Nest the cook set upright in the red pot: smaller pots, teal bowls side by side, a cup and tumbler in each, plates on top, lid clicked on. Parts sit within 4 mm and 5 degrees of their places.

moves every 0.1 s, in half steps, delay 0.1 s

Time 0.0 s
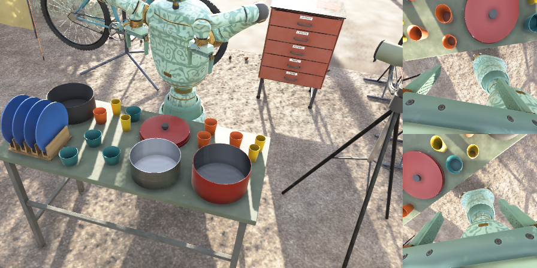C539 R432700651500600500420499560110e385650706 L511704620500600500420500560110e576642650

hold
B502499500
B506497499
R498500500 B512495498
L496500499 B518493498
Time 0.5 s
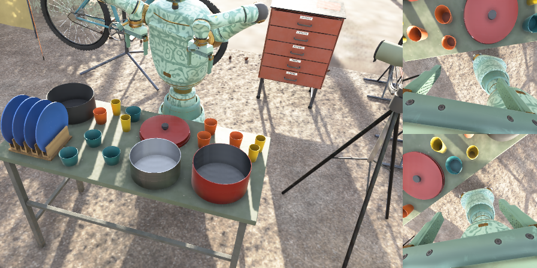C539 R430700650499600500420499560110e384650705 L509704619500600500420500560110e575642650

B522491497
B523490497
B523490497
L502498502 B521490497
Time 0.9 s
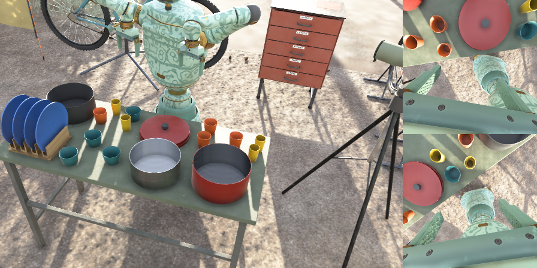C539 R419701645500600500421500561110e373650700 L497704613500600501421500561110e563642643

B518492497
B513495498
R504498503 B507497499
hold
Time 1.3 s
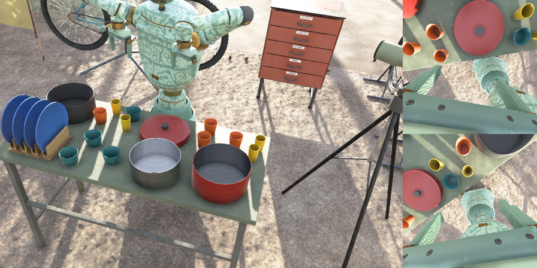C539 R413701642500600500421500562110e368650698 L491704610500600501421500561110e558642639

hold
hold
hold
hold
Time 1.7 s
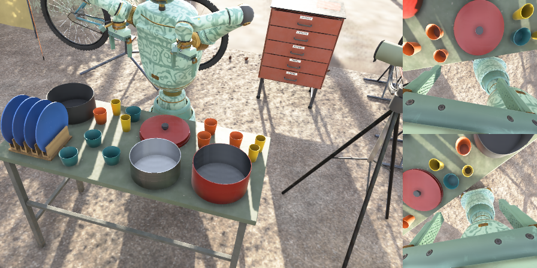C539 R413700642500600500421499562110e368650698 L491704610500600501421500561110e557642639

hold
hold
hold
R504500501500500498500
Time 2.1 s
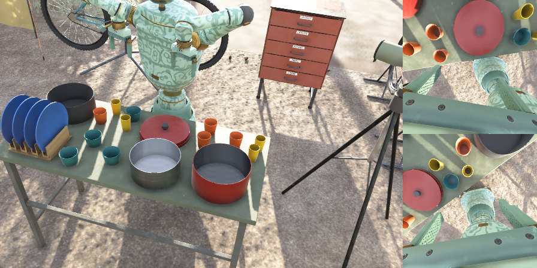C539 R413700642500600500421499562110e368650698 L491704610500600501421500561110e557642639

R508502501501502492500
R514502500500504488500e496504499
R520502501500506482500e494502503
R528502502501508478500e490508503
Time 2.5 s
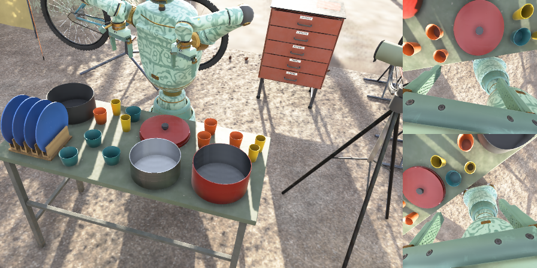C539 R415701642506600501423504563110e367651698 L491704610500600501421500561110e557642639

R533500498502510472500e488512502
R537496497503512466500e483516504
R543492496505516460500e483516504
R547486494506520456500e484518502
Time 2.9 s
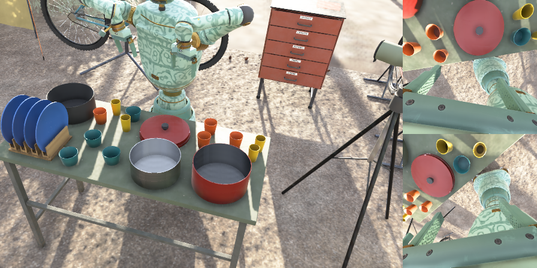C539 R423701641528596501431520570110e364653698 L491704610500600501421500561110e557642639

R550476491507524452500e481518505
R549466484509528447500e477524507
R547456478512534441500e477526505
R540446471517540438500e475528509
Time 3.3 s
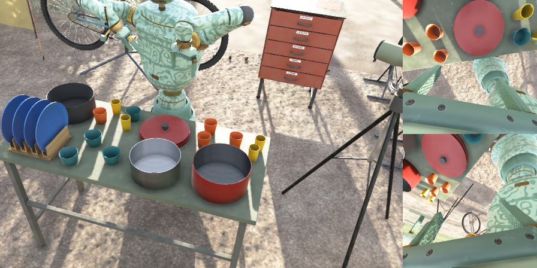C539 R433695638561579498456536583110e360657699 L491704610500600500421500561110e557642639

R531434462521544434500e474530511
R517426452526548431500e472532514
R496422441530552427500e474534513
R475420430535556424500e472534514
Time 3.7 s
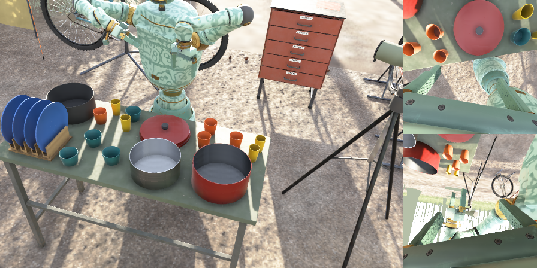C539 R439679627590538479511526596110e354664702 L491704610500600500421500561110e557642639

R450428420541560423500e471536518
R423438411547562420500e473538517
R397458409554562419500e473542519
R377480410558562419500e475542519
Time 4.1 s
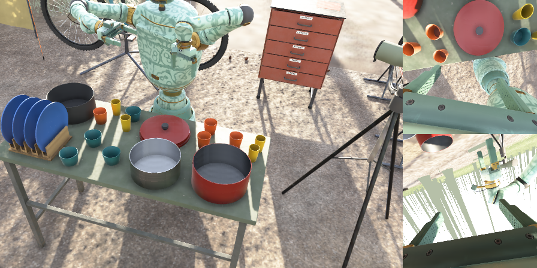C539 R427667611586502449551482584110e350670705 L491704610500600500421500561110e557642639

R358510416562562418500e477538519
R347544426566562416500e477540523
R342576442570562417500
R346604463572560419500
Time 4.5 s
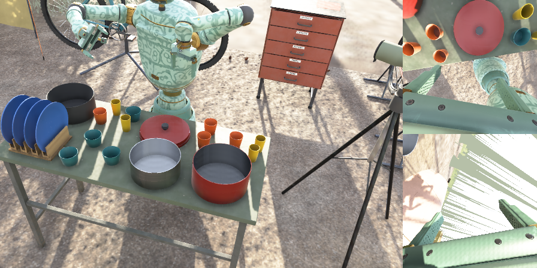C539 R392674593545495411543413526110e344680710 L491704610500600501421500561110e557642639

R349624483574560417500e482536526
R352620504572566415500e485528524
R358600523568570417500
R368574538557572421500
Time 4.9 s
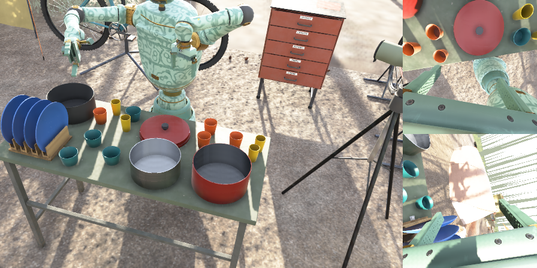C539 R363696592511525404489404474110e341684714 L491704610500600501421500561110e557642639

R382560552549572426500
R396556564542572431500
R411550573539572435500e496488516
R427544579536572440500e496490514
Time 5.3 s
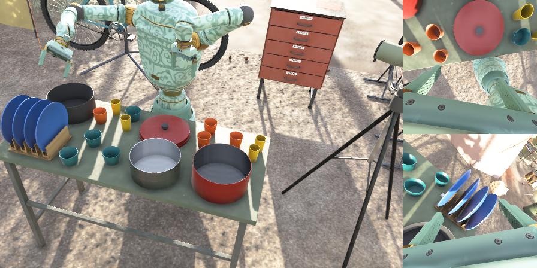C539 R337711606484562423421445472110e339682720 L491704610500600500421500561110e557642639

R442538583533568448500e496490514
R452532584531566454500e496490514
R461522581528562459500e498486514
R469518577527556463500e499490508
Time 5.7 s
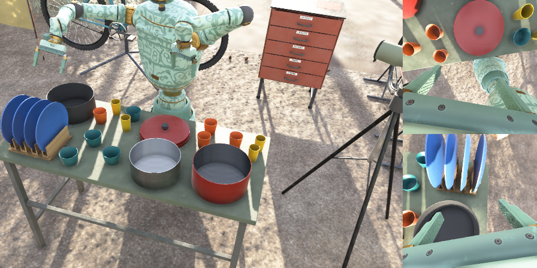C539 R326718623479583448402481508110e338680724 L491704610500600501421500561110e557642639

R476512573524552469500e499492510
R483508566522546475500e498492512
R486502559519540480500e499494508
R489500553519536482500e499498504
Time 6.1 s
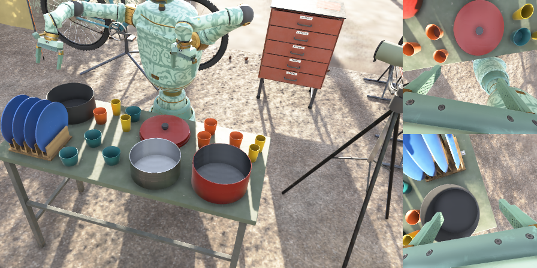C539 R322721638483594469409496540110e337679726 L491704610500600501421500561110e557642639

R491500547516530486500e499496506
R493498539512524489500e499492508
R494496531509520491500e499494504
R497496524509516495500e500498498
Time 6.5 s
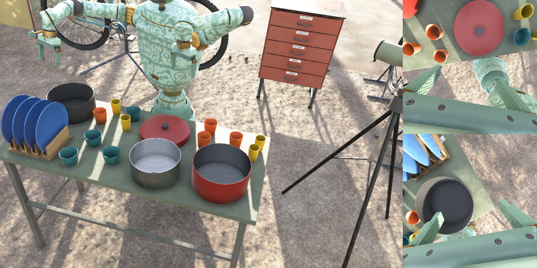C539 R321721646486597480417500556110e337678727 L491704610500600501421500561110e557642639

R498498514506510497500
R499500508502504498500
hold
hold
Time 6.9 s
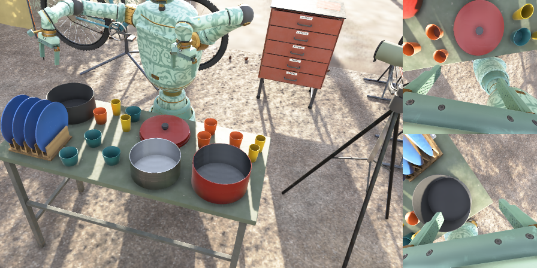C539 R320720648487598484421500561110e337678728 L491704610500600501421500561110e557642639

R502498500
hold
hold
L500498500500500502500
L499498496499498506500
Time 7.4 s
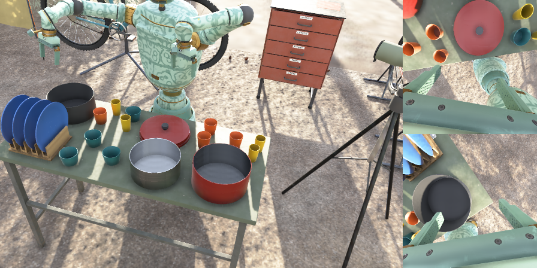C539 R320720648487598484421500561110e337678728 L491704610500600500421500561110e557642639

L499498490501494510500
L498498484502492514500e519528491
L497498477502490518500e524540487
L494498473503488523500e528550486
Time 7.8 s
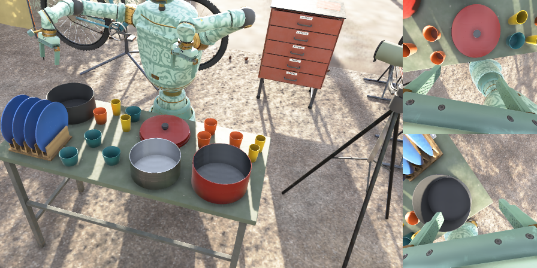C539 R320720648488598484421500561110e337678728 L491703607491600501419492558110e562648638

L492498469505486525500e529558482
L489500466506484529500e527566478
L485504464508484531500e526578473
L479506461509486534500e519586468
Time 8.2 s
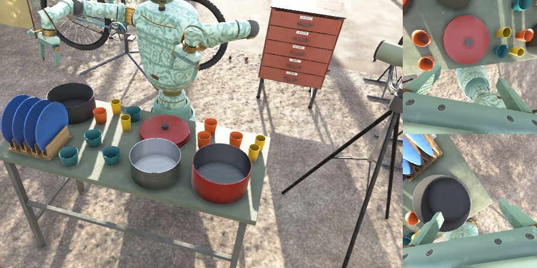C539 R320720648488598484421500561110e337678728 L488703600471596503416473548110e568662633

L470508457511486536500e509592463
L458510456513486536500e498598457
L447512460515490534500e481600449
L433512462518492533500e465598445
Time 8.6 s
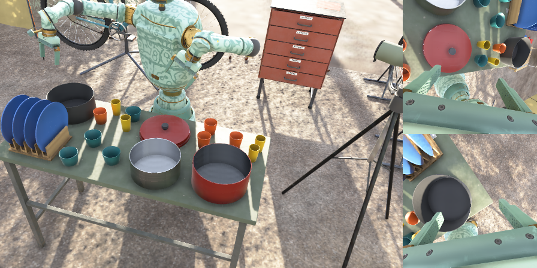C539 R320720648487598484421500561110e337678728 L482705592449586507422450537110e568678626

L416510468518496531500e448588440
L400508476518500529500e432584440
L383502486519504527500e412574437
L367498500519508523500e395560439
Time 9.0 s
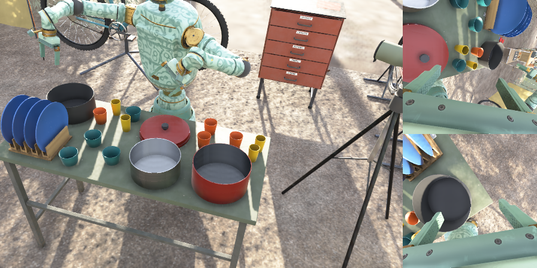C539 R320720648487598484421499561110e337678728 L464707585430570517435429527110e557698613

L355490514516512518500e383542443
L351486526513514512500e374524450
L349488538510516503500e362508459
L352496546505518495500e359492470
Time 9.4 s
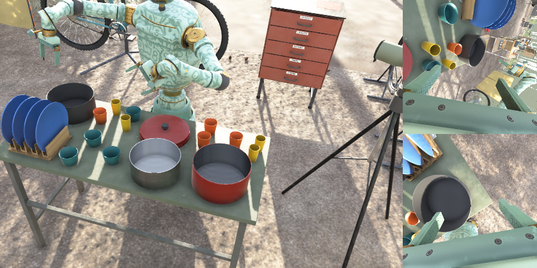C539 R320720648487598484421499561110e337678728 L434706587424557532447418522110e531708601

L358508551500518488500e357478482
L367520554495518479500e357466494
L382528552488516472500e364454507
L396530550480514469500e370446520
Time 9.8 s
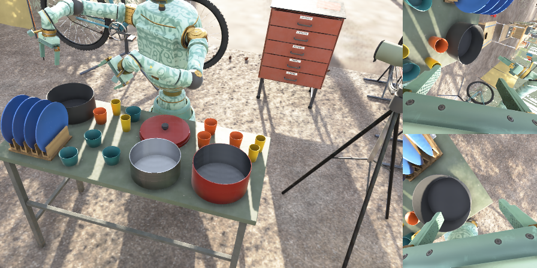C539 R320721648487598484421499561110e337678728 L399708599438566543441425531110e492701597

L411530546474512468500e381442532
L426526538470510468500e391442544
L441518530468506469500e404440549
L453510522465504473500e416442553
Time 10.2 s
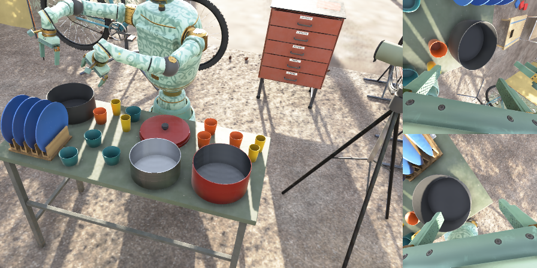C539 R320720648487598484421500561110e337678728 L380715608461586533429449549110e467688606

L464502515463502475500e428446557
L472494510465500479500e440452554
L477486505466500481500e448460557
L482482502468498485500e456464553
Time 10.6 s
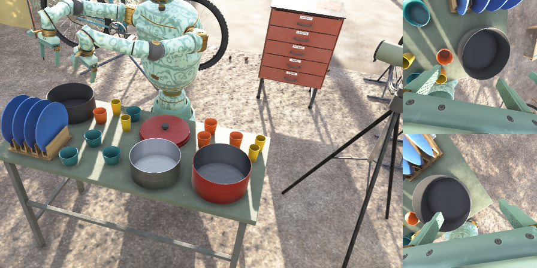C539 R320720648487598484421500561110e337678728 L372715612478597509423477560110e453677619

L486480500471498488500e467468548
L492478501475498491500
L494480501481498493500
L496486499486498496500
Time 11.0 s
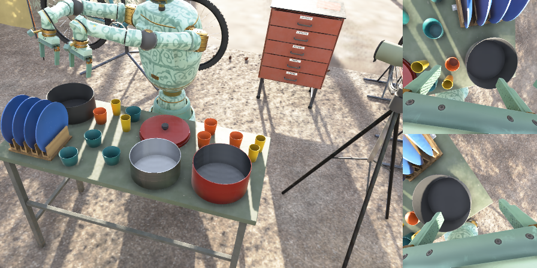C539 R320720648487598484421500561110e337678728 L370711612487599489421496561110e447672628

L498492500
L500496500498500500500
hold
hold
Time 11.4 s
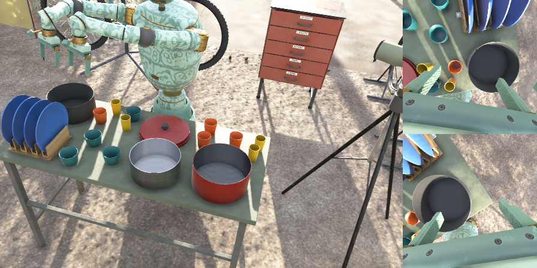C539 R320720648487598484421500561110e337678728 L369709611488598484421500561110e446671629

hold
hold
hold
L504498503
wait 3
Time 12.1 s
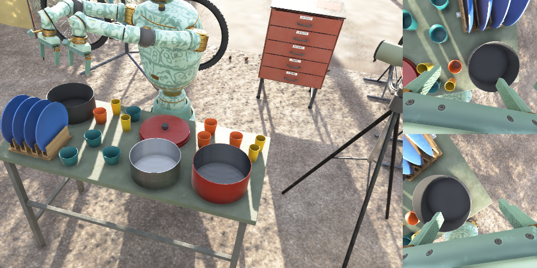C539 R320720648488598484421500561110e337678728 L369709612488598485421500561110e446671629

R500518500500500500490 L500518500500500500493
R500540500500500500460 L500540500500500500461
R500570500500502500460 L500570500
R502592500500502500461 L502590500500500500465
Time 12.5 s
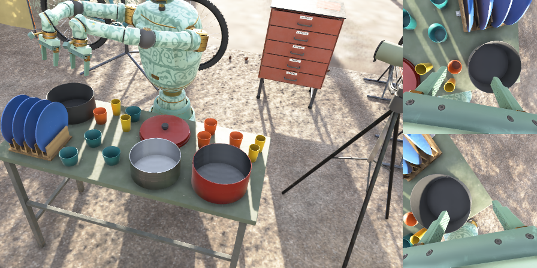C539 R320726648488598484421500561061e336682728 L369715611488598485421500561071e447675626

R502604502 L502602500
R502600502 L500604500500500500491
R502578502 L502604500e503550490
R502550502 L502598500
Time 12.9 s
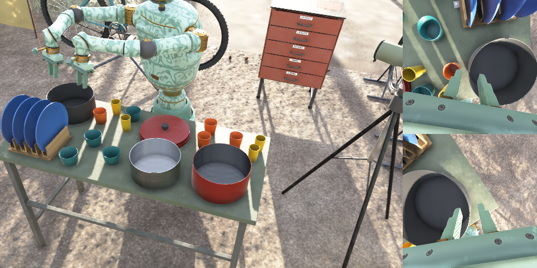C539 R320746648487598485421499561032e336690729 L369735611488598485421500561032e448684622

R502524500 L502576500
L502552502
L500524500
hold
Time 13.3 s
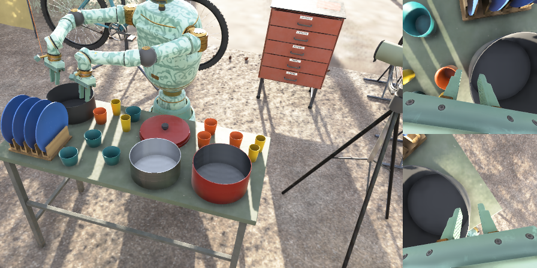C539 R320753648487598485421499561032e336694729 L369753611489598485421500561032e448694622

hold
hold
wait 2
R502496502
hold
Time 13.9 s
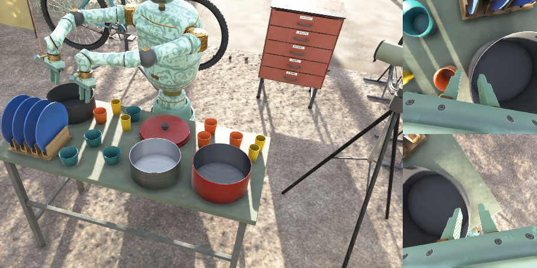C539 R320753649487598485421499561032e336694729 L369753611488598485421500561032e448694622

hold
hold
R502510498 L502508502498498502500
R505522495500498500500 L502518502
R505532495 L502530500
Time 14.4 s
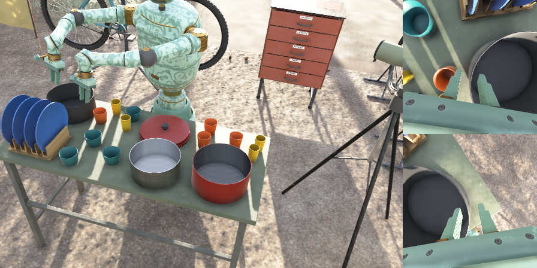C539 R320754649487598485421500561032e336694729 L369754611488598484420500561032e448694622

R505538497 L500538500
R505536497 L500536502
R504530499500500500467 L502528500
R504516501 L506516497
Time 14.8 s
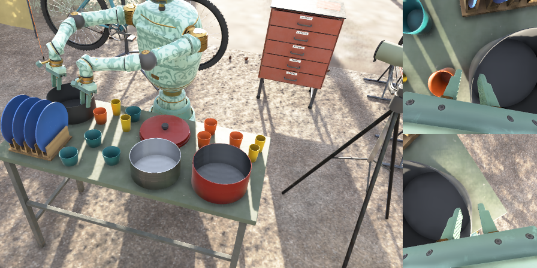C539 R321761647488598485420499561032e336698727 L369761611488598484420500560032e448698623

R502504502 L511504493
R495498503 L513498492
R493498507 L513498492
L509498493500500500500
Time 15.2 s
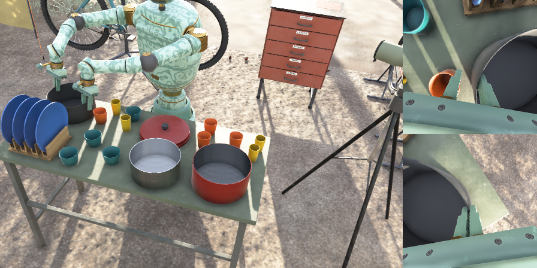C539 R322764647488598485420499560002e337699727 L371763610488598484420500560033e450699621

hold
R491498507
hold
R491496507 L507496493
R491484507 L507482493
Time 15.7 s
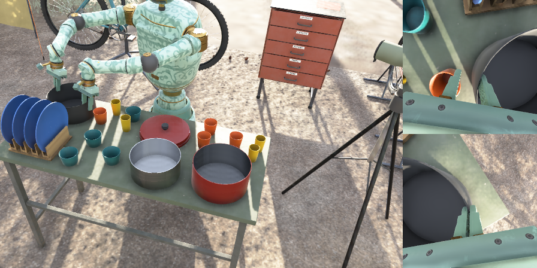C539 R322764647488598485420500560003e337699727 L371763610487598484420499560035e450699620

R491464507 L507464493
R491438507 L507440493
R493418507 L507420493
R491410507 L507410493e507444493
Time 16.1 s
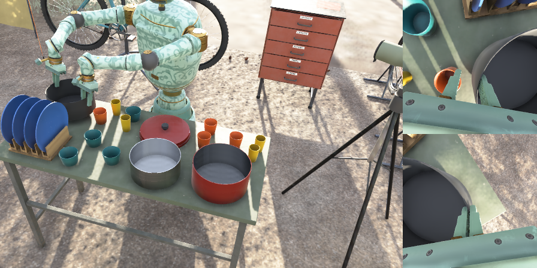C539 R322753647489598485420500560003e336694728 L371752610487598484420499560035e451693619

R491408507 L507410495
R491408507 L507408493
R491406505 L507408493
R491406505e506448503 L509408493
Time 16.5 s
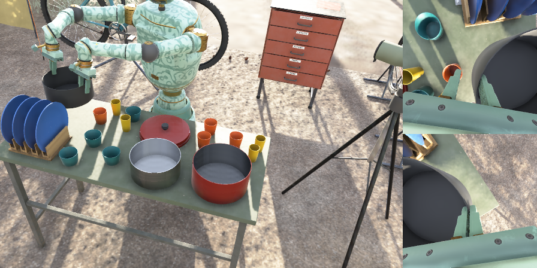C539 R322734647489598485420500560003e336685727 L371733610487598484420499560035e451682620

R491408507 L507408493
R491408507 L507408493
R491408507 L507410495
R491408507 L507410493
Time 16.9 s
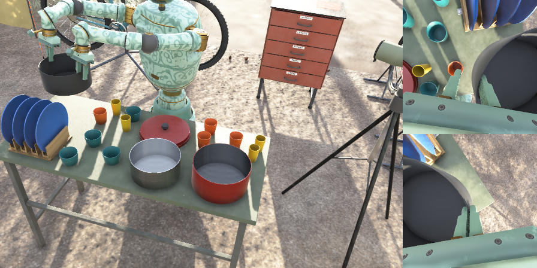C539 R321715647489598485420500560003e338675726 L371715610487598484420499560035e450673624

R493410507 L509412493
R493430507 L509430493
R491450507 L507452493
R491472505 L507474493
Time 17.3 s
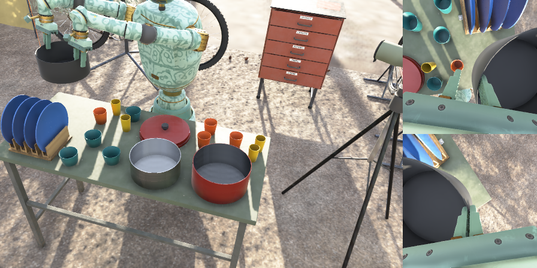C539 R322702647489598485420500560003e341669724 L371701611487598484420499560035e448667628

L507488493
hold
hold
hold
B501501503
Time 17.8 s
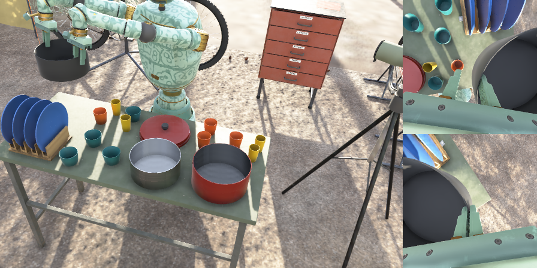C539 R321700647489598485420500560003e341667723 L371700610487598484420499560035e447666630

B503504510
B506507517
R495496503 B508509524
B510511530
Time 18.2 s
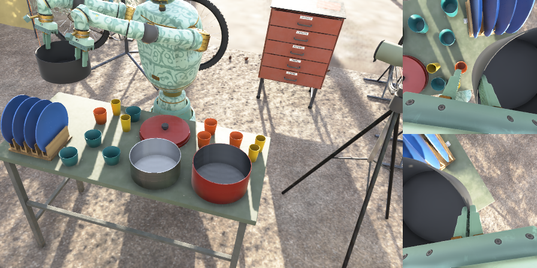C539 R326700637489598484417500556003e342667714 L377700602488598483418500557035e452666626

B513514536
B515516541
B515518547
B516520551
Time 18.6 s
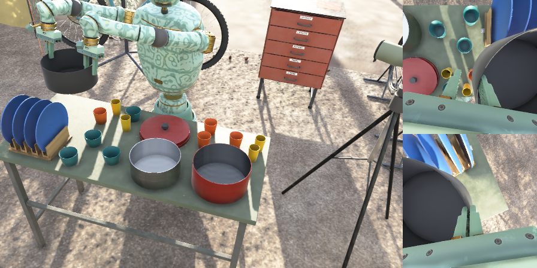C539 R340700610491598483411500546003e347667689 L395700583490598482411500546035e467666615

B518521554
B519522557
B520523559
B520524561
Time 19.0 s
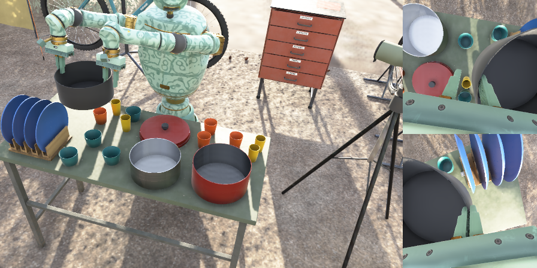C539 R361700582494598482405500532003e354667665 L420700562493598481405499532035e483666606

B520524562
B520524561
B520523560
B519522557
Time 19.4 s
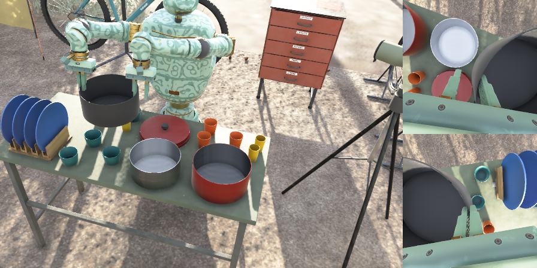C539 R393700550498598481401500514003e371667631 L455700542497598480401499514035e508666597

B518521555
B517520552
B516519547
B514516542
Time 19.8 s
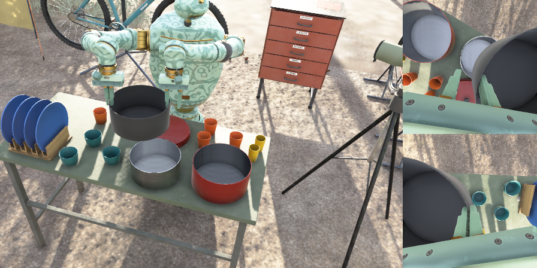C539 R430700526501598481400500496003e396667598 L491700529500598480400499496035e537666593

B513514537
B511512531
B508509524
B506506517
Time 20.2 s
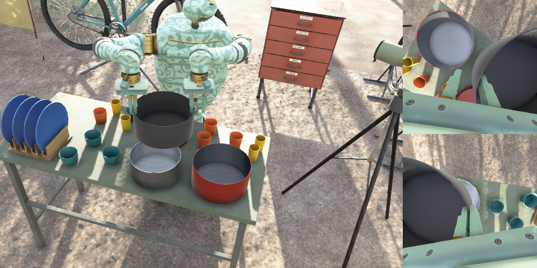C539 R451700516503598481401500486003e411667584 L512700525502598480401499487035e551666593

B504504510
hold
hold
hold
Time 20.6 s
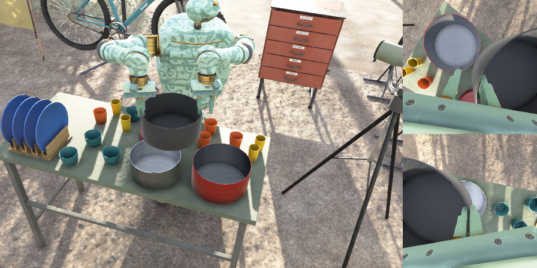C539 R455700514503598481401500485003e413667582 L516700524502598480401499485035e554666593

hold
hold
R502500502500500500500 L504500501500500500500
R508504501500502500500 L518502500500502500500
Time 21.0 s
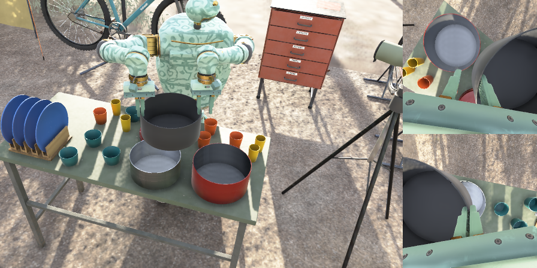C539 R454700514503598481401500485003e413667582 L515700524503598480401499485034e554666593

R520508501498504502500 L539508497500504500500
R547518498498506502500 L566520491500506500500
R567532497498508502500 L587532484500506498500
R577538497500508500500 L597538481500506498500
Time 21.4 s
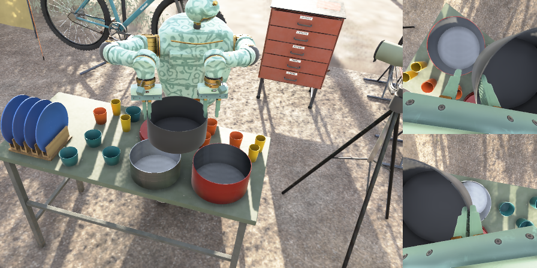C539 R465705514502598480401500488003e419668579 L526705522502598480401499488034e566669591

R579538495500508500500 L599538481500508498500
R579538497500508500500 L599538481500508498500
R579538497498508502500 L601538482500506500500
R581538495498508502500 L601538482498506500500
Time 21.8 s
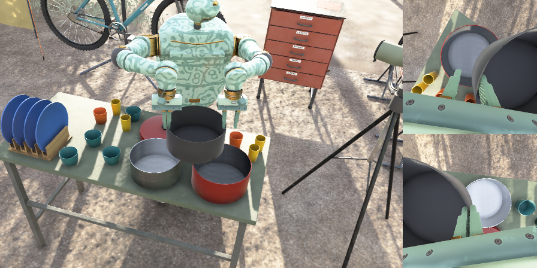C539 R482713513501598481400500493003e429671575 L543712518500598480400499493034e577674591

R581540495500508500500 L601540482498508498500
R579540497500508500500 L599540481500508498500
R573536496498508502500 L593536483500506498500
R555526497 L574526488
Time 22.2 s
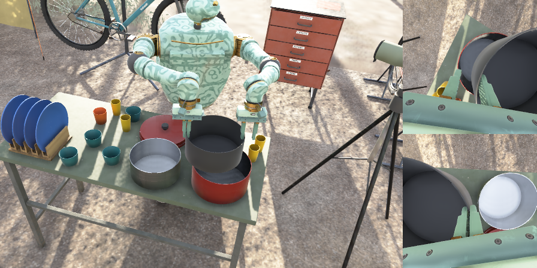C539 R503723512500598480400500499003e450676573 L564723513498598480400498500034e589682592

R533516498 L551516495498502498500
R510506499500502500500 L531506498
hold
hold
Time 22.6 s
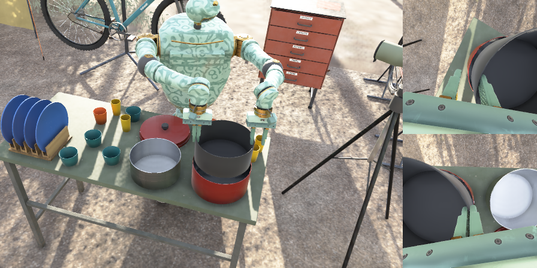C539 R508726512500598480400500500003e456678573 L570725512498598479400499501035e591684592

hold
R492508497 L512508500500500498500
R495520495 L514520498502500498500
R493524495 L512526498
R490520497500500502500 L510522499
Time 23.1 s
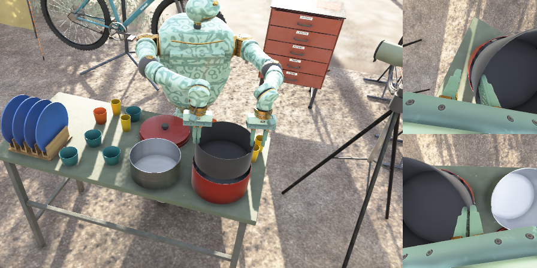C539 R509729512500598480400500500003e457679573 L570728512498598480400499501034e590685592

R490522499 L510524503
R492528501 L512528504
R488534500 L512534502
R482538500500500502510 L512540502e508514503
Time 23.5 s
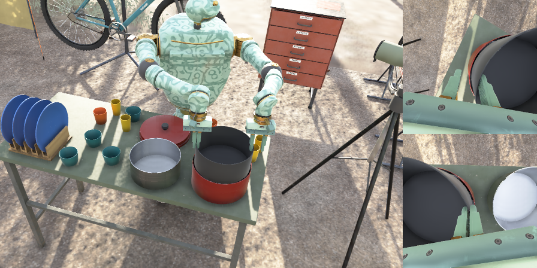C539 R509735512500598480400500500003e456682572 L570734512498598480400499501035e590689592

R480540499500500502509 L512542502
R478540499500500502516 L514542502
R480542499 L510542503
R482542500500500500505 L510542503
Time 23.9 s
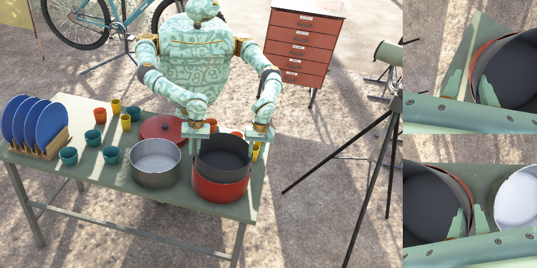C539 R507745512499598481400499500021e454689572 L571745512498598480400498501034e591694592

R482542500 L512542502
R484542500500500502504 L510540501
R484540498e496516499 L510540501
R490538499 L508538503
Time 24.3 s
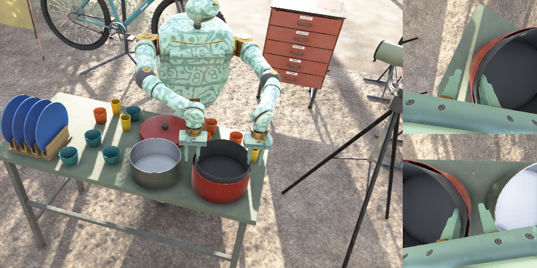C539 R505754512500598481400500500034e453693571 L571753512498598481400498501034e591698593

R490528499 L510528503
R490518501 L510516501
R490506501 L510506501
L510500501
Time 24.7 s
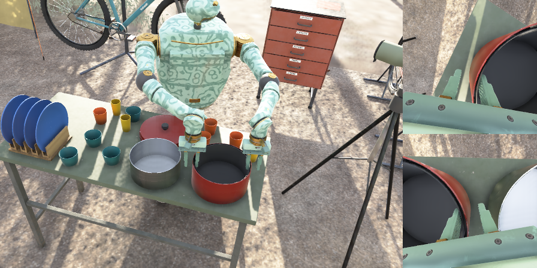C539 R505761512500598481400500500034e453696571 L571760512498598480400498501034e590701593

R492498499
hold
hold
L510498503
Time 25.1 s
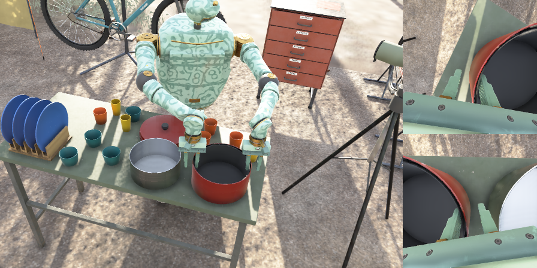C539 R505761512499598481400499500033e454696572 L571761512498598480400498501034e590702593

R492500501 L510500503
R492504501 L510504503
R492506499 L510506501
R494504499 L506502501
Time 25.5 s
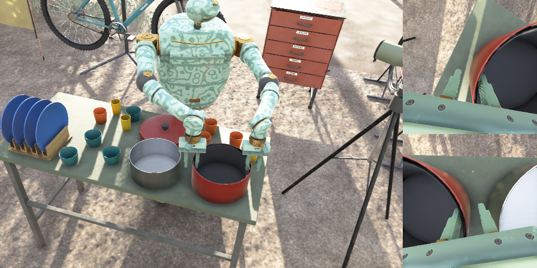C539 R505763512499598481400499500033e454697572 L570762512498598480400498501034e590702593

R500500500 L502502502
R506500499 L496502501
R512500500 L488500500
R512498502 L488498500
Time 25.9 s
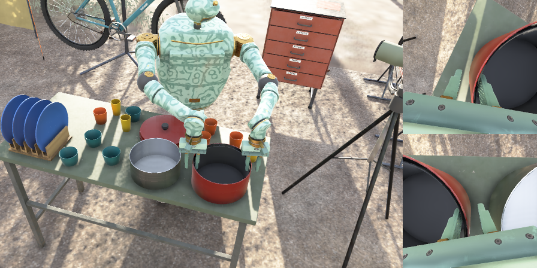C539 R506763512499598481400499500032e456697572 L569762512499598481400499501032e589703592

hold
hold
hold
R500480500 L500478502
R498458502 L498456502
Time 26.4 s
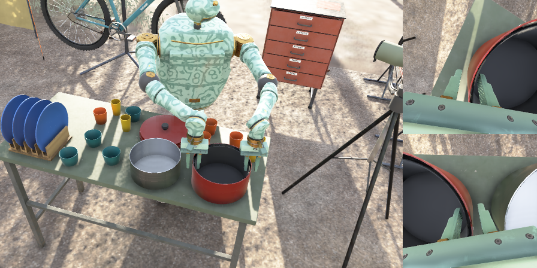C539 R507763512499598481400499500032e456697572 L569762512499598481400499501032e589702592

R491432505498502500500 L488430502
R481422507 L471420504498502500500e501456496
R452436514496504499500 L439436506496506499500e491464495
R424462522494508501500e403462501 L410466508494510501500e477482491
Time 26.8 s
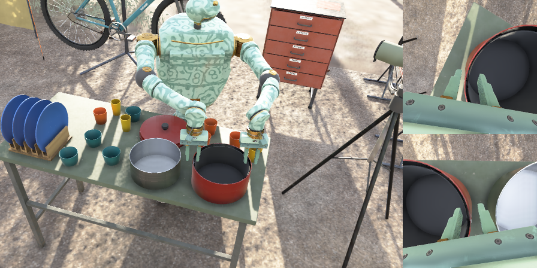C539 R505750512499598480400499501032e452690571 L566749512499598480400499501032e590696592

R403488527494510501500e392474507 L392488507492512501500
R399504528494512501500e393486516 L388498507492510501500
R397512530494512501500 L386504508492510501500
R399514530494510501500 L388504509492512501500
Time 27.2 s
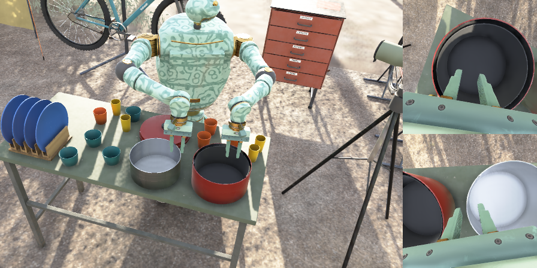C539 R484746518497596474400499509032e424684574 L541745514497597474400499510032e580694589

R397514530494510501500 L386504508492512501500
R397512530494512501500 L388504509492510501500
R399512530494512501500 L388504509492510503500
R399512528494512501500 L388506507492512503500
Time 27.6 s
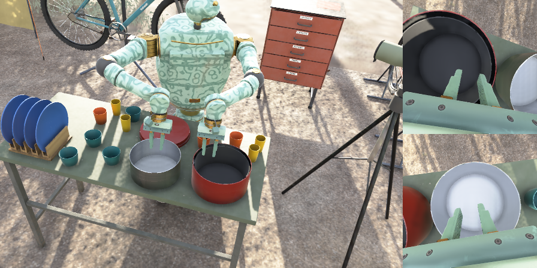C539 R465749524494595470401499516032e409685580 L520746515494595469401500517032e569695588

R401514529494510501500 L394510508492512501500
R407516528494510501500 L408518508494510501500
R431514521496508501500 L441526506496506501500
R458512512498504502500 L473528502
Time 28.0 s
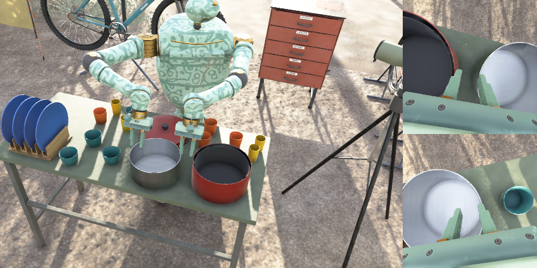C539 R443752530492593465403500524032e392688592 L497749517491593465403500525032e551697589

R483508508498502502500 L492518499
R495502503
L500500502
hold
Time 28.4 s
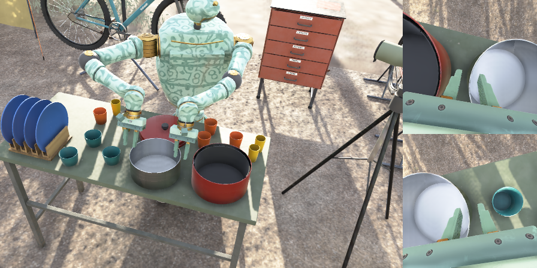C539 R438754532490593464403500526032e388689596 L493753517490593465403500526032e547699590

R500500500
R502508498 L502508500498500500500
R505518497 L502520498
R507530495 L502534498e494510503
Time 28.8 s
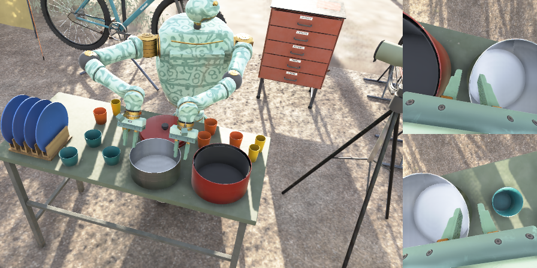C539 R438755531490593464403500526032e388690595 L493755517490593464403500526032e547701590

R506538497 L502540498
R506536499 L500536500
R504530501500500500468 L500530502
R502516500 L506516499
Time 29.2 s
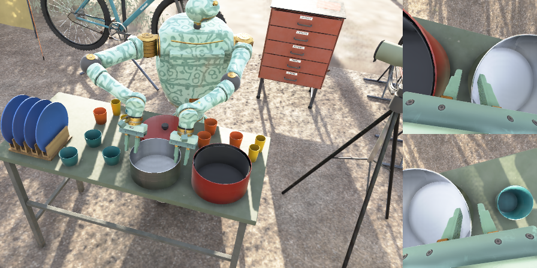C539 R439762530490593464403500526032e390692594 L493762516490593464403500526032e546703591

L512504500
R495498503 L516498498
R492498503 L515498496
R490498503 L513498496
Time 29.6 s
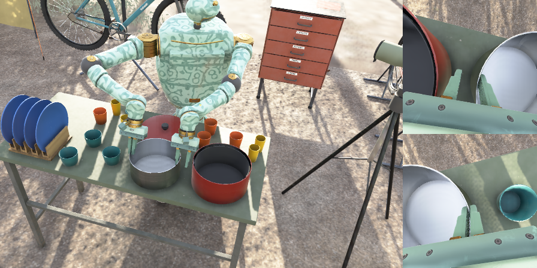C539 R439764530490593464403500526004e390693593 L495764516490593464404499526034e547704591

hold
hold
R492484503 L515482496
R492464503 L515462496
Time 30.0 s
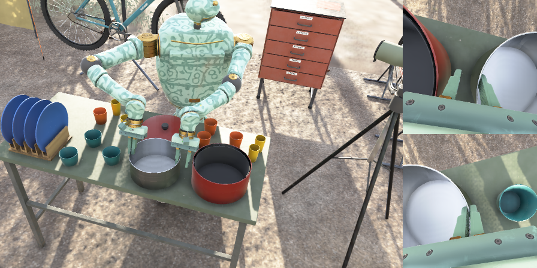C539 R439764530491593464403500526004e390693594 L495764516489593464404499526035e547704591

R492434503500500502500e491470509 L514434498
R492412503e490460511 L514412498
R494400501e495456509 L519398495
R500396500 L523396493
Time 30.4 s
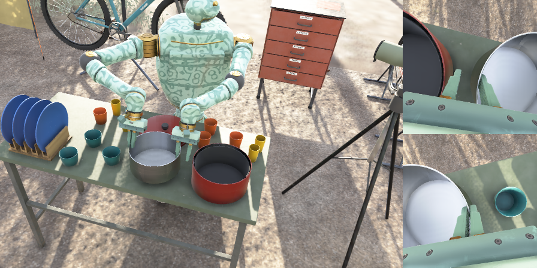C539 R439750531491593465403500526004e389685595 L495750516489593464404499526035e551695589

R512400498 L535400493
R525410493 L550408491
R548434490 L573432486
R568458487 L591458482e567476497
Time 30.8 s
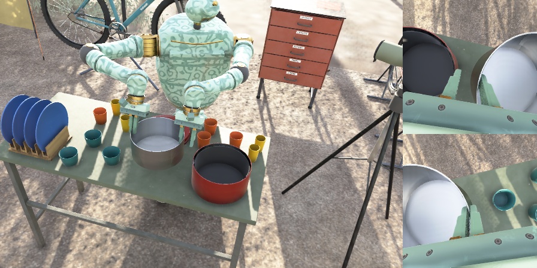C539 R445730529491593465403500526004e394677591 L501730515489593464404499526035e557687588

R585478485 L608478481
R591490484 L614490479
R591496484 L616496480
R591496484 L614496479
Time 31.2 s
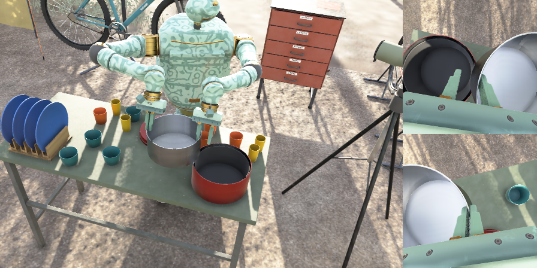C539 R462727526490593465403500526004e406673584 L518727512489593464404499526035e569686588

R591496486 L616496482
R593496487 L618496482
R593496485 L618496482
R591498484 L616496482
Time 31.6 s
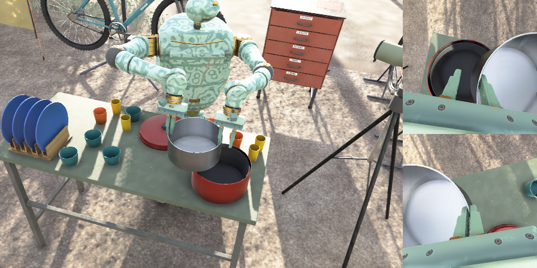C539 R484727523490593465404500526004e426671576 L540727508489593464404499527035e582687590

R589498484 L613496483
R583498485 L607498484
R562498490 L586498488
R535498495 L560498492
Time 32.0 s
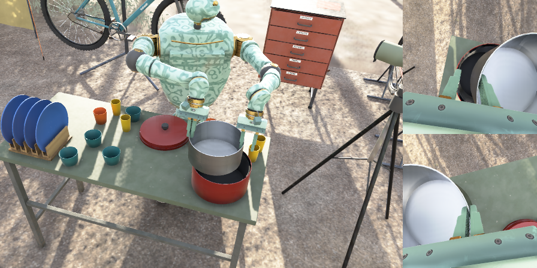C539 R505727519490593465404500526004e447672573 L561727504489593464404499527035e590688592

R510496497 L535496497
hold
hold
hold
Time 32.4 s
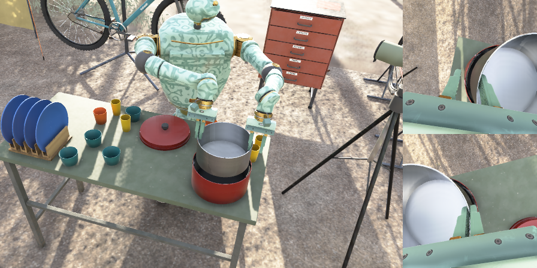C539 R511727518490593464404500526004e453673573 L567727503489593464404499527035e591689592

R492516501 L516518502
R494534501497498504500 L518538502e515512506
R494534501 L518538500500500500500e513514506
R492526503500500502500 L516526500
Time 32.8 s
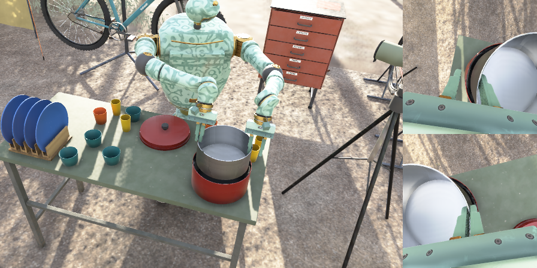C539 R511733518490593464403499526004e454676573 L567733503488592464404499527035e593691593

R490524503 L514524502
R488530502 L514530502
R486536502 L516536500
R484540502500500502510 L516540500
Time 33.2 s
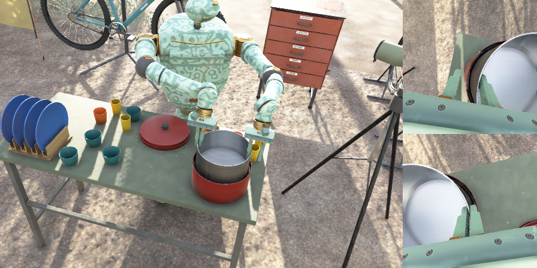C539 R511740518490593464404500526004e454680572 L567740503488592464404498527036e593695593

R479536503500498502507 L516536500498498498506
R477532503500498502512 L518532500
R479530503 L514530500
R481530503500500502505 L514532500
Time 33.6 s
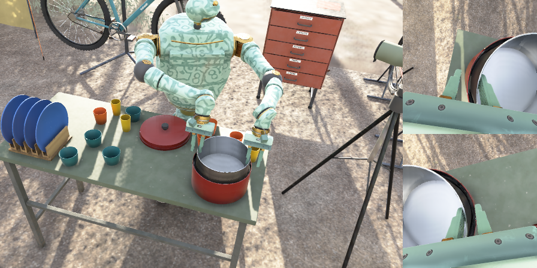C539 R510747519490593464403499526021e452683572 L567747503488592463404498527035e593698593

R479532503 L516532500
R481532503500500502503 L514532502
R485536504 L516532500
R490536503 L514534500
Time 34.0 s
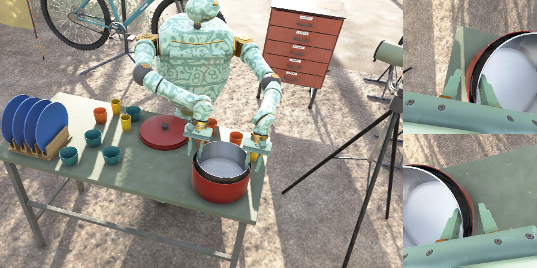C539 R508755519490593464403499526035e451688571 L567756503488592463404498526035e592703594

R490528501 L514530500
R490520501 L514518500
L514508502
R490500501
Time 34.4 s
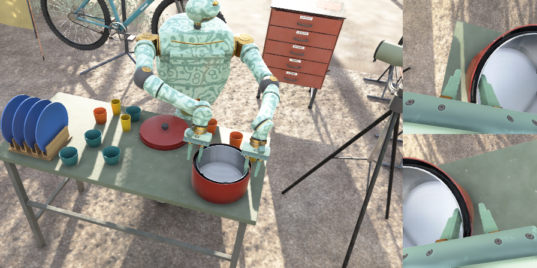C539 R508760519490593464403499526035e451691571 L567761503488592463404498526034e591705594

R490498501
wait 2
R490500501 L514496500
R490502501 L514500500
R490504501 L514504500
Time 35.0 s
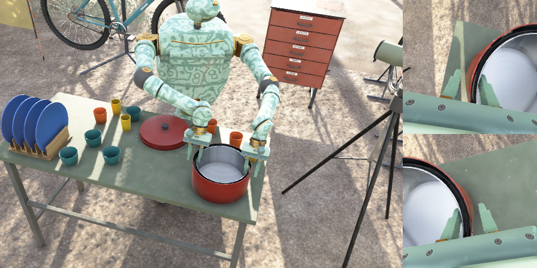C539 R508761519490593464403499526034e451692571 L567761503488592463404498526034e591706594

R490506501 L512506500
R494504501 L508502501
R498500500 L504498503
R506498499 L495498505500500498500
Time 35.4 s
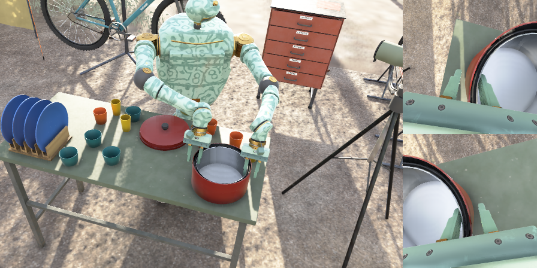C539 R508762519489593464403499526033e452693571 L567762503489592463403499526033e591706594

R512498498 L489498507
R510498499
L496498501
R500498500
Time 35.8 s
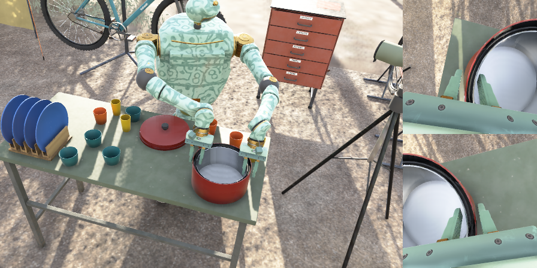C539 R510762518489593464403498526032e454693571 L566762504489592463403499526032e591707594

hold
L500498502
hold
R500488502 L500486502
R500470500 L500464502
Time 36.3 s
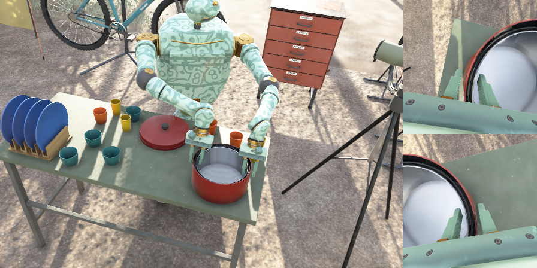C539 R510762518489593464403498526032e454693571 L565762504489592463404499526032e591707594

R494446501 L503438506e518464498
R485424504502498500500e480450499 L509418519504500499500
R463426505504494501503 L522424543508500497500
R432452509506490501500 L541450572512500498500
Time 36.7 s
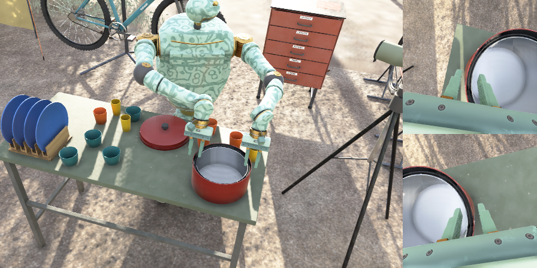C539 R507749518490593464403498524032e451686571 L567748507490593465403499526032e595700594

R410482512508486501510 L552474592517500496500
R399502512508484501500 L557482601519500495500
R395514514508484501509 L556486605519500495500
R393518514510484501500 L556488605519500495500
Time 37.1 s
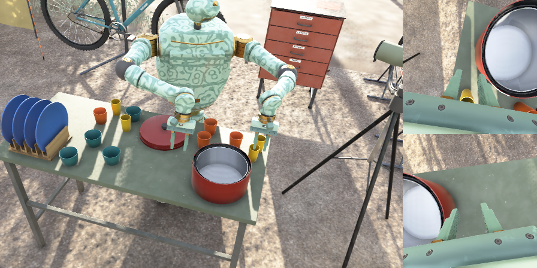C539 R488746521493594468401497514052e432683572 L578742526493597475403500526032e612695603

R393518514510484501508 L558488605519500497500
R395518512510484501500 L558486605519500497500
R395516512510484501509 L558488605521500495500
R395516514510484501500 L556488603521502495500
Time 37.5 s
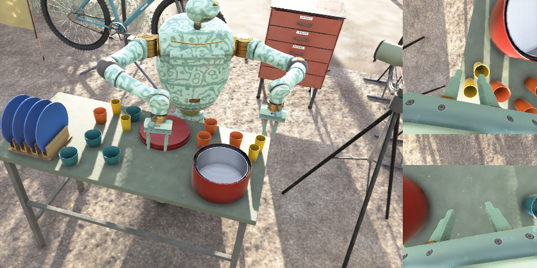C539 R465750523496596474400496501069e412686579 L590740549497599487403500526032e626692617

R395516514508484501508 L550488592519502497500
R395516512508484503500 L539490572515500496500
R395516512508484503509e445506545 L526494546
R397518512510484501500 L511498520504500499500
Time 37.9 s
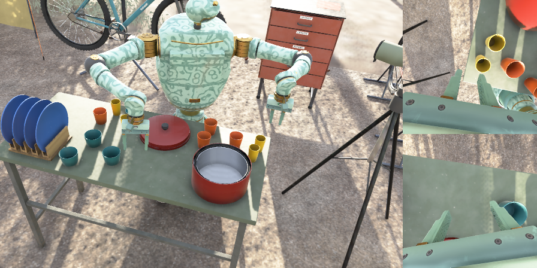C539 R439754527498598480401495487086e393690591 L600737567500600498404500526032e635689631

R395518512510484501507
R395516512508484501500
R395514512508484501504
R395516514508484501500
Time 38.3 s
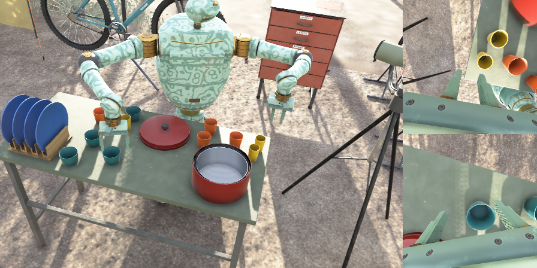C539 R417758529500599487403496474097e384692600 L601737567500600499404500526032e635689632

R395516514508484501500
R393516514508484503500
R395516512508484503500
R397516512508484501500
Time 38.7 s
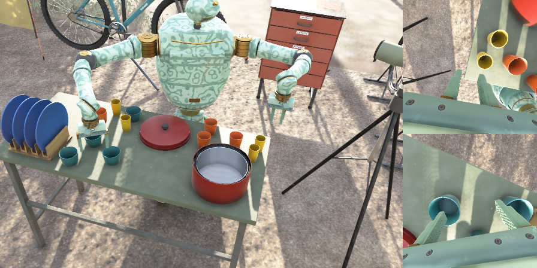C539 R396761532500600492407497464097e381694605 L601737567500600499404500526032e635689632

R395516512508484501500
R397516512508484503500e503502494
R414516510508486503500
R441512506504490503500
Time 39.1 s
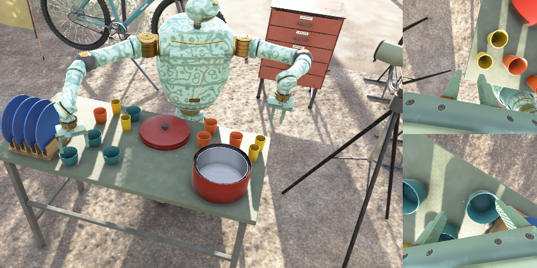C539 R374765534500600499412499453097e380695606 L601737567500600499404500526032e635689632

R467508504502494502500
hold
R498500500
hold
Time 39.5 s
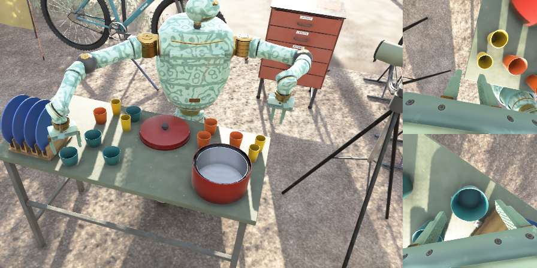C539 R368767535499600500414499450097e381696604 L601737567500600499404500526032e635689632

hold
R502514500
R500530502500502498494
R500538502
R500534500
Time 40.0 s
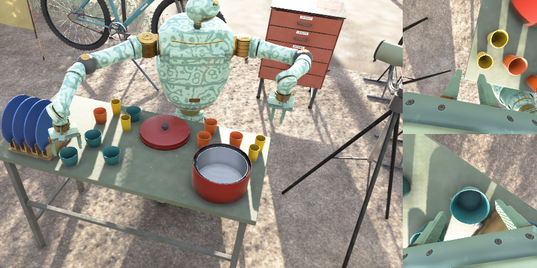C539 R368771535500600501413500450091e382699603 L601737567500600499404500526032e635689632

R500520500
hold
R500500502
R500500502498500500486
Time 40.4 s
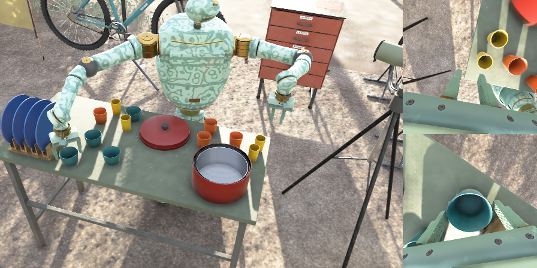C539 R368775535500600501413500450091e383700602 L601737567500600499404500526032e635689632

hold
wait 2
R500498500500500500495
hold
hold
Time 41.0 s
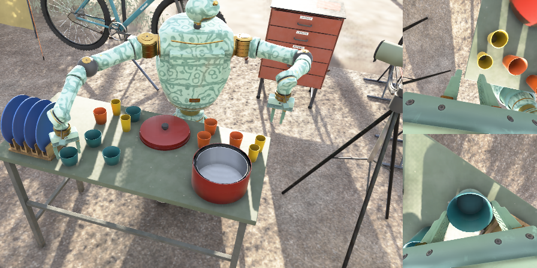C539 R368775535500600500413500450080e383700603 L601737567500600499404500526032e635689632

hold
R502484502
R502464502
R500440502
R500420500
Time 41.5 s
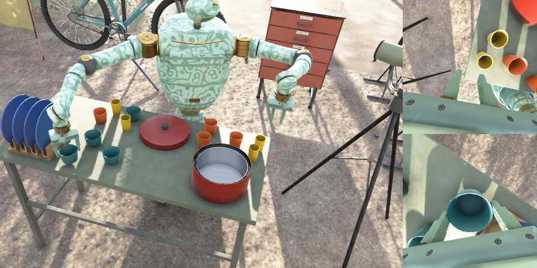C539 R368768535500600500413500450080e381697605 L601737567500600499404500526032e635689632

R500412500
R500414502
R500434502
R500456500
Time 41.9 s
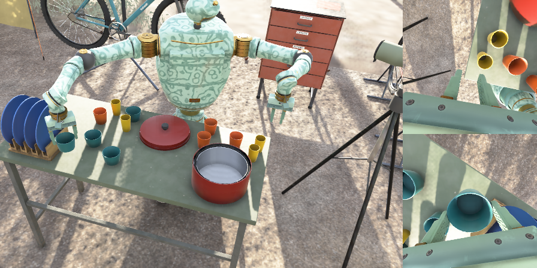C539 R368751535500600500413500451080e380692607 L601737567500600499404500526032e635689632

R500478500
hold
hold
hold
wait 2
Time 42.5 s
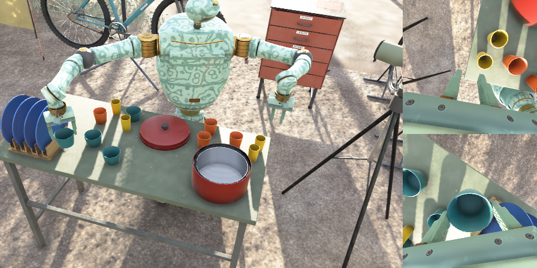C539 R368748535500600500413500451080e380691606 L601737567500600499404500526032e635689632

B502505500
B506514500
B511524500
B515533500
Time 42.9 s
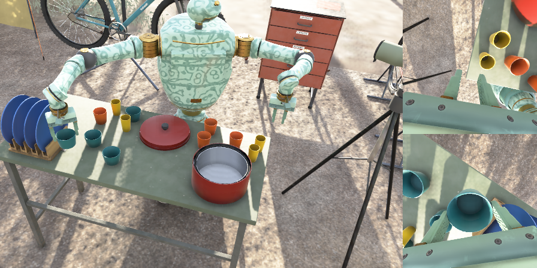C539 R373748533500600500413500451080e385691605 L606737566500600499404500526032e641689630

B518540499
B521546499
B523550500
B524552500
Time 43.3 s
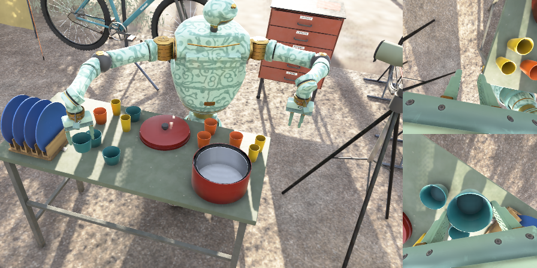C539 R391748528500600500413500451080e400691601 L624737561500600499404500526032e655689625

B524553500
B523551499
B521548499
B519542500
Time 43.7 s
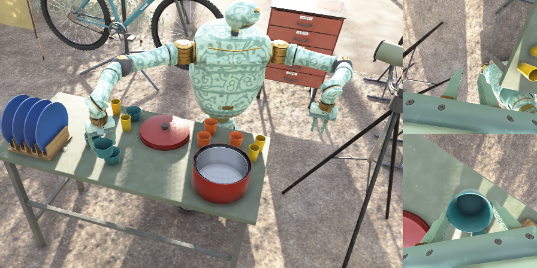C539 R417748521500600500413500451080e429691592 L650738552500600499404500527032e685689617

B516535500
B512526500
B507517500
B503508500
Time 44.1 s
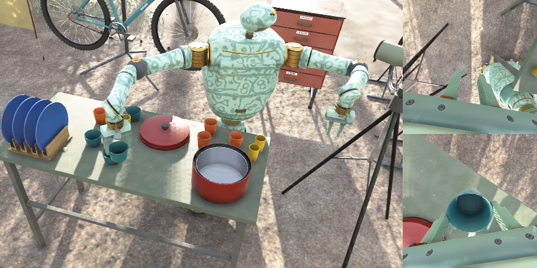C539 R430748517500600500413500451080e440691589 L663738549500600499404500527032e696689613

hold
hold
hold
hold
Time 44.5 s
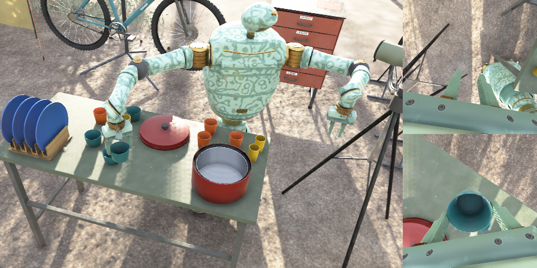C539 R430748517500600500413500451080e442691588 L663737549500600499404500527032e698689613

R520494499
R541492496
R570488489
R595484485
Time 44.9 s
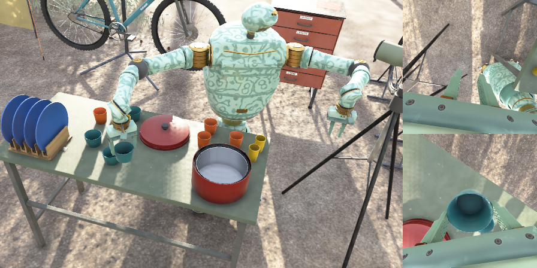C539 R436747516500600500413500451080e442691588 L663737549500600499404500527032e698689613

R607482484
R609482485
R611482485
R609484485
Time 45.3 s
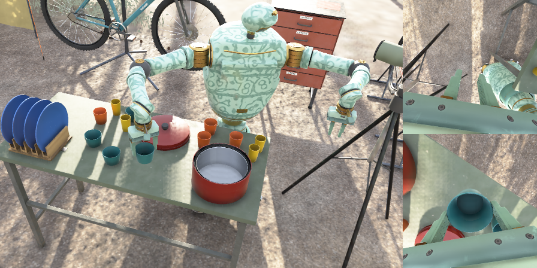C539 R459744512500600500413499451080e445690584 L663737549500600499404500527032e698689613

R609484485500498500500e533484462
R609482485e540480457
R609482485
R607484484
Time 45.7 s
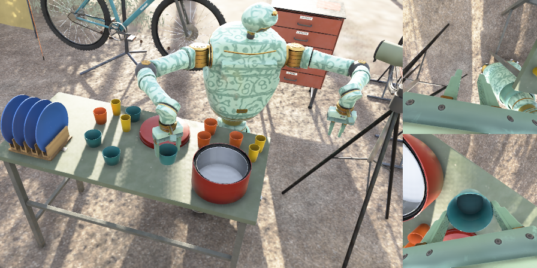C539 R486740508499600500413499450080e455686573 L663737549500600499404500527032e698689613

R609488485
R609494485
R609498485
R609498483
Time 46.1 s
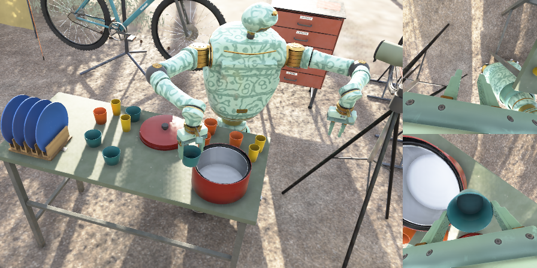C539 R510738505499600500413499450080e469684564 L663737549500600499404500527032e698689613

R609498485500498500500
R609500485
R605502484
R599504485
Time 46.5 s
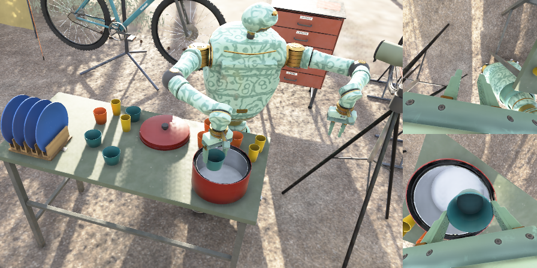C539 R534739501499600500414499450080e488684556 L663737549500600499404500527032e698689613

R570508489
R539512495
R514508498
hold
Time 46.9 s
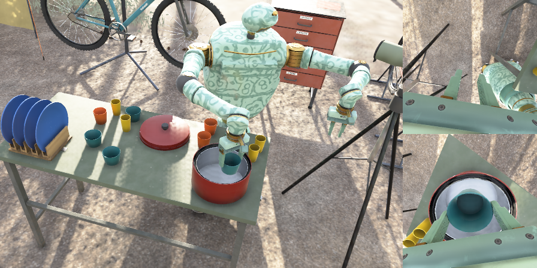C539 R545741499499600500414499449080e497685554 L663737549500600499404500527032e698689613

hold
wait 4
R498498502
hold
hold
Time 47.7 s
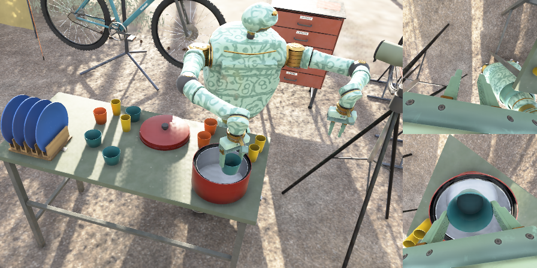C539 R544741499499600500414499450080e497685554 L663737549500600499404500527032e698689613

hold
R506528501
R510560501500500498500
R506580501
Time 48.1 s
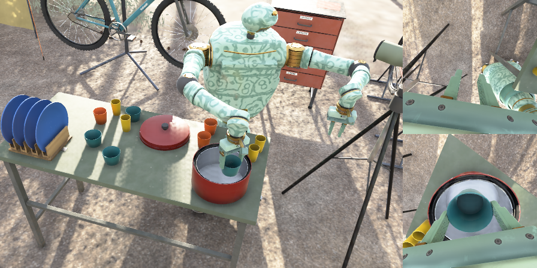C539 R545747499500600500414500450080e498689553 L663737549500600499404500527032e698689613

R502584500
R500588502e508542501
R500586502
R500562500
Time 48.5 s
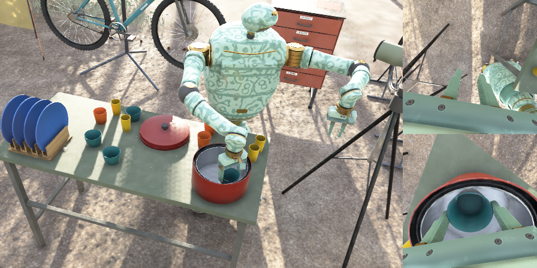C539 R546766499500600500414500449080e500698554 L663737549500600499404500527032e698689613

R500538502
R500518502
R500510502
R500504500
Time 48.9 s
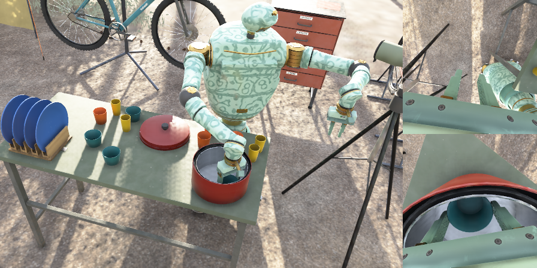C539 R546772499500600500414500449080e501702554 L663737549500600499404500527032e698689613

R500500500500500500510
hold
hold
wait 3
R500480502
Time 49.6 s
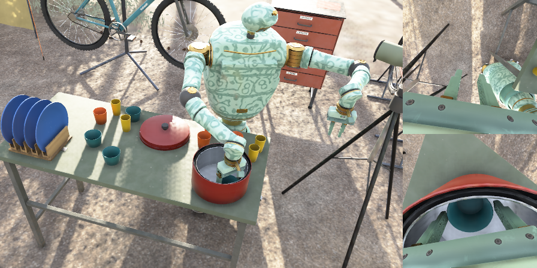C539 R546772499500600500414500449090e501702554 L663737549500600499404500527032e698689613

R500456502
R500426500
R496406501
R483404508
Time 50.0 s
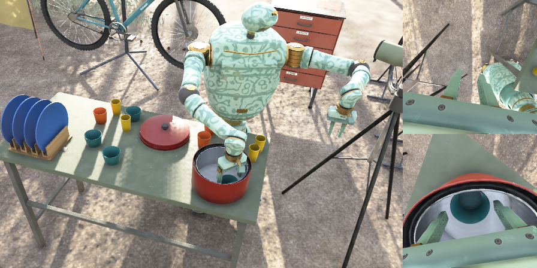C539 R546764499500600500414500449090e499697554 L663737549500600499404500527032e698689613

R465418517
R435448529
R412478538e405478527
R401496543
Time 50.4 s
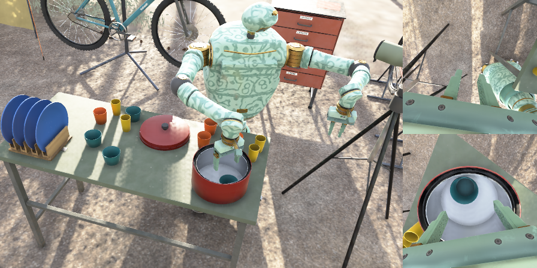C539 R536746503500600499414500449090e483687557 L664738549500600499404500527032e698689613

R399504545
R399510547
R397510546502500500503
R397510546
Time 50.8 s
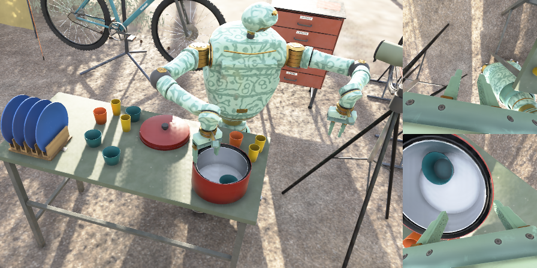C539 R517747512501600499414500449090e467687564 L663737549500600499404500527032e698689613

R397510544
R399512545
R399514545
R401514545
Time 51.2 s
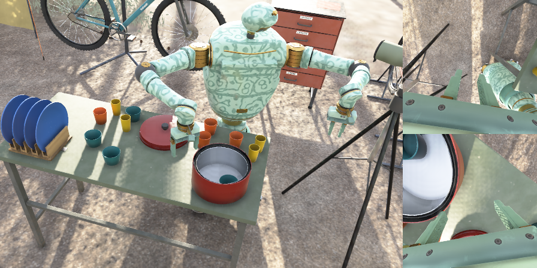C539 R492749522501600500414501449093e447690582 L663737549500600499404500527032e698689613

R401514545502500502503
R399516545
R401516543
R401516543500502500500
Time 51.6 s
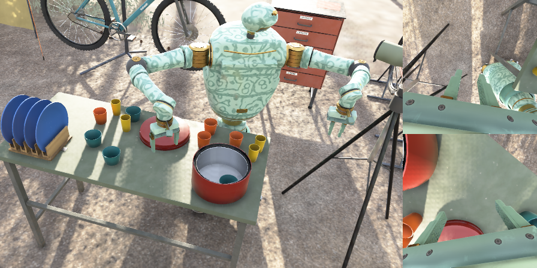C539 R470753532500600500414500449096e437692598 L663737549500600499404500527032e698689613

R401514543
R401514543
R403514543
R401516543
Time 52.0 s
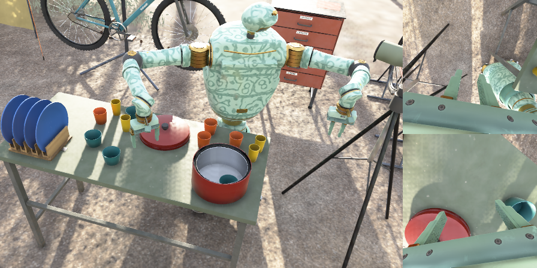C539 R449756541501600500413501450096e432692613 L663737549500600499404500527032e698689613

R401516543
R401514543
R401514545e493502539
R401516545e497506534 Le500504500
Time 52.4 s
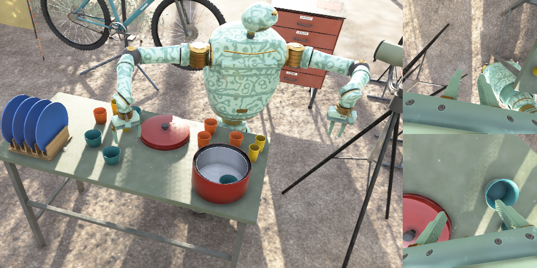C539 R427759551501600500413501450096e430692622 L663737549500600499404500527032e698689613

R401514543e496504526
R401514541e500500516
R403516543500500502500e497502508
R403516541e498504500
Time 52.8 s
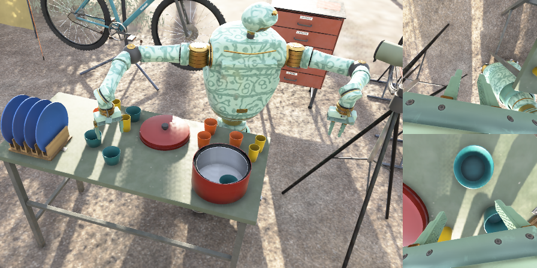C539 R406763560501600500413501450096e430693626 L663737549500600499404500527032e698689613

R408514540e501502490
R431514531e502502484
R457512518e502502484
R479506507e501502490
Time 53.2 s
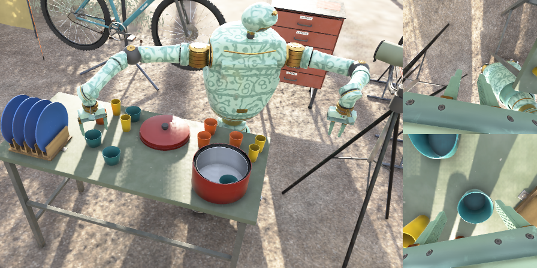C539 R388766568500600500413500450096e430693624 L663737549500600499404500527032e698689613

Re500500498
hold
hold
hold
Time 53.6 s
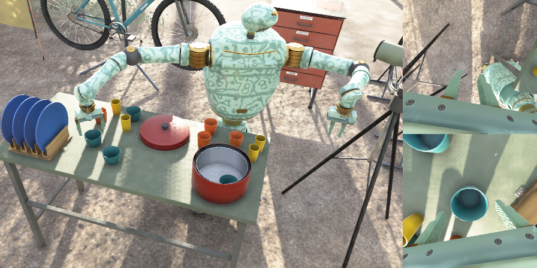C539 R387767568500600500413500450096e430693623 L663737549500600499404500527032e698689613

hold
R502500500
hold
R502500500
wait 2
R500516502
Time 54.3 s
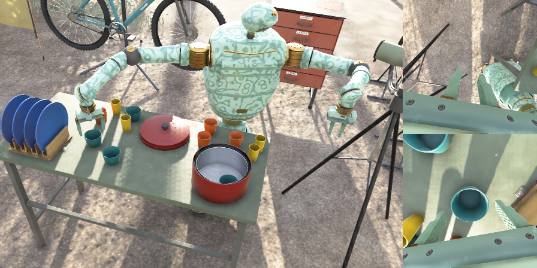C539 R387767568500600500413500450096e430693623 L663737549500600499404500527032e698689613

R500532502500500500494
R498536502
R498532502
R500520500
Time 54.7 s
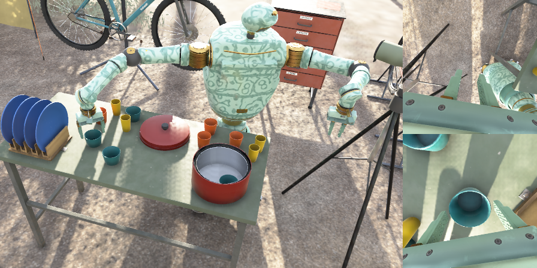C539 R387772569500600501413500450090e430694621 L663737549500600499404500527032e698689613

hold
hold
R500498502500500500486
hold
R502500500
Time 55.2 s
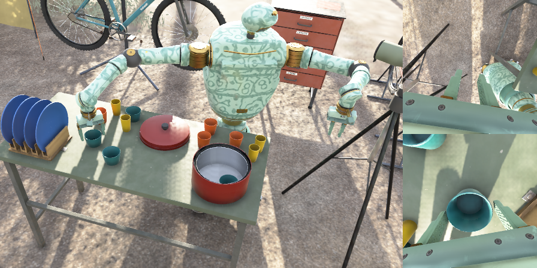C539 R387775569500600501413500450090e431694620 L663737549500600499404500527032e698689613

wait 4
R500500502500500500496
hold
hold
R504482501
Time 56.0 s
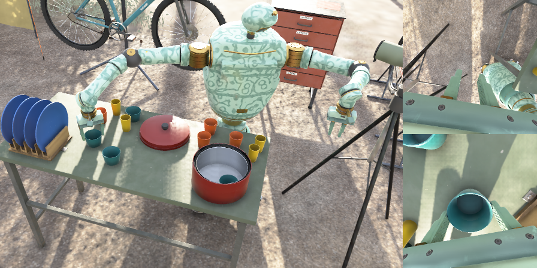C539 R387775569500600501413500450080e431694620 L663737549500600499404500527032e698689613

R512464498
R536448489
R561440482
R578440478e497498536
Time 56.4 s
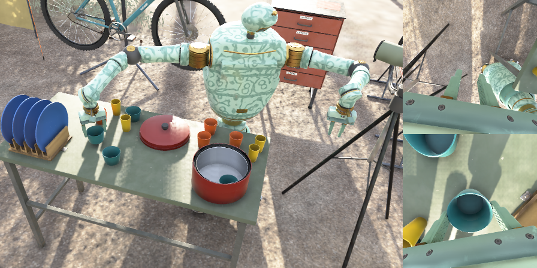C539 R393767567499600500413499450080e430693625 L663737549500600499404500527032e698689613

R588444476e500498526
R595456473e500498512
R599466471
R603474470
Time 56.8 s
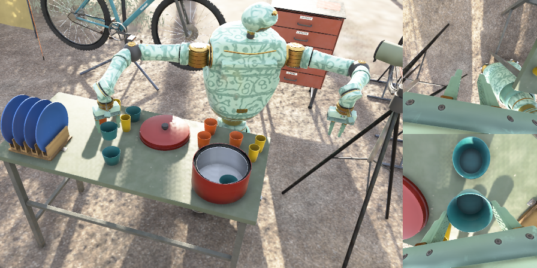C539 R412756561499600500413499450080e430692631 L663737549500600499404500527032e698689613

R603478470
R605480470
R605482470
R605480470
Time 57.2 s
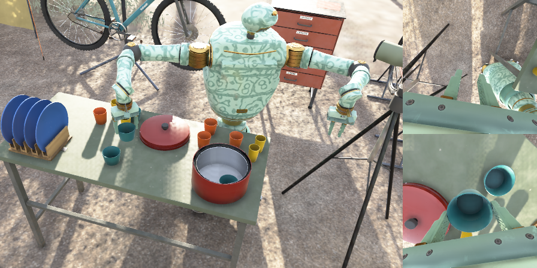C539 R434751554499600500413499450080e430691627 L663737549500600499404500527032e698689613

R603480470
R603480470
R603480470
R601480472
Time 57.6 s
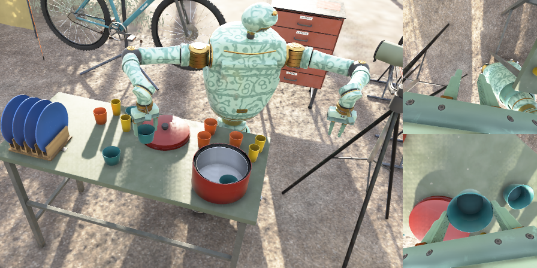C539 R459747547499600500413500450080e432691613 L663737549500600499404500527032e698689613

R601480472e520498428
R603480472e527492425
R603478470e533492422
R601480472e539490421
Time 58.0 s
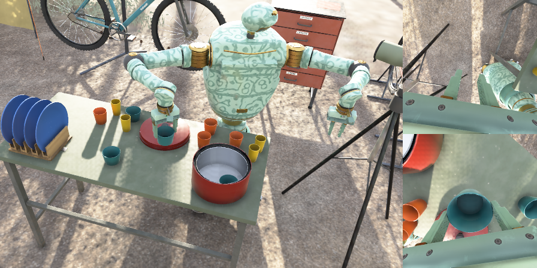C539 R481742540499600501413500450080e437690597 L663737549500600499404500527032e698689613

R601480470
R601482470
R601486472498498500500
R603494472
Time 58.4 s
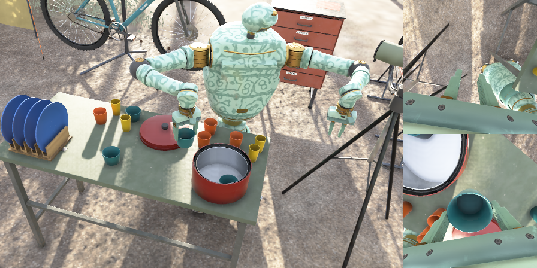C539 R501739534499600501413500450080e445688584 L663737549500600499404500527032e698689613

R603498472
R599502471
R593504472
R565510481
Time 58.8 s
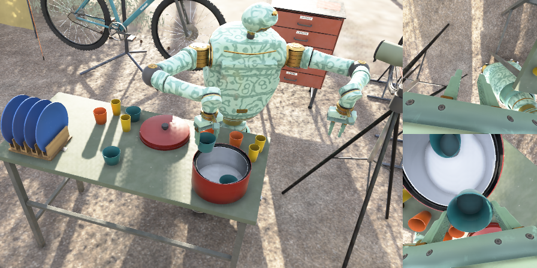C539 R525739527499600500414499449080e465686566 L663737549500600499404500527032e698689613

R538512489
R515508496
R502502500
hold
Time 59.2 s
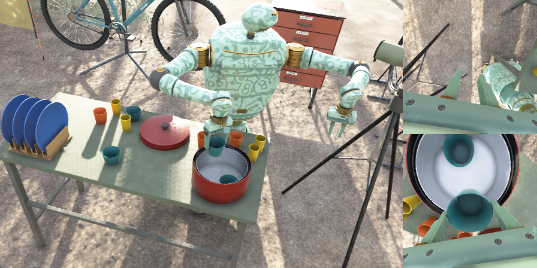C539 R530741526499600500414499449080e469687563 L663737549500600499404500527032e698689613

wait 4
R498498502
hold
hold
hold
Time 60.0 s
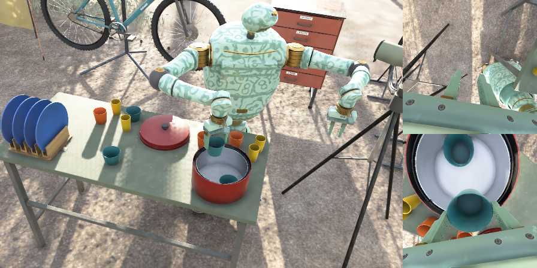C539 R530741526500600500414499449080e468687564 L663737549500600499404500527032e698689613

R500528500502500500500
R502558500
R502578500
R500584502
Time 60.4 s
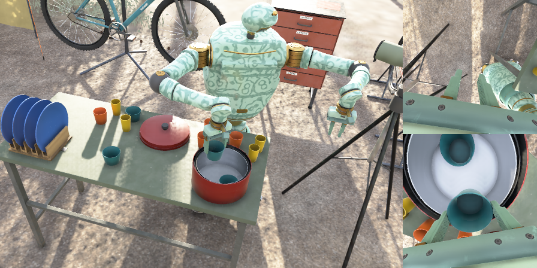C539 R530752525499600501414500449080e469693563 L663738549500600499404500527032e698689613

R500586502
R500582502
R500562502
R500540502
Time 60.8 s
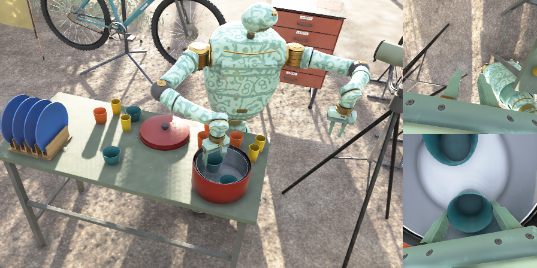C539 R530768526499600501414500449080e470701563 L663737549500600499404500527032e698689613

R500520502
R500510502
R500504500
R500500500500500498510
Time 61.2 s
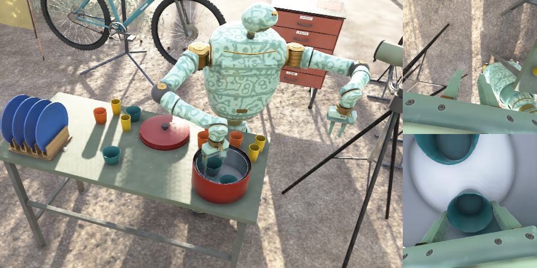C539 R530772526499600501414500449080e470705564 L663737549500600499404500527032e698689613

hold
R498500502500500500500
hold
hold
R500498500
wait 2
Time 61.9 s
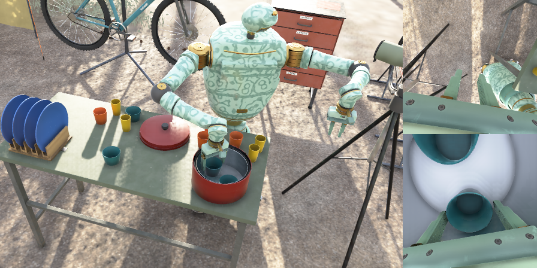C539 R530772526500600501414500449090e470705564 L663737549500600499404500527032e698689613

R500480502
R500456502
R500424500
R498402502500502500500
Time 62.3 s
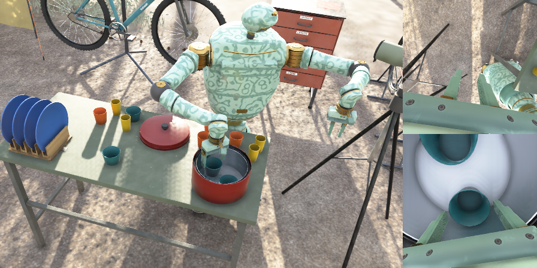C539 R530763526500600501414500449090e469700564 L663737549500600499404500527032e698689613

R481404503500506500500
R459420506502512500500
R428452508502524500500
R403484513500532500503
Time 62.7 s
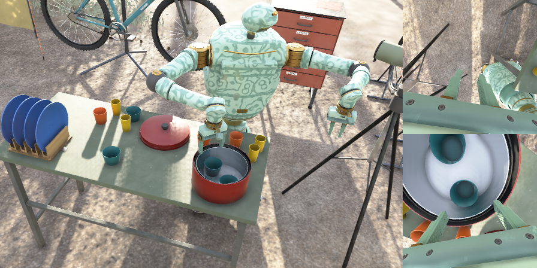C539 R524747526500600501410501455090e465692566 L663737549500600499404500527032e698689613

R391504515500536500500
R389510515500536502500
R391514513502536502500
R391518513502536500500
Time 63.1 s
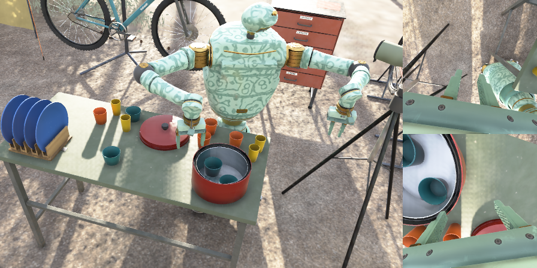C539 R500748529500600500402500481093e450691578 L663737549500600499404500527032e698689613

R391520513500536500500
R391522513500536502503
R393522514500534502500
R393522514500534500500
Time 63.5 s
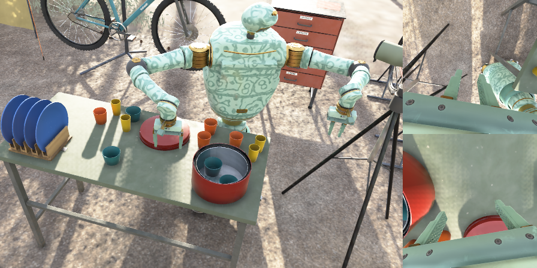C539 R477753532500600501400500508096e440692592 L663737549500600499404500527032e698689613

R391522513500536502500
R393522514500536502500
R393522514500534500500
R391522513500534500500
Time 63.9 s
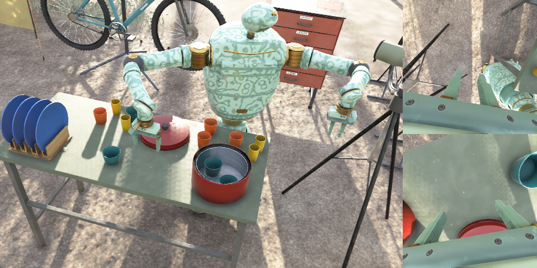C539 R453758535500600501406500534096e435693603 L663737549500600499404500527032e698689613

R391522513500536502500
R391522513500536502500
R393522514500534502500
R401522513498534502500
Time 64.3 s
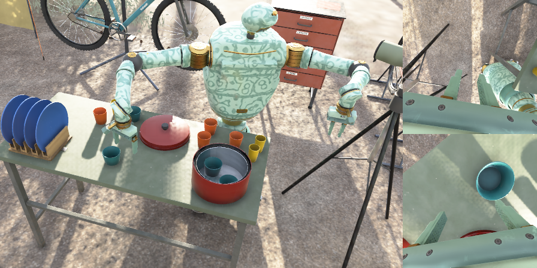C539 R429763538500600501419500558096e433694608 L663737549500600499404500527032e698689613

R426518510498526502500
R453514506500516502500
R478508501
hold
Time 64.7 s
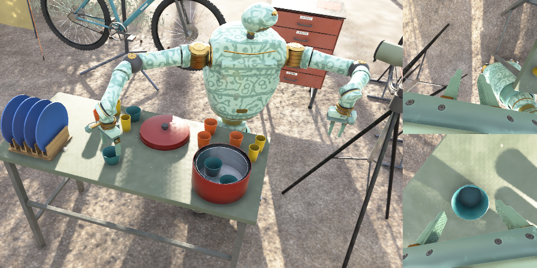C539 R415767540500600501429499571096e433694608 L663737549500600499404500527032e698689613

hold
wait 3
R502500500
hold
R502500500
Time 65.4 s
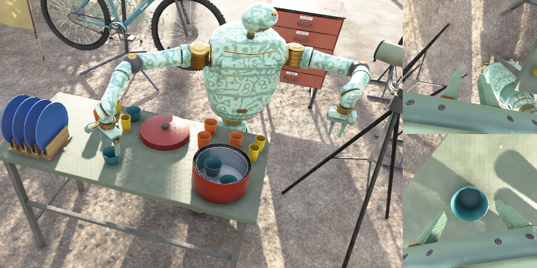C539 R415767540499600500429499571096e433695607 L663737549500600499404500527032e698689613

hold
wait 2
R498514500
R498528500500500500495
R498536502
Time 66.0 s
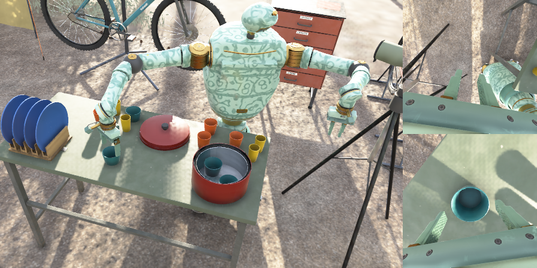C539 R415768540499600500429499571096e434695607 L663737549500600499404500527032e698689613

R498532502
R500520502
R500506500498500500500
hold
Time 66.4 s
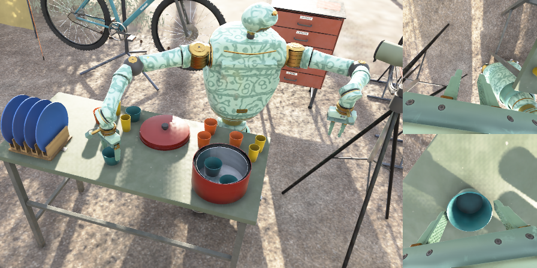C539 R414775540499600501429499571091e434697605 L663737549500600499404500527032e698689613

R500498500500500500486
hold
hold
hold
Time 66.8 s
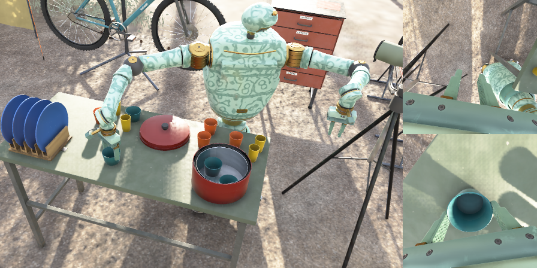C539 R414775540499600500429499571079e434697605 L663737549500600499404500527032e698689613

hold
R500498502500500500497
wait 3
R504482499
R515466496
R540454489500504500500
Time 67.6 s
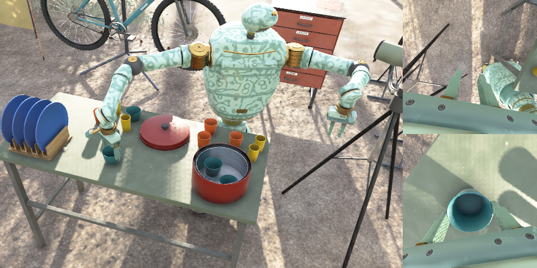C539 R416772539499600500429499571079e434696606 L663737549500600499404500527032e698689613

R567450481500506500500
R587452472500506500500
R595458471500506498500e505488480
R599462469500506498500
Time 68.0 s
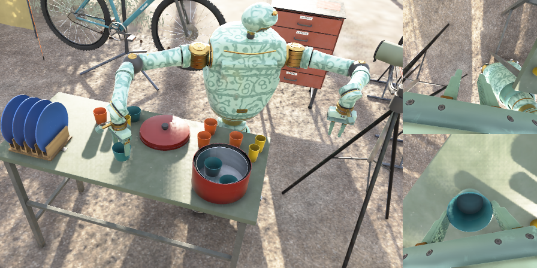C539 R430763535499600500432499574079e434694606 L663737549500600499404500527032e698689613

R597462469500506500500
R599464469500506500500
R599462469500506498500
R599462471500506498500
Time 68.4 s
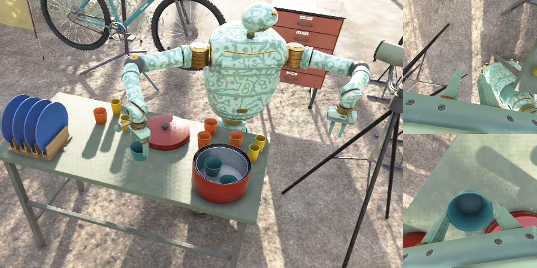C539 R454754527500600500436500577079e438692597 L663737549500600499404500527032e698689613

R597462469500506500500
R599464469500506500500
R599462469500506500500
R597462471500506498500
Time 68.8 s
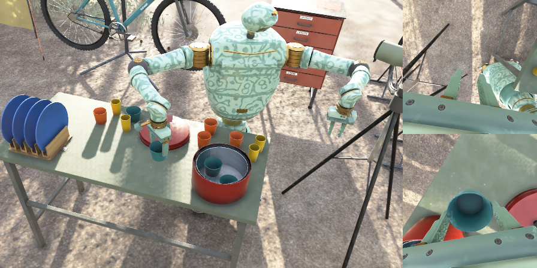C539 R473747521499600500439499580079e443691588 L663737549500600499404500527032e698689613

R597462471500506498500e548476442
R599470469500508500500e554474443
R601476470500508500500
R603486468500506500500
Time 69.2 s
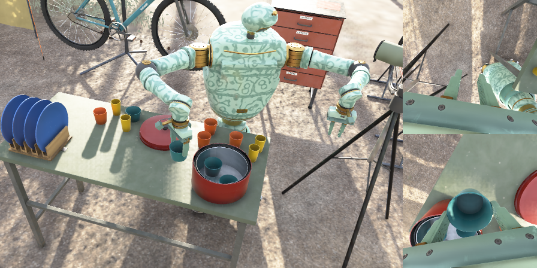C539 R495740514499600500444499583079e453686575 L663737549500600499404500527032e698689613

R603494468498506500500
R601500470498506498500
R593504472498506498500
R567510481
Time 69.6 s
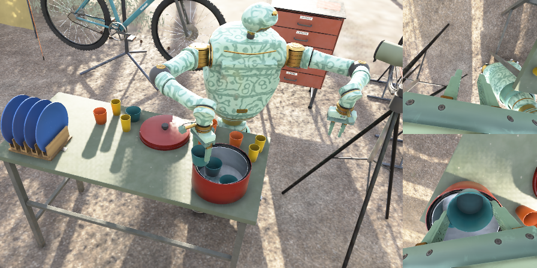C539 R519739506500600500449500586079e473683561 L663737549500600499404500527032e698689613

R538514489500502500500
R515510494
hold
R500500502498500500500
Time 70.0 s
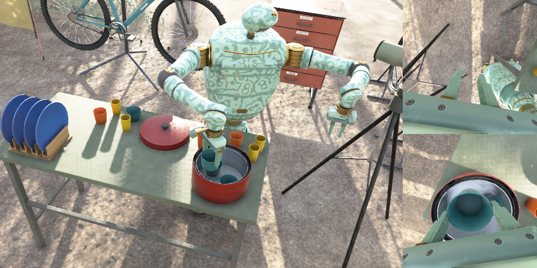C539 R524741504500600501449499586079e478684559 L663737549500600499404500527032e698689613

R498498502
hold
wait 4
R498498502
hold
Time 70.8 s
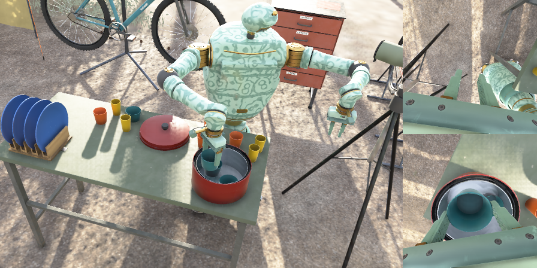C539 R524741504500600500449500586079e477684559 L663737549500600499404500527032e698689613

R500498502
hold
R502514502
R502542502
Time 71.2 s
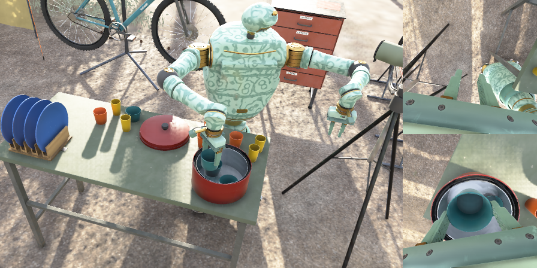C539 R524742504500600500449500586079e477685559 L663737549500600499404500527032e698689613

R502568502500500498500
R500580502
R500586502
R500586502500500500500
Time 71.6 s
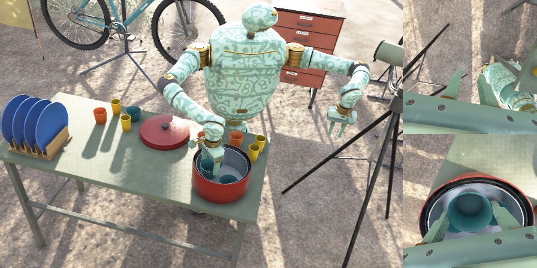C539 R524759505500600500449500586079e477694559 L663737549500600499404500527032e698689613

R500574500
R500550500
R500528502
R500514502
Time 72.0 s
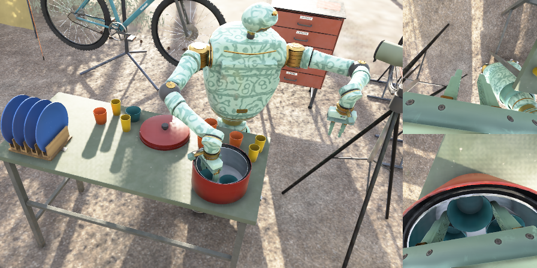C539 R524771505500600500449500586079e479701559 L663737549500600499404500527032e698689613

R498506500
hold
R500500502500500500510
hold
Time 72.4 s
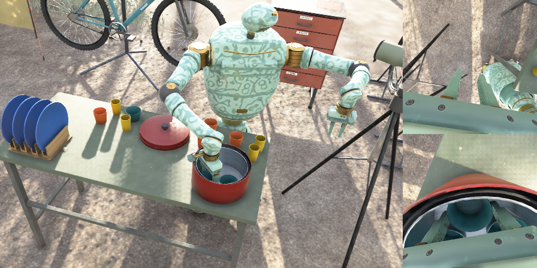C539 R524772505500600500449500586089e479701559 L663737549500600499404500527032e698689613

hold
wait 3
R500478500
R500454500
R500424500
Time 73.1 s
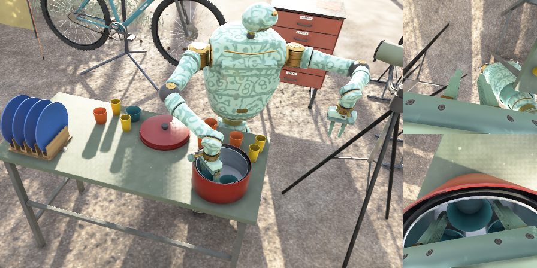C539 R524771505500600500449500586089e479700559 L663738549500600499404500527032e698689613

R497406504
R487406518
R473422535
R452452556
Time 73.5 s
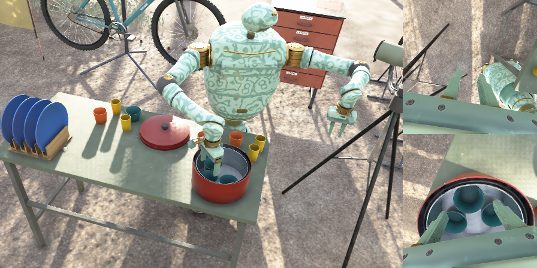C539 R523753506500600500449500586089e475691560 L663738549500600499404500527032e698689613

R437480574502500500503
R430498585
R427508587
R427514587
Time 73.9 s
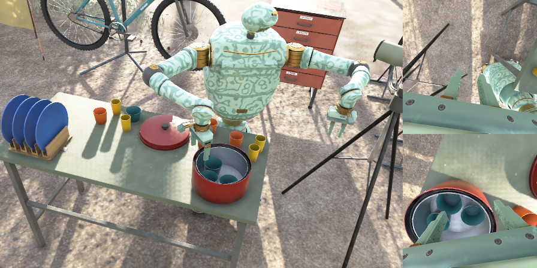C539 R509747523500600500449500586092e454687574 L663737549500600499404500527032e698689613

R429514587
R429516587
R427516587502502500503
R427518587
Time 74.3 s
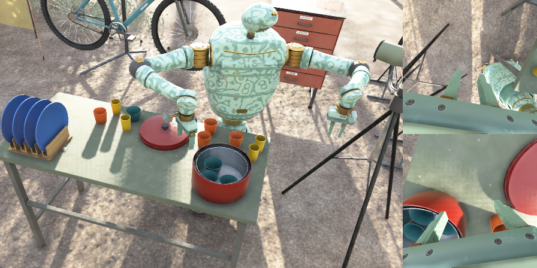C539 R496749539501600500449500586092e443689588 L663737549500600499404500527032e698689613

R427518587
R427520587
R429518587
R429518587
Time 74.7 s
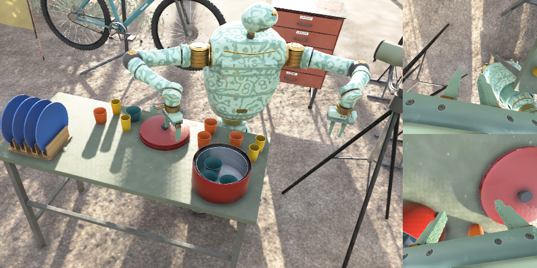C539 R481753557501600500450500587095e432692611 L663737549500600499404500527032e698689613

R429518587500500502503e490510628
R427518587e502512632
R428518585e515514627
R428518585e525510623
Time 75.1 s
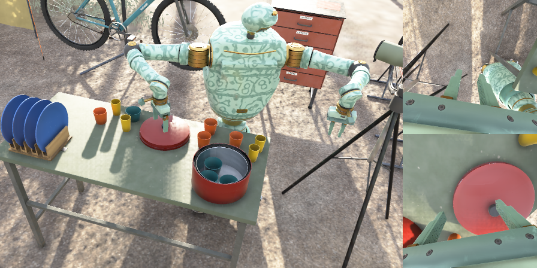C539 R466757576500600499450501587098e430694639 L663737549500600499404500527032e698689613

R430518585e536512618
R430516585e545514611
R430516585e551516598
R430516585e555516586
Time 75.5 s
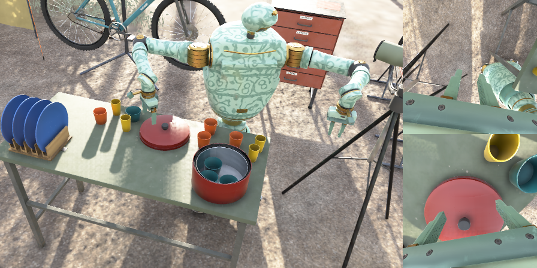C539 R448761597500600499450501586098e441698671 L663737549500600499404500527032e698689613

R430518583e552504574
R432518583e546478561
R434516580e533446541
R449514560e516434518
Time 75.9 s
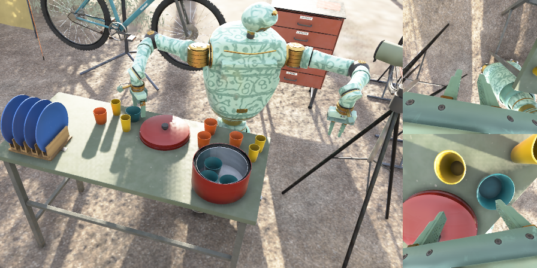C539 R435765613501600500450501587098e449697683 L663737549500600499404500527032e698689613

R467512536e504444503
R483506518e500468498
hold
R500500502
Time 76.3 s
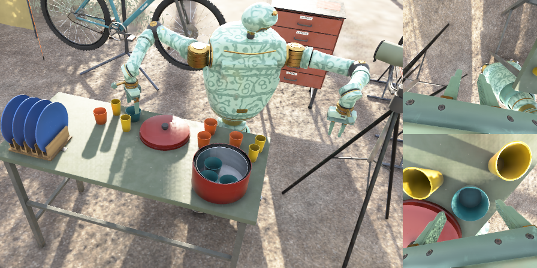C539 R427767622500600500450500586098e451686685 L663737549500600499404500527032e698689613

hold
hold
hold
R502500498
hold
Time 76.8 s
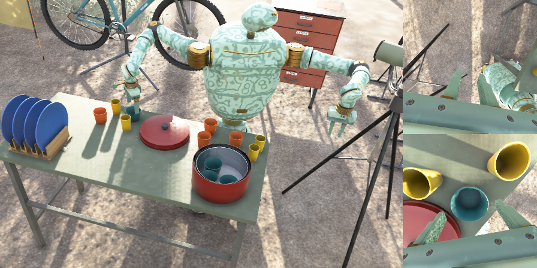C539 R427767622500600500450500587098e451686685 L663737549500600499404500527032e698689613

hold
hold
R500516500e493494493
R498530500500500500492e486490484
R498536500e483488477
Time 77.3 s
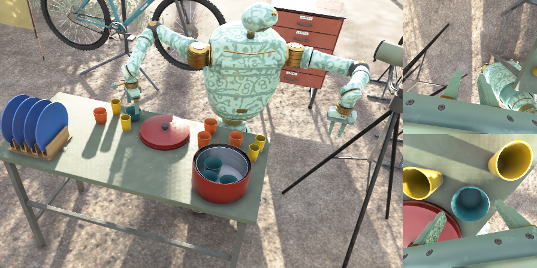C539 R428768622500600500450500587098e451686684 L663737549500600499404500527032e698689613

R500532502e485488480
R500520500
hold
hold
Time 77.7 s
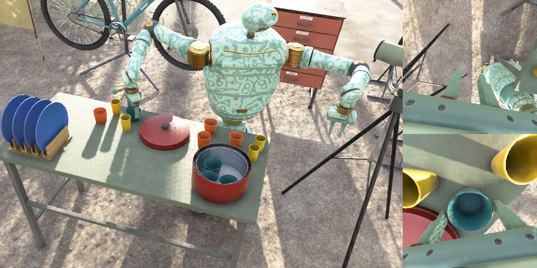C539 R427775622500600500450500587090e448684681 L663737549500600499404500527032e698689613

R500498500500500500486
hold
R500500502e495486489
Re495486489
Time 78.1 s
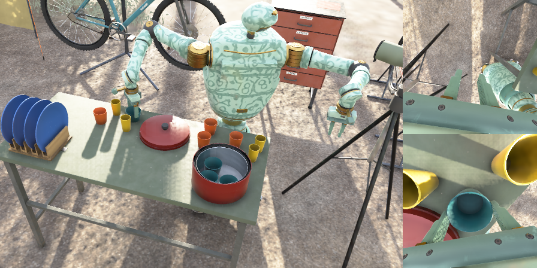C539 R427775622500600500450500587079e447682680 L663737549500600499404500527032e698689613

hold
hold
hold
hold
R502476500e503474496
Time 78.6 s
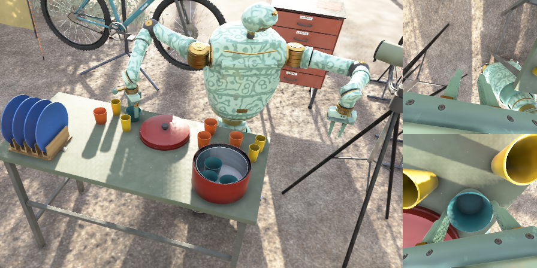C539 R427775622500600500450500587079e447682680 L663737549500600499404500527032e698689613

R503450496e505448493
R512426484e507440491
R522410469e510442489
R533412452e505446480
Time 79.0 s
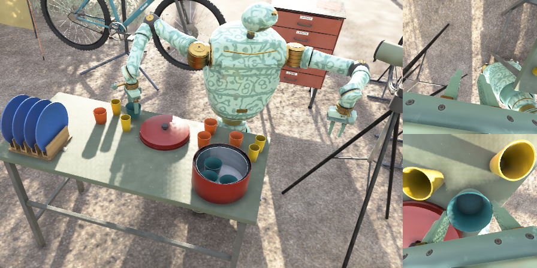C539 R429763619500600500450500587079e449670678 L663737549500600499404500527032e698689613

R543426439e492458467
R555450425e477472450
R562472416e465484433
R567484412e461494420
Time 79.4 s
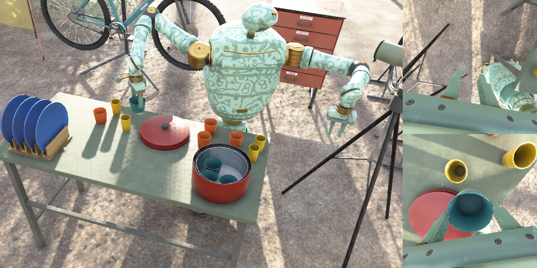C539 R439749605499600500450500587079e445662667 L663737549500600499404500527032e698689613

R567488410e459502414
R571488413e460514408
R572488415e462522406
R574486415e467532401
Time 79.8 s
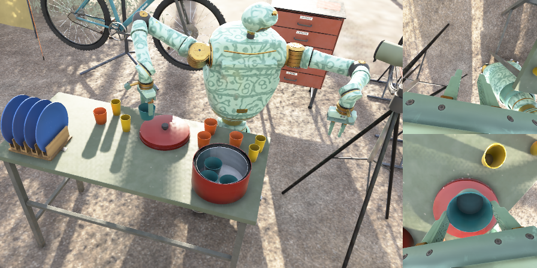C539 R454746586499600501450499587079e436665647 L663737549500600499404500527032e698689613

R576486418e472546395
R578488420e476566394
R579488422
R583488427
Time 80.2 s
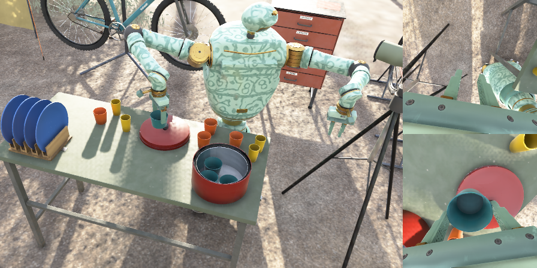C539 R468744570499600501450499587079e432673630 L663737549500600499404500527032e698689613

R585486429
R588488431500500498500e544634371
R592486432e560580373
R596484434e564526384
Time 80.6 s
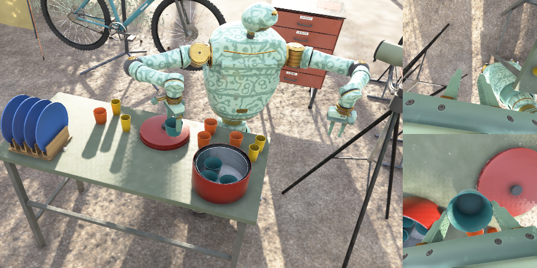C539 R486742554501600501450499587079e436701603 L663737549500600499404500527032e698689613

R595486438498500502500e565496396
R596490445e565480408
R598494449e568474418
R600496449e573468425
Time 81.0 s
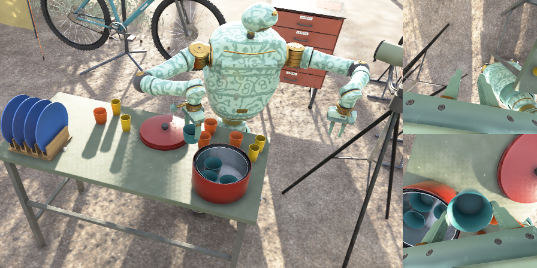C539 R507739541499600501450499587079e450703580 L663738549500600499404500527032e698689613

R600498451e576464434
R599500453e581462440
R601500455e586468447
R603502456
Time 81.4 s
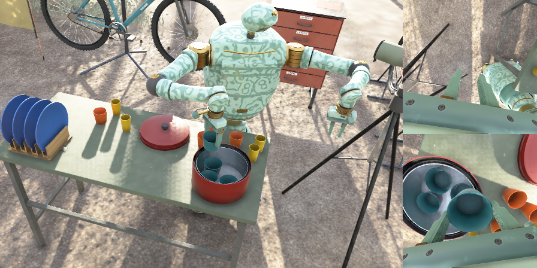C539 R529739530499600501450499587079e467695564 L663737549500600499404500527032e698689613

R597504459
R573510470498498498500
R543516482
R517514492
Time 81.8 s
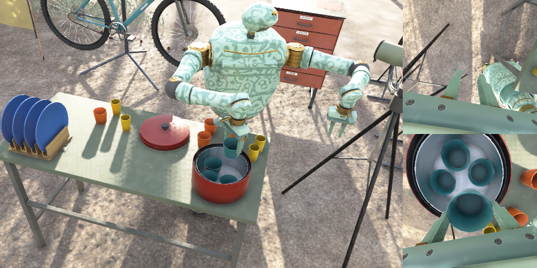C539 R550740521499600501449499586079e488693555 L664738549500600499404500527032e698689613

hold
hold
hold
hold
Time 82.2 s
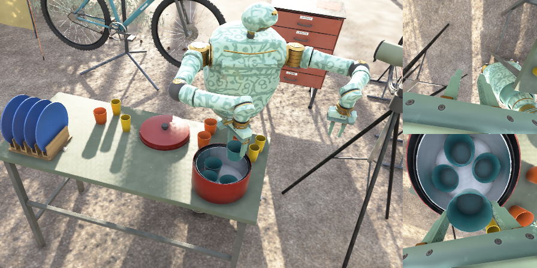C539 R551741520500600500449500586079e489694555 L663737549500600499404500527032e698689613

hold
R498498502
hold
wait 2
R500528502
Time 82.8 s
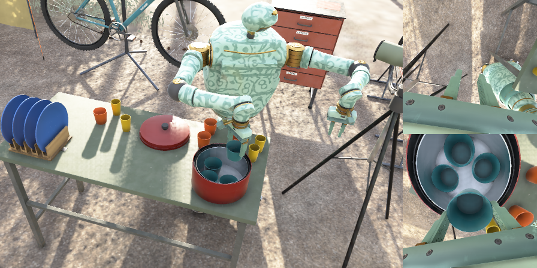C539 R551741520500600500449500586079e489694555 L663737549500600499404500527032e698689613

R501558504
R501578504
R500584502e501560508
R500586502
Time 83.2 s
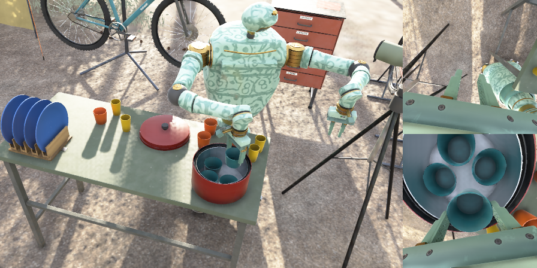C539 R551757521500600500449500586079e489704556 L663737549500600499404500527032e698689613

R500582500
R500560500
R500538502
R500520502
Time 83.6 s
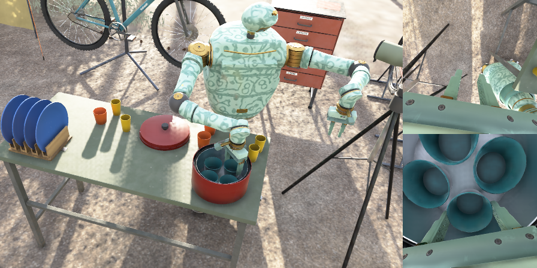C539 R551770520500600500449500586079e490712558 L663737549500600499404500527032e698689613

R498510502
R500504500
R500500500500500500511
hold
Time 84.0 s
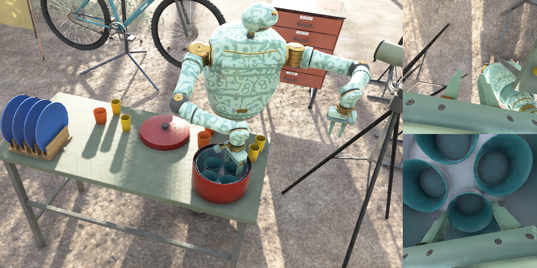C539 R551772521500600500449500586090e490714558 L663737549500600499404500527032e698689613

hold
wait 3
R500480502
R500456502
R500426500
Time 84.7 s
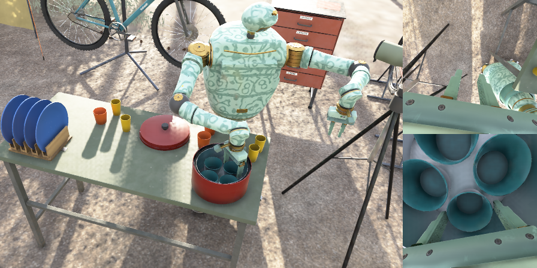C539 R551771521500600500449500586090e490713558 L663738549500600499404500527032e698689613

R498404502
R483404510
R463422521
R437450536e431472521
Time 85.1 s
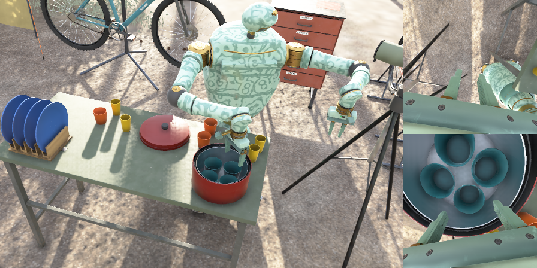C539 R550753521500600500449500586090e487701557 L664738549500600499404500527032e698689613

R415478549e412492534
R404498553
R402506555
R402510555502502500500
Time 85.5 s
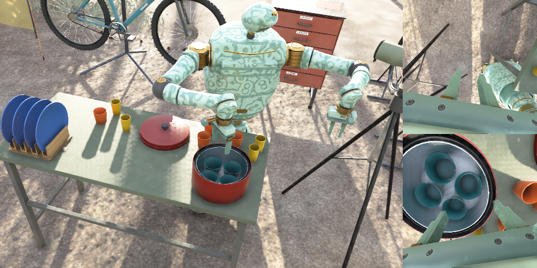C539 R533746530500600499449501586090e469698563 L663737549500600499404500527032e698689613

R404510555502502500497
R402510555
R402510555
R402512555
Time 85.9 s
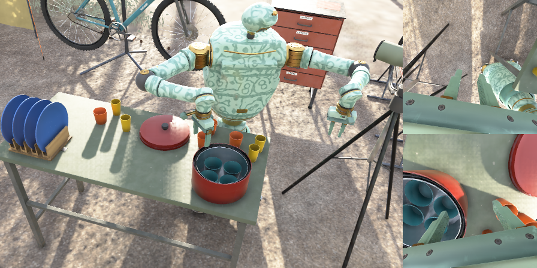C539 R510748543501600500450500587087e446697584 L663737549500600499404500527032e698689613

R402512555
R401512557
R402510555
R402510553
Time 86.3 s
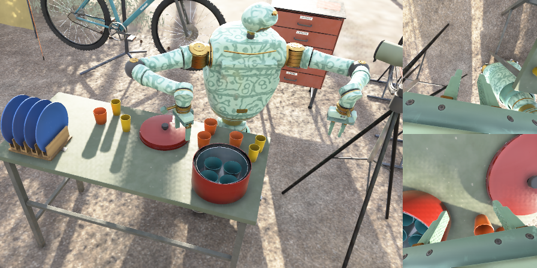C539 R489751555501600500450500587087e434694607 L663737549500600499404500527032e698689613

R402510553
R404510555
R404510553500500500497
R404510553
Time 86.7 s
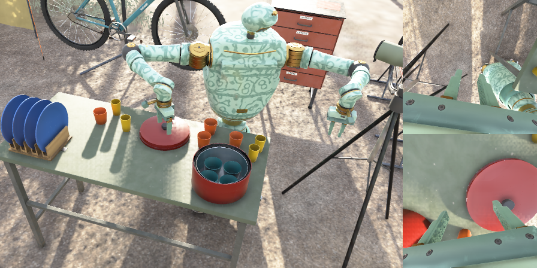C539 R470753565500600500450500586087e430688625 L663737549500600499404500527032e698689613

R404510553
R406510554e511486582
R406510554e514494575
R404510553e517496567
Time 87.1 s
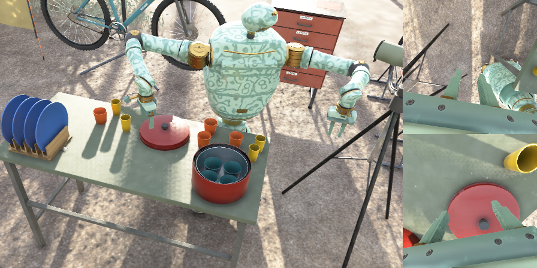C539 R447755578501600500450501586084e432682649 L663737549500600499404500527032e698689613

R404510553e516498557
R404510553e516502549
R404510555e514506542
R404510553e512510532
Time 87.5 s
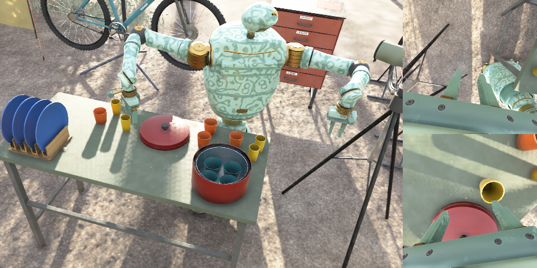C539 R426758590501600500450501587084e436683660 L663737549500600499404500527032e698689613

R404508551e507512521
R404510551e506516517
R404510553500502502500e503518508
R406510552e498520500
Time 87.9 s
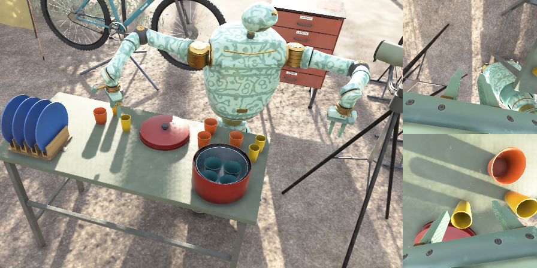C539 R407760601501600500450501587084e437685663 L663737549500600499404500527032e698689613

R411510548e495518491
R432512537e494514487
R457510522e495512489
R479504509e497506494
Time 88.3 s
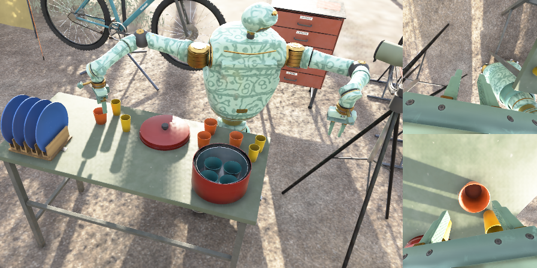C539 R388763612501600500451501587084e436690662 L663737549500600499404500527032e698689613

Re498504498
R500500498
hold
hold
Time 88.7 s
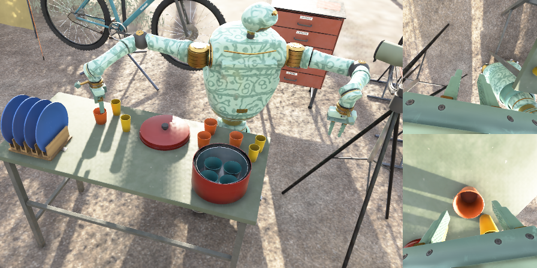C539 R386763612500600500450500587084e436690662 L663737549500600499404500527032e698689613

hold
hold
R502498500
hold
hold
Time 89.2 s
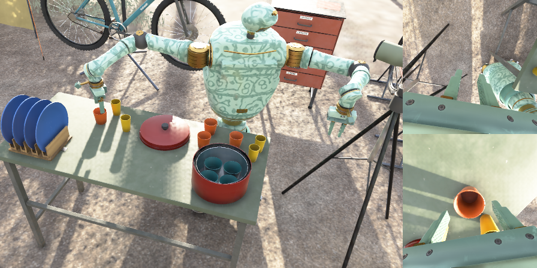C539 R387763612500600500450500587084e436690662 L663737549500600499404500527032e698689613

hold
R498516498
R496532497502498500493
R496538497
R498534500
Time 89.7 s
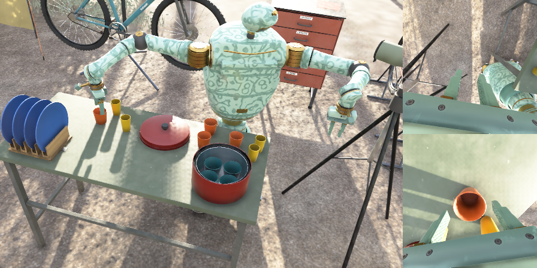C539 R386768612500600501450499586077e435692660 L663737549500600499404500527032e698689613

R500520500
hold
hold
R500498502500500500486
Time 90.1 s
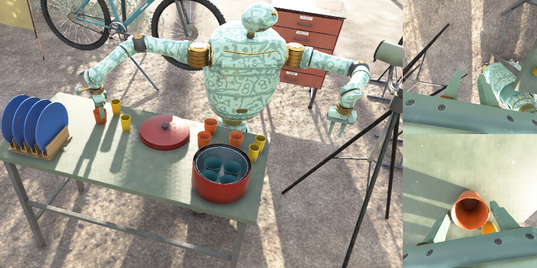C539 R386771611500600501450499586077e435693659 L663737549500600499404500527032e698689613

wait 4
R500500500500500500497
hold
hold
R504482499
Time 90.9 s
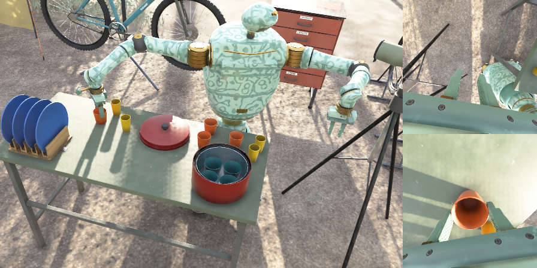C539 R386771612500600501450499586065e435693659 L663737549500600499404500527032e698689613

R511462493
R527442480e506474513
R545428466e506470513
R559422456500500500500e507464511
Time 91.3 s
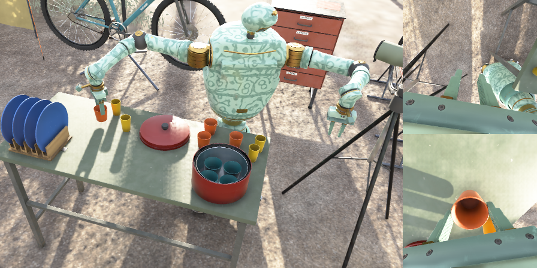C539 R390762608500600501450499586065e436688661 L663737549500600499404500527032e698689613

R565426450
R570440447
R577456442
R581472437e493484477
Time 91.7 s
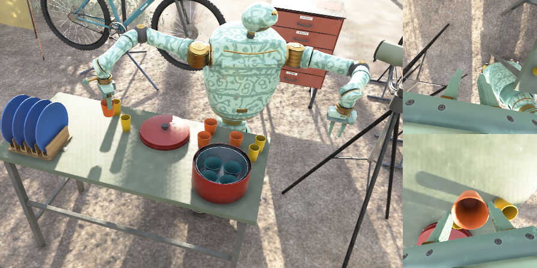C539 R402749599499600501450499586065e436681661 L663737549500600499404500527032e698689613

R586484433e490492468
R588488433e487494460
R588490431
R588488433
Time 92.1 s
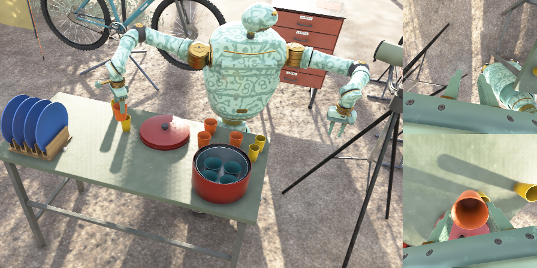C539 R421744585499600501450499586065e434678654 L663737549500600499404500527032e698689613

R588490433
R586490433e485518433
R586490433
R586488433
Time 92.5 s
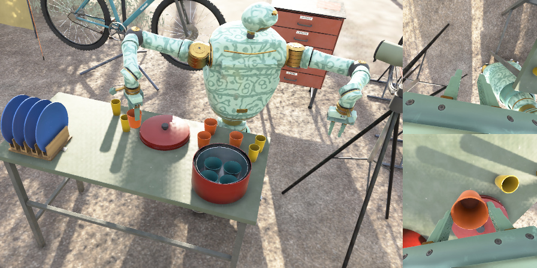C539 R440742570499600501450499586065e431679640 L663737549500600499404500527032e698689613

R588490433
R588488433
R586488435
R586490433498500500500
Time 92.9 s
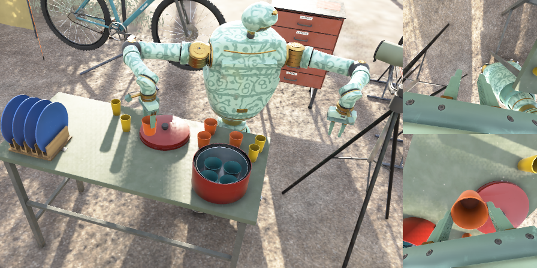C539 R461739553500600501450499586065e431689615 L663737549500600499404500527032e698689613

R588490433
R588488433
R588488433
R588488433
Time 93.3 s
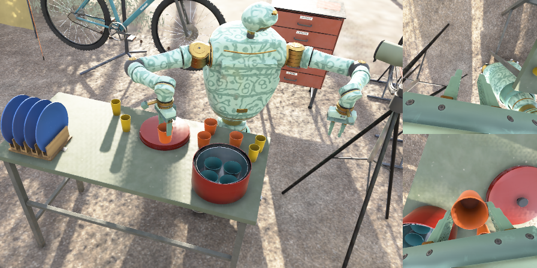C539 R478737540500600501450499586065e437697598 L663737549500600499404500527032e698689613

R588490435e563500410
R588492435e564490420
R586492435e569484425
R586494433e576484430
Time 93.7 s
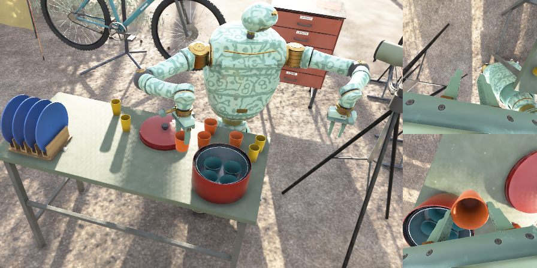C539 R499735524499600501450499586065e455697573 L663737549500600499404500527032e698689613

R586498433
R584502435498498500500
R577506442
R554510457
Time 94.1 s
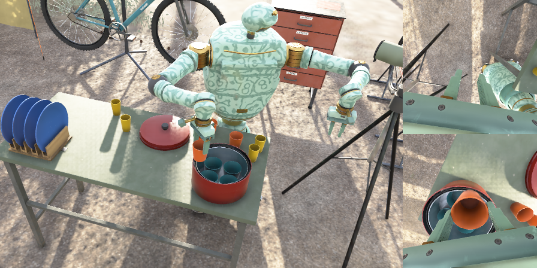C539 R516735511499600501449499586065e470696563 L663737549500600499404500527032e698689613

R532514476
R512512489
hold
hold
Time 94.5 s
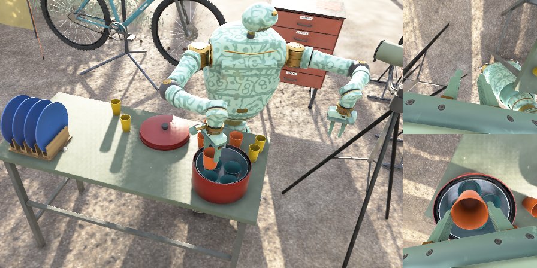C539 R524738504499600501449499586065e480697558 L663737549500600499404500527032e698689613

hold
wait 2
R498498502
hold
hold
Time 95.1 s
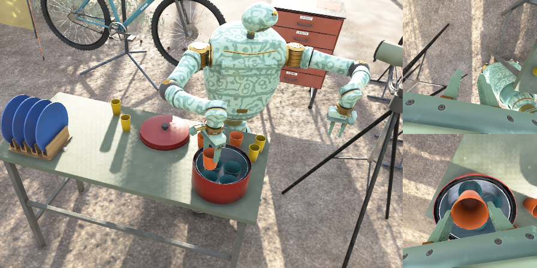C539 R524738504499600500449500586065e479697559 L663737549500600499404500527032e698689613

hold
R499528504
R501558504500500498500
R501574504
R500578502500500500500
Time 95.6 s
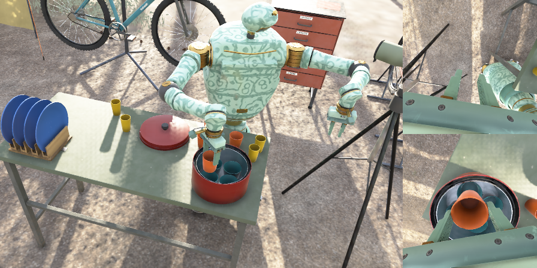C539 R524746505500600500449500586065e479703560 L663737549500600499404500527032e698689613

R500582502
R500578500e507550509
R500560502e507540509
R500536502
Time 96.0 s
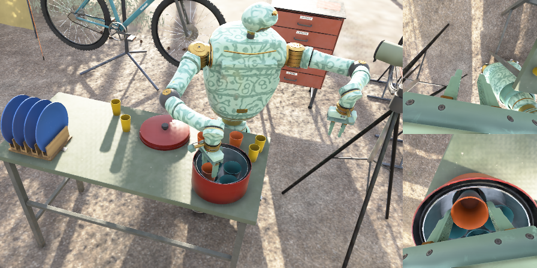C539 R524761505500600501449499586065e479711561 L663737549500600499404500527032e698689613

R500518502
R500510500
R500504500
R500502502500500500511
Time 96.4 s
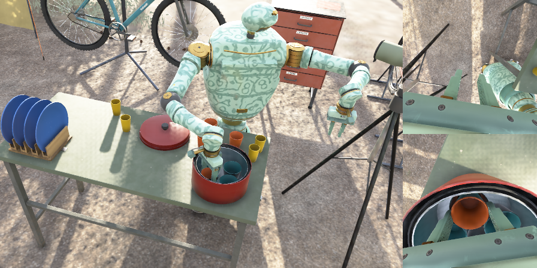C539 R524767505500600500449500586065e480715562 L663737549500600499404500527032e698689613

hold
hold
hold
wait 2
R500478500
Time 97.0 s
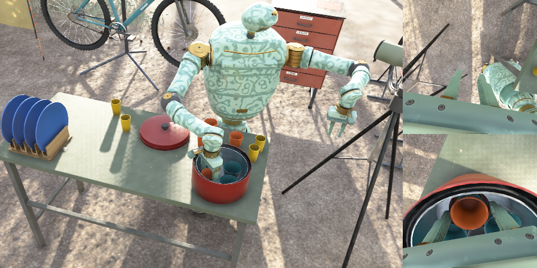C539 R524768505500600500449500586076e480715562 L663737549500600499404500527032e698689613

R500456500
R500430502
R503412510500498500500
R516418532500490500500
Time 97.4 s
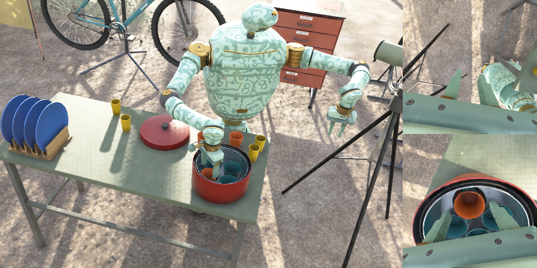C539 R524756505500600500449500586076e479710561 L663737549500600499404500527032e698689613

R529442556500482500503
R538472578502476500500
R544492591502472500500
R549504596502470500500e491510505
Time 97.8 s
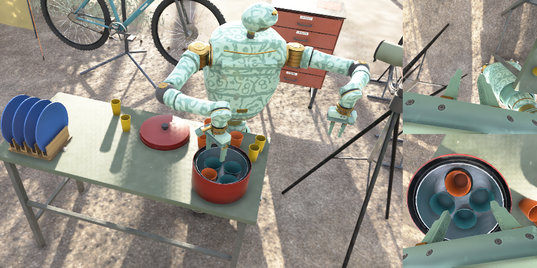C539 R531746518500600500437500578079e475703561 L663737549500600499404500527032e698689613

R549508598502470500503e500514502
R549510598502470500500
R549512600502470498500
R549516598502470498500
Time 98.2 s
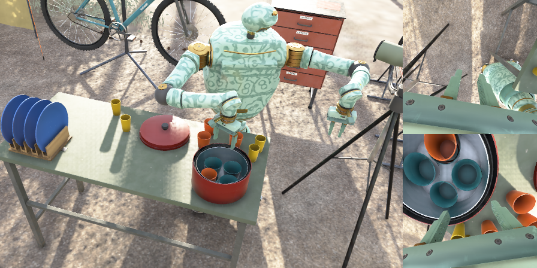C539 R543748541500600500420500560082e475705562 L663737549500600499404500527032e698689613

R547522595500470500500e527520492
R546532591500470500500e535532493
R546542591502472500500e539538493
R545544587502474498500e545540496
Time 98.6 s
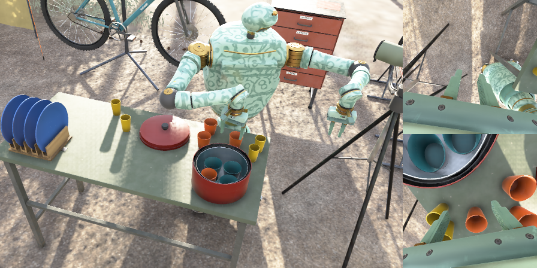C539 R553755561499600500409499541082e482711560 L663737549500600499404500527032e698689613

R541544582502474498500e547542498
R530536563500480500500e538536501
R519526539500488500500
R509514519
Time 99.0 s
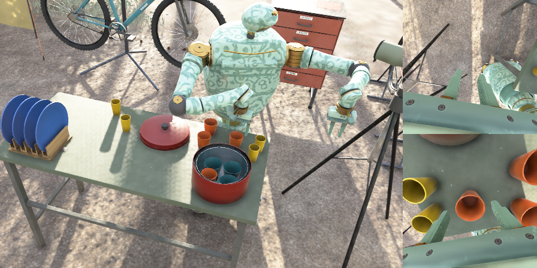C539 R560763575499600500404499527082e490718560 L663737549500600499404500527032e698689613

hold
hold
hold
R498514500
R498530502500498498495
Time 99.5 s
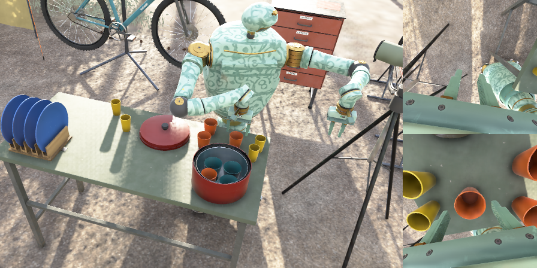C539 R560764575500600500404500526082e490720561 L663737549500600499404500527032e698689613

R498536502
R498532502
R500518502
R500506500
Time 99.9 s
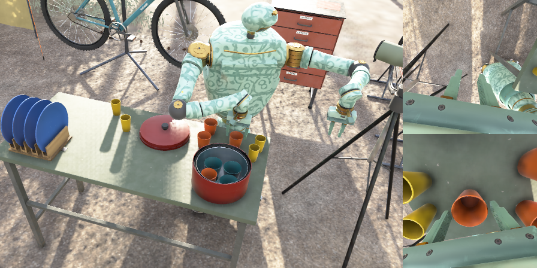C539 R560771576500600501403500525077e489725563 L663737549500600499404500527032e698689613

hold
R498500500498500500486
hold
hold
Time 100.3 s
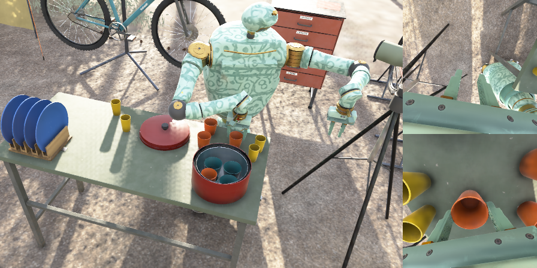C539 R560771575501600500403501525065e489725563 L663737549500600499404500527032e698689613

hold
R500482498
R499462494500498500500e504472484
R495438477500492500500e498456482
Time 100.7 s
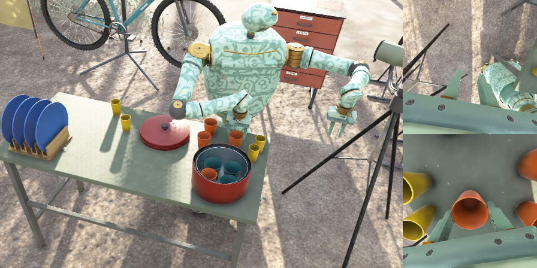C539 R559767575501600500403501525065e489722562 L663737549500600499404500527032e698689613

R492422458500488500500e493440479
R492414444500484500500e491434481
R490416440502482500500e490438484
R488416438500482500500e491440489
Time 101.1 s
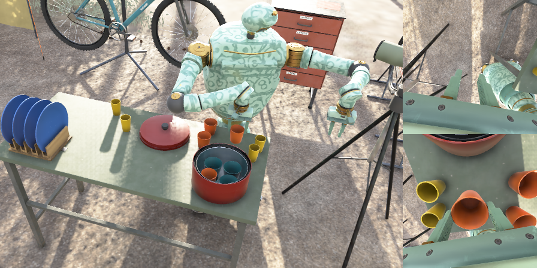C539 R558752565501600500401501515065e487712559 L663737549500600499404500527032e698689613

R487420436500480502500e493444491
R486432427500478502500e497460495
R485452419500476500500
R482476409498472500500
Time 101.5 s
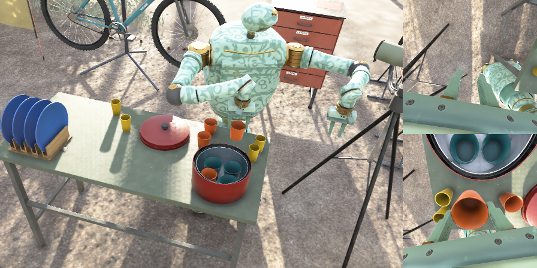C539 R555735548500600501400500497065e486700557 L663737549500600499404500527032e698689613

R481492403498470500500e506502497
R482500399498470500500
R482500397498470502500
R482500399498470502500e531502494
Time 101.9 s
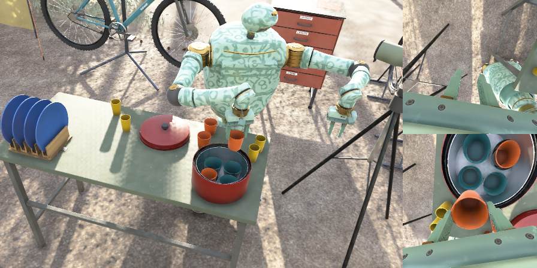C539 R551734528500600501403501477065e487701556 L663738549500600499404500527032e698689613

R482502399498470500500e537500493
R481504401498470500500e544498492
R482508409498472502500e554500491
R487512434496480501500e541504496
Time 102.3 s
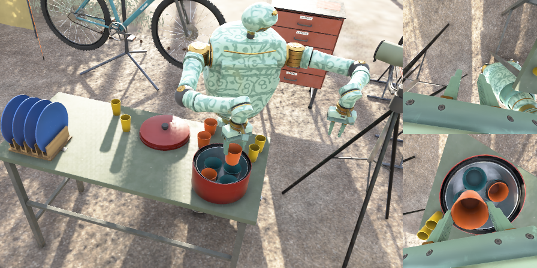C539 R547735507500600501410501456065e496701554 L663738549500600499404500527032e698689613

R493516463496490501500e526510500
R496510485498496500500
R499504496
R500500500498500502500
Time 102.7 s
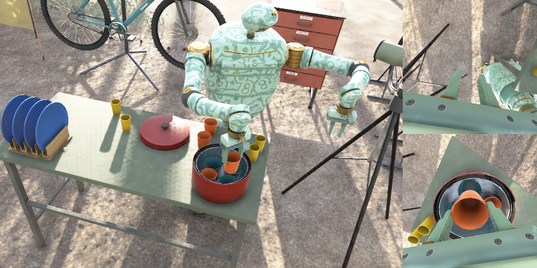C539 R545737499500600501414501449065e503702554 L663737549500600499404500527032e698689613

hold
R500504502
R502528500498500500500
R506556501
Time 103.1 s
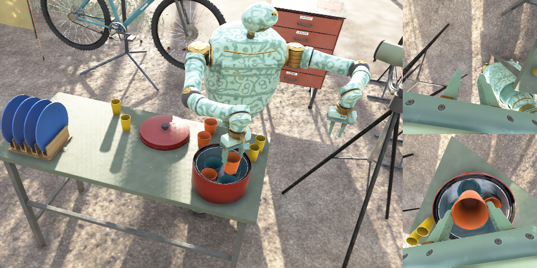C539 R545739499500600500414499449065e502703554 L663737549500600499404500527032e698689613

R504574501498500500500
R502580500
R500582502
R500580502
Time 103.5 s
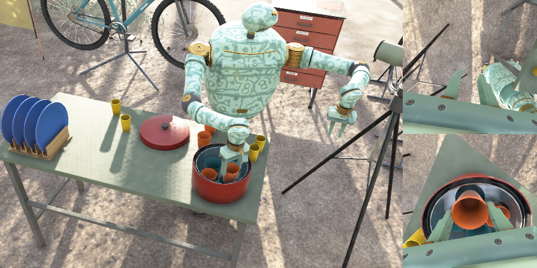C539 R546757499500600499414499449065e503714556 L663737549500600499404500527032e698689613

R498560502
R498536502
R500520502
R500510500
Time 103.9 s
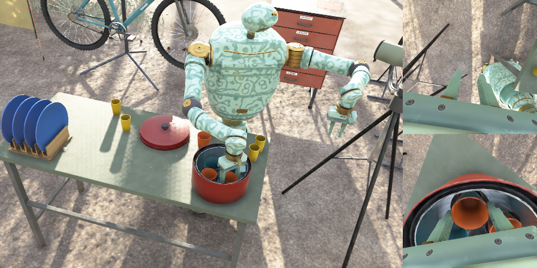C539 R546766499500600499414499449065e503718558 L663737549500600499404500527032e698689613

R500504500
R500500502500500500511
R500500502
hold
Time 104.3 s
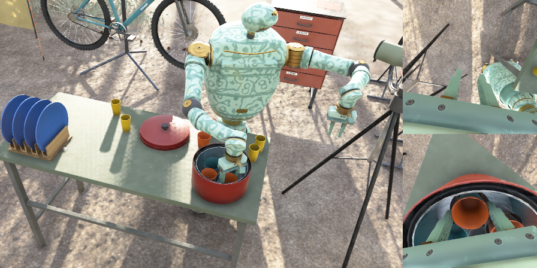C539 R546767499499600499414499449076e504719558 L663737549500600499404500527032e698689613

hold
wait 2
R500474500
R500448502
R495420503
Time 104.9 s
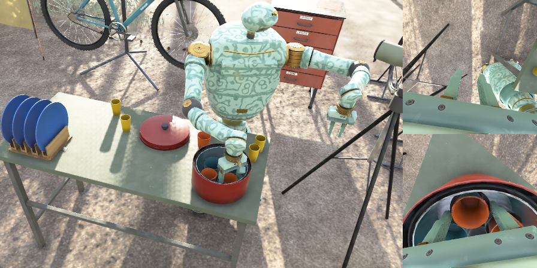C539 R546764499500600499414499449076e503716557 L663738549500600499404500527032e698689613

R487408508
R461420523
R432444541
R412466550502500500500
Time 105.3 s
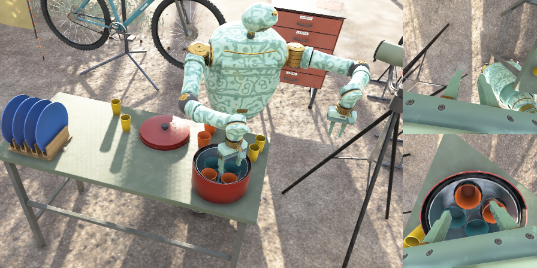C539 R542748501500600498414499449076e497710556 L664738549500600499404500527032e698689613

R404476555
R403480559
R403478559e403488547
R403478559504500501500e408488554
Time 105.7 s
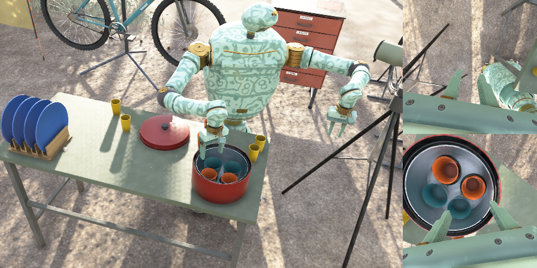C539 R523742513500600498414499449076e474708563 L663738549500600499404500527032e698689613

R407480556e416484555
R423486546e432488551
R445488533
R469494518
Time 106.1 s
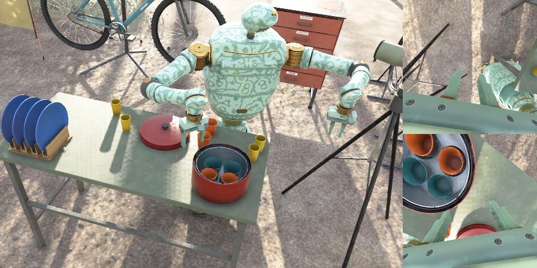C539 R504738524500600499414499449076e456705574 L663737549500600499404500527032e698689613

hold
R498500502
hold
R500498502 B500500499
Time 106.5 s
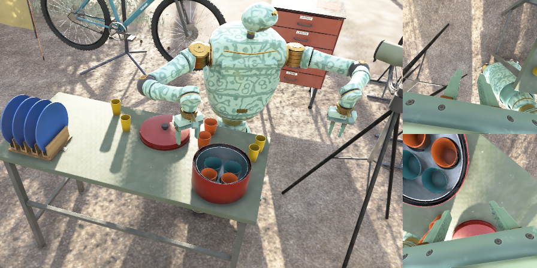C539 R500738526500600500414500449076e453704577 L663738549500600499404500527032e698689613

B499502491
B496505477
B494509460
B493512447
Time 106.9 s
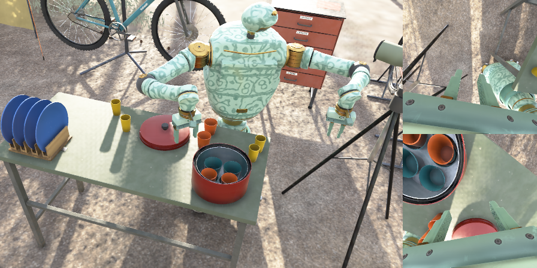C539 R495738531499600500412500453076e450704586 L659738545500600499405500531032e696689606

B492514438
B491514433
B490514433
B491514438
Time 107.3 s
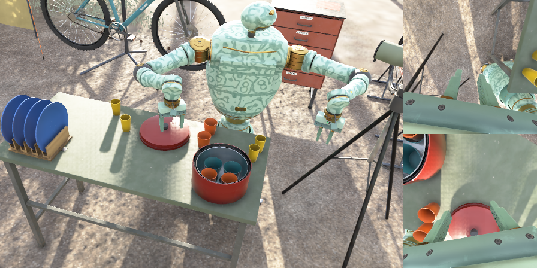C539 R480737548499600500405500468076e445704607 L644738535500600499411500546032e691689590

B493512447
B494509459
B496505476
B499502491
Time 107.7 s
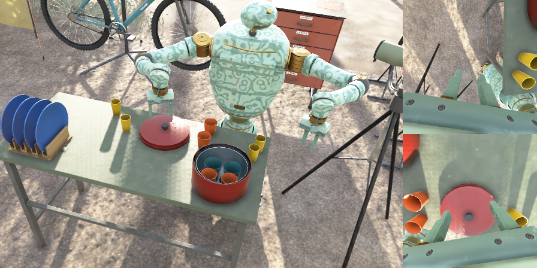C539 R468737567500600500401500484076e442704631 L628738528500600499420500560032e683689575

hold
hold
hold
hold
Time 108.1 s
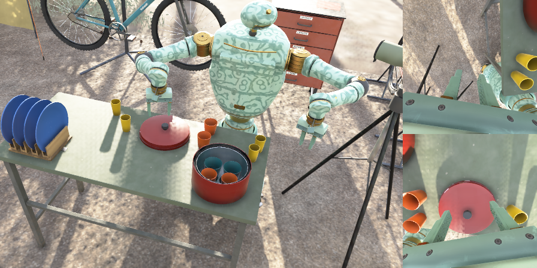C539 R467738569500600500401500486076e442704633 L626738527500600499421500561032e682689573

R520508503
R544520504500498500503
R570532506500494500500
R592540509500494500506
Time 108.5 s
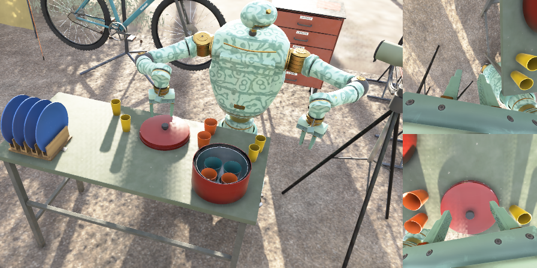C539 R473741569499600500401499484076e444706631 L626737527500600499421500561032e682689573

R602546510500494500500e525534467
R602546508500494498508e531540462
R602546508500494498500e536538461
R602546508498494500500e540538457
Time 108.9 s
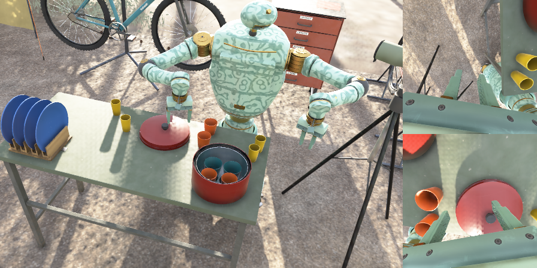C539 R495751571499600501402500480084e450714623 L626737527500600499421500561032e682689573

R600546508498494500500e546540458
R596546509500494498500e550538460
R574538506500494498500e542532472
R548526505e529526482
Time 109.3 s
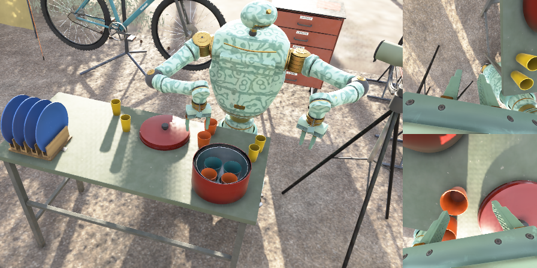C539 R513760572499600500403499476084e458720616 L626737527500600499421500561032e682689573

R524514503
hold
hold
hold
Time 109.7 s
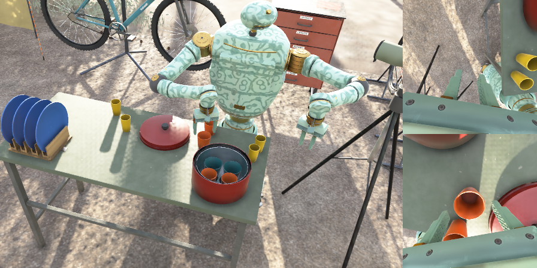C539 R520764573500600500403500474084e462724613 L626737527500600499421500561032e682689573

R500514500
R500530500500498500493
R500536502
R500530502
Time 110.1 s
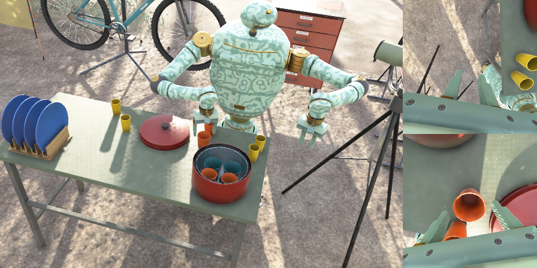C539 R520767573500600500403500474084e463726614 L626737527500600499421500561032e682689573

R502518502
R502506500
R500500500
R500500500500500500486
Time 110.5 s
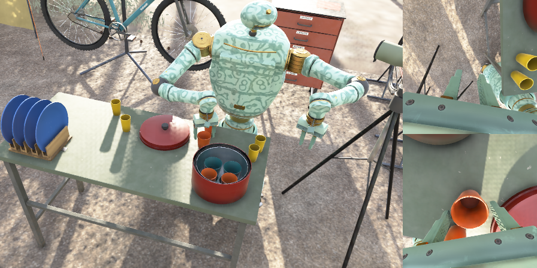C539 R520771573500600500404500473077e464729616 L626737527500600499421500561032e682689573

hold
hold
hold
R500476498500500500496
R501450492
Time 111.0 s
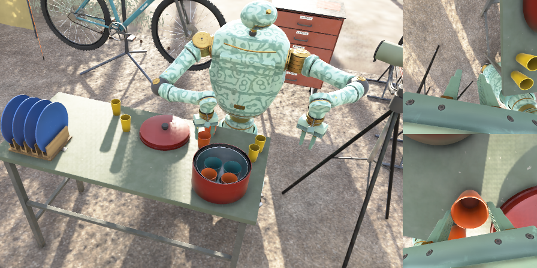C539 R520771573500600500404500473066e464729616 L626737527500600499421500561032e682689573

R505424476500496500500e501448466
R509406463500494500500e510436455
R511398453500492500500e515424450
R511400449500492500500e521422452
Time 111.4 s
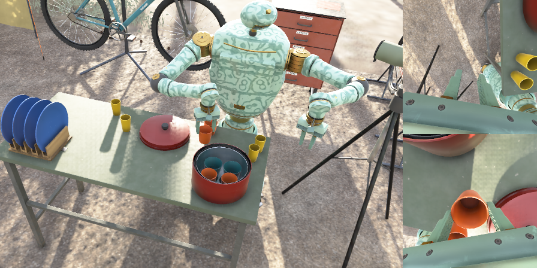C539 R521756568500600500404500471066e464718609 L626737527500600499421500561032e682689573

R512410441500490500500e531432454
R516424431500488500500
R520454416500486500500
R522478398498484500500e573478456
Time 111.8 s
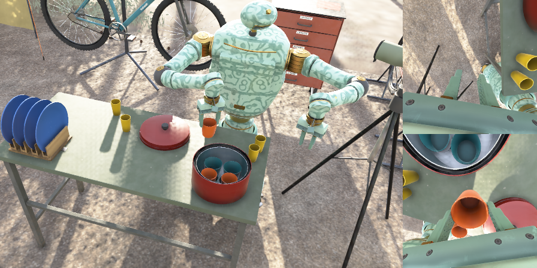C539 R524737555500600501407500464066e471703598 L626738527500600499421500561032e682689573

R523494390496482499500
R520500396496482499500
R516512426496486501500
R510518455496492501500
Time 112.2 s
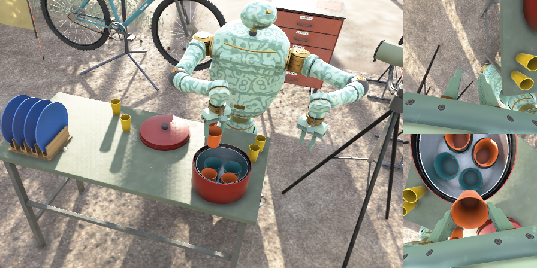C539 R529734532501600501412501452066e489700589 L626737527500600499421500561032e682689573

R503514480
hold
hold
hold
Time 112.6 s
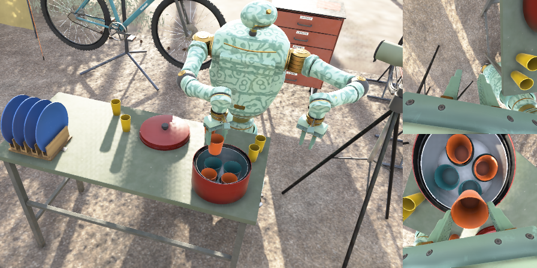C539 R530737526500600500414500449066e496701587 L626737527500600499421500561032e682689573

hold
R500500500
R500516500
R502542500
R500566500
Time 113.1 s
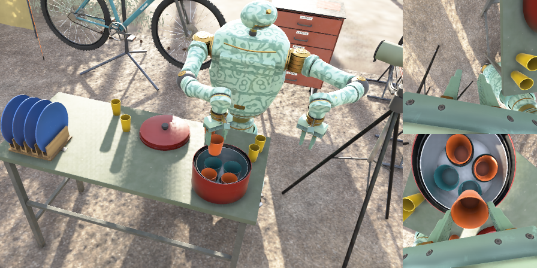C539 R530740526500600500414500449066e496704587 L626737527500600499421500561032e682689573

R500578500
R500584502
R500584502
R500572502
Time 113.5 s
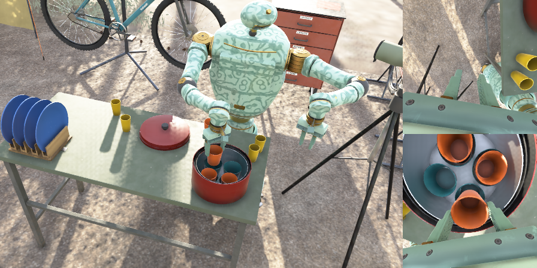C539 R530755526500600500414500449066e497712589 L626737527500600499421500561032e682689573

R500548500
R500528500
R500516502
hold
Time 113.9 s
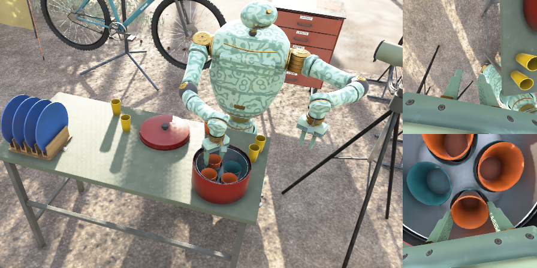C539 R530766526500600500414500449066e498718591 L626737527500600499421500561032e682689573

R500500502
R500500502502500500510
hold
R500500500
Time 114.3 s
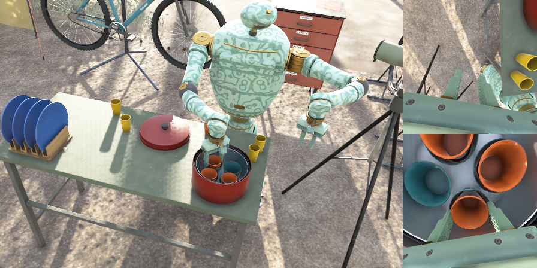C539 R530768526500600500414500449076e499718591 L626737527500600499421500561032e682689573

hold
hold
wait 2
R500476502 L486502512500502500500
R500452502 L468508526500506500506
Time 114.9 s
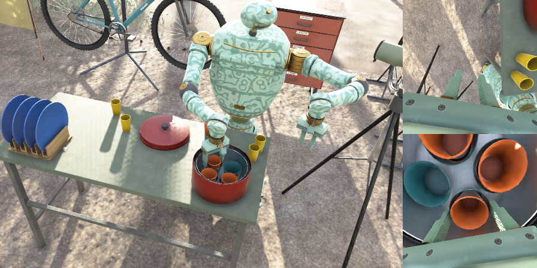C539 R530767526500600501414500449076e499718590 L626738527500600499421500561032e682689573

R495424503 L446512543500512500500
R489408509 L426518556500514500508
R464420523500504500500 L417520563500514500500
R438444542500508500500 L417520563500516500507
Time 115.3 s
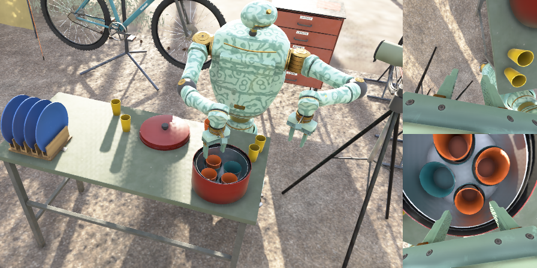C539 R529753527500600500414500449076e496711589 L615740536500600499426500567046e679690570

R418466555500512500500e404496535 L414518565502516500500
R409480562500512500500e403500547 L414520565502516500508
R406488564502512500500e404496555 L417520563500516502500
R406488566502512500500e409490560 L419518563500516502508
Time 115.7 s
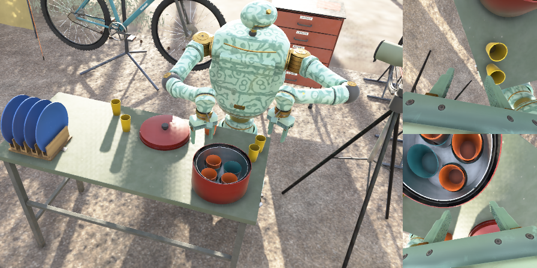C539 R510744539500600499410499457076e471709599 L594746551500600500435500576061e664691561

R408490566502512500500e416490565 L419520563502516500500
R406488566502512500500e424490570 L417520563502516500508
R406488566502512500500e429488573 L417520563500516500500
R404488566502514500500e435488578 L416520565500516502505
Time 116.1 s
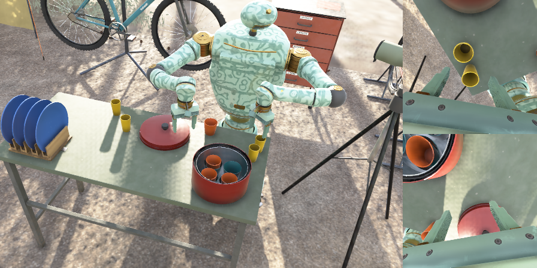C539 R493741551499600499407499464076e458708610 L579750563500600500444500583077e651693557

R406488564502514500500 L419520563500516502500
R409488562502512500500 L419520563500516500500
R428490551502508500500 L417518563500516500500
R451494536502506500500 L417520563502516502500e402524511
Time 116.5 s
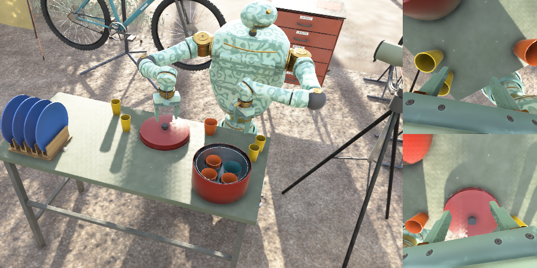C539 R473739564499600499404499473076e445705628 L561754577501600499454501589082e629695554

R475496517 L419520561502516502500e404528519
R493498505 L419520561500516502503e403524527
L419520563500516502500e407520534
R500500502 L421520560500516502500e414522537
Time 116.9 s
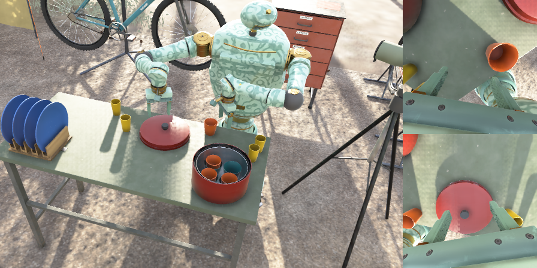C539 R466738569499600500403499475076e442703633 L543759590501600500465500594085e607699558

L441516544500512502500e437520532
L464512525
L484508510502502502500
L495502503
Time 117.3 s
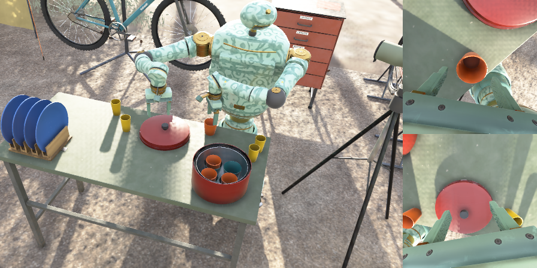C539 R466738569499600500403499475076e442703634 L529763601500600500474500596085e592704565

L500500500500500500500
hold
L502502500500500500497
L502514498500500500497
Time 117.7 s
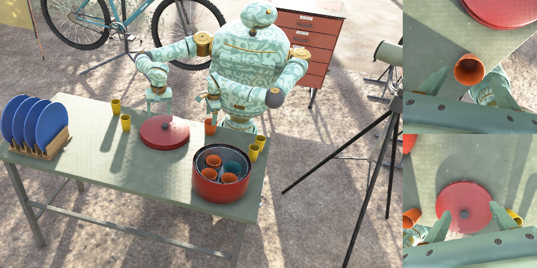C539 R466738569499600500403499475076e442703634 L529763601500600500474500597085e592704565

L502528498500500500495
L502536500
L500534500
L500520500
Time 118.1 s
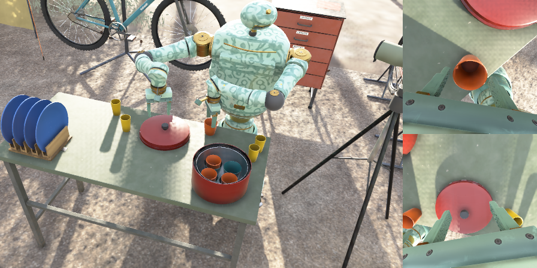C539 R466738569499600500403499475076e442703634 L529768600500600500474500597077e593707566

hold
hold
L502500502498502500486
hold
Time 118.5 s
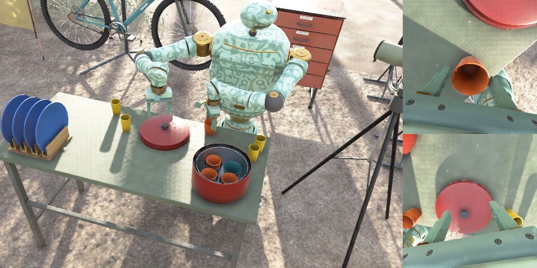C539 R466738569499600500403499475076e442703634 L529771600500600500474500597077e593709566

L500498500500500500500
hold
hold
L500500502500500500495
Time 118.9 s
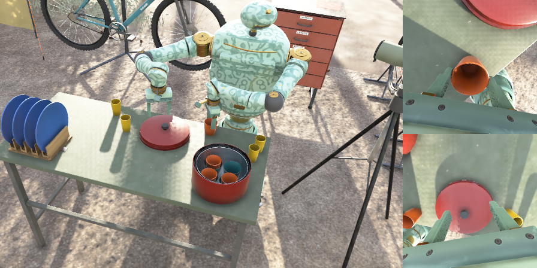C539 R466738569499600500403499475076e442703633 L529771600500600500474500597067e593709566

hold
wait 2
L503482496
L506464489500498500500
L511448467500496500500
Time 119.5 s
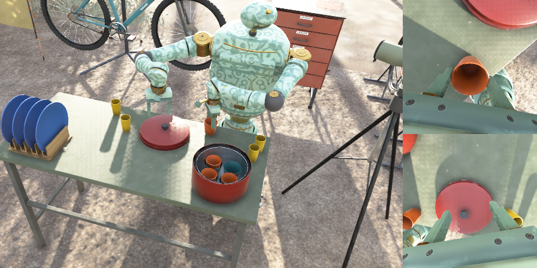C539 R466738569499600500403499475076e442703633 L529769600500600500474500597067e593708566

L516438446500494500500e532462476
L520434430500494500500
L523438422500492498500
L525440419500492498500
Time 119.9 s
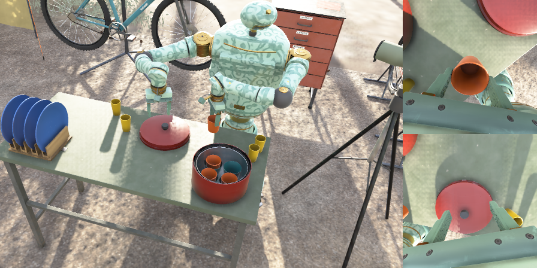C539 R466738569499600500403499475076e442703633 L533756587500600500470500595067e599700561

L525440419500492500500
L523438418498492500500
L523440418498492500500
L524446416500492500500e531476492
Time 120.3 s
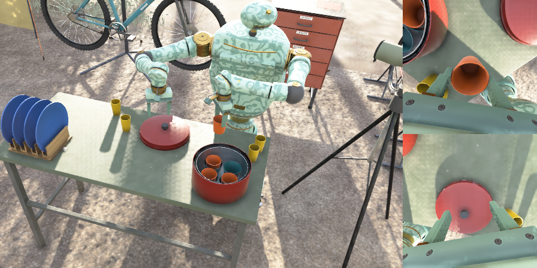C539 R466738569499600500403499475076e442703633 L539741567500600500464500593067e610688557

L526456415500492500500e529484494
L527472409498490500500e523492495
L527486405498490500500
L528496403500490500500
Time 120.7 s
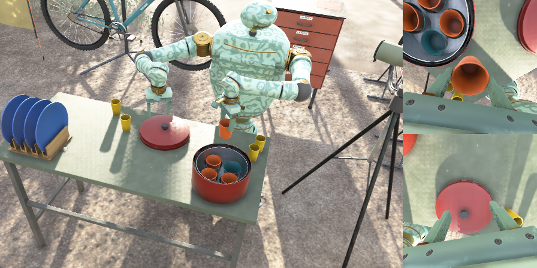C539 R466738569499600500403499475076e442703634 L543734550500600500458500591067e615686556

L530500401498490500500
L528502403498490500500
L524506411498492500500
L519510436498494500500
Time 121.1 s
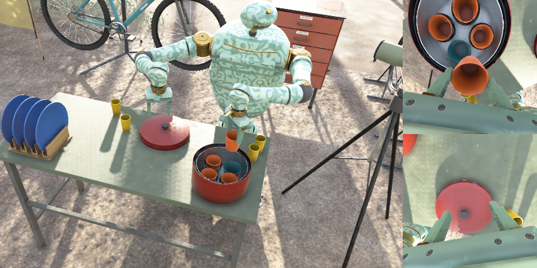C539 R466738569499600500403499475076e442703633 L549734528500600501452499587067e616688555

L511514465498496500500
L504510486
hold
hold
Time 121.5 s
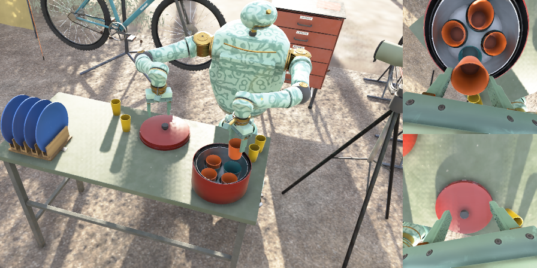C539 R466738569499600500403499475076e442703633 L551737521500600500450500586067e615690556

L500528500
L500558500498500500500
L498576502
L500582502
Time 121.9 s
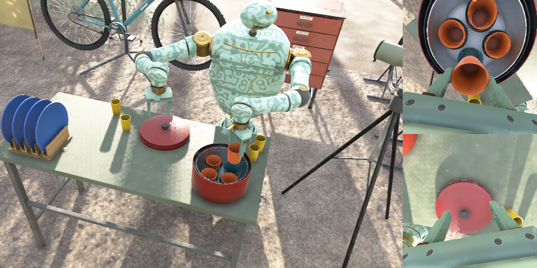C539 R466738569499600500403499475076e442703633 L551747521500600499450501586067e615696556

L500584502
L500580500
L500560500
L500536502
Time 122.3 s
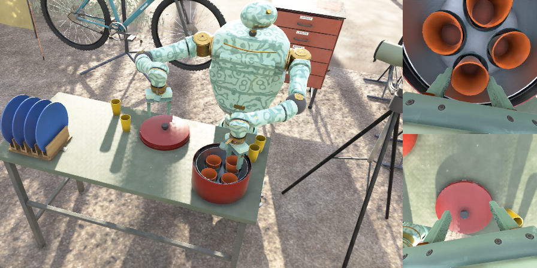C539 R466738569499600500403499475076e442703633 L551764521500600499450501586067e614706557

L500518502
L502512502
hold
L500500502500500500510
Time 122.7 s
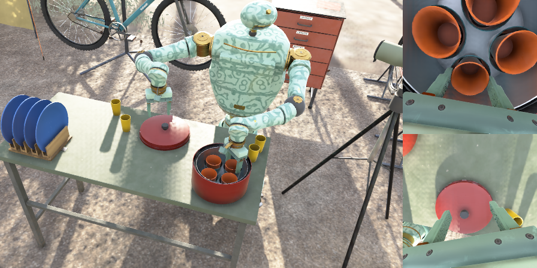C539 R466738569499600500403499475076e442703633 L551767521500600499450501586067e614707557

L500500502500500500509
hold
hold
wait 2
L500480500
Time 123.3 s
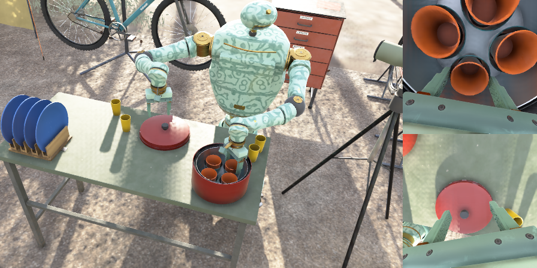C539 R466738569499600500403499475076e442703633 L551767521500600499450501586076e614708557

L500458500
L502430502
L507412507
L523418523
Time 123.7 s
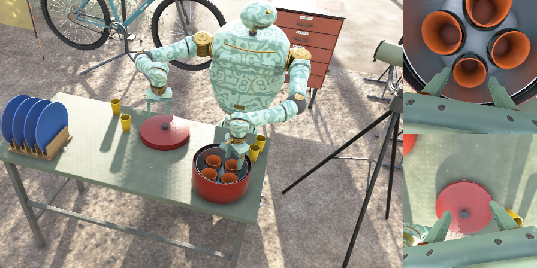C539 R466738569499600500403499475076e442703633 L551759521500600499450501586076e615703556

L540440544500500500495
L556474562502500500500
L565502574
L566524578
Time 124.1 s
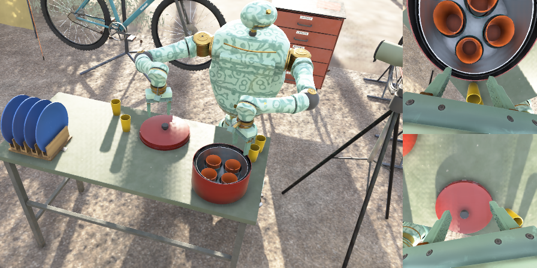C539 R466738569499600500403499475076e442703633 L559746529500600498450501586071e627696554

L564536575
L563548571
L558554564502500498497
L544548550
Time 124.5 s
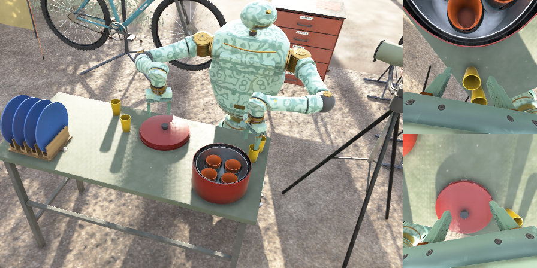C539 R466738569499600500403499475076e442703634 L573753545499600499450501586071e645699556

L526534532502500500500
L512518516
hold
hold
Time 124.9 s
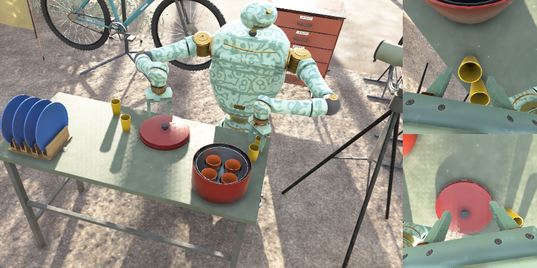C539 R466738569499600500403499475076e442703633 L579761553500600500450500586068e652704558

hold
hold
L500512500
L500526500500502500493
L500532502
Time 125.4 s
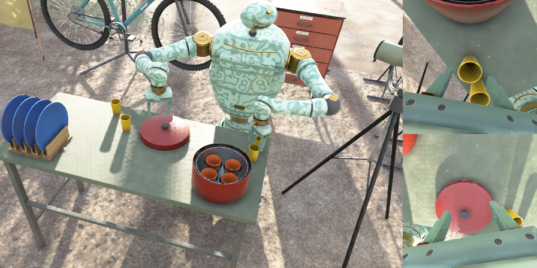C539 R466738569499600500403499475076e442703633 L579763552500600500450500587068e651705558

L502528502
L502516502
L500506500
Le498508502
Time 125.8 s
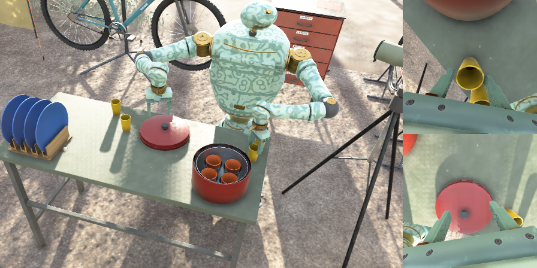C539 R466738569499600500403499475076e442703633 L579768553500600500450500587061e651708559

L500498502500500500486
hold
hold
hold
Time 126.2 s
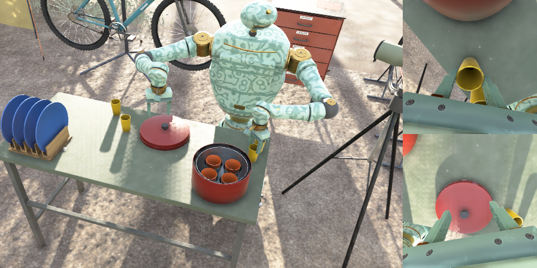C539 R466738569499600500403499475076e442703633 L579768553500600500450500587050e651709559

L500500500500500500496
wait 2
L500480500
L496456497
L489426488
L484406482
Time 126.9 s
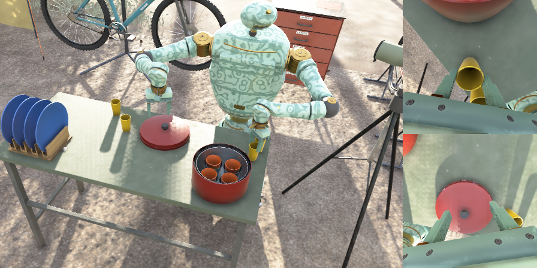C539 R466738569499600500403499475076e442703633 L578761552500600500450500587050e650703557

L479396477
L476396472
L467406463
L456424452500498500500
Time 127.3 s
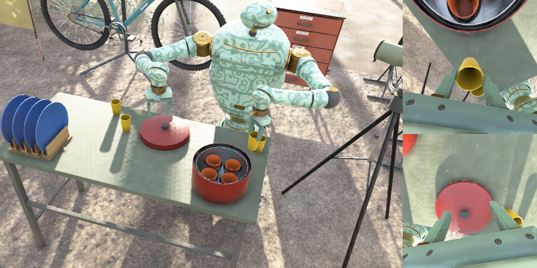C539 R466738569499600500403499475076e442703633 L573739546500600500450500587050e644688555

L444454436e430480494
L434480424e412502494
L430498422
L434506424
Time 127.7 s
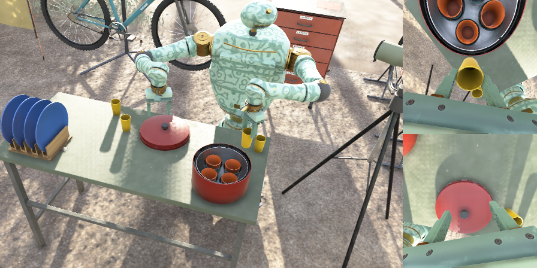C539 R466738569499600500403499475076e442703634 L563731534500600501450499586050e631685554

L453510445
L474516470
L490512486
hold
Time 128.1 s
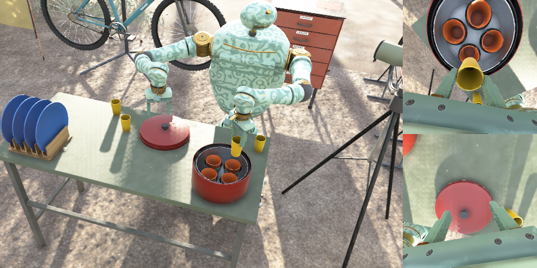C539 R466738569499600500403499475076e442703633 L551733521500600501450500586050e615687556

hold
hold
L500528500
L500558498
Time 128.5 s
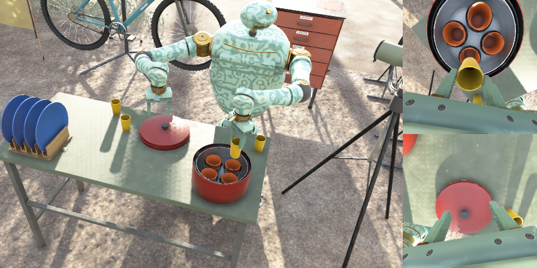C539 R466738569499600500403499475076e442703633 L551734521500600500450500586050e615688556

L500576500
L500578500
L500580500
L500576502
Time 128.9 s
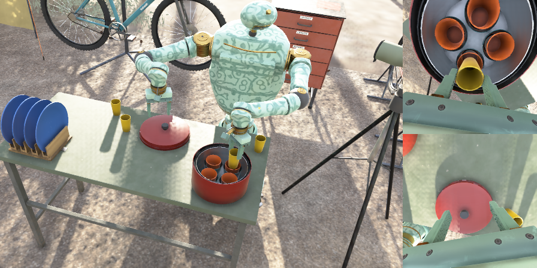C539 R466738569499600500403499475076e442703633 L551750521500600500450500586050e615697556

L500558502
L502536500
L502520502
L500510502
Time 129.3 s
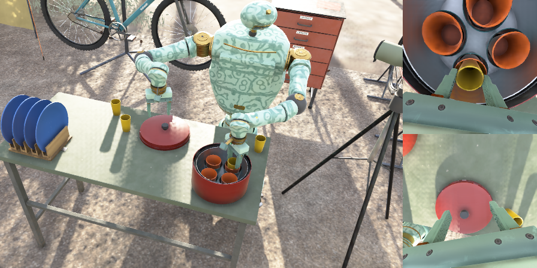C539 R466738569499600500403499475076e442703633 L551762521500600500450500586050e614705557

L500502500
L500500500500500500510
hold
hold
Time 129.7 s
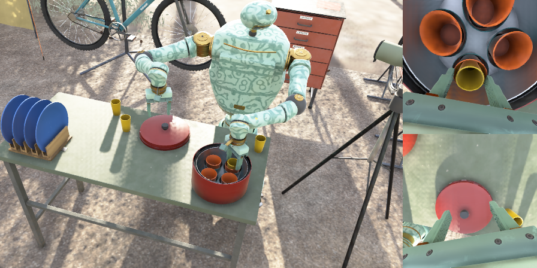C539 R466738569499600500403499475076e442703633 L551763521500600500450500586060e614705557

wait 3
R488504514 L500480502
R472508528 L502458502
R451516550 L510434503500498500500
R434522566500500500497 L524422503500496500500
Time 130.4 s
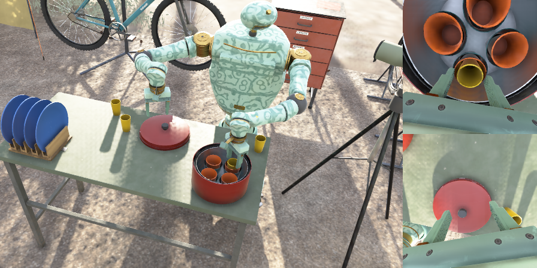C539 R462739573499600500403499475076e439704641 L551757521500600500450500586060e616701556

R425524572 L554432505500494500500
R425526574500500500500 L582456509500492500500
R425526574 L602476510500490498500
R425526574500500500497 L608484511502488498500
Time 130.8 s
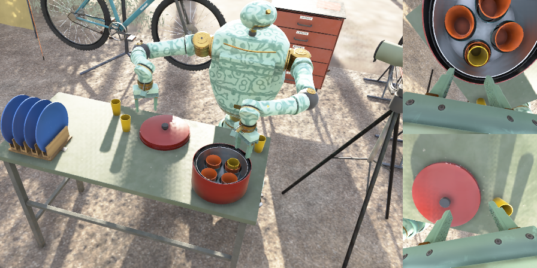C539 R448744587500600500403500475073e436702657 L562745522499600499446500584060e627695554

R425526574 L608486511502488500500
R425524572500498500500 L608488511502488500500
R425524574 L610488509502488498500
R425524574 L608488509502488498500
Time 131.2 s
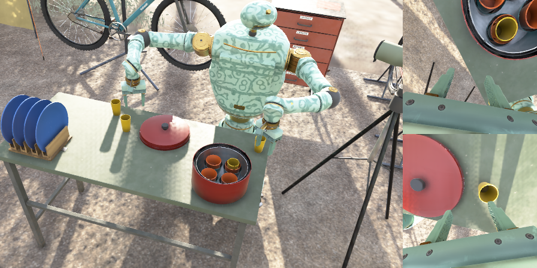C539 R429751605500600500403500474070e437689678 L587742524499600500438500578060e655693558

R423526574 L608488511500488498500
R425526572 L608488511500488498500
R427526573 L608488511502488500500
R430524567500498502500 L602488510502488500500
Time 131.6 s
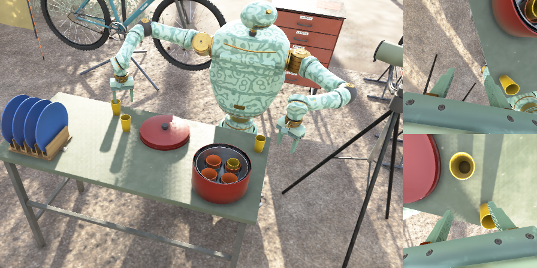C539 R413757621500600500403500474070e440681685 L610739526500600499431500573060e674691567

R446520553 L582490509500492498500
R467516534 L556494506500494498500
R484510516 L528496502
hold
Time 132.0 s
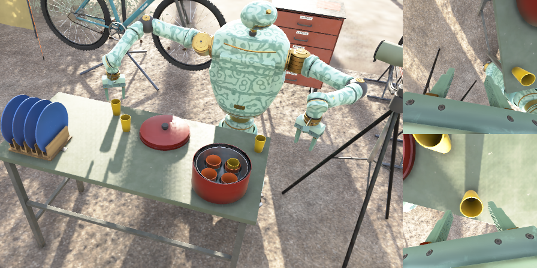C539 R403761631499600500404499474070e440680687 L626737528500600500427500568060e682690573

hold
hold
hold
hold
R502500498
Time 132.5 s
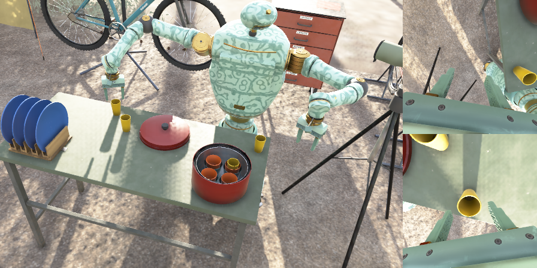C539 R402761631499600500404499474070e440680687 L626737528500600500427500568060e682690573

hold
hold
R502498500
hold
R500502502500500500497
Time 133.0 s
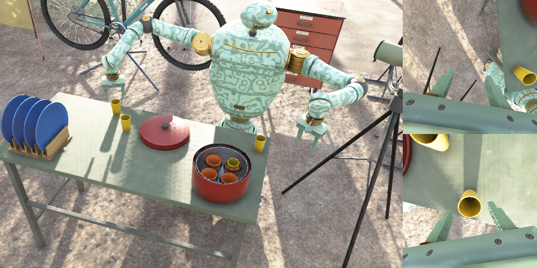C539 R403761630499600500404499474070e440680687 L626737528500600500427500568060e682690573

R500512502
R500524502502502498494
R500528502
R500528502500500500500
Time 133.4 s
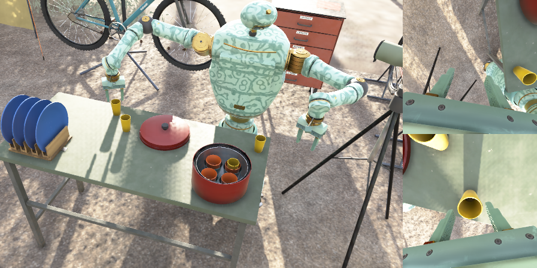C539 R403764631500600500403500474061e440681686 L626737528500600500427500568060e682690573

R500516502
hold
hold
R502500500500500500486
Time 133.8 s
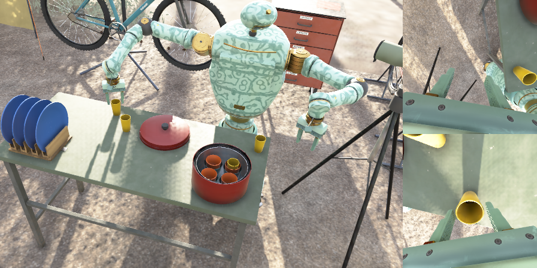C539 R403768631500600501403500474061e439682685 L626737528500600500427500568060e682690573

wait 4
R500500500500500500496
hold
hold
R502482498
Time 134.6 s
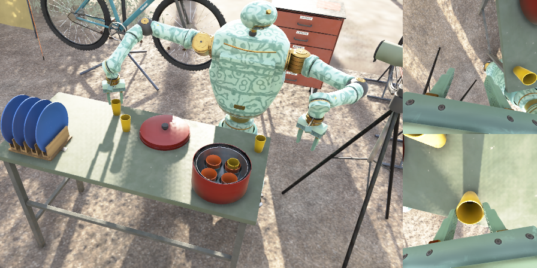C539 R403768631500600501403500474050e439682685 L626737528500600500427500568060e682690573

R509462493
R529444478500498500500
R552436459500496500500
R564434448500496500500
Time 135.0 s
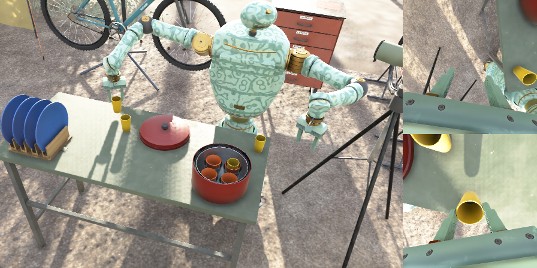C539 R407759627500600501404500473050e440679686 L626737528500600500427500568060e682690573

R568436445500496500500
R573442441500496498500
R575448440500496498500
R579462436500494498500
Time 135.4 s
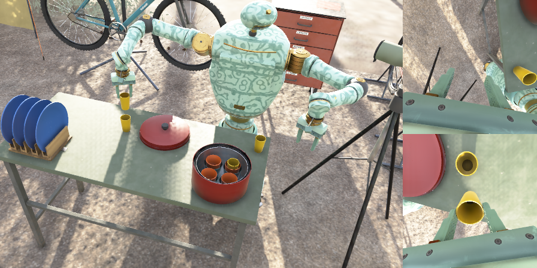C539 R422746614499600501404500470050e439681683 L626737528500600500427500568060e682690573

R582476433500494500500
R584484431500496500500
R586488431500496498500e493588420
R586490431498494498500e501570407
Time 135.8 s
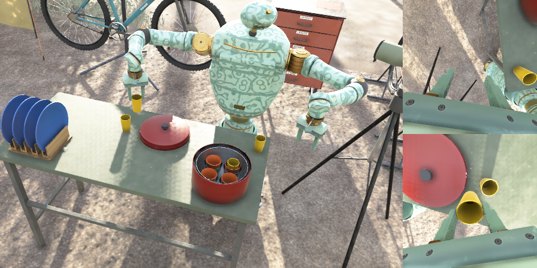C539 R440740600499600501406500467050e436698668 L626737528500600500427500568060e682690573

R586488429500494500500
R586488429500494500500
R585486429
R586488433498496500500e521496408
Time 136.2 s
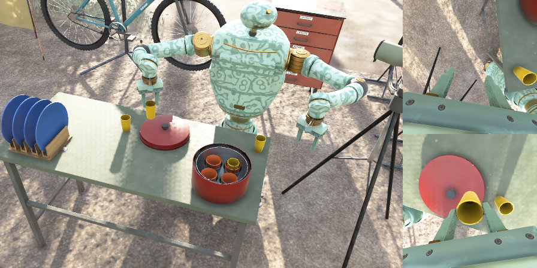C539 R457738586500600501407500463050e437705652 L626737527500600500427500568060e682690573

R586488433498494500500e524482411
R586488433500494498500
R586488431500496498500
R584488431498496500500e544482413
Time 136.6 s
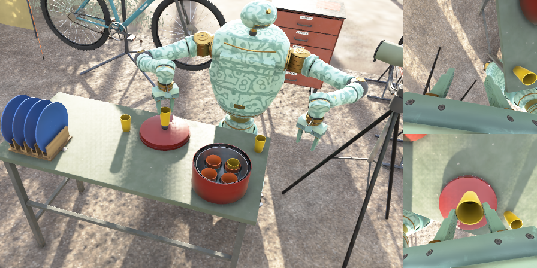C539 R476736571500600501409500459050e443703631 L626737528500600500427500568060e682690573

R586488431498494500500
R586488433498494498500
R586490431498496498500
R584490431498496498500
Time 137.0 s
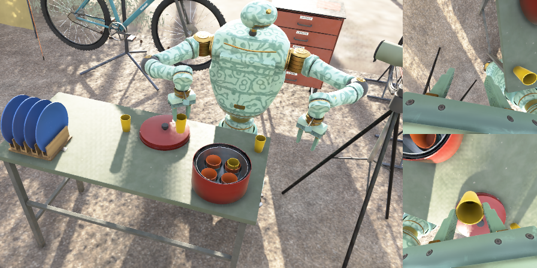C539 R494733556499600501410500456050e455699612 L626737528500600500427500568060e682690573

R584490431498496500500e582496431
R586492431498494500500e590500436
R586496431498494498500e597500441
R584502433498496498500
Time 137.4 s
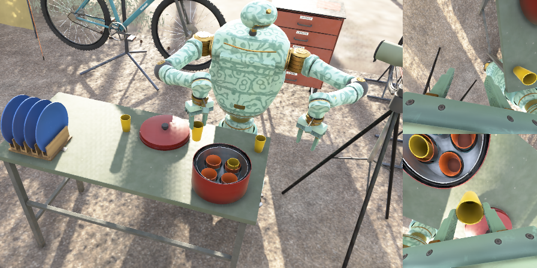C539 R515731539499600501412500452050e478696593 L626737528500600500427500568060e682690573

R575506438498496498500
R555512455
R532516474498498500500
R512514489
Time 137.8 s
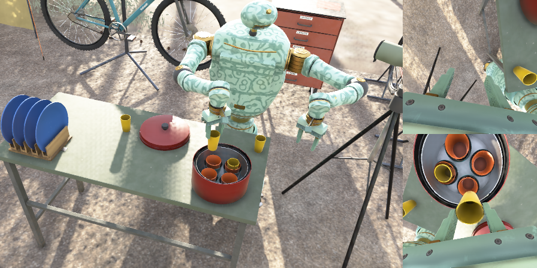C539 R529732528499600501413500450050e493696587 L626737527500600500427500568060e682690573

hold
hold
hold
hold
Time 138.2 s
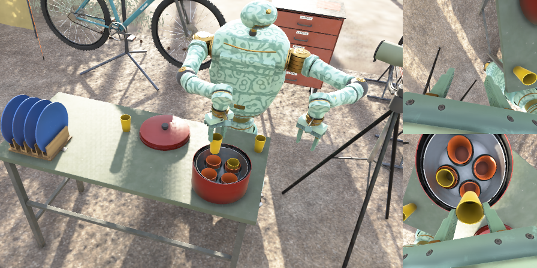C539 R530734526499600500414499449050e496697587 L626737528500600500427500568060e682690573

hold
hold
R498498502
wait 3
R502528500500500498500
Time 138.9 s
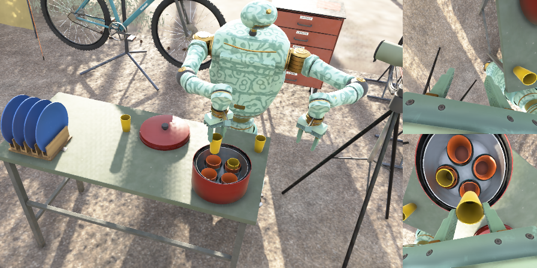C539 R530733526499600500414500449050e495697587 L626737528500600500427500568060e682690573

R502558500
R500574500500500498500
R500578500
R500580500
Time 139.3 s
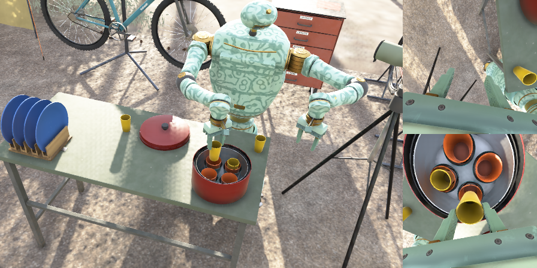C539 R530746526501600501414501449050e495704588 L626737527500600500427500568060e682690573

R500578502
R500560502
R500536502
R502518500
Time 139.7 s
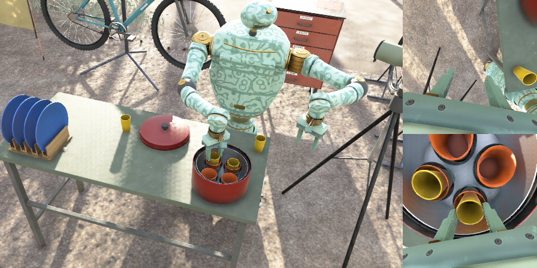C539 R530761526501600501414501449050e496713589 L626737527500600500427500568060e682690573

R500510500
R500504502
R500500502500500500510
hold
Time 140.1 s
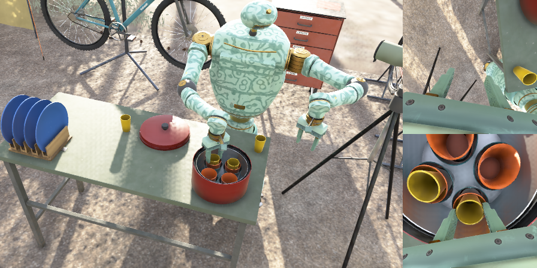C539 R530763526501600500414501449051e497715590 L626737528500600500427500568060e682690573

hold
hold
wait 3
R500486500
R500470502
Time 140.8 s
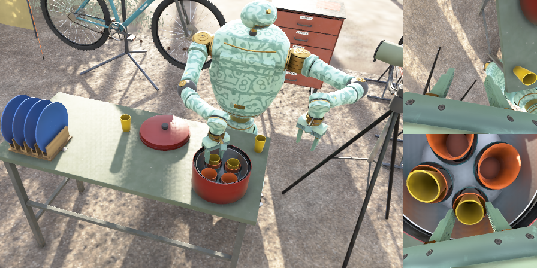C539 R530763526501600501414501449060e497714590 L626737528500600500427500568060e682690573

R500452502
R500440502
R500446500
R500462500
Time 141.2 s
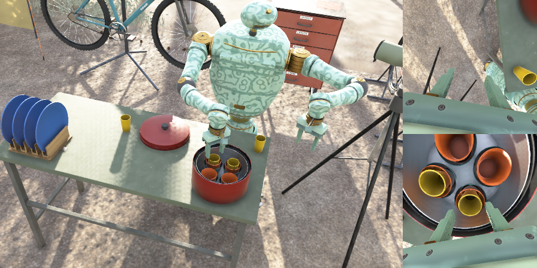C539 R530752526501600500414501449060e496708588 L626737528500600500427500568060e682690573

R500480502
hold
hold
hold
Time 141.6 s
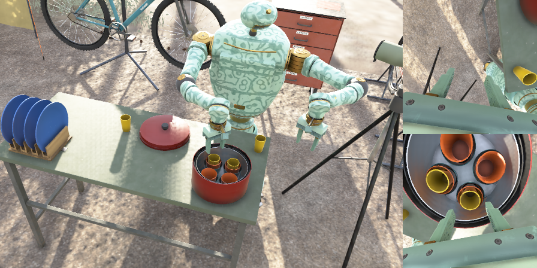C539 R530749526501600501414501449060e495707588 L626737528500600500427500568060e682690573

B501499504
B502497515
B504494531
B506492546
B508490558
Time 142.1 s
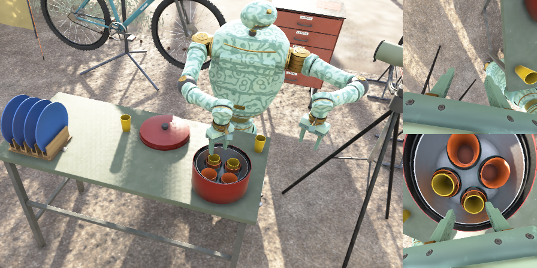C539 R537749523501600501417501444060e500707580 L633737530500600500423500564060e687690581

B509488566
B509488568
B509488566
B509489560
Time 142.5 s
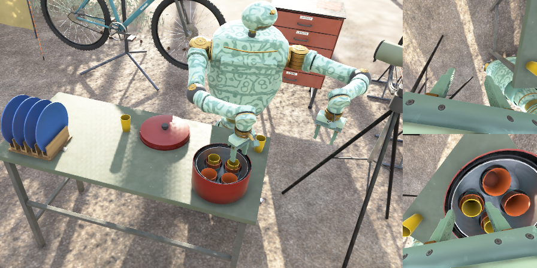C539 R558749515501600501428501431060e509707568 L650737539500600500413500549060e694690597

B507491551
B505493538
B503496521
hold
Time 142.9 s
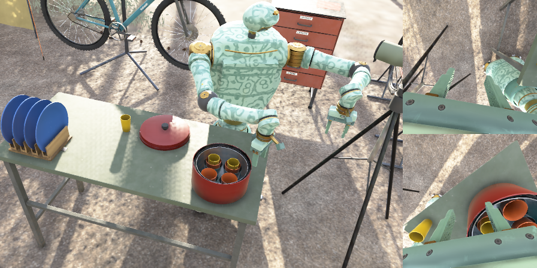C539 R577749512500600501440501420060e521707556 L665737550500600500406500535060e699690614

hold
hold
hold
R505498523500504500500
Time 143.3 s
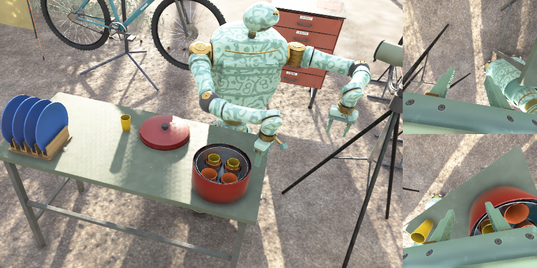C539 R578749512500600501441501420060e522707555 L666737551500600500406500534060e699690615

R509498550500510500503
R513502579500516500500
R517508599500520500503
R519518612500522500500
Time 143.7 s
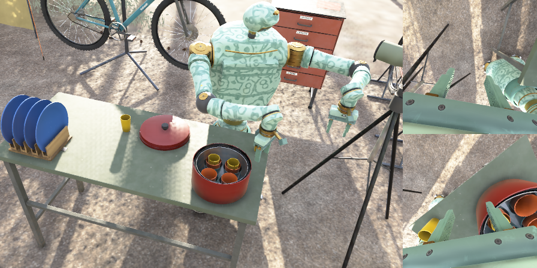C539 R580749521501600500435501424063e518708555 L666737551500600500406500534060e699690615

R519524612502522502500e486512502
R519528612502522502500e497514504
R519528610502522500500e504510503
R519528612502522500500e512508504
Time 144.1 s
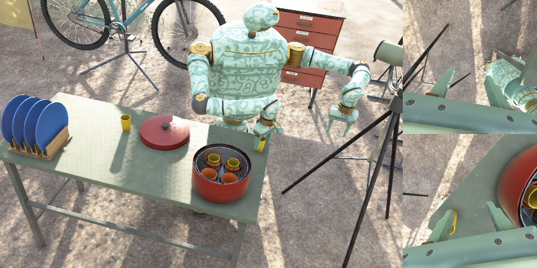C539 R584754545500600499424499435066e514710555 L666737551500600500406500534060e699690615

R518526605502522500500e520508503
R515524583500518500500e520510505
R510520556500512500500
R506510529
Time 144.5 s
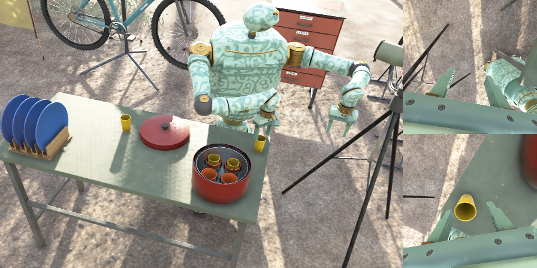C539 R588760567500600499414499449066e518712556 L666737551500600500406500534060e699690615

R500504512
R499500504
hold
hold
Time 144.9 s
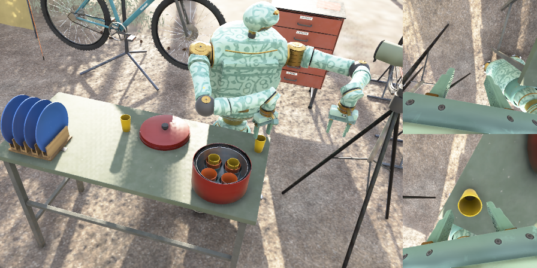C539 R589761570500600499414500450066e518713556 L666737551500600500406500534060e699690615

hold
R500512500502500500500
R498526500502500500495
R498532500
R500528500
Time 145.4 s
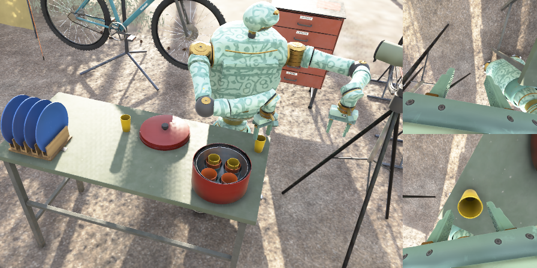C539 R589765569500600500414500450061e518716558 L666737551500600500406500534060e699690615

R500516502
hold
R500500500
R500500500500500500486
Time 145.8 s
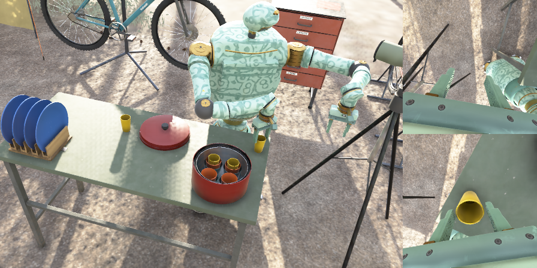C539 R589768569500600500414500450061e518718558 L666737551500600500406500534060e699690615

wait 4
R500500500500500500496
hold
hold
R496482497
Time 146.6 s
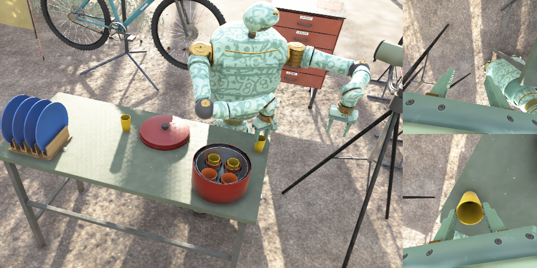C539 R589768569500600501414500450050e518718558 L666737551500600500406500534060e699690615

R493462491
R483442473e482462485
R472430456e470456486
R462426442
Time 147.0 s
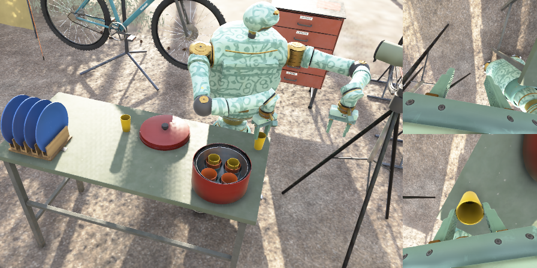C539 R586759565500600500414500450050e516713556 L666737551500600500406500534060e699690615

R458428436
R459428434
R459430434
R457432431e468460498
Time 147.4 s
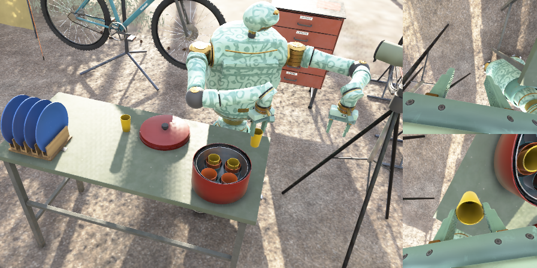C539 R577743551500600501414500450050e507701554 L666737551500600500406500534060e699690615

R457438429
R454458423
R449476416
R446490412
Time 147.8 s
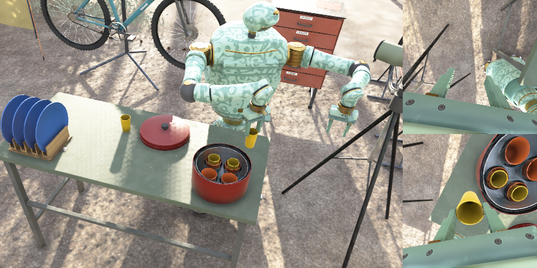C539 R566732532500600501414500450050e499693554 L666737551500600500406500534060e699690615

R444496409498500500500
R444500409e496516501
R444500411e504516501
R445504414
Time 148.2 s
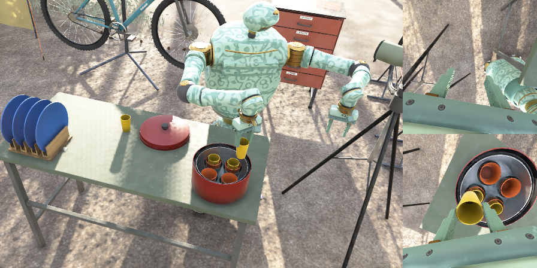C539 R554731513500600502414501450050e498695554 L666737551500600500406500534060e699690615

R451506418
R466512443
R480516467
R494510487
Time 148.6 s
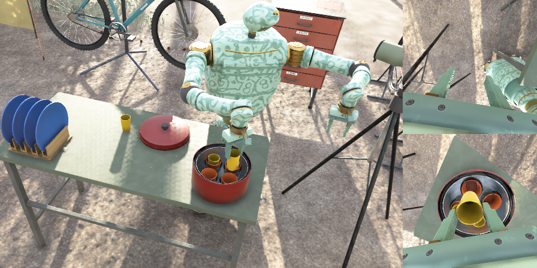C539 R546733499500600501414500450050e502696553 L666737551500600500406500534060e699690615

hold
hold
R500500502
hold
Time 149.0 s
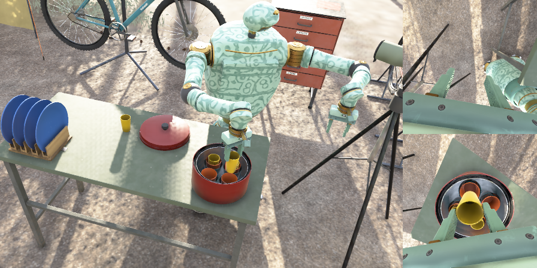C539 R546734499500600500414500450050e502697553 L666737551500600500406500534060e699690615

hold
hold
hold
R502498500
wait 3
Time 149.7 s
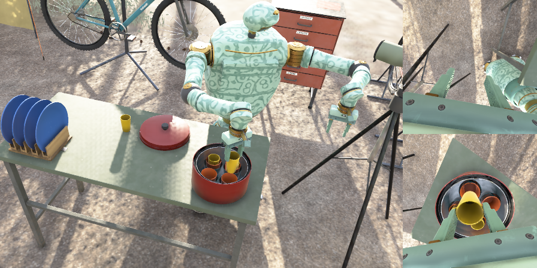C539 R546734499500600500414500450050e502697553 L666737551500600500406500534060e699690615

R498528502
R498558502
R498574502
R500576502
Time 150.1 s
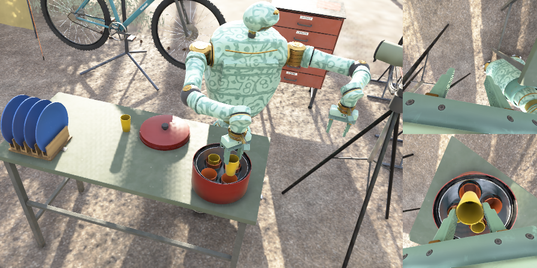C539 R546740499500600501414500450050e502701554 L666737551500600500406500534060e699690615

R500578502
R500576500
R500558500
R500536502
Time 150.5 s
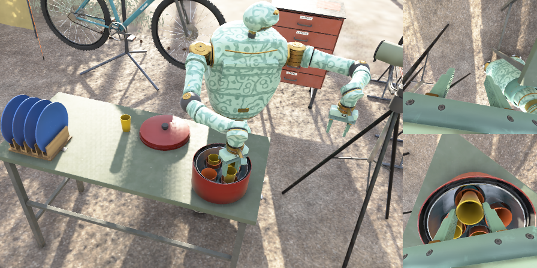C539 R546757499499600501414500450050e502710556 L666737551500600500406500534060e699690615

R500520502
R500510502
hold
R500500500500498500510
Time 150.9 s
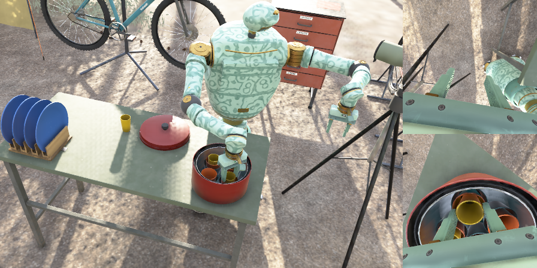C539 R546763499500600500414500450050e502713557 L666737551500600500406500534060e699690615

hold
R500498502500500500500
R500498502
hold
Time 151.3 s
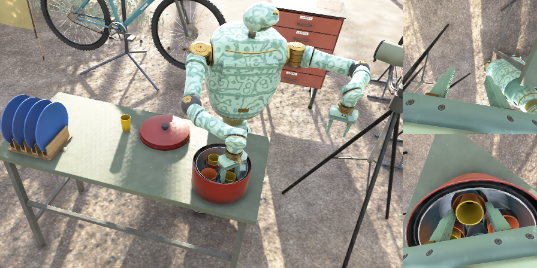C539 R546763499500600500414500449060e503713557 L666737551500600500406500534060e699690615

hold
R500480500
R500458502
R493432509500502500500
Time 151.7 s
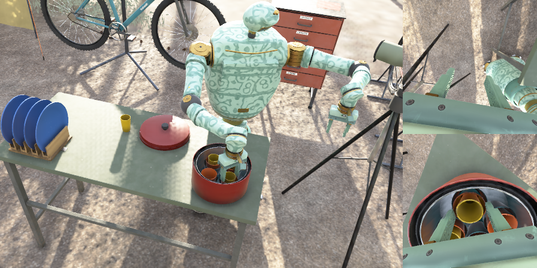C539 R546760499500600500414500449060e502713556 L666737551500600500406500534060e699690615

R479422517500506500500
R455438534500514500500
R432466551500520500500
R419490563502524500500
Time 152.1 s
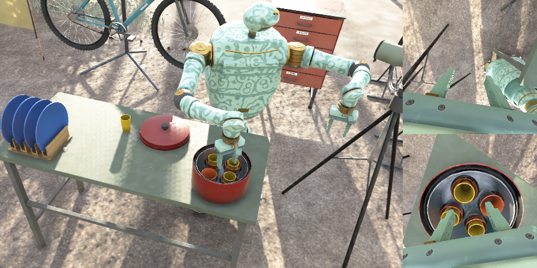C539 R539747504500600500410499455060e494706556 L666737551500600500406500534060e699690615

R414502569502526500503e393506542
R412508571502528500500
R412510571502528500500
R412508571502526500500
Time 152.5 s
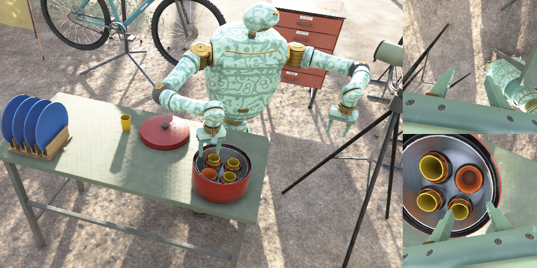C539 R521747518500600499404499474063e471707565 L666737551500600500406500534060e699690615

R414508569502526500500
R414510569502526500500
R414510569502526500503
R414510569502526500500
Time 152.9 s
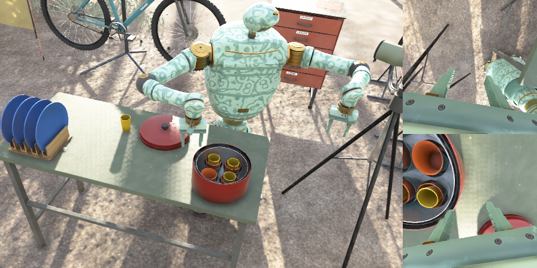C539 R500749535500600499400500495066e448703584 L666737551500600500406500534060e699690615

R412512569502526500500
R412512569502526500500
R412512569502528500500
R414510569502526500500
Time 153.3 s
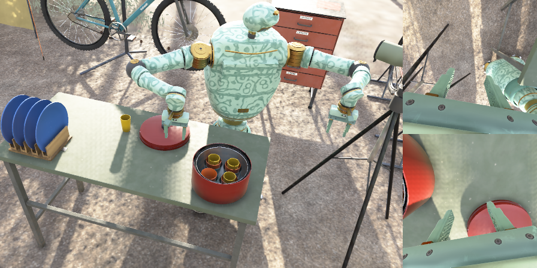C539 R481752549500600500401500515066e436696605 L666737551500600500406500534060e699690615

R414510569500526500500
R416512569500526500500
R416512567502526500500
R414510567500526500500
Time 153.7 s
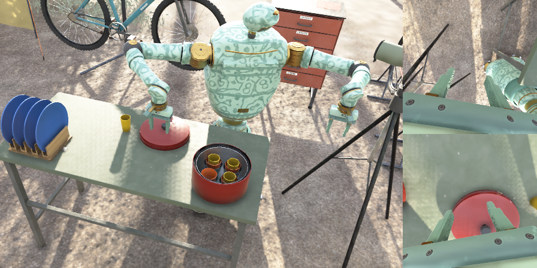C539 R465754562500600500405500532066e432685622 L666737551500600500406500534060e699690615

R414510567500526500500
R414510567500526500500
R416510567500526500500e515474569
R416512567502524500500
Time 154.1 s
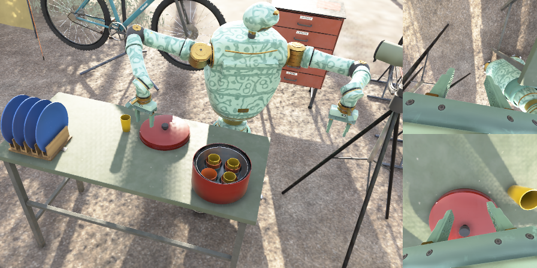C539 R446757577500600499413500550066e434674641 L666737551500600500406500534060e699690615

R416512567500524500500
R416512565500526502500
R421510562500524502500e515496540
R439510548502518500500e509504525
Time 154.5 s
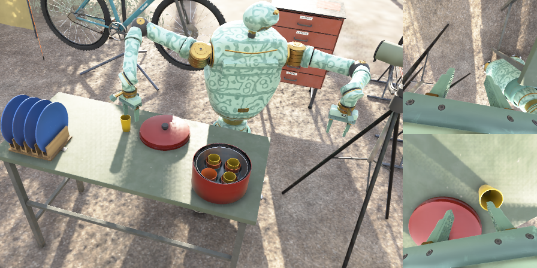C539 R428759591500600499424500565066e437670653 L666737551500600500406500534060e699690615

R463510531502512500500
R484506514
hold
R500500500
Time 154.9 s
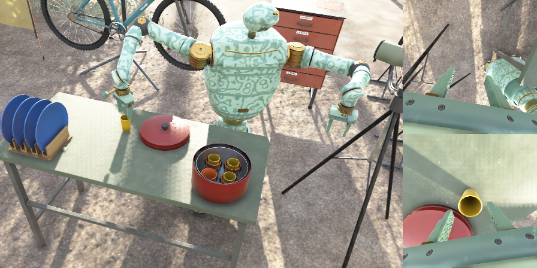C539 R421761597500600500429500571066e439670657 L666737551500600500406500534060e699690615

hold
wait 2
R500512500
R500526502500500500495
R500530502
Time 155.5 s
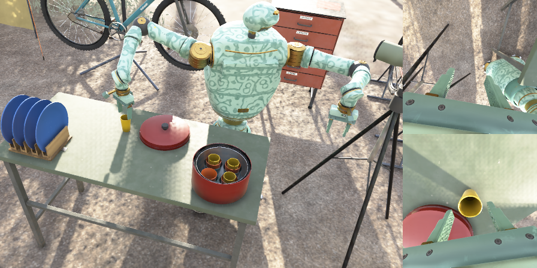C539 R421762597500600500429499570066e438671657 L666737551500600500406500534060e699690615

R500526500
R500516500
hold
hold
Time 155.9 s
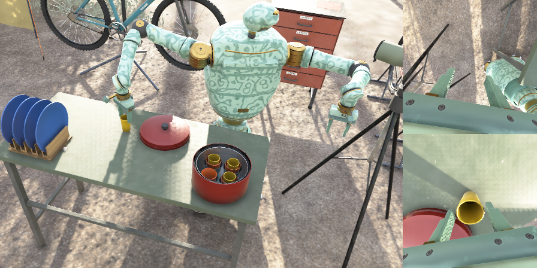C539 R421768597500600500429499570061e437673655 L666737551500600500406500534060e699690615

R500498500498500500486
hold
hold
hold
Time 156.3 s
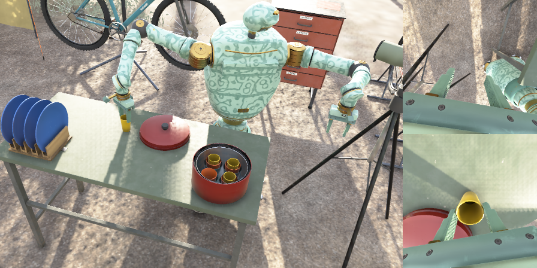C539 R421768597500600500429500570050e437673655 L666737551500600500406500534060e699690615

R500500500500500500496
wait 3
R504484499
R511464493500502500500e507490511
R529448478
R548442458500504500500
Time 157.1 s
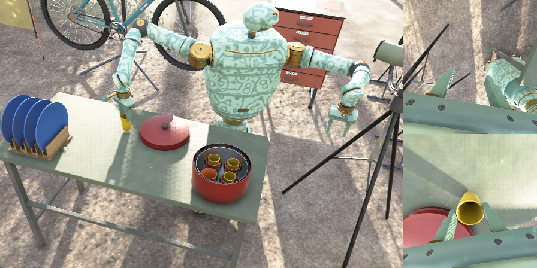C539 R423763596500600500430500571050e438670656 L666737551500600500406500534060e699690615

R562450444500504500500
R574462433500504500500e488496456
R578470430500506498500e485504447
R578472430500506498500e484510439
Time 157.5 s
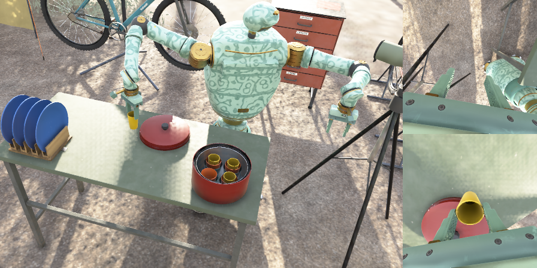C539 R437753583499600500432499573050e436668647 L666737551500600500406500534060e699690615

R580472430500506500500e483520435
R578472432500506500500
R578474432
R578474430498506498500
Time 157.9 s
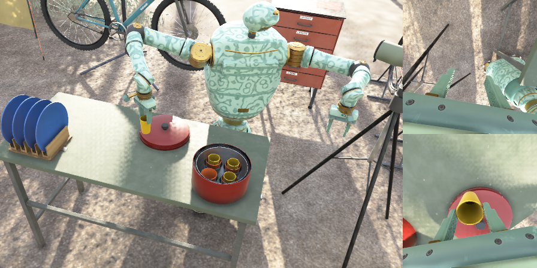C539 R452747569499600500435499576050e434672636 L666737551500600500406500534060e699690615

R578474430498506500500
R578474430498506500500
R578472430500506500500
R578472430500506500500
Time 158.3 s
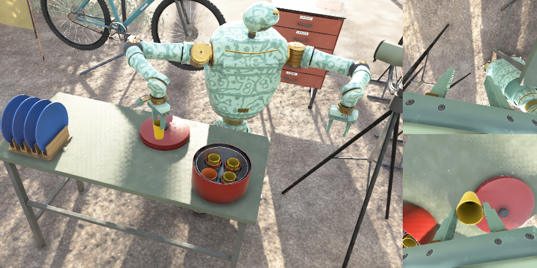C539 R471741552499600500438500579050e434693610 L666737551500600500406500534060e699690615

R578474430498506500500e550574388
R578472430498506500500e555532396
R580470430500506500500e558496403
R580472430500506500500e559476411
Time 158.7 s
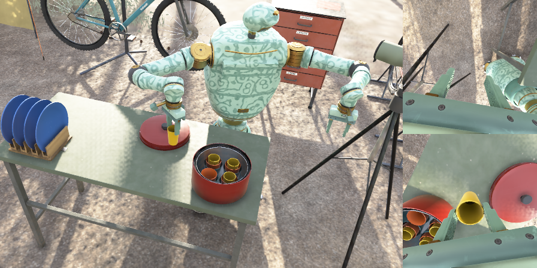C539 R486736539500600500442500581050e443703592 L666737551500600500406500534060e699690615

R578478432498506500500e562468420
R578486432498506500500e564464428
R580492430498506500500e570464435
R580498430498506500500e575474440
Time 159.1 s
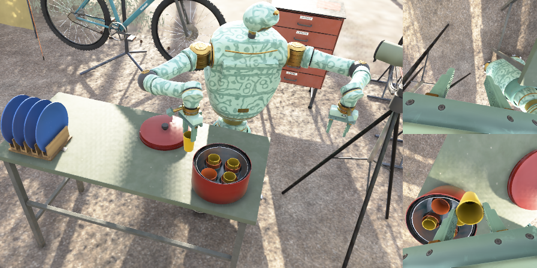C539 R504731523499600501445499584050e457696573 L666737551500600500406500534060e699690615

R578502430
R570506435498504500500
R551512455498504498500
R528516476498504498500
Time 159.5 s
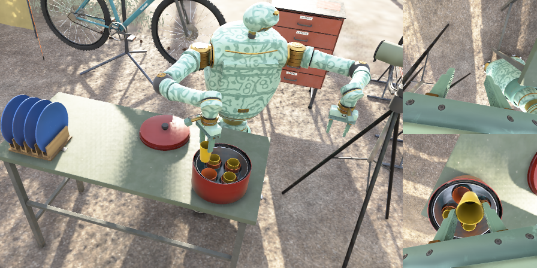C539 R522732507499600501448499586050e478692559 L666737551500600500406500534060e699690615

R510512489
hold
hold
hold
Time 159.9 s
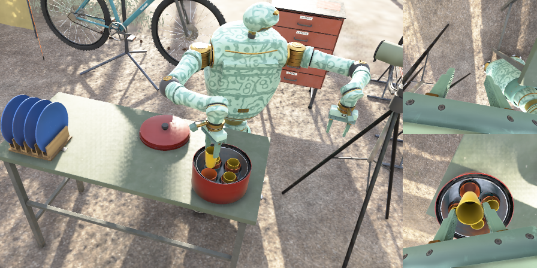C539 R525734505499600500449500586050e479693559 L666737551500600500406500534060e699690615

R498528502
R498558502
R498576500498500500500
R498578500
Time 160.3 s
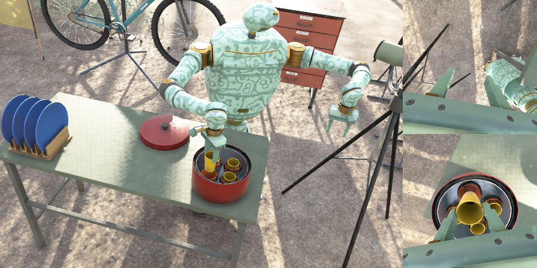C539 R524742505500600500450500586050e479697559 L666737551500600500406500534060e699690615

R498580502
R500576502
R500558502
R500536502
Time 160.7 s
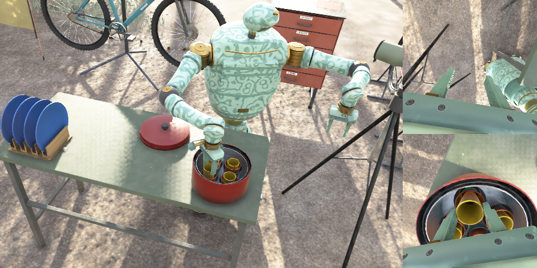C539 R524760505499600499449500586050e479708561 L666737551500600500406500534060e699690615

R500520500
R500510500
hold
R500500502500500500510
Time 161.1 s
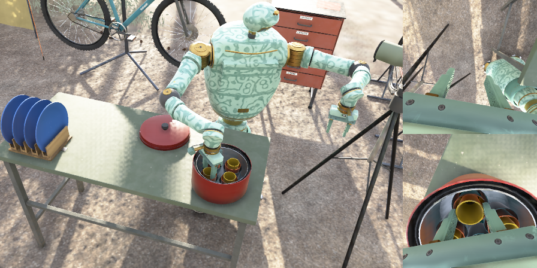C539 R524763505499600499449500586050e479710561 L666737551500600500406500534060e699690615

hold
hold
hold
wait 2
R500486500
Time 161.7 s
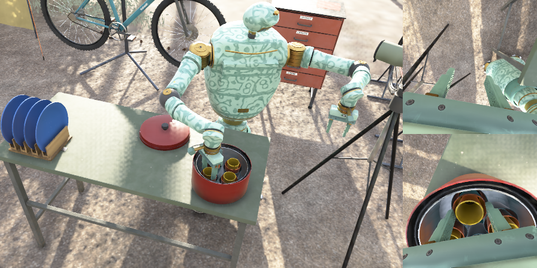C539 R524763505500600499449500586060e479710561 L666737551500600500406500534060e699690615

R500470500
R500452502
R500440502
R500446500e503478494
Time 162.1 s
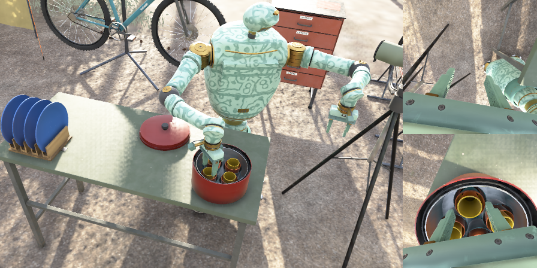C539 R524756505500600499449501586060e479707561 L666737551500600500406500534060e699690615

R500462500
R500482502
hold
hold
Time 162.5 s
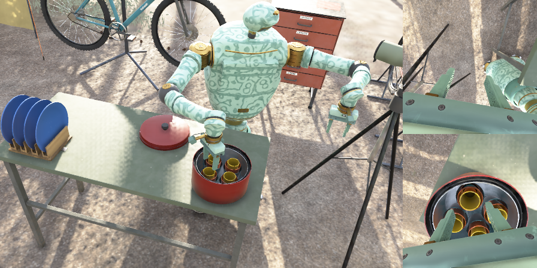C539 R524749505500600499449500586060e479703560 L666737551500600500406500534060e699690615

hold
R500498500 B498495497
B496486493
B492477488
B489468483
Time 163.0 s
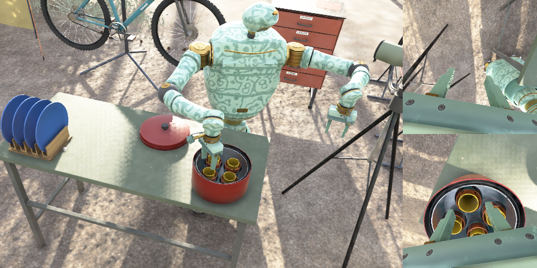C539 R521749505499600499450500587060e475703561 L663738550500600500406500535060e696690614

B487461479
B485455476
B483452474
B482450472
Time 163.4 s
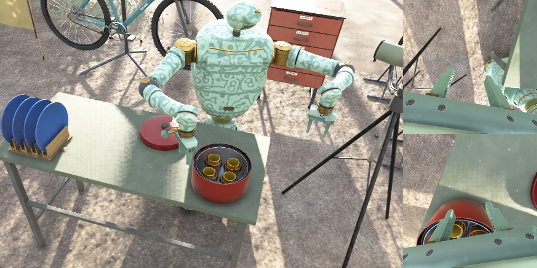C539 R494749512499600499456500590060e452703570 L639737548500600500409500541060e676690609

B483450473
B483452474
B485456476
B487462479
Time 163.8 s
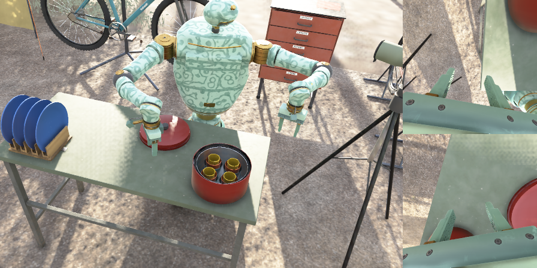C539 R456749524500600499464500593060e417703588 L603737547500600500413500549060e643690604

B490469483
B492478488
B495487493
hold
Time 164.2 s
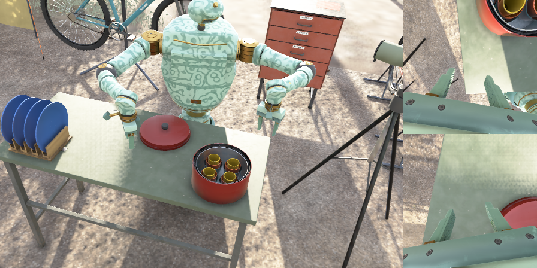C539 R438749531500600499468501595060e405703595 L585737548501600500415500553060e632690603

hold
hold
hold
hold
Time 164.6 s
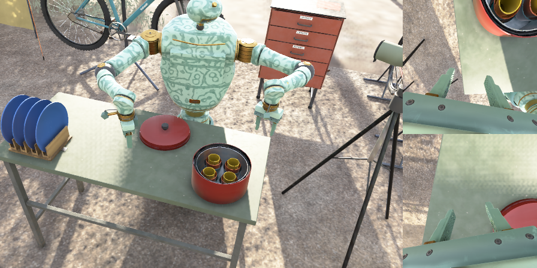C539 R437749532499600500468500595060e403703596 L585737548500600500415500553060e631690603

R483494508502494502497
R462486513505488505493
R433478521509480509500
R409472528511472512492
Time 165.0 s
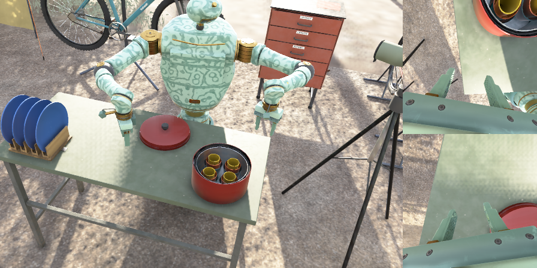C539 R431747534497600502463497593053e400701598 L584737548500600500415500553060e631690603

R399468530512468514500
R397466530514468514492
R397468530514468514500
R395466530514468514492
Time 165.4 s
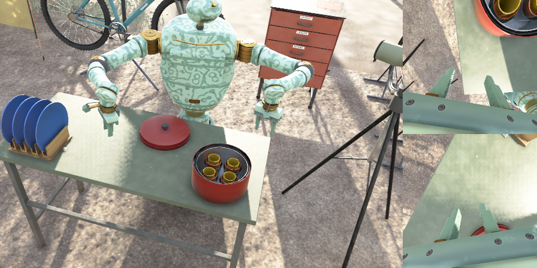C539 R412741539487599508445486582037e395697602 L584737548500600500415500553060e631690603

R395466532514468514500
R397466532514468514494
R395466530512466516500e474476529
R395466528512468516500e476476531
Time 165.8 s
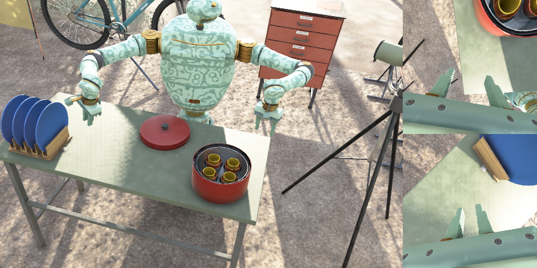C539 R389734546475596514429472565023e389693608 L584737548500600500415500553060e631690603

R397466528512468514500
R399468528514468514500
R397468528514468516500
R401472527512470514500
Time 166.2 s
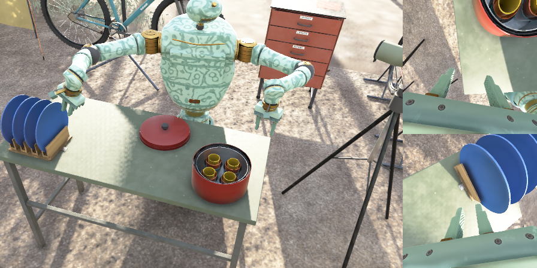C539 R363726553460590515419457539023e383691616 L584737548500600500415500553060e630690603

R422480522509476511500
R450488513505484509500
R475494507503492505500
R494498501502496502500
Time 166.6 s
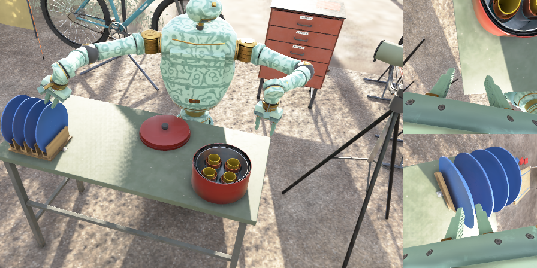C539 R349722557452586514417450524023e381692619 L584737548500600500415500553060e630690603

hold
hold
R494512501500502500496
R488526500498500500491
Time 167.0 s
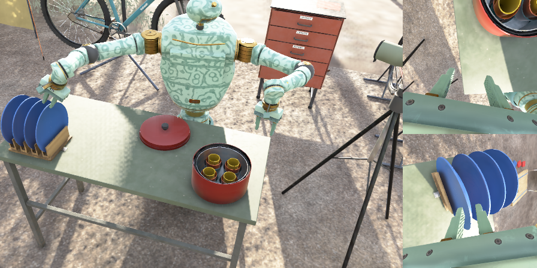C539 R348723557451586514417449522023e381692619 L584737548500600500415500553060e630690603

R486530500498500500500
R487526504
R491514505
R498504502
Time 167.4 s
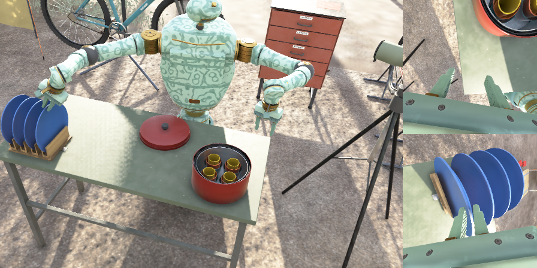C539 R345729557451586513417449523014e380695620 L584737548500600500415500553060e630690603

hold
R500498500500500500486
R500498502
hold
hold
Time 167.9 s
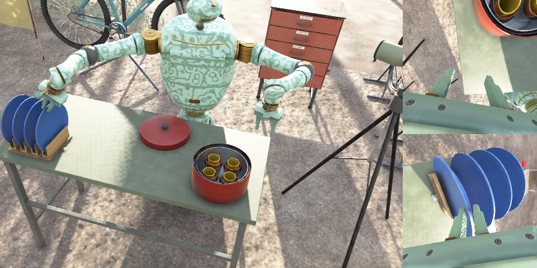C539 R345729557451586513417449523013e380695621 L584737548500600500415500553060e630690603

hold
hold
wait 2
R500484500
R500464500
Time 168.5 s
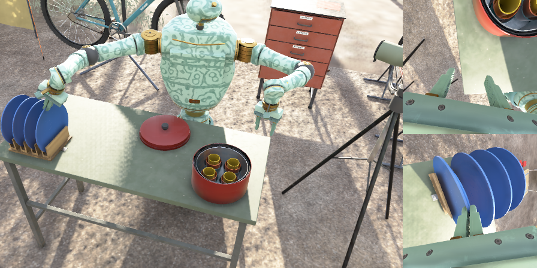C539 R345729557451586513417449523003e380695621 L584737548500600500415500553060e630690603

R500430502
R504406503
R514398498498500498500e512446487
R531410494497500494500e512430489
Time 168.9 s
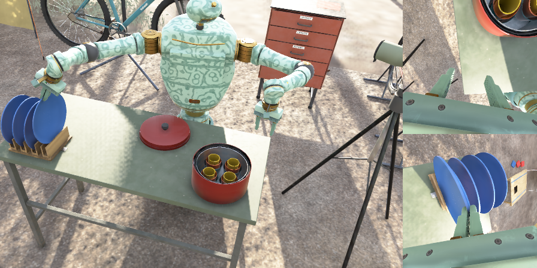C539 R346713557451586513417450523003e381689618 L584737548500600500415500553060e630690603

R562438488494502487500e510432497
R587470484493504481500e510444503 Le500500500
R605496482491504477500e510456503
R614516481489504474500e506474501
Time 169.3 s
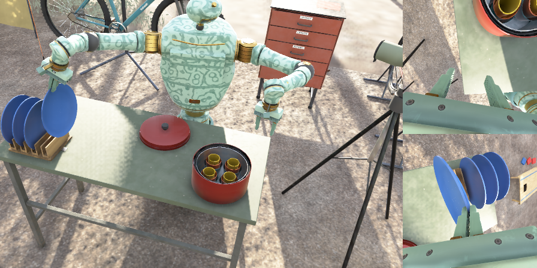C539 R360702554462592510412460527003e384676617 L584737548500600500415500553060e631690603

R618522478490502472500
R618524478490502470500
R618522478490504472500
R618522478490504472500
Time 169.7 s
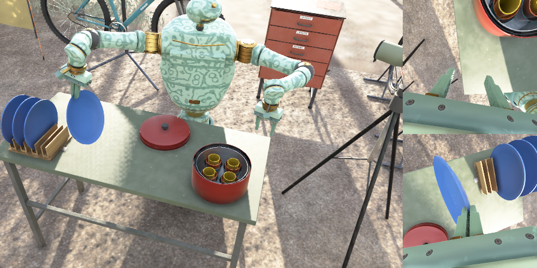C539 R385707549481598503407481531003e385672617 L584737548500600500415500553060e631691603

R618522478490502472500
R620522476490502472500e509522479 Le498500500
R618522478490502472500e509528479
R620520478490504470500
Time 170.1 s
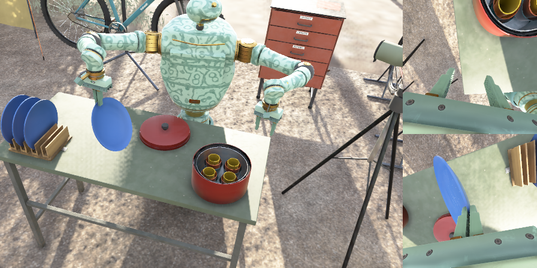C539 R410711544500600496406502534003e387674613 L584737548500600500415500553060e630691603

R618522478490504472500
R620518476488502472500
R618518478488502472500
R618518480488502470500
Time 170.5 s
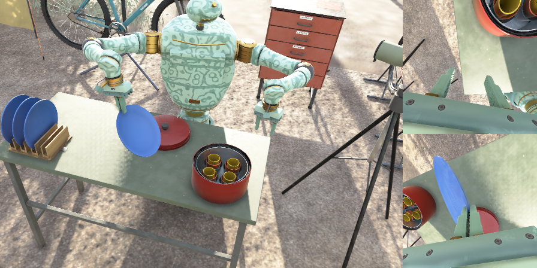C539 R439716539522597487410525535003e391680607 L584737548500600500415500553060e630691603

R616518478490502470500
R616520478490502472500
R618522478488504472500
R616526480488504472500
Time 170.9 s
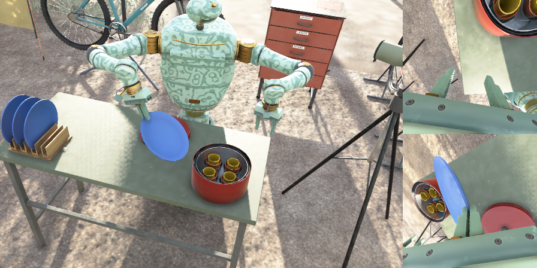C539 R464721533540589478418545535003e397686600 L584737548500600500415500553060e630691603

R612530479490502472500
R610534479490502472500
R610538479488502472500
R610538481488502472500
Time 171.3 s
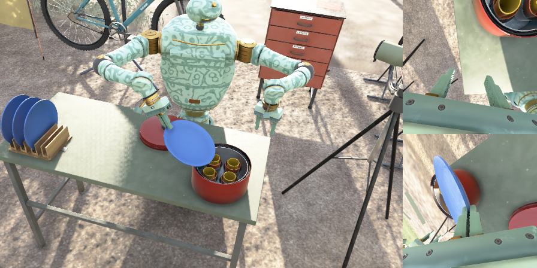C539 R484728529553580472427560533003e403693595 L584737548500600500415500553060e630691603

R610538481488502472500
R605540482489504474500
R593544485491504477500
R577548486491502479500
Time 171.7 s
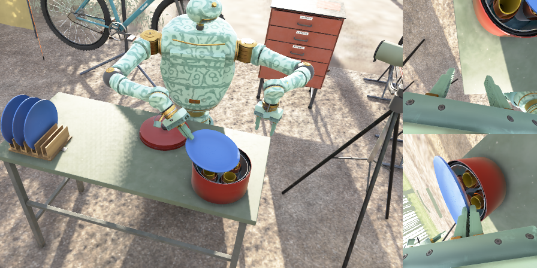C539 R509738525567566465441575529003e417708589 L584737548500600500415500553060e630691603

R547542492494500485500
R523532497
R508516499497500495500
hold
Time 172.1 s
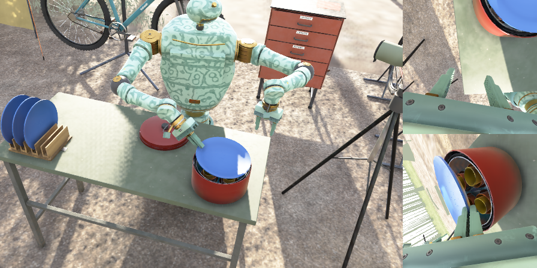C539 R516745523571561464446579527003e421714589 L584737548500600500415500553060e630691603

hold
hold
R498508502
R497520504
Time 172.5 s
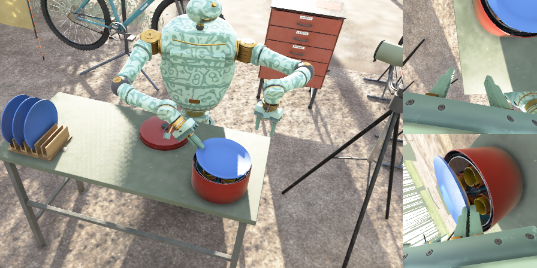C539 R516746523571560463446580527003e421715589 L584737548500600500415500553060e630691603

R497524504499500496500
R497522504
R498516502
R500512502
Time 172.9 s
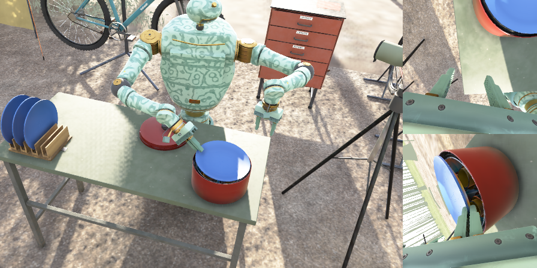C539 R516751524572559463447581526003e421718591 L584737548500600500415500553060e630691603

hold
R500500500500500500510
hold
hold
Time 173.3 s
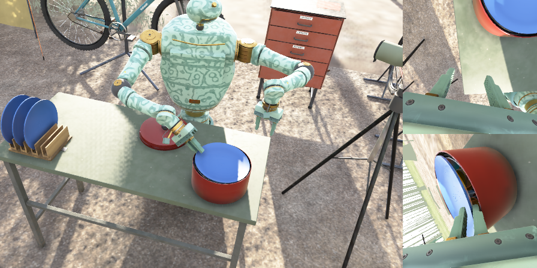C539 R516752524572559463447581527013e421719591 L584737548500600500415500553060e630691603

R500498502
R500498502502500502503
R500494502507500511500
R502492500511500520503
R502490500513500526500
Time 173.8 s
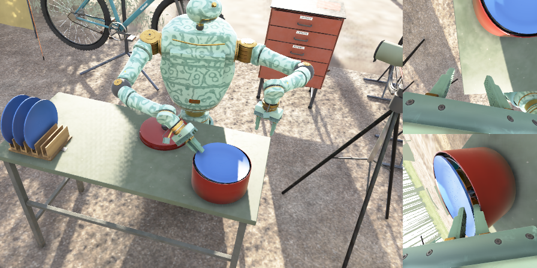C539 R516752524568564465443577529019e423715589 L584737548500600500415500553060e630691603

R502492500512500528503
R502494500513500526500
R500498502513500526500
R495500503510500517500
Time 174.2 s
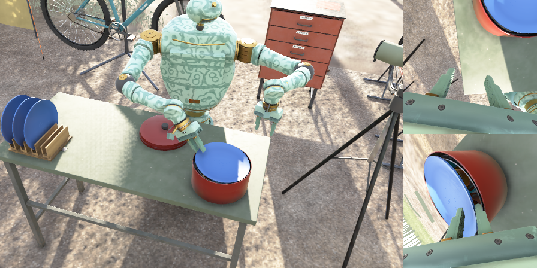C539 R516751523554579472429561536022e431706584 L584737548500600500415500553060e630691603

R493500505505500511500
R491500505505500509500
R489500505507500511500
R489500507506500513500
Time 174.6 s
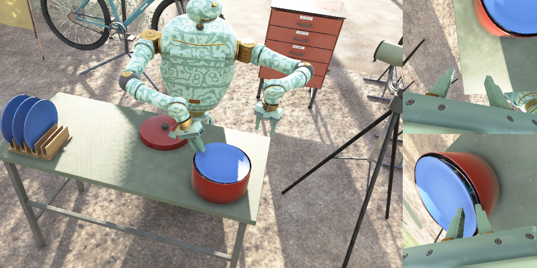C539 R515751524547585476425553538022e433704583 L584737548500600500415500553060e630691603

R489498509506500513500
R491496507505500509500
hold
hold
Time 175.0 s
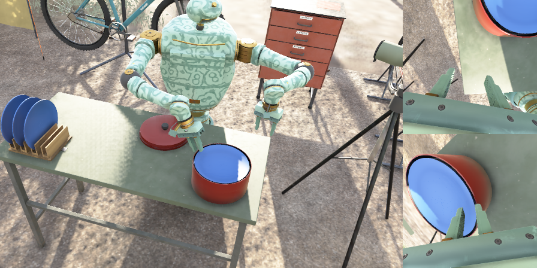C539 R512751525540589480420545541022e435701582 L584737548500600500415500553060e630691603

R500500500
R498498502
R490484503500500502500
R475470505501500504500
R442470512503498508500
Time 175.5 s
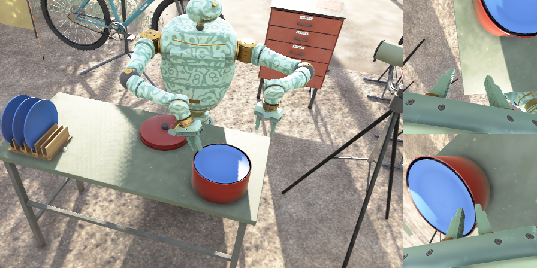C539 R510748526538590480420543541022e433699583 L584737548500600500415500553060e630691603

R410474520504496513500e438468514
R392480523506496517500
R386482525508496517500
R386484523510496517500
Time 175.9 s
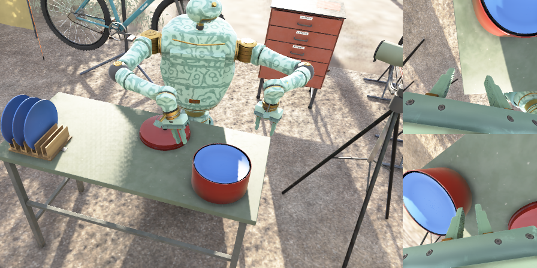C539 R488743530529594484415533540022e418693587 L584737548500600500415500553060e630691603

R386484523508496517500
R386482525507496519500
R384482524507496519500
R384482524507496519500
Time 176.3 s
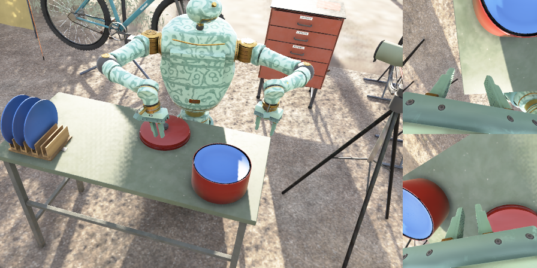C539 R467740534518598489411521539022e408689592 L584737548500600500415500553060e630691603

R384482522508496517500
R384482522508496517500
R384482524507498519500
R386482525507498519500
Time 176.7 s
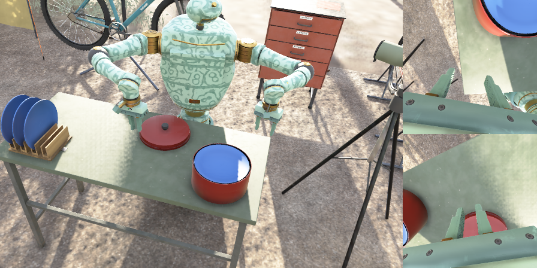C539 R439736540504600495408506538022e395685602 L584737548500600500415500553060e630691603

R386482523507496519500
R384482524507496519500
R384482524508496517500
R384480522508496517500
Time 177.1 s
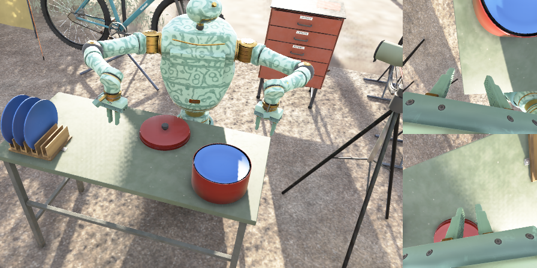C539 R414732545492600500407492535022e388682610 L584737548500600500415500553060e630691603

R384480522507496519500
R384480522507498519500
R384480524507498519500
R384482524507496519500
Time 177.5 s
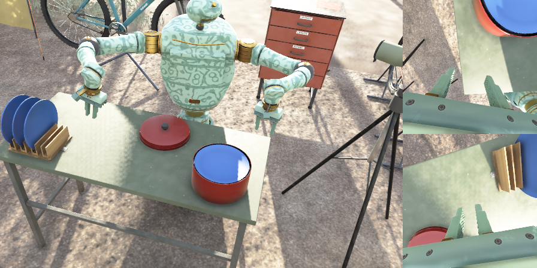C539 R389728550479598505408478532022e383681616 L584737548500600500415500553060e630691603

R384480522505496519500
R386480523505496519500
R386480523507496519500
R386480523507496519500
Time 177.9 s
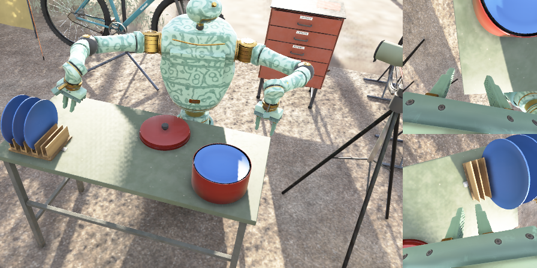C539 R368724554468594509410467528022e381682620 L584737548500600500415500553060e630691603

R386480523505498519500
R386482523505498519500
R394486522506496517500
R425500516504496513500
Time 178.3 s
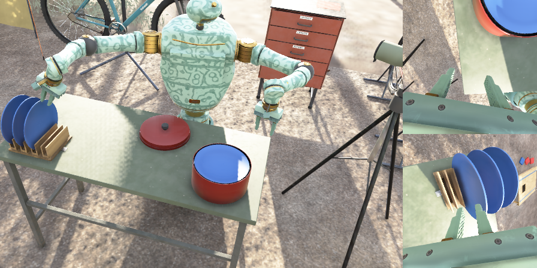C539 R343721559456589513415454524022e380683622 L584737548500600500415500553060e630691603

R456514508503498508500
R481512503
hold
hold
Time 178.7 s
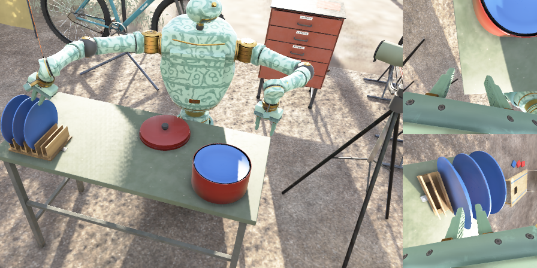C539 R335722560452586514416450522022e379685622 L584737548500600500415500553060e630691603

R494512501498500502497
R486526502498500502492
R481532503
R483526504
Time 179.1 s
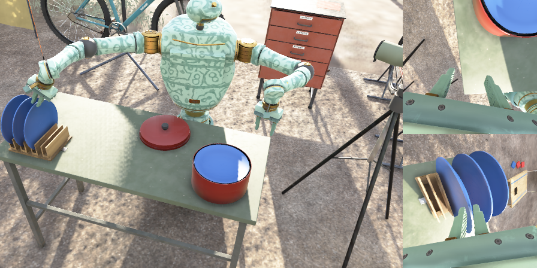C539 R333727561451586513417449523014e379687623 L584737548500600500415500553060e630691603

R492516503
hold
hold
R500498500500500500486
hold
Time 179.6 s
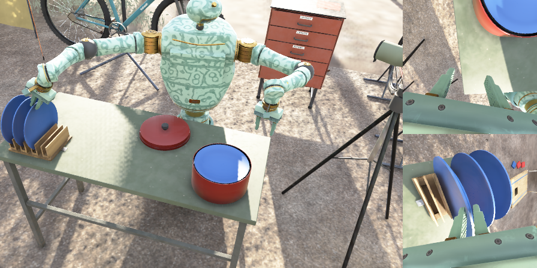C539 R331729561451586513417449523014e379687623 L584737548500600500415500553060e630691603

hold
hold
hold
R502500502
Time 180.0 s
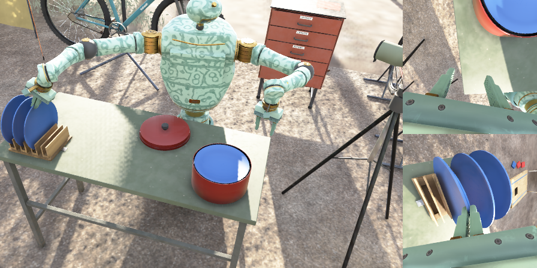C539 R331729561451586513417449523003e379687623 L584737548500600500415500553060e630691603

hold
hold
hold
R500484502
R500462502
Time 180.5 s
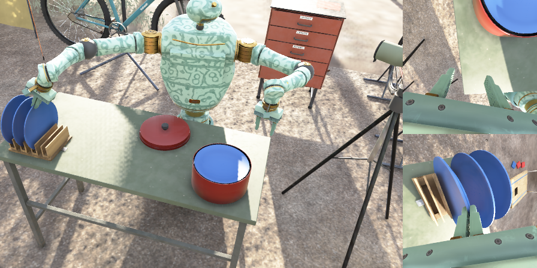C539 R332729561451586513417449523003e379687623 L584737548500600500415500553060e630691603

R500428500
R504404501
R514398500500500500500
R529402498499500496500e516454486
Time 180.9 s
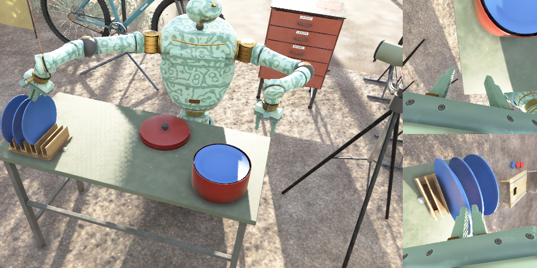C539 R332713561452587513417450523013e381681620 L584737548500600500415500553060e630691603

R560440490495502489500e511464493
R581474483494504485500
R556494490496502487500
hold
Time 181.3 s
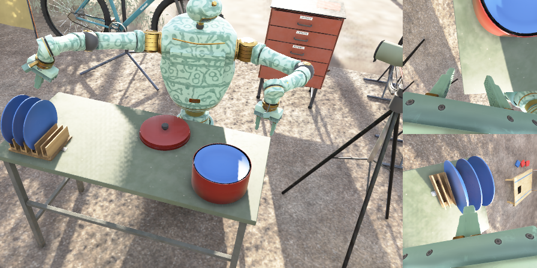C539 R345702558459591510413458525000e382675620 L584737548500600500415500553060e630690603

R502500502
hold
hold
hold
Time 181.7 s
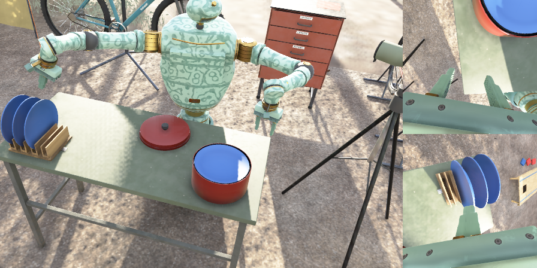C539 R346702558460591510412459526000e382675620 L584737548500600500415500553060e630690603

R490518503502500502510
R477540505503500506522
R464566509505498511500
R456582512504498513500
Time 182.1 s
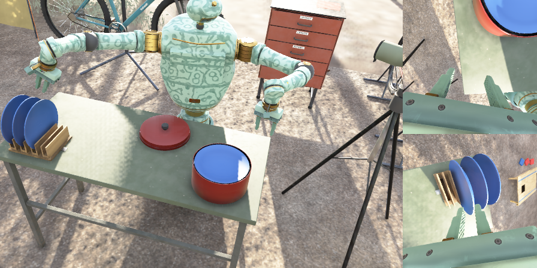C539 R343708559457590511414456525022e381680621 L584737548500600500415500553060e630690603

R462572509503498510500
R475550507503498508500
R490524503
R498506502
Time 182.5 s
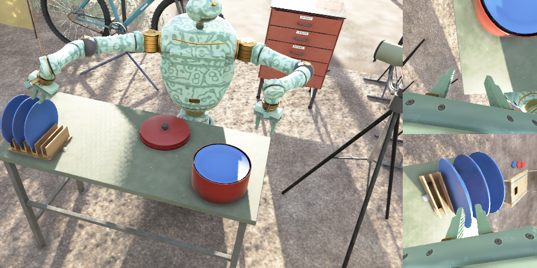C539 R336721560451586513417449522022e379685623 L584737548500600500415500553060e630690603

hold
hold
R492512503
R483526506498502498492
R481532507
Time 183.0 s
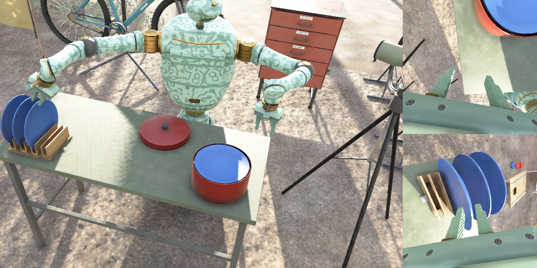C539 R335723560451586513417449522022e379685623 L584737548500600500415500553060e630690604

R483528506500500500500
R491514505
R498502502
hold
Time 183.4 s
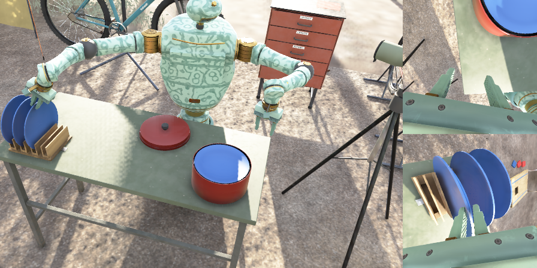C539 R331729562451586513417449523014e379688623 L584737548500600500415500553060e630690604

R500500500500500500486
hold
hold
hold
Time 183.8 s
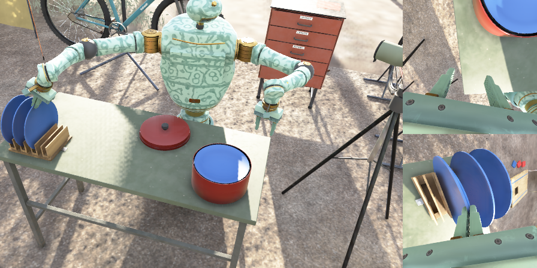C539 R331729561451586513417449522003e379688623 L584737548500600500415500553060e630690604

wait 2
R500482502
R500460502
R502428502
R504402503
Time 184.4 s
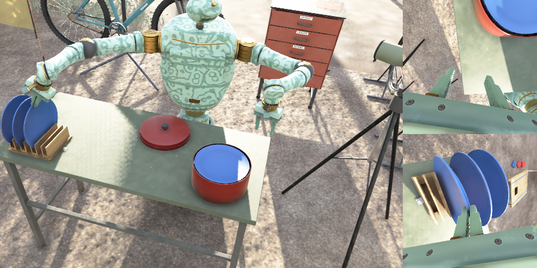C539 R331726561452586513416450522003e379687623 L584737548500600500415500553060e630690603

R516398498498500498500
R531408492497500494500
R560440488494502487500e509466493
R589472484492502483500e502476502
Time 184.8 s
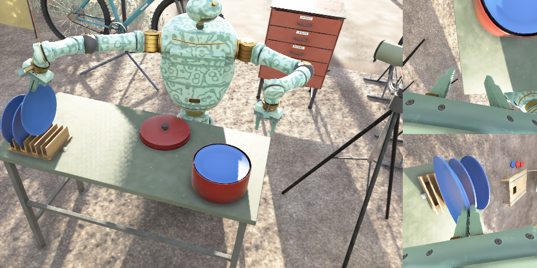C539 R336704560455589512415453524003e382677619 L584737548500600500415500553060e630690603

R608498481493504479500e499486504
R614516477491504477500e499492504 Le500496500
R616522478491504475500
R618524478491504475500
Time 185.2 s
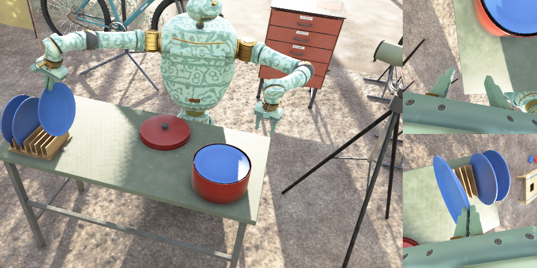C539 R356704556467594507410466528003e382675620 L584737548500600500415500553060e630690604

R618522478491502475500
R618522478491502475500
R618522478490504472500
R618520478490504472500
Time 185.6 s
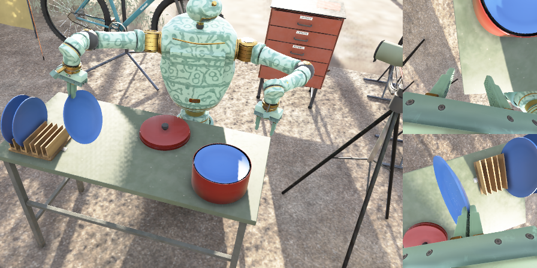C539 R381708551485599501406485531003e383675619 L584737548500600500415500553060e630690604

R618520478491502475500
R618520478491502475500
R620522478492504473500
R618520478492504473500
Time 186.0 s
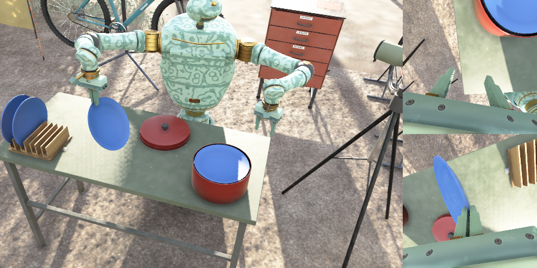C539 R409713545505600493406507534003e385677615 L584737548500600500415500553060e630690604

R618520478489502474500
R618520478489502474500
R618518478489504474500
R618518478490504472500
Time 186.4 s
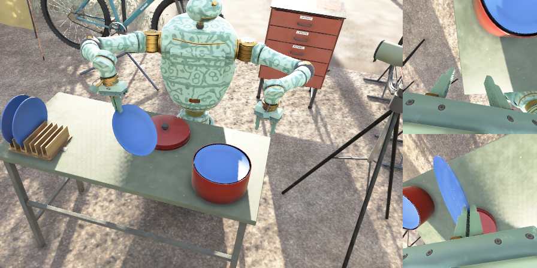C539 R434717540523596486410527535003e389681609 L584737548500600500415500553060e630690604

R616518478492502473500
R616518478491502475500
R616520478489502474500
R616522480489502474500
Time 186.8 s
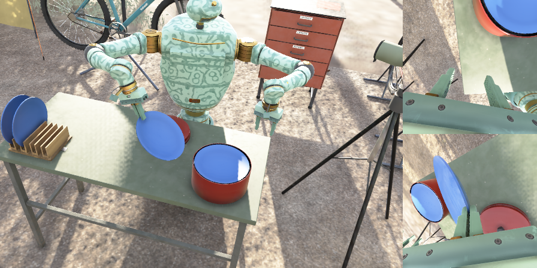C539 R456721535537590480416542535003e393685604 L584737548500600500415500553060e630690604

R614528481489502474500
R612532479489502474500
R612536479491502475500
R610538481491504475500
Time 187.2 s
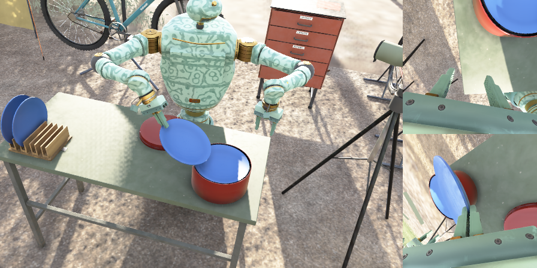C539 R483728530554579472427561532003e404695595 L584737548500600500415500553060e630690604

R608538481489504474500
R606538480489502474500
R597544483491502477500
R583548487493502481500
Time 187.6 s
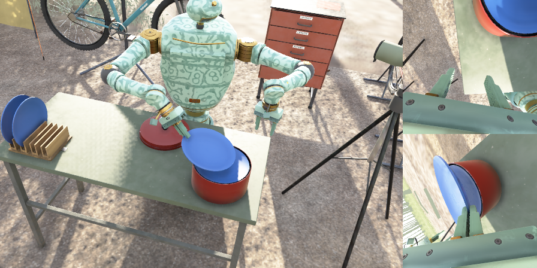C539 R503735525564569466438573529003e413704591 L584737548500600500415500553060e630690604

R555542494494500485500
R527530498497500492500
R508516499
hold
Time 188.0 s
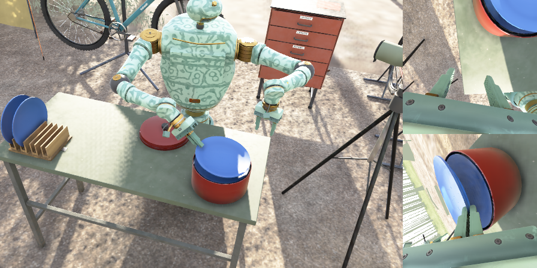C539 R516744523570561464445579527003e421713589 L584737548500600500415500553060e630690604

R502500502
R502498502498500498500
R500498502
hold
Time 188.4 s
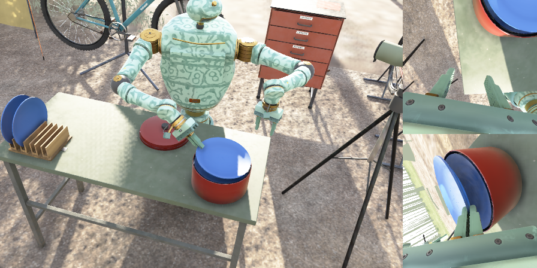C539 R516745523571561464446580527003e422713589 L584737548500600500415500553060e630690604

hold
hold
R500508502
R499516504
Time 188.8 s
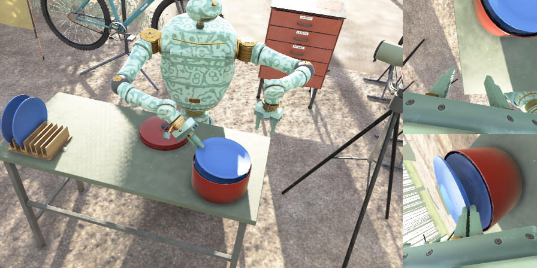C539 R516746523571560463446580527003e421714590 L584737548500600500415500553060e630690604

R499520504
R498518502
R498514502
R500508502498498500510
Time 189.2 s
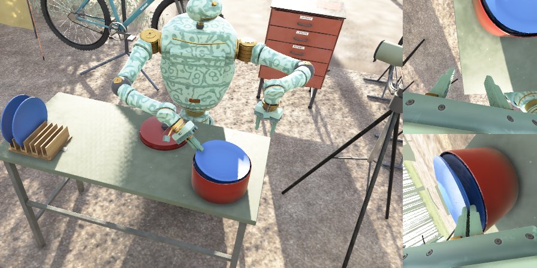C539 R516750523571560463446580527003e422716590 L584737548500600500415500553060e630690604

R500504502
hold
hold
R502498500502500502503
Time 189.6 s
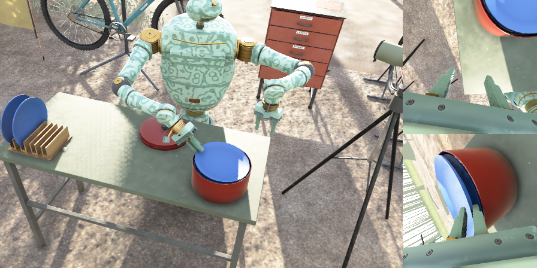C539 R516751524571560464446580526013e422717591 L584737548500600500415500553060e630690604

R502498500507500511500
R502496500511500520503
R502496500513500526500
R502496502512500528503
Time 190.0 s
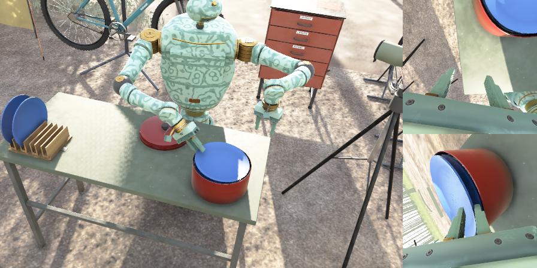C539 R516751523565569467438572531019e424713588 L584737548500600500415500553060e630690604

R500498502512502528500
R500498500513502526500
R496500501510500517500
R491500505505500509500
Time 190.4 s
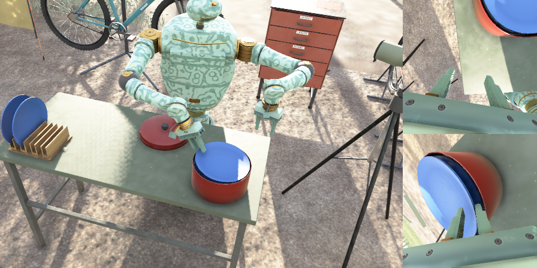C539 R516750523549583474426556537022e432705584 L584737548500600500415500553060e630690604

R489500507505500509500
R489498507507500511500
R489498507506500513500
R489498509506500513500
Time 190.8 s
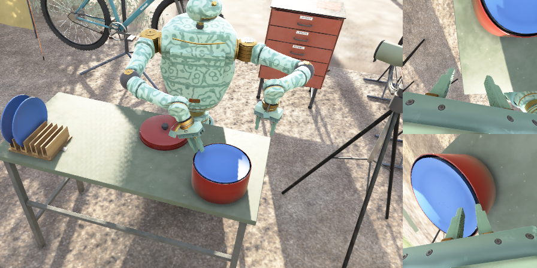C539 R513751525542588478421547540022e435701583 L584737548500600500415500553060e630690604

R491498505505500509500
R495498503501500504500
hold
hold
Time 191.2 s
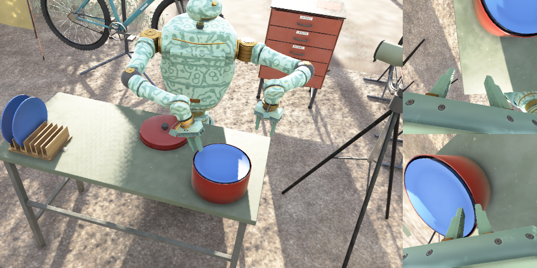C539 R512751525538590480419543541022e436699583 L584737548500600500415500553060e630690604

R490488503
R477476505500500502500e478476501
R445472515501500508500e457468506
R414476522502498514500
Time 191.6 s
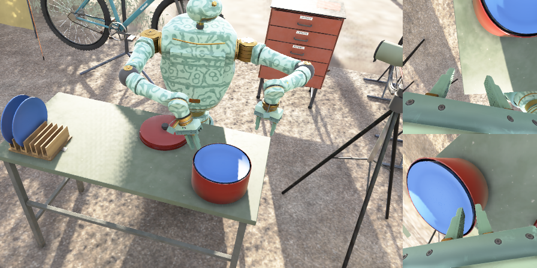C539 R508747526537591480419542541022e433697583 L584737548500600500415500553060e630690604

R395480526504498517500
R387484529504498517500
R387486529504498517500
R387486529503498519500
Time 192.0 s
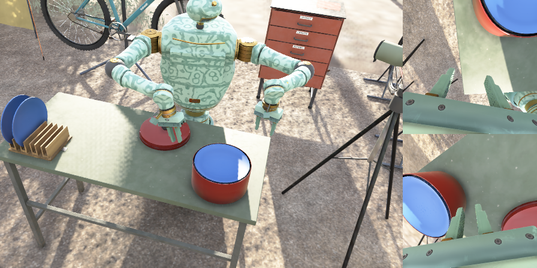C539 R483743532525595482414530540022e414690589 L584737548500600500415500553060e630690604

R387486529503500519500
R385486529503500519500
R385486529503498519500
R385484529504498517500
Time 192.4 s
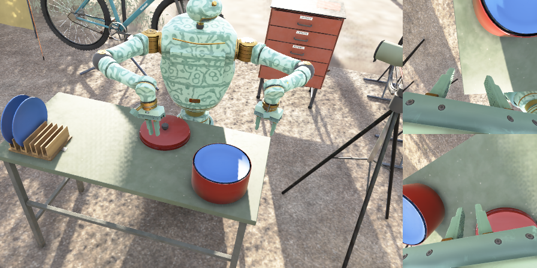C539 R461740537514598483411519541022e403687595 L584737548500600500415500553060e630690604

R385486529504498517500
R387486531503500519500
R387484531503500519500
R385484529503498519500
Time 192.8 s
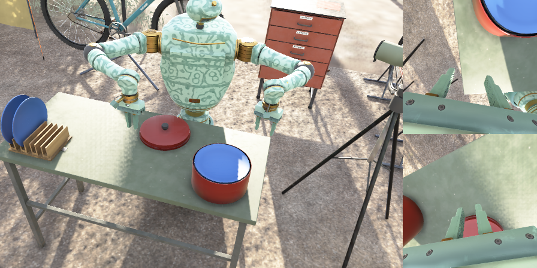C539 R434737544500599485409506540022e389684609 L584737548500600500415500553060e630690604

R385486529503498519500
R383484528503500519500
R385484529503500519500
R385484529503498519500
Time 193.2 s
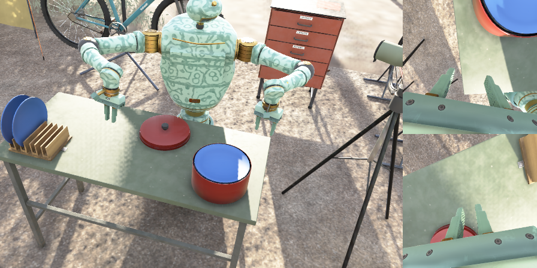C539 R412734550489599487408495539022e382683617 L584737548500600500415500553060e630690604

R385484529503498519500
R385484529503500519500
R387484529502500518500
R387482527502500518500
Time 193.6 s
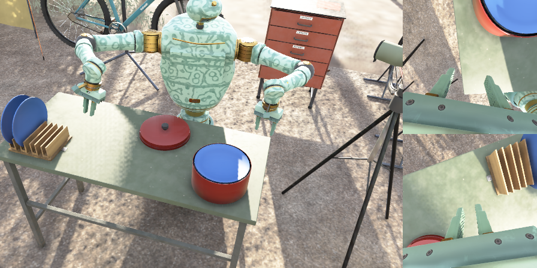C539 R385730557475596489410481538022e376684631 L584737548500600500415500553060e630690604

R387482527503500519500
R387482529503498519500
R387484529502498518500
R387484529502500518500
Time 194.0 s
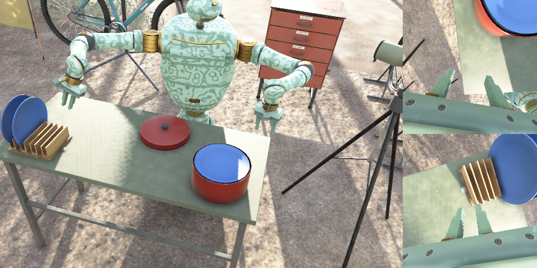C539 R360727562463592491412468537022e373686639 L584737548500600500415500553060e630690604

R387482529502500518500
R387482527502498518500
R389484527503498519500
R398486524502500516500
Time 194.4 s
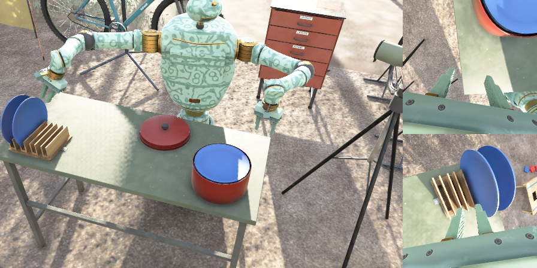C539 R336723569452587492417457535022e372687643 L584737548500600500415500553060e630690604

R423494520500500512500
R452500512501500510500
R479500505
R494500501
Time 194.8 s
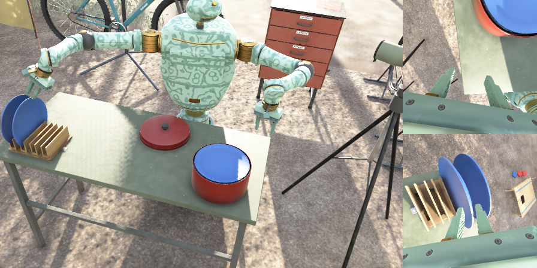C539 R324723571446584493420451535022e371687645 L584737548500600500415500553060e630690604

hold
hold
R494514497500498500497
R487528494500498500492
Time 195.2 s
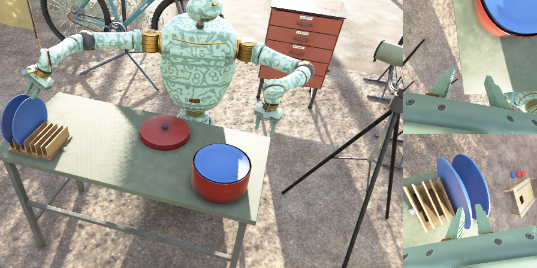C539 R324723571446584493420451535022e371688645 L584737548500600500415500553060e630690604

R480532495
R480528497
R488516498
hold
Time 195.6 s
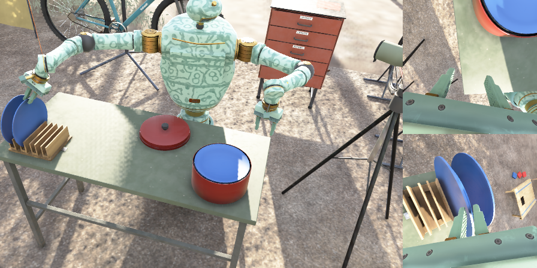C539 R320730570446584493420451534014e372689643 L584737548500600500415500553060e630690604

R500500502
R502500502500500500486
hold
R500498502
hold
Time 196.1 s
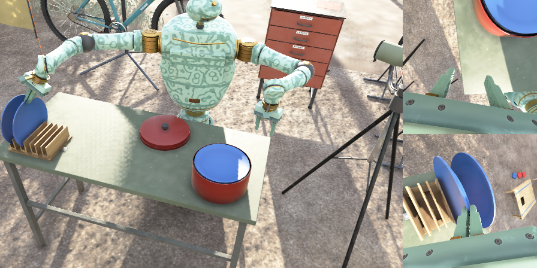C539 R320730570445583493420451534003e372689643 L584737548500600500415500553060e630690604

hold
hold
R502482500
R502462500e500486500
R502430500e503480496
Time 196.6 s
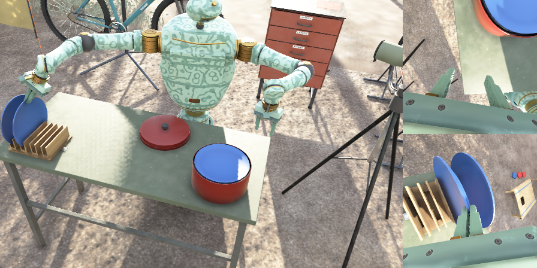C539 R320728570446584493420451534003e372688643 L584737548500600500415500553060e630690604

R502406500e504476488
R514398498498500498500
R531408494497500495500
R560438486495500489500
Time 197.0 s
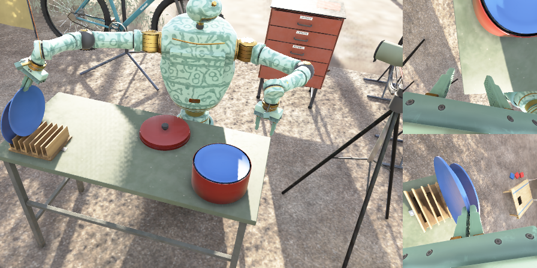C539 R322709570447585493419452534003e373682639 L584737548500600500415500553060e630690604

R588470478494500483500
R605496474495500479500
R613512473495500475500
R615520473495500475500
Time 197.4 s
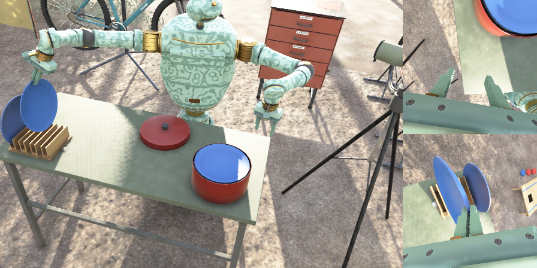C539 R341704565458590489414464536003e374681637 L584737548500600500415500553060e630690604

R617522474495500475500
R619520474495500475500
R619520472493500475500e506494485
R617522474493500475500e506492485
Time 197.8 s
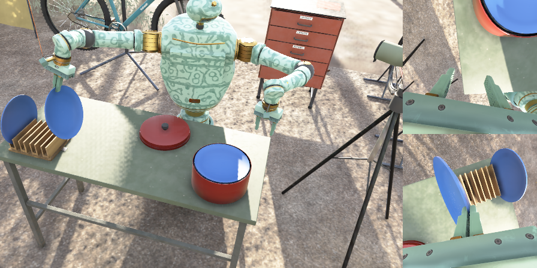C539 R366708559475596486409482537003e375680634 L584737548500600500415500553060e630690604

R617522474495500475500e509494481 Le500506500
R619520474495500475500
R619520472493500475500
R617518474494500473500
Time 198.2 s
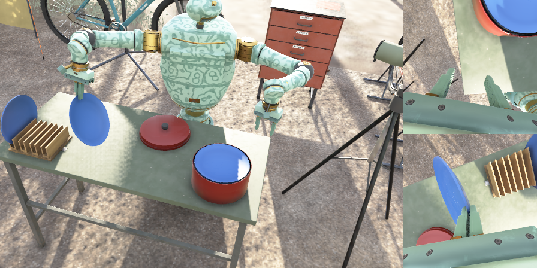C539 R387712554490598482407497537003e376679631 L584737548500600500415500553060e630691604

R616518476496500473500
R618518476495498475500
R619518474493498475500
R619518474493500475500
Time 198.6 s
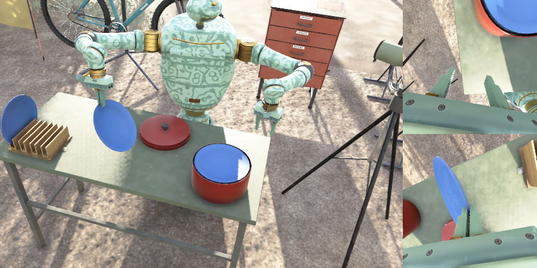C539 R412716548508597478408515537003e379680624 L584737548500600500415500553060e630690604

R619518474493500475500
R617516474496500473500
R616516476496500473500e526508461
R618516476493500475500
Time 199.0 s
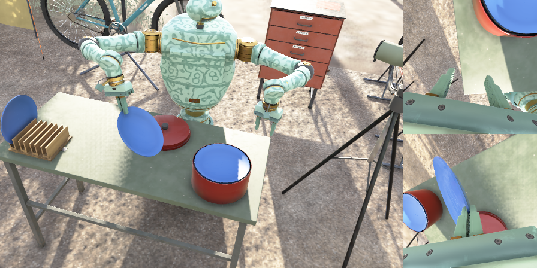C539 R437720542524593474412533536003e384682615 L584737548500600500415500553060e630690604

R618516476493500475500
R617518474494498473500
R615520473494498473500
R614524475493500475500
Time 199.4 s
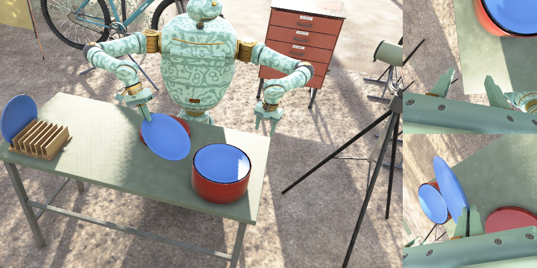C539 R464724535543585470421551533003e394687603 L584737548500600500415500553060e630691603

R614528477495500475500
R612530477495500475500
R610532477493500475500
R610534477493500475500
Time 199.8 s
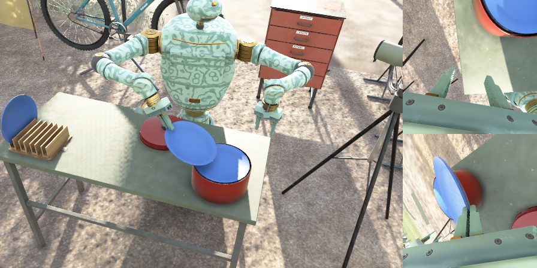C539 R488730529556576467430565531003e405695594 L584737548500600500415500553060e630691603

R608536479493500475500
R600540479495500477500
R585544481495500479500e555548481
R556538490496500485500
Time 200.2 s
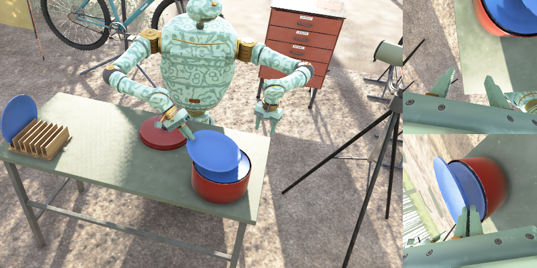C539 R508738525566566465440575528003e415703589 L584737548500600500415500553060e630691603

R529530496
R510516501499500496500
R504504503
hold
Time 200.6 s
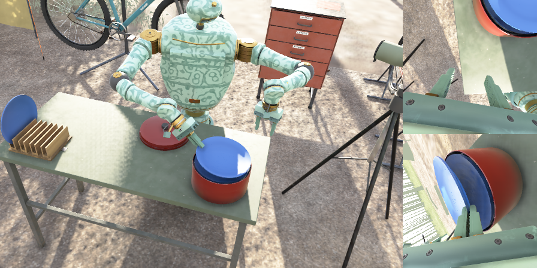C539 R516744523570561464445579527003e421708588 L584737548500600500415500553060e630691603

hold
R500508502
R499518504499502496500
R497522504
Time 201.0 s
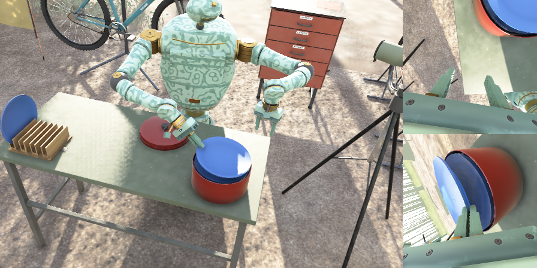C539 R516745523571561464445579527003e421709588 L584737548500600500415500553060e630691603

R497518504
R500512502
R500510502500500500510
R500504500
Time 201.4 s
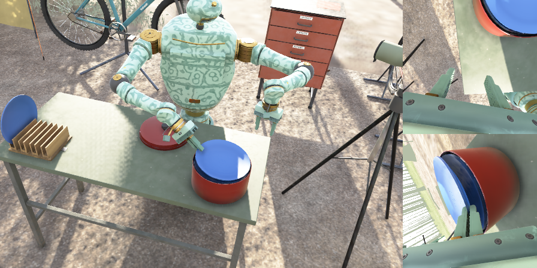C539 R516749523571560463447580527003e421712589 L584737548500600500415500553060e630691603

hold
hold
R500498502500500502500
R502498502507500511500
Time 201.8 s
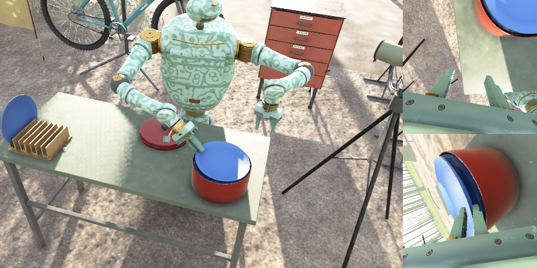C539 R516750523571560463446580527013e421712589 L584737548500600500415500553060e630691603

R502496502511500520506
R502494500513500526500
R500496500512500528503
R502498500514500528500
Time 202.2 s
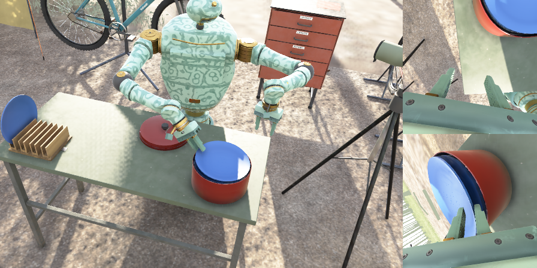C539 R516750523559575469433566534022e427704585 L584737548500600500415500553060e630691603

R500500502513500526500
R495498503508500517500
R491498507505500509500
R489500507505500509500
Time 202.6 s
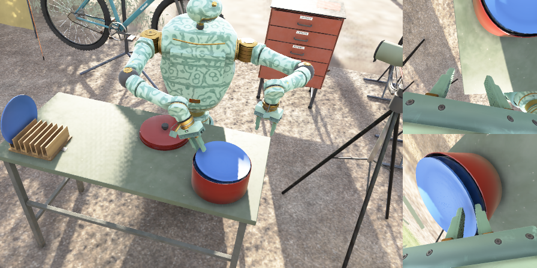C539 R515750523548584474425555538022e433700583 L584737548500600500415500553060e630691603

R487502506506500513500
R489498507506500513500
R487496508506500513500
hold
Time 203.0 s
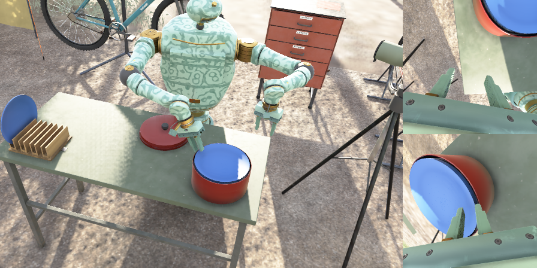C539 R513750525541589478421546540021e434697582 L584737548500600500415500553060e630691603

hold
hold
R489488505502500502500
R473476508501500504500
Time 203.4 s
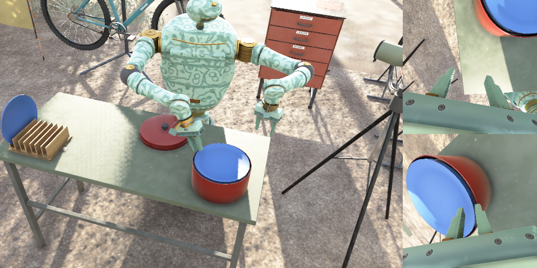C539 R511749525538590480420543541021e434695582 L584737548500600500415500553060e630691603

R439474516501500508500
R410480524502500512500
R393484528502498514500
R387486527502498516500e423470530
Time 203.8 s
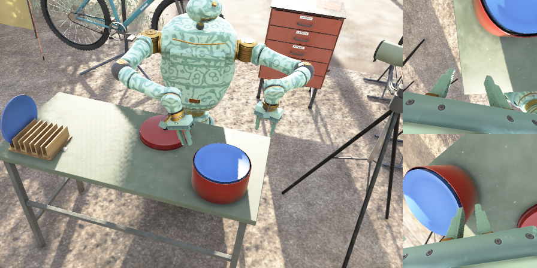C539 R494744530531593480417537541021e421690586 L584737548500600500415500553060e630691603

R387486529504498517500
R387486529504500517500
R385488529504500517500
R385488529504498517500
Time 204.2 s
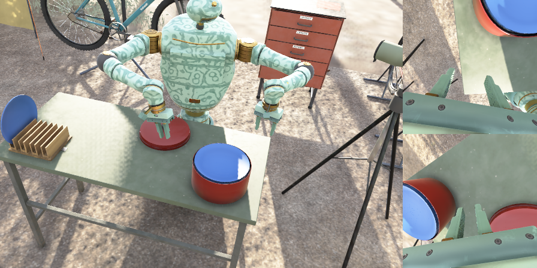C539 R473742535521596482413527541021e409686592 L584737548500600500415500553060e630691603

R387488531504498517500
R387486529504498517500
R387486529504498517500
R385486529503500519500
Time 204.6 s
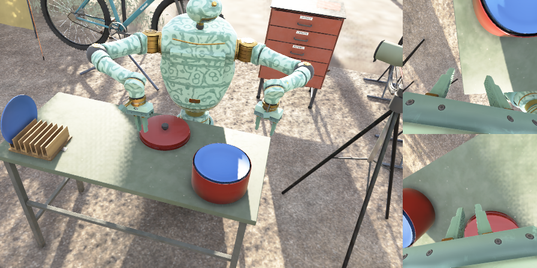C539 R445739542509598484410515540021e393683605 L584737548500600500415500553060e630691603

R385488529503500519500
R385486529504498517500
R385486529504498517500
R385486529504500517500
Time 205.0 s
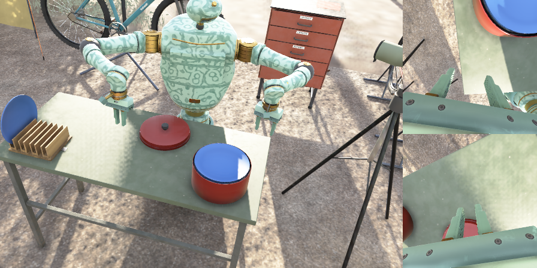C539 R424736547498599486408504540021e385682613 L584737548500600500415500553060e630691603

R387486529504500517500
R387486529502498516500
R385484529502498518500
R385484529503500519500
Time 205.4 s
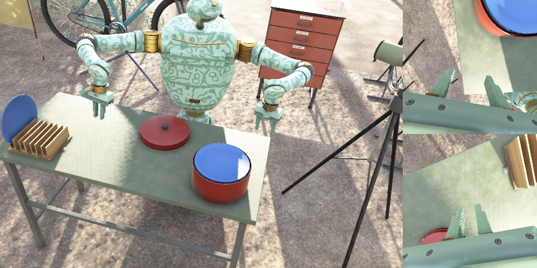C539 R396733554485598488408491539021e377683627 L584737548500600500415500553060e630691603

R387486529504500517500
R387486527502500516500
R387484529502500516500
R387484529504498517500
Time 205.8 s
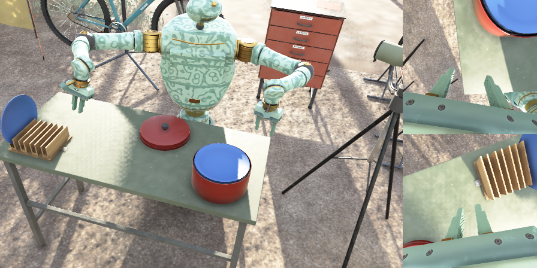C539 R372730560474596490410480538021e374685636 L584737548500600500415500553060e630691603

R387484529503498519500
R387486527502500518500
R387486529502500516500e493500523
R387484529502498516500e495498520
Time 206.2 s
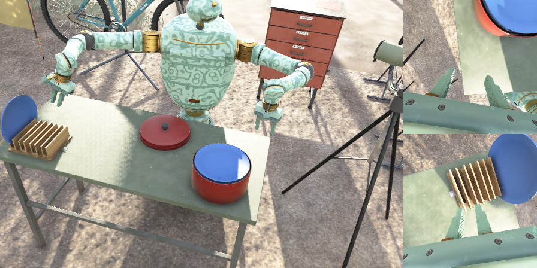C539 R350727565464593491412469537021e372686641 L584737548500600500415500553060e630691603

R389482527502498518500e498500514
R387484527502500518500
R387486527502500518500
R393486526502498516500
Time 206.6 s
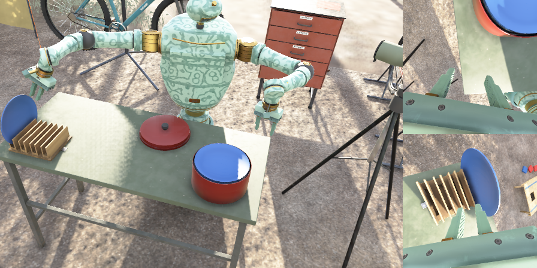C539 R323724572452587493417457535021e372686644 L584737548500600500415500553060e630691604

R421492519500498512500
R450500511501500510500
R475502505
hold
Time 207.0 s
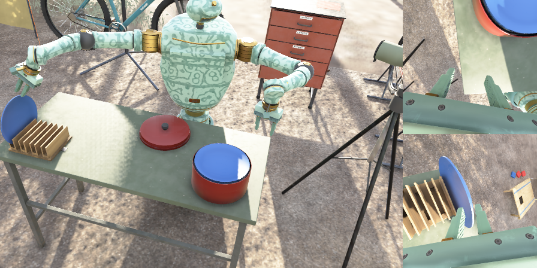C539 R311723575446584494420451534021e372686643 L584737548500600500415500553060e630691604

hold
hold
R492512499
R482526496498498502492
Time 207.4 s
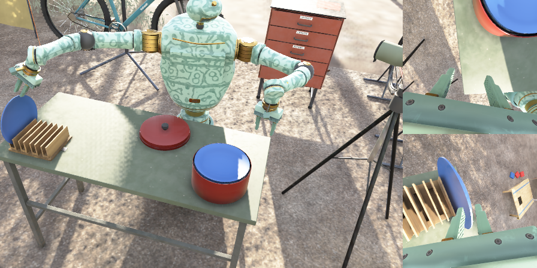C539 R310724575446584493420451535021e372686643 L584737548500600500415500553060e630691604

R478532495
R482528498
R490516499
hold
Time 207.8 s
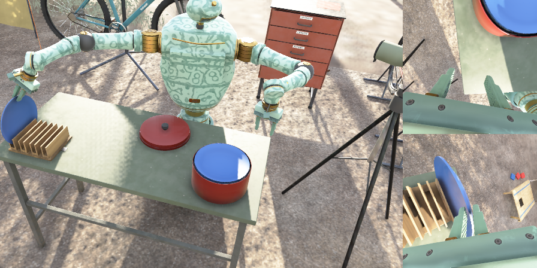C539 R306730574445583492420451534013e372687641 L584737548500600500415500553060e630691604

hold
R500498502500500500486
hold
hold
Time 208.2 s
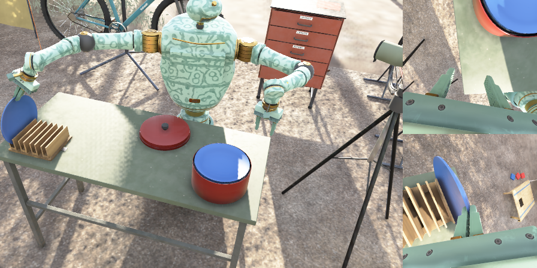C539 R306730574445583492420451534003e372688641 L584737548500600500415500553060e630691604

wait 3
R502482500
R502460500
R502426500
R504402501
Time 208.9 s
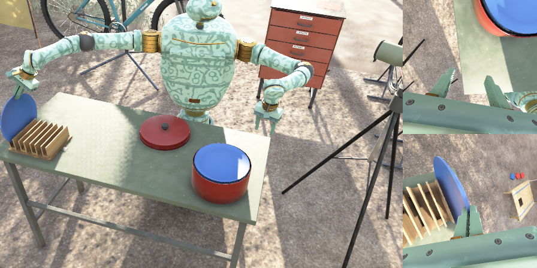C539 R306724574446584493420451534003e372686640 L584737548500600500415500553060e630691603

R514398498498500498500e508464485 Le500502500
R531410494497500494500
R563440484495500489500
R592472478496500483500
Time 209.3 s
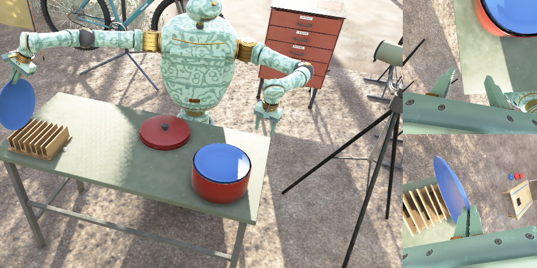C539 R309706573448585492418453534003e374680637 L584737548500600500415500553060e630691603

R607498474497500479500
R611512473495500479500
R615518473495500477500
R616520476495500475500
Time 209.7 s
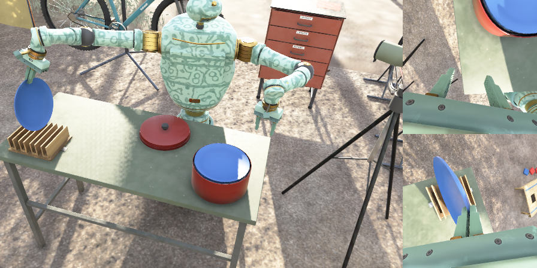C539 R331704568459591489413466536003e374680638 L584737548500600500415500553060e630691603

R617520474495500477500
R617520474495500477500
R617520474495500475500e505492491
R617518474495500475500e505492491
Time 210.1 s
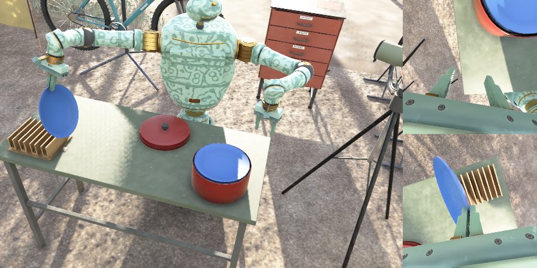C539 R356708562475596485409482536003e374680638 L584737548500600500415500553060e630691603

R617518474493500477500e506494485
R617520474495500477500
R617518474495500475500
R619516474495500475500
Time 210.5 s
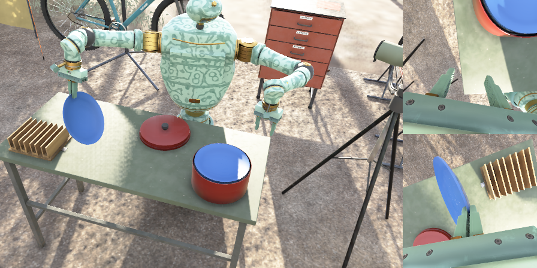C539 R380712556491598481407499537003e375679635 L584737548500600500415500553060e630691603

R619516474495500477500
R619518474495500477500
R617518474495500475500
R617516474495500475500
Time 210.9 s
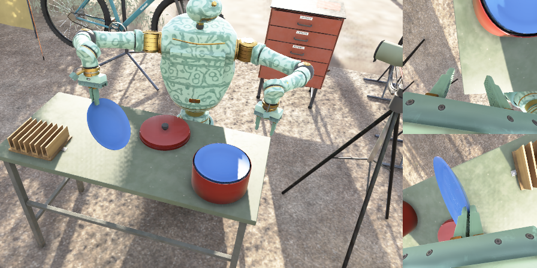C539 R405716550507597478408515537003e377678628 L584737548500600500415500553060e630691603

R617516474493500475500
R618516476493498475500
R616514476495498477500e524504459
R619514474495500477500e528502455
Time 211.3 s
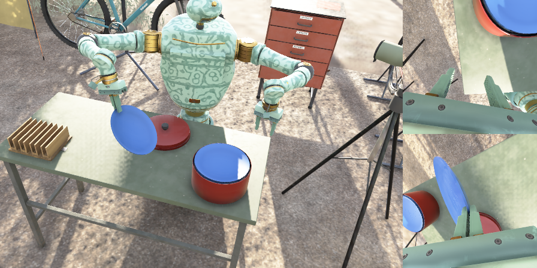C539 R430719544524594474412532535003e381680620 L584737548500600500415500553060e630691603

R617516474495500475500
R616516476495500475500
R614516475495500475500
R614516475493500475500
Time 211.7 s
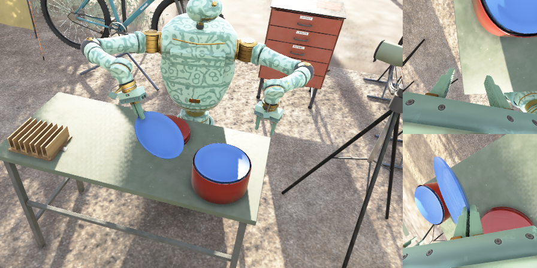C539 R458723537540587471419549534003e390682607 L584737548500600500415500553060e630691603

R614520475493500475500
R614526475495500477500
R610530475495500477500
R610532477493500475500e552536461
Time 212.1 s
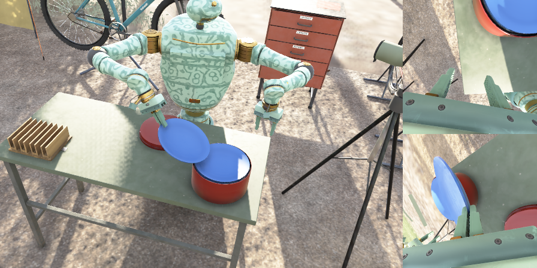C539 R479727532552579468427561532003e398687599 L584737548500600500415500553060e630691603

R610532477493500475500
R608534479495498477500
R602538480495498479500
R590542480495500481500
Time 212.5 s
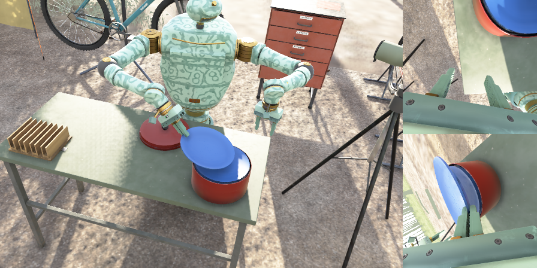C539 R505735525566567465439574528003e414698589 L584737548500600500415500553060e630691603

R560536488496502485500
R531530496
R512516500499500496500
R504504503
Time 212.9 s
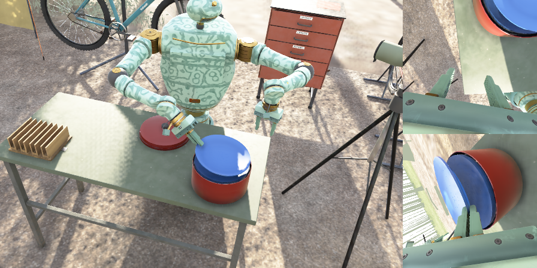C539 R516743523570561464445579527003e421704587 L584737548500600500415500553060e630691603

R500500502500500498500
hold
hold
R500506502498500498500
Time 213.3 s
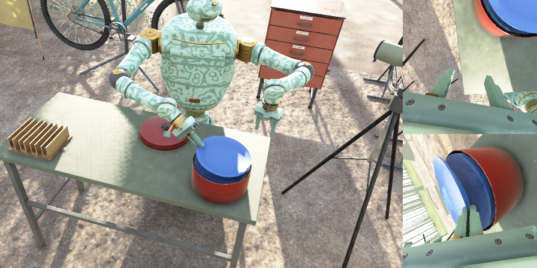C539 R516743523570561464445579527003e421704587 L584737548500600500415500553060e630691603

R499516504499502496500
R497520504
R498518502
R500514502
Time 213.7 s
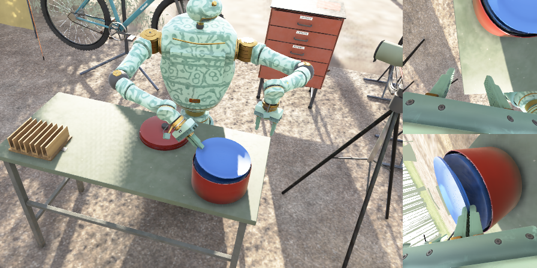C539 R516747523571560463447580527003e420707588 L584737548500600500415500553060e630691603

R500510502500500500510
hold
R500500502
hold
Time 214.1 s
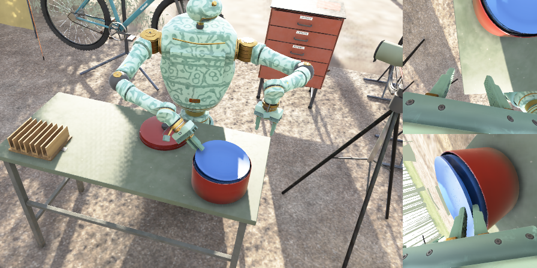C539 R516749523571560463446580527013e420708588 L584737548500600500415500553060e630691603

R500498500500500502500
R500498500505500511500
R502496500511500522506
R502496502513502526500
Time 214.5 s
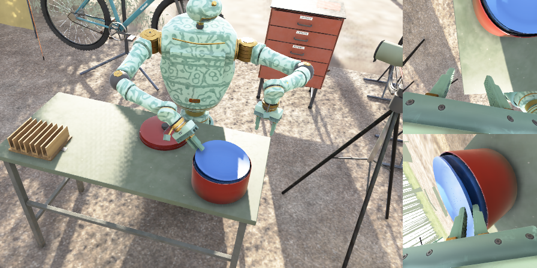C539 R516749523566567466440574530014e423704587 L584737548500600500415500553060e630691603

R502496500513502526507
R502498500515500526500
R500498502513500526500
R495500503507500519500
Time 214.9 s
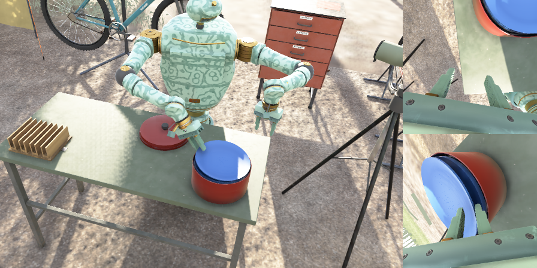C539 R516749523551582472427558537022e431696583 L584737548500600500415500553060e630691603

R491500505505500511500
R489500507505500509500
R489500507507500511500
R489498509506500513500
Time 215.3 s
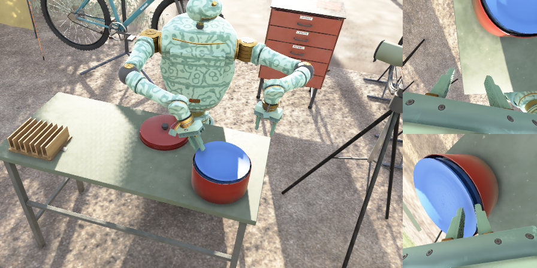C539 R514749524544587476423550540021e434694582 L584737548500600500415500553060e630691603

R487496508506500513500
R491496505505500509500
hold
hold
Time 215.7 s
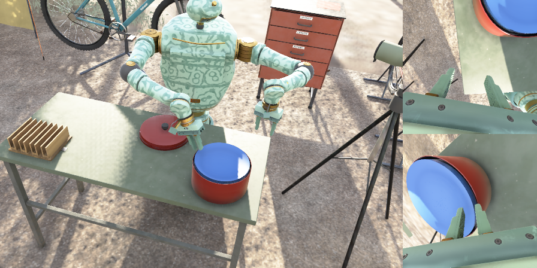C539 R512748525538590479420543541021e435692582 L584737548500600500415500553060e630691603

hold
R487488506500500502500 L483504508
R470476512501500504500e475474505 L461508517500498500500
R436476524505500507500e450468511 L434514527500494500500
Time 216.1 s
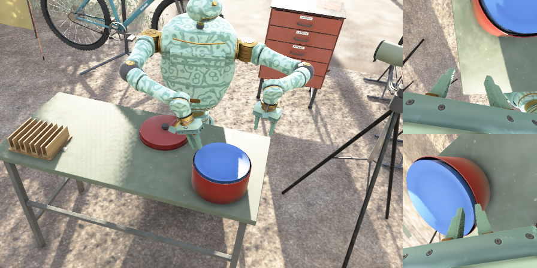C539 R509746526537591479419542541021e433689583 L581738550500600500415500553060e630691602

R409482534507500511500 L414518535500492500500
R392488538506500513500 L404522539500494500500
R390492539508500513500 L401522541500494502497
R391492542510500514500 L403522541500492502497
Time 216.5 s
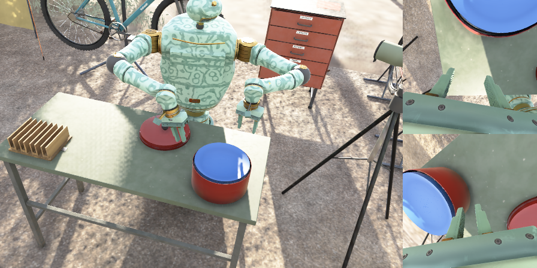C539 R490743533530594482417535543021e420685586 L563743556501600500413501549060e625692597

R389490541508498513500 L404522539500492500500
R389490541508498513500 L402522539500492500500
R389490541508500515500 L402522539500494502500
R390490539510500516500 L403522541502494502500
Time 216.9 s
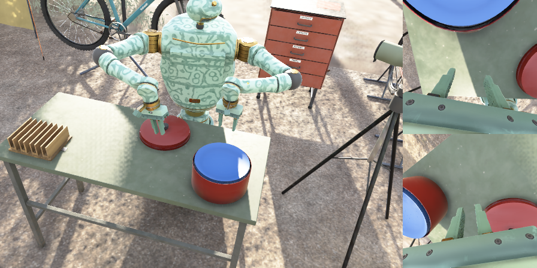C539 R467742541521597488414524544021e404682595 L542748565501600500410501543057e613692587

R389490541510500514500 L403522541502492502500
R389492541508500513500 L402522539500492502500
R387490541508500515500 L404524539500494500500
R387490541508500515500 L404522539500494502500e407516475
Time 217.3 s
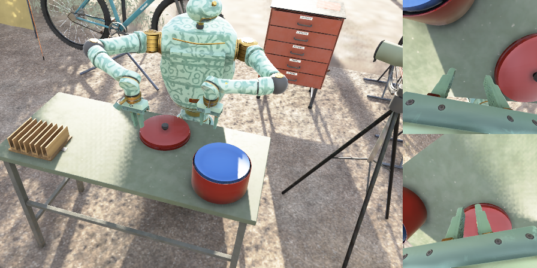C539 R440739551510599495412511546021e389679609 L519754575501600501407500538057e591693577

R394490538508500513500 L404522539500492502500e406518481
R411492532509500511500 L404522539500492502500e405514487
R434494525507500509500 L402522539500494502500e400514494
R466496513503500506500 L404522539500494502500e399516502
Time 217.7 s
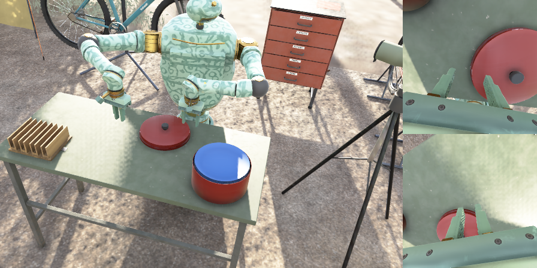C539 R421738558502600500411502546021e382679619 L498759583500600501405500532057e569697574

R489498505 L404522539500492502500e402518511
L406522538500492502500e403518517
L410522536500494502500e410518522
L432520527500496502500e433518521
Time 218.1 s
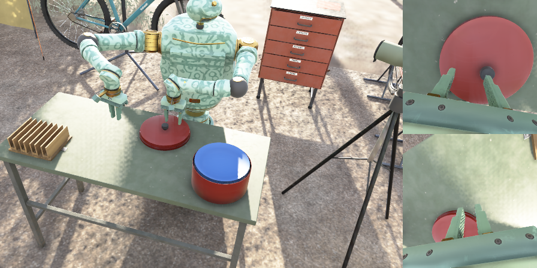C539 R420738558501600500411501546021e382679620 L477764592500600501404500527057e548700577

L457514516
L481508507500498502500
hold
hold
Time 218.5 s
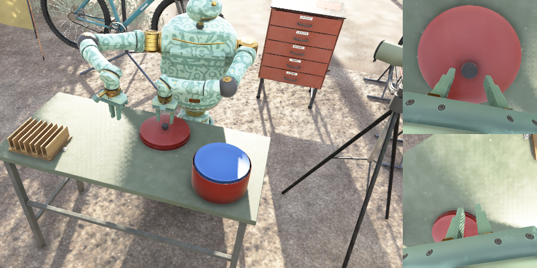C539 R420738558501600500411501546021e382679620 L471766594500600501403500525057e542702580

hold
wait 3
L500498498
hold
hold
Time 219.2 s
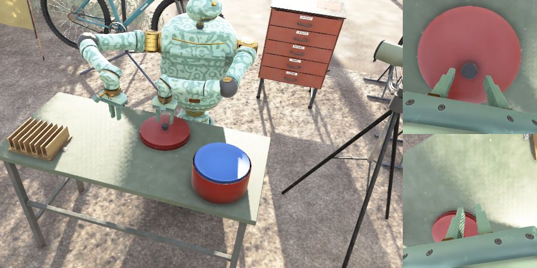C539 R420738558501600500411501546021e382679620 L471766594500600501403499525057e542702579

hold
L502512502
L503526505498502498493
L503536505
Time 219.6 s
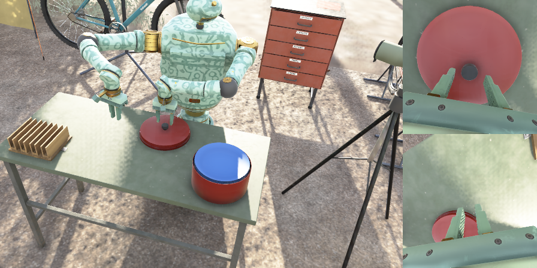C539 R420738558501600500411501546021e382679620 L471769594500600500403500526050e542704580

L502538502500500500495
L500536500
L500530500
L500516502
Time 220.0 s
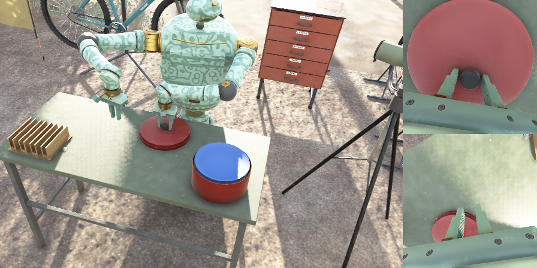C539 R420738558501600500411501546021e382679620 L472776594500600500403500526045e542708581

hold
hold
L500500500500500500479
hold
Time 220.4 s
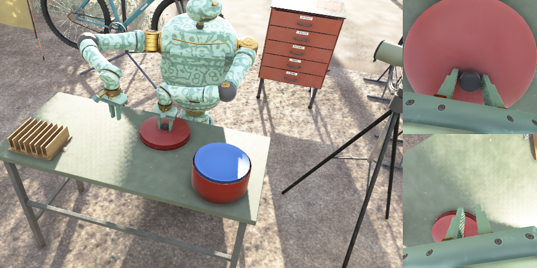C539 R420738558501600500411501546021e382679620 L471777594500600500403500526035e542709581

hold
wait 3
L502486498
L507468493
L519446480
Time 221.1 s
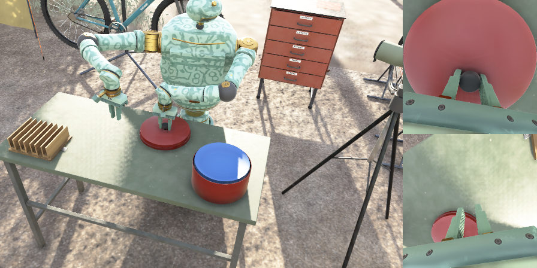C539 R420738558501600500411501546021e382679620 L472774593500600500403500526035e542707580

L531430464
L541422451
L550422442e555456479
L553424439
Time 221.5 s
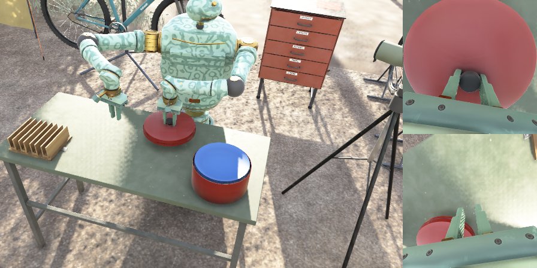C539 R420738558501600500411501546021e382679620 L480759583500600500403500526035e552697576

L553424437
L553424439
L553430437
L558442431
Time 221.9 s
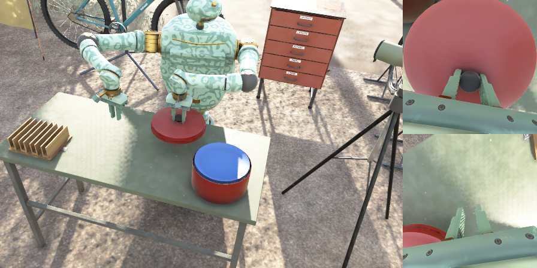C539 R420738558501600500411501546021e382679620 L490745571500600500404500526035e561690574

L563458426
L565476422
L568488418
L570496419e536518501
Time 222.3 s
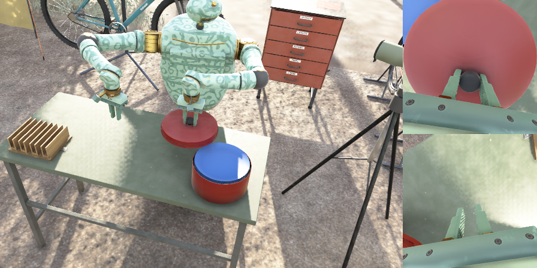C539 R420738558501600500411501546021e382679620 L506738552500600501404500526035e575686574

L570498419
L570500419
L570498417
L570498417
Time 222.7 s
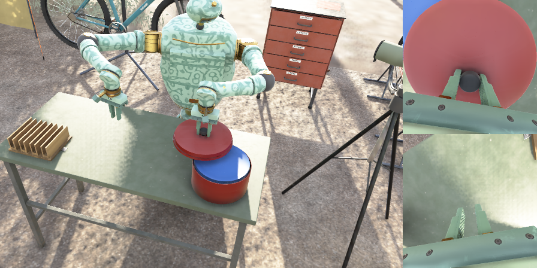C539 R420738558501600500411501546021e382679620 L519738536500600501404500526035e580689574

L568498418
L565500422
L558502429
L541504451
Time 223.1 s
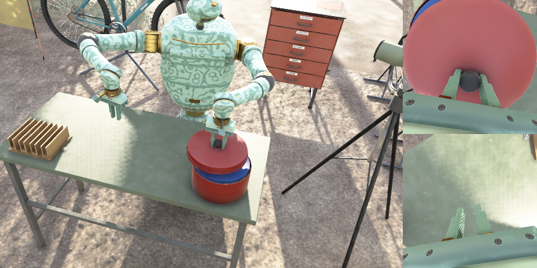C539 R420738558501600500411501546021e382679620 L535739517500600501404499526035e579691574

L522504473
L510502489
hold
hold
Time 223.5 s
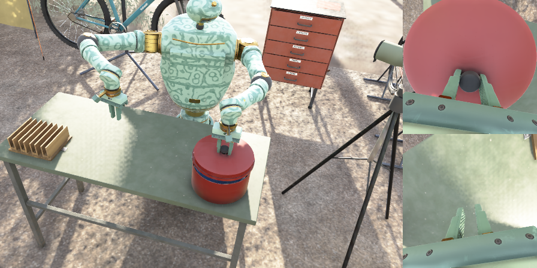C539 R420738558501600500411501546021e382679620 L538740513500600500403500526035e577691574

hold
hold
hold
L498496502
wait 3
L500504502
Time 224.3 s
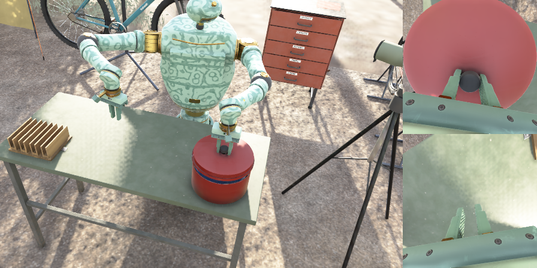C539 R420738558501600500411501546021e382679620 L538740513500600500403500526035e577691574

L498512502
L498520502
L500524502
L500524502
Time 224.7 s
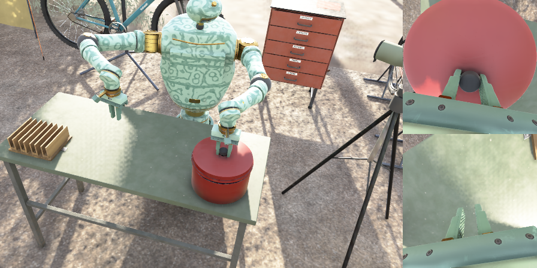C539 R420738558501600500411501546021e382679620 L537744513500600500403500526035e577694574

L500522502
L500520502
L502516502
L500518502
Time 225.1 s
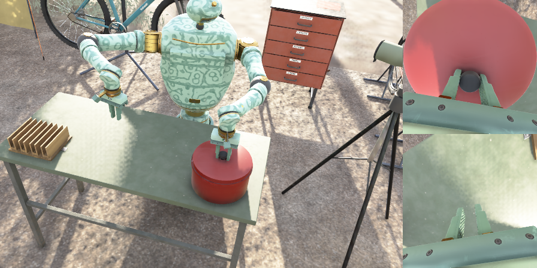C539 R420738558501600500411501546021e382679620 L538748513500600500403500526035e577696574

L500522502
L500526502
L500528502
hold
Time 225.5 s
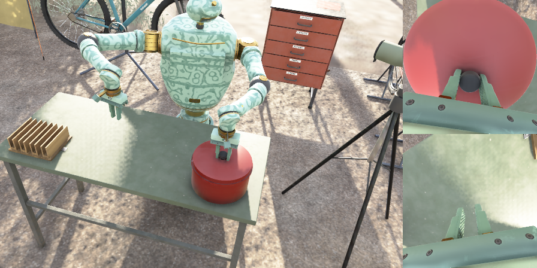C539 R420738559501600500411501546021e382679620 L538748513500600499403500526035e576696574

hold
L500520502
L500512502
L500504502
L500496502
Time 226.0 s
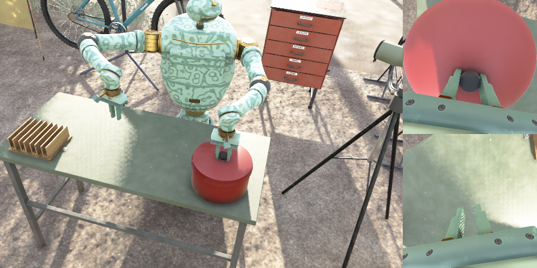C539 R420738558501600500411501546021e382679620 L538748513500600499403500526035e577696574

L500494502
L500492502
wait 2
L500494502
L500496502500500500517
hold
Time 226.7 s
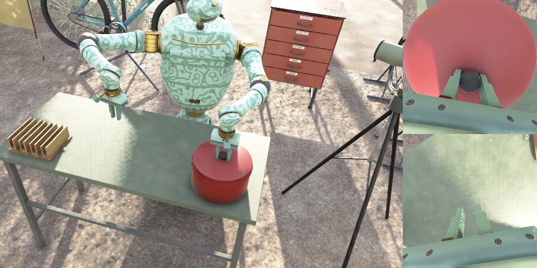C539 R420738558501600500411501546021e382679620 L538748513500600500403500526035e577696574

hold
L500502502
L500500502
L500490502
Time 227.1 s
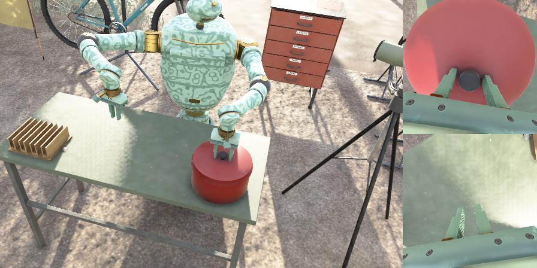C539 R420738558501600500411501546021e382679620 L538747513500600500403500526052e577696574

L502476502
L502460502
L500448500
L500432500
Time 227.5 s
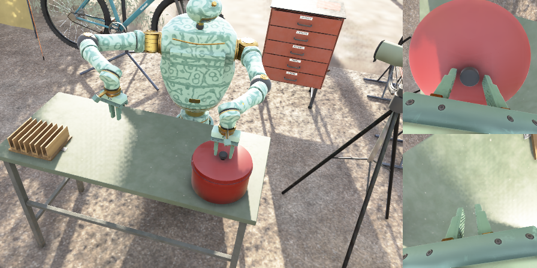C539 R420738558501600500411501546021e382679620 L538743513500600500403500526052e577693574

L500426502
L500434502
L500452502
L500476500
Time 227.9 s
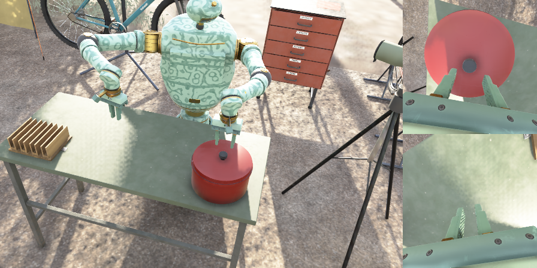C539 R420738558501600500411501546021e382679620 L538727513500600500403500526052e575684574

L502492500
hold
hold
hold
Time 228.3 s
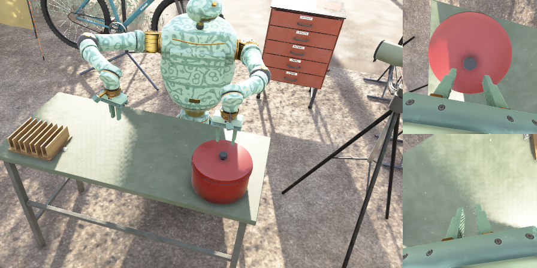C539 R420738558501600500411501546021e382679620 L538725513500600500403500526052e575683574

hold
hold
hold
hold
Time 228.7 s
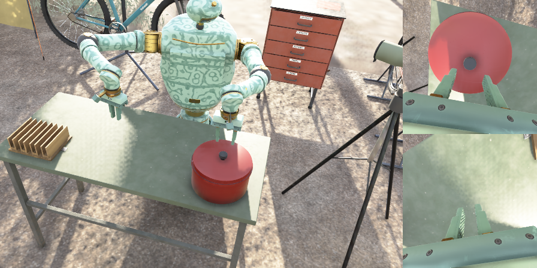C539 R420738558501600500411501546021e382679620 L538725513500600500403500526052e575683574

hold
hold
hold
hold
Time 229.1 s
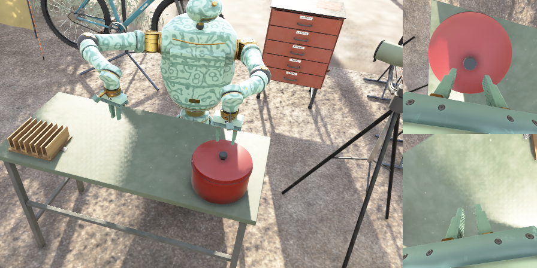C539 R420738558501600500411501546021e382679620 L538725513500600500403500526052e575683574

done
